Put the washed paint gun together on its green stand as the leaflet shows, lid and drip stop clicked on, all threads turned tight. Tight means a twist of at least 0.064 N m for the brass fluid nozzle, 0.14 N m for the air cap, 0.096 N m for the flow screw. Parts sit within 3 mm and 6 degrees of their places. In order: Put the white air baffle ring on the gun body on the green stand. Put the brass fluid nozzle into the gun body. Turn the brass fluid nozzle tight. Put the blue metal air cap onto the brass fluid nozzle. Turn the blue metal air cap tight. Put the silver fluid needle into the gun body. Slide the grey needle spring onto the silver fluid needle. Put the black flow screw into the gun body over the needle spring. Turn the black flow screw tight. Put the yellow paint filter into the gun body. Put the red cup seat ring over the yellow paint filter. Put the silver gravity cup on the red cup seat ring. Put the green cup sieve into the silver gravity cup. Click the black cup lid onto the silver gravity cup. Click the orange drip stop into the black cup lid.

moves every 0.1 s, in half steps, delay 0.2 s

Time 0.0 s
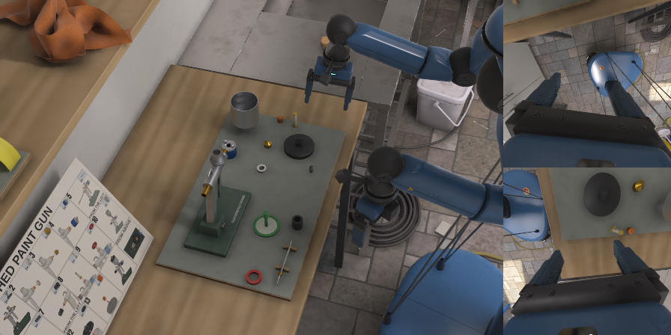C550 R539833575487599491403489521094e622793563 L557832471496600501566502575094e634797457

hold
R500500500502486501500
R500500500505464504500
R500500500508438507500
R500500500510414507500
R502498501512400508500
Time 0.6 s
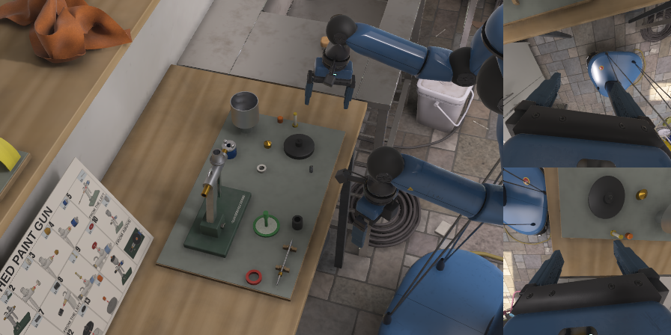C550 R539833575487599492401487494094e622793563 L557832471496600501566502575094e634797457

R502498501514398509500
R500500500514396509500
R500500500514396509500
R500500500512396508500
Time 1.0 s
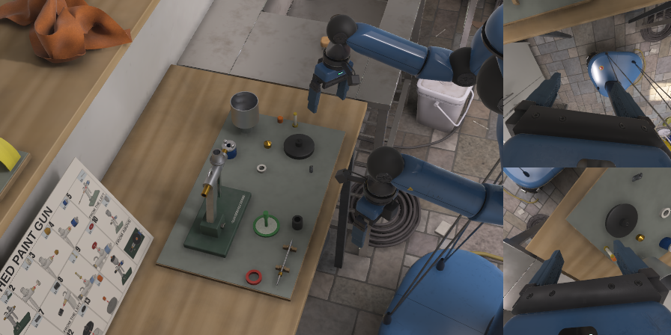C550 R539833575487599492427485433094e622793563 L557832471496600501566502575094e634797457

R500500500512396508500
R500498500513396511500
R500498500513396511500
R500500500514396509500
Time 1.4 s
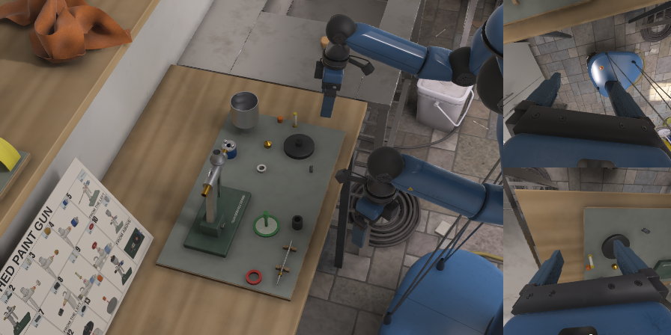C550 R539833575488599491498491400094e622793563 L557832471496600501566502575094e634797457

R500500500514396509500
R500500500512410508500
R500500500508432507500
R510498507510454501500
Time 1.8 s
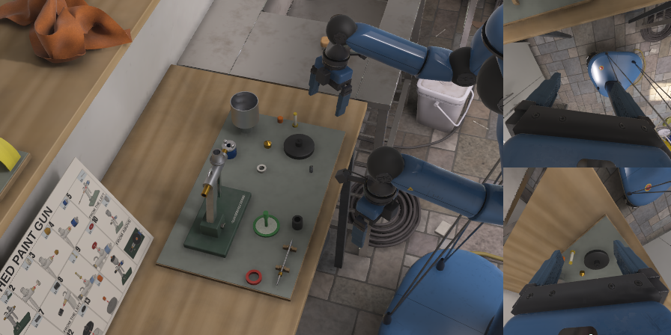C550 R539833575487599492569503428094e622793563 L557832471496600501566502575094e634797457

R524496518515474498500
R534496525522484496500
R539496531526484496500
R539496531528482496500
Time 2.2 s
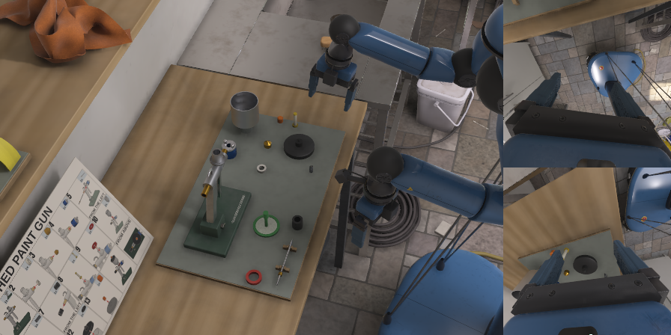C550 R542833578489599497588509453094e624793563 L557832471496600501566502575094e634797457

R537496530529482494500
R535496530529482494500
R532494531531480495500
R531494529531480495500
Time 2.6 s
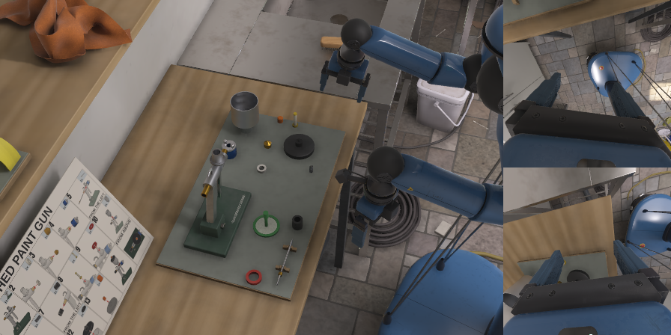C550 R550831585491598517594514468094e630796561 L557832471496600501566502575094e634797457

R531494527528482496500
R531494529528482496500
R529494528529482494500
R530494526529482494500
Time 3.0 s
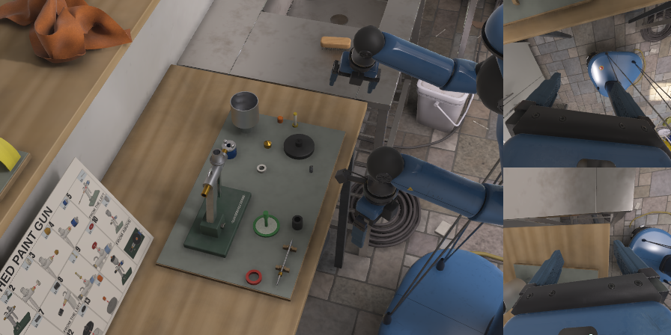C550 R557830591491592537598516486094e638799558 L557832471496600501566502575094e634797457

R530494526529480494500
R529492528530480497500
R531492527530482497500
R533492527528482496500
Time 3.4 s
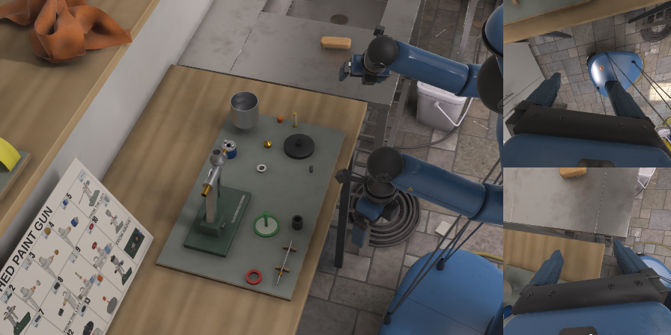C550 R564829597487583555599513504094e647801556 L557832471496600501566502575094e634797457

R533492529528482496500
R533492529529482494500
R531492527526482496500
R530492524524486497500
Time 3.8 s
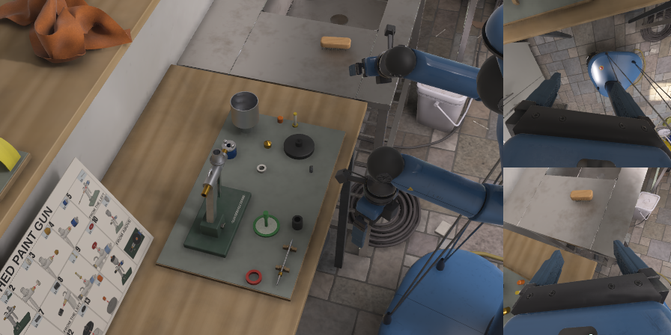C550 R571827603481569570598507520094e659802555 L557832471496600501566502575094e634797457

R525494520520490498500
R517496514511492497500
R506498506504496499500
hold
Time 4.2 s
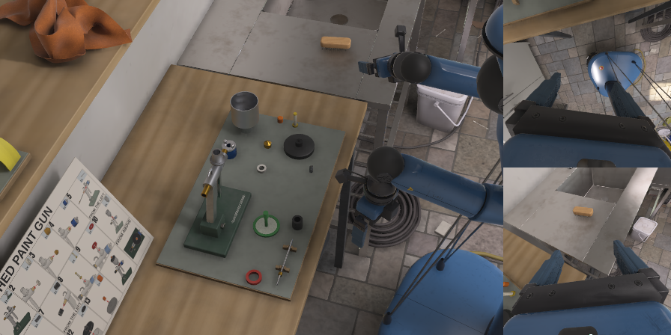C550 R577826608475558577595500530094e670802554 L557832471496600501566502575094e634797457

hold
hold
R500494500 L500494500
R502480501e500482500 L500480500e500482500
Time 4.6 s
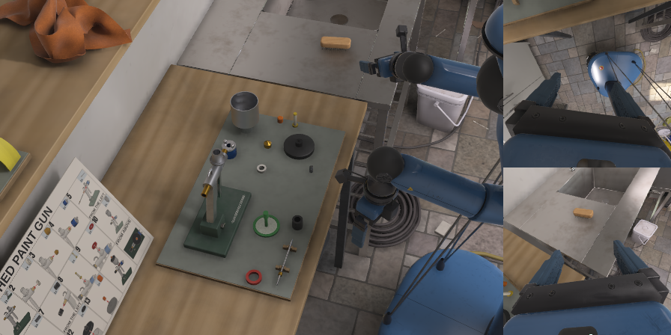C550 R577826608474557578595500531094e671801553 L557832471496600501566502575094e634797457

R502464501e500464500 L500464500e500464500
R501456498e500456500 L500454500e500456500
R501456498e498458499 L502454501e500458500
R500462500e500458500 L500462500e502458501
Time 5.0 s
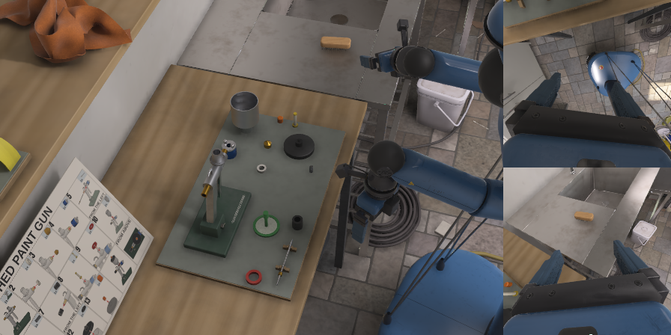C550 R577820609474557578595500531094e671798553 L557826471496600501566502575094e634793457

R500476500e500468500 L500476500e504468499
hold
hold
hold
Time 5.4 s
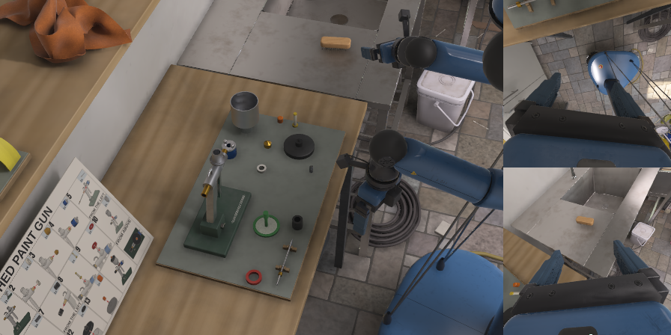C550 R578813608475557578595500531094e671789553 L557819471496600501566502575094e634785457

hold
hold
B501502501
B505509505
B510520510
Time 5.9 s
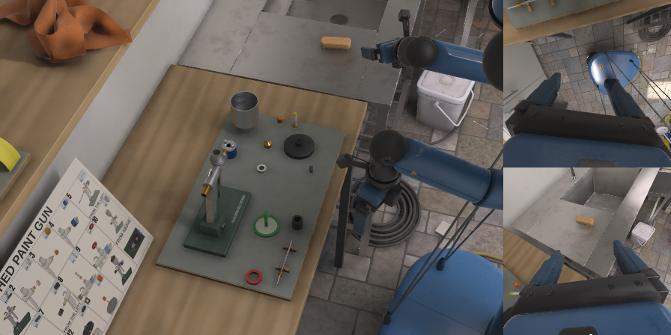C550 R577813608474557578595500531094e671789553 L557819471496600501566502575094e634785457

B515531516
B520541521
B524549525
B526554527
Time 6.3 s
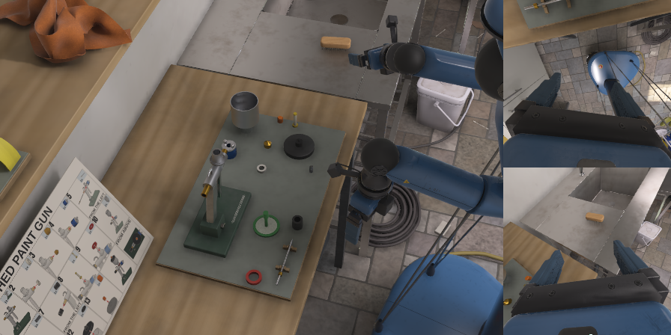C550 R565813600471558577594501535094e662789549 L549819463495600501563502577094e628785452

B527556529
B527556530
B526554529
B524550526
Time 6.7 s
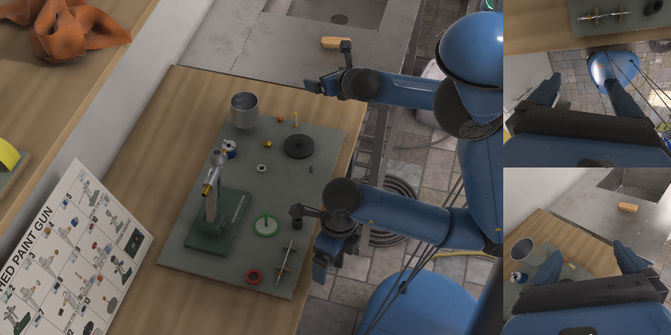C550 R533813577465557574590500543094e637789536 L529820438496600501556502583094e610785436

B521544523
B517536519
B513526514
B508515508
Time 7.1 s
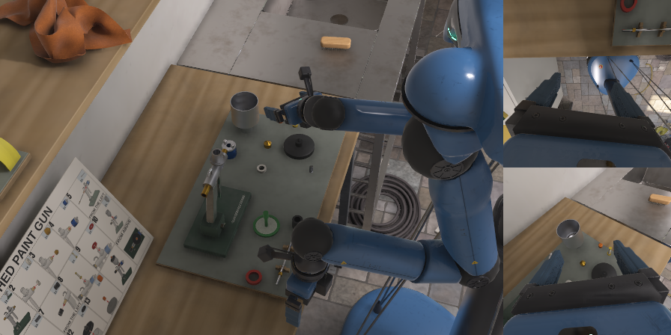C550 R508813554460557571587500549094e613789521 L515820416496600501550501587094e595785419

hold
hold
hold
hold
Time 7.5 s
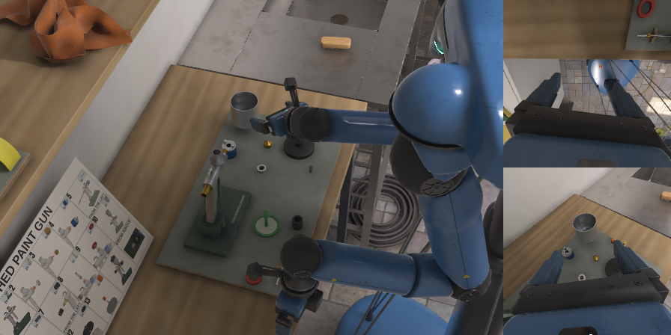C550 R501813548458557571586500551094e605789515 L511820410496600501548501588094e590785413

L497502495
hold
hold
hold
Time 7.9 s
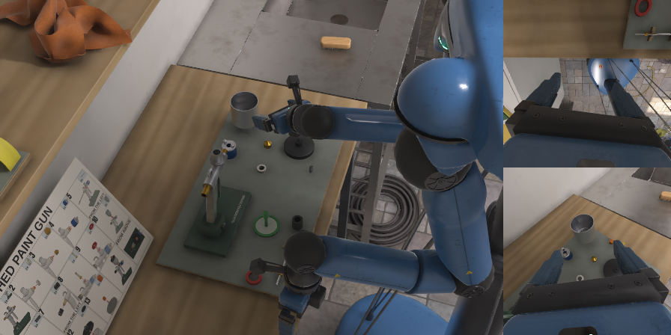C550 R502813549458557570586500551094e606789515 L512820410496600500548502588094e590785414

hold
R504522487500498500460
R502546467500496500460
R503560449500492500460
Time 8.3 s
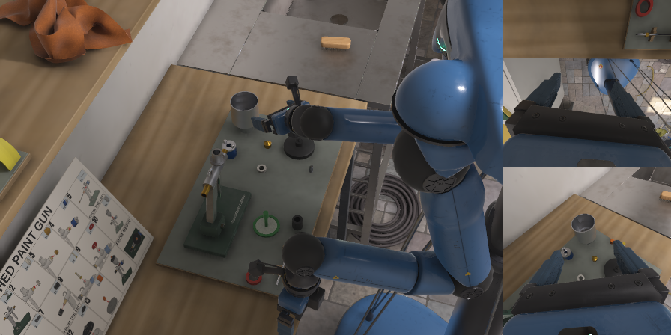C550 R502814548458557570586500551094e606789515 L512819410496600500548502588094e590785413

R505566439500490500500
R505570439500490500500
R502572446498490499464
R494574465498490499500
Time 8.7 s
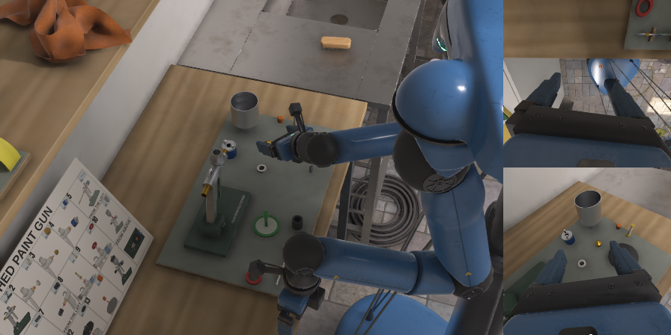C550 R503829535453557568582500557067e607789518 L512820410496600500548502588094e590785413

R486570485498490499500
R480552504498492499500
R478532516
R485514514
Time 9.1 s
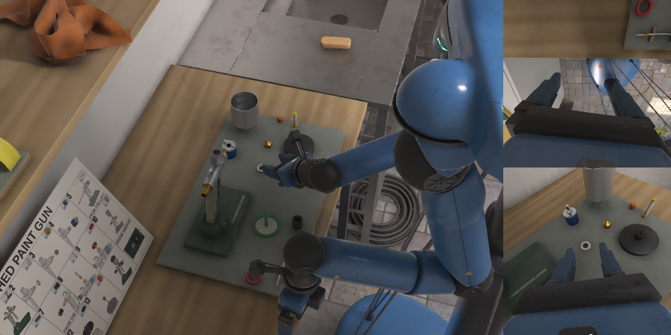C550 R501843531449557565579500562045e605789517 L512819411496600500548502588094e590785413

R496504505
hold
hold
hold
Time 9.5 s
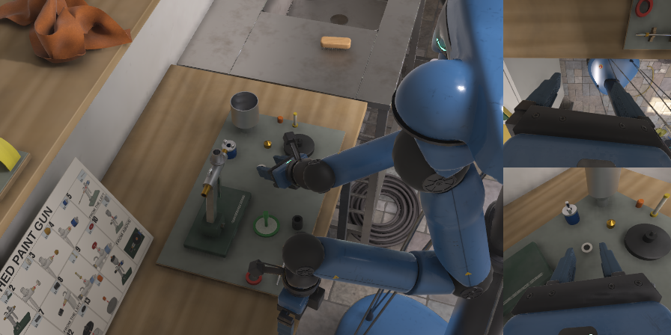C550 R499846533449558564578500562045e602789516 L512820410496600500548502588094e590785414

hold
R488510511
R477520520
R476522524
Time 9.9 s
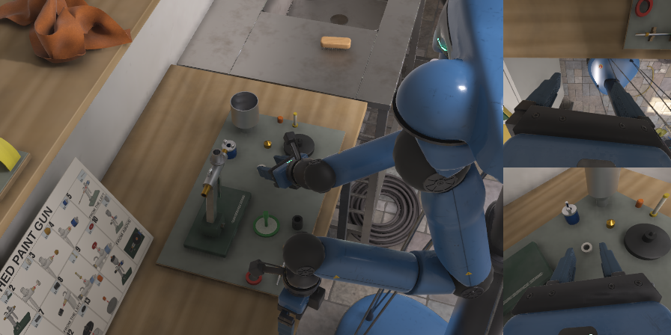C550 R498846533449558564578500562045e602789516 L512819410496600500548502588094e590785414

R481520521
R486514517
R492510512
R496504507
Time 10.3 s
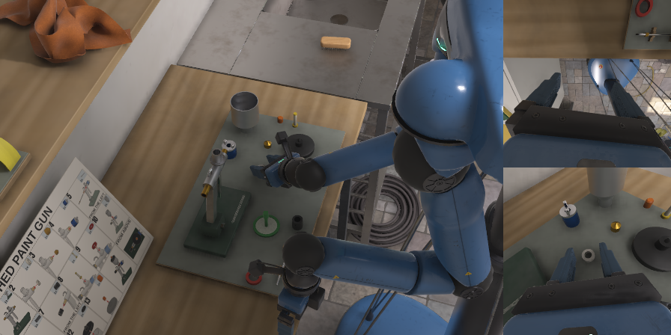C550 R493851538449558564578500562045e598790515 L512820410496600500548502588094e590785414

hold
hold
R501500498500498500460
R500500500500498500460
R500500500500500500460
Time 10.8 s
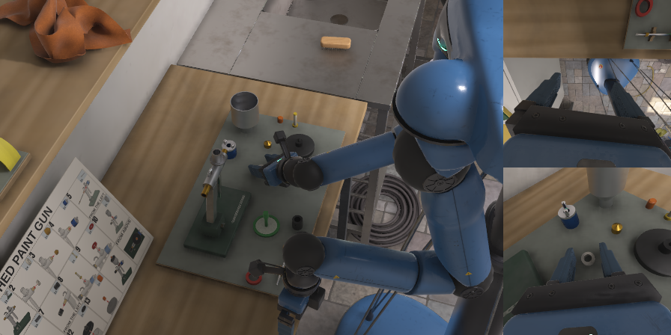C550 R493852540449558564578500562045e596790514 L512819410496600500548502588094e590785414

hold
hold
R500500500500500500469
hold
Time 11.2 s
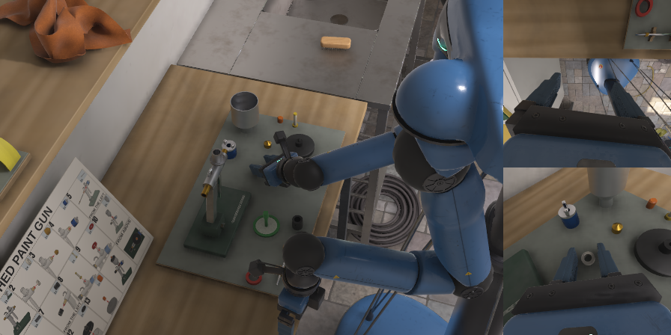C550 R493852540449558564578500563031e597790515 L512819410496600500548502588094e590785414

hold
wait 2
R500482500495500503500 L480496525508504509500
R499464497488500505500 L461494551516508517500
R497462497479502506500 L451490562518510522500
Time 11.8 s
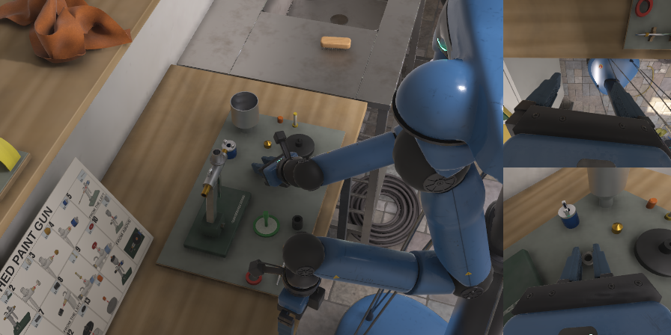C550 R493851540449558563578501563024e598790515 L511819411495600501548501587094e590785413

R494464498470504508500 L447488567521512526500
R492464498466502508500 L447490567525514529500
R490466497466502508500 L451490564525514529500
R487466496466502508500 L454488561525514529500
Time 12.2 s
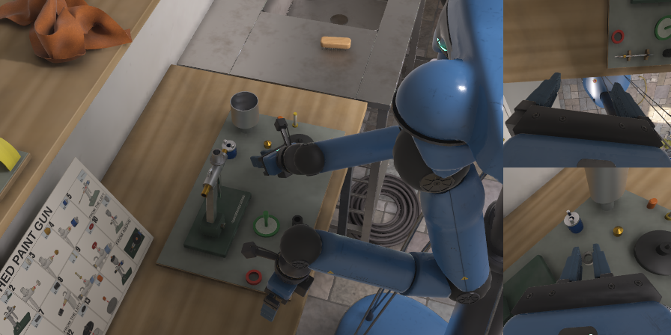C550 R492844539447564555578513561024e601789515 L502818423481597514555498584094e589785411

R487466494466502508500 L454488561525512529500
R485468493466502508500 L456488560525512529500
R485468493465502510500 L456486562524514531500
R483468493465502510500 L454486561524514531500
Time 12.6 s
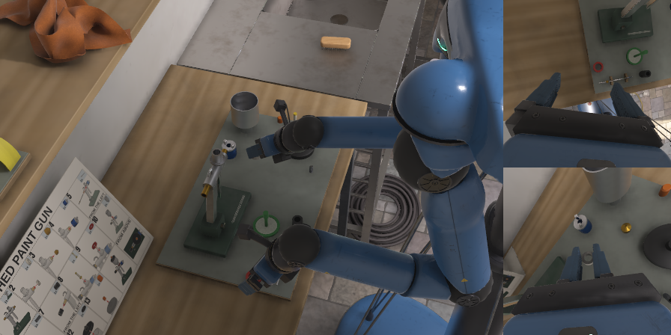C550 R489837538443573538578534553024e603789514 L492816437464587534563496577094e589785409

R483468493466502508500 L453484563525512529500
R483468493466502508500 L452484565523512526500
R483470493466502508500 L453486563521512526500
R482470490466502508500 L460488555518510522500
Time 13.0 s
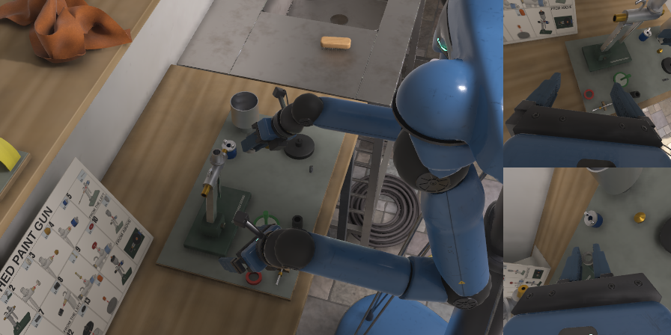C550 R486830537438576519575552541024e601789514 L482813450452570552571497570094e588785408

R483470488466502508500 L468490542514508517500
R483472488466502508500 L482492526507504511500
R483472486465502510500
R484472484465502510500
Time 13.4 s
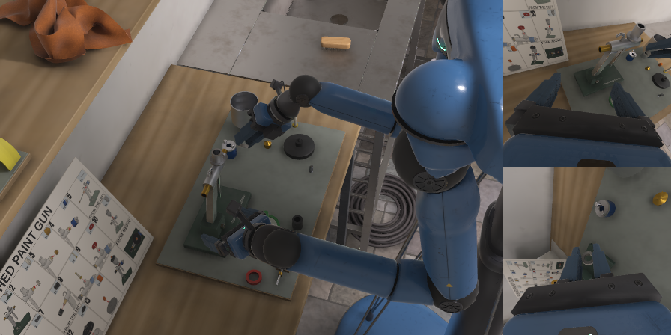C550 R482823534433574500572565524024e598790514 L473810462446555564577500564094e582787408

R484474483466502508500
R483476482466502508500
R482480478466502508500
R482482476468502509500
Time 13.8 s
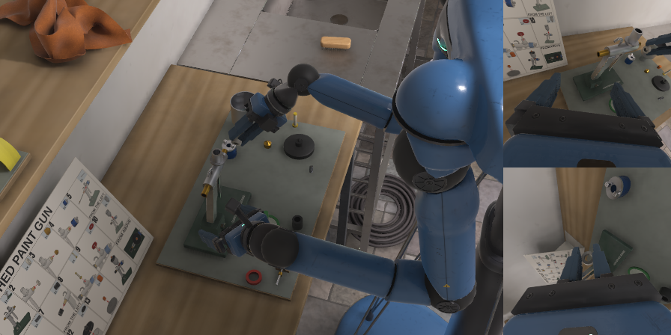C550 R478817531428567483567574505024e595790515 L472810463446553565577501564094e582787407

R486486472470502509500
R488492471477502507500
R492496472486500504500
R495498482493500502500
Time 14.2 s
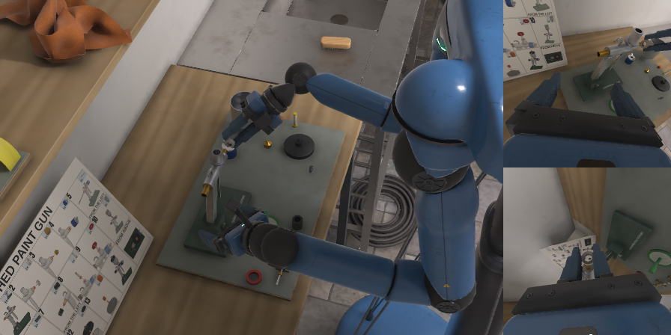C550 R474813526423556469562577485023e594790515 L472810463446553565577500564094e582787407

hold
hold
hold
R499498496
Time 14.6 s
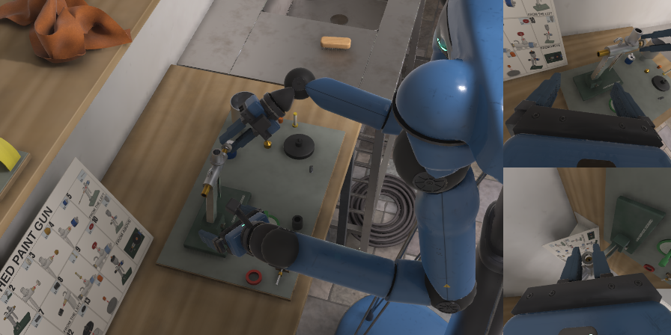C550 R473813522422552466560577479023e594790515 L472810463446553565577500564094e582787407

R497498491
R497500491
R496500492
hold
R501498498 L500500500
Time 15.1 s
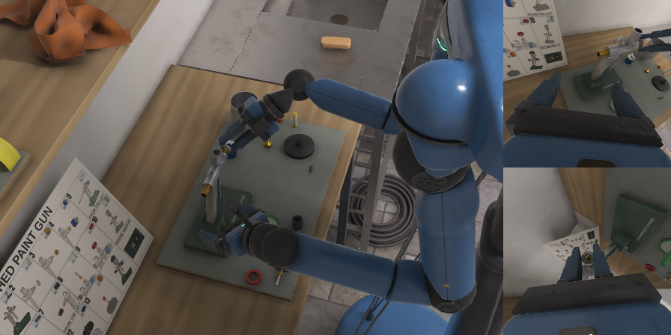C550 R473813521422552466560577479023e594790515 L472810463446553565577501564094e582787407

hold
hold
R497500491
R495500484
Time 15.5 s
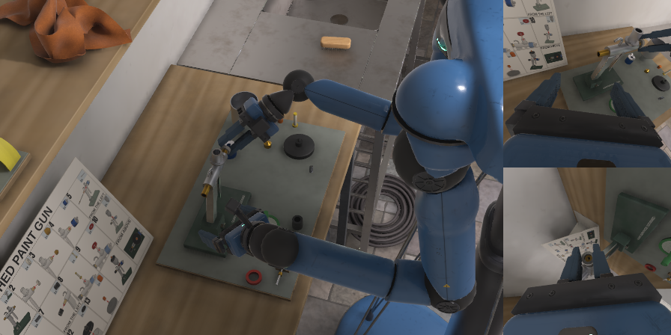C550 R472813520422552466560577479023e594790515 L472810463446553565577500564094e582787407

R497500484
R497500489
hold
R498498499
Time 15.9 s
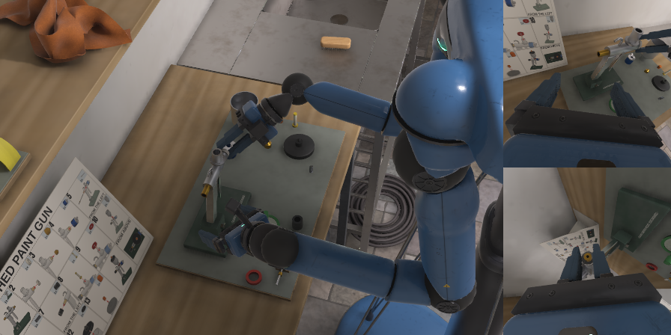C550 R472813517422552466560577479023e594790515 L472810463446553565577500564094e582787407

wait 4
R500500500500500500514
hold
hold
hold
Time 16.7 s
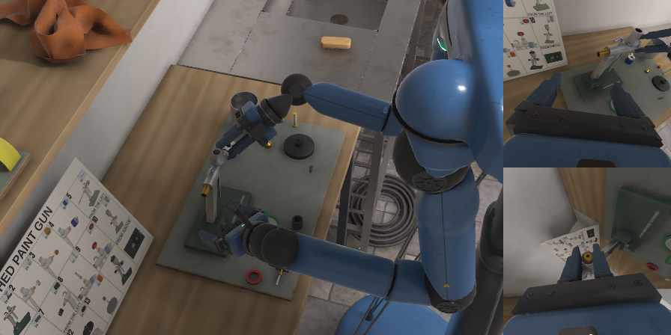C550 R471813517422552466560577479023e594790515 L472810463446553565577500564094e582787407

hold
hold
hold
hold
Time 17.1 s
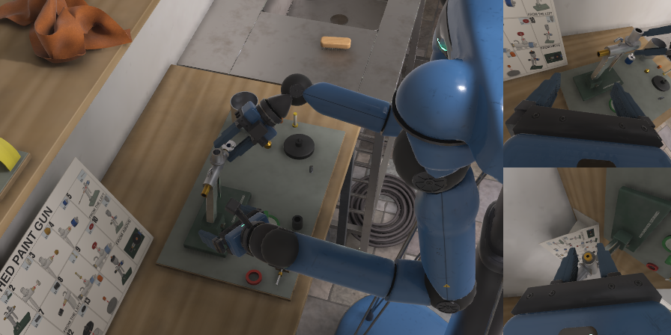C550 R471813517422552466560577479037e594790515 L472810463446553565577500564094e582787407

R520486508
R539476516501498498503
R543478522507494492500
R542486528514490483500
R539500535517488478500
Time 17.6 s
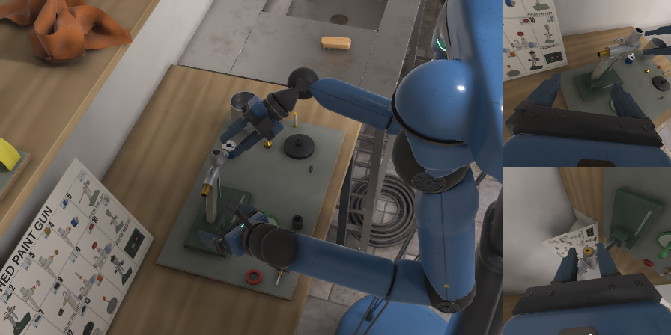C550 R477810519423553465562576481037e596790514 L472810463446553565577500564094e582787407

R534512544520484475500
R531522549523484474500
R528530553524484472500
R527534555522484471500
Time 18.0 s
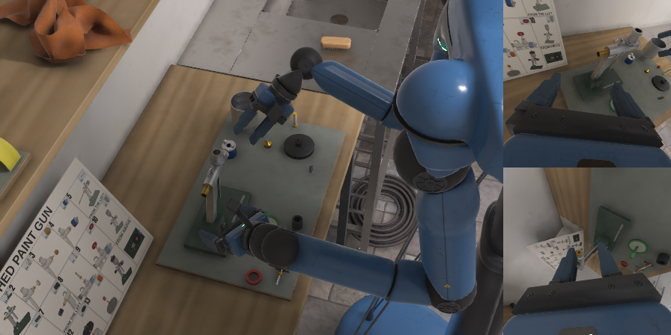C550 R485810527436570467574567497040e594790515 L472810463446553565577500564094e582787407

R526536556522484471500
R525540554523484474500
R521544555523484474500
R519546554523484474500
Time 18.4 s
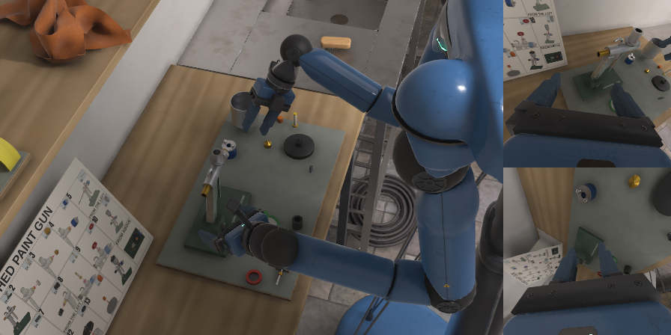C550 R491818539456586473586549516040e586789519 L472810463446553565577500564094e582787407

R519546552523484474500
R519548548523484474500
R515550545523484474500
R513550538521484473500
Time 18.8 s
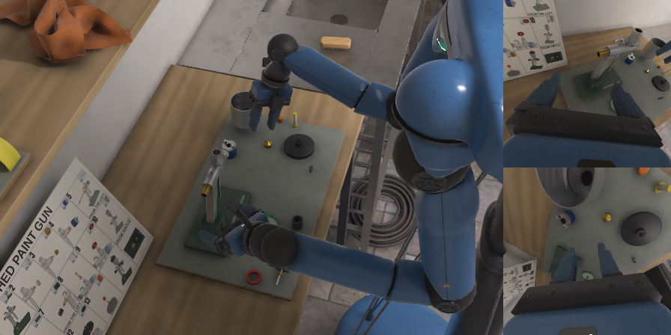C550 R495828551477596484590527534040e579788523 L472810463446553565577500564094e582787407

R512550529520486477500
R507548517516490484500
R504540508509494490500
R502522501
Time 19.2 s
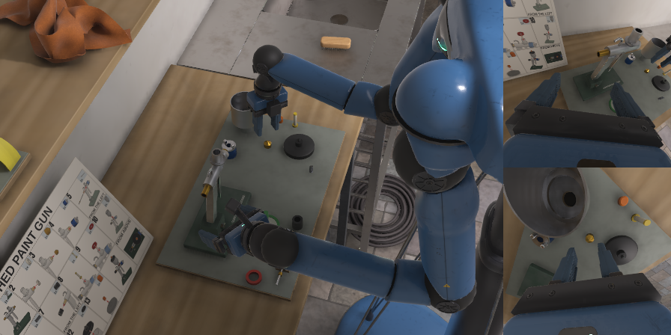C550 R498840558497600497588504547040e573786526 L472810463446553565577501564094e582787407

hold
hold
R500500500
R500504500
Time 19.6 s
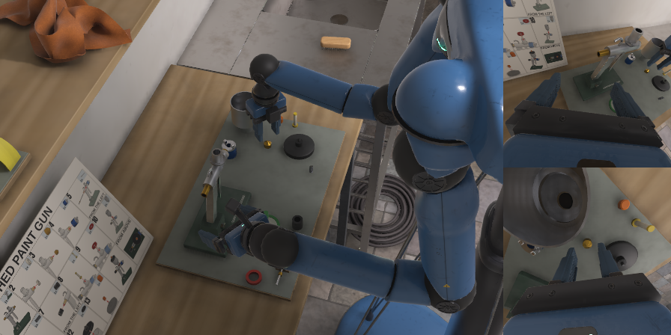C550 R498844559500600500588501548040e571785526 L472810463446553565577500564094e582787407

R500518500
R500534500
R500538500
R500534500
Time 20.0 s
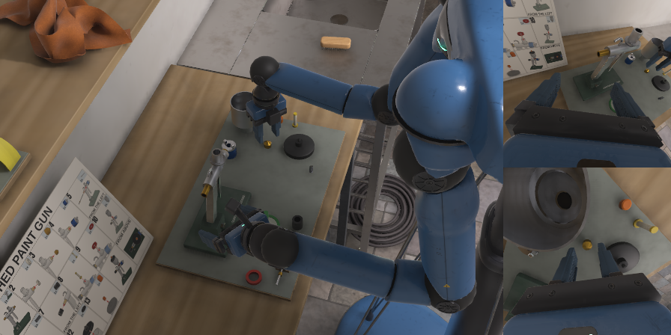C550 R498848559500600500588501548040e571785526 L472810463446553565577500564094e582787407

R500526500
R500518500
R500508500
hold
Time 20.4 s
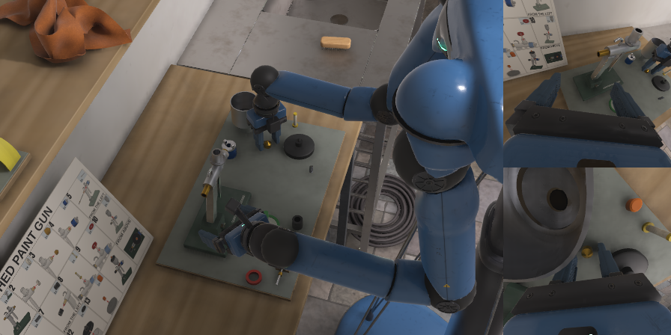C550 R498854559500600500588501548040e571785526 L472810463446553565577500564094e582787407

hold
R500500500501500498460
hold
R500498500500500500500
hold
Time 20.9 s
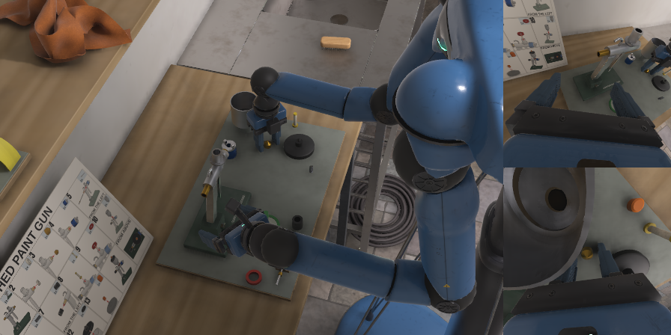C550 R498854559500600500588500548040e570785526 L472810463446553565577500564094e582787407

hold
hold
hold
hold
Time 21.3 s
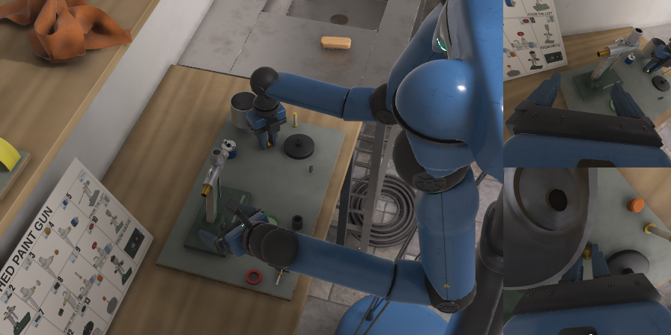C550 R498854559500600500588500548020e570785526 L472810463446553565577500564094e582787407

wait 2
R497478497499500504500
R489454495495500511500
R470434489490498520500
R453424481487496527500
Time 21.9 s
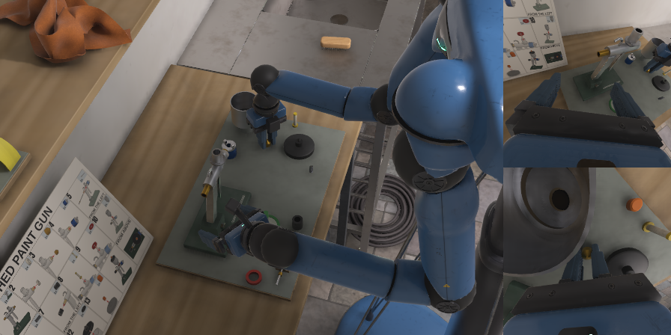C550 R498851558498600499588503548020e571785526 L472810463446553565577500564094e582787407

R441418475487492529500
R436416471485490529500
R434414471483488528500
R434414469483486528500
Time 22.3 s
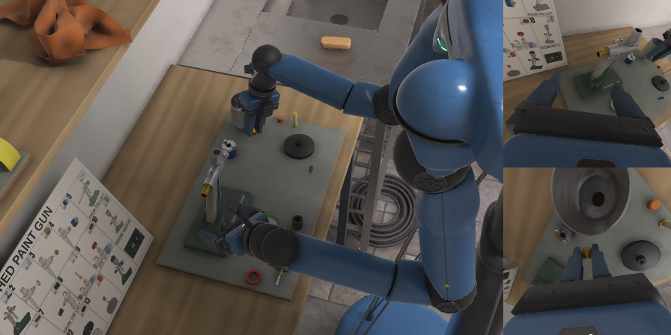C550 R487834554478597490583524550020e572786526 L473810463446553565577501564094e582787407

R435416465482484526500
R436416463480482523500
R440420463477480520500
R447428460476480518500
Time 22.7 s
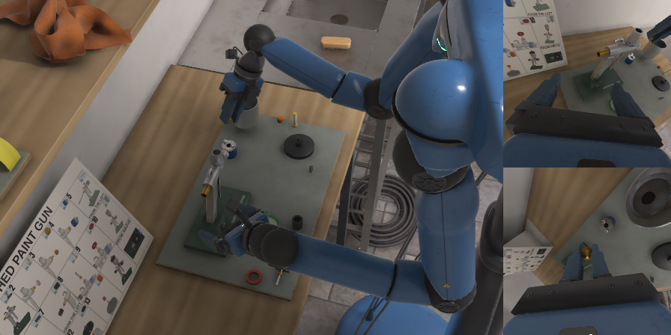C550 R471813546460587472568549555020e564782530 L472810463446553565577501564094e582787407

R458438462472480514500
R468450463469480511500
R477462466469482507500
R489476469467484504500
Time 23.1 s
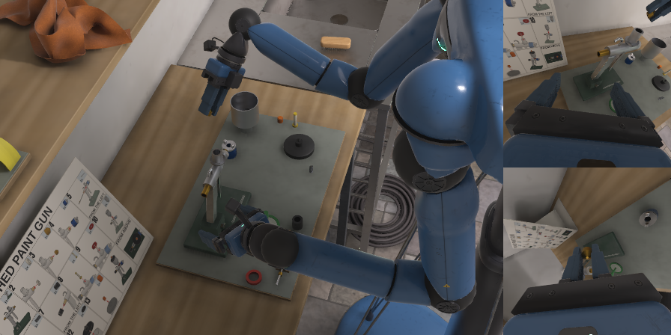C550 R461799538457574449553567552020e555778534 L472810463446553565577500564094e582787407

R499488470466486502500
R508498473466490500500
R515508478466492496500
R521516479464492495500
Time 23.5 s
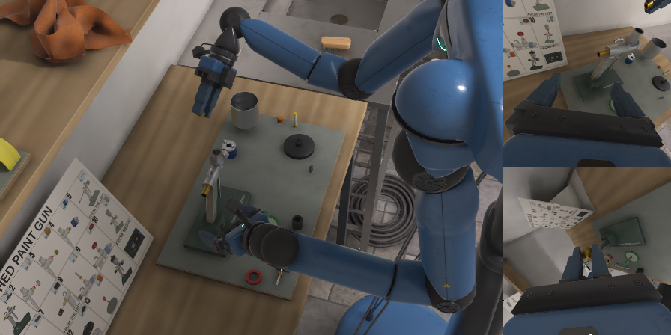C550 R459796532462560430547578541020e552775537 L472810463446553565577500564094e582787407

R525522481464494493500
R531526482465496491500
R532528485465500491500
R532530485465500491500
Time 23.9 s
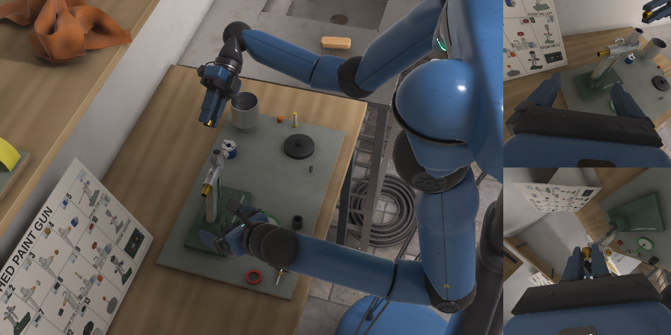C550 R464800527467540414549585521020e553775538 L472810463446553565577500564094e582787407

R529532486466500489500
R529532486466502487500
R525528487468504488500
R519522485472504489500
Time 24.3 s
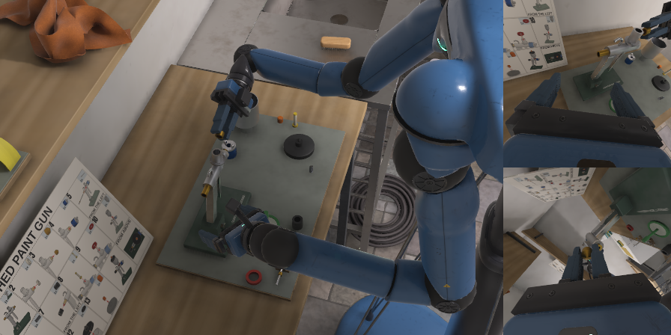C550 R471807524469518407555583498020e555776539 L472810463446553565577501564094e582787407

R510514480480502492500
R503508478487500496500
R500502485492500498500
R499500496
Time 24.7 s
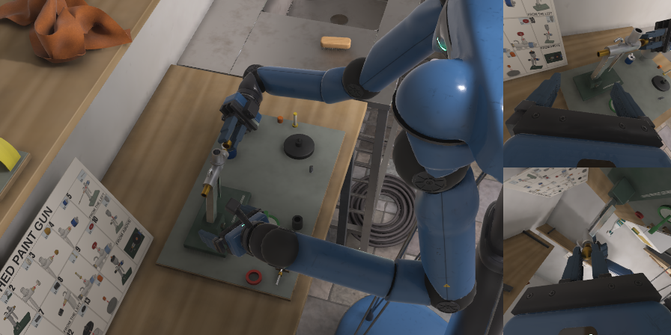C550 R474811520468502405561577481020e556777539 L472810463446553565577501564094e582787407

hold
hold
R499498497
R496498492
R497500491
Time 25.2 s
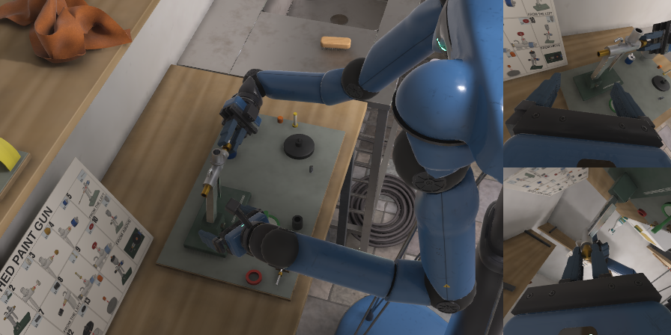C550 R474811519468500405561576479020e555776538 L472810463446553565577500564094e582787407

R498500493
R498500493
R498498493
hold
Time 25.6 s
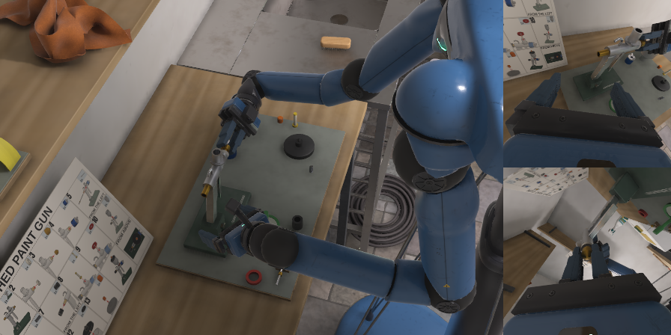C550 R473811518468500405561576479020e555776538 L472810463446553565577500564094e582787407

hold
hold
R501500498487500460500
R501500498473500420500
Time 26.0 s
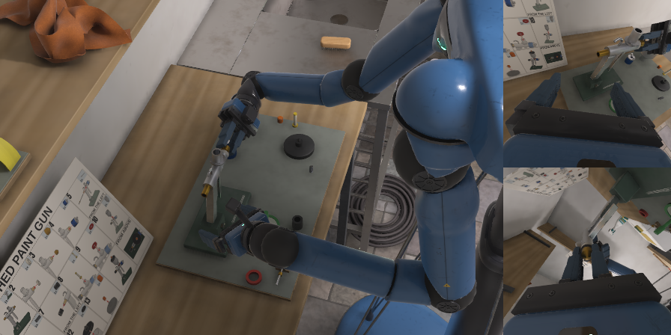C550 R473811517468500405561576479020e555777537 L472810464446553565577501564094e582787407

R501500498469500406500
R501500498469500404500
R501500498469500404500
R501500498469500404500
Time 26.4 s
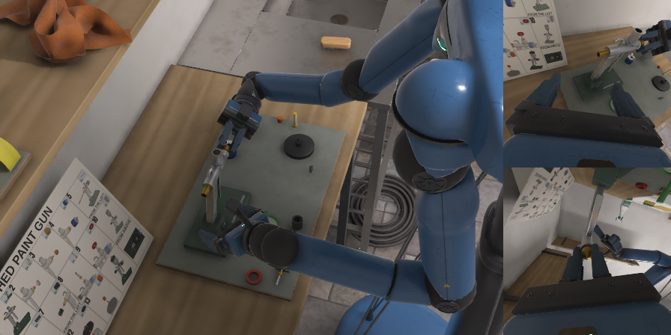C550 R473811517468500405588536470020e555777537 L472810463446553565577501564094e582787407

R501500498469500404500
R501500498469500404500
R501498498469500404500
R501498498469500404500
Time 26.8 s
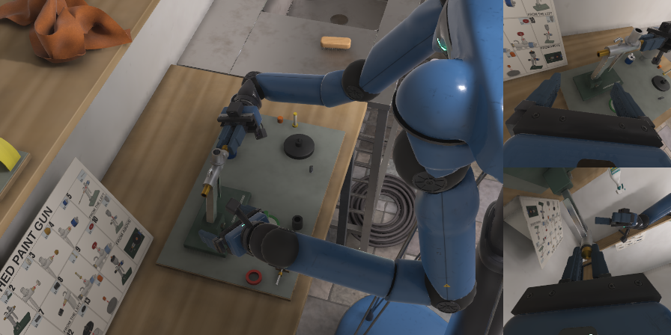C550 R473811517468500405587461470020e555777537 L472810463446553565577501564094e582787407

R501498498469500404500
R501498498469500404500
R501498498469500404500
R501498498469500404500
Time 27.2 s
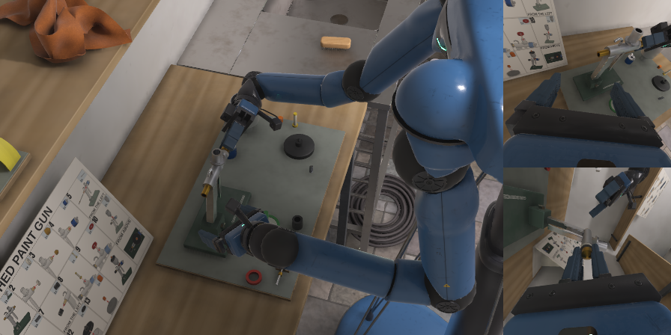C550 R473811517468500405538408487020e555777537 L472810463446553565577500564094e582787407

R499498497469500404500
R499498497469500404500
R499498497469500404500
R499498497469500404500
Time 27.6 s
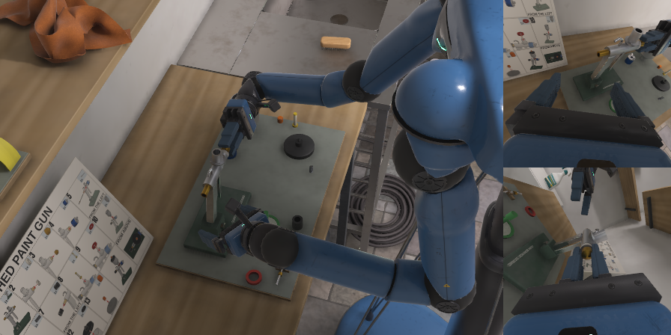C550 R473811517468500405467406511020e555777537 L472810463446553565577501564094e582787407

R499498497469500404500
R499498497469500404500
R499498497469500404500
R499498497469500404500
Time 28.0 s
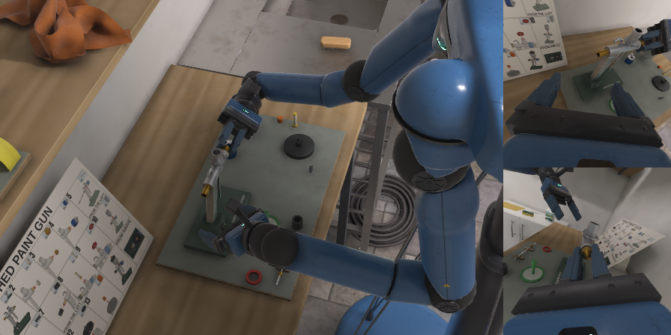C550 R473811517468500405415456529020e555777537 L472810464446553565577501564094e582787407

R499500497469500404500
R499500497469500404500
R499500497469500404500
R499500497469500404500
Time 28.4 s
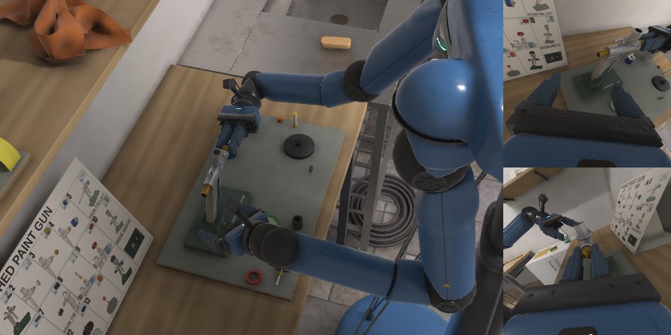C550 R473811517468500405410531531020e555777537 L472810464446553565577501564094e582787407

R499500497469500404500
R499500497469500404500
R499500497469500404500
R499500497471500411500
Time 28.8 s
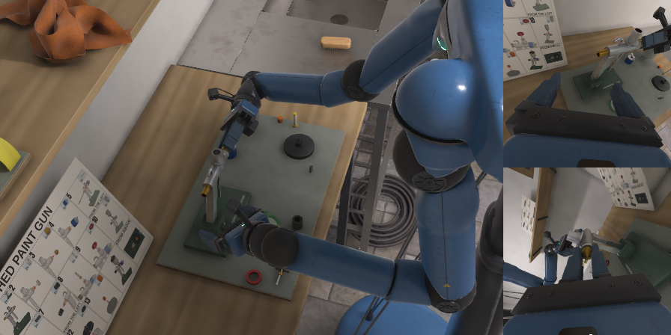C550 R473811517468500405455588515020e555777537 L472810463446553565577501564094e582787407

R499500497482500444500
hold
R499500497499500497500
hold
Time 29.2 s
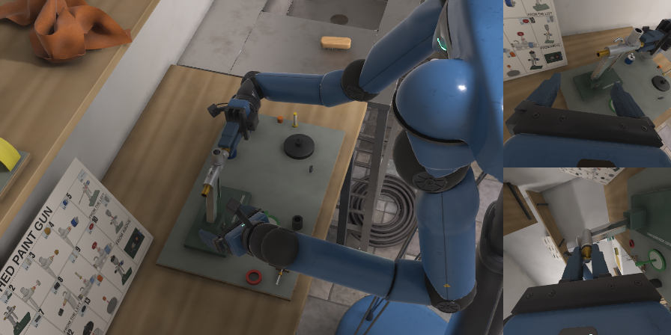C550 R473811517468500405513599496020e555777537 L472810463446553565577501564094e582787407

R499500497500500500512
hold
hold
hold
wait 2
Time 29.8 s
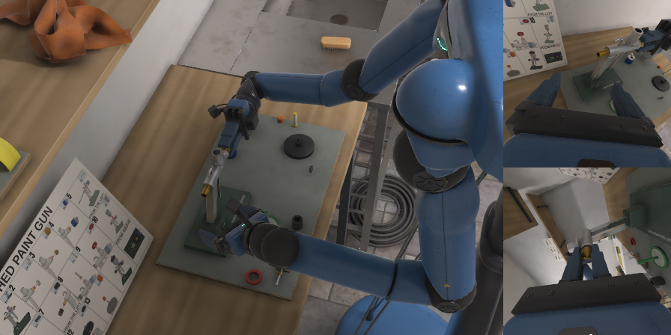C550 R473811517468500405515599496020e555777537 L472810463446553565577501564094e582787407

R502498501501500509500
R501498503512500542500
R501500503526500579500
R502500501531500596500
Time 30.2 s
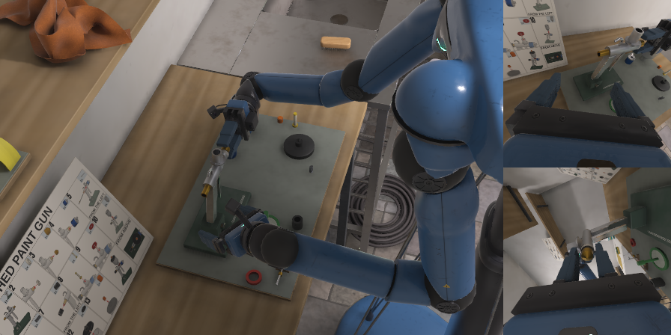C550 R473811516468500405512599496032e555776537 L472810463446553565577500564094e582787407

R502498501532500598500
R502498501532500598500
R502500501532500600500
R500500500532500600500
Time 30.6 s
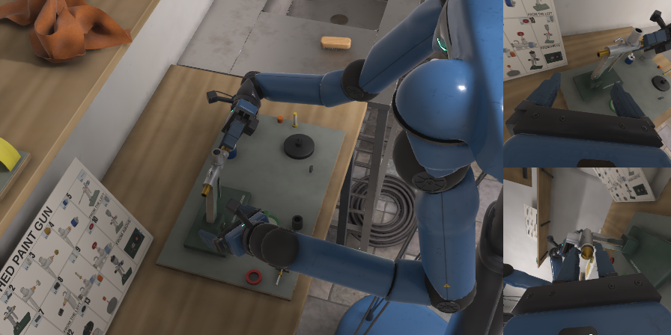C550 R473811517468500405442579520032e555777537 L472810463446553565577500564094e582787407

R500500500532500598500
R501500498532500598500
R501500498532500598500
R500498500532500598500
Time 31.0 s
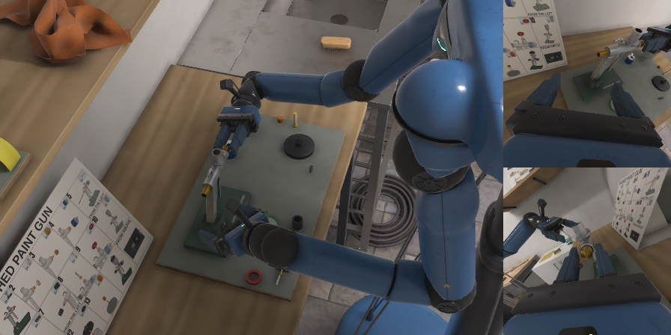C550 R473811517468500405407521531032e555777537 L472810463446553565577500564094e582787407

R500498500532500600500
R500500500532498600500
R500500500532500598500
R500500500532500598500
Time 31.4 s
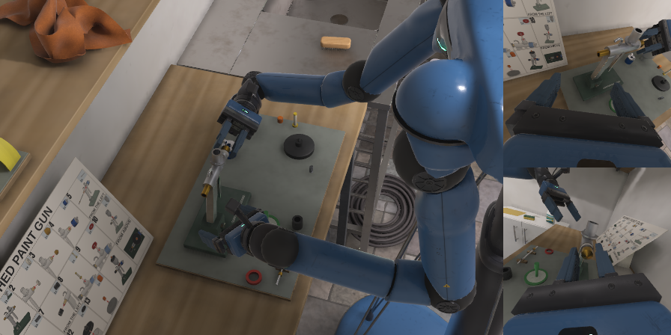C550 R473811517468500405421445527032e555777537 L472810463446553565577500564094e582787407

R502500501532500598500
R500498500532500598500
R500500500532500598500
R500500500532500598500
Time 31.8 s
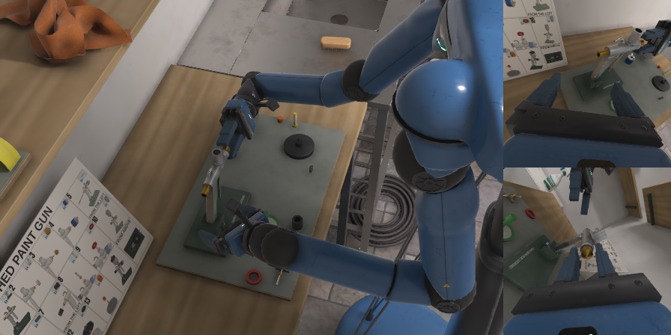C550 R473811517468500405481402507032e555777537 L472810463446553565577500564094e582787407

R500500500532500598500
R500500500532500598500
R500500500532500600500
R502498501534500601500
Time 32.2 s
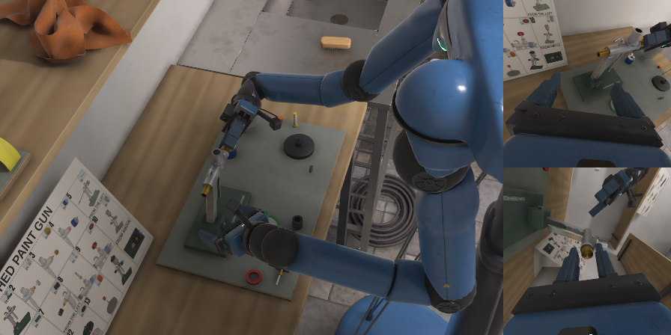C550 R473811517468500405552416483032e555777537 L472810463446553565577500564094e582787407

R502498501534500599500
R501500498532500598500
R500500500532500598500
R500500500532500598500
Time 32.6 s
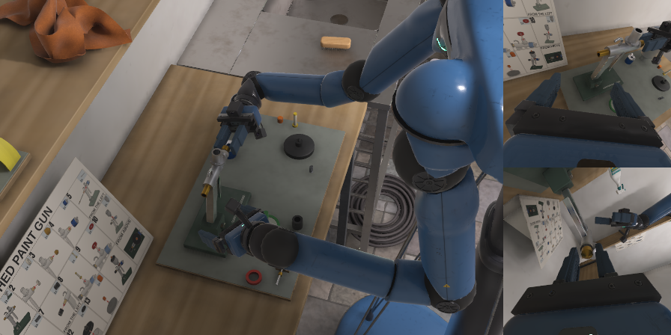C550 R473811517468500405593480468032e555777537 L472810463446553565577500564094e582787407

R500500500532500598500
R500498500532500600500
R500498500530500593500
R500500500518500556500
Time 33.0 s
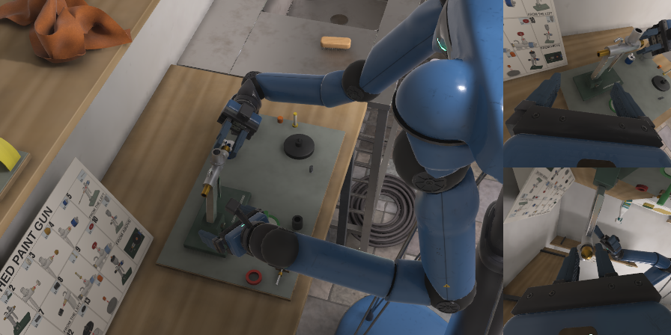C550 R473811517468500405579555473032e555777537 L472810463446553565577500564094e582787407

R500500500507500519500
hold
R500500500500500500468
hold
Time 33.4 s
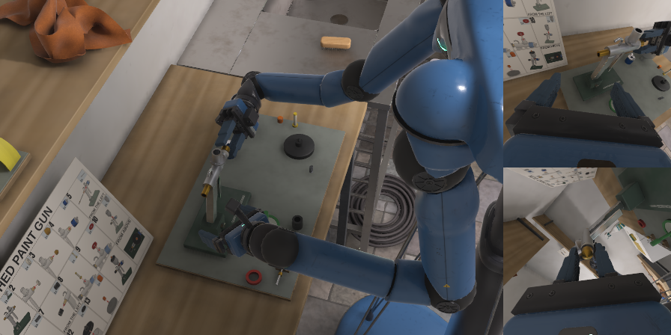C550 R473811517468500405547587484032e555777537 L472810463446553565577500564094e582787407

hold
hold
hold
hold
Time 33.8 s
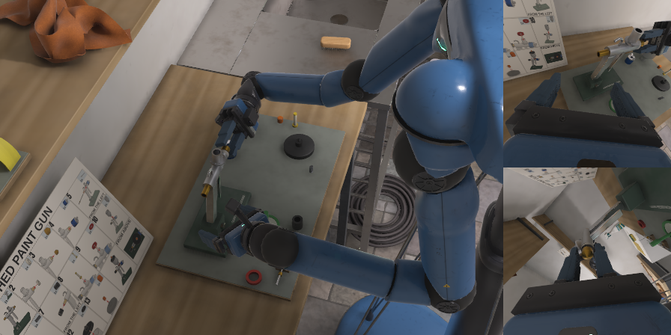C550 R473811517468500405547587484022e555777537 L472810463446553565577500564094e582787407

R501498498498500493500
R501498498486500458500
R501498498474500421500
R500498500469500404500
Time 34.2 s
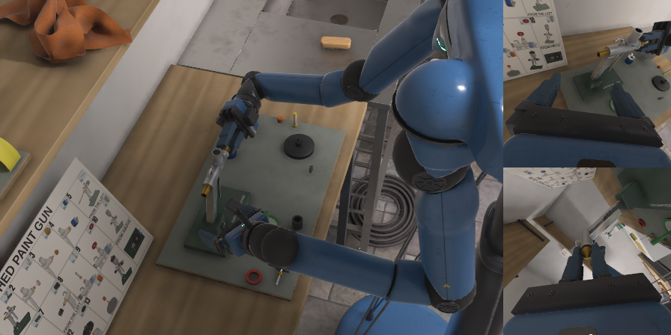C550 R473811517468500405552584482020e555777537 L472810463446553565577500564094e582787407

R500498500468500402500
R500498500468500402500
R500498500468500402500
R500498500468500402500
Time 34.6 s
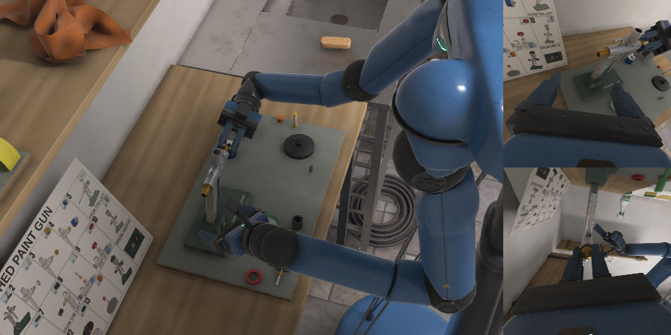C550 R473811517468500405594514468020e555777537 L472810463446553565577500564094e582787407

R500498500468500402500
R500498500468500402500
R500498500468500402500
R500498500468500402500
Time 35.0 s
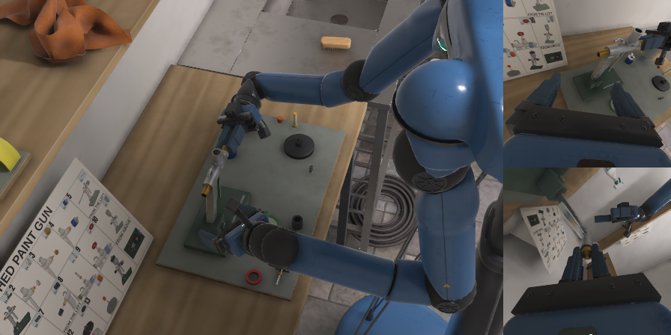C550 R473811517468500405581448473020e555777537 L472810463446553565577500564094e582787407

R500498500466500399500
R500498500466500399500
R500500500468500402500
R500500500468502402500
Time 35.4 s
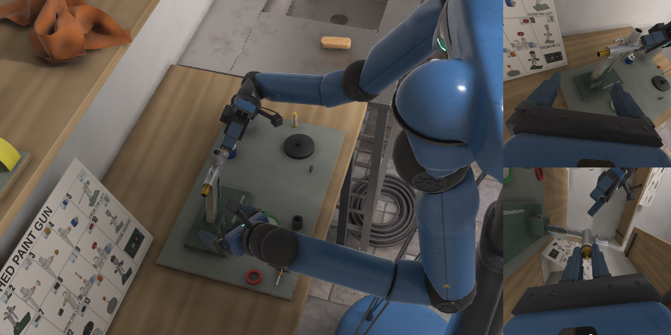C550 R473811516468500405521403493020e555777537 L472810463446553565577500564094e582787407

R500500500468502400500
R500500500468500402500
R500500500468500402500
R500500500468500400500
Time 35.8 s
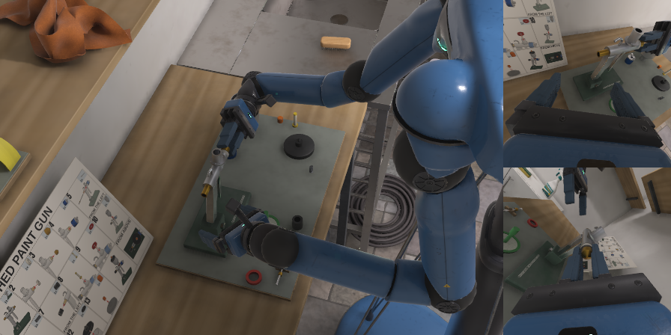C550 R473811516468500405450415517020e555777537 L472810463446553565577501564094e582787407

R500500500468500402500
R500500500468500402500
R500500500468500400500
R500500500468500400500
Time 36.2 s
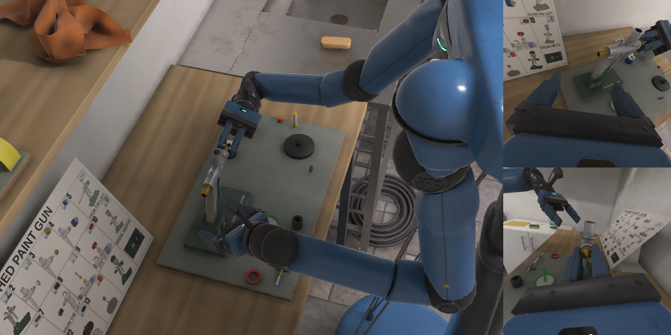C550 R473811516468500405408478531020e555777537 L472810463446553565577500564094e582787407

R500500500468500402500
R500500500468502402500
R500500500468500400500
R500500500468500400500
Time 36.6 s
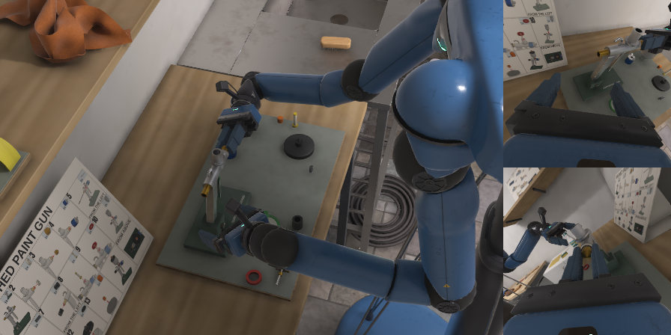C550 R473811516468500405420553527020e555777537 L472810463446553565577500564094e582787407

R500500500468500400500
R501500498468500402500
R501500498472500409500
R503500499482500442500
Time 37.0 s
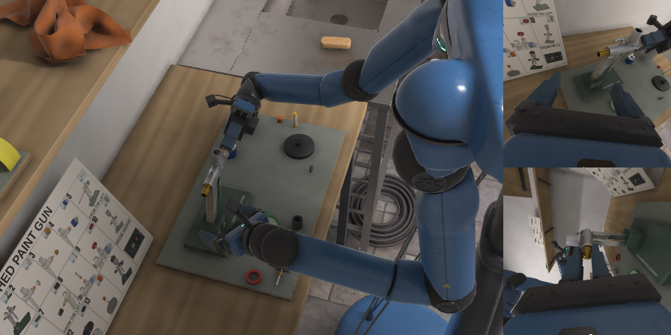C550 R473811516468500405480598506020e555777537 L472810463446553565577500564094e582787407

R502500501494500479500
hold
hold
R501500498500500500512
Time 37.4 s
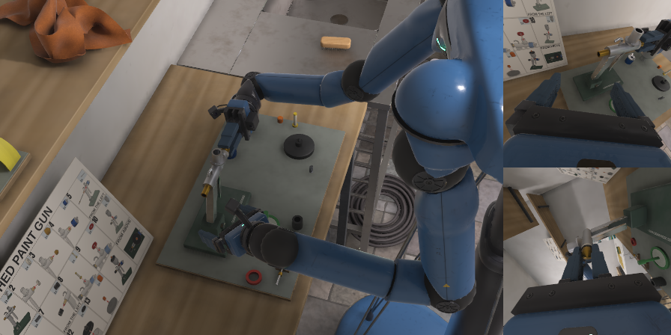C550 R473811516468500405515599495020e555777537 L472810463446553565577500564094e582787407

hold
hold
hold
R500498500504500508500
R500498500514500542500
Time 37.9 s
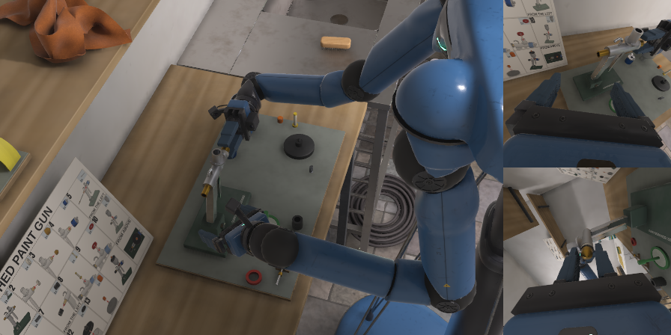C550 R473811516468500405515599495032e555777537 L472810464446553565577501564094e582787407

R499500502526500579500
R499500502531500596500
R502498501532500598500
R503498499532500598500
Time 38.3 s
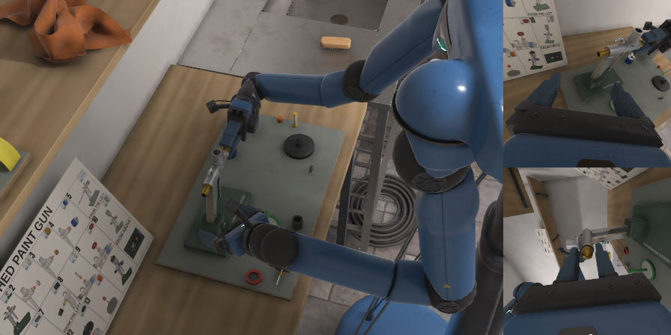C550 R473811516468500405484598506032e555777537 L472810463446553565577500564094e582787407

R500500500532500598500
R498500499532500600500
R500498500532500600500
R500500500532500598500
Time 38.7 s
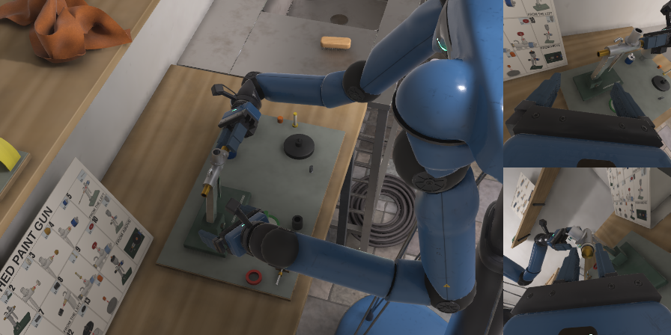C550 R473811516468500405423558526032e555777537 L472810463446553565577500564094e582787407

R500500500532500598500
R500498500532500600500
R500498500532500600500
R500500500534500599500
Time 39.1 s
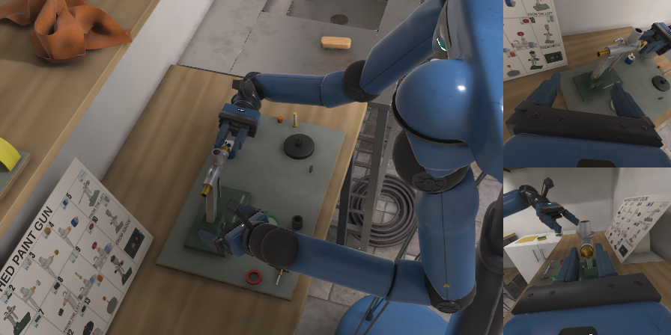C550 R473811516468500405407482532032e555777537 L472810463446553565577500564094e582787407

R502500501534500599500
R502500501532500598500
R500500500532500598500
R500500500532498598500
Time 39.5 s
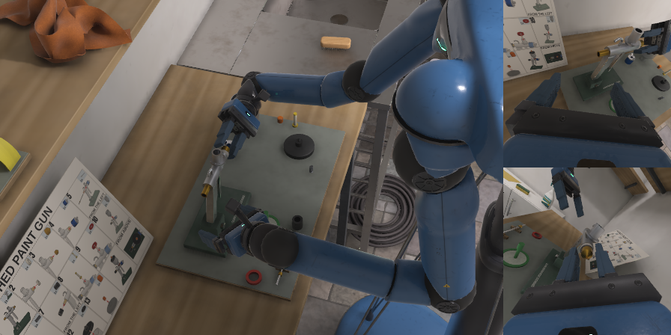C550 R473811516468500405447417518032e555777537 L472810463446553565577500564094e582787407

R500498500532498598500
R500498500532500600500
R501500498532500600500
R501500498532500598500
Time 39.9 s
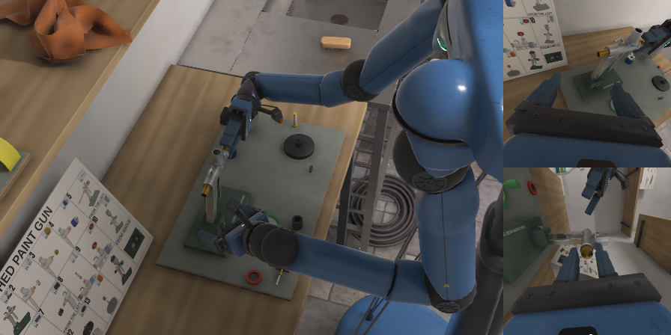C550 R473811516468500405518402494032e555777537 L472810463446553565577500564094e582787407

R500500500532500598500
R500500500532500598500
R500500500532500598500
R502500501532500600500
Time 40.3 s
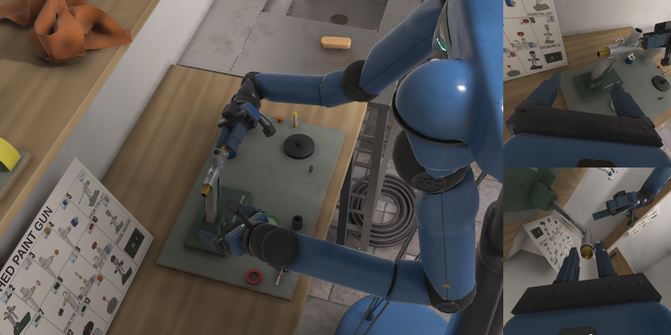C550 R473811516468500405579444474032e555777537 L472810463446553565577500564094e582787407

R502500501532500600500
R500498500532500598500
R500498500532500598500
R500500500532500598500
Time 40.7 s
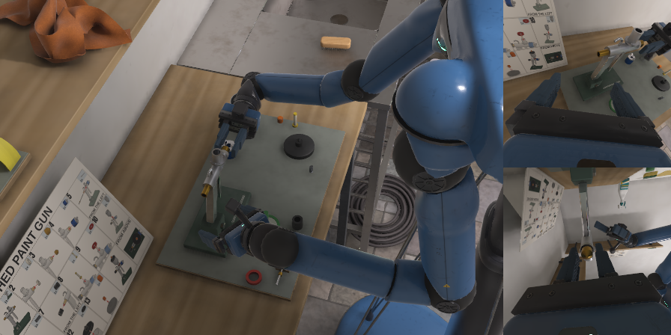C550 R473811516468500405591529470032e555777537 L472810463446553565577500564094e582787407

R500500500530500593500
R500500500518500558500
R500500500506500521500
hold
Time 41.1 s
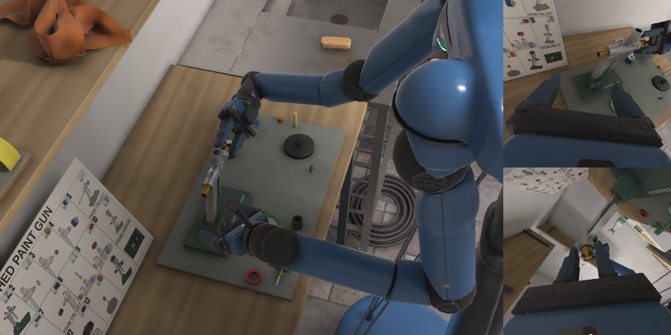C550 R473811516468500405554582482032e555777537 L472810463446553565577500564094e582787407

R500498500500502500468
hold
hold
R500500500
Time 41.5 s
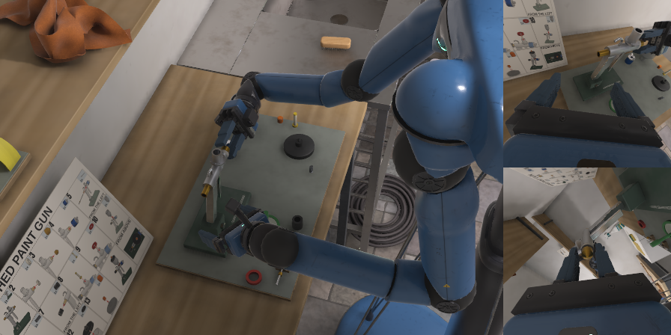C550 R473811516468500405546587484032e555777537 L472810463446553565577500564094e582787407

hold
hold
R500500500498500493500
R500500500486500458500
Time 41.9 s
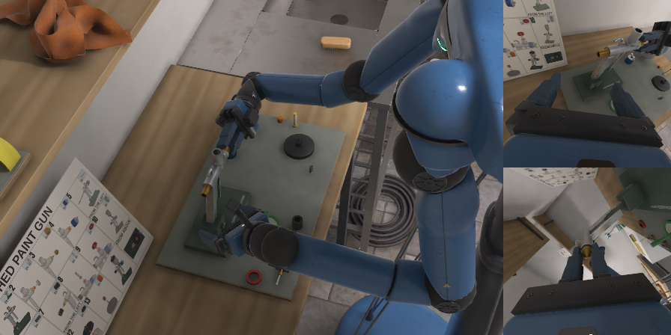C550 R473811516468500405546587484020e555777537 L472810463446553565577501564094e582787407

R500500500474500421500
R500500500469500404500
R500500500468500402500
R500500500468498402500
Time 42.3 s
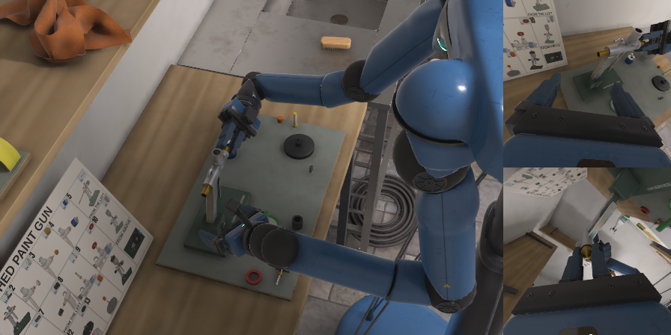C550 R473811516468500405570567476020e555777537 L472810463446553565577500564094e582787407

R500500500468500402500
R500500500468500400500
R500500500468500400500
R500500500468500402500
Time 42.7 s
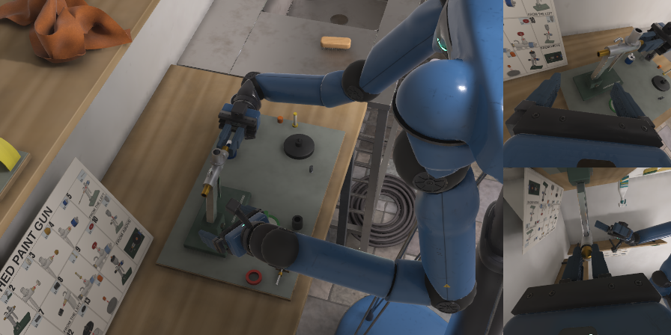C550 R473811516468500405594495468020e555777537 L472810463446553565577500564094e582787407

R500500500468500402500
R500500500468500400500
R500500500468500400500
R500500500468500402500
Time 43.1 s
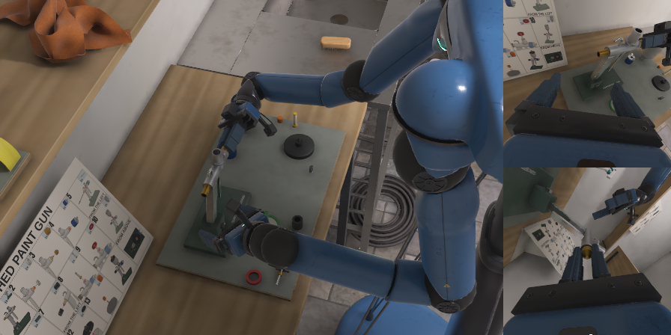C550 R473811516468500405563426478020e555777537 L472810463446553565577500564094e582787407

R500500500468500402500
R500500500468500402500
R500500500468500400500
R500500500468500400500
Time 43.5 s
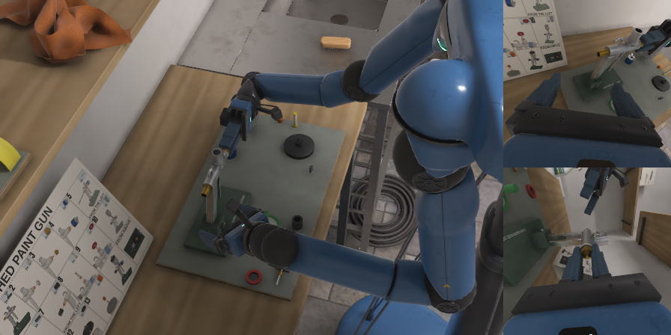C550 R473811516468500405494400502020e555777537 L472810463446553565577500564094e582787407

R500500500468500402500
R500500500468500402500
R500500500468500400500
R500500500468500400500
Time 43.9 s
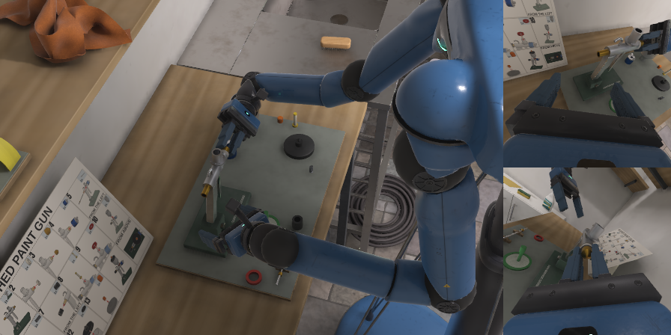C550 R473811516468500405429434524020e555777537 L472810463446553565577500564094e582787407

R500500500468502402500
R500500500468502402500
R500500500468500400500
R500500500468500400500
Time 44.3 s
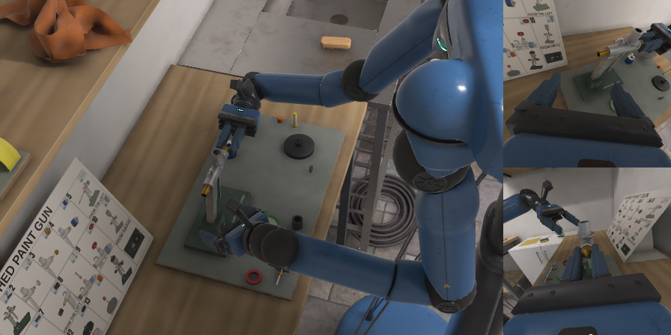C550 R473811516468500405405507532020e555777537 L472810463446553565577500564094e582787407

R500500500468500402500
R500500500468500402500
R500500500468500400500
R500500500468500400500
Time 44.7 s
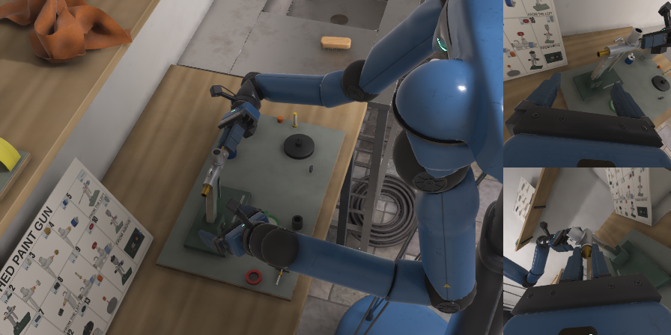C550 R473811516468500405438576521020e555777537 L472810463446553565577500564094e582787407

R500500500470500407500
R500500500482500444500
R500500500493500481500
hold
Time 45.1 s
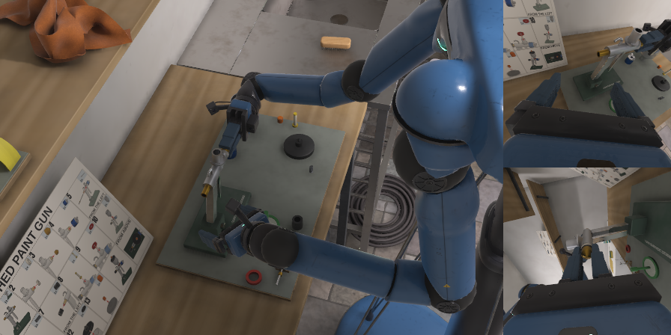C550 R473811516468500405506600498020e555777537 L472810463446553565577500564094e582787407

hold
R500500500502500501512
hold
R500500500500500500500
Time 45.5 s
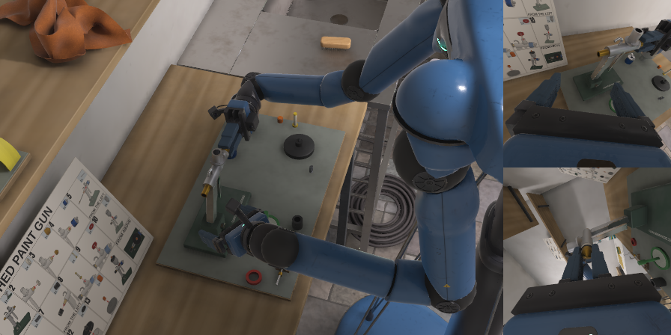C550 R473811516468499405514599495020e555777537 L472810463446553565577500564094e582787407

hold
hold
hold
R500498500507500523500
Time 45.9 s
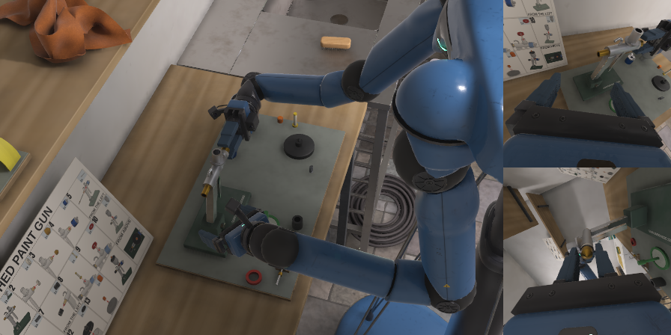C550 R473811516468500405514599495032e555777537 L472810463446553565577500564094e582787407

R500498500520500563500
R500500500530500591500
R500500500534500601500
R501500498534500601500
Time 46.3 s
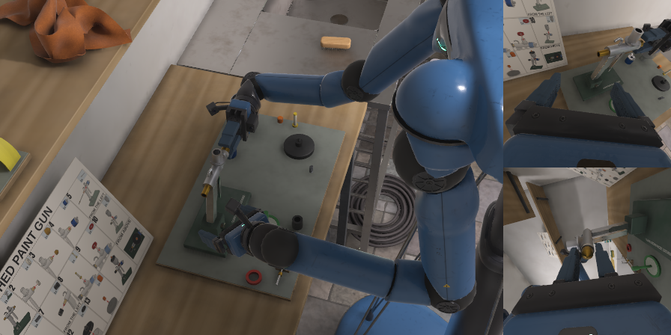C550 R473811516468500405492600503032e555777537 L472810463446553565577500564094e582787407

R501500498532500600500
R500498500531500602500
R499498502533500602500
R500500500534500601500
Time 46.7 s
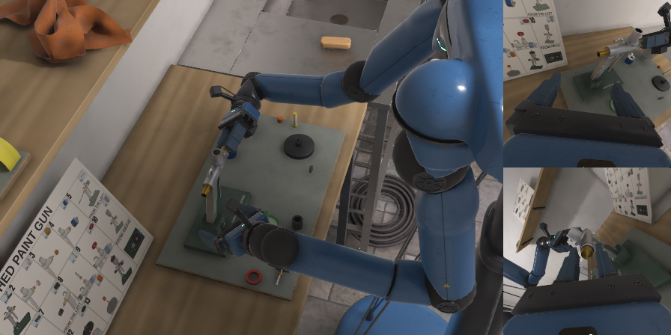C550 R473811516468500405421555527032e555777537 L472810463446553565577500564094e582787407

R502500501534500601500
R502500501532500600500
R500500500532500600500
R498498499534500601500
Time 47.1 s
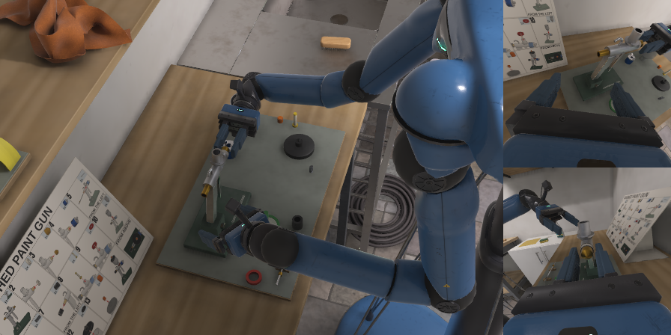C550 R473811516468500405406488532032e555777537 L472810463446553565577500564094e582787407

R500498500534500601500
R503500499534500601500
R500500500534500601500
R500500500526500577500
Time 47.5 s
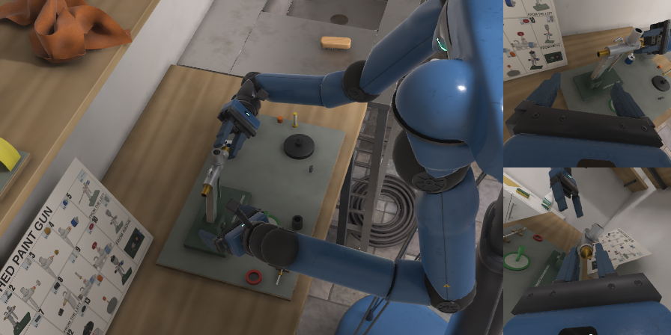C550 R473811516468500405451414517032e556777536 L472810463446553565577500564094e582787407

R500498500511498537500
hold
R500500500500500500500
R500502500500500500468
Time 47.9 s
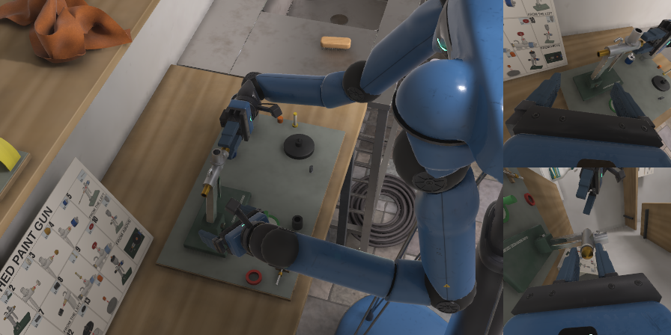C550 R473811516468500405493400502032e555777537 L472810463446553565577500564094e582787407

R500500500
hold
hold
hold
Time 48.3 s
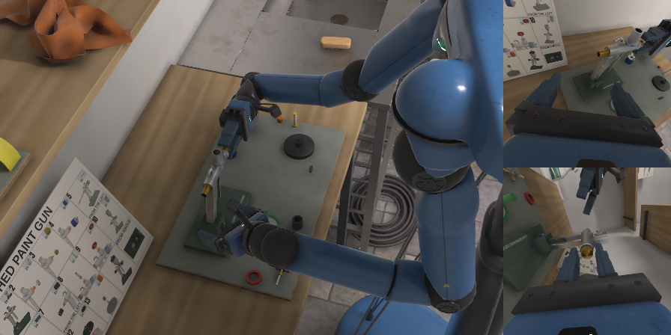C550 R473811516468500405494400502032e555777537 L472810463446553565577500564094e582787407

hold
hold
hold
R500500500494500479500
R500500500482500444500
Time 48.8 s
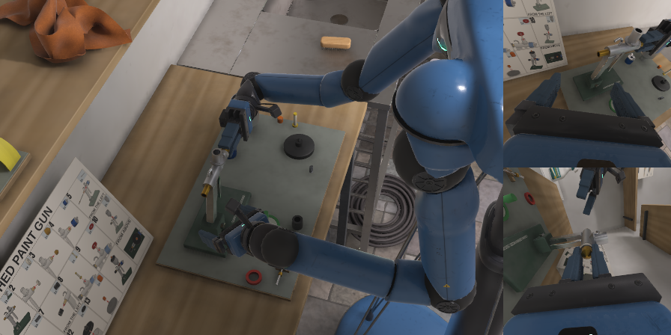C550 R473811516468500405494400502020e555777537 L472810463446553565577500564094e582787407

R500500500475500419500
R500500500473500412500
R500500500471502411500
R500498500471502411500
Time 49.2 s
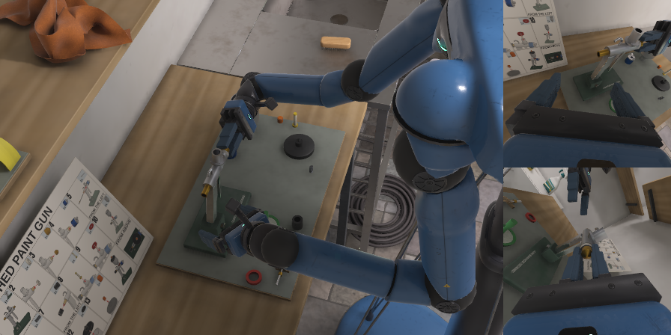C550 R473811516468500405459410514020e555777537 L472810463446553565577500564094e582787407

R500498500471500411500
R500498500471500411500
R500498500471500411500
R500498500471500411500
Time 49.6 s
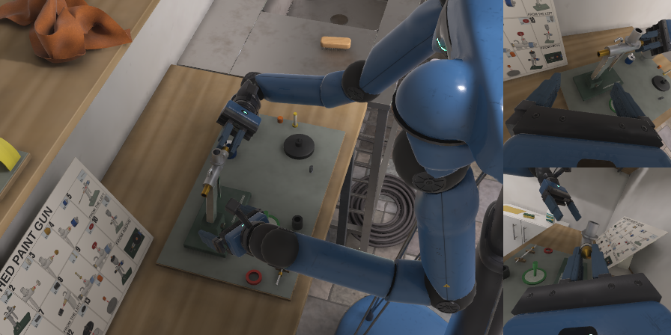C550 R473811516468500405413460529020e555777537 L472810463446553565577500564094e582787407

R500500500471500411500
R500500500472500409500
R500500500474500421500
R500500500481502440500
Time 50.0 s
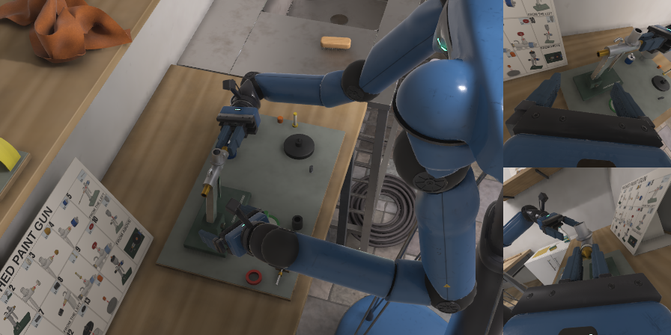C550 R473811516468500405409528530021e555777537 L472810463446553565577501564094e582787407

R500500500487502460500
R500500500493500477500
R500500500495500488500
hold
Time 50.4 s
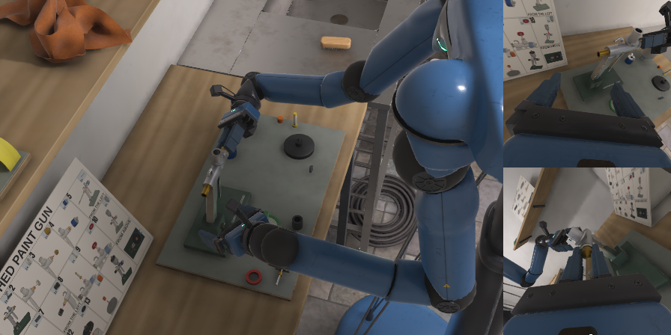C550 R473811516468500405432570523020e555777537 L472810463446553565577500564094e582787407

hold
R500500500500500500514
hold
hold
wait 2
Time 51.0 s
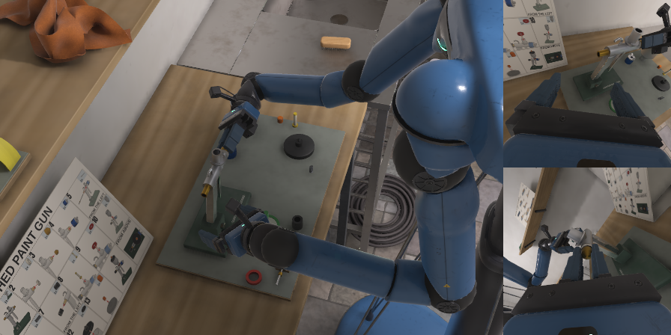C550 R473811516468500405436573522020e555777537 L472810463446553565577500564094e582787407

hold
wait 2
R508498521
R514500542502498501524
R516502543512494502500
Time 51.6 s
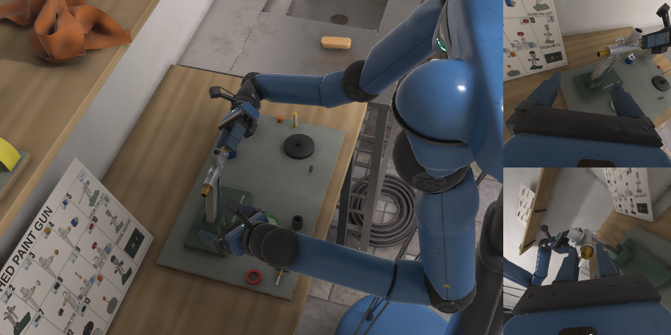C550 R473811516468500405436573522034e555777537 L472810463446553565577500564094e582787407

R513506533522490503500
R508508528528486505500
R505508525532486506500
R503510524534486506500
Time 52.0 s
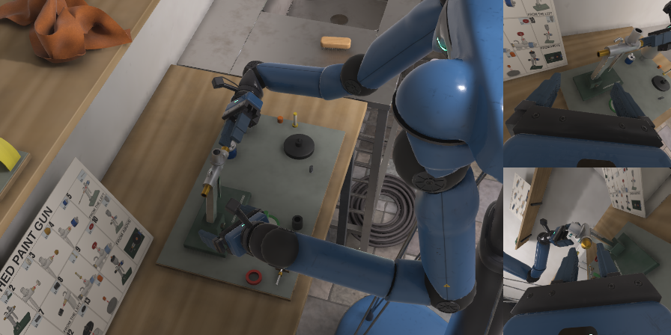C550 R476812524472508404434571525044e554775541 L472810463446553565577501564094e582787407

R503512524532484504500
R501512523532484504500
R499512523532484506500
R499512523532484506500
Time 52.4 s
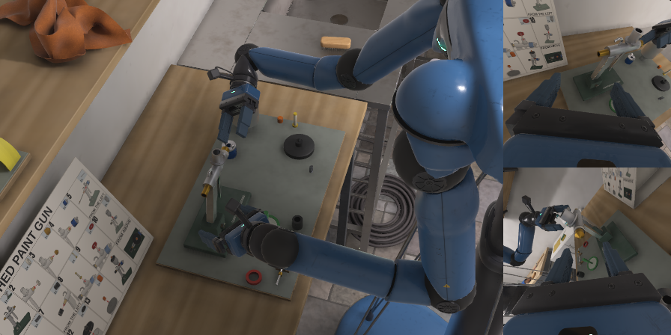C550 R477814530482530406428561534058e552773543 L472810463446553565577500564094e582787407

R499514523534486504500
R497514522534486506500
R497512522532484506500
R495512522532484504500
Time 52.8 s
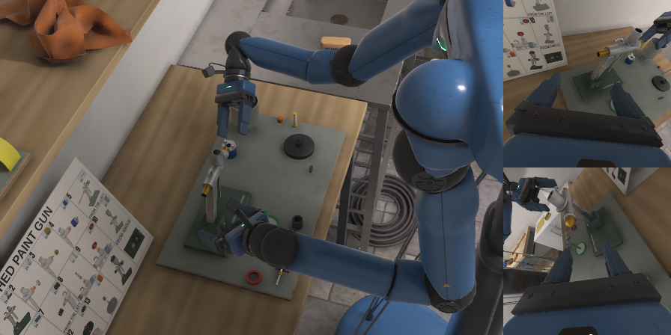C550 R477817535490552415422549539058e549771543 L472810463446553565577501564094e582787407

R495514522532486504500
R495516522532486506500
R496516520532484506500
R496516520534484506500
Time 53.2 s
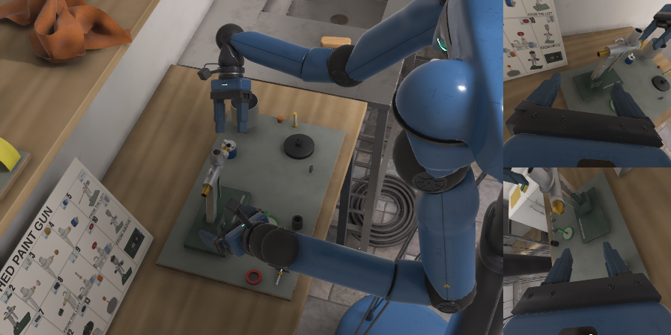C550 R476820540497571429416537540058e547770542 L472810463446553565577500564094e582787407

R495516522534486506500
R495518522532486504500
R494518519532486504500
R492518518532484506500
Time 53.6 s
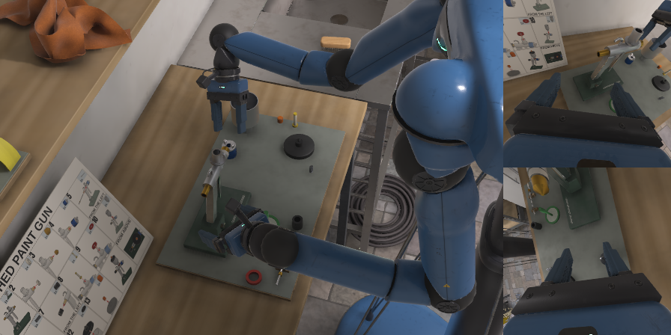C550 R475824545501586449410523537058e546771539 L472810463446553565577500564094e582787407

R494520519534484506500
R495520517534486506500
R495522515532486506500
R496522513530486505500
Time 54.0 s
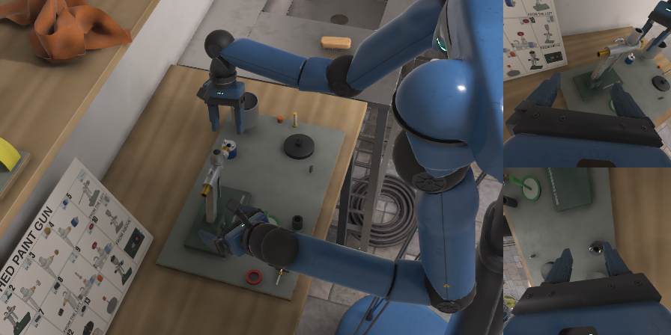C550 R473828549502596472405511530058e546772535 L472810463446553565577500564094e582787407

R497524510528486505500
R500528508522492503500
R499528504512496502500
R500520500
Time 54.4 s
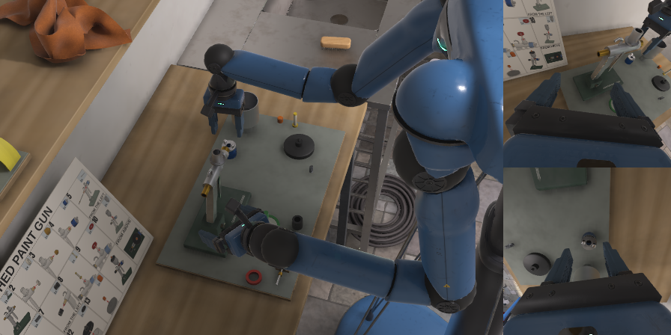C550 R473833552501600494402502522058e548774530 L472810463446553565577500564094e582787407

hold
hold
hold
hold
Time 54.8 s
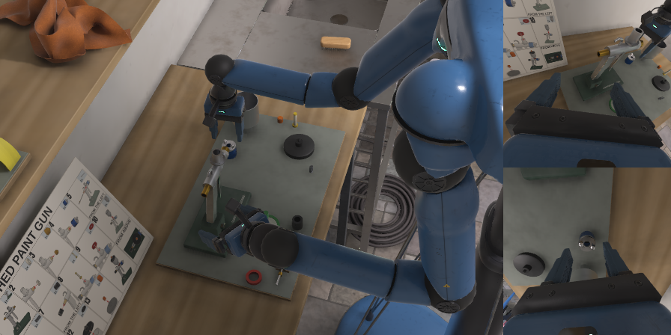C550 R472838552500600500402500520058e549775529 L472810463446553565577500564094e582787407

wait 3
R500522500
R500546500
R503552499
R500546500
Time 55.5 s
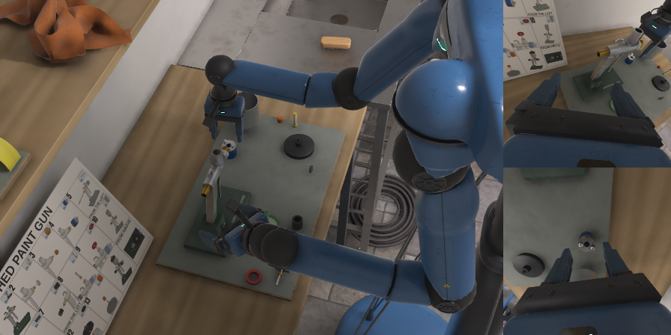C550 R473841552500600500402500520058e548775529 L472810463446553565577500564094e582787407

R500536500502500501500
R500524500
R500512500
hold
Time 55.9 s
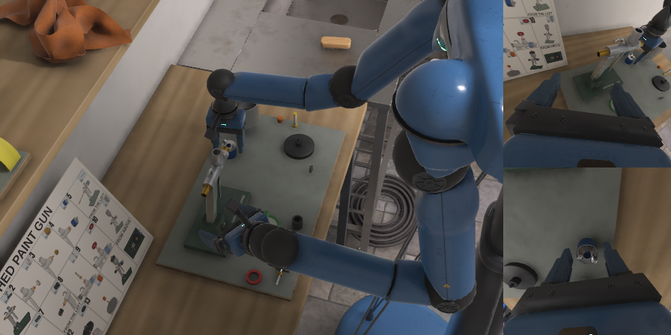C550 R473850552500600500402500520058e547774529 L472810463446553565577500564094e582787407

hold
R500500500500500500460
R500500500500500500460
R500500500500500500460
hold
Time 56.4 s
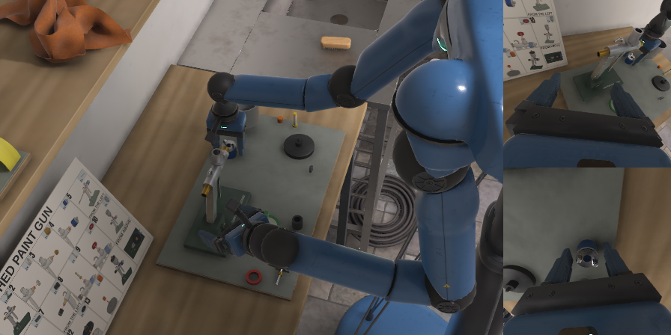C550 R473851552500600500402500520058e547774529 L472810463446553565577500564094e582787407

R501498498500500500460
R500498500500500500490
R500500500500500500490
R500500500500500500490
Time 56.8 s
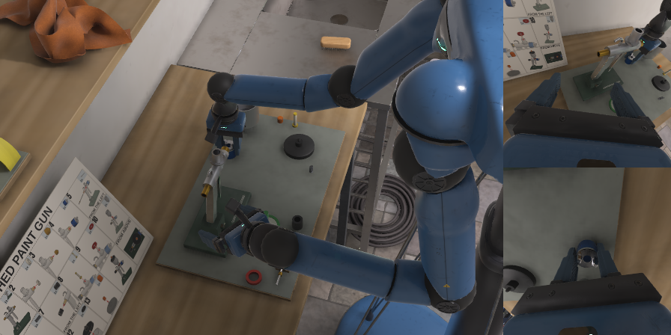C550 R473851552500600500402500520037e547774529 L472810463446553565577500564094e582787407

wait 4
R500480500497498503500
R499460497491496508500
R500454494484492512500
R500454492478490516500
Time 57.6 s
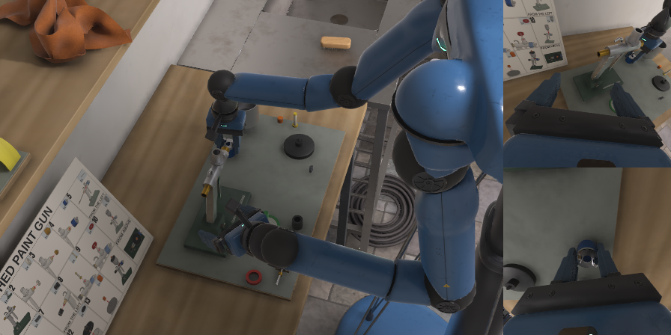C550 R472847552497600497402498519037e549775529 L472810463446553565577500564094e582787407

R501452490474488521500
R502454488473488521500
R502454486473488521500
R503456484474486521500
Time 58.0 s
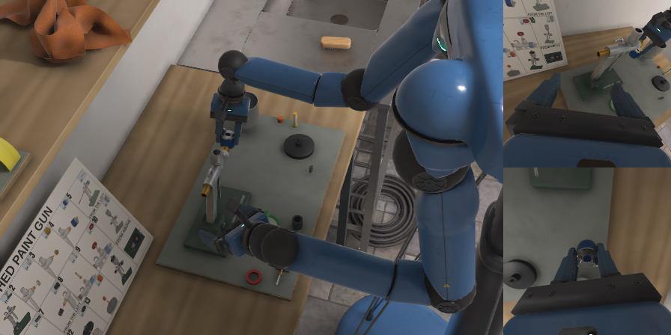C550 R472838550485597482402488512037e554778531 L472810463446553565577500564094e582787407

R505458485474488521500
R505460483473488521500
R503462482473488521500
R505464483474488521500
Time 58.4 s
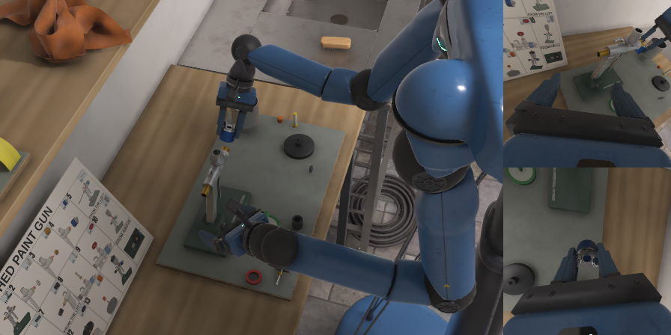C550 R473829547473588461404474507037e559780533 L472810463446553565577500564094e582787407

R505466483474488521500
R506470481473488521500
R506472481473488521500
R507474479474488521500
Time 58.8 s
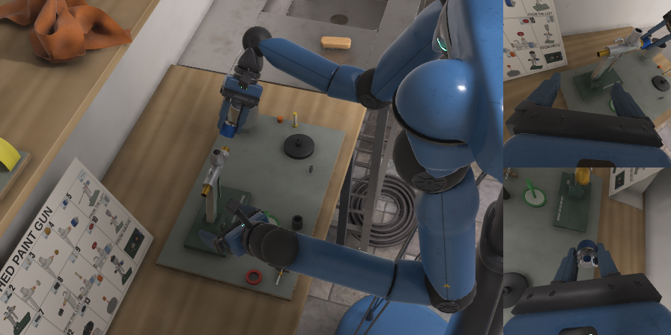C550 R474820542463571440410457505037e563781535 L472810463446553565577500564094e582787407

R507476479474486521500
R507480479473486521500
R507482479473488521500
R505484476474488521500
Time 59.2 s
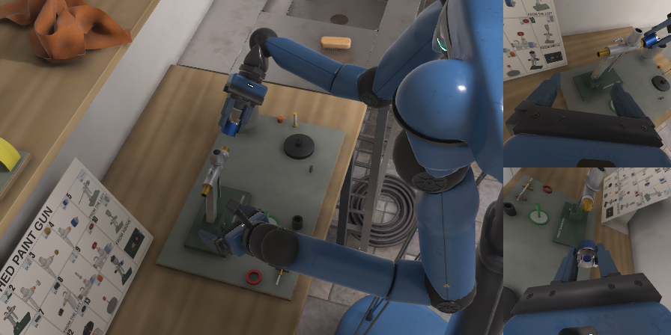C550 R475816538460554426416446506037e564781536 L472810463446553565577500564094e582787407

R505486476474488521500
R505488476474488521500
R504492474474488521500
R502492473474488521500
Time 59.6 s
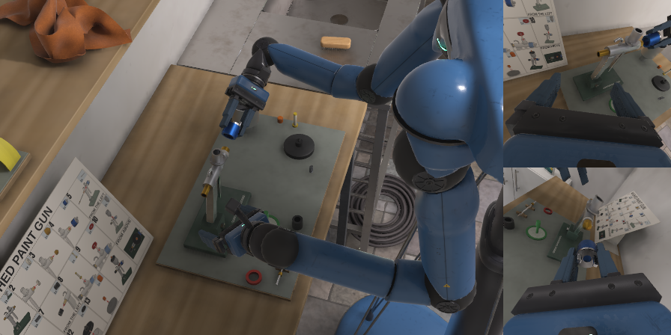C550 R476812533460531414426434510037e564781537 L472810463446553565577500564094e582787407

R498494472475488519500
R497498470478490518500
R495498469483492514500
R493498469491496508500
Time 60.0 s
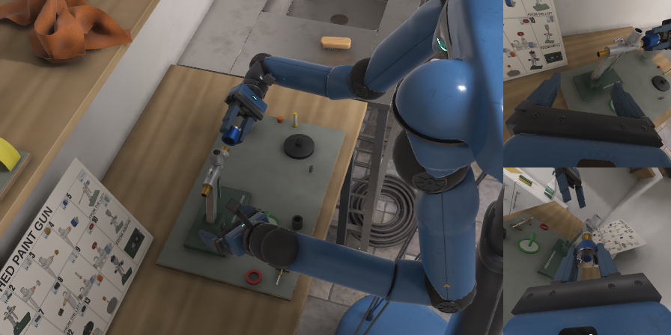C550 R476811526466506406437425519037e558777540 L472810463446553565577501564094e582787407

R496500480
R500500494
hold
hold
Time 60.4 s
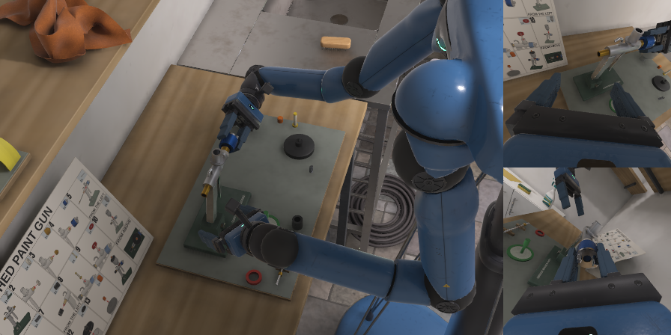C550 R475811522467501405439423520037e556776539 L472810463446553565577500564094e582787407

R500500500
hold
R499500496
R497498489498498499500
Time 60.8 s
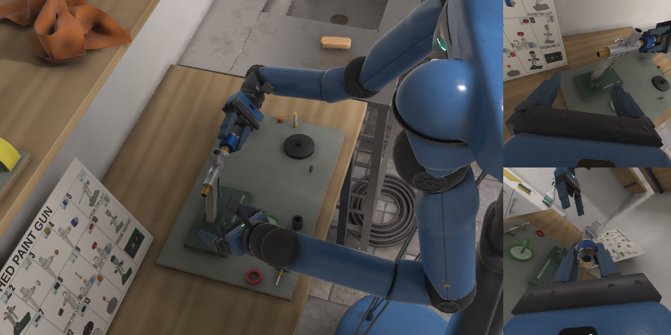C550 R475811522467501406439423520037e556776539 L472810463446553565577501564094e582787407

R495498482
R493498481
R494500486
R497500489
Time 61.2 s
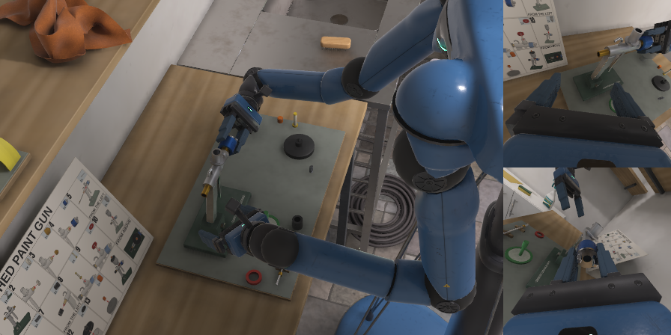C550 R474811519468500405439424520037e555776539 L472810463446553565577500564094e582787407

R497500491
R497498491
R499498491
R499500491
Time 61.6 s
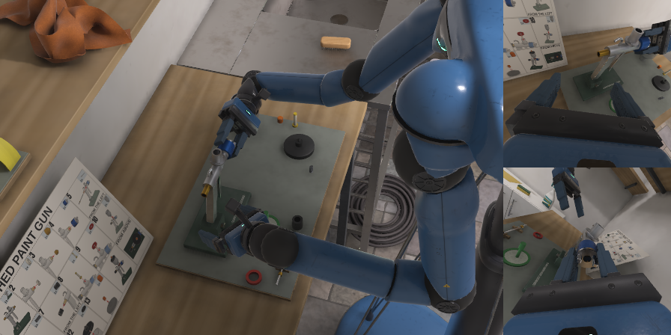C550 R473811517468500405439424520037e555777537 L472810463446553565577500564094e582787407

hold
R499498497
hold
hold
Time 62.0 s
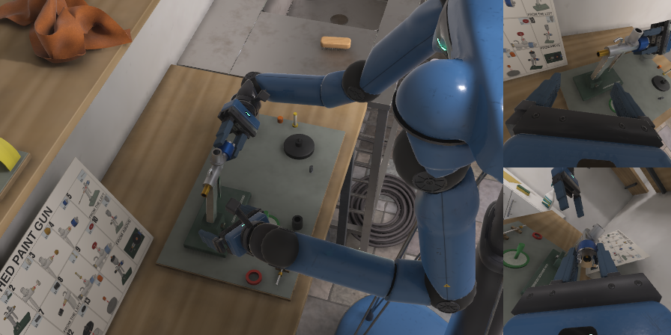C550 R473811516468500405439424521037e555777537 L472810464446553565577501564094e582787407

R499498497489500463500
R499498497476500423500
R499498497470500409500
R499498497470500407500
R499498497470500407500
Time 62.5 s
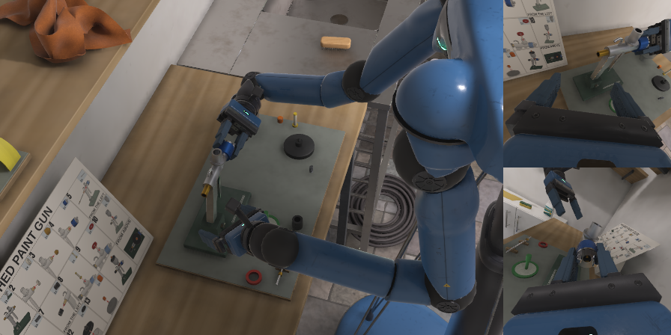C550 R473811516468500405421445527037e555777537 L472810464446553565577501564094e582787407

R499498497469500406500
R499498497469500404500
R499498497470500407500
R499498497470500407500
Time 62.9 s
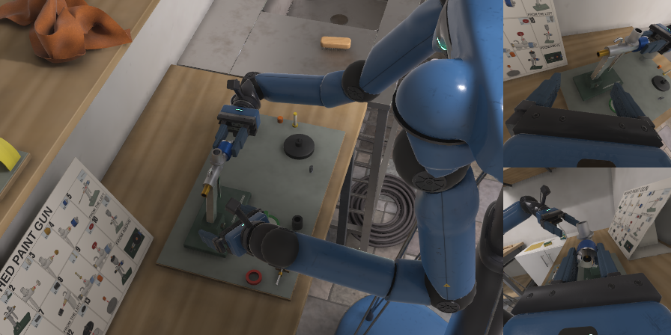C550 R473811516468500405406516531037e555777537 L472810464446553565577501564094e582787407

R499498497470500407500
R499500497470500407500
R499500497470500407500
R499500496471500405500
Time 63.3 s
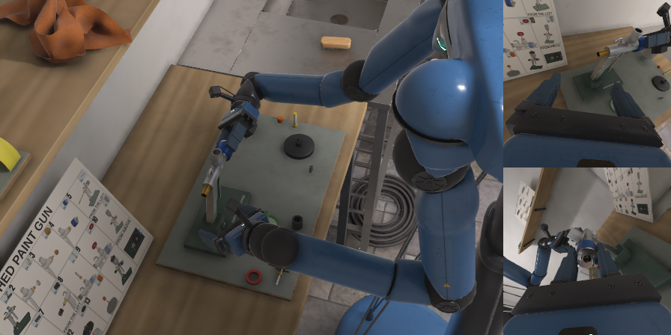C550 R473811516468500405448584517037e555777537 L472810464446553565577501564094e582787407

R499500496473500412500
R499500496484500445500
R499500497494500479500
hold
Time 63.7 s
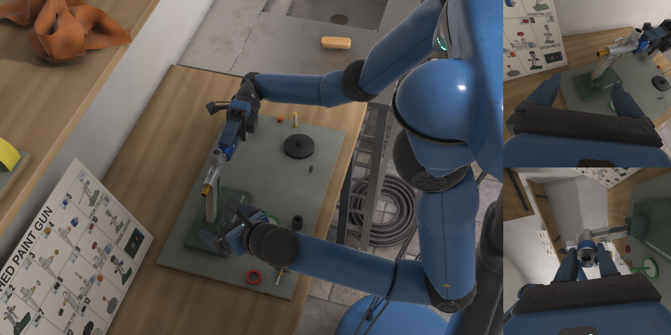C550 R473811516468500405504600498037e555777537 L472810464446553565577501564094e582787407

hold
R499500497500500500512
hold
hold
hold
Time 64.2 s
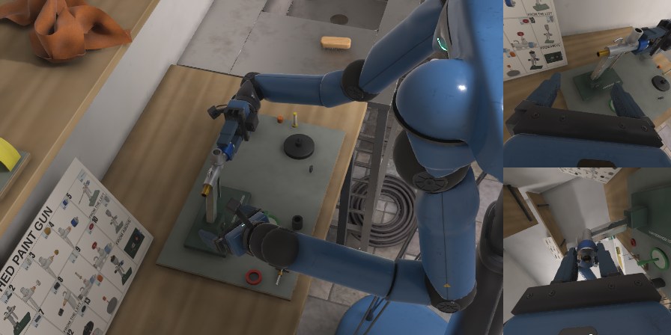C550 R473811516468500405513599495037e555777537 L472810463446553565577501564094e582787407

hold
hold
R502498501502500507500
R502498501514500542500
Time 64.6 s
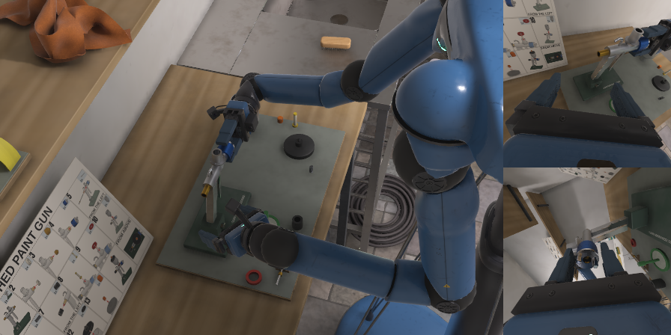C550 R473811515468500405513599495049e554777537 L472810463446553565577500564094e582787407

R502500501526500577500
R500500500531500594500
R500498500532500598500
R500498500532500600500
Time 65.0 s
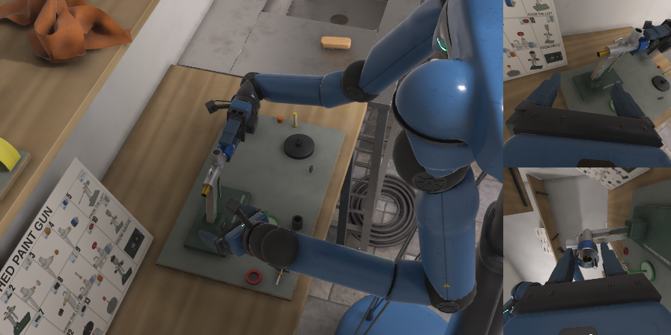C550 R473811516468500405483598506049e555777537 L472810463446553565577501564094e582787407

R501500503530500599500
R501500503530500597500
R500500500532500598500
R501500498532500598500
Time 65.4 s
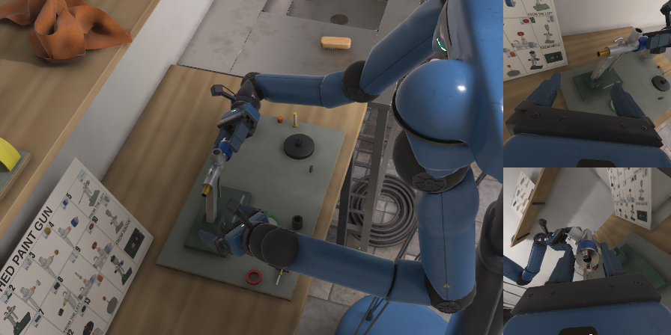C550 R473811516468500405417548528049e555777537 L472810463446553565577500564094e582787407

R500498500532500598500
R500498500532500600500
R500500500532500598500
R500500500532500598500
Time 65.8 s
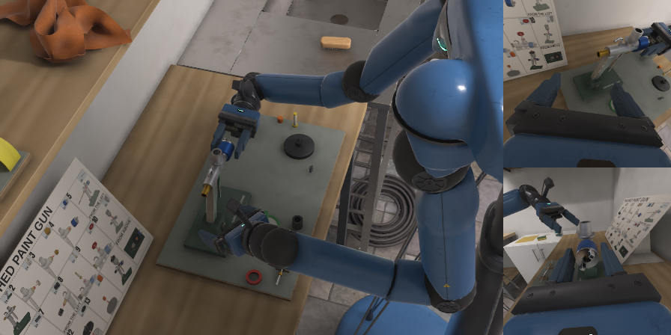C550 R473811516468500405407482532049e555777537 L472810463446553565577500564094e582787407

R500500500532500598500
R500498500532500598500
R500500500532500598500
R500500500532500598500
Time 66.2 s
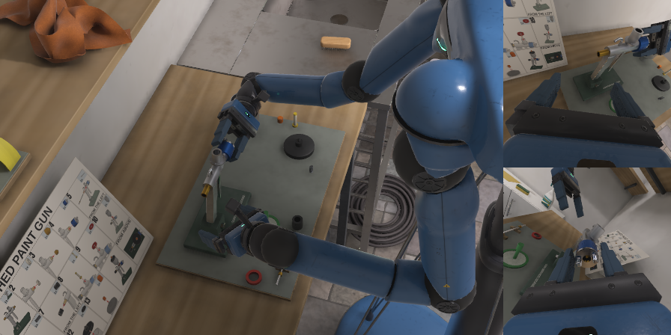C550 R473811516468500405447417518049e555777537 L472810463446553565577500564094e582787407

R500498500532500598500
R502500501532500598500
R502500501534500601500
R500500500532500598500
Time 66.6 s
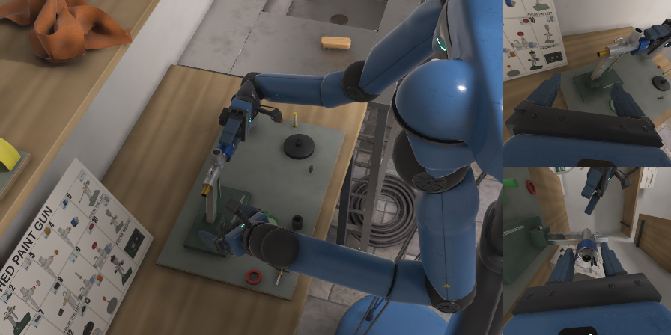C550 R473811516468500405518402494049e555777537 L472810463446553565577500564094e582787407

R500500500532500598500
R500498500532500598500
R501500498532500598500
R501500498532500598500
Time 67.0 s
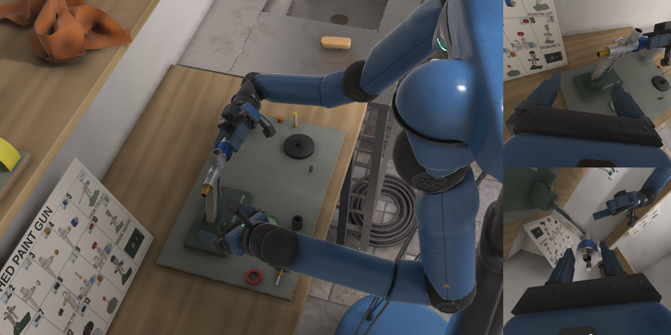C550 R473811516468500405579444473049e555777537 L472810463446553565577500564094e582787407

R500500500532500598500
R500498500532500598500
R500498500532500598500
R500500500532500598500
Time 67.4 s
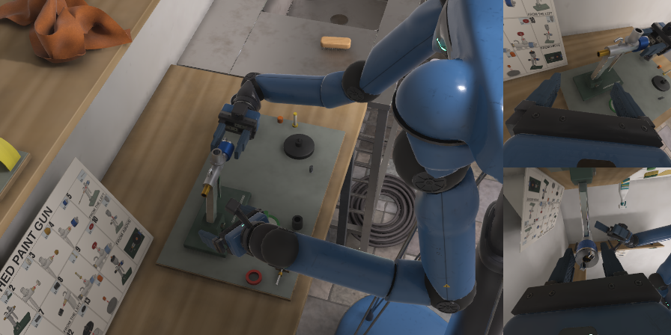C550 R473811516468500405593519468049e555777537 L472810463446553565577500564094e582787407

R500500500530500593500
R500500500519500558500
hold
hold
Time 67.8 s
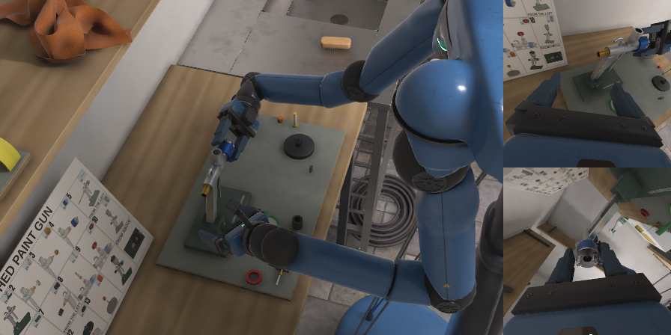C550 R473811516468500405554582482049e555777537 L472810463446553565577500564094e582787407

R500498500500500500483
hold
hold
R502500501
hold
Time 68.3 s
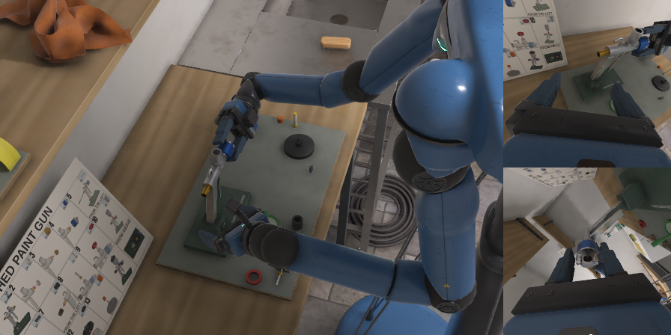C550 R473811516468500405547587484049e555777537 L472810463446553565577500564094e582787407

hold
R500498500498500493500
R500498500486500458493
R500498500474500421504
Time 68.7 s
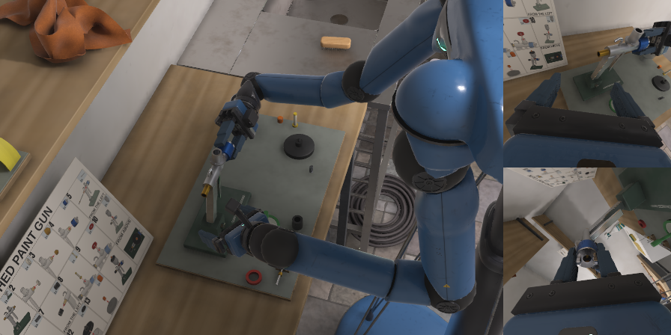C550 R473811516468500405549586484037e555777537 L472810463446553565577500564094e582787407

R500498500469500404500
R500500500468500402500
R500500500468500402500
R500500500468500402500
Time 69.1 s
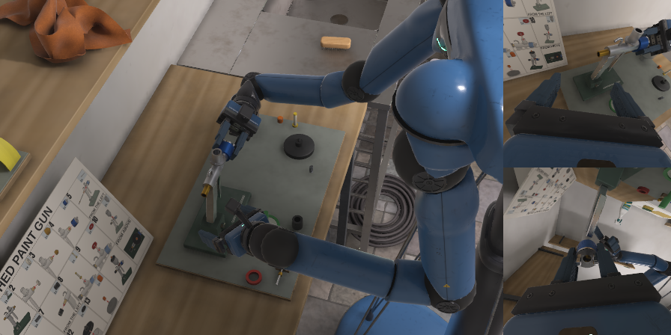C550 R473811516468500405590533470037e555777537 L472810463446553565577500564094e582787407

R500500500468500402500
R500500500468500400500
R500500500468500400500
R500500500468500400500
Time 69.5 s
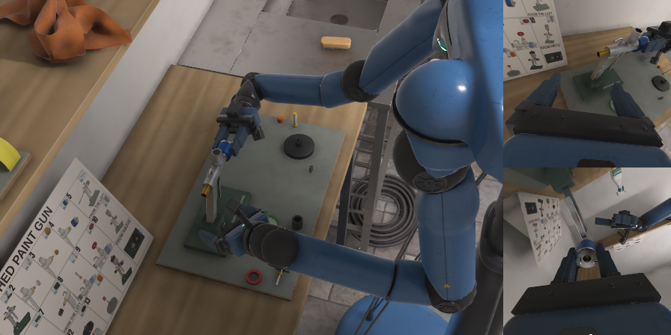C550 R473811516468500405589466470037e555777537 L472810463446553565577500564094e582787407

R500500500468500402500
R500500500468500402500
R500500500468500400500
R500500500468500400500
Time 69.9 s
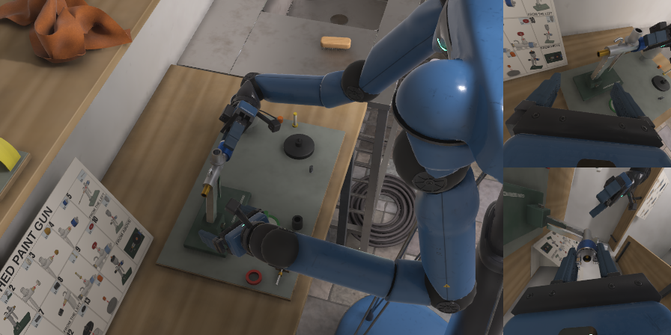C550 R473811516468500405539409487037e555777537 L472810463446553565577500564094e582787407

R500500500468500402500
R500498500468500402500
R500498500468500400500
R500498500468500400500
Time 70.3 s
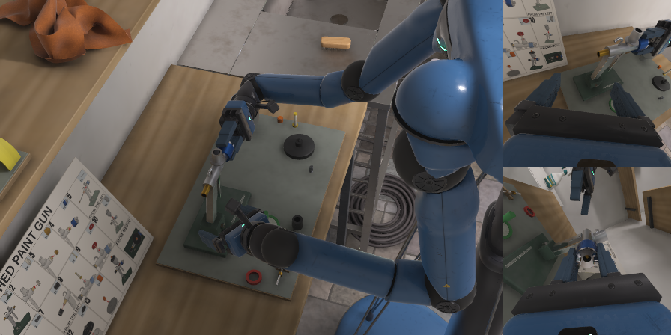C550 R473811516468500405466407512037e555777537 L472810463446553565577500564094e582787407

R500498500470500403500
R500498500470500403500
R500498500468500402500
R500498500468500402500
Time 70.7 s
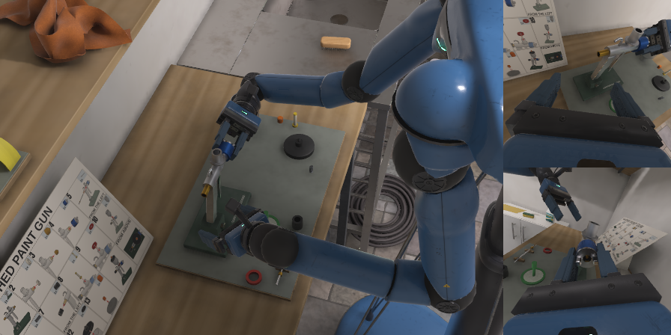C550 R473811516468500405413459529037e555777536 L472810463446553565577500564094e582787407

R500498500468500400500
R500498500468500400500
R500498500468500402500
R500498500468500402500
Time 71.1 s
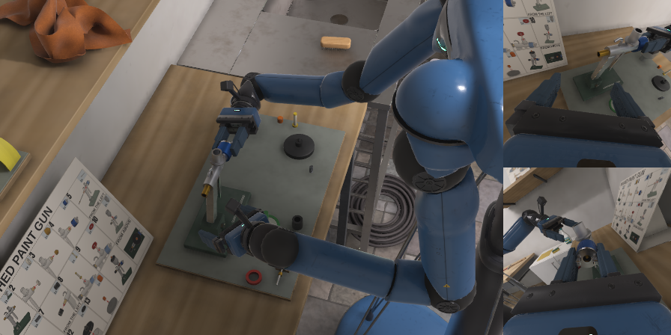C550 R473811515468500405412537530037e555777536 L472810463446553565577500564094e582787407

R500498500468500402500
R500498500468500402500
R500498500468500402500
R500498500470500407500
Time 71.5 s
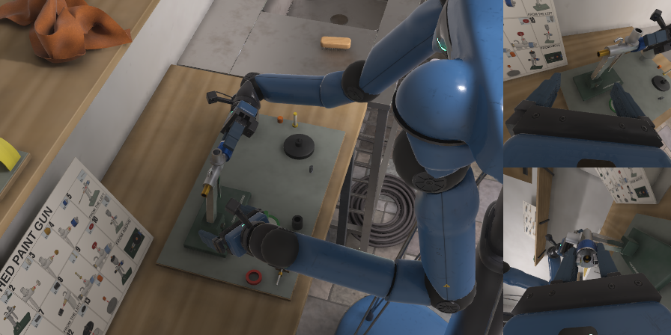C550 R473811515468500405462592513037e555777537 L472810463446553565577500564094e582787407

R500498500481500442500
hold
hold
R500498500500500500500
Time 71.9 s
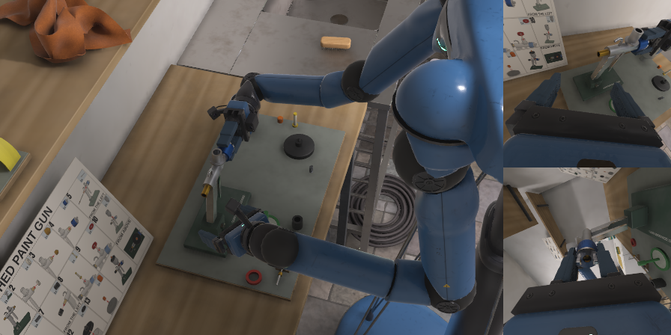C550 R473811515468500405515599495037e555777537 L472810463446553565577500564094e582787407

hold
hold
R500498500500500500512
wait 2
R500500500
R502502501502500507500
R500500500514500542500
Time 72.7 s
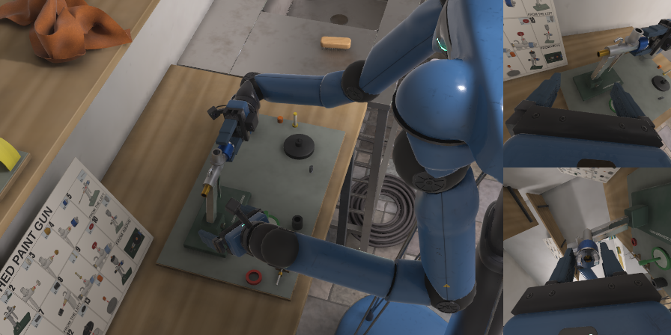C550 R473811515468500405515599495049e555777537 L472810463446553565577500564094e582787407

R501500498526500579500
R501500498531500596500
R502500501532500598500
R502500501532500598500
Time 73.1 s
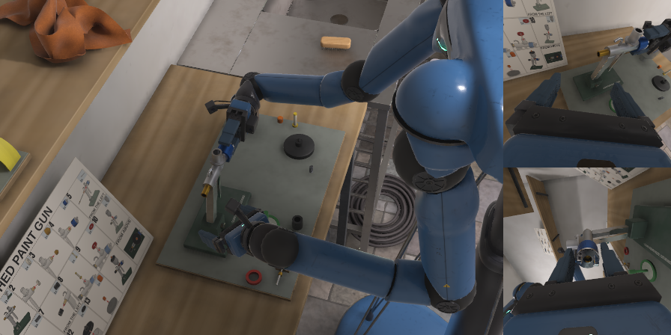C550 R473811515468500405484598506049e555777537 L472810463446553565577500564094e582787407

R500500500532500600500
R500498500532500600500
R500498500532500598500
R500500500532500598500
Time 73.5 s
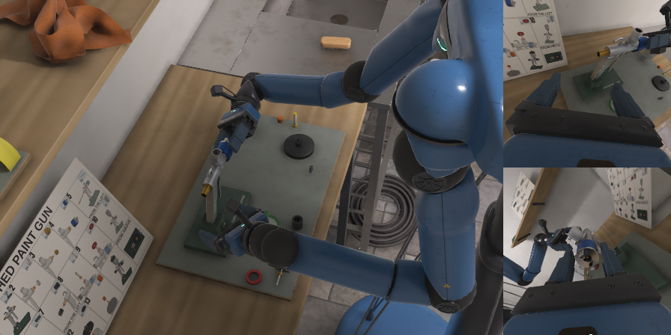C550 R473811515468500405422557526049e555777536 L472810463446553565577500564094e582787407

R500500500532500598500
R500500500532500598500
R500500500532498600500
R500498500532498600500
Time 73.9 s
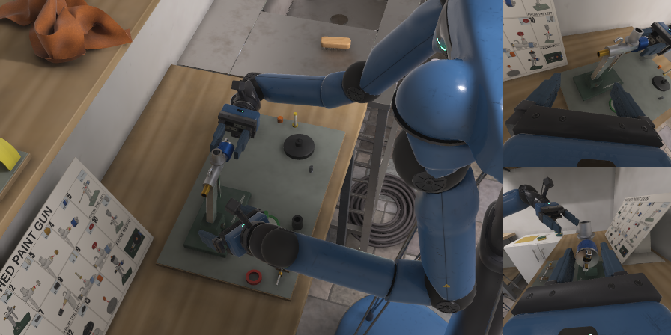C550 R473811515468500405409473531049e555777536 L472810463446553565577500564094e582787407

R500498500532500598500
R501500498532500598500
R500500500532500600500
R500500500532500600500
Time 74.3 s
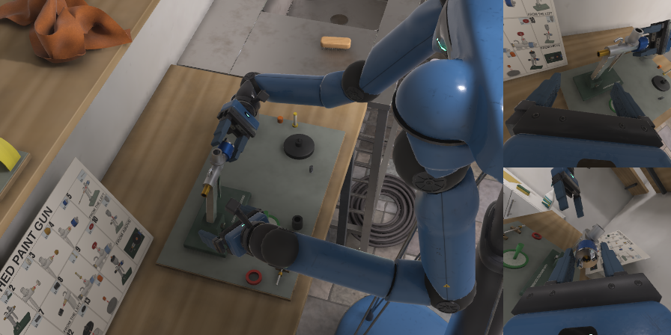C550 R473811515468500405446418518049e555777536 L472810463446553565577500564094e582787407

R500500500532500598500
R500500500532500598500
R500500500532500598500
R500498500532500598500
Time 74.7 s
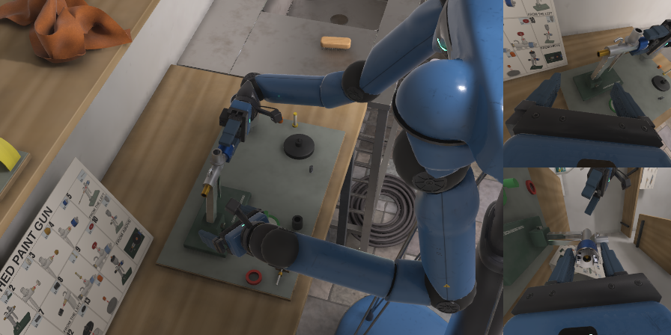C550 R473811515468500405527404491049e555777537 L472810463446553565577500564094e582787407

R502498501532500598500
R502500501532500600500
R500500500532500600500
R500500500532500598500
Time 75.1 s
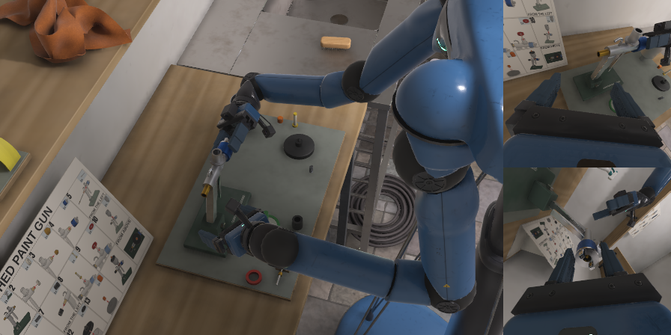C550 R473811515468500405578444474049e555777536 L472810463446553565577500564094e582787407

R501500498532500598500
R500500500532500598500
R500498500532500598500
R500498500532500600500
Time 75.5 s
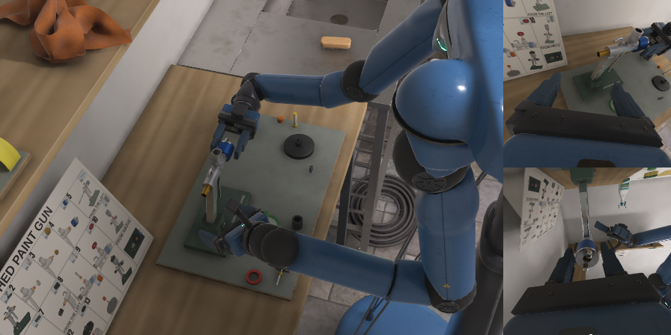C550 R473811515468500405593520469049e555777537 L472810463446553565577500564094e582787407

R500500500530500593500
R500500500520500557500
R502500501507500519500
hold
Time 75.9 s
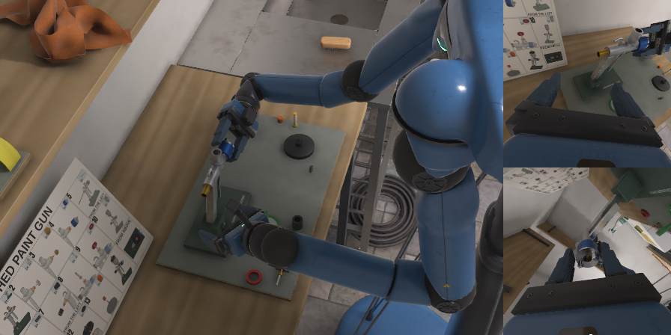C550 R473811515468500405549585483049e555777537 L472810463446553565577500564094e582787407

R500500500500500500483
hold
hold
hold
hold
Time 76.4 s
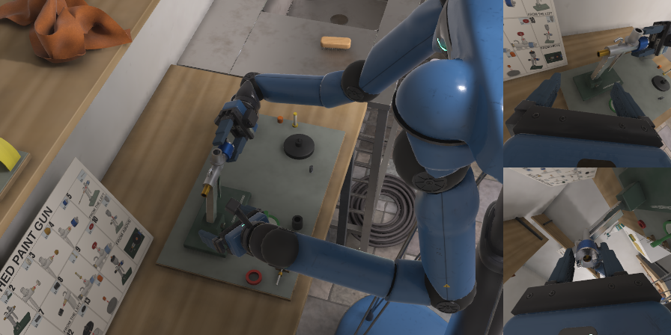C550 R473811515468500405546587485049e555777537 L472810463446553565577500564094e582787407

hold
R500498500498500493500
R500498500486502458494
R500498500474502423500
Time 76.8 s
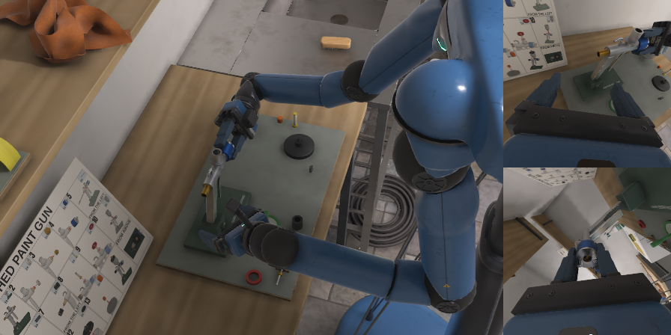C550 R473811515468500405546587485037e555777537 L472810463446553565577500564094e582787407

R500498500469500406500
R500498500468500402500
R500498500468500402500
R500498500468500402500
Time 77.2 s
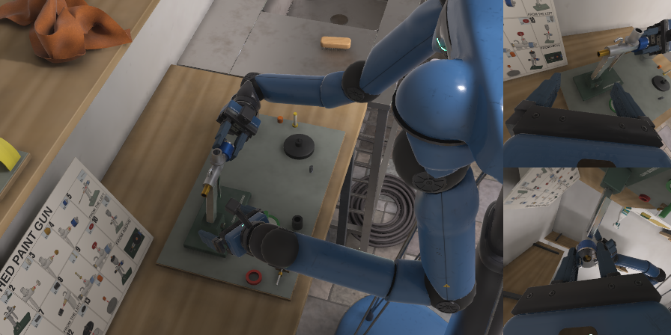C550 R473811515468500405581552473037e555777537 L472810463446553565577500564094e582787407

R500498500468500400500
R500498500466500399500
R500498500468502402500
R500498500468500402500
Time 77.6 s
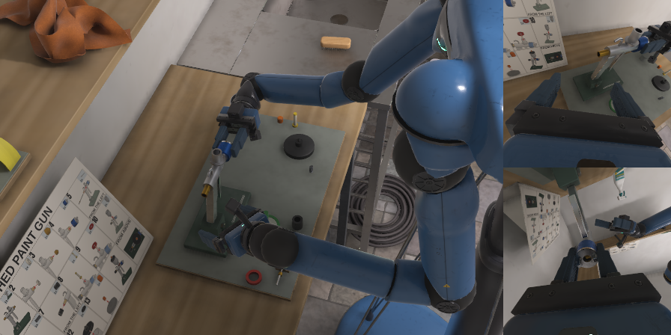C550 R473811515468500405592475469037e555777537 L472810463446553565577500564094e582787407

R500498500468500402500
R500498500468502402500
R500498500468500400500
R500498500468500400500
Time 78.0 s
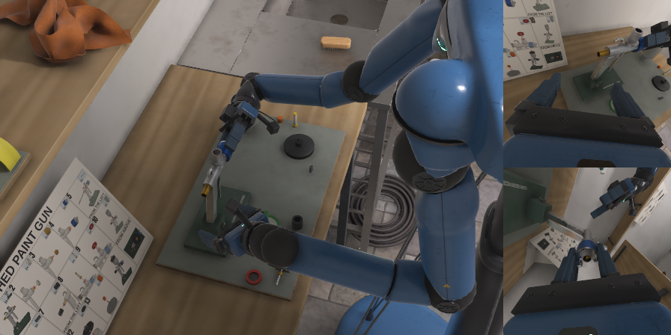C550 R473811515468500405548414484037e555777536 L472810463446553565577500564094e582787407

R500498500468502402500
R500498500468502402500
R500500500468500402500
R500500500468500400500
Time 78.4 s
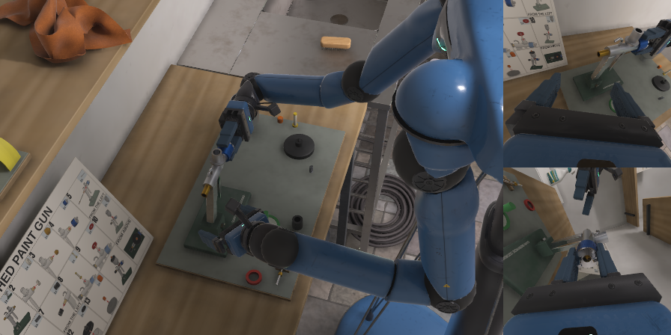C550 R473811515468500405476403508037e555777536 L472810463446553565577500564094e582787407

R500500500468500400500
R500500500468500402500
R500500500468500402500
R500500500468500400500
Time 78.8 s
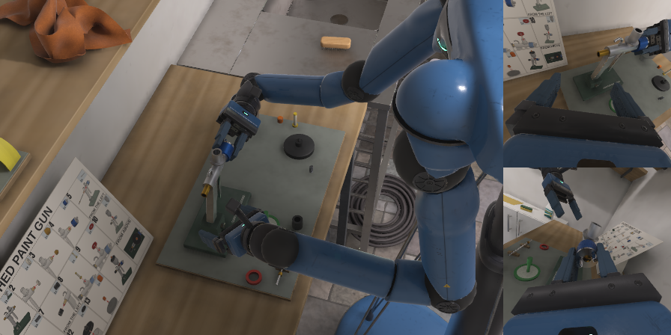C550 R473811515468500405418450528037e555777537 L472810463446553565577500564094e582787407

R500500500468500400500
R500500500468500402500
R500500500468500402500
R500500500468500400500
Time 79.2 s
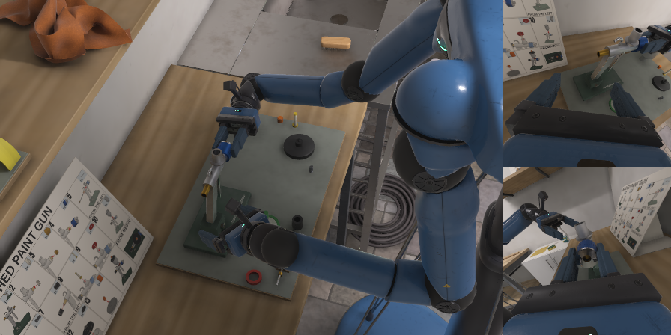C550 R473811515468500405409526531036e555777537 L472810463446553565577500564094e582787407

R500500500468500400500
R500500500468500402500
R500498500468500402500
R500498500470500407500
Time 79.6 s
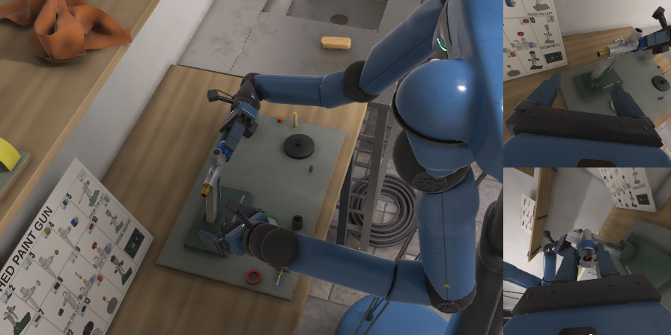C550 R473811515468500405453587516036e555777536 L472810463446553565577500564094e582787407

R500498500482500442500
R500498500493500481500
hold
hold
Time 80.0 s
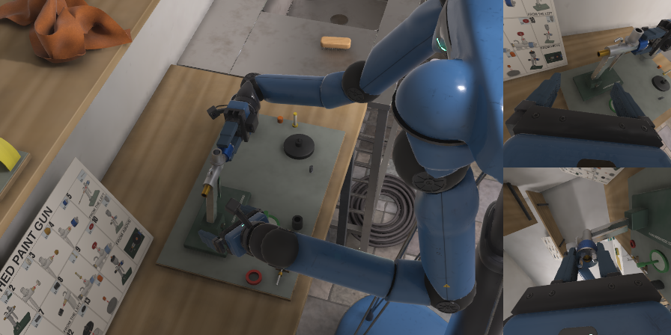C550 R473811515468500405513599496036e555777536 L472810463446553565577500564094e582787407

R500498500500500500513
hold
hold
hold
R501500498502500507500
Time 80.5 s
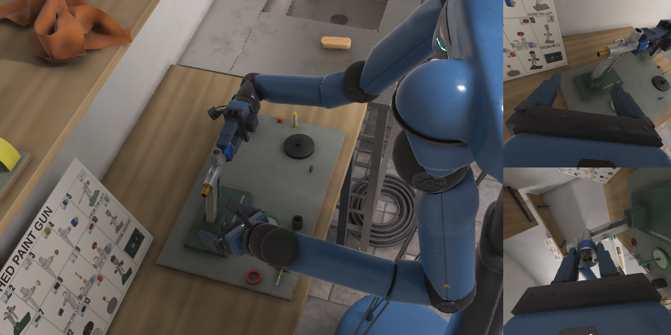C550 R473811515468500405514599495037e555777536 L472810463446553565577500564094e582787407

R501500498514500542500
R502502501526500579500
R502500501531500596500
R500498500532500598500
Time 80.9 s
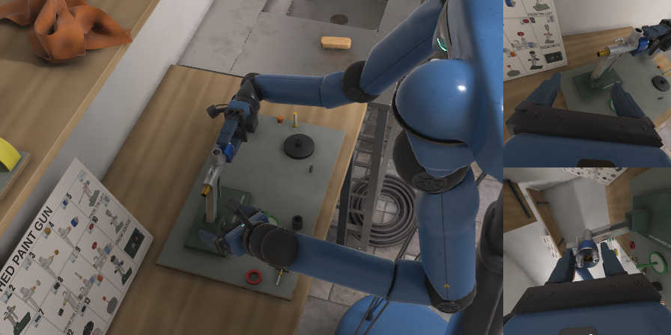C550 R473811515468500405500600500049e555777536 L472810463446553565577500564094e582787407

R500500500532500598500
R500500500532500598500
R500500500532500600500
R500500500532500600500
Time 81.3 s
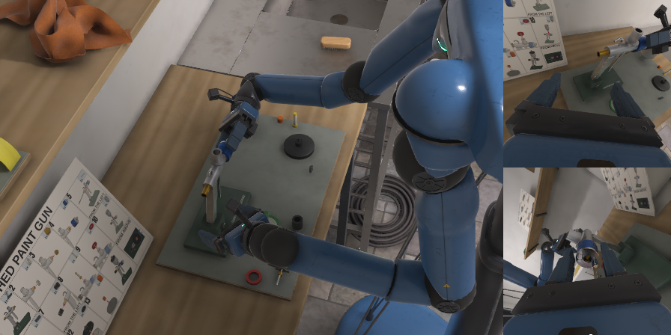C550 R473811515468500405434572522049e555777536 L472810463446553565577500564094e582787407

R500498500532500598500
R500500500532500598500
R500500500532500598500
R500498500532500598500
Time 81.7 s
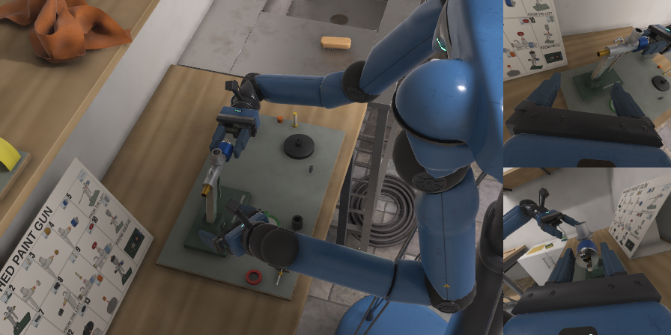C550 R473811515468500405405501532049e555777536 L472810463446553565577500564094e582787407

R501500498532500598500
R501500498532500600500
R500500500532500600500
R500498500534500599500
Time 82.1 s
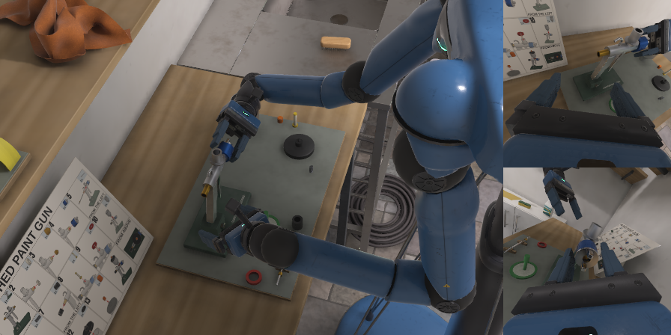C550 R473811515468500405439423521049e555777536 L472810463446553565577500564094e582787407

R502498501534500599500
R502500501532498598500
R500500500532498598500
R500500500532500598500
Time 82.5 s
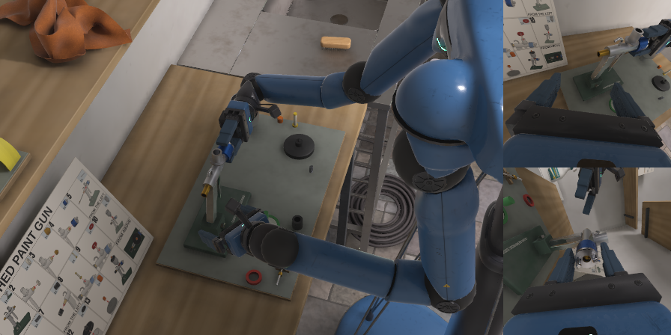C550 R473811515468500405500400500049e556777536 L472810463446553565577500564094e582787407

R500500500532500600500
R500498500532500600500
R500498500532500598500
R500500500532500598500
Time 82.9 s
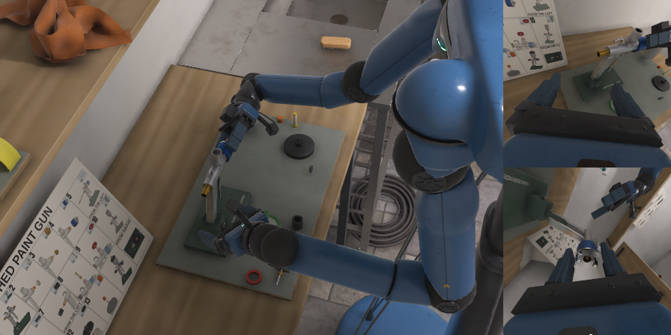C550 R473811515468500405567429477049e555777536 L472810463446553565577500564094e582787407

R500500500532500598500
R500500500532500598500
R500500500532500600500
R500500500532500600500
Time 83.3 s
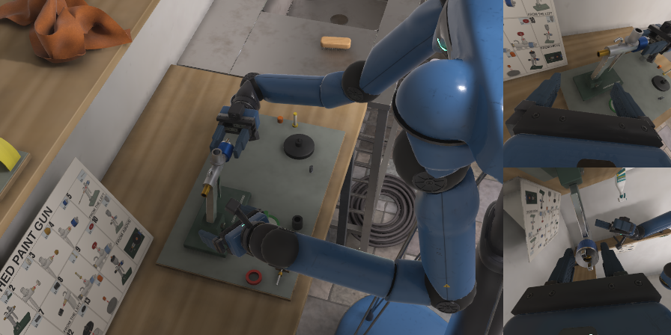C550 R473811515468500405595500468049e555777536 L472810463446553565577500564094e582787407

R500500500532500598500
R502500501530500591500
R502498501518500556500
R501498498506500521500
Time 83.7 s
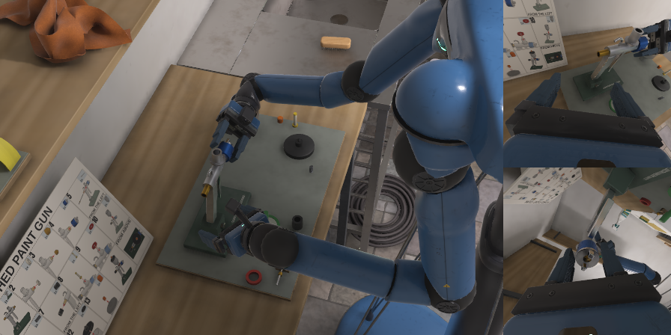C550 R473811515468500405566571478049e555777536 L472810463446553565577500564094e582787407

hold
R500500500500500500483
hold
hold
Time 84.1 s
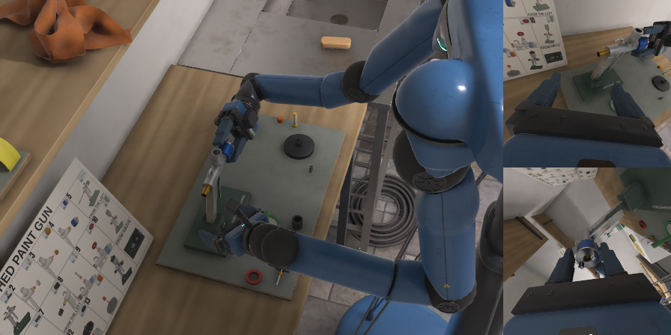C550 R473811515468500405546588485049e555777536 L472810463446553565577500564094e582787407

hold
hold
hold
R500498500496500492493
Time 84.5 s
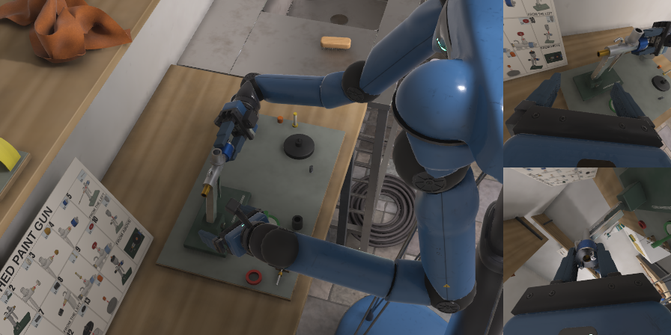C550 R473811515468500405546588485038e555777536 L472810463446553565577500564094e582787407

R500500500487500456504
R500498500473500418500
R500500500468500402500
R500500500466500399500
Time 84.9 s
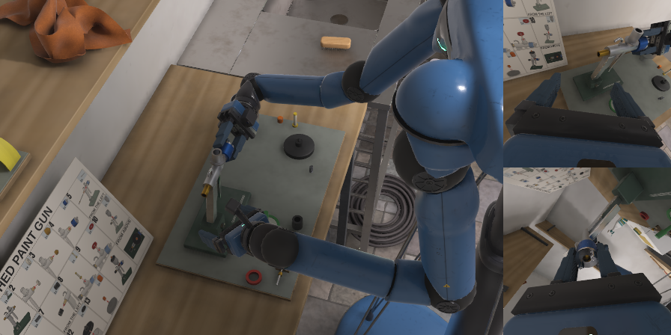C550 R473811515468500405564574478037e555777536 L472810463446553565577500564094e582787407

R500500500467500398500
R500500500467500398500
R500500500466500399500
R500500500467500398500
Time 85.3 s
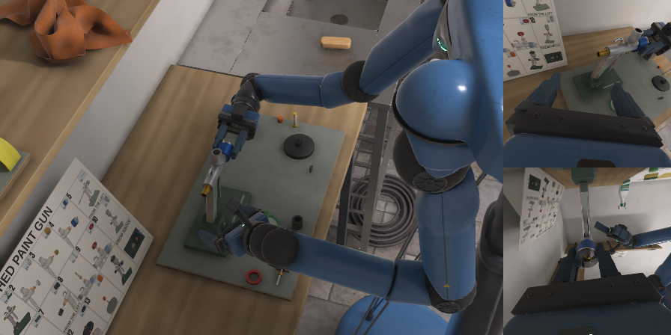C550 R473811515468500405594492468037e555777536 L472810463446553565577500564094e582787407

R500500500467500398500
R500500500467500398500
R500500500468500400500
R500500500468500400500
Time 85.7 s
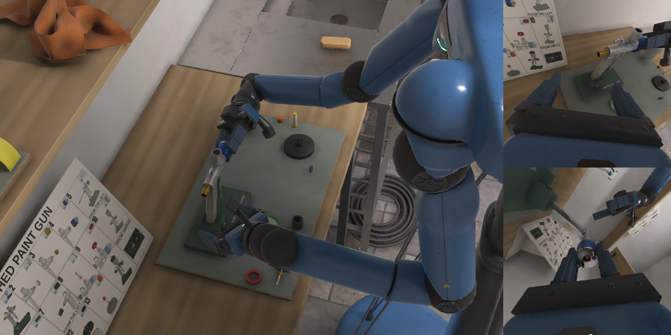C550 R473811515468500405566429478037e555777536 L472810463446553565577500564094e582787407

R500500500467500398500
R500500500467500398500
R500498500467500398500
R500498500467500398500
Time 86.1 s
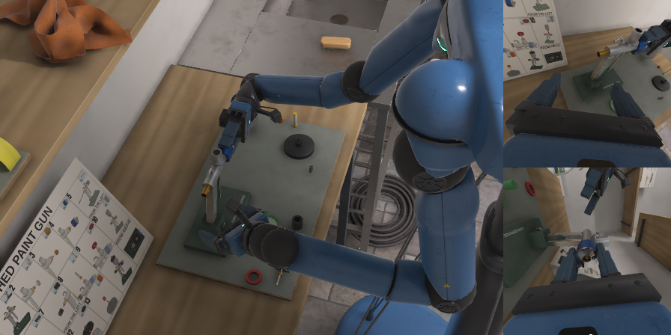C550 R473811515468500405497400501037e555777536 L472810463446553565577500564094e582787407

R500498500467500398500
R500498500468500400500
R500498500468500400500
R500498500467500398500
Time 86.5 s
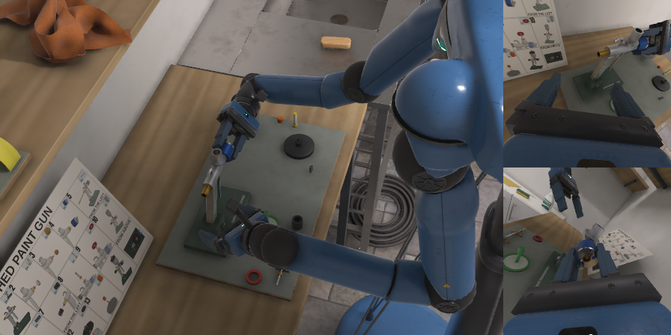C550 R473811515468500405423442526037e555777536 L472810463446553565577500564094e582787407

R500498500467500398500
R500498500466500399500
R500498500466500399500
R500500500468500396500
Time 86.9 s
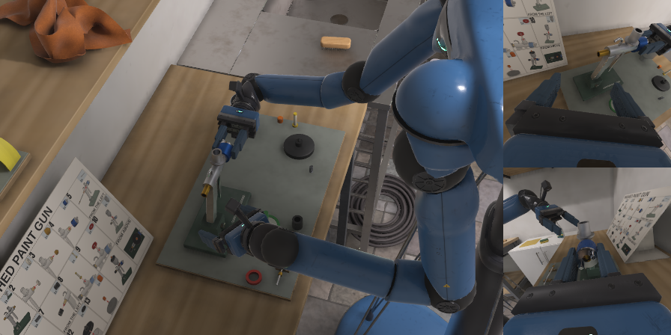C550 R473811515468500405406508532038e555777536 L472810463446553565577500564094e582787407

R500500500468500396504
R500500500468500400500
R501500498474500423505
R503500499483500448504
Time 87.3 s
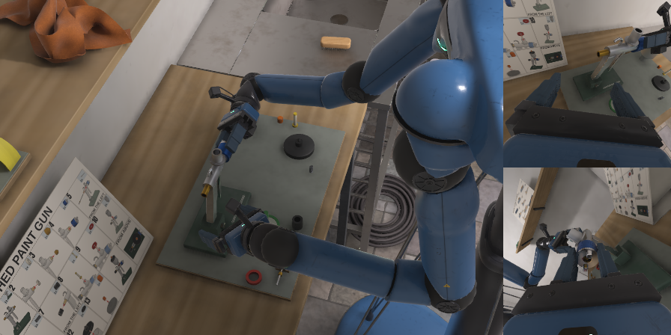C550 R472811515468500405447583518037e555777536 L472810463446553565577501564094e582787407

R503500499489500467500
R503500499493500481500
hold
hold
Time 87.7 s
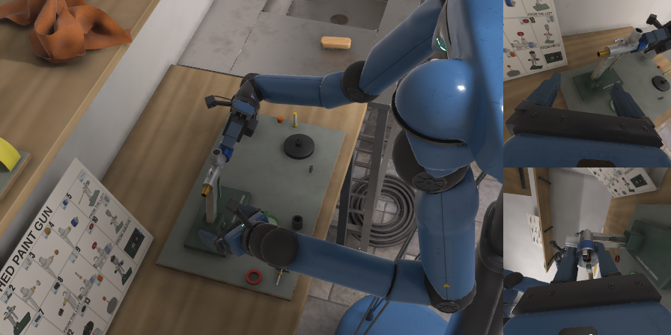C550 R472811515468500405471595510038e555777536 L472810463446553565577500564094e582787407

hold
hold
R503500499501500498514
hold
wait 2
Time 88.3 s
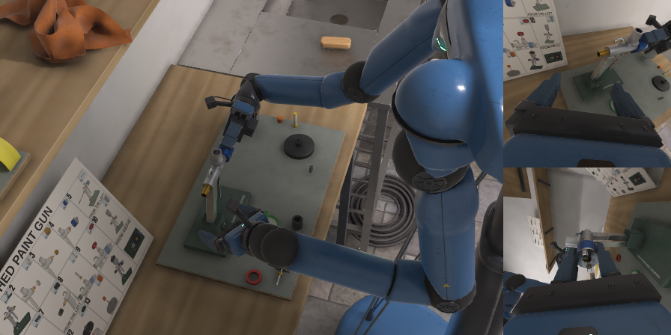C550 R472811515468500405472596510037e555777536 L472810463446553565577500564094e582787407

hold
R500498500
hold
hold
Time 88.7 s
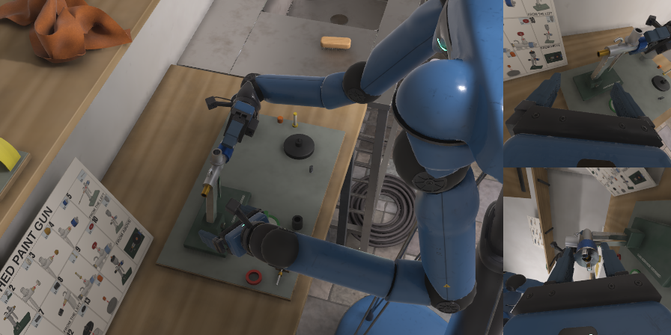C550 R473811515468500405472596510051e555777536 L472810463446553565577501564094e582787407

hold
hold
R506498521 L510514488495508496460
R512498542 L522530477487516494460
R515500547 L527540469483522493460
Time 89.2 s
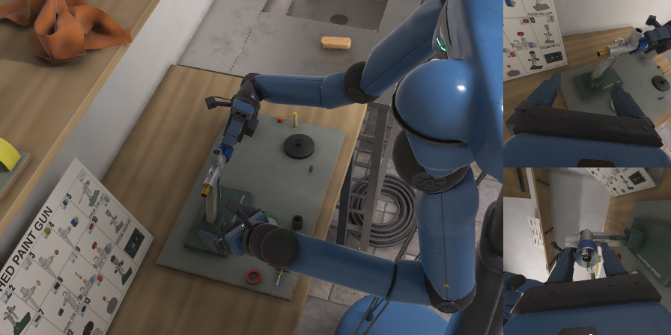C550 R473811515468500405472596510051e555777537 L473810463446554565577501563094e582787408

R515502540501500504500 L530544465482526492460
R509500524506498521500 L531542461484528491460
R501498509514498542500 L532542460486530491464
R500498500522500570500 L530540459490532493500
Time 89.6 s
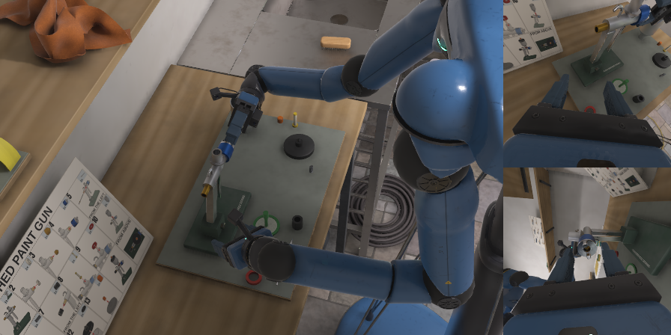C550 R476811524468500405471595510051e555776541 L478818457459563566586503551058e581787410

R501500498529500589500 L529540461492532491500
R501500498532500598500 L530540463494532492500
R501500498532500600500 L530538465498534493500
R500500500532500600500 L529534469502534494500
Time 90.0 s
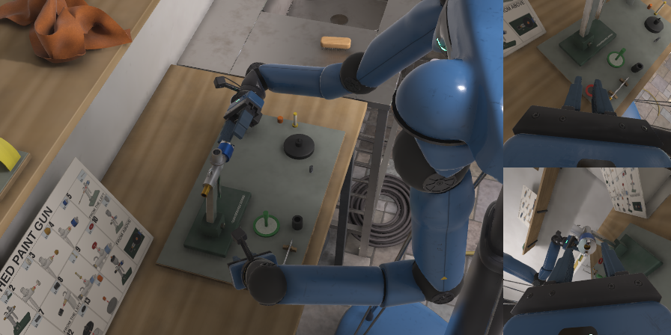C550 R476811525468500405431568523051e554775541 L484827448478570568596501529022e577788413

R500500500532500600500 L527532473506534494500
R500498500532500598500 L526532477510532495500
R500498500532500598500 L525530481511532497500
R500500500534500601500 L527528487513532498500
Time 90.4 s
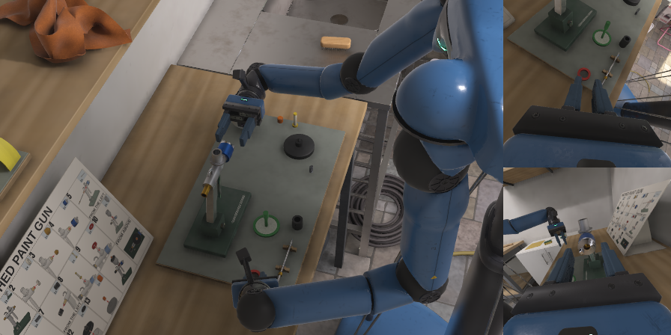C550 R476811525468500405405495532051e554775541 L491835441500569572600496504022e569789414

R500500500534500601500 L525526495517530499500
R502500501532498598500 L520522504518526502500
R502500501532498598500 L517520512518522503500
R500498500532500600500 L516520522512514502500
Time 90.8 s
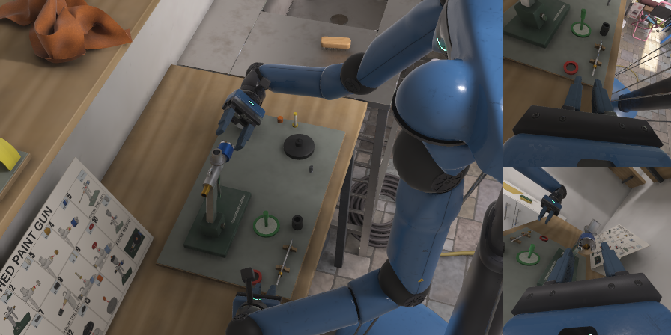C550 R476811525468500405437425521051e555775541 L496841438518561577598496480022e562790412

R501498498532500600500 L513518525506508500500
R501500498532500600500 L507510517
R500500500531500596500
R500498500526500579500 L500500500
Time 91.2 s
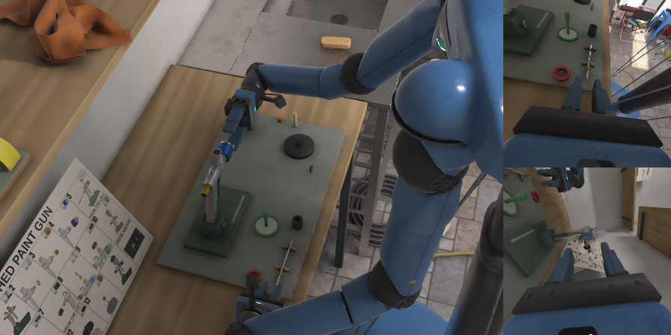C550 R476811525468500405506400498051e555775541 L500846442527553580595500468022e558789412

R500500500520500557500
R500500500509500530500
R502500501503500509500
hold
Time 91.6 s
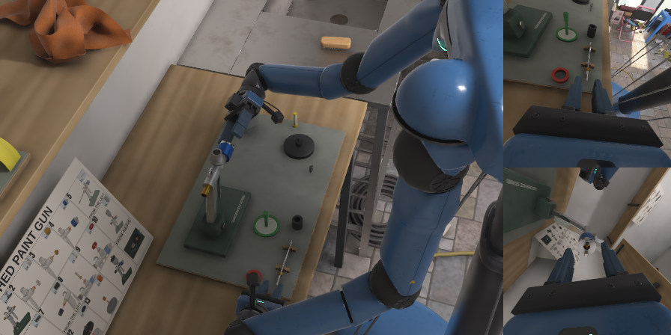C550 R476811525468500405560423480051e555775541 L500846443527553580595500468022e558789412

hold
L505508512
L509516524
L511516526
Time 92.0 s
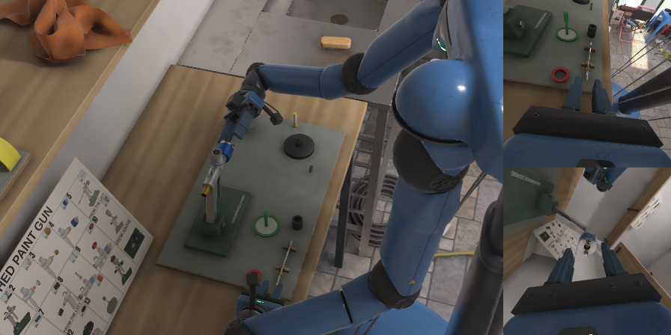C550 R476811525468500405564426478051e555775541 L500846443527553580595500468022e558789412

L507512523
L505510518
L505508512
L503504505
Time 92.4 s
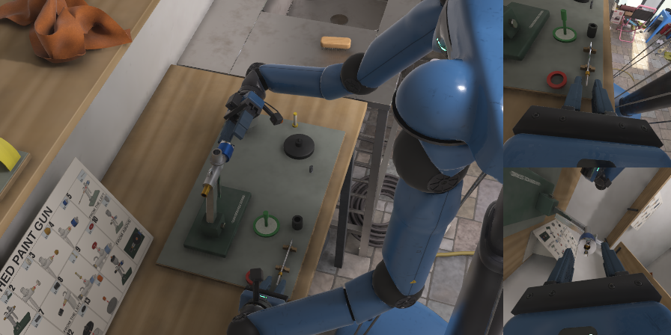C550 R476811525468500405563426478051e555775541 L502849448527553580595500468022e560790412

hold
L500500500
L500500500502500501478
hold
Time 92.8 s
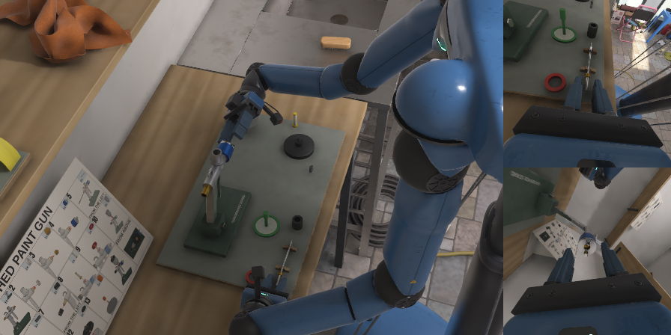C550 R476811525468500405563426478051e555775541 L502851450527553580595500468022e560790412

hold
hold
hold
hold
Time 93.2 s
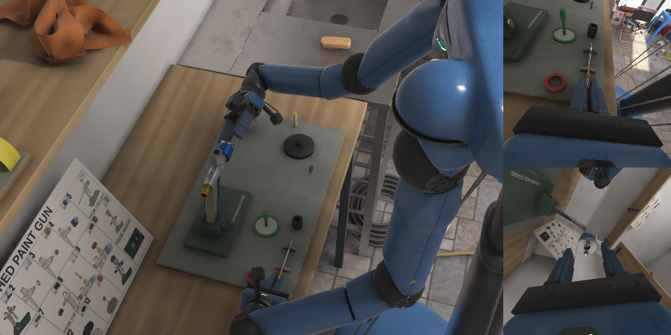C550 R476811525468500405563426478051e555775541 L502851450527552581595500468004e560790412

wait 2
L496472499499500502500
L488444498501500504500
R500498500 L464430493503500509500
L438426489507500513500
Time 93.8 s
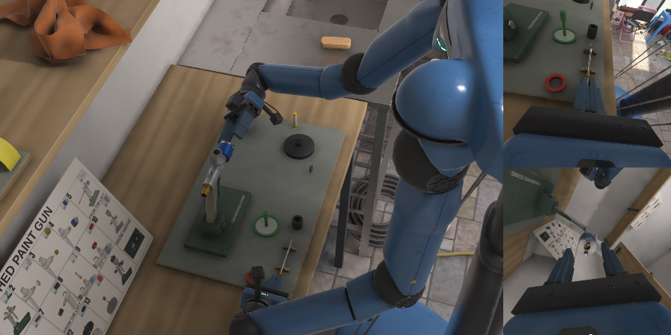C550 R476811525468500405563426478051e555775541 L502848450527553581595501468003e561790412

L419430485506500514500
L411436485504500514500
L408440486505500512500
L409444490507500513500
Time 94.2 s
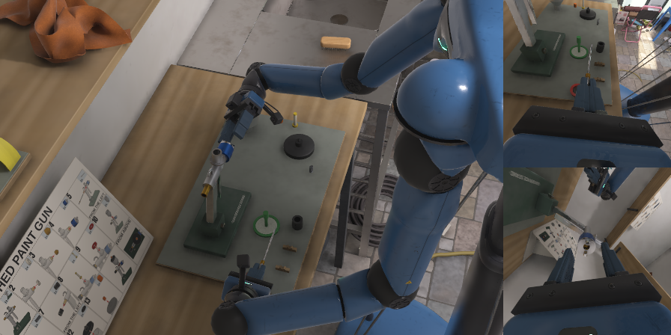C550 R476811525468500405564426478051e555775541 L490833448522553582594510468003e555789411

L406446492504500514500
L405446495504500514500
L409448503505500516500
L418454514505500516500
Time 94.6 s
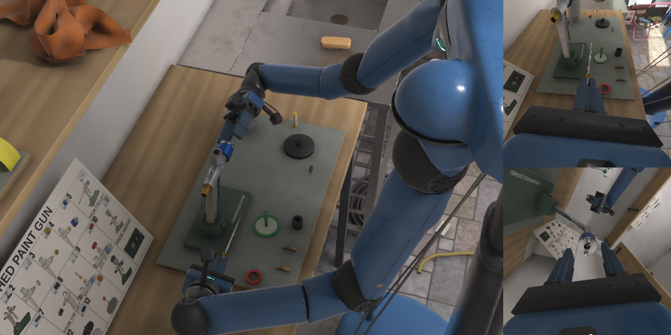C550 R476811525468500405563426478051e555775541 L469821446517552584593520469003e538787409

L447466529504498514500
L478482537503498511500
L496492526
hold
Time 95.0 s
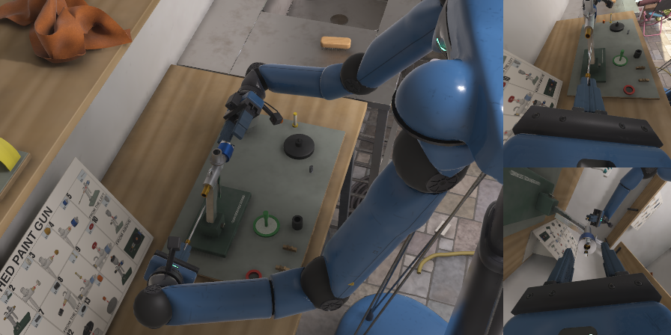C550 R476811525468500405563426478051e555775541 L452811449512550586590531469003e525782408

L502498501502500501500
hold
hold
L502500507
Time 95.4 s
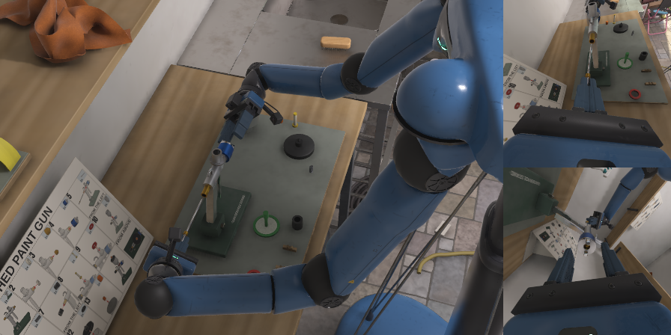C550 R476811525468500405563426478051e555775541 L452810452510549586589534470003e525782409

L506500514
L508500521
L509500524
L509500524
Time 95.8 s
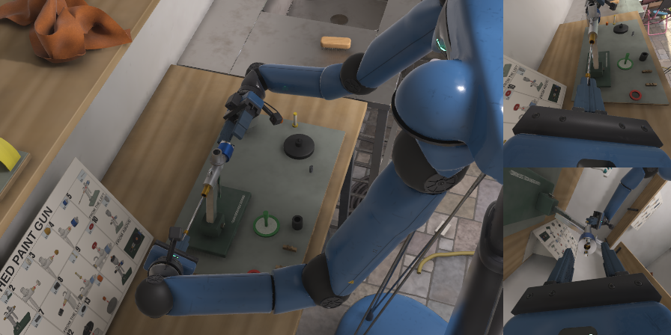C550 R476811525468500405563426478051e555775541 L452810454510549586589534470003e526782409

L507500523
L507500519
L504498514
L503498509
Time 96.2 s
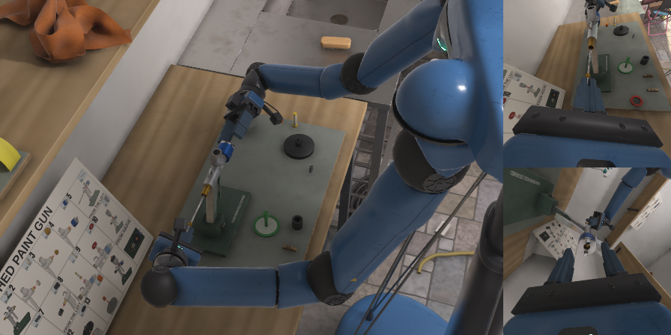C550 R476811525468500405563426478051e555775541 L454810459510549586589534470003e528783411

L504498508
hold
hold
L500500500
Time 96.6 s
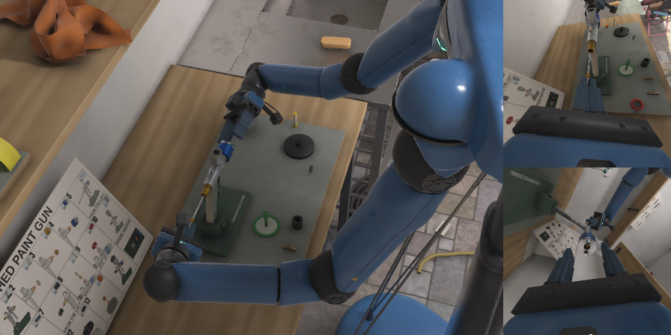C550 R476811525468500405563426478051e555775541 L455810461510549586589534470003e529784412

hold
hold
L504500508
L505500516
L507500523
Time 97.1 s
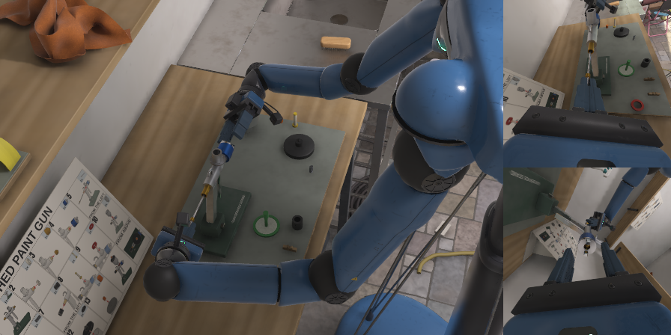C550 R476811525468500405563426478051e555775541 L455810462510549586589534470003e529784412

L511498526
L511498526
L509500526
L508500528
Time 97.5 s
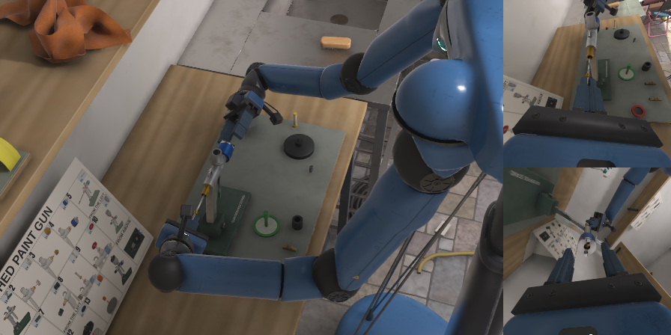C550 R476811525468500405563426478051e555775541 L457810467510549586589534470003e530784413

L508498528
L511498526
L511500526
L507500523502500501500
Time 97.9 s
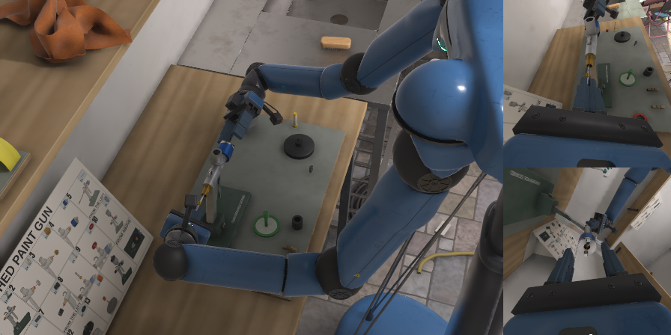C550 R476811525468500405563426478051e555775541 L459810473510549586589534470003e532785415

L507500517
L505500512
L503498509
hold
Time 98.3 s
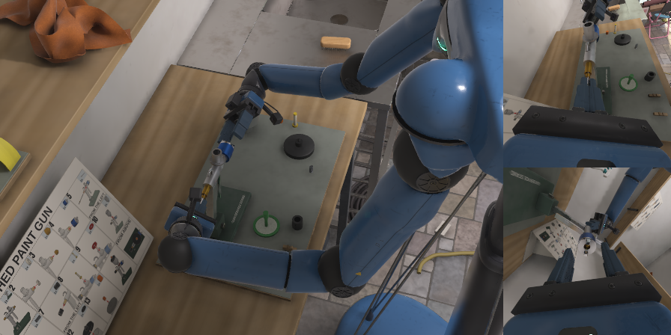C550 R476811525468500405563426478051e555775541 L460810477510549587589535470003e534785416

hold
hold
hold
hold
hold
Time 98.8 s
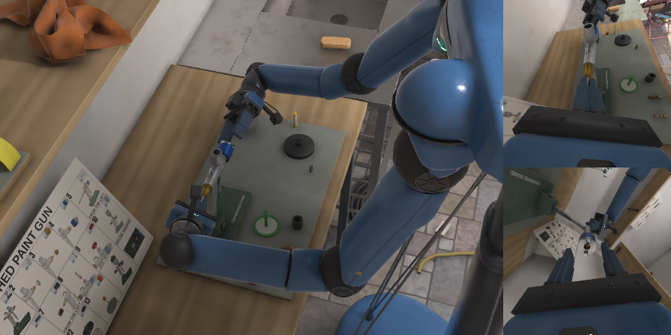C550 R476811525468500405563426478051e555775541 L461810478510549587589535470003e534785416

hold
L502498507
L504498514
L505500516
L507500517
L506500514
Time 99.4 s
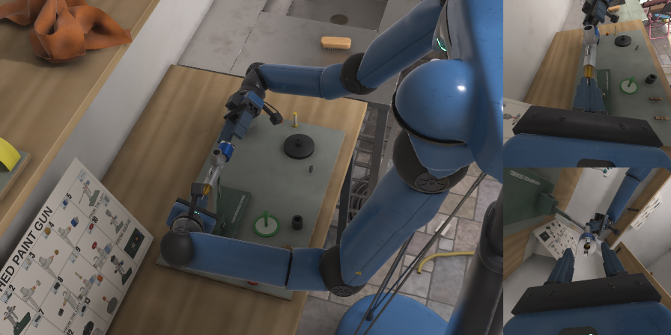C550 R476811525468500405563426478051e555775541 L461810480510549587589535470003e534785417

L503500509
hold
hold
hold
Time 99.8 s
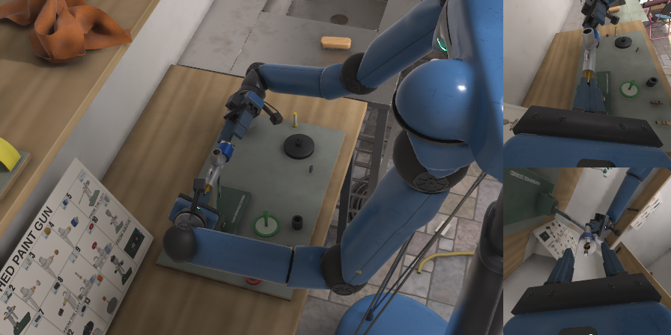C550 R476811525468500405563426478051e555775541 L462810483510549587589535470003e535785417

hold
L501498503
hold
L501500503
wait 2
L501500503500500500514
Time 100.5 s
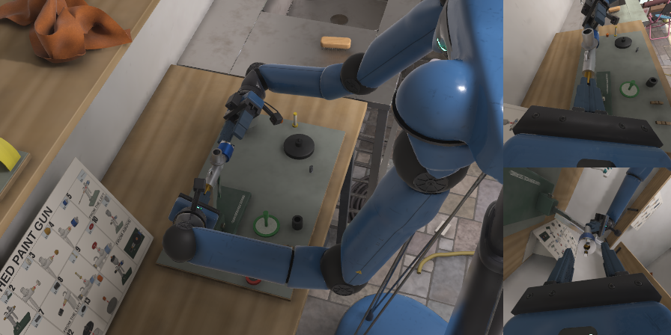C550 R476811525468500405563426478051e555775541 L462810483510549587589535470003e535785417

hold
hold
hold
hold
hold
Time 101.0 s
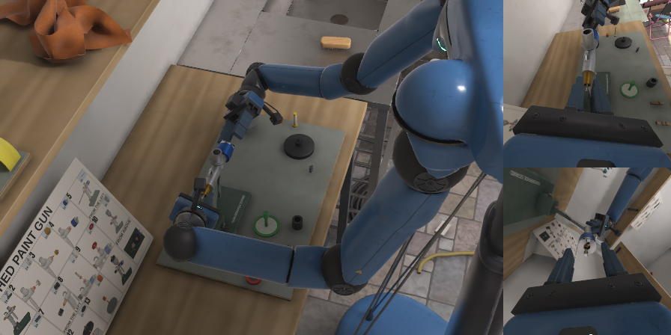C550 R476811525468500405563426478051e555775541 L462810483510549587589535470017e535786417

hold
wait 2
R510506501510498503477 L493500481501500498500
R520512502523498507500 L490500463502498494500
R527516502531498510500 L494498465503494484500
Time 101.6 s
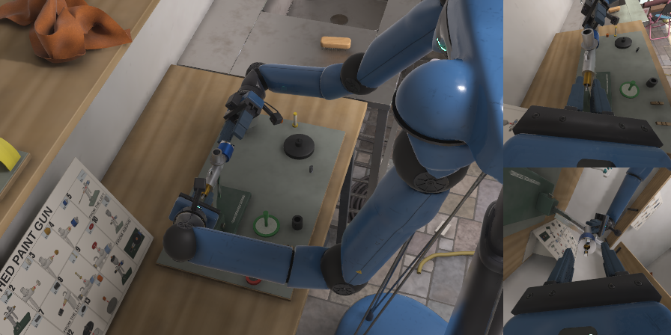C550 R476811525468501405564426478051e555775541 L462810483510549587589534470017e535786417

R530518503532498510500 L502498473506490475500
R534520506535498509500 L511498485510488469500
R533520508536500507500 L519500493510488468500
R535520509536500505500 L523502501508488469500
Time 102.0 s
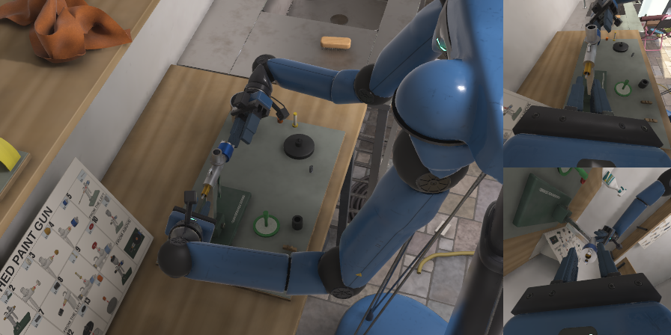C550 R482815526469521407569438463030e562780537 L461810476512544589595522476017e534785415

R535520509538498506500 L524502503508488469500
R534518511536498505500 L527502506510488469500
R534518511537500503500 L529502507510486469500
R537518509537500501500 L533502508508486469500
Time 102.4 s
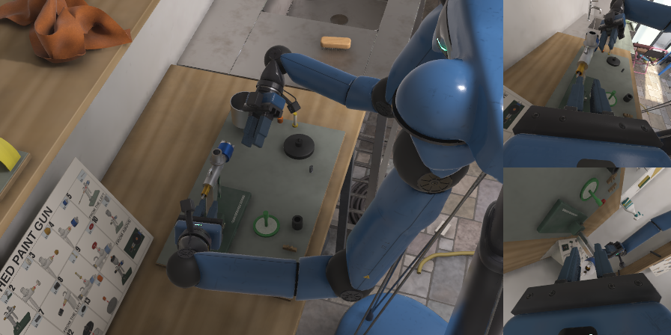C550 R490819528468545417571454447028e572785531 L466810476513535593599500486017e537786414

R537518509537500501500 L534504511508488467500
R537518509536500499500 L534504513510488468500
R537518509537498497500 L534502511510488469500
R537518508537496497500 L535504509509488471500
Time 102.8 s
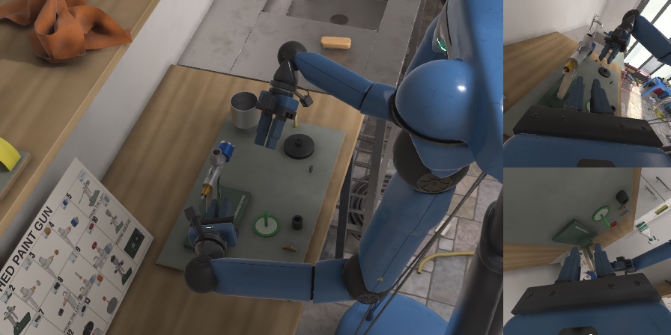C550 R498824530467566433571471436028e581788525 L473811478511526596597476495017e545788414

R537518508537496497500 L531504508508488473500
R538518506537496495500 L525502506507492477500
R539516504536494492500 L520502504505494483500
R537516503536492492500 L510502501
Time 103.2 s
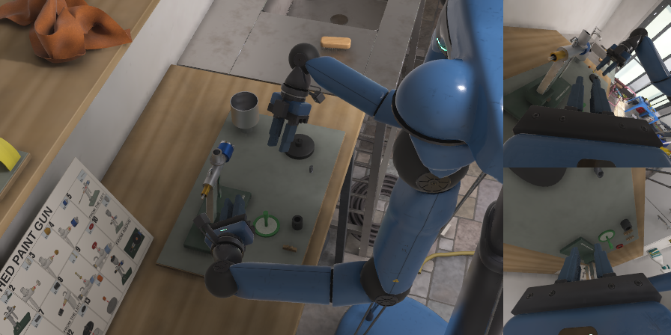C550 R506828532471583453572487432028e589789518 L480812480507518598590456502017e554789413

R535516503536490492500
R534516500534488492500 L500500500500500500500
R534514498532488491500
R533512496533486489500
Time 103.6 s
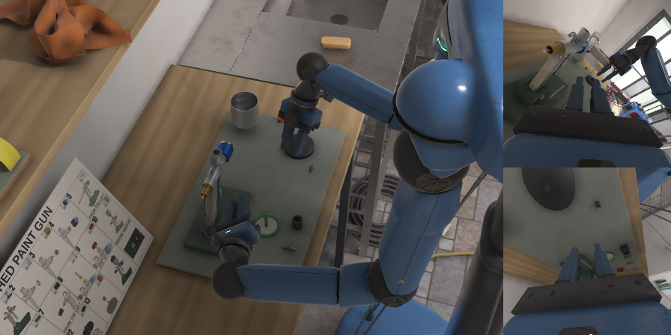C550 R515832532479596479577503436028e599789513 L482812480506516598587451503017e557789413

R531512495533484489500
R527512494530482491500
R525512493530480491500
R523510495530480491500
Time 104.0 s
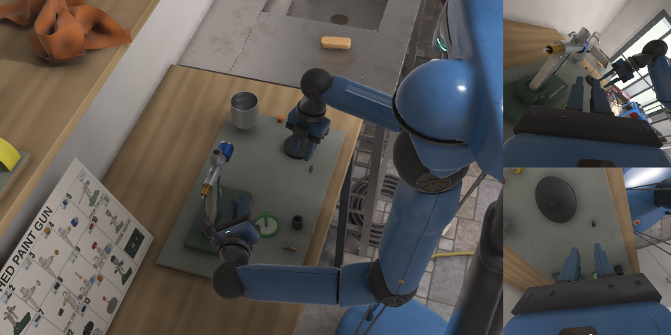C550 R521834531487599498584510446028e604789512 L482812480506516598587451503017e557789413

R521510494528478492500
R519508493528478492500
R517508493528478492500
R515508492528476492500
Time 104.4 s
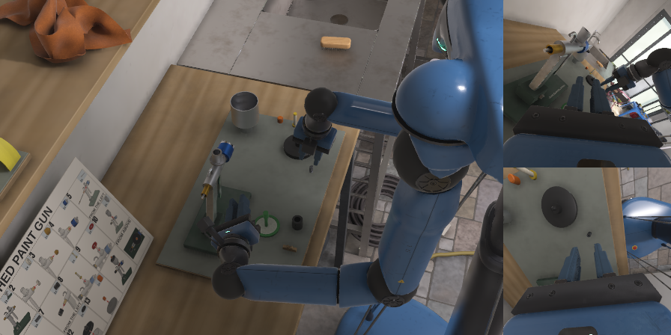C550 R526836530493598519592514463028e609789513 L482812480506516598587451503017e557789413

R513508492527476494500
R509506492527476494500
R509506492527476494500
R506506494526476496500
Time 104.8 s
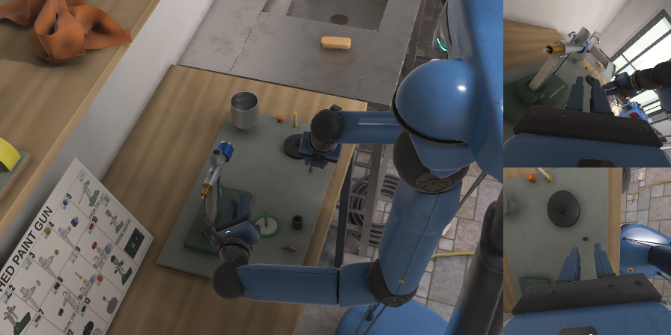C550 R529838528493592538598514483028e612788516 L482812480506516598587451503017e557789413

R506508494526476496500
R504506495528476496500
R501506496528476496500
R499504497528476496500
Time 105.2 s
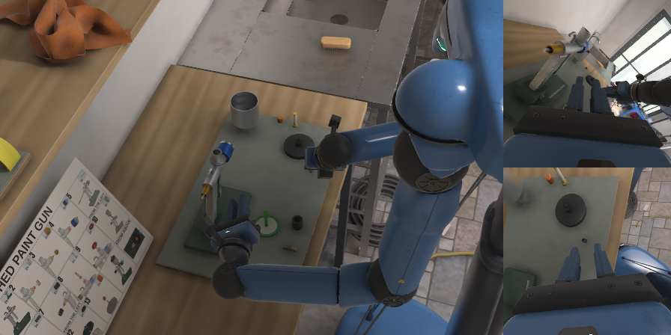C550 R530840527488583555599512504028e613788520 L482812480506516598587451503017e557789413

R498504499528476496500
R497506501528480496500
R494506505526484496500
R492510512520488498500
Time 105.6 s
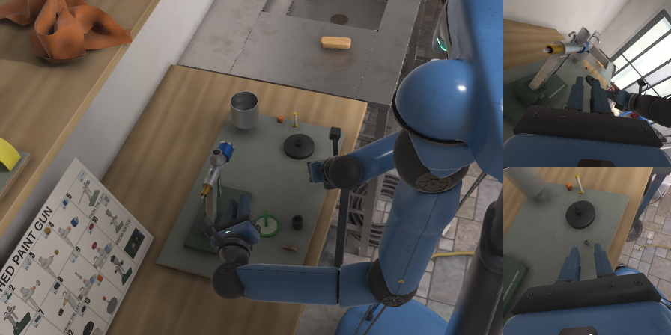C550 R530841526479569569597505524028e612788523 L482812480506516598587451503017e557789413

R492514518511492499500
R496510513
hold
R500500500500500500500
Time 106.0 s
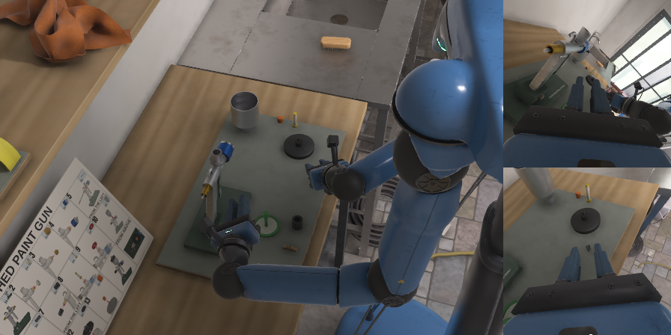C550 R528843529474560575595500532028e611788523 L482812480506516598587451503017e557789413

hold
R499500502
R496508513
R492518525
R492522527
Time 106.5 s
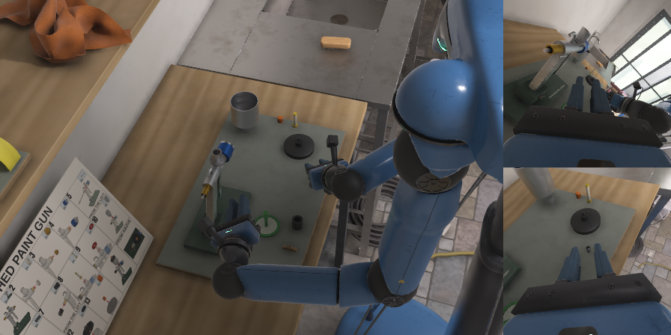C550 R528843530474560575595500532028e611788523 L482812480506516598587451503017e557789413

R491518522
R494514519
R496510513
hold
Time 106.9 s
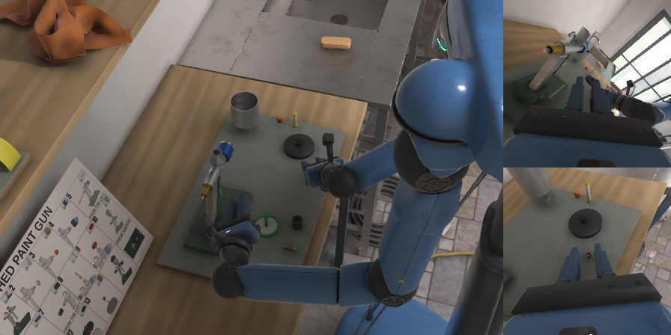C550 R526848535475561575595500532028e611788521 L482812480506516598587451503017e557789413

R499500502
R500500500500500500472
hold
hold
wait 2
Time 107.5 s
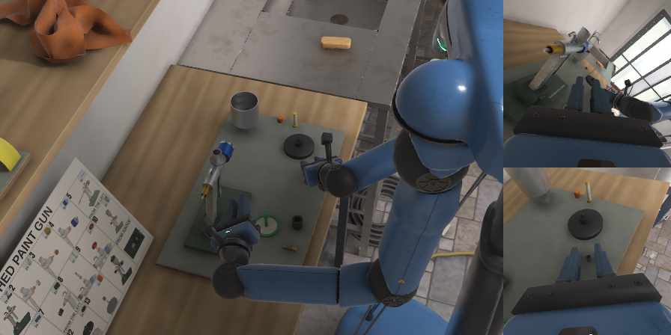C550 R526849537474561575595500532028e611788521 L482812480506516598587451503017e557789413

hold
hold
hold
R500480500498500499500 L492498491504498489511
R501462498494498500500 L484496483507494477500
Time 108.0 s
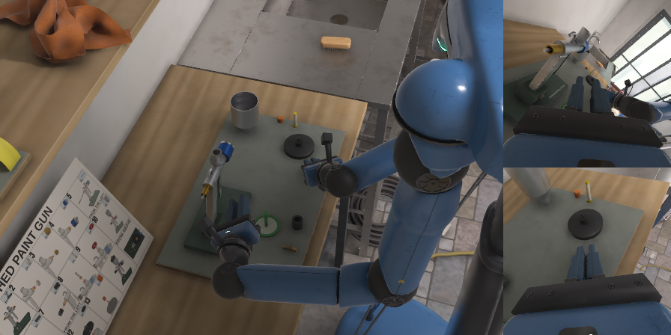C550 R526849537474561575595500532009e611788521 L482812480506516598587451503017e557789413

R496462492480498502500 L485496474509492471500
R492470485472498504500 L493496469508492467500
R488474477468496502500 L511498464509492465500
R484476472466496502500 L535498463511492466500
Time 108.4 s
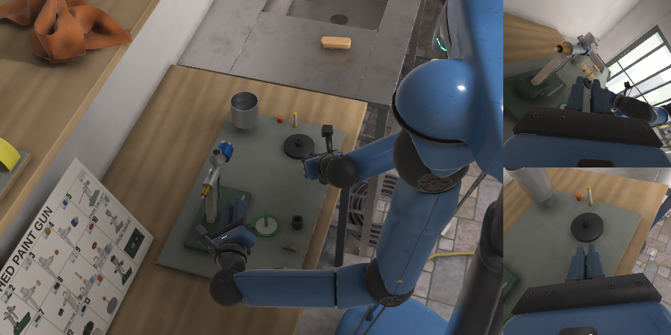C550 R525843536473566570594503533009e614787521 L480812477505511599579439503017e555789413

R480478469463496503500 L556496469511492466500
R479478466463496503500 L562496482510494469500
R480478464465496504500 L544498505507496479500
R477480461465496504500 L522498524506498487500
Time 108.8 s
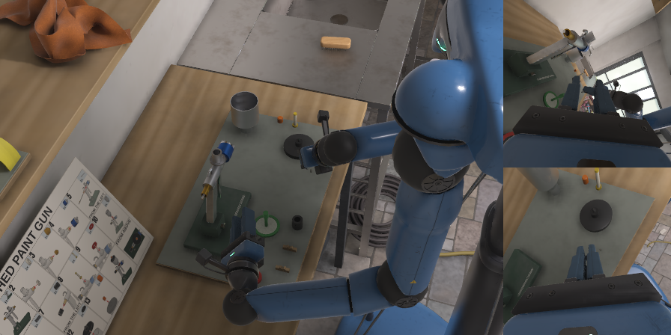C550 R522838530470581550593514533009e617787520 L486811469500503600560420503028e564790412

R473482460463496503500 L508500521
R469480457464496501500 L500500506501500498500
R470480455466496502500 L498500499
R471480453465496504500
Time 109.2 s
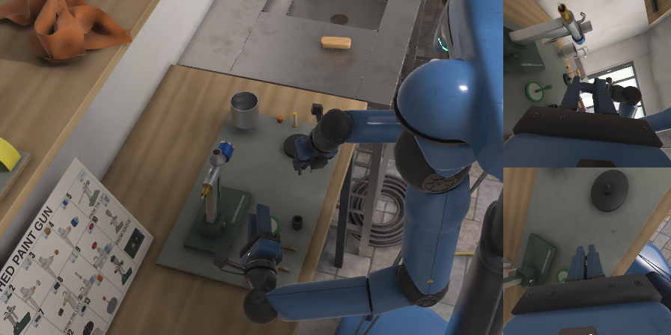C550 R517833522466590526592525531009e615787517 L493811472498499600550414500028e571789412

R473478454463496503500
R473478454463496503500
R469478451463496503500
R467478450464496501500
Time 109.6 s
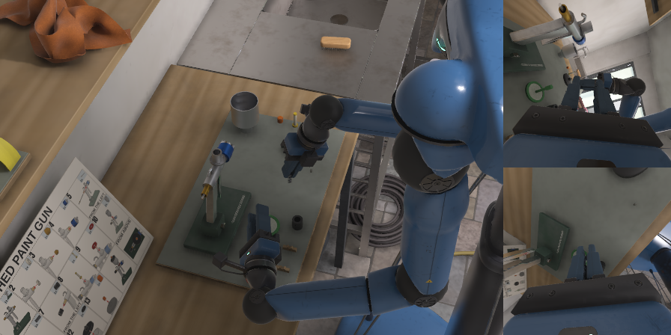C550 R510829512464593500590535525009e610788515 L493811472498500600550413501028e571789412

R467476450464496501500
R467474450465496504500
R468472448465496504500
R468470448463496503500
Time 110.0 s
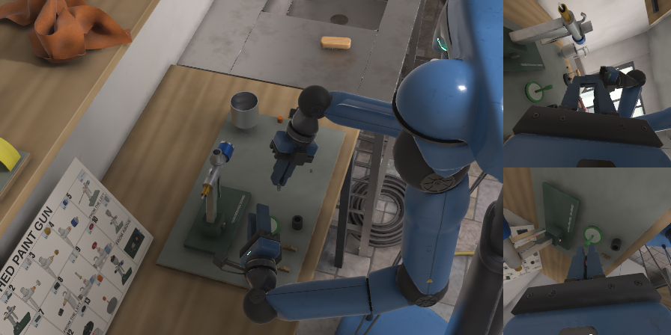C550 R503824501462589474589543517009e603789514 L493811472498500600550413501028e571789412

R467470450466496502500
R469470453468496502500
R475474461474496502500
R482480471480498502500
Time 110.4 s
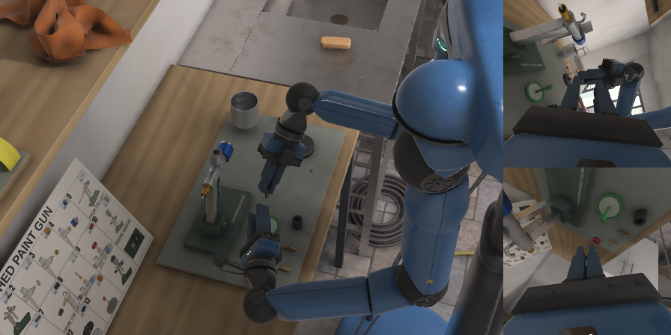C550 R496818490461578451587548508009e596790514 L493811472498500600550413501028e571789412

R490488484 L500500500
R499496496496500501500
hold
hold
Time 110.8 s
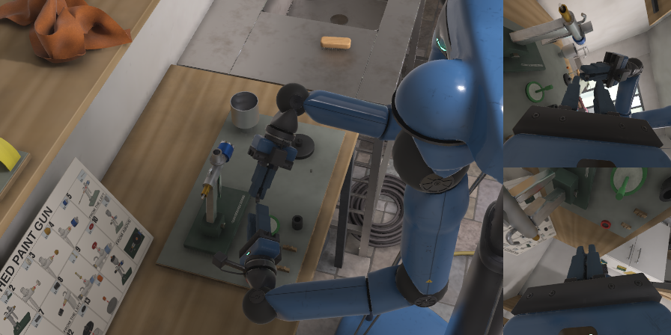C550 R491813483461570440587550502009e592789515 L493811472498500600550413501028e571789412

R500500500
hold
L500500506
L501498517
L501498523
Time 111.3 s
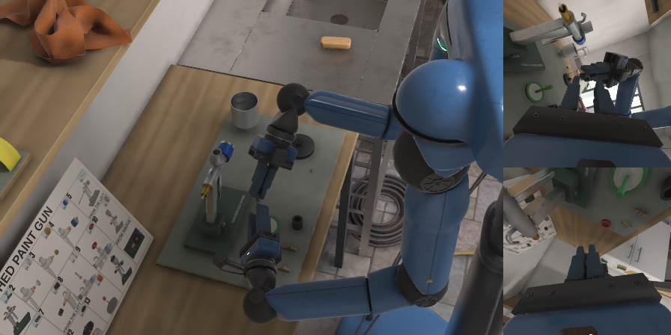C550 R491813483461569439586550502009e592789515 L493811472498500600550413501028e570789412

L500498521
L498500518
R500500500 L498500518
L500500515
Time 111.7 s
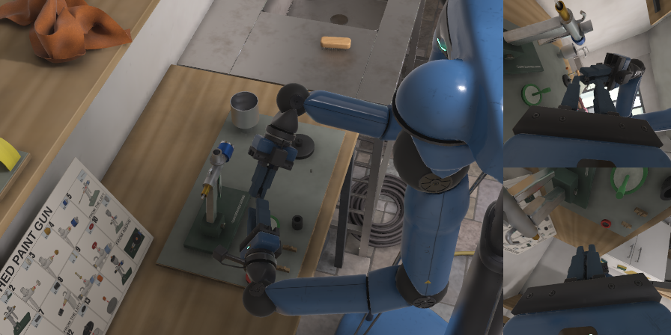C550 R491813483461569439586550502009e592789515 L493811476498500600550413500028e570789412

hold
hold
L500498500500500500472
hold
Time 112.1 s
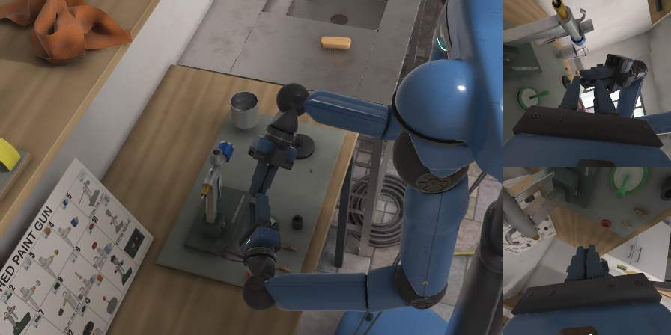C550 R491813483461569439586550502009e592789515 L493811479498500600550413501028e570789411

hold
hold
hold
hold
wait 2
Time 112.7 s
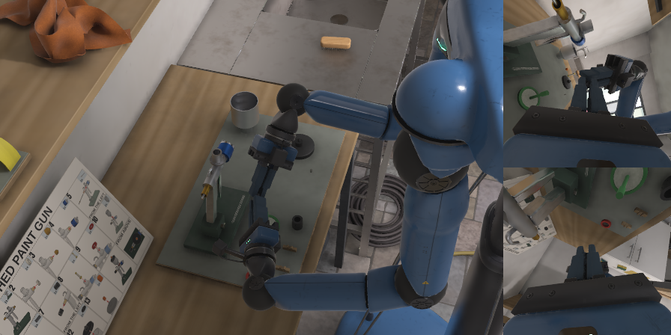C550 R491813483461569439586550502009e592789515 L492811479498500600550413501009e570789411

hold
hold
R500500500500500500520
hold
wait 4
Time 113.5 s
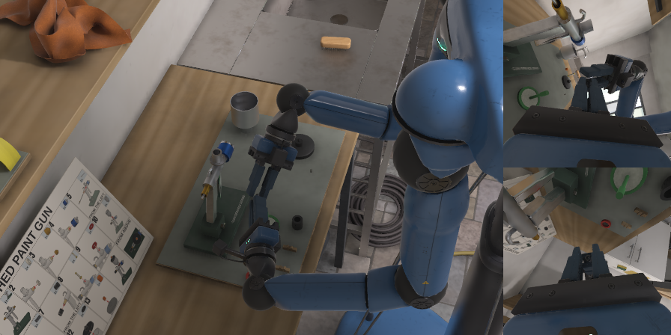C550 R491813483461569439586550502028e592789515 L493811479498500600550413501008e570789411

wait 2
R508486513 L473500492499504502500
R516472524 L444500485500510506500
R516468528 L424500476500516508500
R513472525 L413500471500518508500
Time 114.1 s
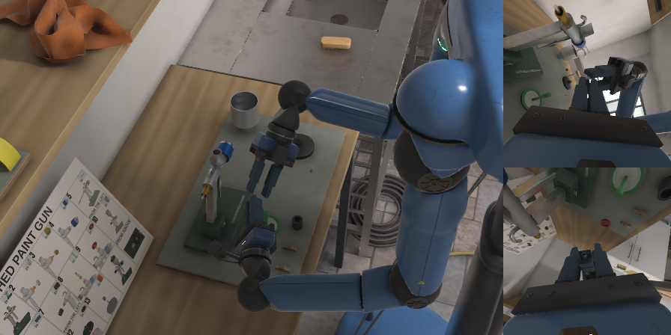C550 R493811485461569439586550502029e593789515 L489811478501499600551414499008e567789412

R508484515 L409500469501520511500
L410500472501522511500
L421500484501522511500
L436500497500522513500
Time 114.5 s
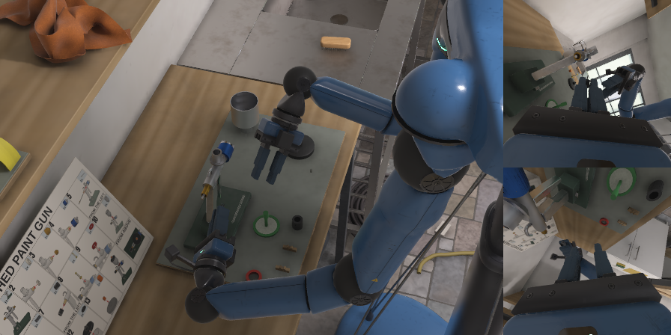C550 R495806489461569439586550501029e594790515 L470811472515499599557418490008e541787413

L467500517499520510500
L494498534498514506500
L506500529499506504500
hold
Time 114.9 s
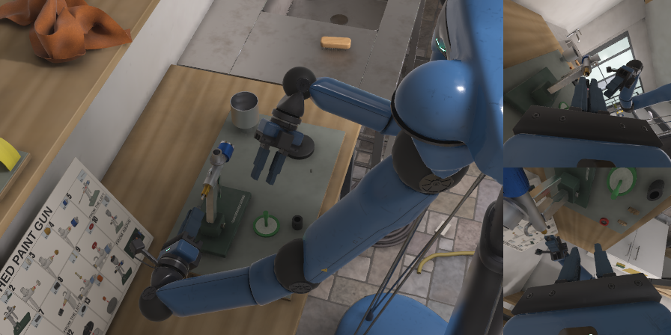C550 R495807489461569439586550502029e594790515 L459811474531500595560423480008e512775415

L504500501
hold
hold
hold
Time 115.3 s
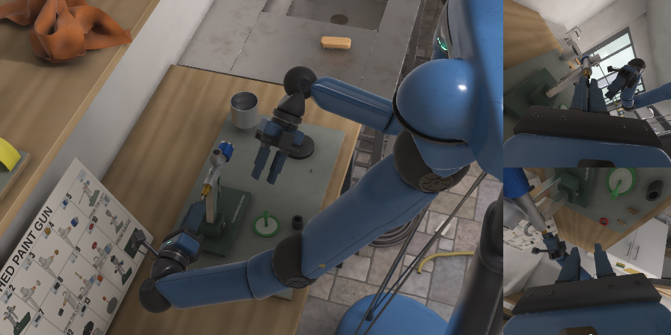C550 R495806489461569439586550502029e594790515 L459811476532500595561423480008e512775415

R499500502
R499500502 L498500499
hold
L500498500
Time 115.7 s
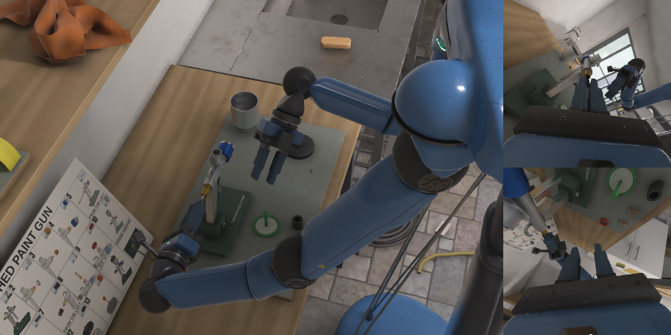C550 R495807489461569439586550502029e594790515 L459811476532500595561423480008e512775415

hold
hold
L503500503
L504500508
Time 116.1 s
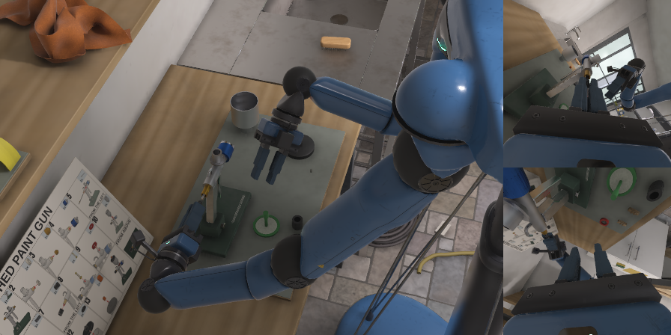C550 R495807489461569439586550502029e594790515 L459811476532500595561423480008e512775415

L504500508
L502500507
L502500507
L502498507
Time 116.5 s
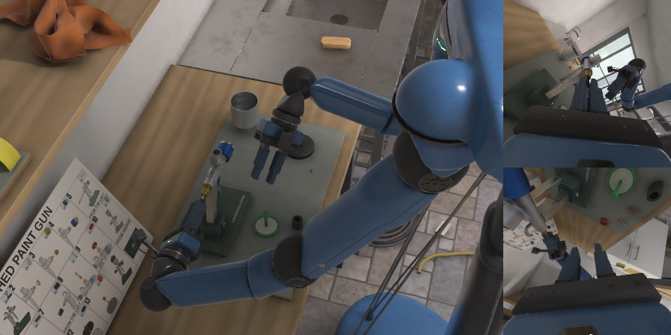C550 R495807489461569439586550502029e594790515 L460811477532500595561423480008e512775416

hold
hold
hold
L503500505
L503500509
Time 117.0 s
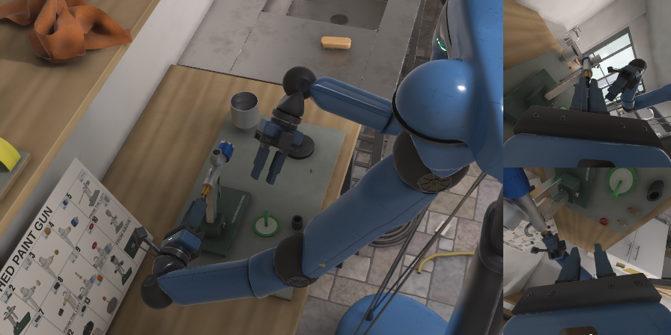C550 R495807489461569439586550502029e594790515 L460811478532500595561423480008e513776416

L503500509
L503500509
hold
hold
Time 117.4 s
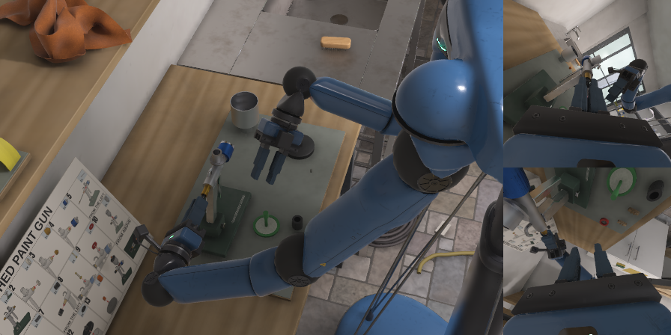C550 R495807489461569439586550502029e594790515 L460811480532500595561423480008e513776417

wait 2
L502498501
L503496499
L503498499
L503502499
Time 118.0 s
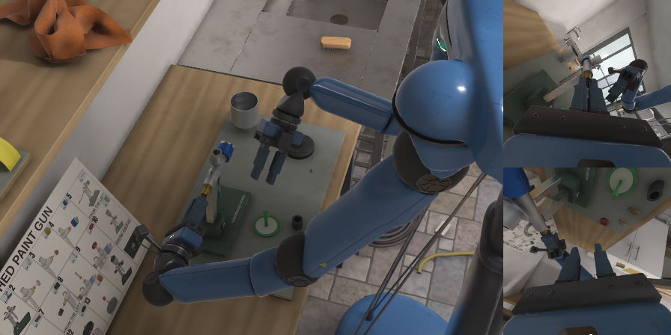C550 R495807489461569439586550502029e594790515 L461811480532500595561423480008e514776417

hold
L498502499
L497502501
L497500501
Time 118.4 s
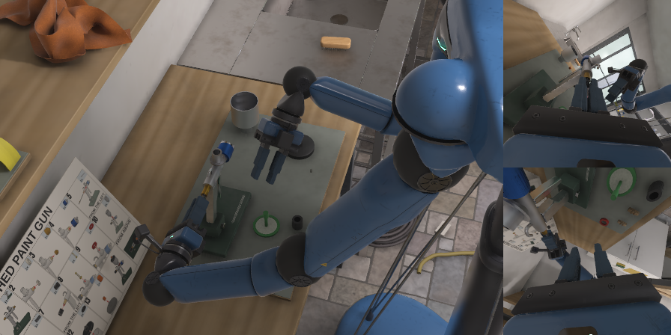C550 R495807489461569439586550502029e594790515 L461811480532500595561423480008e514776417

L497498501
L497496501
L500496500
L503498499
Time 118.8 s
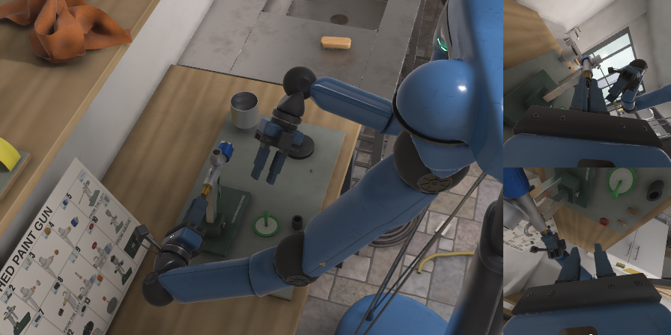C550 R495807489461569439586550502029e594790515 L460811480532500595561423480008e513776417

L502500501
L501502503
L501500503
hold
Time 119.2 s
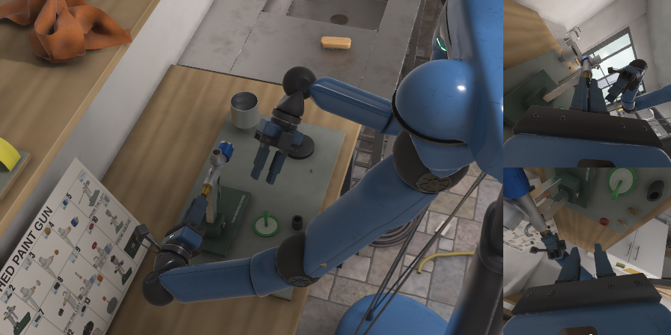C550 R495807489461569439586550502029e594790515 L461811480532500595561423480008e514776417

hold
hold
hold
L502500501
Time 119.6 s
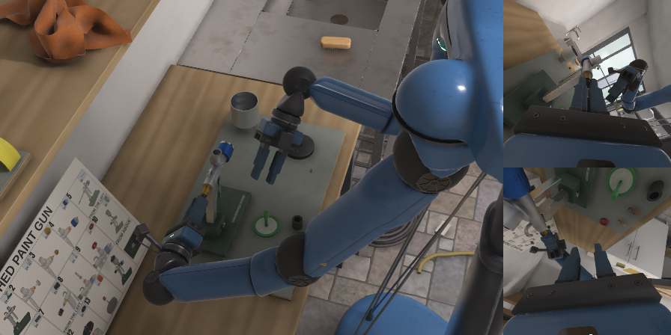C550 R495807489461569439586550502029e594790515 L461811480532500595561423480008e514776417

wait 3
L504500508
L506498514
L506498514
L505500512
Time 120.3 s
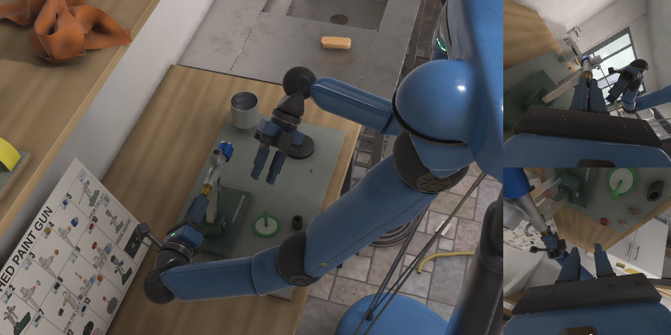C550 R495807489461569439586550502029e594790515 L461811481532500595561423480008e514776417

hold
hold
hold
L500498500500500500514
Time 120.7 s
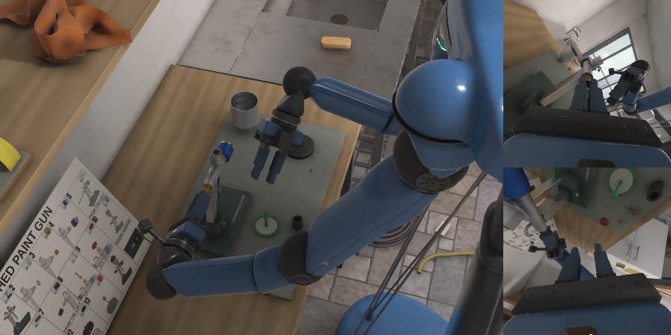C550 R495807489461569439586550502029e594790515 L462811483532500595561423480008e515777418

hold
hold
hold
L500500500
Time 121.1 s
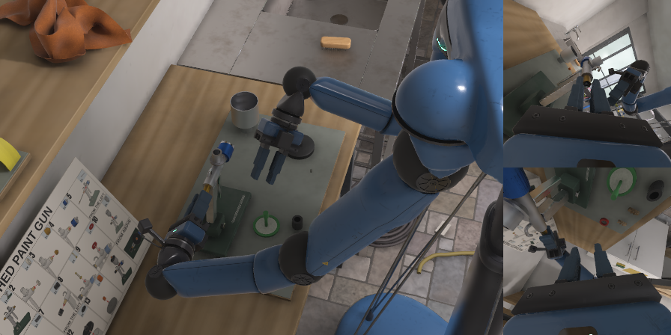C550 R495807489461569439586550502029e594790515 L462811483532500595561423480022e515777418

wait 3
R500498500492514487500 L495500484
R500498500482532469500 L491500470
R500500500473552454500 L493500477
R500500500465566443500 L499500491
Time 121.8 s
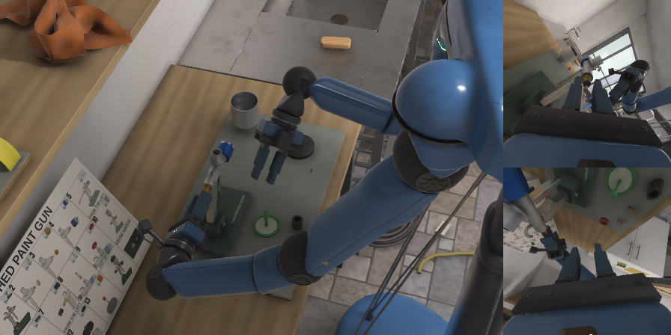C550 R495806489461569439590544493029e593790515 L461811481532500595561423480022e514776417

R500500500461570437500
R500500500459572437500
R502500501460572435500
R502498501460572435500
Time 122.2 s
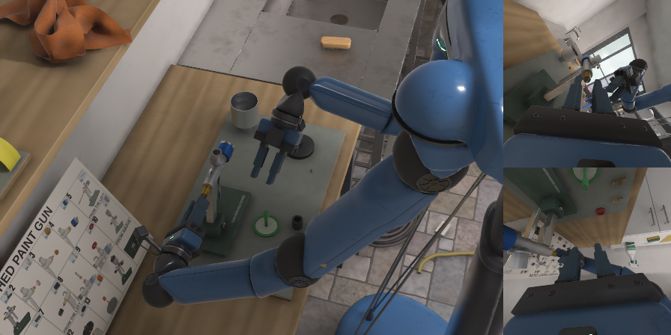C550 R495807489461569439586503449029e593790515 L460811479532500595561423480022e514776417

R500498500461572436500
R500500500461572436500
R500500500459572437500
R500500500459572437500
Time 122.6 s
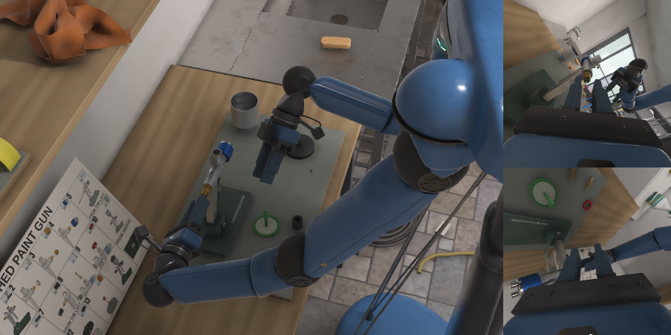C550 R495806489461569439536451421029e593790515 L461811479532500595561423480022e514776417

R500500500460572435500
R500498500463570438500
R500498500469558451500
R503502499476542463518
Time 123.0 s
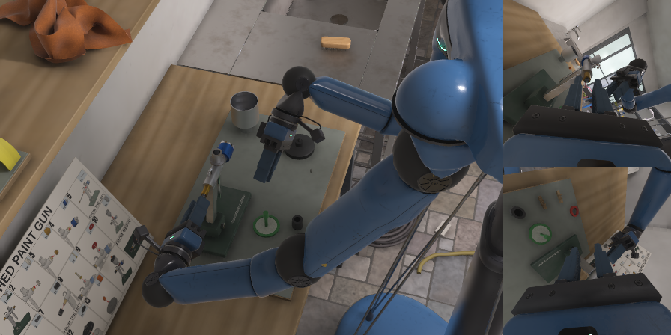C550 R495807489461569439465428440029e593790515 L461811479532500595561423480022e514776417

R512512502482530476500
R524522505486524485500
R535530509485524487500
R538532512483526486500
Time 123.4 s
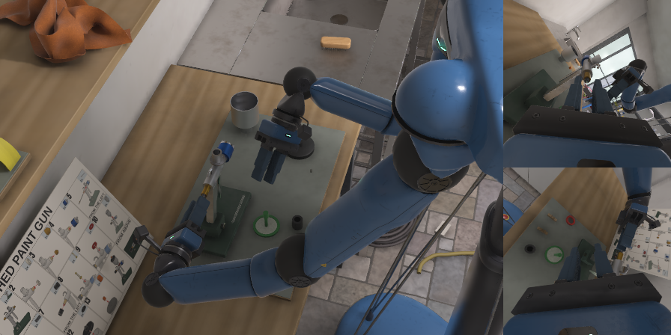C550 R496808490461569439429435473029e595790514 L460811479532500595561423480022e514776417

R539532514481526486500
R538532512482526484500
R538532512484528484500
R536530513484528484500
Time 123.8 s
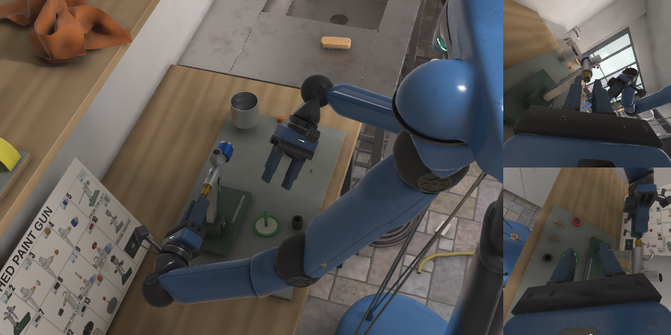C550 R504814492456565438419441496047e607789512 L461811479532500595561423480022e514776417

R536528513482526484500
R536528511482528484500
R534528511484528484500
R531528510484526484500
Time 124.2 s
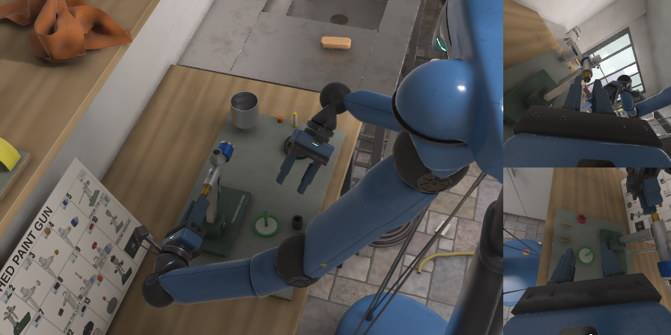C550 R512821495451563439414453520047e617787508 L461811479532500595561423480022e514776417

R529528509482528484500
R527528508482528484500
R523528507484528484500
R519528506484526484500
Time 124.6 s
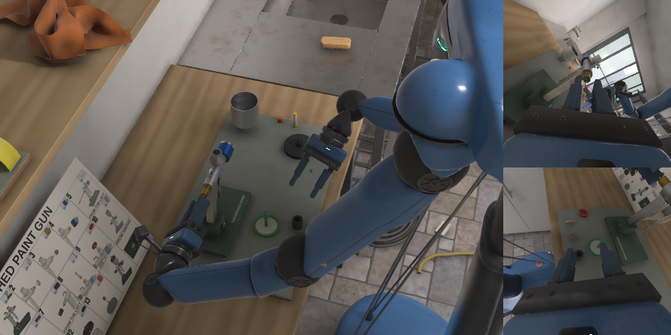C550 R519827497446561442416467544047e625784504 L461811479532500595561423480022e514776417

R516528503484526484500
R511526499483528486500
R501526496483526486500
R494526492485524487500
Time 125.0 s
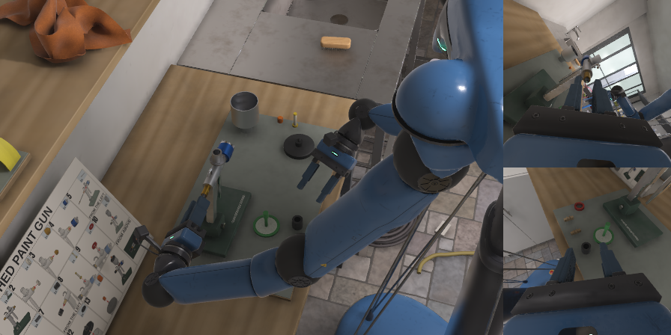C550 R523834498441560446425484564047e630782500 L461811479532500595561423480022e514776417

R487524488488518490500
R484520484494510494500
R487512489
hold
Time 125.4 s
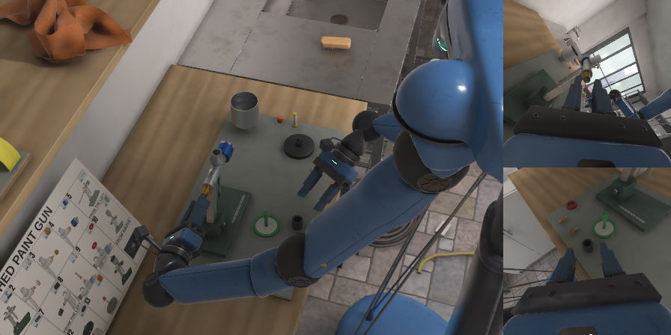C550 R522839496438560450436498577047e632781503 L461811479532500595561423480022e514776417

hold
hold
hold
hold
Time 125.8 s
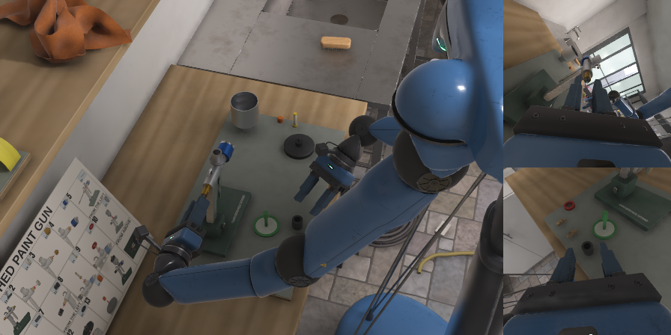C550 R520841495438560450437500578047e631782505 L461811479532500595561423480022e514776417

R502500501
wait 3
R488510490
R477522480
R474526477
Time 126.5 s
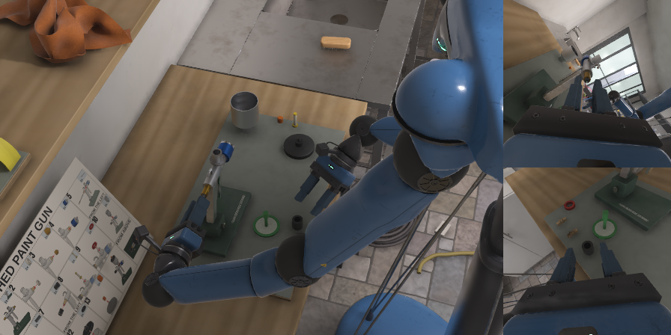C550 R521841495438560450437500578047e631782505 L461811479532500595561423480022e514776417

R477522480
R483516486
R488512490
R494506494
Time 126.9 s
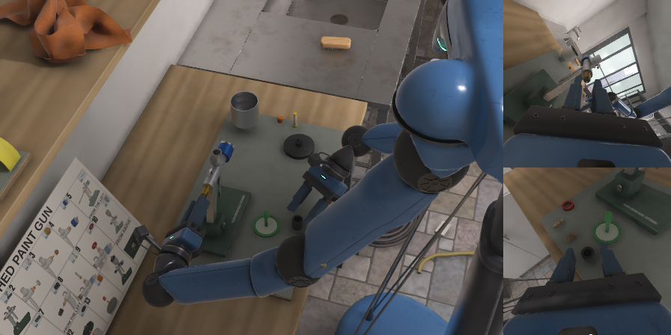C550 R515846491438560450437500578047e627784510 L461811479532500595561423480022e514776417

hold
hold
R502498501500500500460
R500500500500500500460
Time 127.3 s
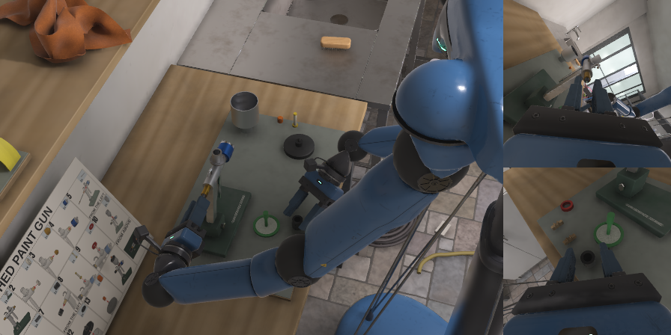C550 R514848489438560450437500578047e625785512 L461811479532500595561423480022e514776417

R500500500500500500460
hold
R500498500500500500469
hold
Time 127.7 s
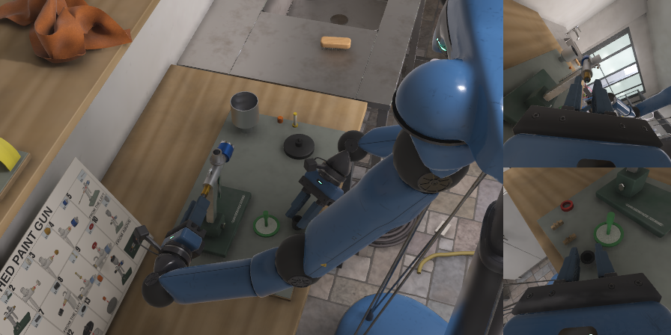C550 R514848489438560450437500578026e625785512 L461811479532500595561423480022e514776417

hold
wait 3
R500482500494504498500
R500466500488506498500
R500462500480510496500
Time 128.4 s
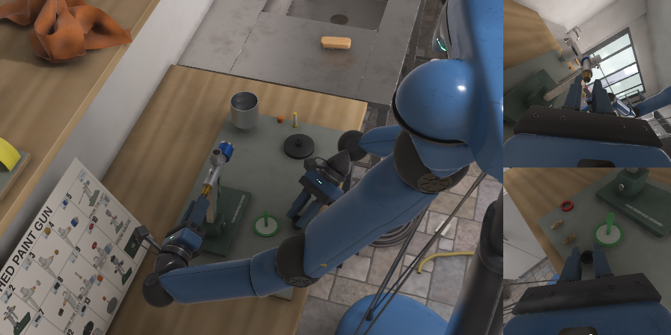C550 R514847489438560450438500578025e625785512 L461811479532500595561423480022e514776417

R496466499470514495500
R494468500466516494500
R493472502468516494500
R491474501468516494500
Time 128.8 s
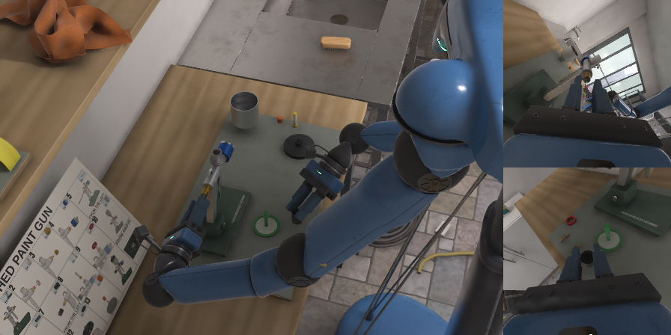C550 R513839489435553445445517582025e627784510 L461811479532500595561423480022e514776417

R491474503466516494500
R490474505466516494500
R490476505468516496500
R488478505468516496500
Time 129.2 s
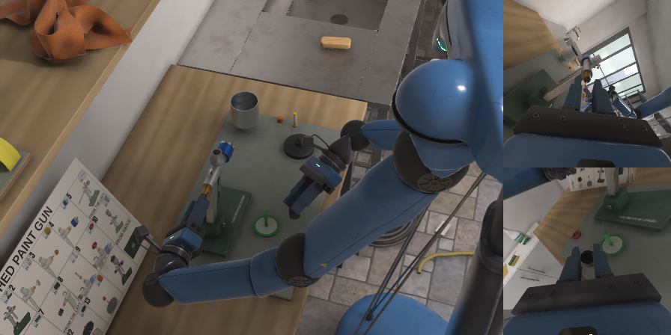C550 R511833490430542442457540581025e626784508 L461811479532500595561423480022e514776417

R488480505468516494500 L503500499501500503524
R487478507468516494500 L516508490503500509500
R489478507468516494500 L529520480507500519500
R489480507466516494500 L538530466509500526500
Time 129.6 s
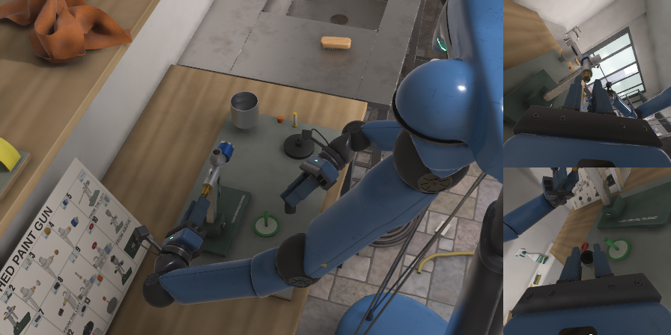C550 R508829491424530442468560573025e626784507 L461811479532500595562425479022e514776417

R487480507466516494500 L541534456509500530500
R487478507468516494500 L543530457511500533500
R487480508468516494500 L542526465511502533500
R487480508468516494500 L545516478511502531500
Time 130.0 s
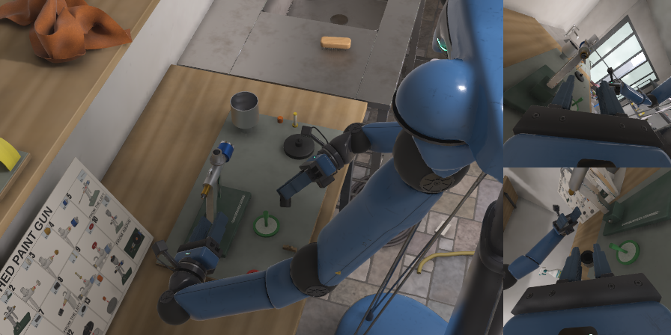C550 R506824493419519445479578559025e626784507 L469818471531500595576440475046e521780414

R486480510468516494500 L547506492511500531500
R486478510468516496500 L548494507511500533500
R486478510466516496500 L550484522511500533500
R486478510466516494500 L553474540509502530500
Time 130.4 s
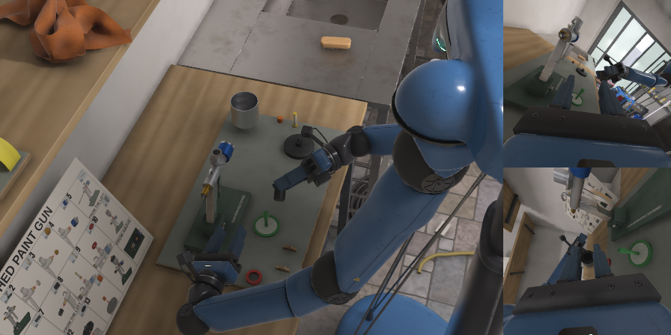C550 R503820495413510452489591540025e626784508 L479821467532500595588463471046e530784412

R486478510468516494500 L553468552509502530500
R486478510470516495500 L548466561511500531500
R488478511472514495500 L541470563511500526500
R491480510476512495500 L528480557507500517500
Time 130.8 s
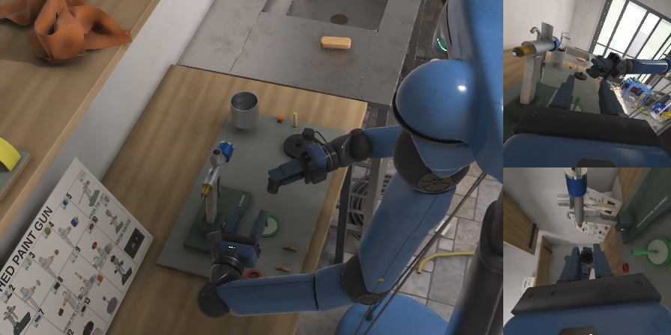C550 R500815497408503461496599517025e627784510 L490815476532501595594487468046e545788413

R492484506482508497500 L517490545504500508500
R495492503490504499500 L509496524
L502500507
L498500499500500500500
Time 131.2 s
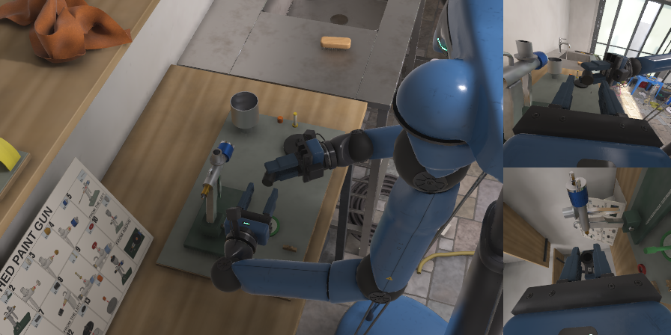C550 R498811499405500468500600501025e628784512 L496811488533500595595500467046e552789414

R500498500
L500500500
hold
hold
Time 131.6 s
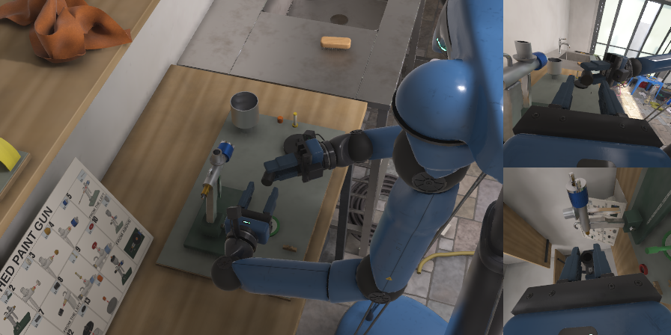C550 R497811499405500469500600500025e628784512 L496811488533500595595500467046e552789414

hold
L505500512500498500500
L508500521
L510498522
L507498519
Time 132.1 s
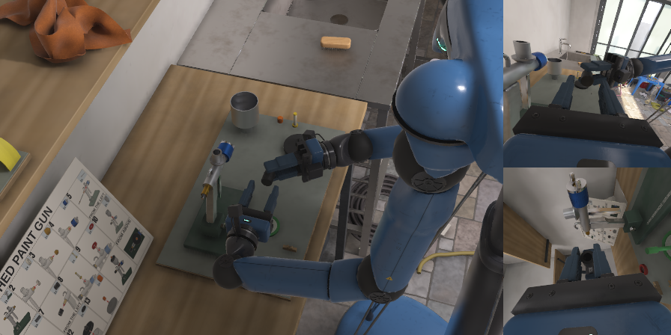C550 R497811499405500469500600500025e628784512 L497811490532500595595500468046e552789414

L505500518
L505500516
L503500509
hold
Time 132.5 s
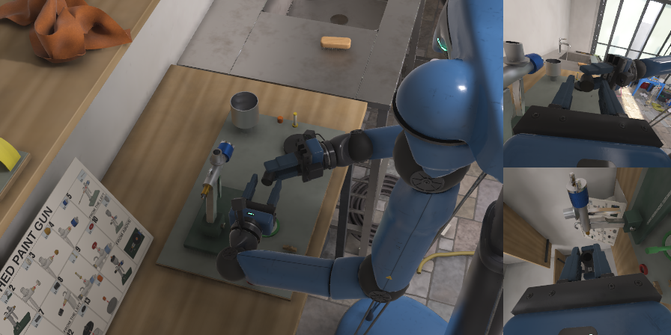C550 R497811499405500469500600500025e628784512 L499811494532500595595500468046e553789415

L500498500
L500498500500500500460
L500500500500500500460
L500500500500500500460
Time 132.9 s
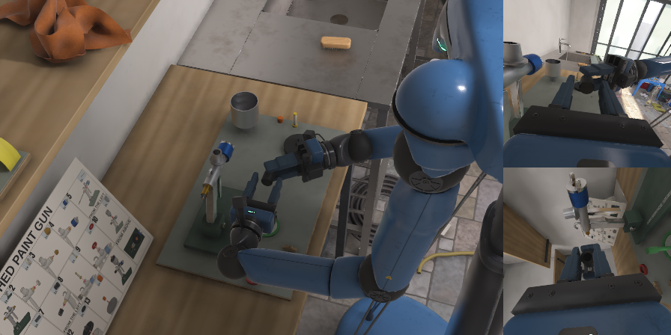C550 R497811499405500469500600500025e628784512 L499811495532500595595500468046e553789415

L500498500500500500460
L500498500500500500472
hold
hold
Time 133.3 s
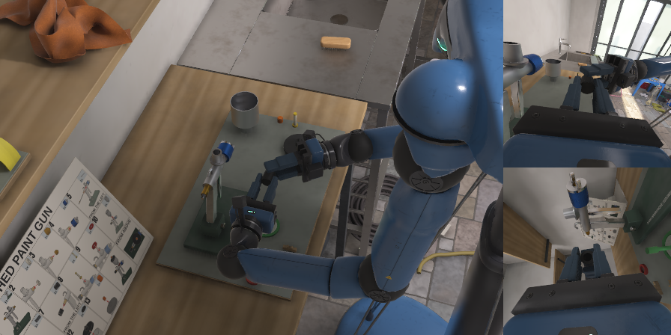C550 R497811499405500468500600500025e628784512 L499811495532500595595500468025e553789415

hold
hold
hold
R500500500500500500521
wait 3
L500500500
hold
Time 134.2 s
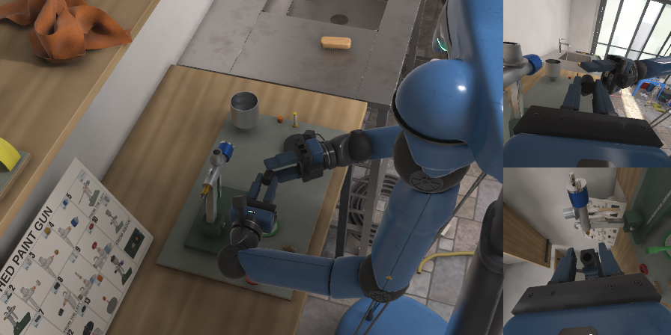C550 R497811499405500468500600500046e628784512 L499811495532500595595500468025e553789415

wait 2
R519500506 L474500483498500493500
R538500512 L448500467496500486500
R544500514 L430500455495500484500
R538498512 L422500448493500481500
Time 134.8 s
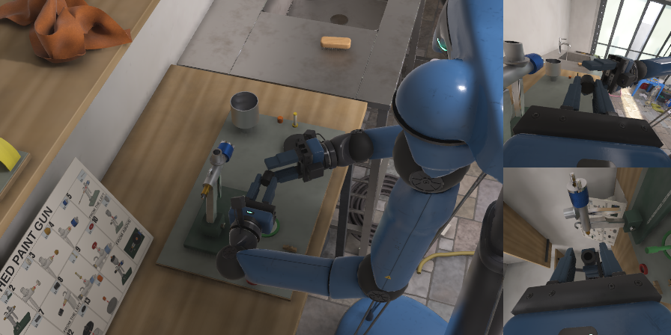C550 R499811499405500468500600500046e629783511 L497811493532500595595498468025e551789415

R523498507 L417500445493500477500
L417500445491500476500
L416500447489500474500
L418500453490500472500
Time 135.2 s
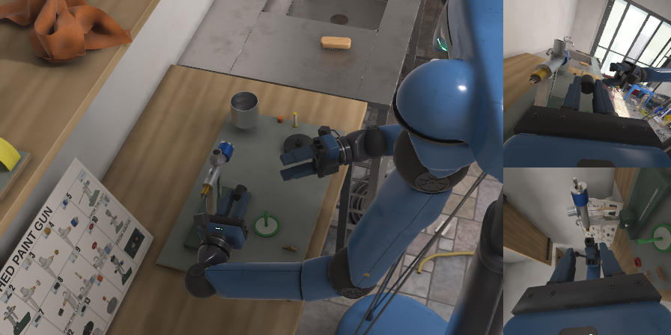C550 R507811502405500468500600500046e635780507 L480811482532499595593482469025e536786416

L430498470490500472500
L449498488489500474500
L477500514491500481500
R502500501 L497500529495500488500
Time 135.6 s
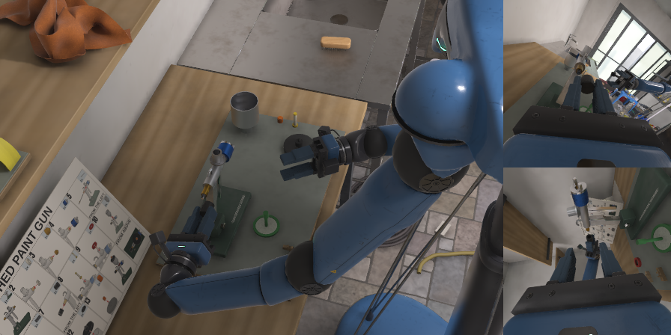C550 R507811502405500468500600500046e635780507 L462811473532499595587461471025e516778414

L505498523498500493500
L503498509
hold
hold
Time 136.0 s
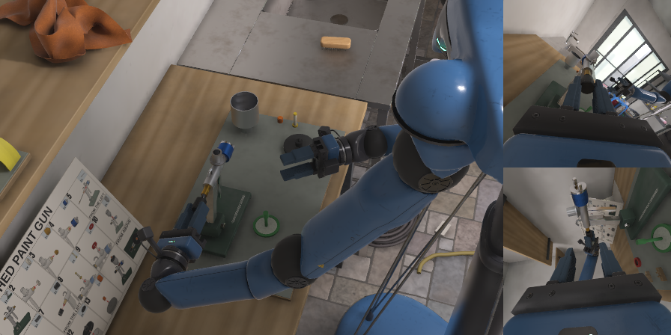C550 R507811502405500468500600500046e635780507 L460811476532500595582450472025e512775416

hold
hold
L502500507
L507498513
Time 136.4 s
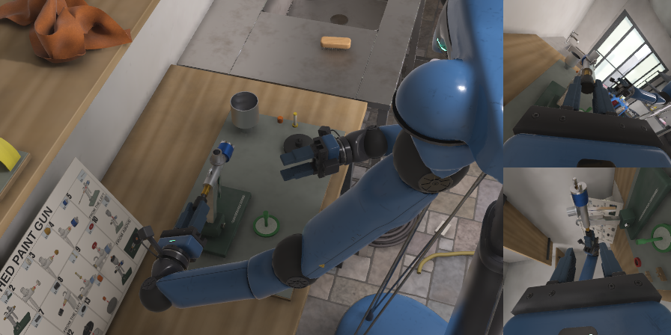C550 R507811502405500468500600500046e635780507 L460811477532500595582450472025e512775416

L506498514
L503500511
L501500509
L502500507
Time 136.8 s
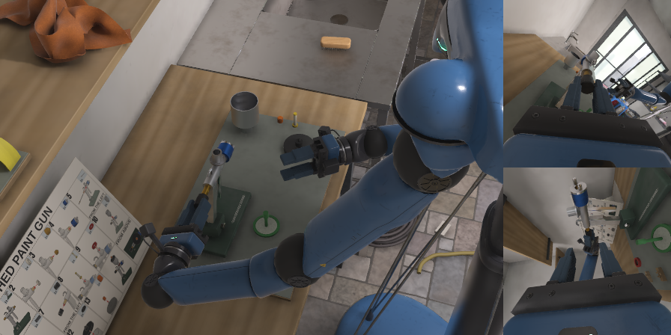C550 R507811502405500468500600500046e635780507 L461811479532500595582450472025e513776417

hold
hold
hold
L504500508
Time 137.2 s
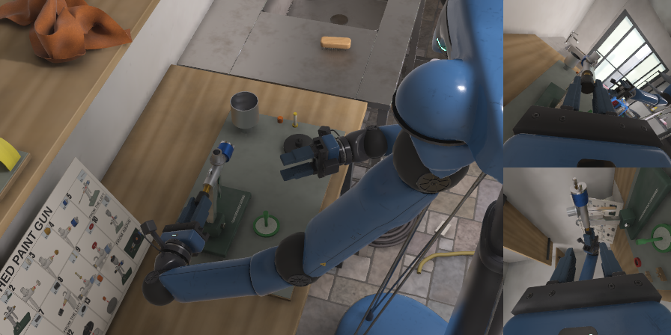C550 R507811502405500468500600500046e635780507 L461811480532500595582450472025e514776417

L505500512
hold
L501500503
hold
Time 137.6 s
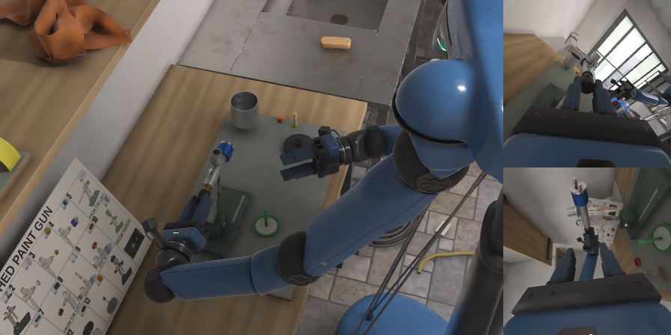C550 R507811502405500468500600500046e635780507 L461811482532500595582450472025e514776418

hold
L502500501512500542500
L502500501526500584500
L502500501532500598500
L502500501532500598500
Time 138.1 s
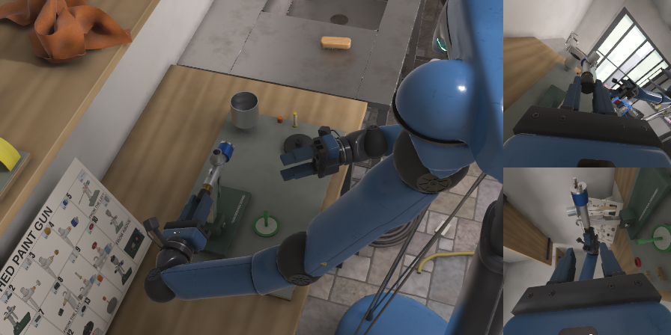C550 R507811502405500468500600500046e635780507 L461811482532500595588462471025e514776418

L502500501532500598500
L502500501532500598500
L502500501532500598500
L502500501532500598500
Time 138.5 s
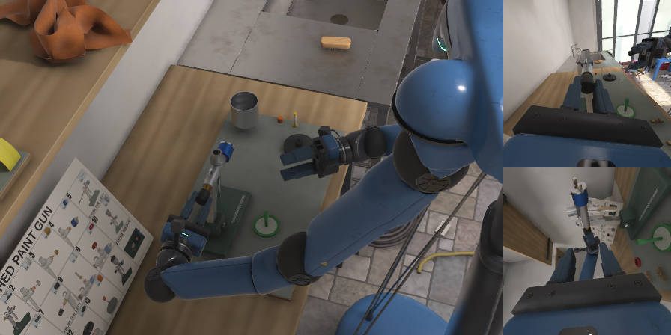C550 R507811502405500468500600500046e635780507 L461811482532500595588538471025e514776418

L502500501532500598500
L502500501532500598500
L502500501532500598500
L502500501532500598500
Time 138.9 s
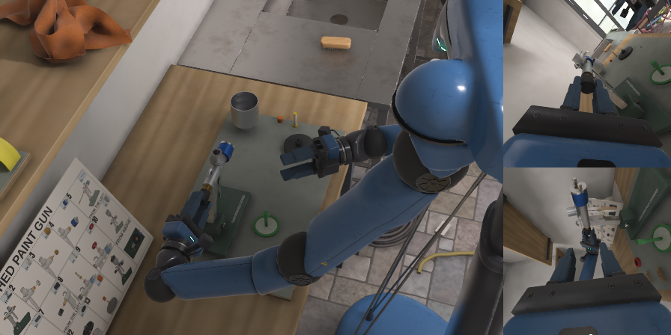C550 R507811502405500468500600500046e635780507 L462811482532500595537592488025e514776418

L502500501532500598500
L502500501532500598500
L502500501532500598500
L502500501532500598500
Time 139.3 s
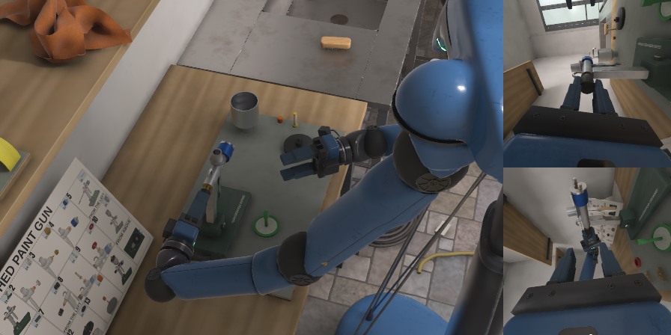C550 R507811502405500468500600500046e635780507 L462811482532500595464593512025e515777418

L502500501532500598500
L502500501532500598500
L502500501532502598500
L502500501532500598500
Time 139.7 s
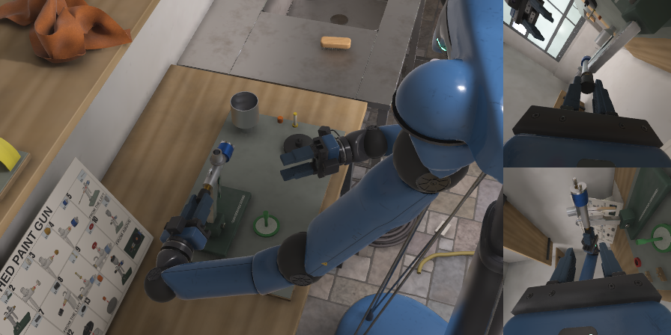C550 R507811502405500468500600500046e635780507 L462811482532500595409529530025e515777418

L502500501532500598500
L502500501532502598500
L502500501532500598500
L502500501528500592500
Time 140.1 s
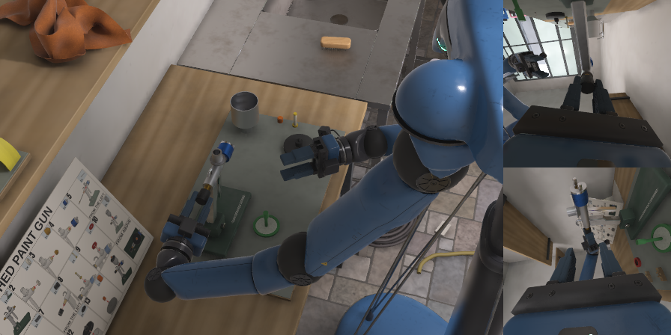C550 R507811502405500468500600500046e635780507 L462811482532500595412462529025e515777418

L502500501518500558500
hold
hold
hold
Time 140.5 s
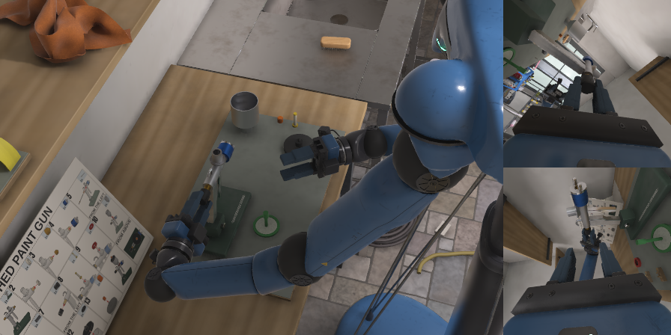C550 R507811502405500468500600500046e635780507 L462811482532500595452414516025e515777418

L502500501500500500512
hold
hold
hold
hold
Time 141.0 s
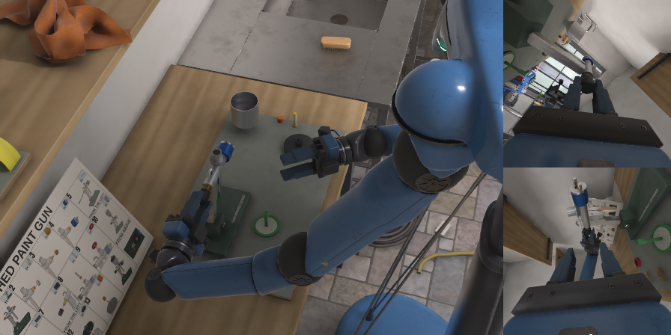C550 R507811502405500468500600500046e635780507 L462811482532500595453413516027e515777418

hold
L498498499493500477500
L498498499480500437500
L498500499471500411500
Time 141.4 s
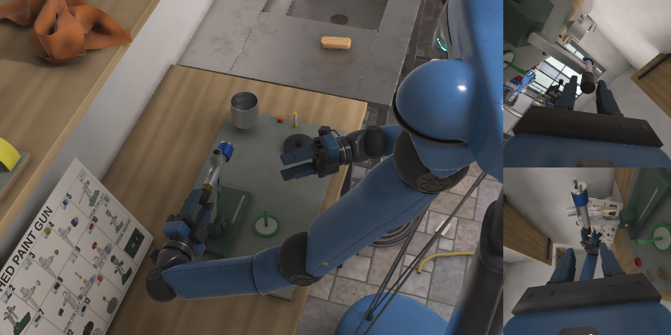C550 R507811502405500468500600500046e635780507 L462811482532500595451414516037e515777418

L500500500468500402500
L501498498468500402500
L501500498468500402500
L500500500468500400500
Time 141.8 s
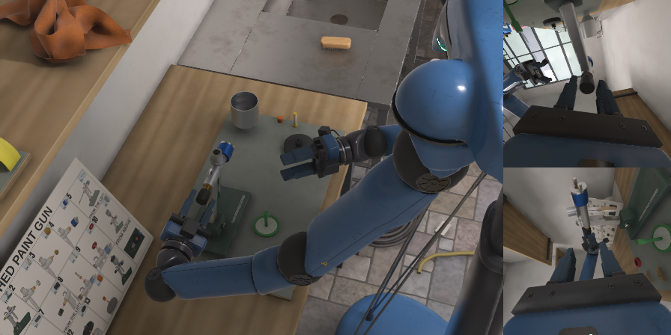C550 R507811502405500468500600500046e635780507 L462811482532500595410468530037e515777418

L500500500468500400500
L500500500468500402500
L500498500468500402500
L500498500470500403500
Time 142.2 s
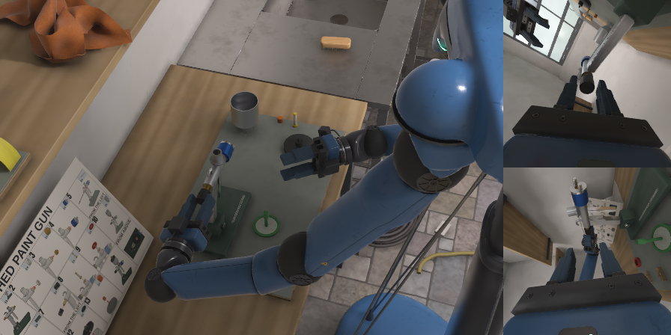C550 R507811502405500468500600500046e635780507 L462811482532500595415544528037e515777418

L500500500470500403500
L500500500468500400500
L500500500468500400500
L500500500468500402500
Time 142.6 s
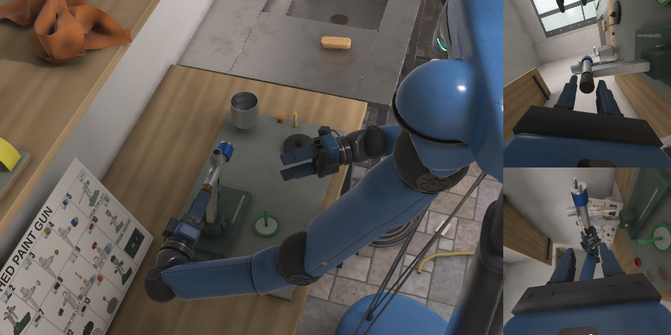C550 R507811502405500468500600500046e635780507 L461811482532500595469595510037e514776418

L500498500468500402500
L502498501468500400500
L503500499470500401500
L501500498470500403500
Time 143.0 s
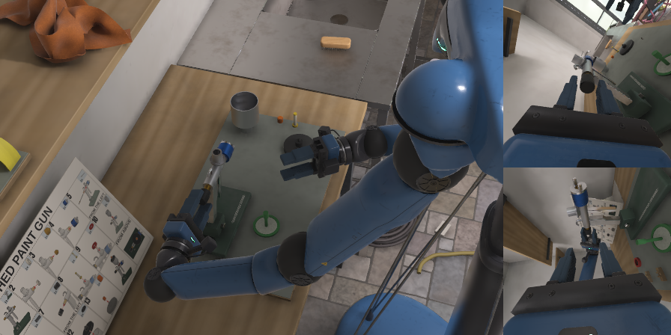C550 R507811502405500468500600500046e635780507 L461811482532500595542589486037e515777418

L500498500468500402500
L500498500468500402500
L500500500468500402500
L500500500468500402500
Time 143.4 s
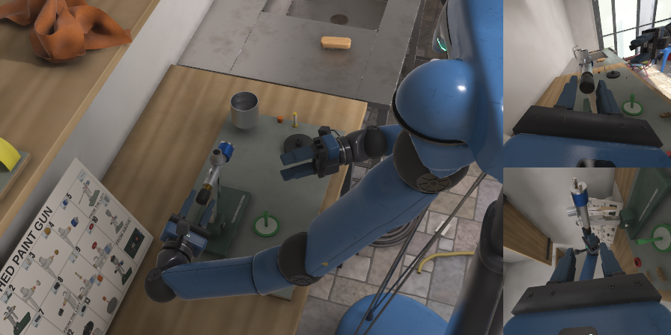C550 R507811502405500468500600500046e635780507 L462811482532500595590531470037e515777418

L500500500468500400500
L500500500468500400500
L500500500468500402500
L500500500468500402500
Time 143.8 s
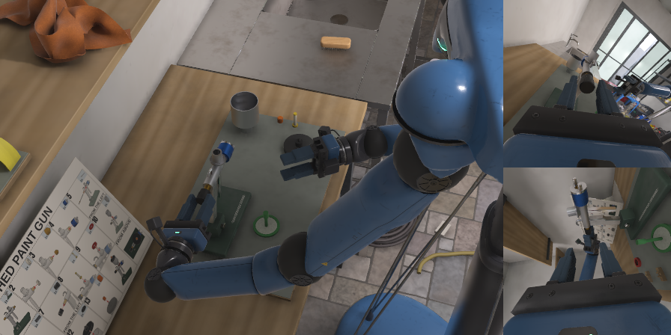C550 R507811502405500468500600500046e635780507 L462811482532500595584455472037e515777418

L500500500468500402500
L500498500468500402500
L502498501468500402500
L502500501476500423500
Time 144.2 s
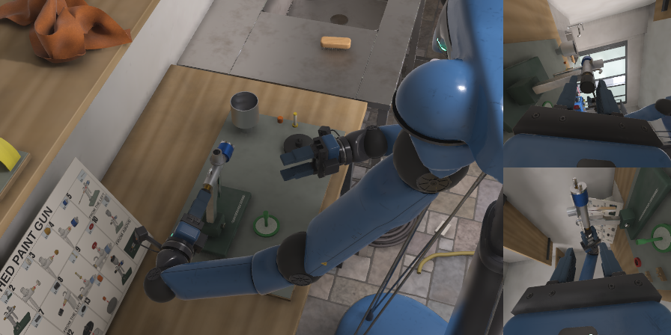C550 R507811502405500468500600500046e635780507 L461811482532500595529405490037e514776418

L500500500489500463500
hold
hold
L500500500499500502484
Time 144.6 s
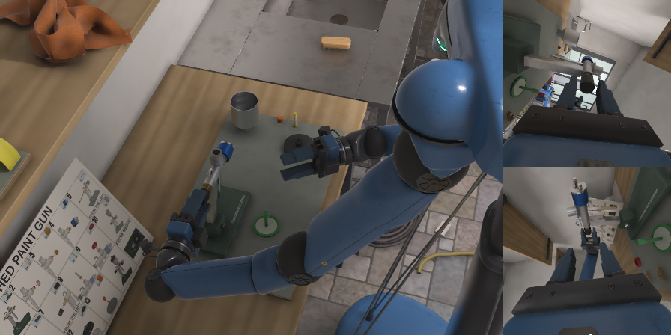C550 R507811502405500468500600500046e635780507 L461811482532500595485401505037e514776418

hold
hold
hold
hold
hold
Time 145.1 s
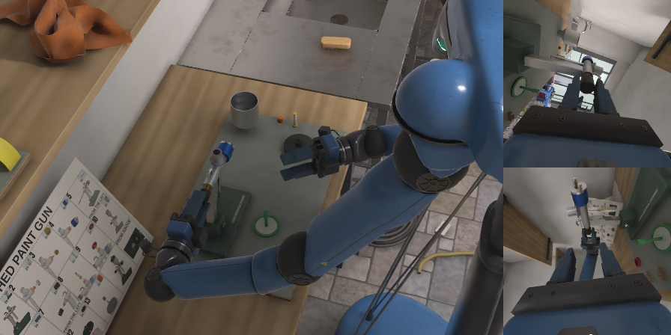C550 R507811502405500468500600500046e635780507 L461811482532501595486401505025e514776418

L502500501508500521494
L502500501521500561500
L502500501529500589500
L502500501532500598500
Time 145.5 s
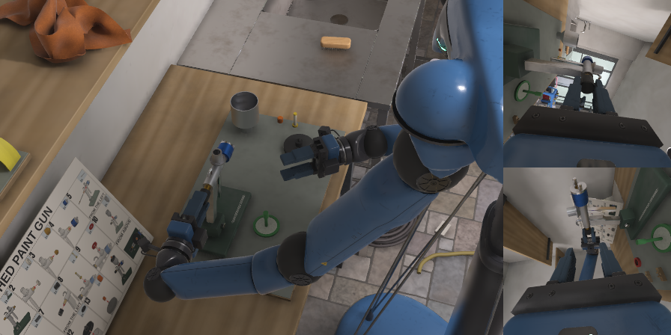C550 R507811502405500468500600500046e635780507 L461811482532500595499400501025e514776418

L502500501534500599500
L502500501532500598500
L500500500532500598500
L500500500532500600500
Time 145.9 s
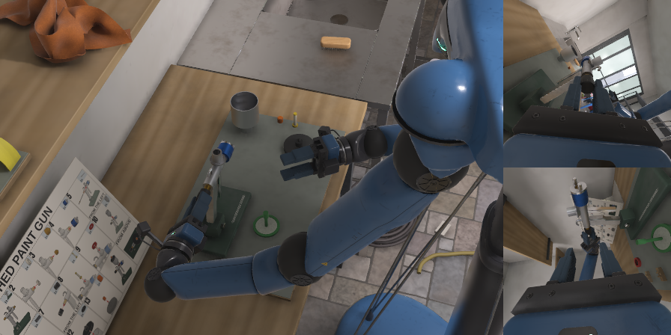C550 R507811502405500468500600500046e635780507 L461811482531500595566428478025e515777418

L500500500532500600500
L500500500532500598500
L500500500532500598500
L500500500532500600500
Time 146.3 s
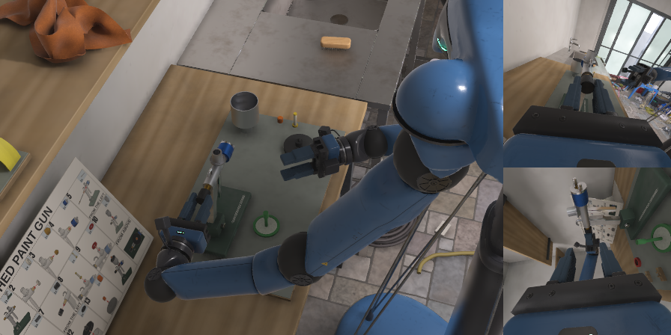C550 R507811502405500468500600500046e635780507 L462811482532500595595498468025e515777418

L500500500532500600500
L500500500532500598500
L500500500532500598500
L500500500532500600500
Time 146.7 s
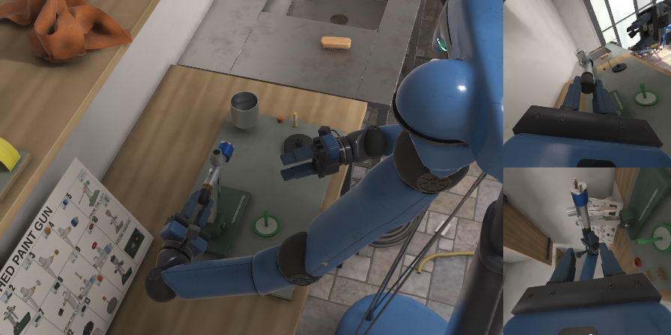C550 R507811502405500468500600500046e635780507 L462811482532500595568570478025e515777418

L500500500532500600500
L500500500532500598500
L500500500532500598500
L500500500532500600500
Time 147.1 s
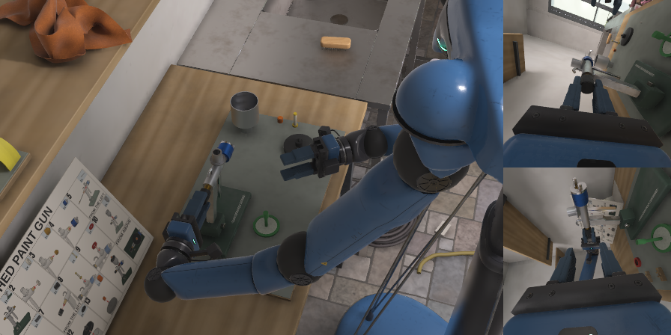C550 R507811502405500468500600500046e635780507 L462811482532500595501600500025e514776418

L500500500532500600500
L500500500532500598500
L500500500532500598500
L500500500532500598500
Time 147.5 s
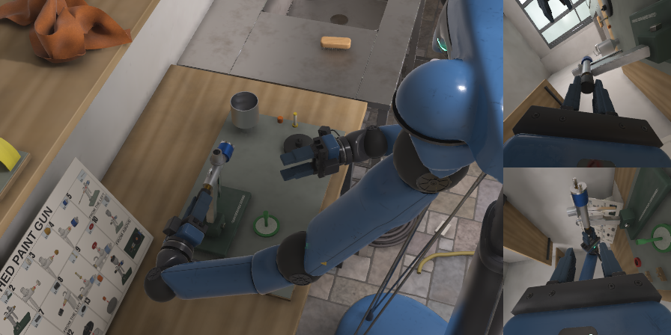C550 R507811502405500468500600500046e635780507 L462811482532500595433571523025e514776418

L500498500532500598500
L500498500532500600500
L500498500534500601500
L500498500532500598500
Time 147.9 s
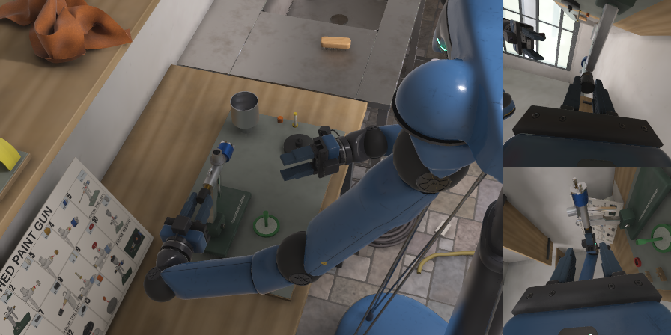C550 R507811502405500468500600500046e635780507 L462811482532500595405501532025e514776418

L500498500532500598500
L500498500532500598500
L500500500526500577500
L502500501513500538500
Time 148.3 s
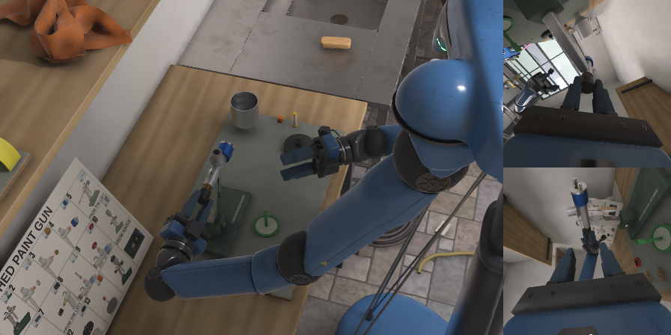C550 R507811502405500468500600500046e635780507 L462811482532500595433429523025e514776418

hold
hold
L502500501500500500512
hold
hold
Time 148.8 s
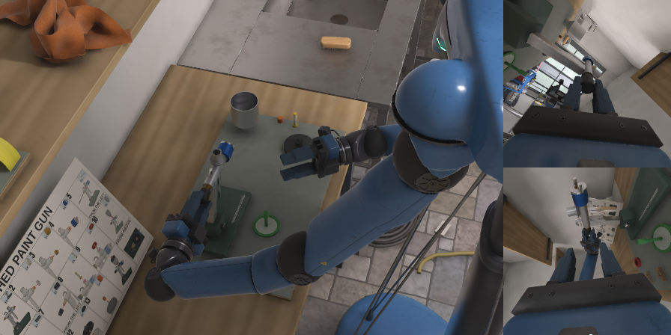C550 R507811502405500468500600500046e635780507 L462811482532500595454413516025e514776418

hold
hold
hold
L498498499498500493500
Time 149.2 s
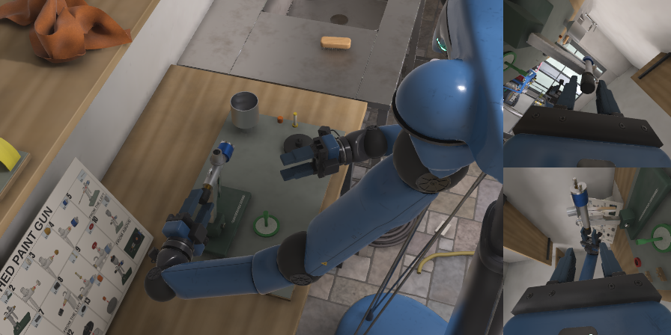C550 R507811502405500468500600500046e635780507 L462811482532500595454413516037e515777418

L499498497486500458500
L501500498474500421500
L502500501469500404500
L500498500468500402500
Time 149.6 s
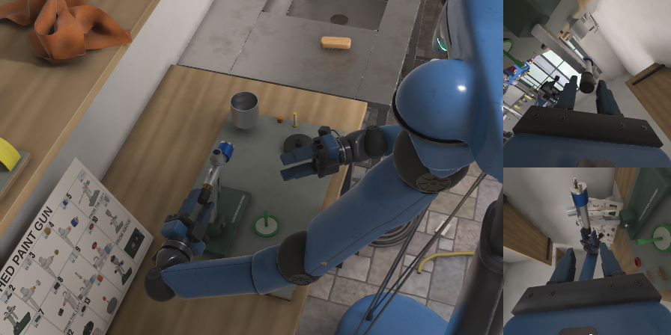C550 R507811502405500468500600500046e635780507 L462811482532500595430433524037e514776418

L500498500468500402500
L500500500468500400500
L500500500468500400500
L500500500468500402500
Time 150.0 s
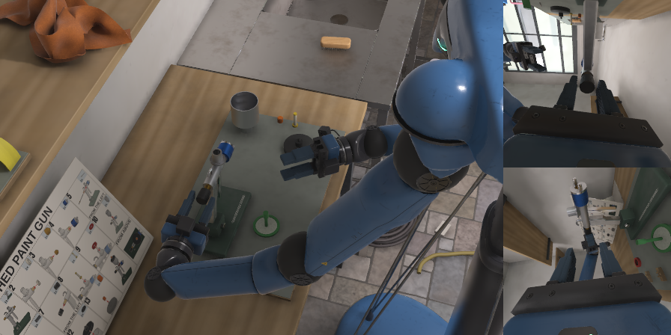C550 R507811502405500468500600500046e635780507 L462811482532500595405496532037e515777418

L500500500468500402500
L500500500468500400500
L500498500468500400500
L500498500468500402500
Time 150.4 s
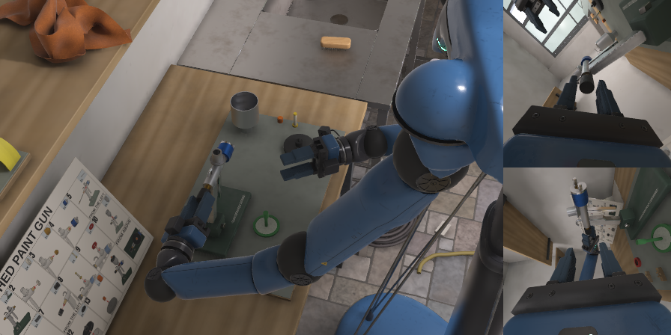C550 R507811502405500468500600500046e635780507 L462811482532500595431568523037e515777418

L502500501468500402500
L502500501468500400500
L500500500468500400500
L500498500468500402500
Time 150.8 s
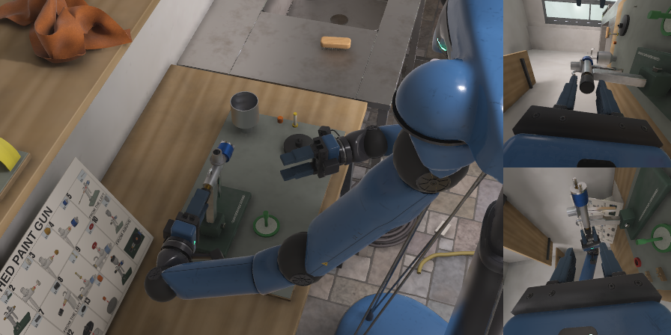C550 R507811502405500468500600500046e635780507 L462811482532500595497600501037e515777418

L500498500468500402500
L500500500468500400500
L500500500470500401500
L500500500468500402500
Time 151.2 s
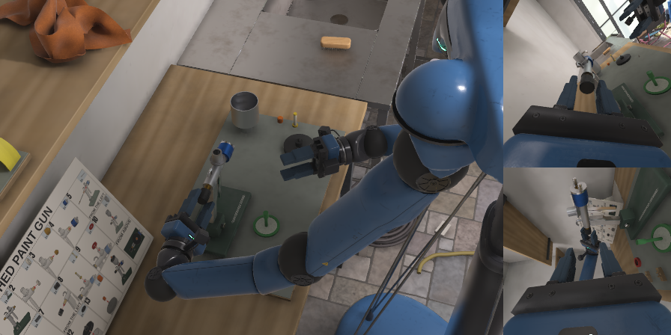C550 R507811502405500468500600500046e635780507 L462811482532500595565572478037e515777418

L500500500468500402500
L500500500468500402500
L500500500468500400500
L500498500468500400500
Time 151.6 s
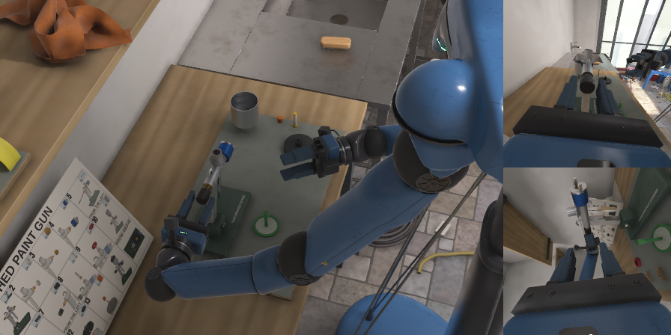C550 R507811502405500468500600500046e635780507 L462811482532500595595502468037e515777418

L501498498468500402500
L501500498468500402500
L502500501468500402500
L502500501468500402500
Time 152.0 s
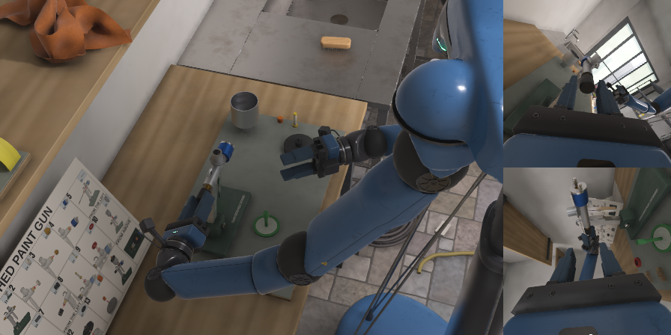C550 R507811502405500468500600500046e635780507 L462811482532500595568431477037e515777418

L500500500468500402500
L500500500470500407500
L500498500481500442500
hold
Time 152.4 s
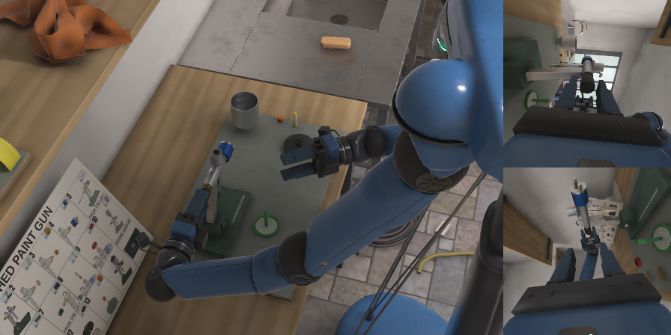C550 R507811502405500468500600500046e635780507 L462811482532500595502400499037e515777418

L500500500
L500500500500500500484
hold
hold
hold
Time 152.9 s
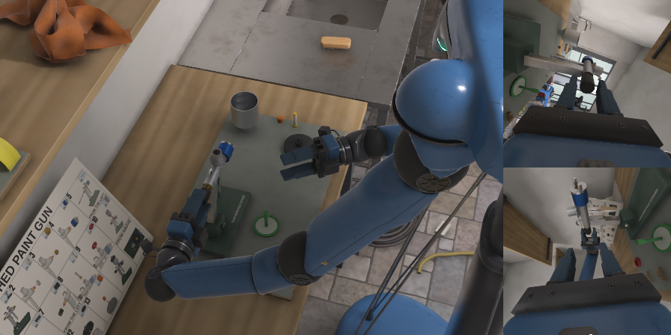C550 R507811502405500468500600500046e635780507 L462811482532500595485401505037e515776418

hold
hold
L500500500502500507500
L500500500514500542494
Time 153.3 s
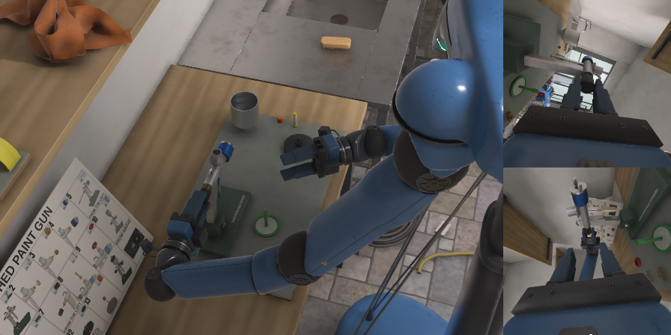C550 R507811502405500468500600500046e635780507 L462811482532500595485401505025e515777418

L500500500526500579500
L500500500531500596500
L500500500532500598500
L500500500532500598500
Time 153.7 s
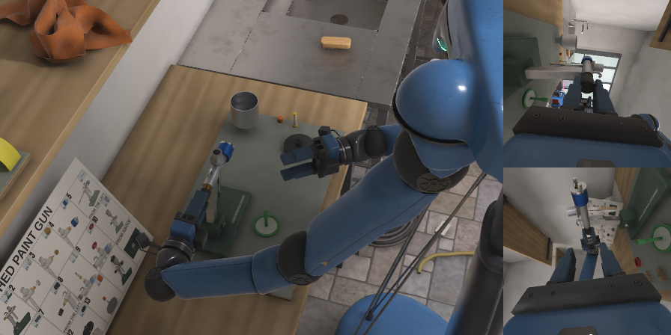C550 R507811502405500468500600500046e635780507 L462811482532500595525403492025e515777418

L500500500532500598500
L500500500532500598500
L500500500532500598500
L500500500534500601500
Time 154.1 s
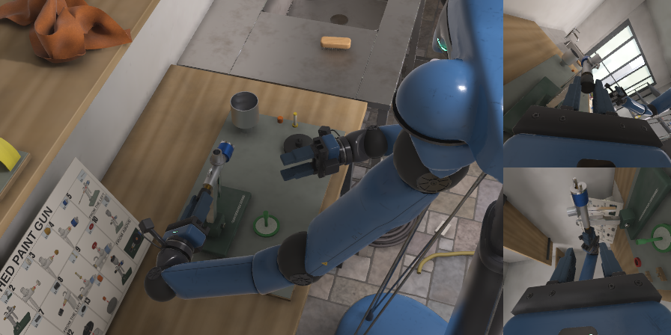C550 R507811502405500468500600500046e635780507 L462811482532500595577442474025e515777418

L500500500534500601500
L500500500532500598500
L500500500532500598500
L500500500532500598500
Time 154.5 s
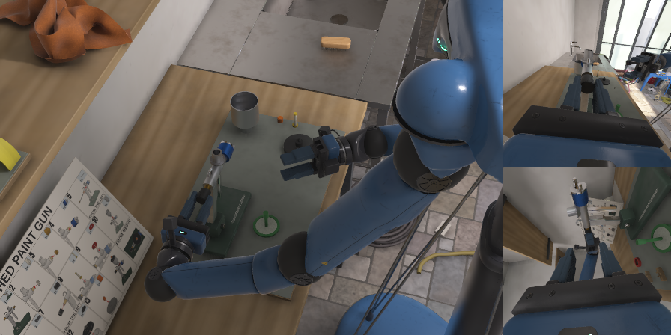C550 R507811502405500468500600500046e635780507 L462811482532500595593518469025e515777418

L500500500532500598500
L500500500532500600500
L500500500532500600500
L500500500532500598500
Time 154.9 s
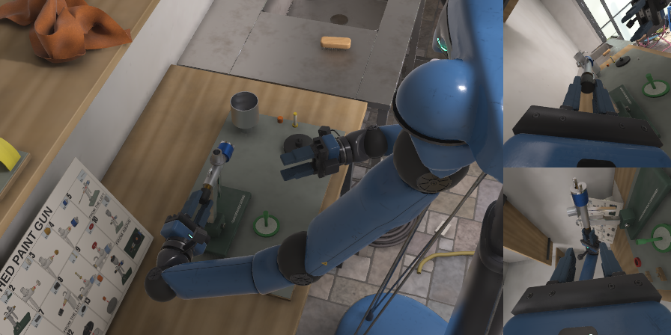C550 R507811502405500468500600500046e635780507 L462811482532500595547587485025e515777418

L500500500532500598500
L500500500532500600500
L500500500532500600500
L500500500532500598500
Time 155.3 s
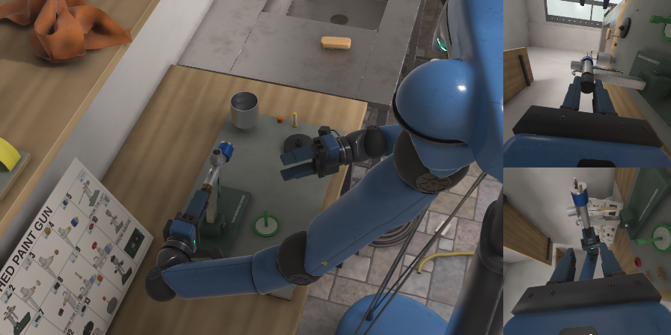C550 R507811502405500468500600500046e635780507 L462811482532500595483598506025e514776418

L500500500532500598500
L500500500532500600500
L500500500532500600500
L500500500532500598500
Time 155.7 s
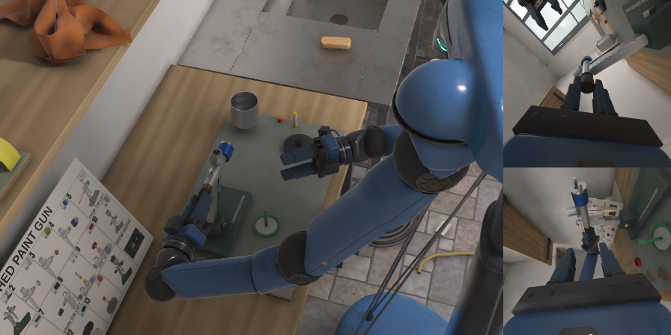C550 R507811502405500468500600500046e635780507 L462811482532500595422557526025e514776418

L500500500532500598500
L500500500532500600500
L500500500532500600500
L500500500532500598500
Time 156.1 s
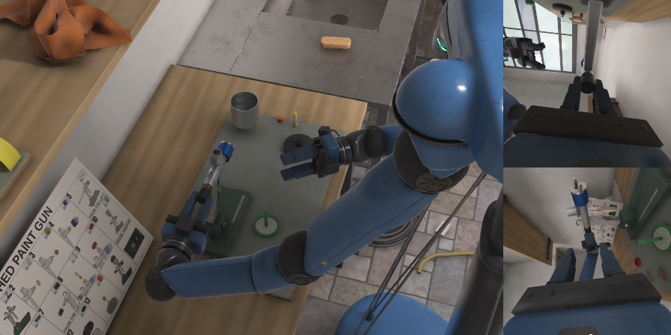C550 R507811502405500468500600500046e635780507 L462811483532500595407482532025e514776418

L500500500530500591500
L500500500518500558500
L500500500506500521500
hold
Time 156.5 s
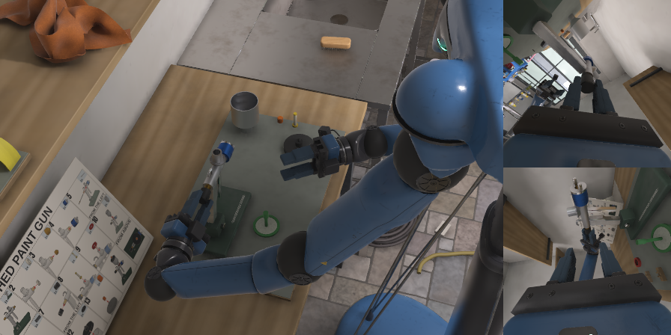C550 R507811502405500468500600500046e635780507 L462811483532500595445418519025e514776418

hold
L500500500500500500512
hold
hold
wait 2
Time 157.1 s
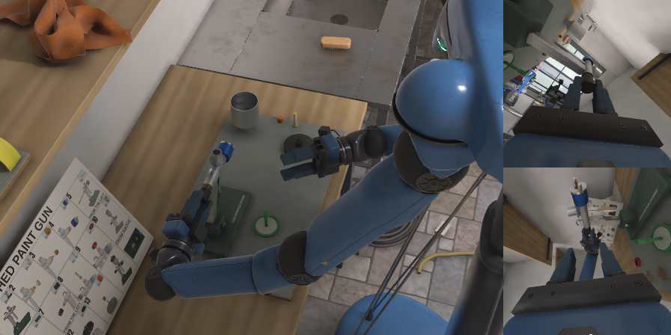C550 R507811502405500468500600500046e635780507 L462811483532500595453413516025e515777418

hold
L500498500498500493500
L502498501486500458500
L502500501474500421500
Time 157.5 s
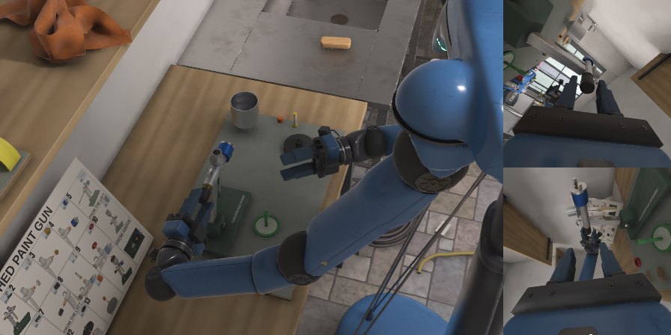C550 R507811502405500468500600500046e635780507 L462811483532500595451414517037e515777418

L500500500469500404500
L500498500468500402500
L500500500468500402500
L500500500468500402500
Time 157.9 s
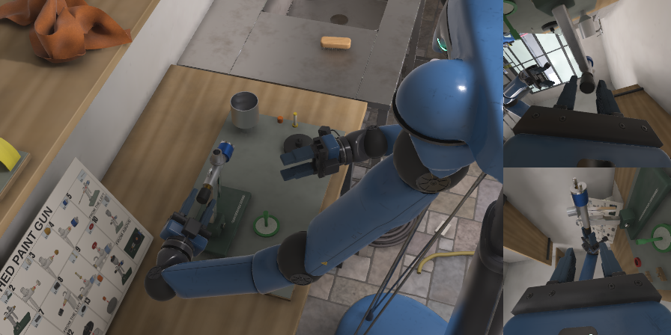C550 R507811502405500468500600500046e635780507 L462811483532500595414458529037e515777418

L500500500468500400500
L501500498468500400500
L500498500468500402500
L500498500468500402500
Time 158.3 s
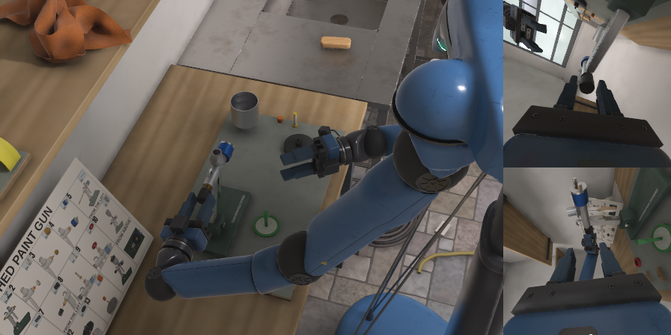C550 R507811502405500468500600500046e635780507 L462811483532500595411535530037e514776418

L502500501468500402500
L500500500468500402500
L500500500468500402500
L500500500468500400500
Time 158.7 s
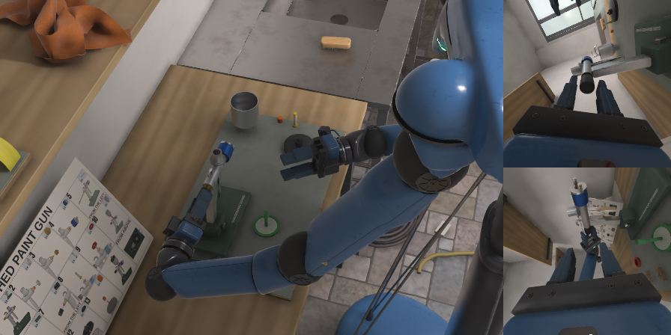C550 R507811502405500468500600500046e635780507 L462811483532500595461591513037e515777418

L500500500468500400500
L500498500470500403500
L500498500470500403500
L502500501468500402500
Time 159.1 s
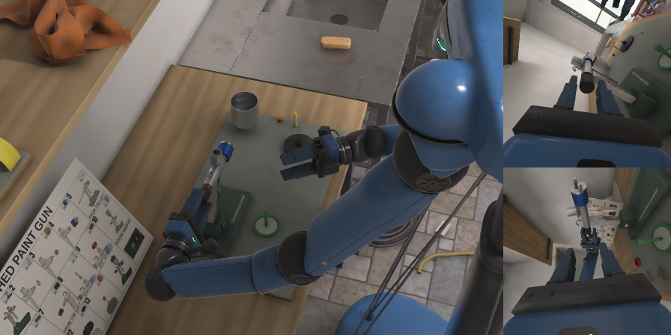C550 R507811502405500468500600500046e635780507 L462811483532500595534593489037e514776418

L500500500468500402500
L500500500468500402500
L500498500468500400500
L500498500468500400500
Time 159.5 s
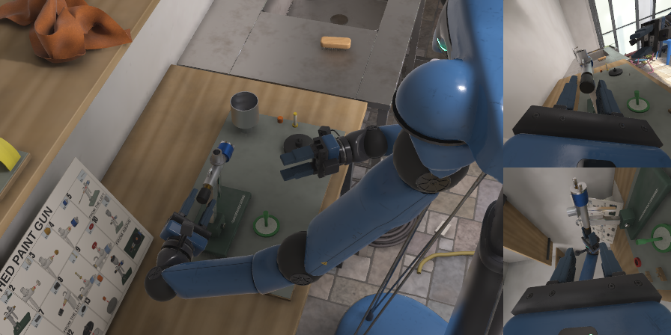C550 R507811502405500468500600500046e635780507 L462811483532500595587541471037e515777418

L501500498468500402500
L501500498468500402500
L502500501468500402500
L500500500468500402500
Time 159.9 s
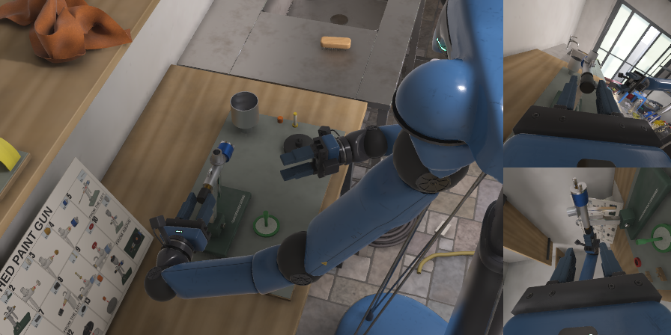C550 R507811502405500468500600500046e635780507 L462811482532500595588464470037e515777418

L500500500468500402500
L500498500468500400500
L500500500468500400500
L500500500470500409500
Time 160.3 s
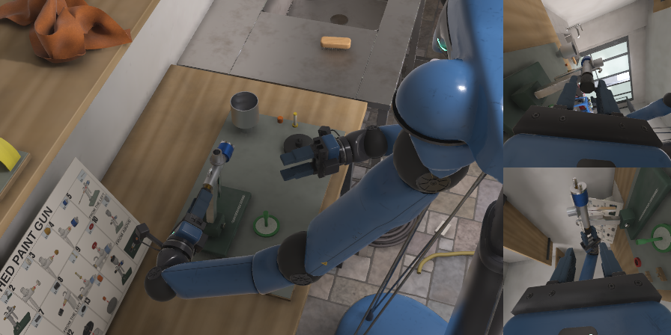C550 R507811502405500468500600500046e635780507 L462811483532500595538408487037e515777418

L500498500480500443500
hold
L502500501499500497500
L500500500500500500484
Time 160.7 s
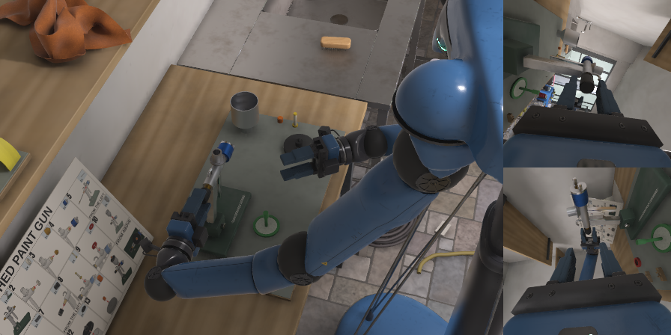C550 R507811502405500468500600500046e635780507 L462811483532500595485401505037e515777418

L500500500
hold
hold
hold
hold
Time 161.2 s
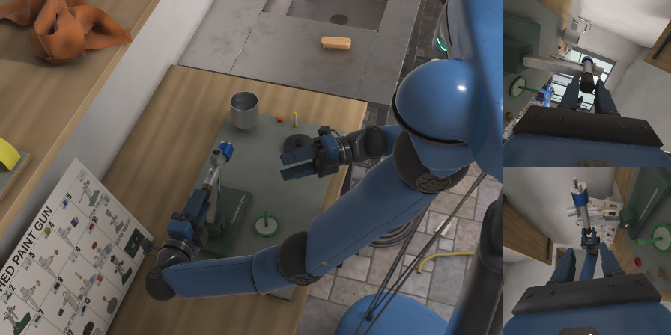C550 R507811502405500468500600500046e635780507 L462811483532500595485401505025e515777418

L500500500502500507494
L500500500514500542500
L500500500526500579500
L500500500531500596500
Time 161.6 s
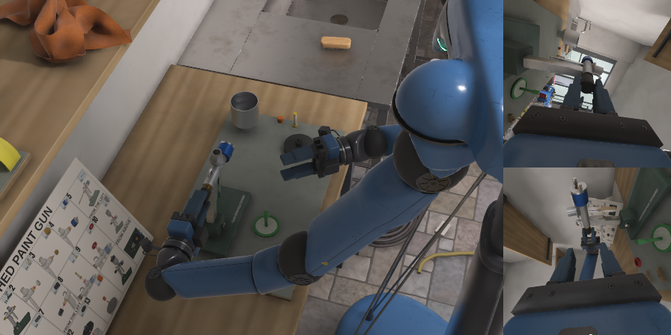C550 R507811502405500468500600500046e635780507 L462811483532500595492400503025e515777418

L500500500532500598500
L500500500532500598500
L500500500532500598500
L500500500532500598500
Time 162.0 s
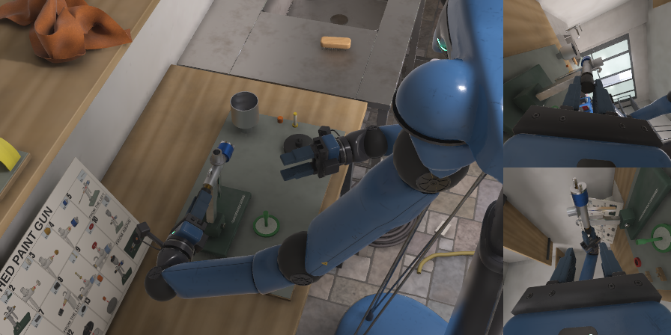C550 R507811502405500468500600500046e635780507 L462811483532500595558421481025e515777418

L500500500532500598500
L500500500532500598500
L500500500532500598500
L500500500532500598500
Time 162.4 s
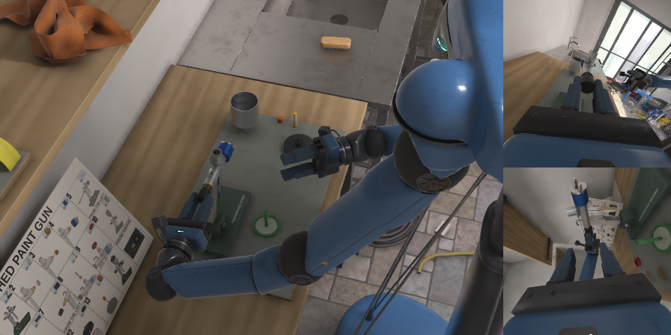C550 R507811502405500468500600500046e635780507 L462811483532500595594488469025e515777418

L500500500532500598500
L500500500532500600500
L500500500532500600500
L502498501534500601500
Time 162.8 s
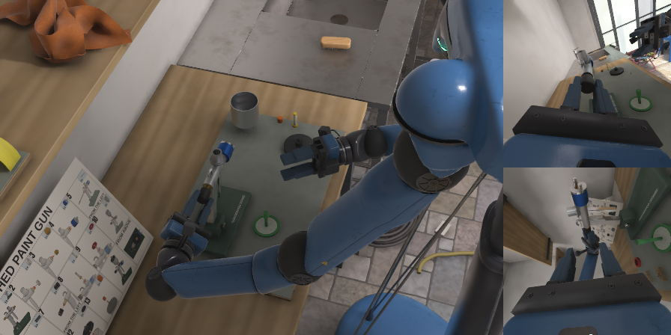C550 R507811502405500468500600500046e635780507 L462811483532500595575561475026e515777418

L503498499531500596500
L503498499524500577500
L503500499517500552500
L500500500509500530500
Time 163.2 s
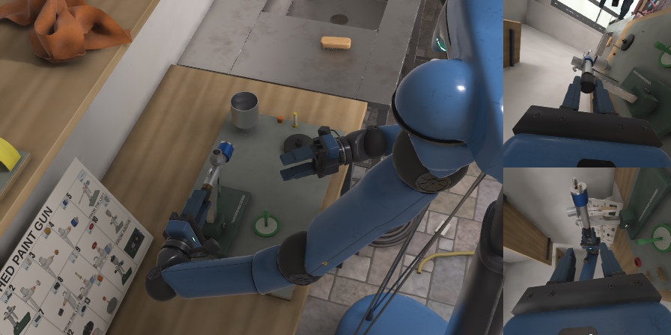C550 R507811502405500468500600500046e635780507 L462811483531500595516599495025e515777418

L500500500505500518500
hold
hold
L500500500501500503514
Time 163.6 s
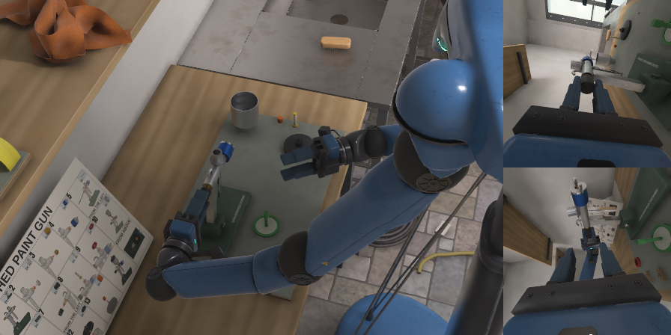C550 R507811502405500468500600500046e635780507 L462811483532500595496600501025e515777418

hold
hold
hold
hold
hold
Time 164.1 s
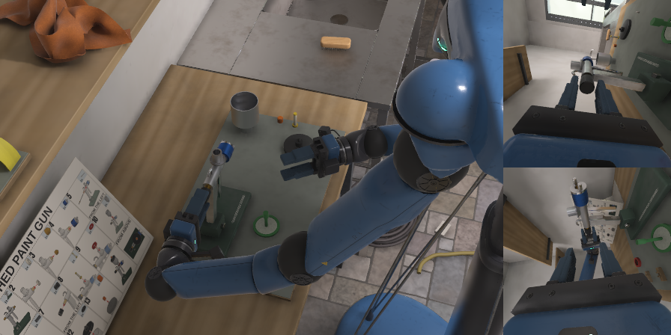C550 R507811502405500468500600500046e635780507 L462811483532500595495600502039e515777418

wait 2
R493506521511498499484 L496498486
R486514544523494501500 L491498474
R476520557529492501500 L490500472
R467522559534490500500 L491500474
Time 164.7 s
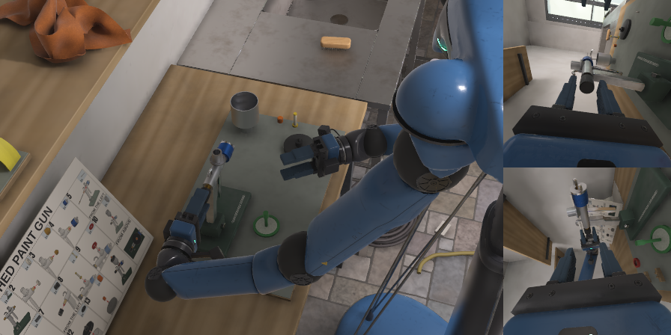C550 R507812504405501468500600503046e634781505 L462811482532500595495600502039e514776418

R464522562535490501500 L494500486
R466520563535490501500
R472518563534490498500
R478518562534490498500 L502498501
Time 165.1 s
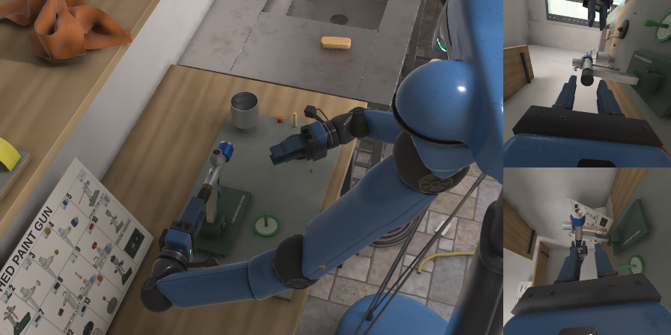C550 R500816516408508462498596527030e619785500 L460811476532500595495600502039e513775416

R485518562535490501500
R489518562535488501500
R497518562535488501500
R505516564535490501500
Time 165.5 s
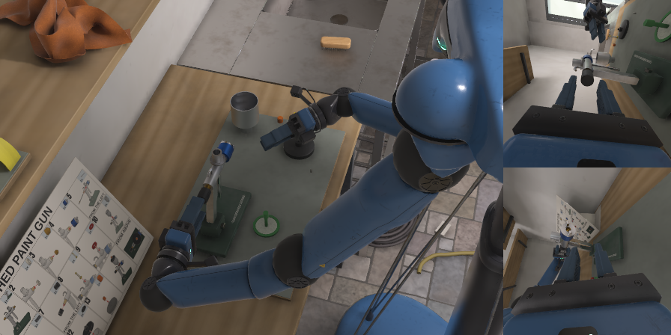C550 R495820531411519459495586551030e607788505 L460811477532500595495600502039e513775416

R515516566535490501500
R523516566535490501500
R532518566535490501500
R536518566535490501500
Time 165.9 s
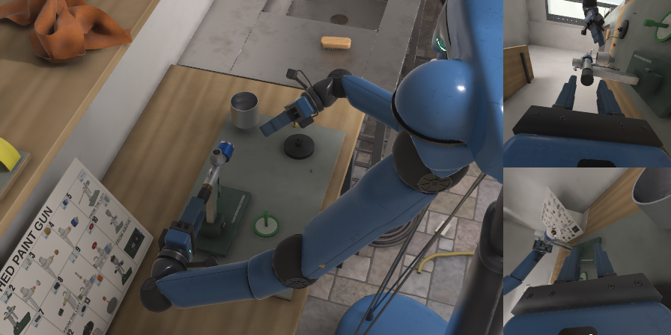C550 R497824545414530458489569572030e599789511 L460811476532500595495600502039e513775416

R542518566535490501500 L500500500
R549518566535490501500
R556518563534490500500
R559518560534490500500
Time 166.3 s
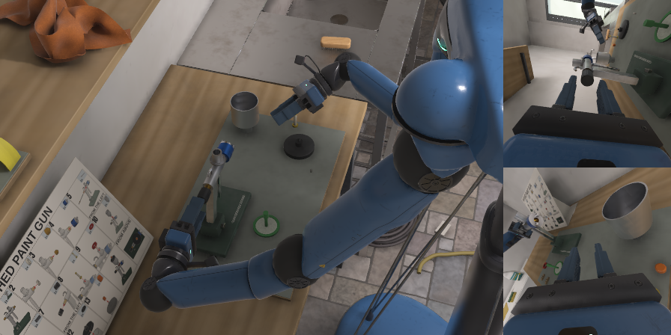C550 R505828559417541461482547586030e595790516 L460811477532500595495600502039e512775416

R560520556535488501500
R557520551535488501500
R548520540534490500500
R533520529532492499500
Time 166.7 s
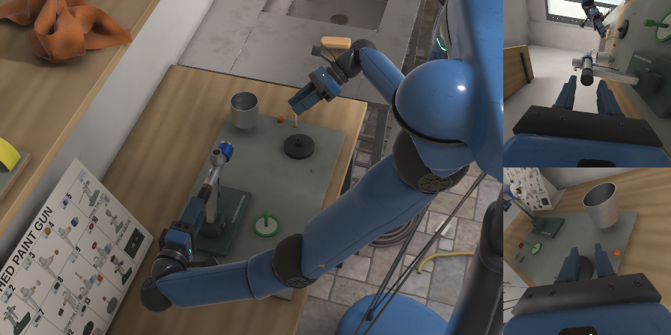C550 R518833573420550466475523594030e594789519 L460811477532500595495600502039e512775416

R509520511523494501500
R490518499513496500500
R489512496
hold
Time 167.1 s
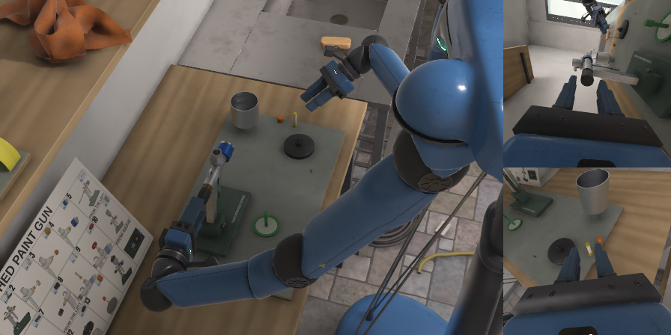C550 R525837579422556473469502595030e594789520 L460811477532500595495600502039e512775416

hold
hold
R485510493
R471520487
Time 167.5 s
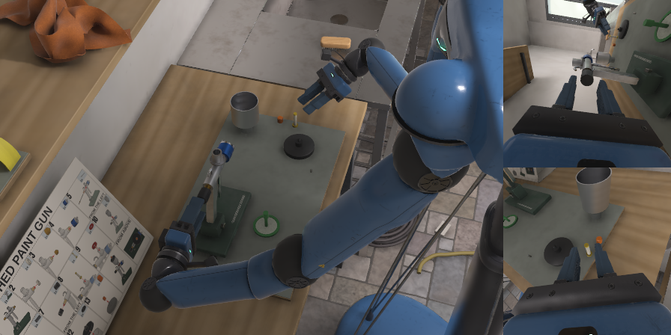C550 R523839579422557473468500595030e594789520 L460811477532500595495600502039e512775416

R469522486
R474518490
R479514493502500501500
R485510495
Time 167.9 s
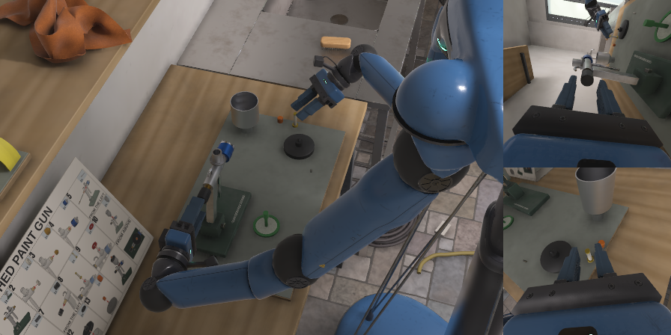C550 R517843576422557473468501595030e593789521 L460811477532500595495600502039e512775416

hold
hold
R500500500500500500470
hold
hold
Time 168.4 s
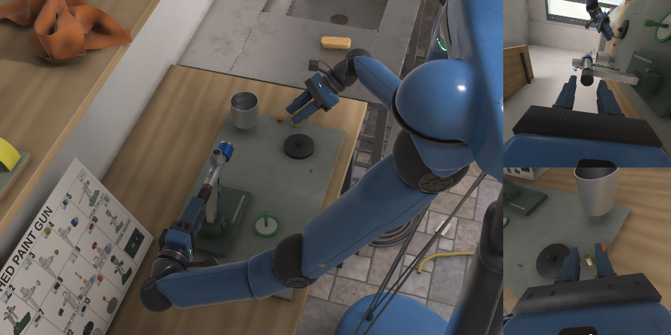C550 R515844576422557474468500595030e593789521 L460811477532500595495600502039e512775416

hold
hold
hold
hold
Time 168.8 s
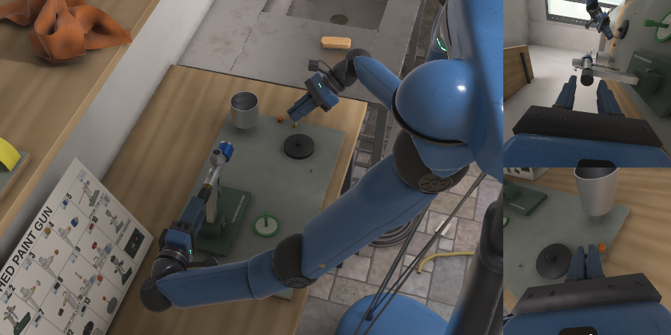C550 R515845576422557474468500595008e593789521 L460811477532500595495600502039e512775416

hold
R497474495
R493448487
R480434469
R467428450
R460428439
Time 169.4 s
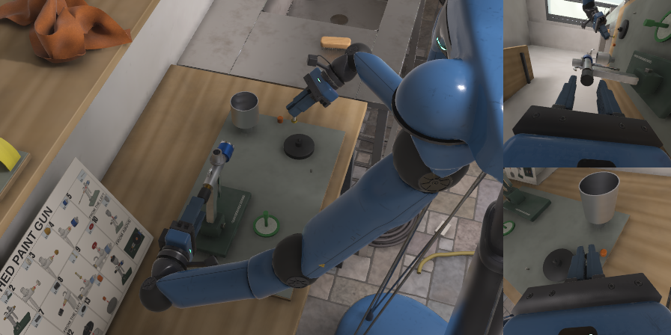C550 R514837574423558474468500595008e593789519 L460811477532500595495600502039e512775416

R459432437499498502500
R458436434
R456438434497498501500
R454440433
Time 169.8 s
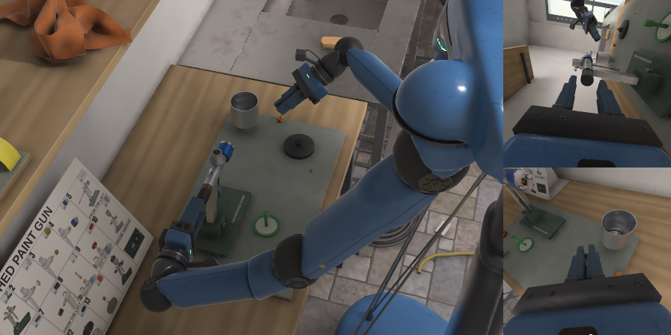C550 R505822561423558474467499595008e597790512 L460811476532500595495600502039e512775416

R454442431
R455442429500498500500
R455444429
R453446429
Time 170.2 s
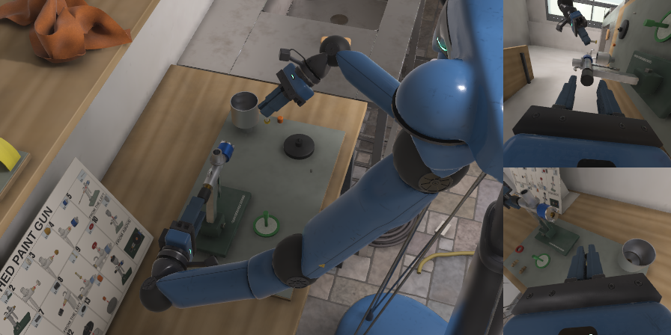C550 R495809546423558473467500594008e600789511 L460811477532500595495600502039e512775416

R453446429499498502500
R453446429
R451450428
R449452428
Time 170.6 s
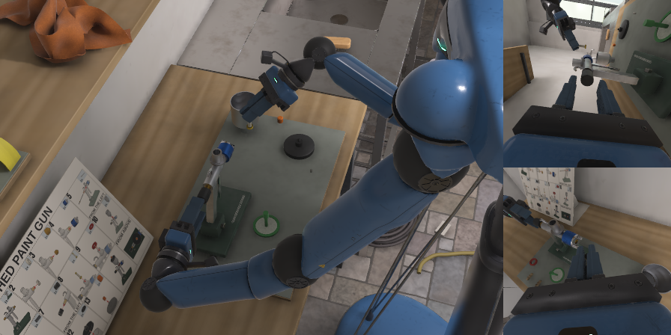C550 R484797530423558472466500594008e598790513 L460811477532500595495600502039e512775416

R450454426500498500500
R452462426
R456474432
R469500451499498502500
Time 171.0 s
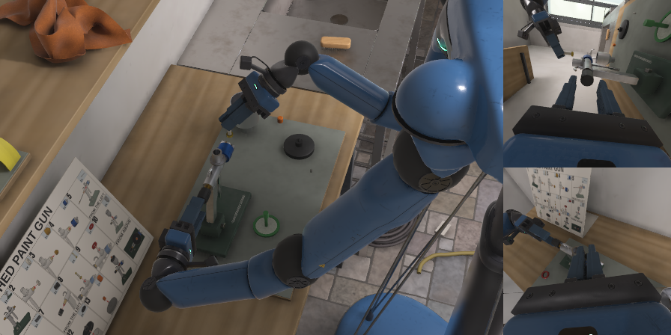C550 R473787514423558472465500594008e589789516 L460811477532500595495600502039e512775416

R484520472
R495518490
hold
hold
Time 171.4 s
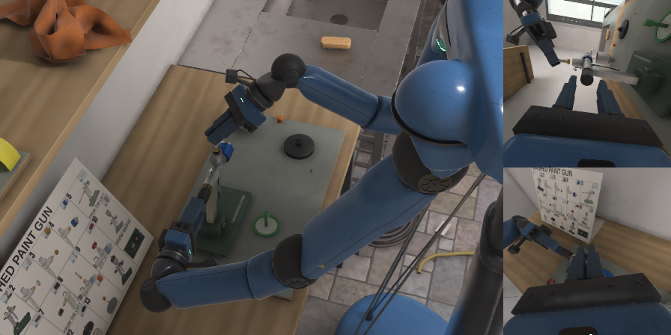C550 R467788505423557471464500593008e583789515 L460811476532500595495600502039e512775416

hold
R500506500
R502510501501500498500
R501510503
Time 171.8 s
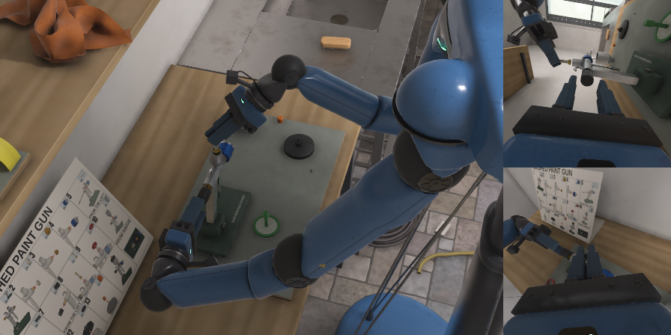C550 R467788505423557471464500593008e584789515 L460811477532500595495600502039e512775416

R501508503
R500506500
hold
hold
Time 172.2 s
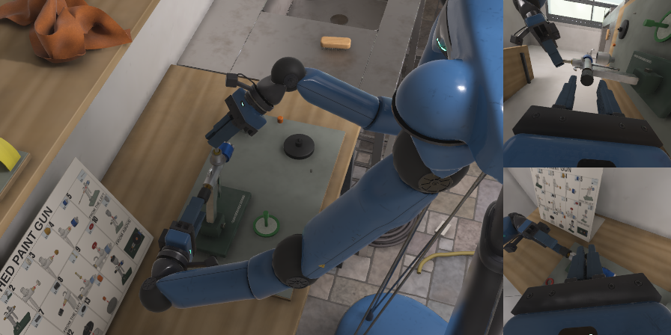C550 R467791505424558471464500593008e584789515 L460811477532500595495600502039e512775416

hold
R500506500
R502516501
R502520501
R500518500
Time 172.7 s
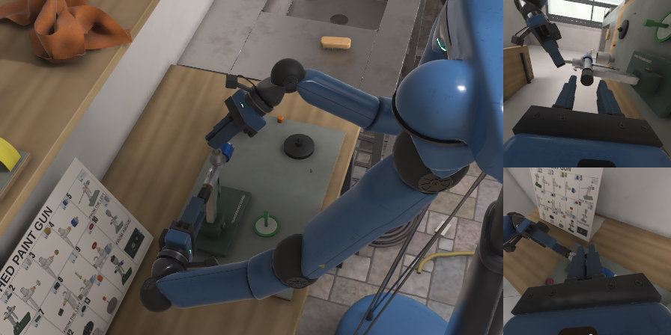C550 R467793505424558471464500593008e585789515 L460811477532500595495600502039e512775416

R500516500
R500512500
R500506500
hold
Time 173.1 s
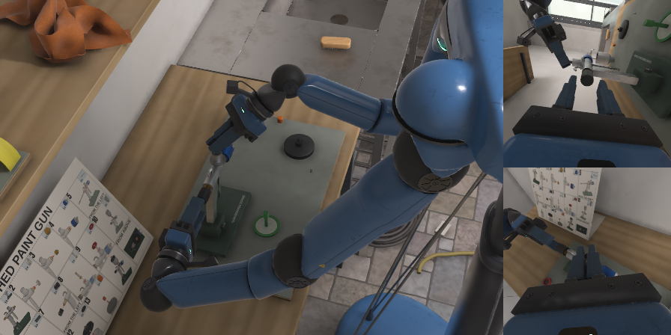C550 R467796505424558471464500593008e586789515 L460811477532500595495600502039e512775416

hold
R502502501498500499514
hold
hold
hold
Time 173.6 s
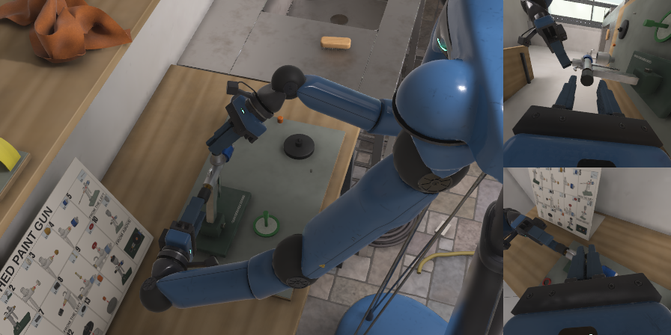C550 R467796505423557471464500593008e587789515 L460811477532500595495600502039e512775416

hold
hold
hold
hold
R517486505
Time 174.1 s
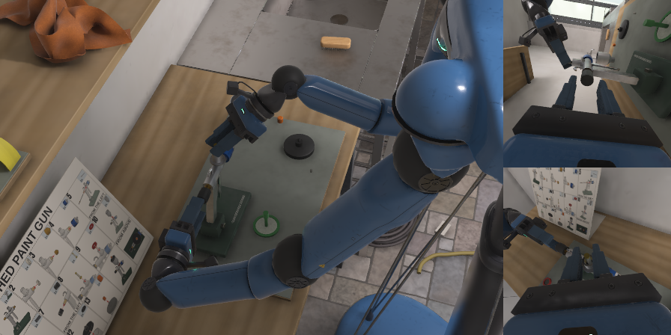C550 R467796505424557471464500593022e587789515 L460811477532500595495600502039e512775416

R537476509500498500536
R551482503502492501500
R560500487502484501500
R561528467501480498500
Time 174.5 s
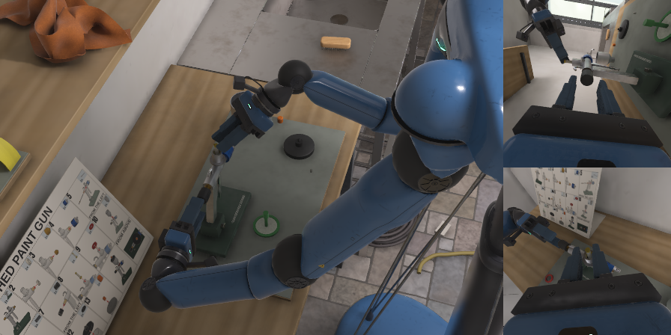C550 R472793506424558470463500593022e589789515 L460811477532500595495600502039e512775416

R554554448501480498500
R544568438500480500500
R539574437500482500500
R534574437500484500500
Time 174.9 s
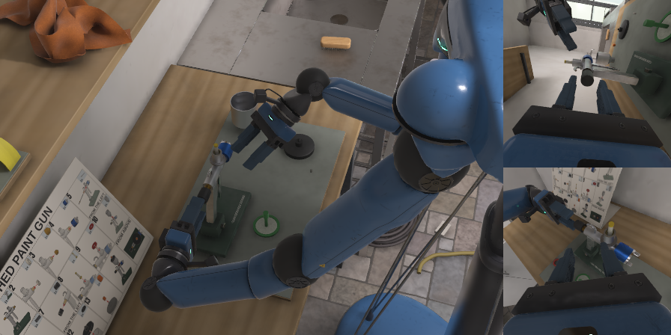C550 R485801498429558460450500587056e601789514 L460811477532500595495600502039e512775416

R532574439500484500500
R530574438498484499500
R526576437499484497500
R522576436501484498500
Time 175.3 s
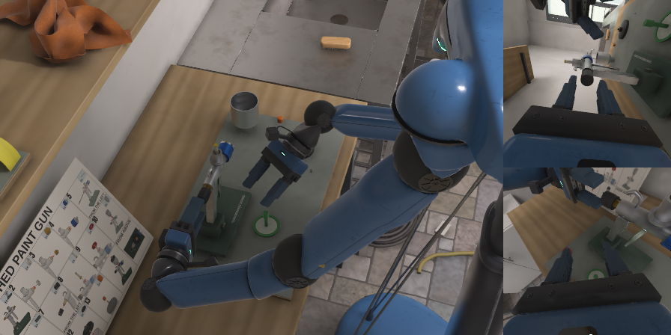C550 R492818484435558451440500580058e609789515 L460811477532500595495600502039e512775416

R516574436500484500500
R509572438500482500500
R501564442500484500500
R490548451500488500500
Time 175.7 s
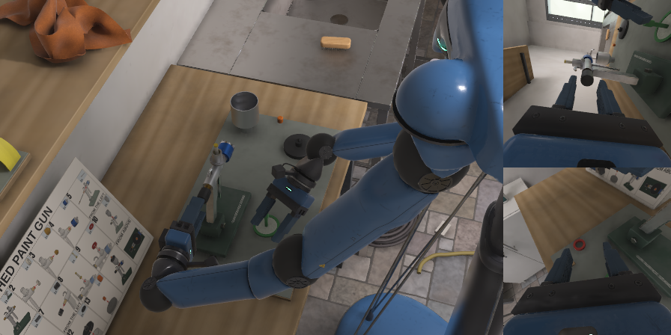C550 R496835470442559444430500572058e608789516 L460811477532500595495600502039e512775416

R484534466500492500500
R489516482
R495504494
hold
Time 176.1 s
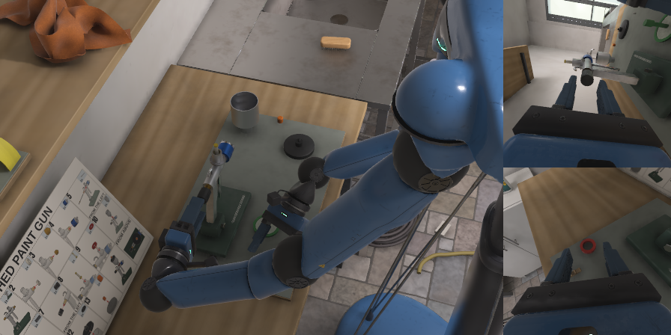C550 R493845460447559439425500566058e600789516 L460811477532500595495600502039e512775416

hold
R489510488
R478522476
R475526471
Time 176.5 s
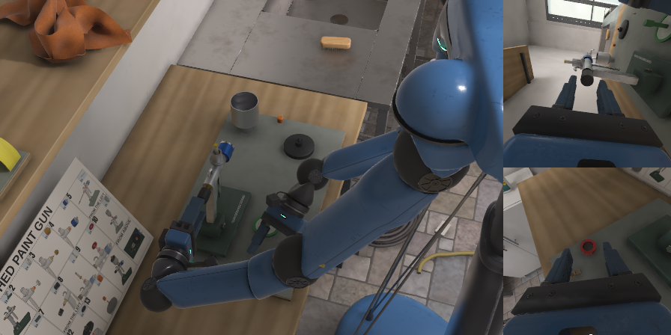C550 R493845460447559439425500566058e599789515 L460811477532500595495600502039e512775416

R479524474
R485518481
R491512489
R495504494
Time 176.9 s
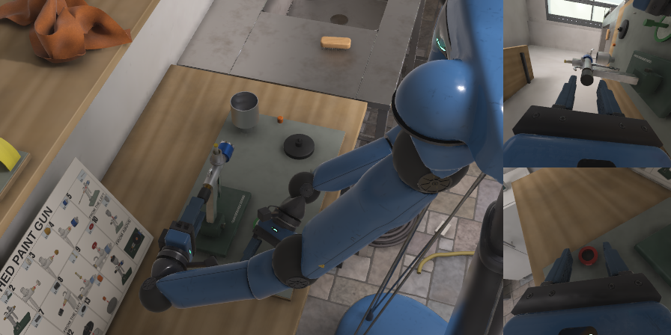C550 R488851454447559439425500566058e592789513 L460811476532500595495600502039e512775416

hold
hold
R500500500500500500460
R500500500500500500460
R500500500500500500460
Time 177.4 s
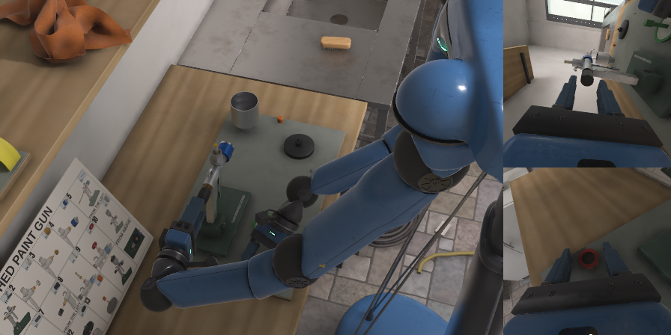C550 R487852453447559439425500566058e589789512 L460811477532500595495600502039e512775416

R500500500500500500460
R502500501500500500460
hold
hold
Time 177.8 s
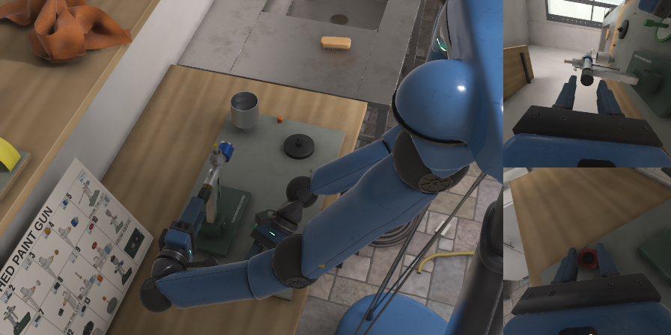C550 R487852453447559439425500566037e589789512 L460811477532500595495600502039e512775416

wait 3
R499472504500502500500
R496444507500504500500
R492424520500506500500
R487412534500508500500
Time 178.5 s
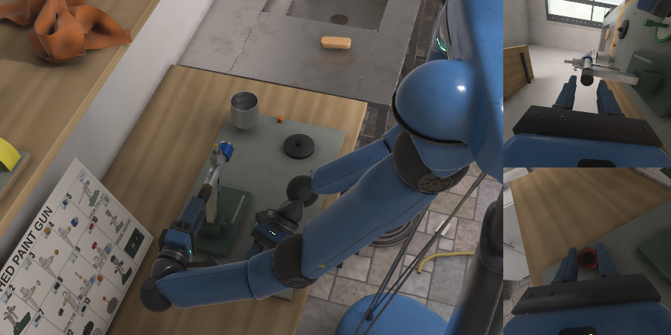C550 R487849453446559440425500566037e590789513 L460811477532500595495600502039e512775416

R485410541500508500500
R481412547500508500500
R478414550500508500500
R478416552500508500500
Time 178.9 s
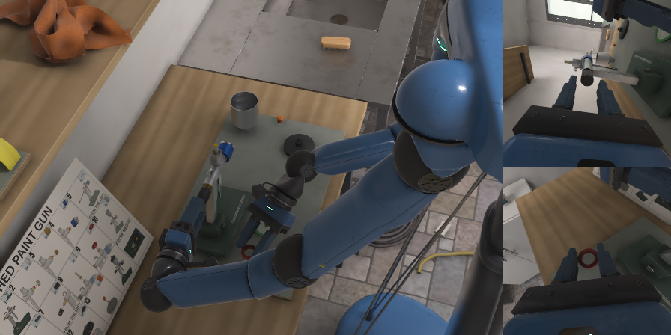C550 R485831460443559443429500570037e595790514 L460811477532500595495600502039e512775416

R476416555500508500500
R477418560500508500500
R476422562500508500500
R474424563500508500500
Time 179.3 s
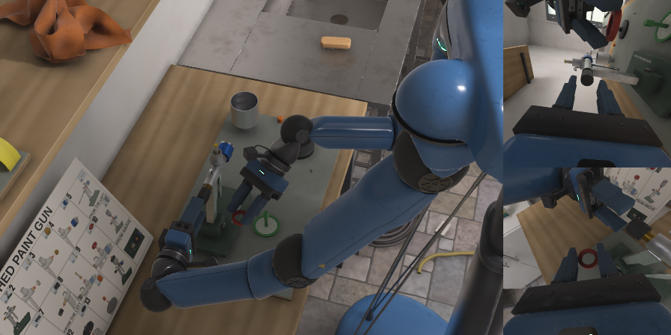C550 R480813472440559446433500575037e594790514 L460811477532500595495600502039e512775416

R473428567500508500500
R471432573500510500500
R469440578500512500500
R469454578502512501500
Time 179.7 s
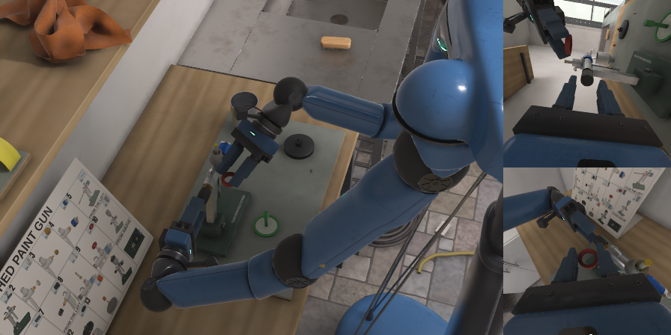C550 R474794488436559450439500579037e585789515 L460811477532500595495600502039e512775416

R474490563502512501500
R482524545500512500500
R490540524500508500500
R500542508
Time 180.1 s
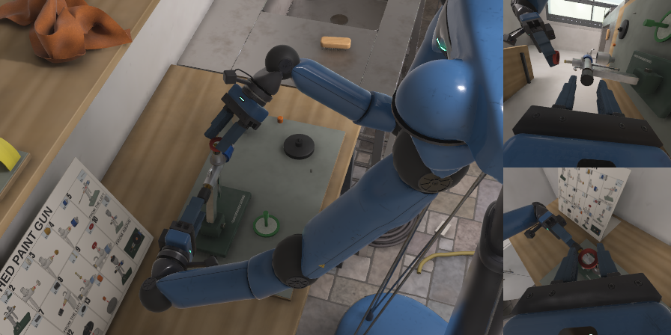C550 R469787502433559456445500584037e579788517 L460811477532500595495600502039e512775416

R503528499
hold
hold
hold
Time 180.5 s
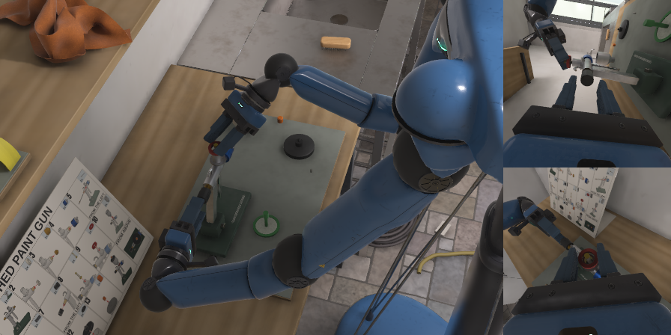C550 R468795505431559458448500585037e582788517 L460811477532500595495600502039e512775416

R500504500
R500508500
R500510500
R500508500
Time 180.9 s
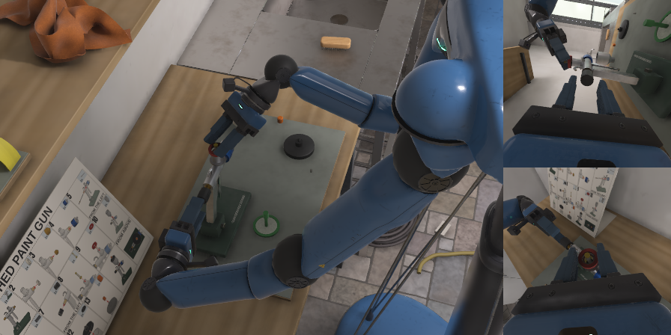C550 R468796505431559458448500585037e582788517 L460811477532500595495600502039e512775416

hold
hold
hold
R500508500
R500516500
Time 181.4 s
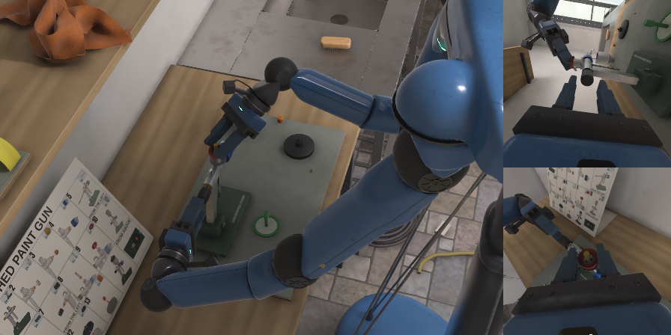C550 R468798505431559458448500585037e582789517 L460811477532500595495600502039e512775416

R500520500
R500518500
R502516501
R500512500
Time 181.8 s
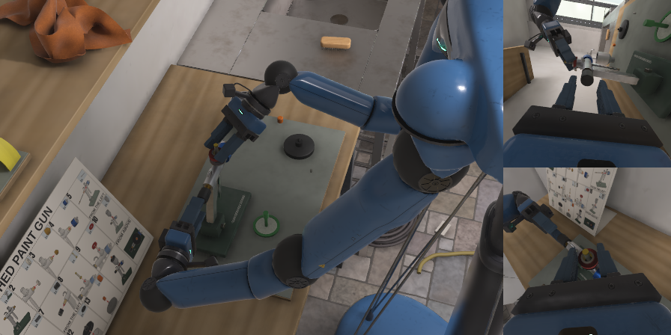C550 R467800505431559458448500585037e583789517 L460811477532500595495600502039e512775416

R500506500
hold
hold
R500502500500500500514
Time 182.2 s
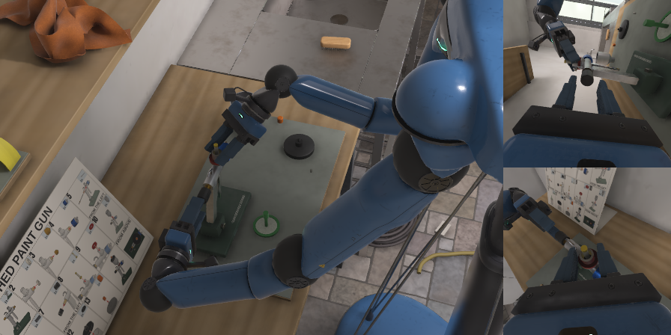C550 R467803505431559458448500585037e584789516 L460811477532500595495600502039e512775416

hold
hold
hold
hold
hold
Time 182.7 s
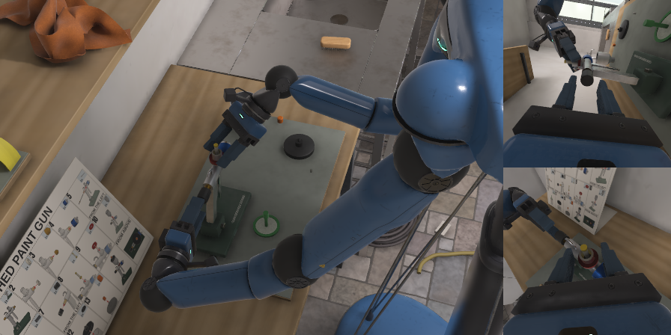C550 R468803505431559458448500585051e584789516 L460811477532500595495600502039e512775416

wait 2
R516484509
R533472521500502500540
R542472534500512500540
R544480545499520502540
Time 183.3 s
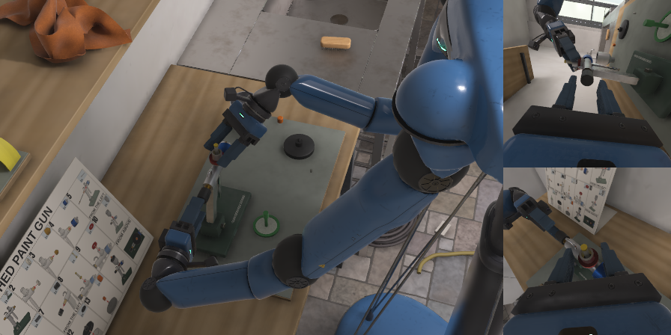C550 R469802506431559458448500585051e585789516 L460811477532500595495600502039e512775416

R548494561499528502539
R551508577499534502500
R551520585499536502500
R547528590501536503500
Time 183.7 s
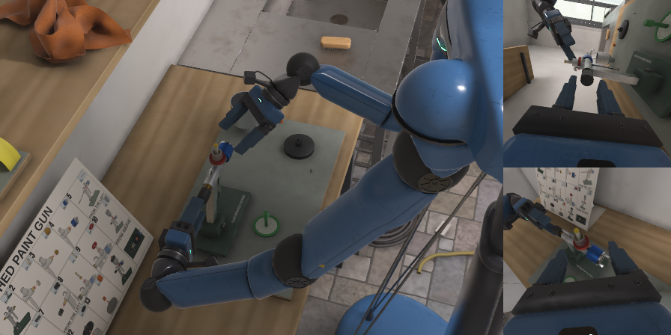C550 R479798516425559468461500592084e595790514 L460811477532500595495600502039e512775416

R544534593501534503500
R544538595499534502500
R540542594499534502500
R536546593501536503500
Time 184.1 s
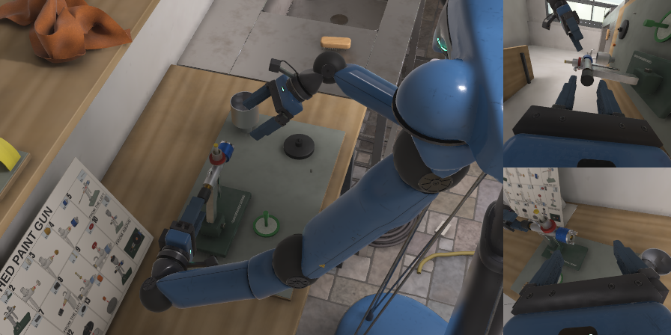C550 R490804535419557489486500599094e608789509 L460811477532500595495600502039e512775416

R531548594501536503500
R524548589501536503500
R511548579500536500500
R497546564500534500500
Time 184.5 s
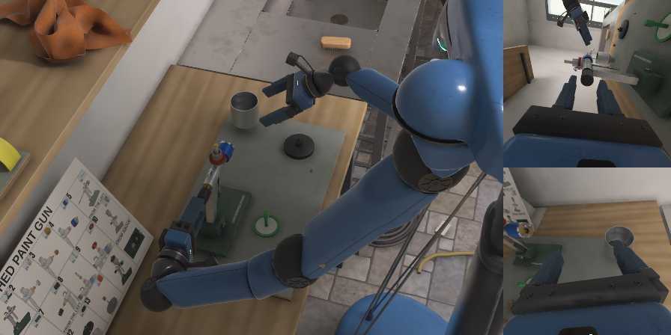C550 R498813555417555510512500599094e611788503 L460811477532500595495600502039e512775416

R482536545502524501500
R475526526502512501500
R482514511500506500500
hold
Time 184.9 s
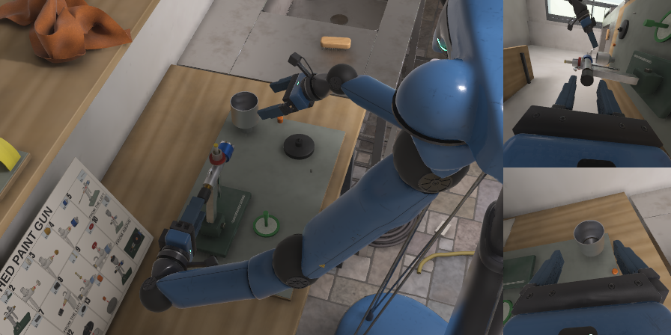C550 R497823570421555529535500594094e607788506 L460811477532500595495600502039e512775416

hold
hold
R484512505
R465526512
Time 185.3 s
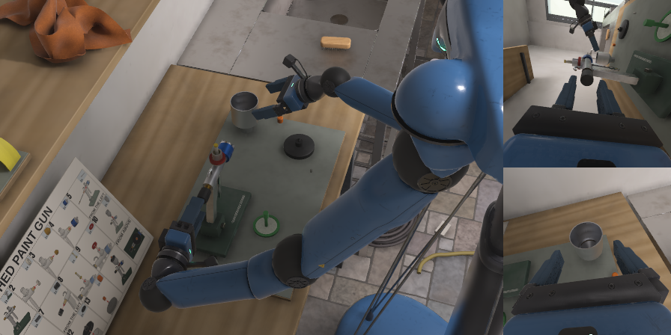C550 R496824571422555530536500593094e607789507 L460811477532500595495600502039e512775416

R455530517
R457530518
R462528515
R467524511
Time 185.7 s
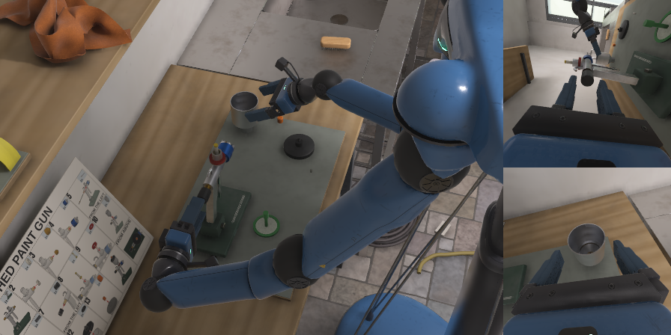C550 R489829573422555530536500593094e601789511 L460811476532500595495600502039e512775416

R474516509
R481510507
R491506503
hold
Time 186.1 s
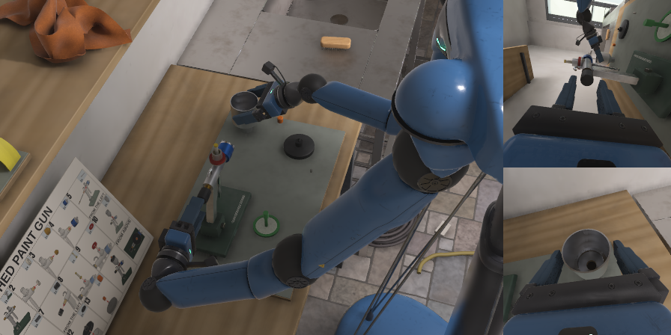C550 R482834576422555530536500593094e594790515 L460811477532500595495600502039e512775416

hold
R502500501500500500460
R502500501500500500460
R500500500499500502460
hold
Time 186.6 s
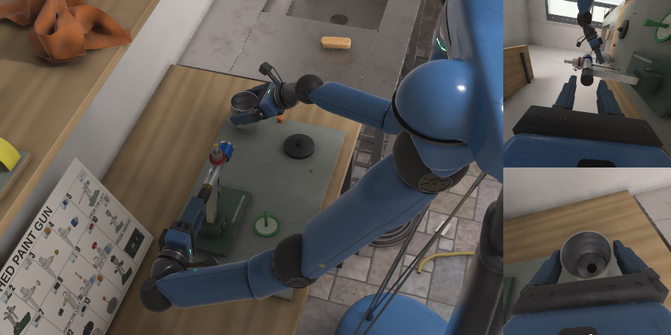C550 R480835576422555530536500593094e593789516 L460811477532500595495600502039e512775416

R500500500500500500460
R502498501501500498490
R502498501500500500490
R500500500500500500490
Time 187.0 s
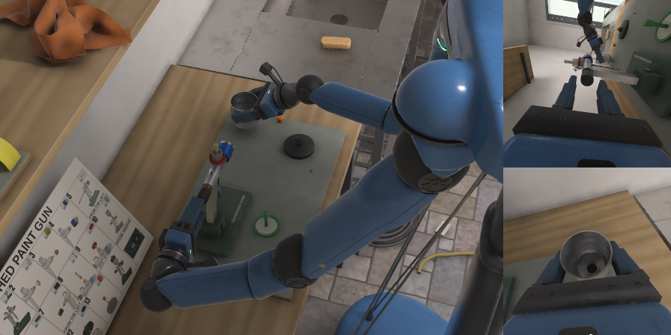C550 R480835576422554530536500593078e593789516 L460811477532500595495600502039e512775416

hold
hold
hold
hold
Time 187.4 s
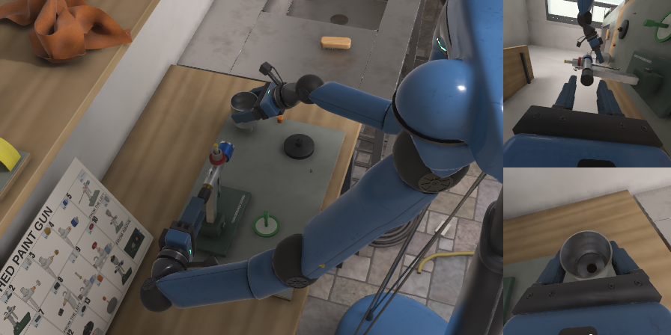C550 R481835576422555530536500593078e593789516 L460811477532500595495600502039e512775416

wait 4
R500474500
R499450496500498500500
R497434482500486500500
R492428464500474500500
R488422446499468502500
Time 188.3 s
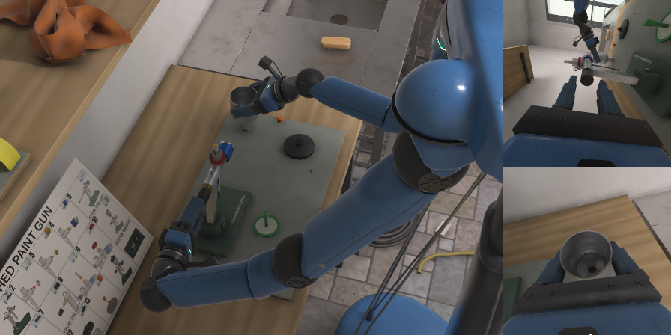C550 R480828575422555529534500594078e593789516 L460811477532500595495600502039e512775416

R484418430499466502500
R483418421500466500500
R482420417500468500500
R483422415500468500500
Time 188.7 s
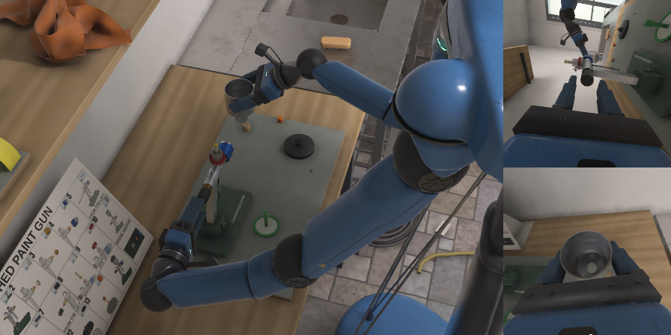C550 R478811563417555510512500599078e594790515 L460811477532500595495600502039e512775416

R483424413499468502500
R483428413499468502500
R484428411500470500500
R482430409500468500500
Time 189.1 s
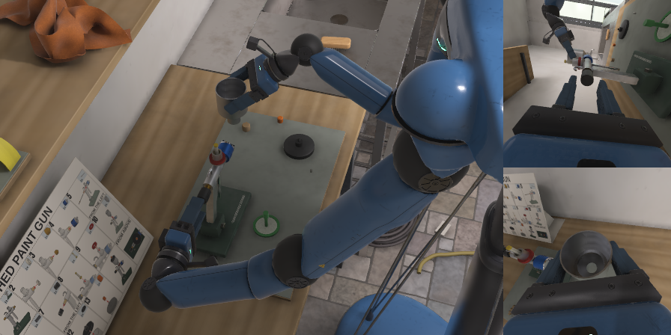C550 R474795545417555490488500599078e591789517 L460811477532500595495600502039e512775416

R483432407498468499500
R484434405498466499500
R484440405500464500500
R486450410500462500500
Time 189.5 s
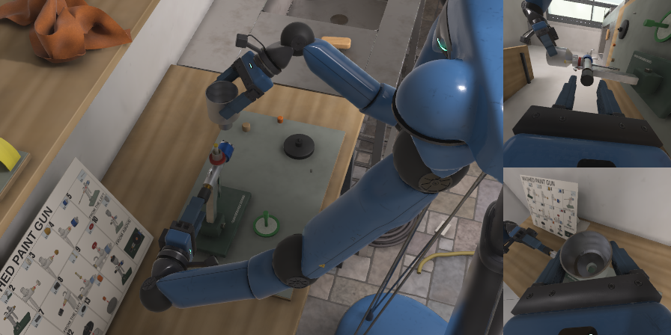C550 R470780525421555471466500594078e583789519 L460811477532500595495600502039e512775416

R490466419497462501500
R493492443497466501500
R496516467500474500500
R500534485500486500500
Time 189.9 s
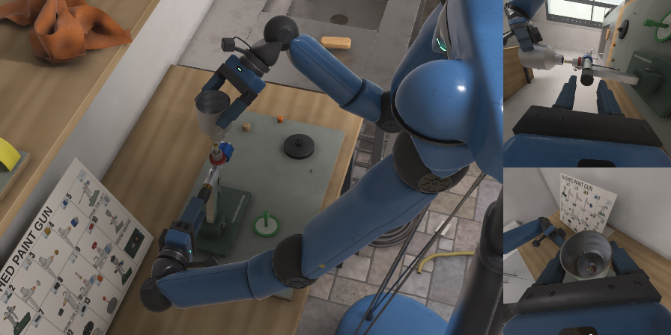C550 R467771507432554451442500581078e571786520 L460811476532500595495600502039e512775416

R501540496
R502528501
R502510501500500500500
hold
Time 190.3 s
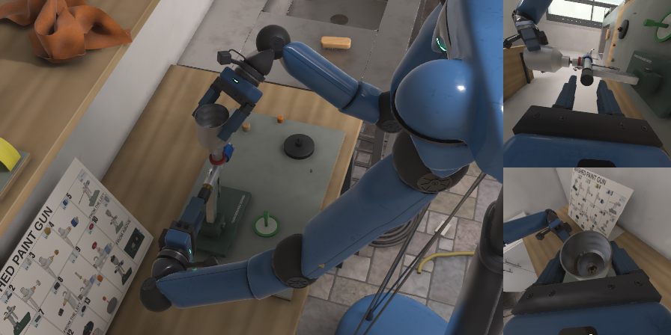C550 R467778504437555445434500575078e571786520 L460811477532500595495600502039e512775416

hold
hold
hold
R500502500
R500506500
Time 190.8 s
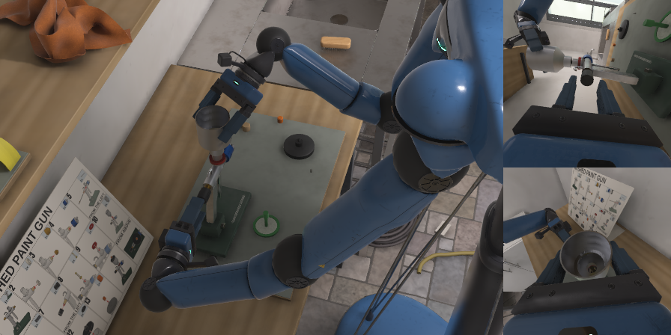C550 R467779504437555445434500575078e572786520 L460811477532500595495600502039e512775416

R501510498
R501508498
hold
R502500501
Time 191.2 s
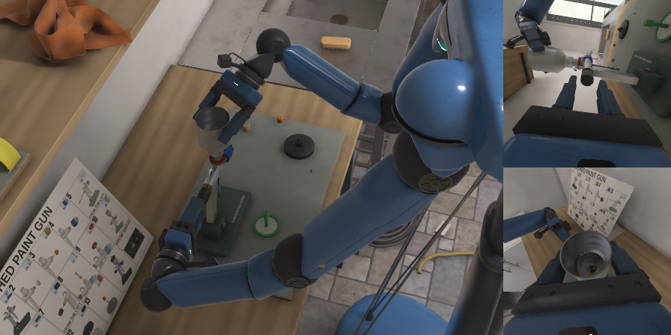C550 R467780504437555445434500575078e572786520 L460811477532500595495600502039e512775416

hold
hold
R500508500
R500516500
R500518500
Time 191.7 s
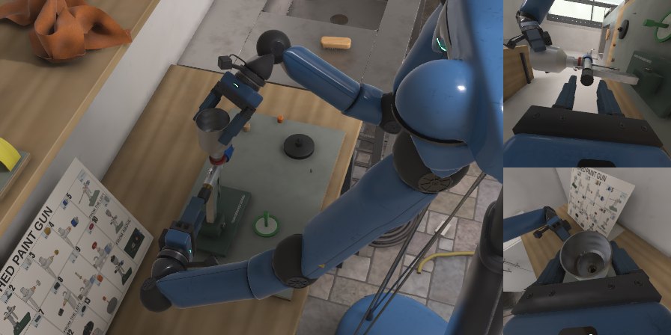C550 R467781504437555445434500575078e573786520 L460811477532500595495600502039e512775416

R500514500
hold
hold
R502502501500500500516
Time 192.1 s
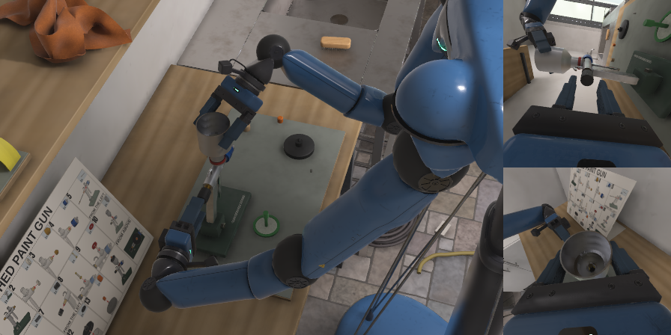C550 R467784504437554445434500575078e574787519 L460811477532500595495600502039e512775416

hold
hold
hold
hold
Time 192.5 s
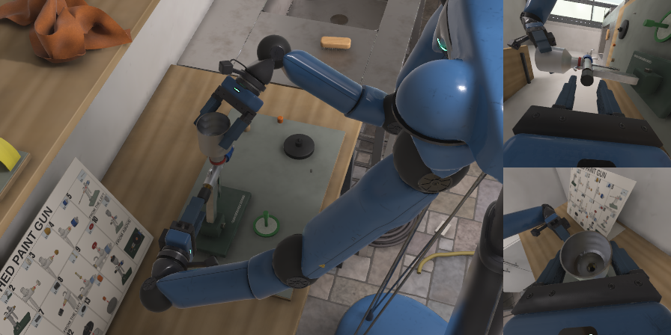C550 R467784504437554445434500575080e574787519 L460811477532500595495600502039e512775416

hold
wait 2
R513486512
R528474525
R537470530
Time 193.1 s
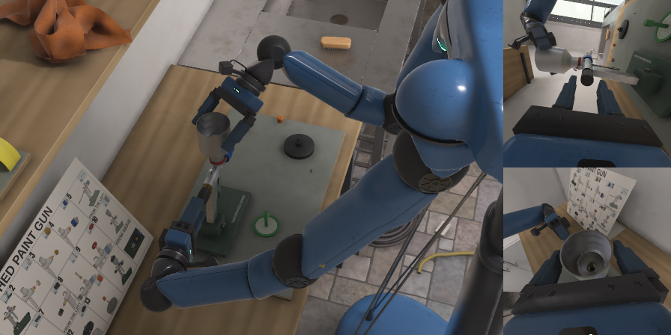C550 R467784504437554445434500575094e574787519 L460811477532500595495600502039e512775416

R540472532501500498460
R551484533501498498460
R561502527503494497460
R563538511504492495500
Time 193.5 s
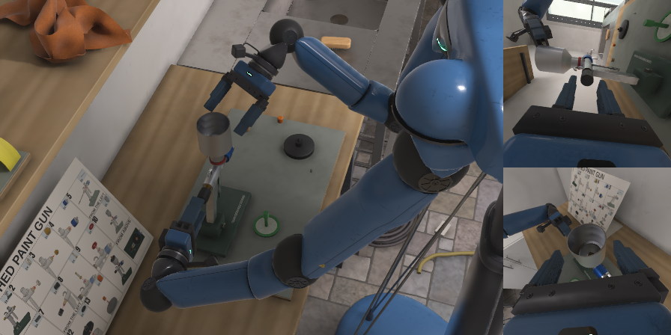C550 R476778511437555445434500575094e577787521 L460811477532500595495600502039e512775416

R562574496504494495460
R557590484505494497468
R551594478505494497500
R546596474503494497500
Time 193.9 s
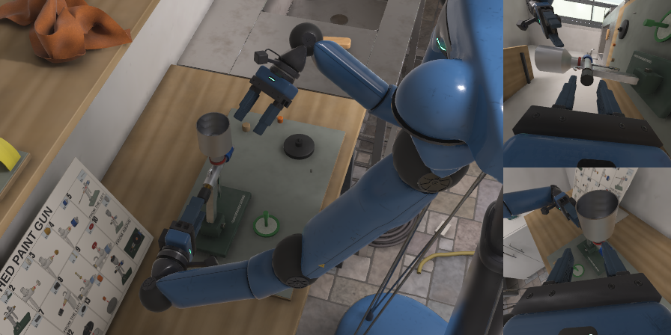C550 R489789512441558444431500572054e588789518 L460811477532500595495600502039e512775416

R539596475503494497500
R534598471504496495500
R529598467504496495500
R521594465503494497500
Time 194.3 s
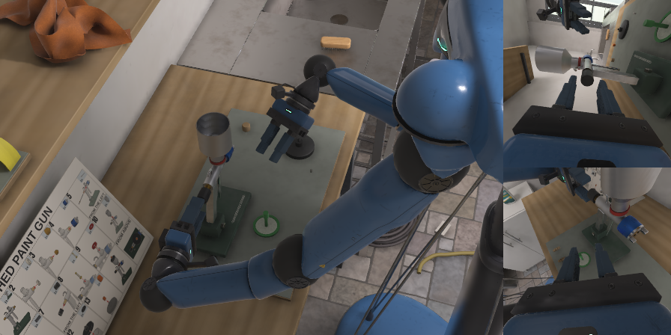C550 R499813506446561443428500569032e605789511 L460811477532500595495600502039e512775416

R511586464503494497500
R496566465503496497500
R486544471503498499500
R488522484
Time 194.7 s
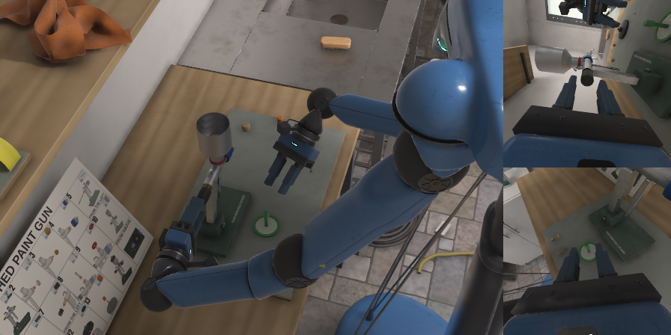C550 R502830499449564442425501566032e609789510 L460811477532500595495600502039e512775416

hold
hold
hold
R493510489
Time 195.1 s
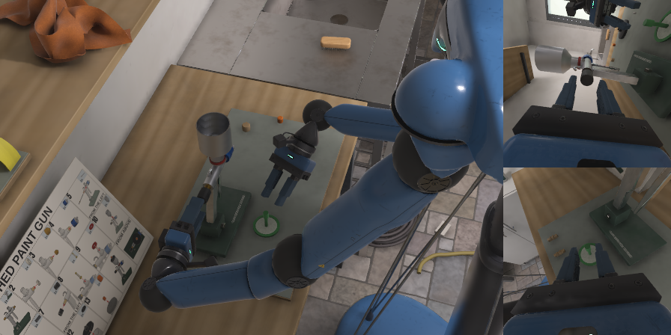C550 R500834496450564442425500566032e607789512 L460811477532500595495600502039e512775416

R484522478
R480526477
R481522479
R486516485
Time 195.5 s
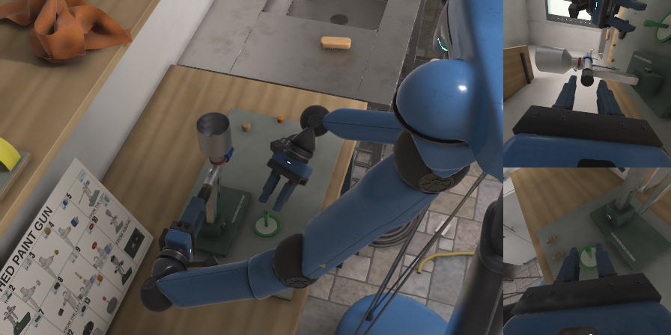C550 R498837493450564442425500566032e606789512 L460811477532500595495600502039e512775416

R493512489
R497506495
hold
hold
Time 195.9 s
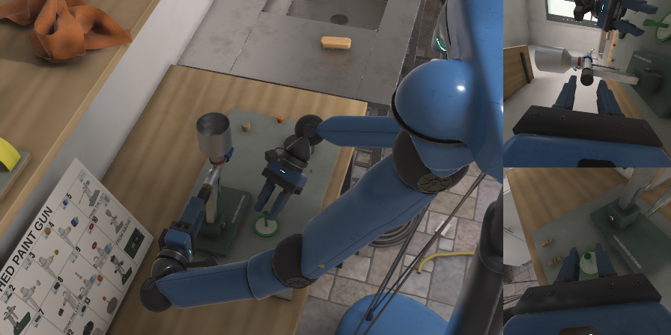C550 R495841490450564442425500566032e603789513 L460811477532500595495600502039e512775416

R500500500500500500468
hold
hold
hold
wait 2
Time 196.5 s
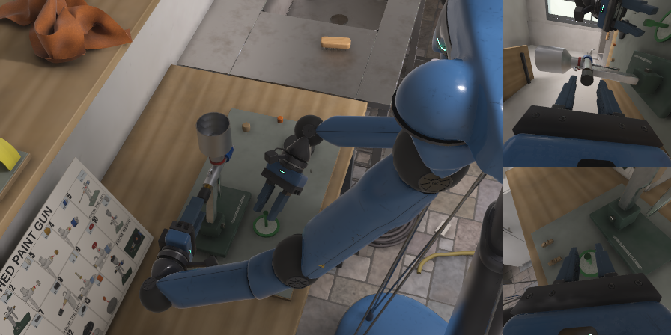C550 R495841490450564442425500566031e603789513 L460811477532500595495600502039e512775416

hold
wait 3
R504472499500502500500
R507442498
R511418497500504500500
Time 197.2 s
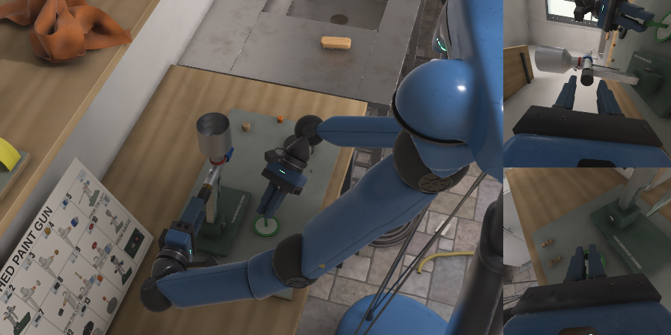C550 R495841490450564442425500566012e603789513 L460811477532500595495600502039e512775416

R516404497500506500500
R515398498500506500500
R511398499500506500500
R506396500500506500500
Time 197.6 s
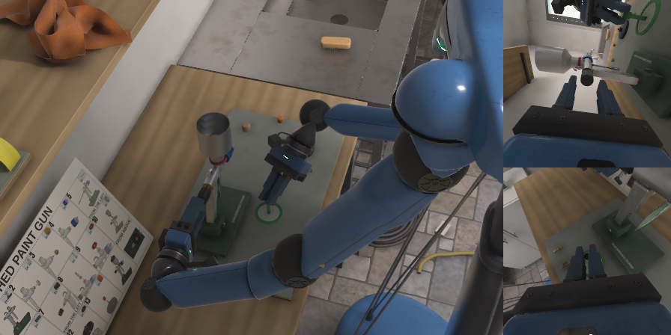C550 R497824489448565444427500568012e607789513 L460811477532500595495600502039e512775416

R504396501500504500500
R501398503498504499500
R497398503498506499500
R492396506500506500500
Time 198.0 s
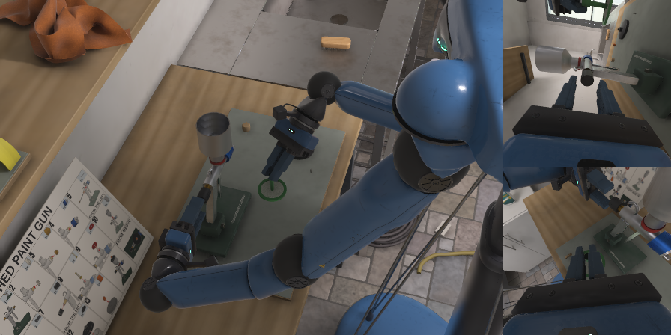C550 R499802490445565447430500572012e607789513 L460811477532500595495600502039e512775416

R487398508500506500500
R479400512500508500500
R470402516500508500500
R458406520500508500500
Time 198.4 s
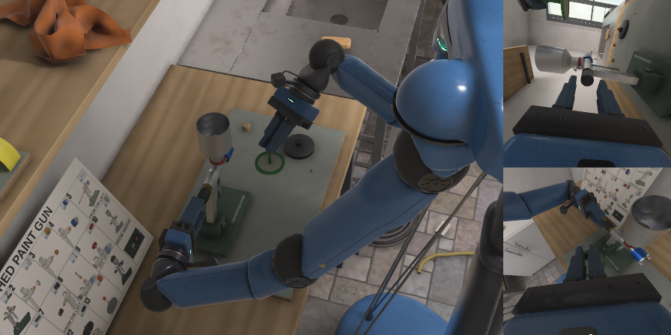C550 R498779491443565449434500575012e595790514 L460811477532500595495600502039e512775416

R446416525500510500500
R430434530500510500500
R418456535500512500500
R415488536500512500500
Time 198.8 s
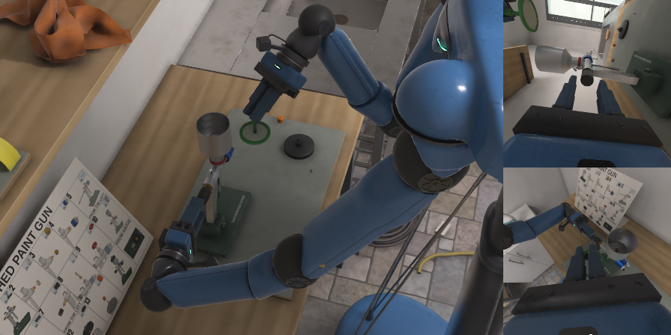C550 R489759496439565453439500579012e570786517 L460811477532500595495600502039e512775416

R423518532499512502500
R447536521499510502500
R474540511
R492528504
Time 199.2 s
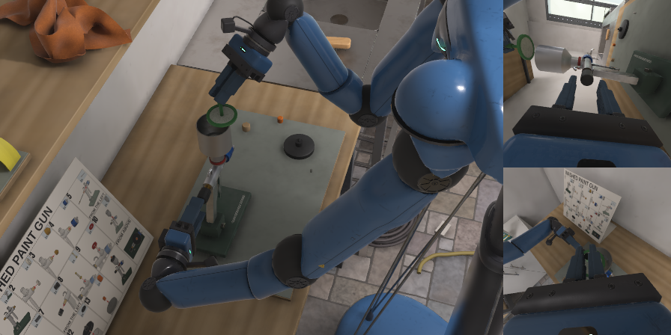C550 R471755503436565458446501584011e557781520 L460811477532500595495600502039e512775416

R499510502
R502502501502502501500
hold
R500500500500500500500
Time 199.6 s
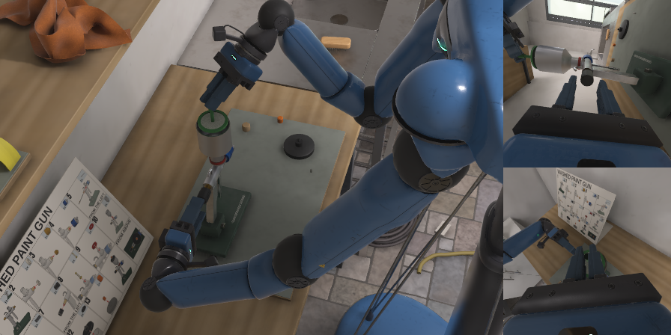C550 R468761505435564460448501585012e559782520 L460811477532500595495600502039e512775416

hold
R500500500
R500508500
R500516500
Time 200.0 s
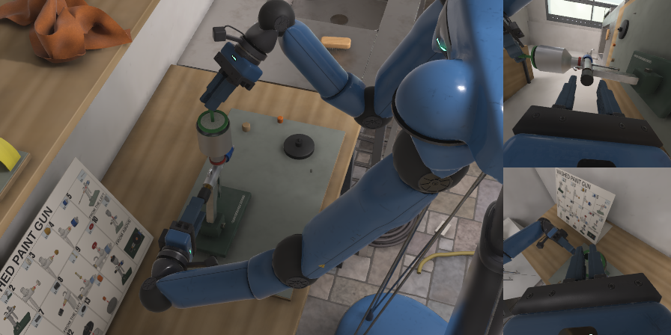C550 R468761505435565460448500586012e559782520 L460811477532500595495600502039e512775416

R500526500
R500534500
R500544500
R502548501
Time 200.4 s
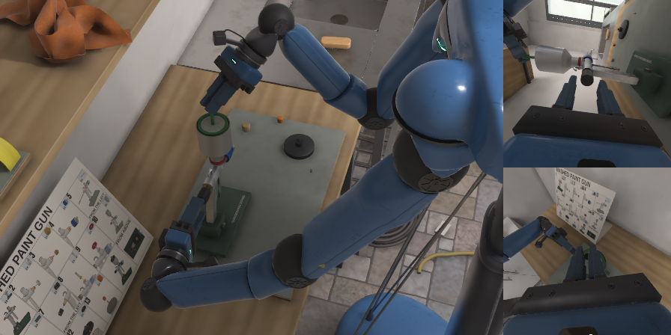C550 R467764505435565460448500586012e562783520 L460811477532500595495600502039e512775416

R502544501
R500538500
R500528500
R501518498
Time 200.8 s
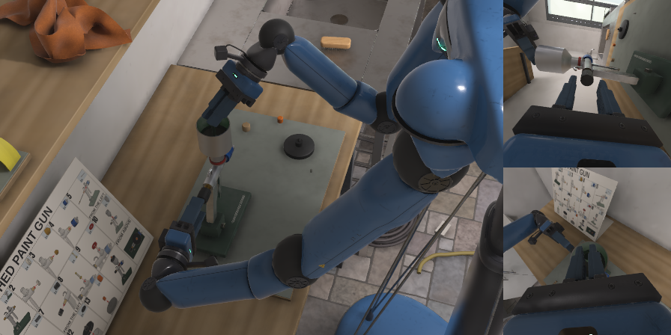C550 R467774505435565460448500586012e568785519 L460811477532500595495600502039e512775416

R500510500
hold
R502500501
hold
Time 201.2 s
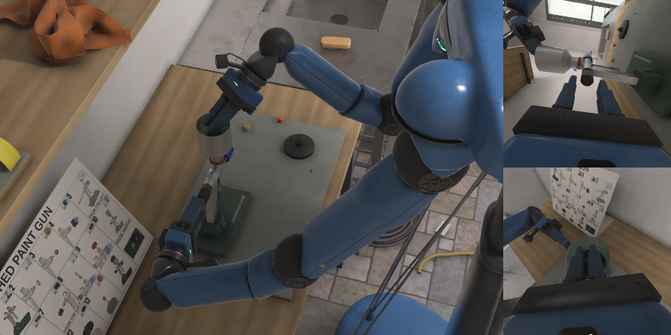C550 R467779505435564460448500586012e571786518 L460811477532500595495600502039e512775416

R500500500500500500510
hold
hold
hold
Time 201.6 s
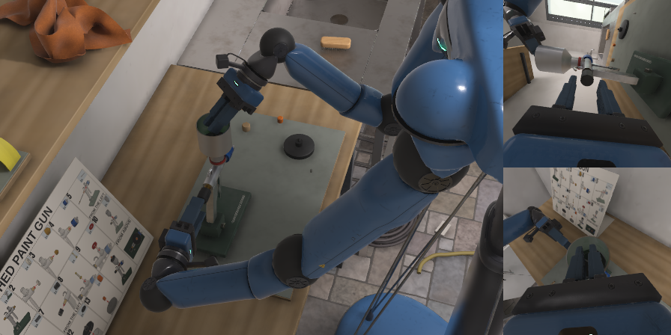C550 R468779505434564460448500586012e571786518 L460811477532500595495600502039e512775416

hold
hold
R509478505 L528500505494498492500
R519456512 L560498508486494483500
R530450526499504502500 L584492499484492478500
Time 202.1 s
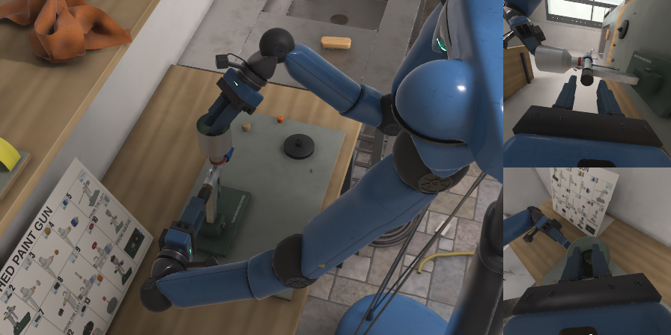C550 R467779505435564460448500586022e571786518 L460811477532500595495600502039e512775416

R538456539497510503500 L594482487484492476500
R546480561496512505500 L600480481484492476500
R551508579498514506500 L601480479484490476500
R552526589498514506500 L600482481483490474500
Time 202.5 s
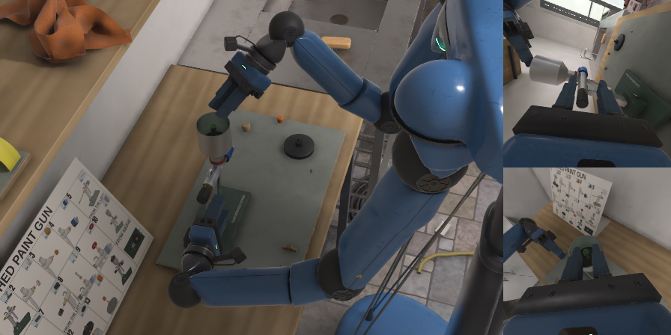C550 R473769510432563462451500587022e571786520 L475809476527507596510599490039e537786414

R549536591499514504500 L599484485481492473500
R548540588499512504500 L595486490482492471500
R548542586499512504500 L591490497482490471500
R546544588499512504500 L581496509479490473500
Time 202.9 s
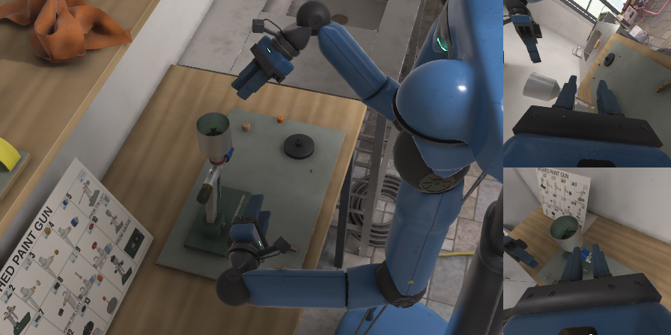C550 R484774529426560468461500592022e584789520 L497806472522516596529593478039e564790412

R546546588499510504500 L572502518479492473500
R547546586499510504500 L561508532482492471500
R547544586499510504500 L551514543482490471500
R545542585499510504500 L539522556479490473500
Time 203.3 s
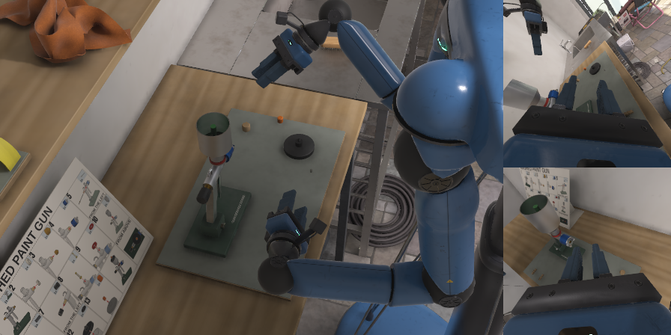C550 R495783548422556474468500595022e593789517 L515805473519527594550580467039e583787410

R542538580499510502500 L530528566479490473500
R535532568499508502500 L517534579479490473500
R526522550 L508538588481490473500
R514512528500504500500 L500540592483490474500
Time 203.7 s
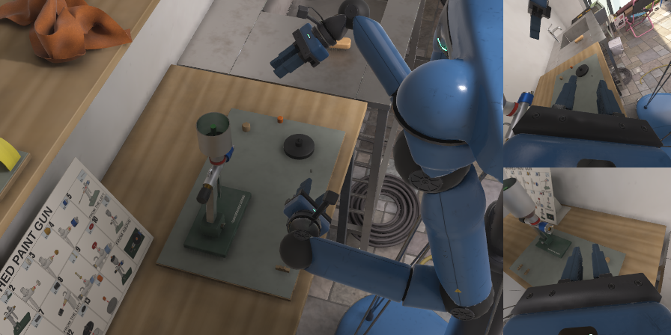C550 R506792566418554479475501597022e594790516 L525809485519537591568562460039e588785401

L494542594482492476500
L487544594484492478500
R500500500 L483544593483492480500
L480544592485492481500
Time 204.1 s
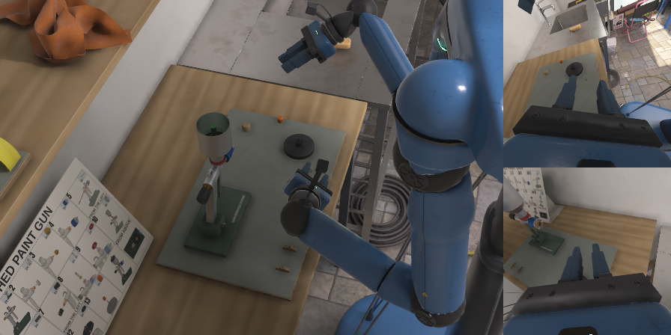C550 R510795573417553481478501598022e594789517 L526818505522546586581541458039e573788401

L477544593485492481500
L475544593485494481500
L474544590485494481500
L473544586485492481500
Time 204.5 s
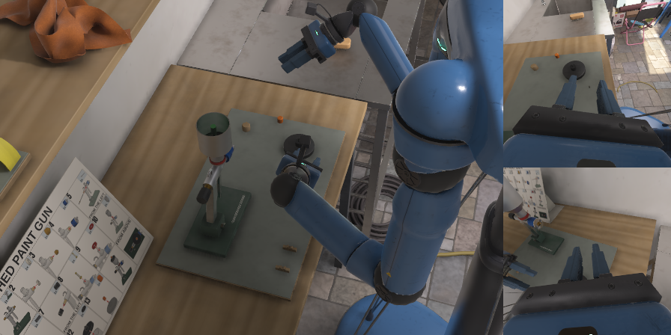C550 R510795573417553481478500598022e594789517 L523828525524552582588523459039e559789415

L475542580484492483500
L485536562488494486500
L496528545492496491500
L501516523
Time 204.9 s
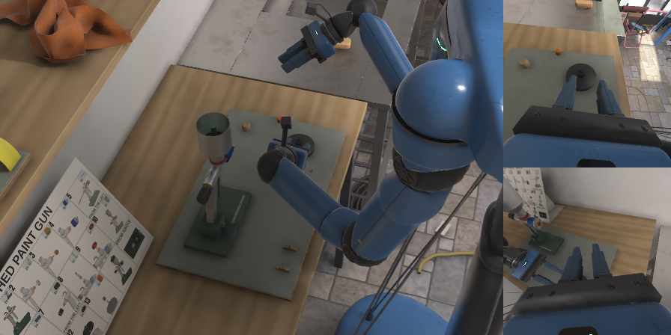C550 R510795573417553481478500598022e594789517 L518838544528557577592505462039e545785435

hold
R501498498 L498498499500500500500
hold
hold
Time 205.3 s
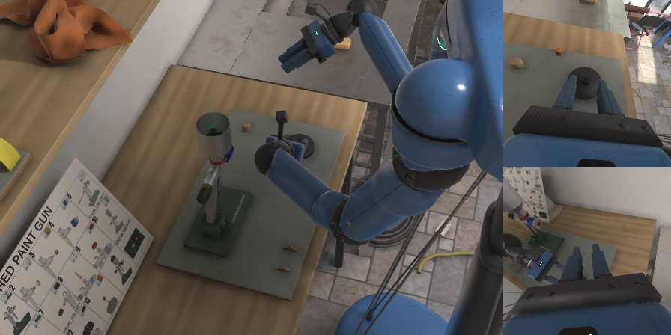C550 R510795573417553481478501598022e594789517 L518842550529559575593500464039e542782442

L500500500
hold
R500500500 L500500500
hold
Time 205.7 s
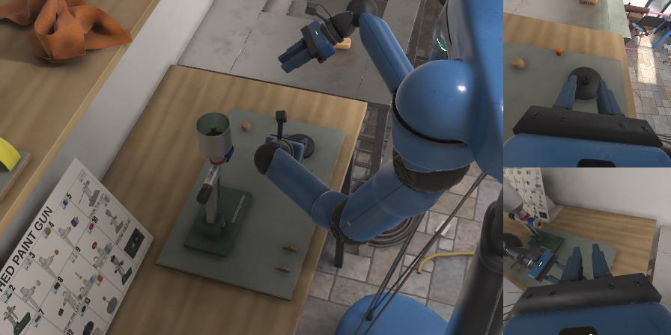C550 R509795573417553481478501598022e594789517 L517842550530559575593500464039e542782442

hold
L506510514
L510522528
R499500502 L511524533
L510522528
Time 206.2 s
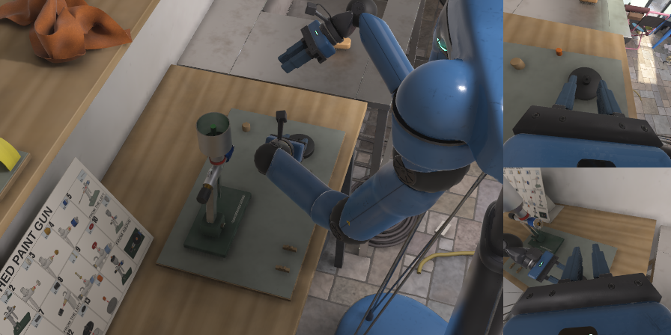C550 R509795573417553481478500598022e594789517 L518843551530559575593500463039e541782444

L508516521
L508510513
L505504506
hold
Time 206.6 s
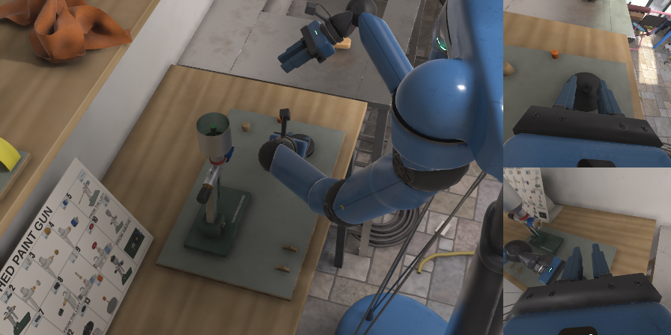C550 R509795573417553481478501598022e594789518 L520848558530559575593500464039e539777452

hold
L500500500500500500461
hold
hold
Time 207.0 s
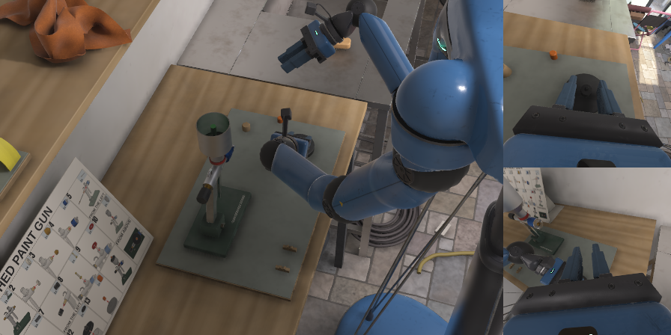C550 R509795573417553481478500598022e594789518 L521848558530559575593500463039e538777452

hold
hold
hold
hold
hold
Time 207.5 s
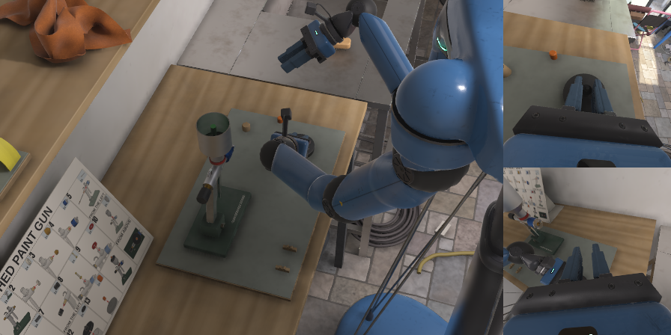C550 R509795573417553481478501598022e594789518 L521848558530559575593500463019e538777452

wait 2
L499470497502500501500
L498438493506500502500
L496414480511498504500
L492400470515496505500
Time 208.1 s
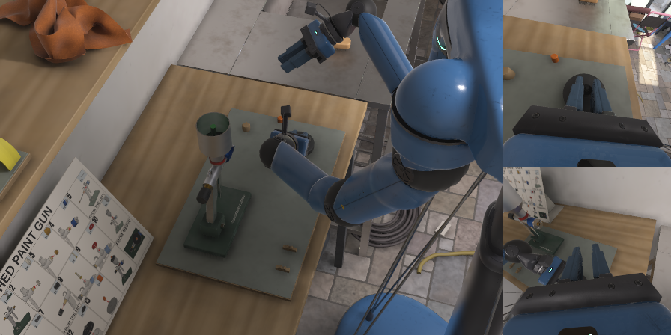C550 R509795573417553481478501598022e594789518 L520844558529558576593501464018e539778451

L488396465515494505500
L480396462515494505500
L475400461513492506500
L473402458511490505500
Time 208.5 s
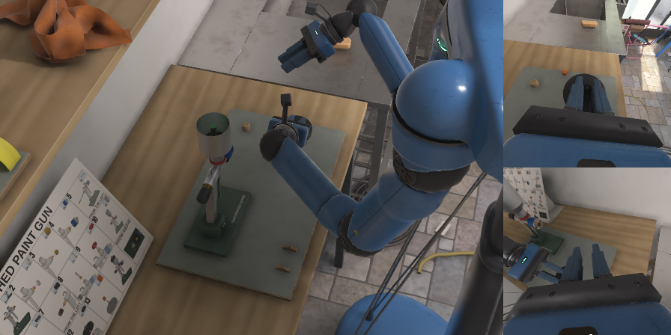C550 R509795573417553481478501598022e594789518 L518822552524551582594508468018e546785437

L469404457509488505500
L464406455506486506500
L461408452506486506500
L455410450505484504500
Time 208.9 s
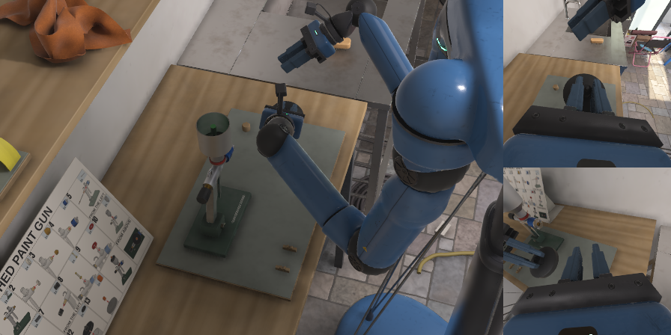C550 R509795573417553481478501598022e594789518 L511801542515546588596514476018e549787428

L450414451503480503500
L445416449503478503500
L439422447502476501500
L433426447500474500500
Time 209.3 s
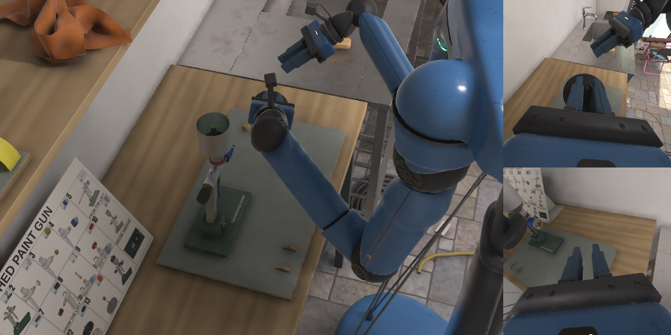C550 R509795573417553481478501598022e594789518 L501782531501543590598518490018e550788425

L427434446499472497500
L423444445496470492500
L421458446493468487500
L423476451490468484500
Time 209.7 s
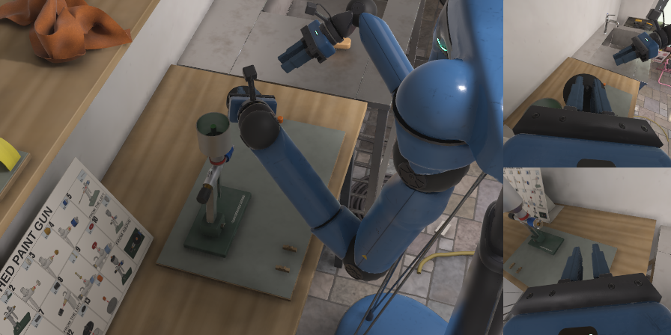C550 R509795573417553481478501598022e594789518 L486766519484544589598516510018e546787425

L437498461487472481500
L454516473488476479500
L473528485491484482500
L489530495493492489500
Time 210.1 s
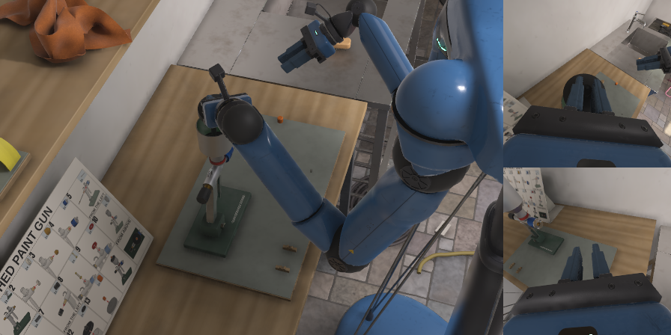C550 R509795573417553481478500598022e594789518 L471763510472553580595506530018e538785429

L499520497495496494500
hold
L500500500
hold
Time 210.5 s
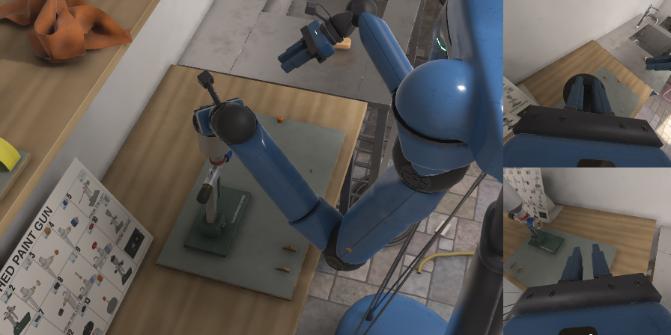C550 R509795573417553481478501598022e594789518 L468768509471559575593500536018e536784429

hold
L503500499504500501500
L503502497508500502500
L504504495509500505500
L502504494507500504500
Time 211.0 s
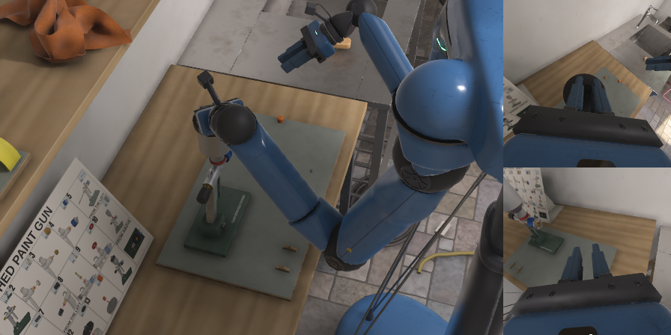C550 R509795573417553481478501598022e594789518 L468768509471558576593500536018e537785429

L501502496506500502500
L500504500
hold
L499500504
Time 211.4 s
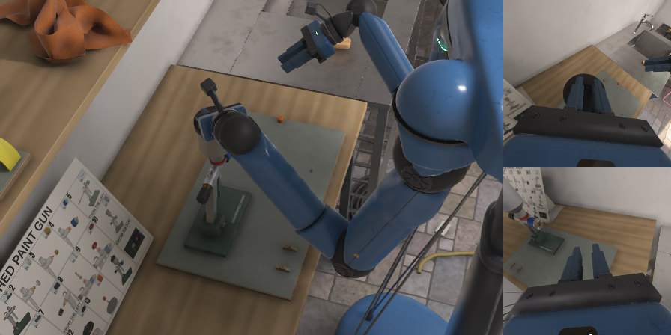C550 R509795573417553481478500598022e594789518 L469769508470553579593500536018e540786426

L499500504
L499500504498500499500
L499500502496500499500
L499502502494500498500
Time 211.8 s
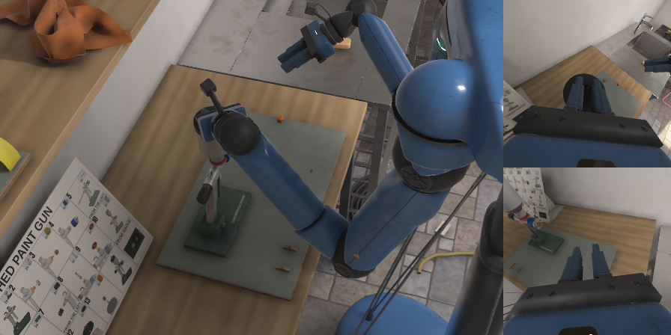C550 R509795573417553481478501598022e594789518 L469770508470553579593500536018e540786426

L500504500494500498500
L500504500494500498500
L500504500494500498500
L500502500494500498500
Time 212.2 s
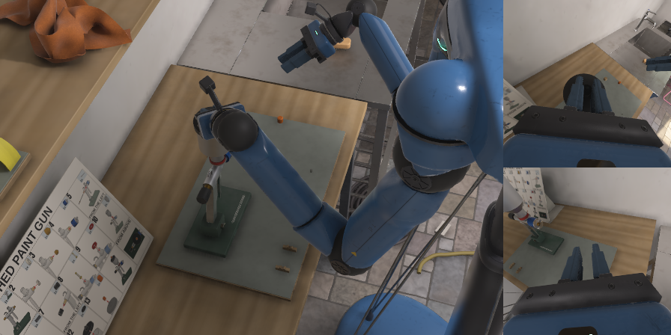C550 R509795573417553481478500598022e594789518 L468770509470556577593500536018e539785427

hold
hold
hold
L500504500
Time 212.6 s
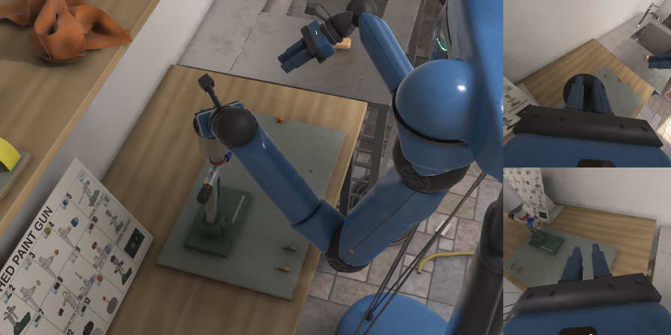C550 R509795573417553481478501598022e594789518 L468771509471559575593500536018e537785429

L500508500
L502510501
L502512501
L500516500
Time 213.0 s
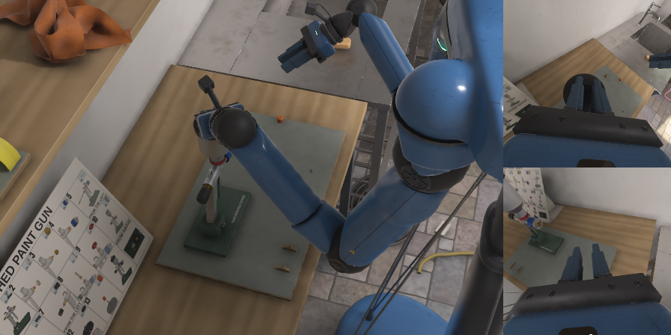C550 R509795573417553481478501598022e594789518 L468772509471559575593500536018e538785428

L498520499
L498520499499500497500
L497518501
hold
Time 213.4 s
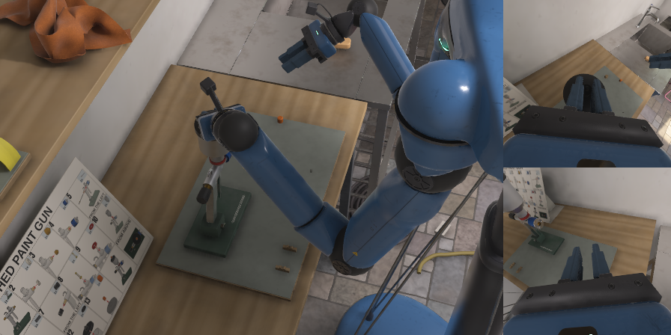C550 R510795573417553481478500598022e594789518 L469772509470557576593501536018e539785427

hold
L498510499
L498504499
L497500501
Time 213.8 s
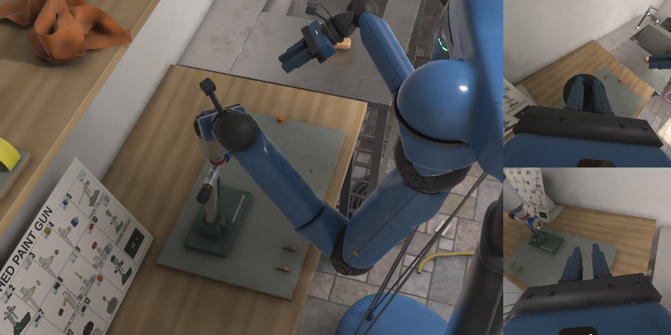C550 R510795573417553481478500598022e594789518 L469772509470557576593500536018e539786427

L499496502
hold
hold
hold
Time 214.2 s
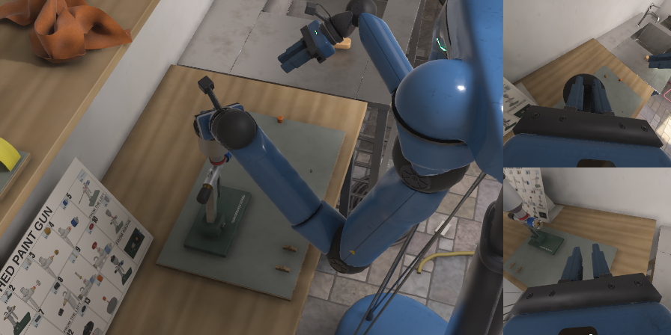C550 R509795573417553481478501598022e594790518 L468772509471559575593500536018e538785428

hold
L501498498
L501498498
hold
hold
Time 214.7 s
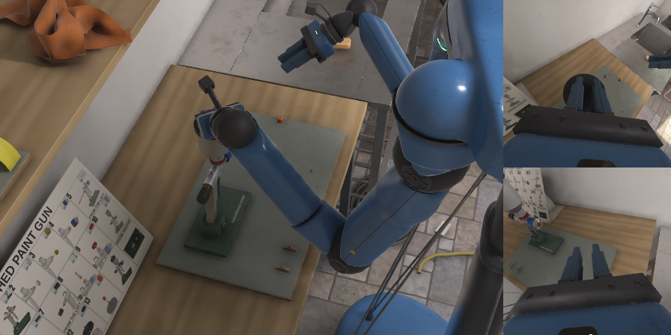C550 R509795573417553481478500598022e594789518 L468772509471559575593500536018e538785428

hold
L500502500
L500504500
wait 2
L501498498500500500514
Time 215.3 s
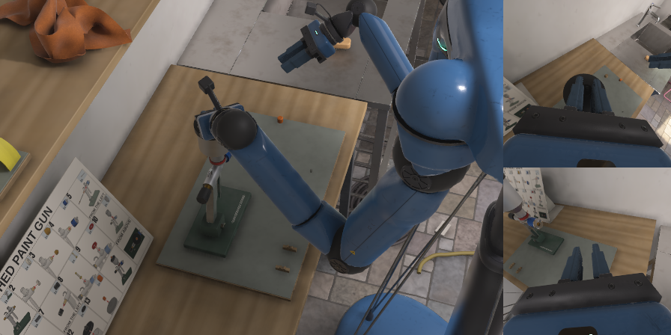C550 R509795573417553481478501598022e594789518 L468772509471559575593500536018e538785428

hold
L500500500
hold
hold
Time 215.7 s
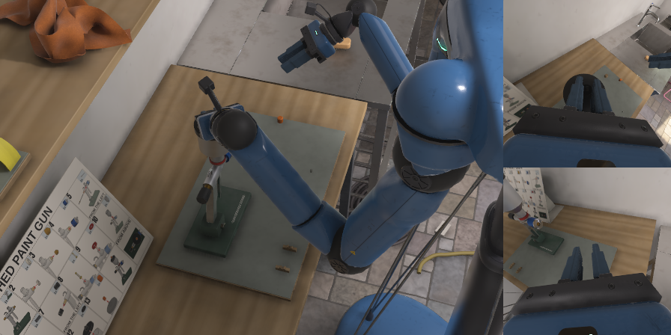C550 R509795573417553481478501598022e594789518 L468772509471559576593500536025e538785428

hold
R506528506500500500514 L508484482
R513558512 L516472461
R522576517501502498500 L521478440
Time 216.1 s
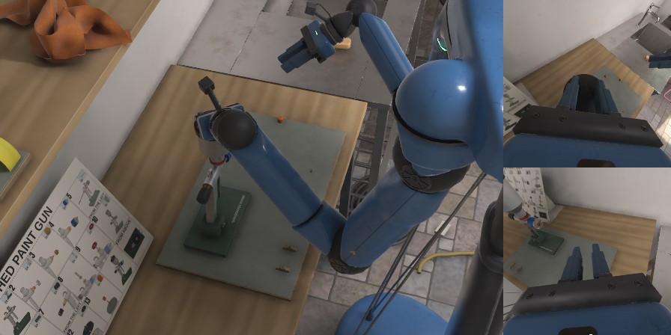C550 R509796573417553481478500598022e594789518 L469772508471559575593500536032e538785428

R527586521503504499500 L520494422
R529590522501504498500 L516524415
R529590522501504498500 L510554413
R526592523501504496500 L505570418
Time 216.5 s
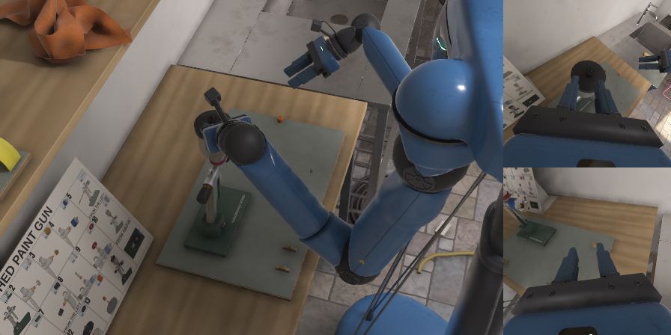C550 R514814577417554483480500598036e595790515 L473769494471559576593500536032e542787423

R521592521501504496500 L503576423
R505588518501506496500 L502576427
R488580511 L503572430
R476560503 L504556440
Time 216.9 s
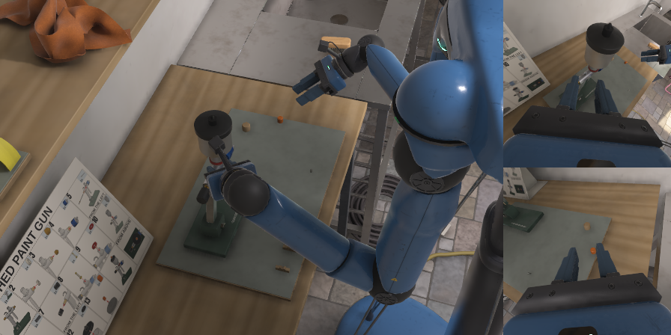C550 R519834582418555485482500598036e595790516 L474784476471559576593500536032e556789414

R470536497501502498500 L504540455
R480516498 L501522475
hold
R500500500
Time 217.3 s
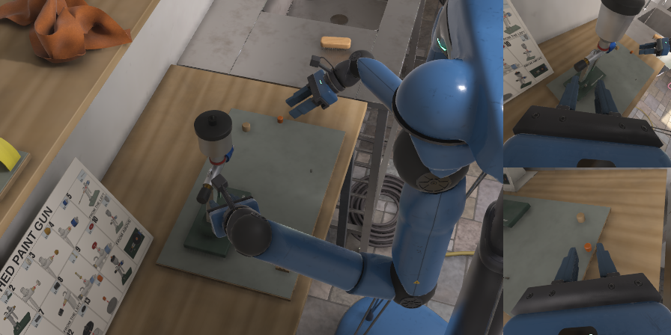C550 R514845582418556486484500599036e593789520 L474795464471559576593500536032e565789412

hold
hold
R500498500
hold
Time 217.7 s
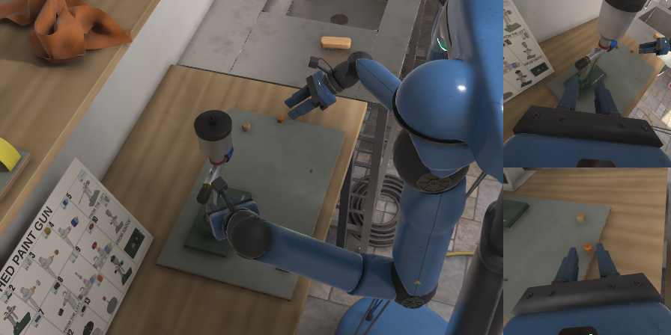C550 R514845583418556487484500599036e593789520 L474795464471559575593500536032e565789412

R501498498
hold
R500498500
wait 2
R486510498
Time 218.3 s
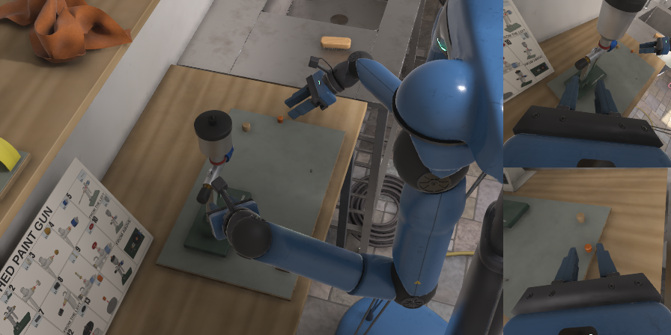C550 R514845582418556487484500599036e593789520 L474795464471559575593500536032e565789412

R470520495
R466522494
R470518495
R478514497
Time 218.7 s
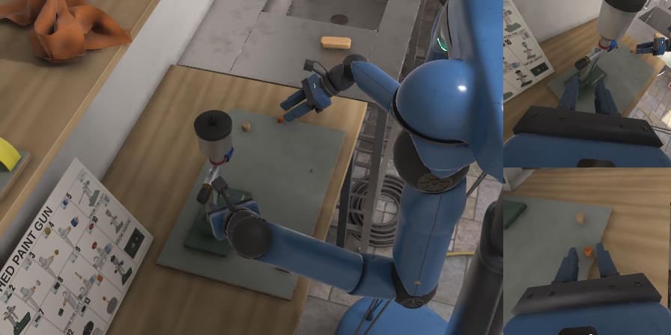C550 R510848582418556487484500599036e592789522 L474795464471559575593500536032e565789412

R486510498
R494504498
hold
R500500500
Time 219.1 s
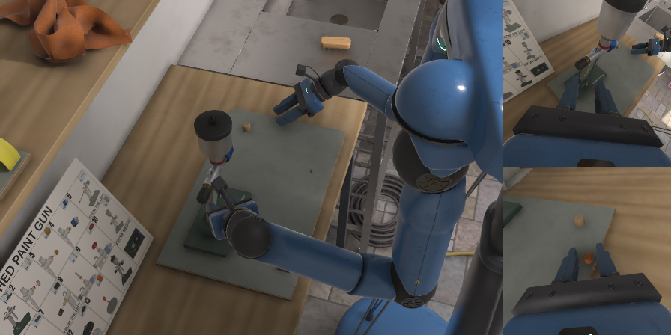C550 R505851581418556487484500599036e590789524 L474795464471559575593500536032e565789412

R500500500500502500464
hold
hold
hold
hold
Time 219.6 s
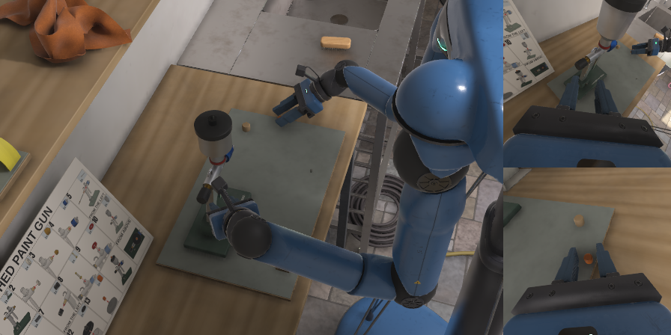C550 R505851581418556487485500599029e590789524 L474795464471559575593500536032e565789412

hold
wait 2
R497472495500496500500
R495440488500492500500
R487420473500488500500
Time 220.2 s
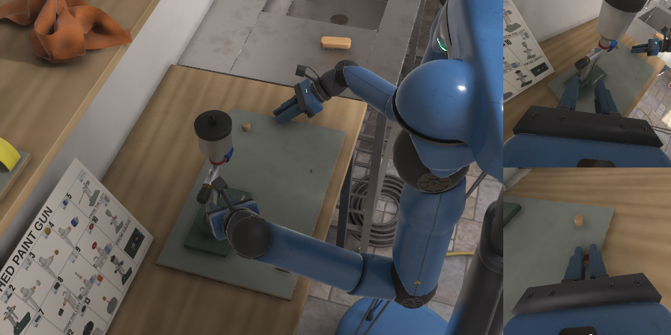C550 R505851581418556487485500599015e590789524 L474795464471559575593500536032e565789412

R480412456500486500500
R476408449499488502500
R474408444499488502500
R472412441499488502500
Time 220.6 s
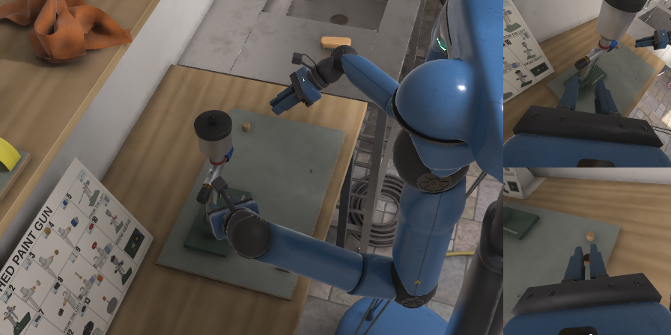C550 R502835576420557481477500597015e592789520 L474795464471559575593500536032e565789412

R472414441500488500500
R471416439498488499500
R469416438497488501500
R468416435499488502500
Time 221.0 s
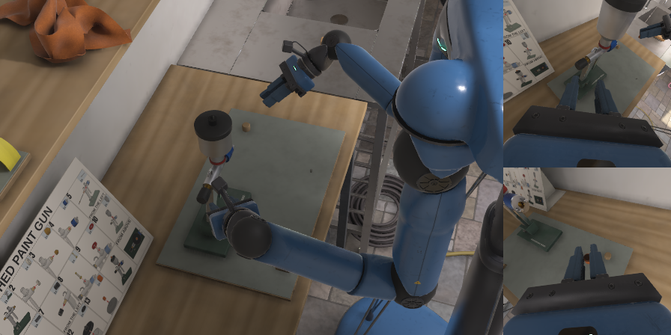C550 R496813561422557474468500595015e593789517 L474795464471559575593500536032e565789412

R468418435500488500500
R468420434500488500500
R468422434499488502500
R467424431499488502500
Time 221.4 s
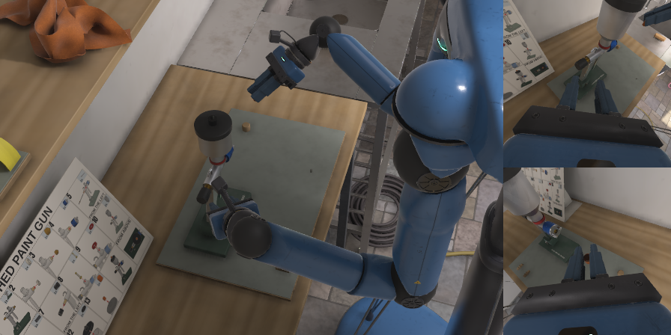C550 R488795547424557467460500592015e590789519 L474795464471559575593500536032e565789412

R466424429498488499500
R464426428498488499500
R464430426499486502500
R463434424499486502500
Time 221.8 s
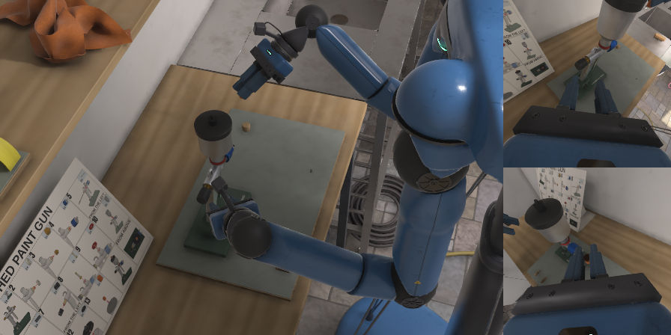C550 R482780534427557462454500589015e584788521 L474795464471559575593500536032e565789412

R462436419500484500500
R462446419500482500500
R466462422500482500500
R476492444500484500500
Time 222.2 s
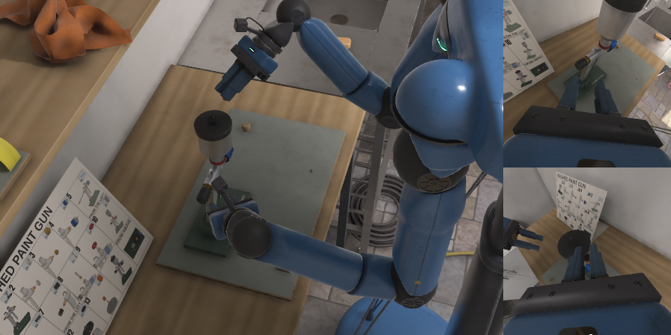C550 R473766517431556454444500583015e570785524 L474795464471559575593500536032e565789412

R487518469498486499500
R496520486497492501500
hold
hold
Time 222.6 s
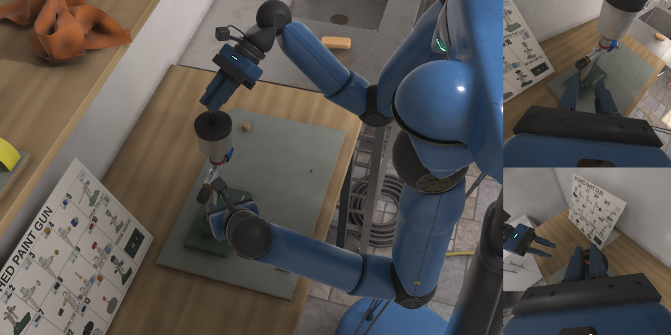C550 R467763504438557446435500576015e562783522 L474795464471559575593500536032e565789412

hold
R500504500
R500510500
R499512502
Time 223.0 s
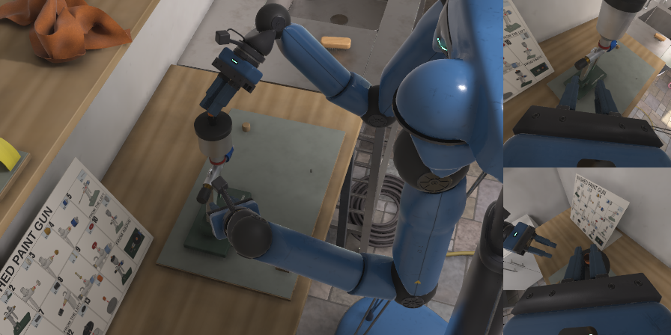C550 R468764504438556445434500575015e563783522 L474795464471559575593500536032e565789412

R499512502
R502510501
R502512501
R500516500
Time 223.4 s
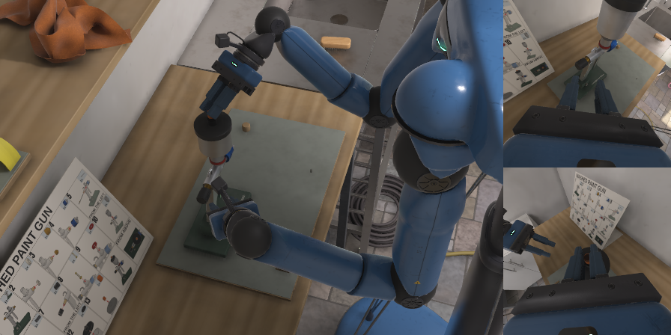C550 R467766504438556445434500575015e564784522 L474795464471559575593500536032e565789412

R500520500
R500518500501500496500
hold
hold
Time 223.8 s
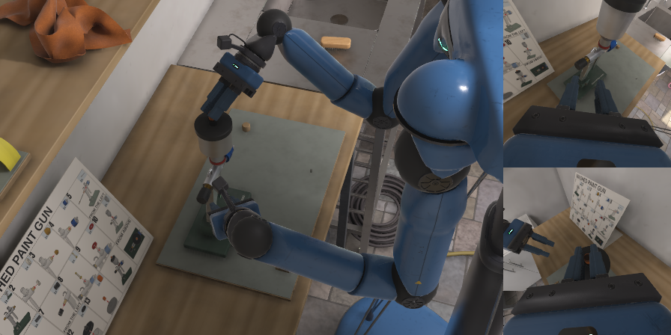C550 R468768504437555445434500575015e566784522 L474795464471559575593500536032e565789412

R498506499
R498500499
R498498499
R500496500
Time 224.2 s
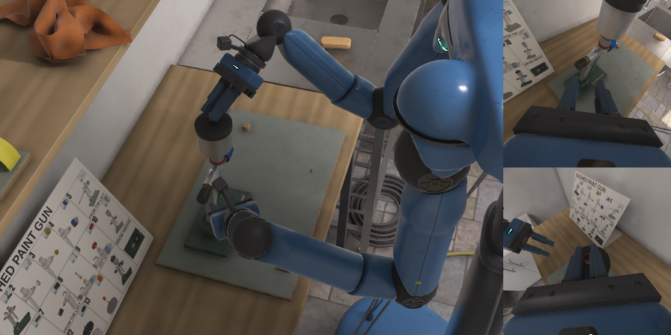C550 R468768504437556445434500575015e566784522 L474795464471559575593500536032e565789412

R500494500
hold
hold
hold
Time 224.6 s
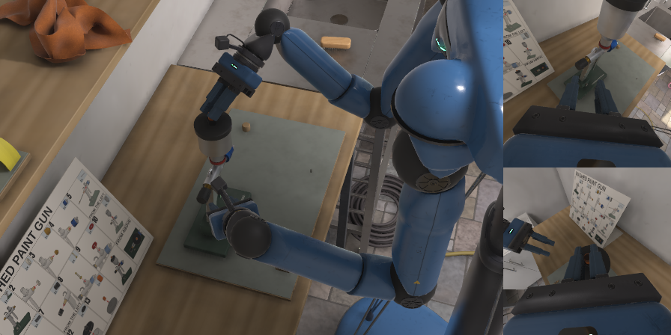C550 R467768504438556445434500575015e565784522 L474795464471559575593500536032e565789412

hold
R500502500
R502504501
hold
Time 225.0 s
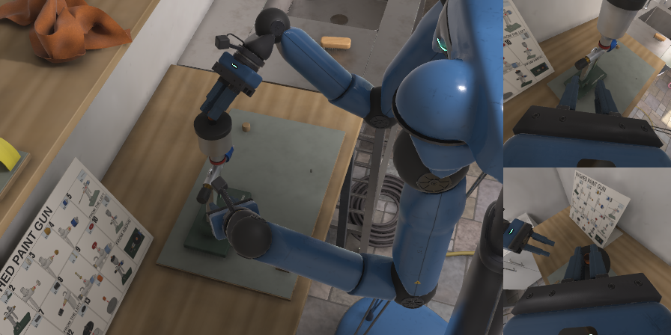C550 R467767504438556445434500575015e565784522 L474795464471559575593500536032e565789412

hold
hold
R500500500
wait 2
R500502500
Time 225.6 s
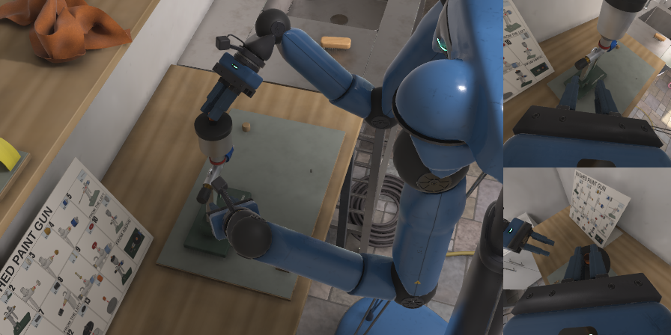C550 R468768504438556445434500575015e565784522 L474795464471559575593500536032e565789412

hold
hold
R500502500500500500514
L500500500
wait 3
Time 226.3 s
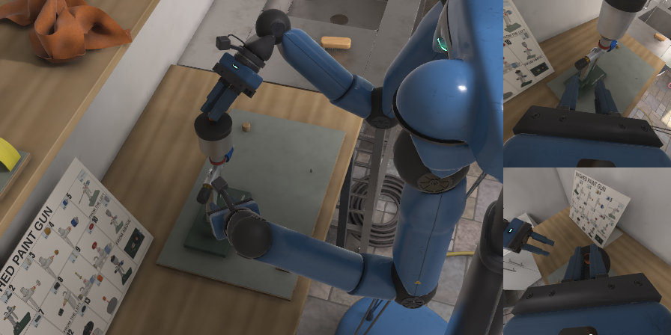C550 R468768504438556445434500575015e565784522 L474795464471559575593500536032e565789412

hold
hold
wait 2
R513486511
R528476524
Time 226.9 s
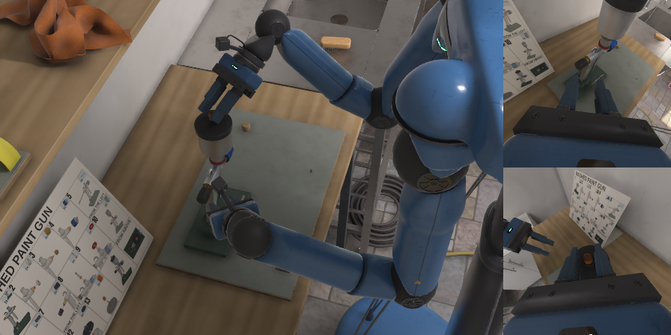C550 R468768504438556445434500575029e566784522 L474795464471559575593500536032e565789412

R543470530
R554470527
R569482515
R575496502
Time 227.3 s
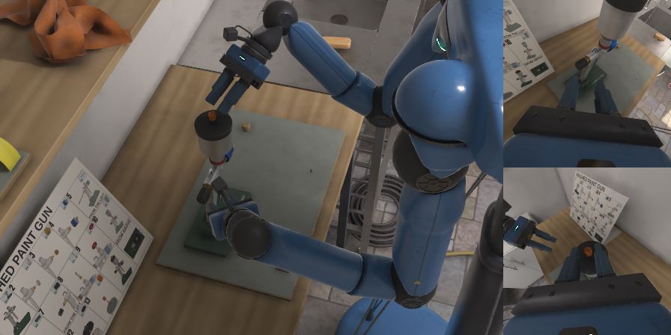C550 R473764508438556445434500575029e567784523 L474795464471559575593500536032e565789412

R566500498
R551500497
R528500498
hold
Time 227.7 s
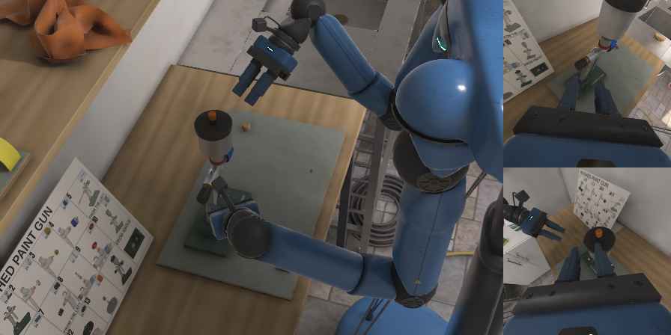C550 R488762510438556446434500575029e576787522 L474795464471559575593500536032e565789412

hold
hold
hold
hold
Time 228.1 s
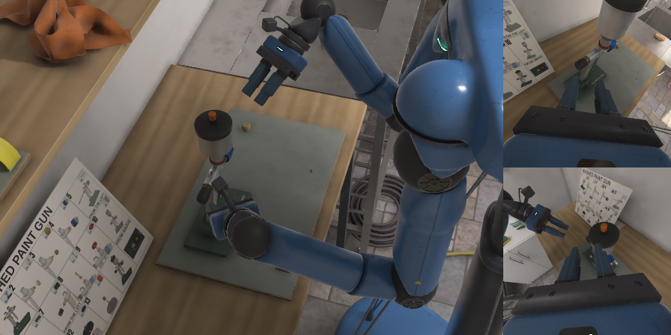C550 R491762510438556445434500575029e578788521 L474795464471559575593500536032e565789412

hold
hold
hold
R500500500
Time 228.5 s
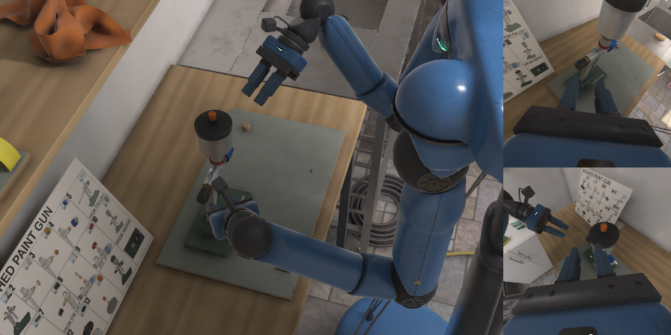C550 R491762510438556445434500575029e578788522 L474795464471559575593500536032e565789412

hold
hold
hold
hold
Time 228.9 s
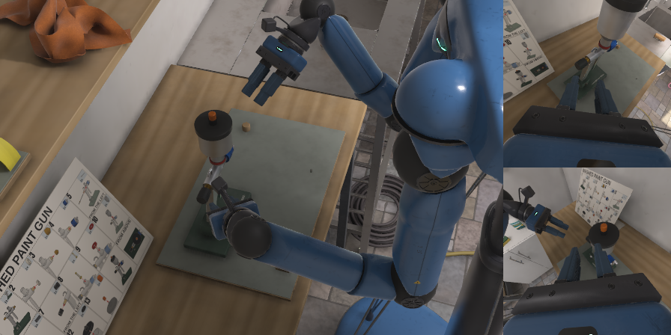C550 R491762510438556445434500575029e578788521 L474795464471559575593500536032e565789412

hold
hold
hold
hold
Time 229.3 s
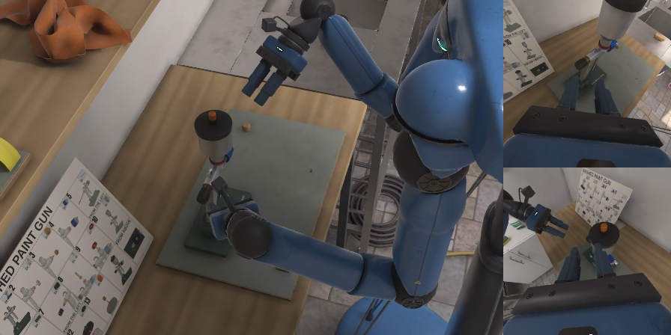C550 R491762510438556445434500575029e578788521 L474795464471559575593500536032e565789412

done
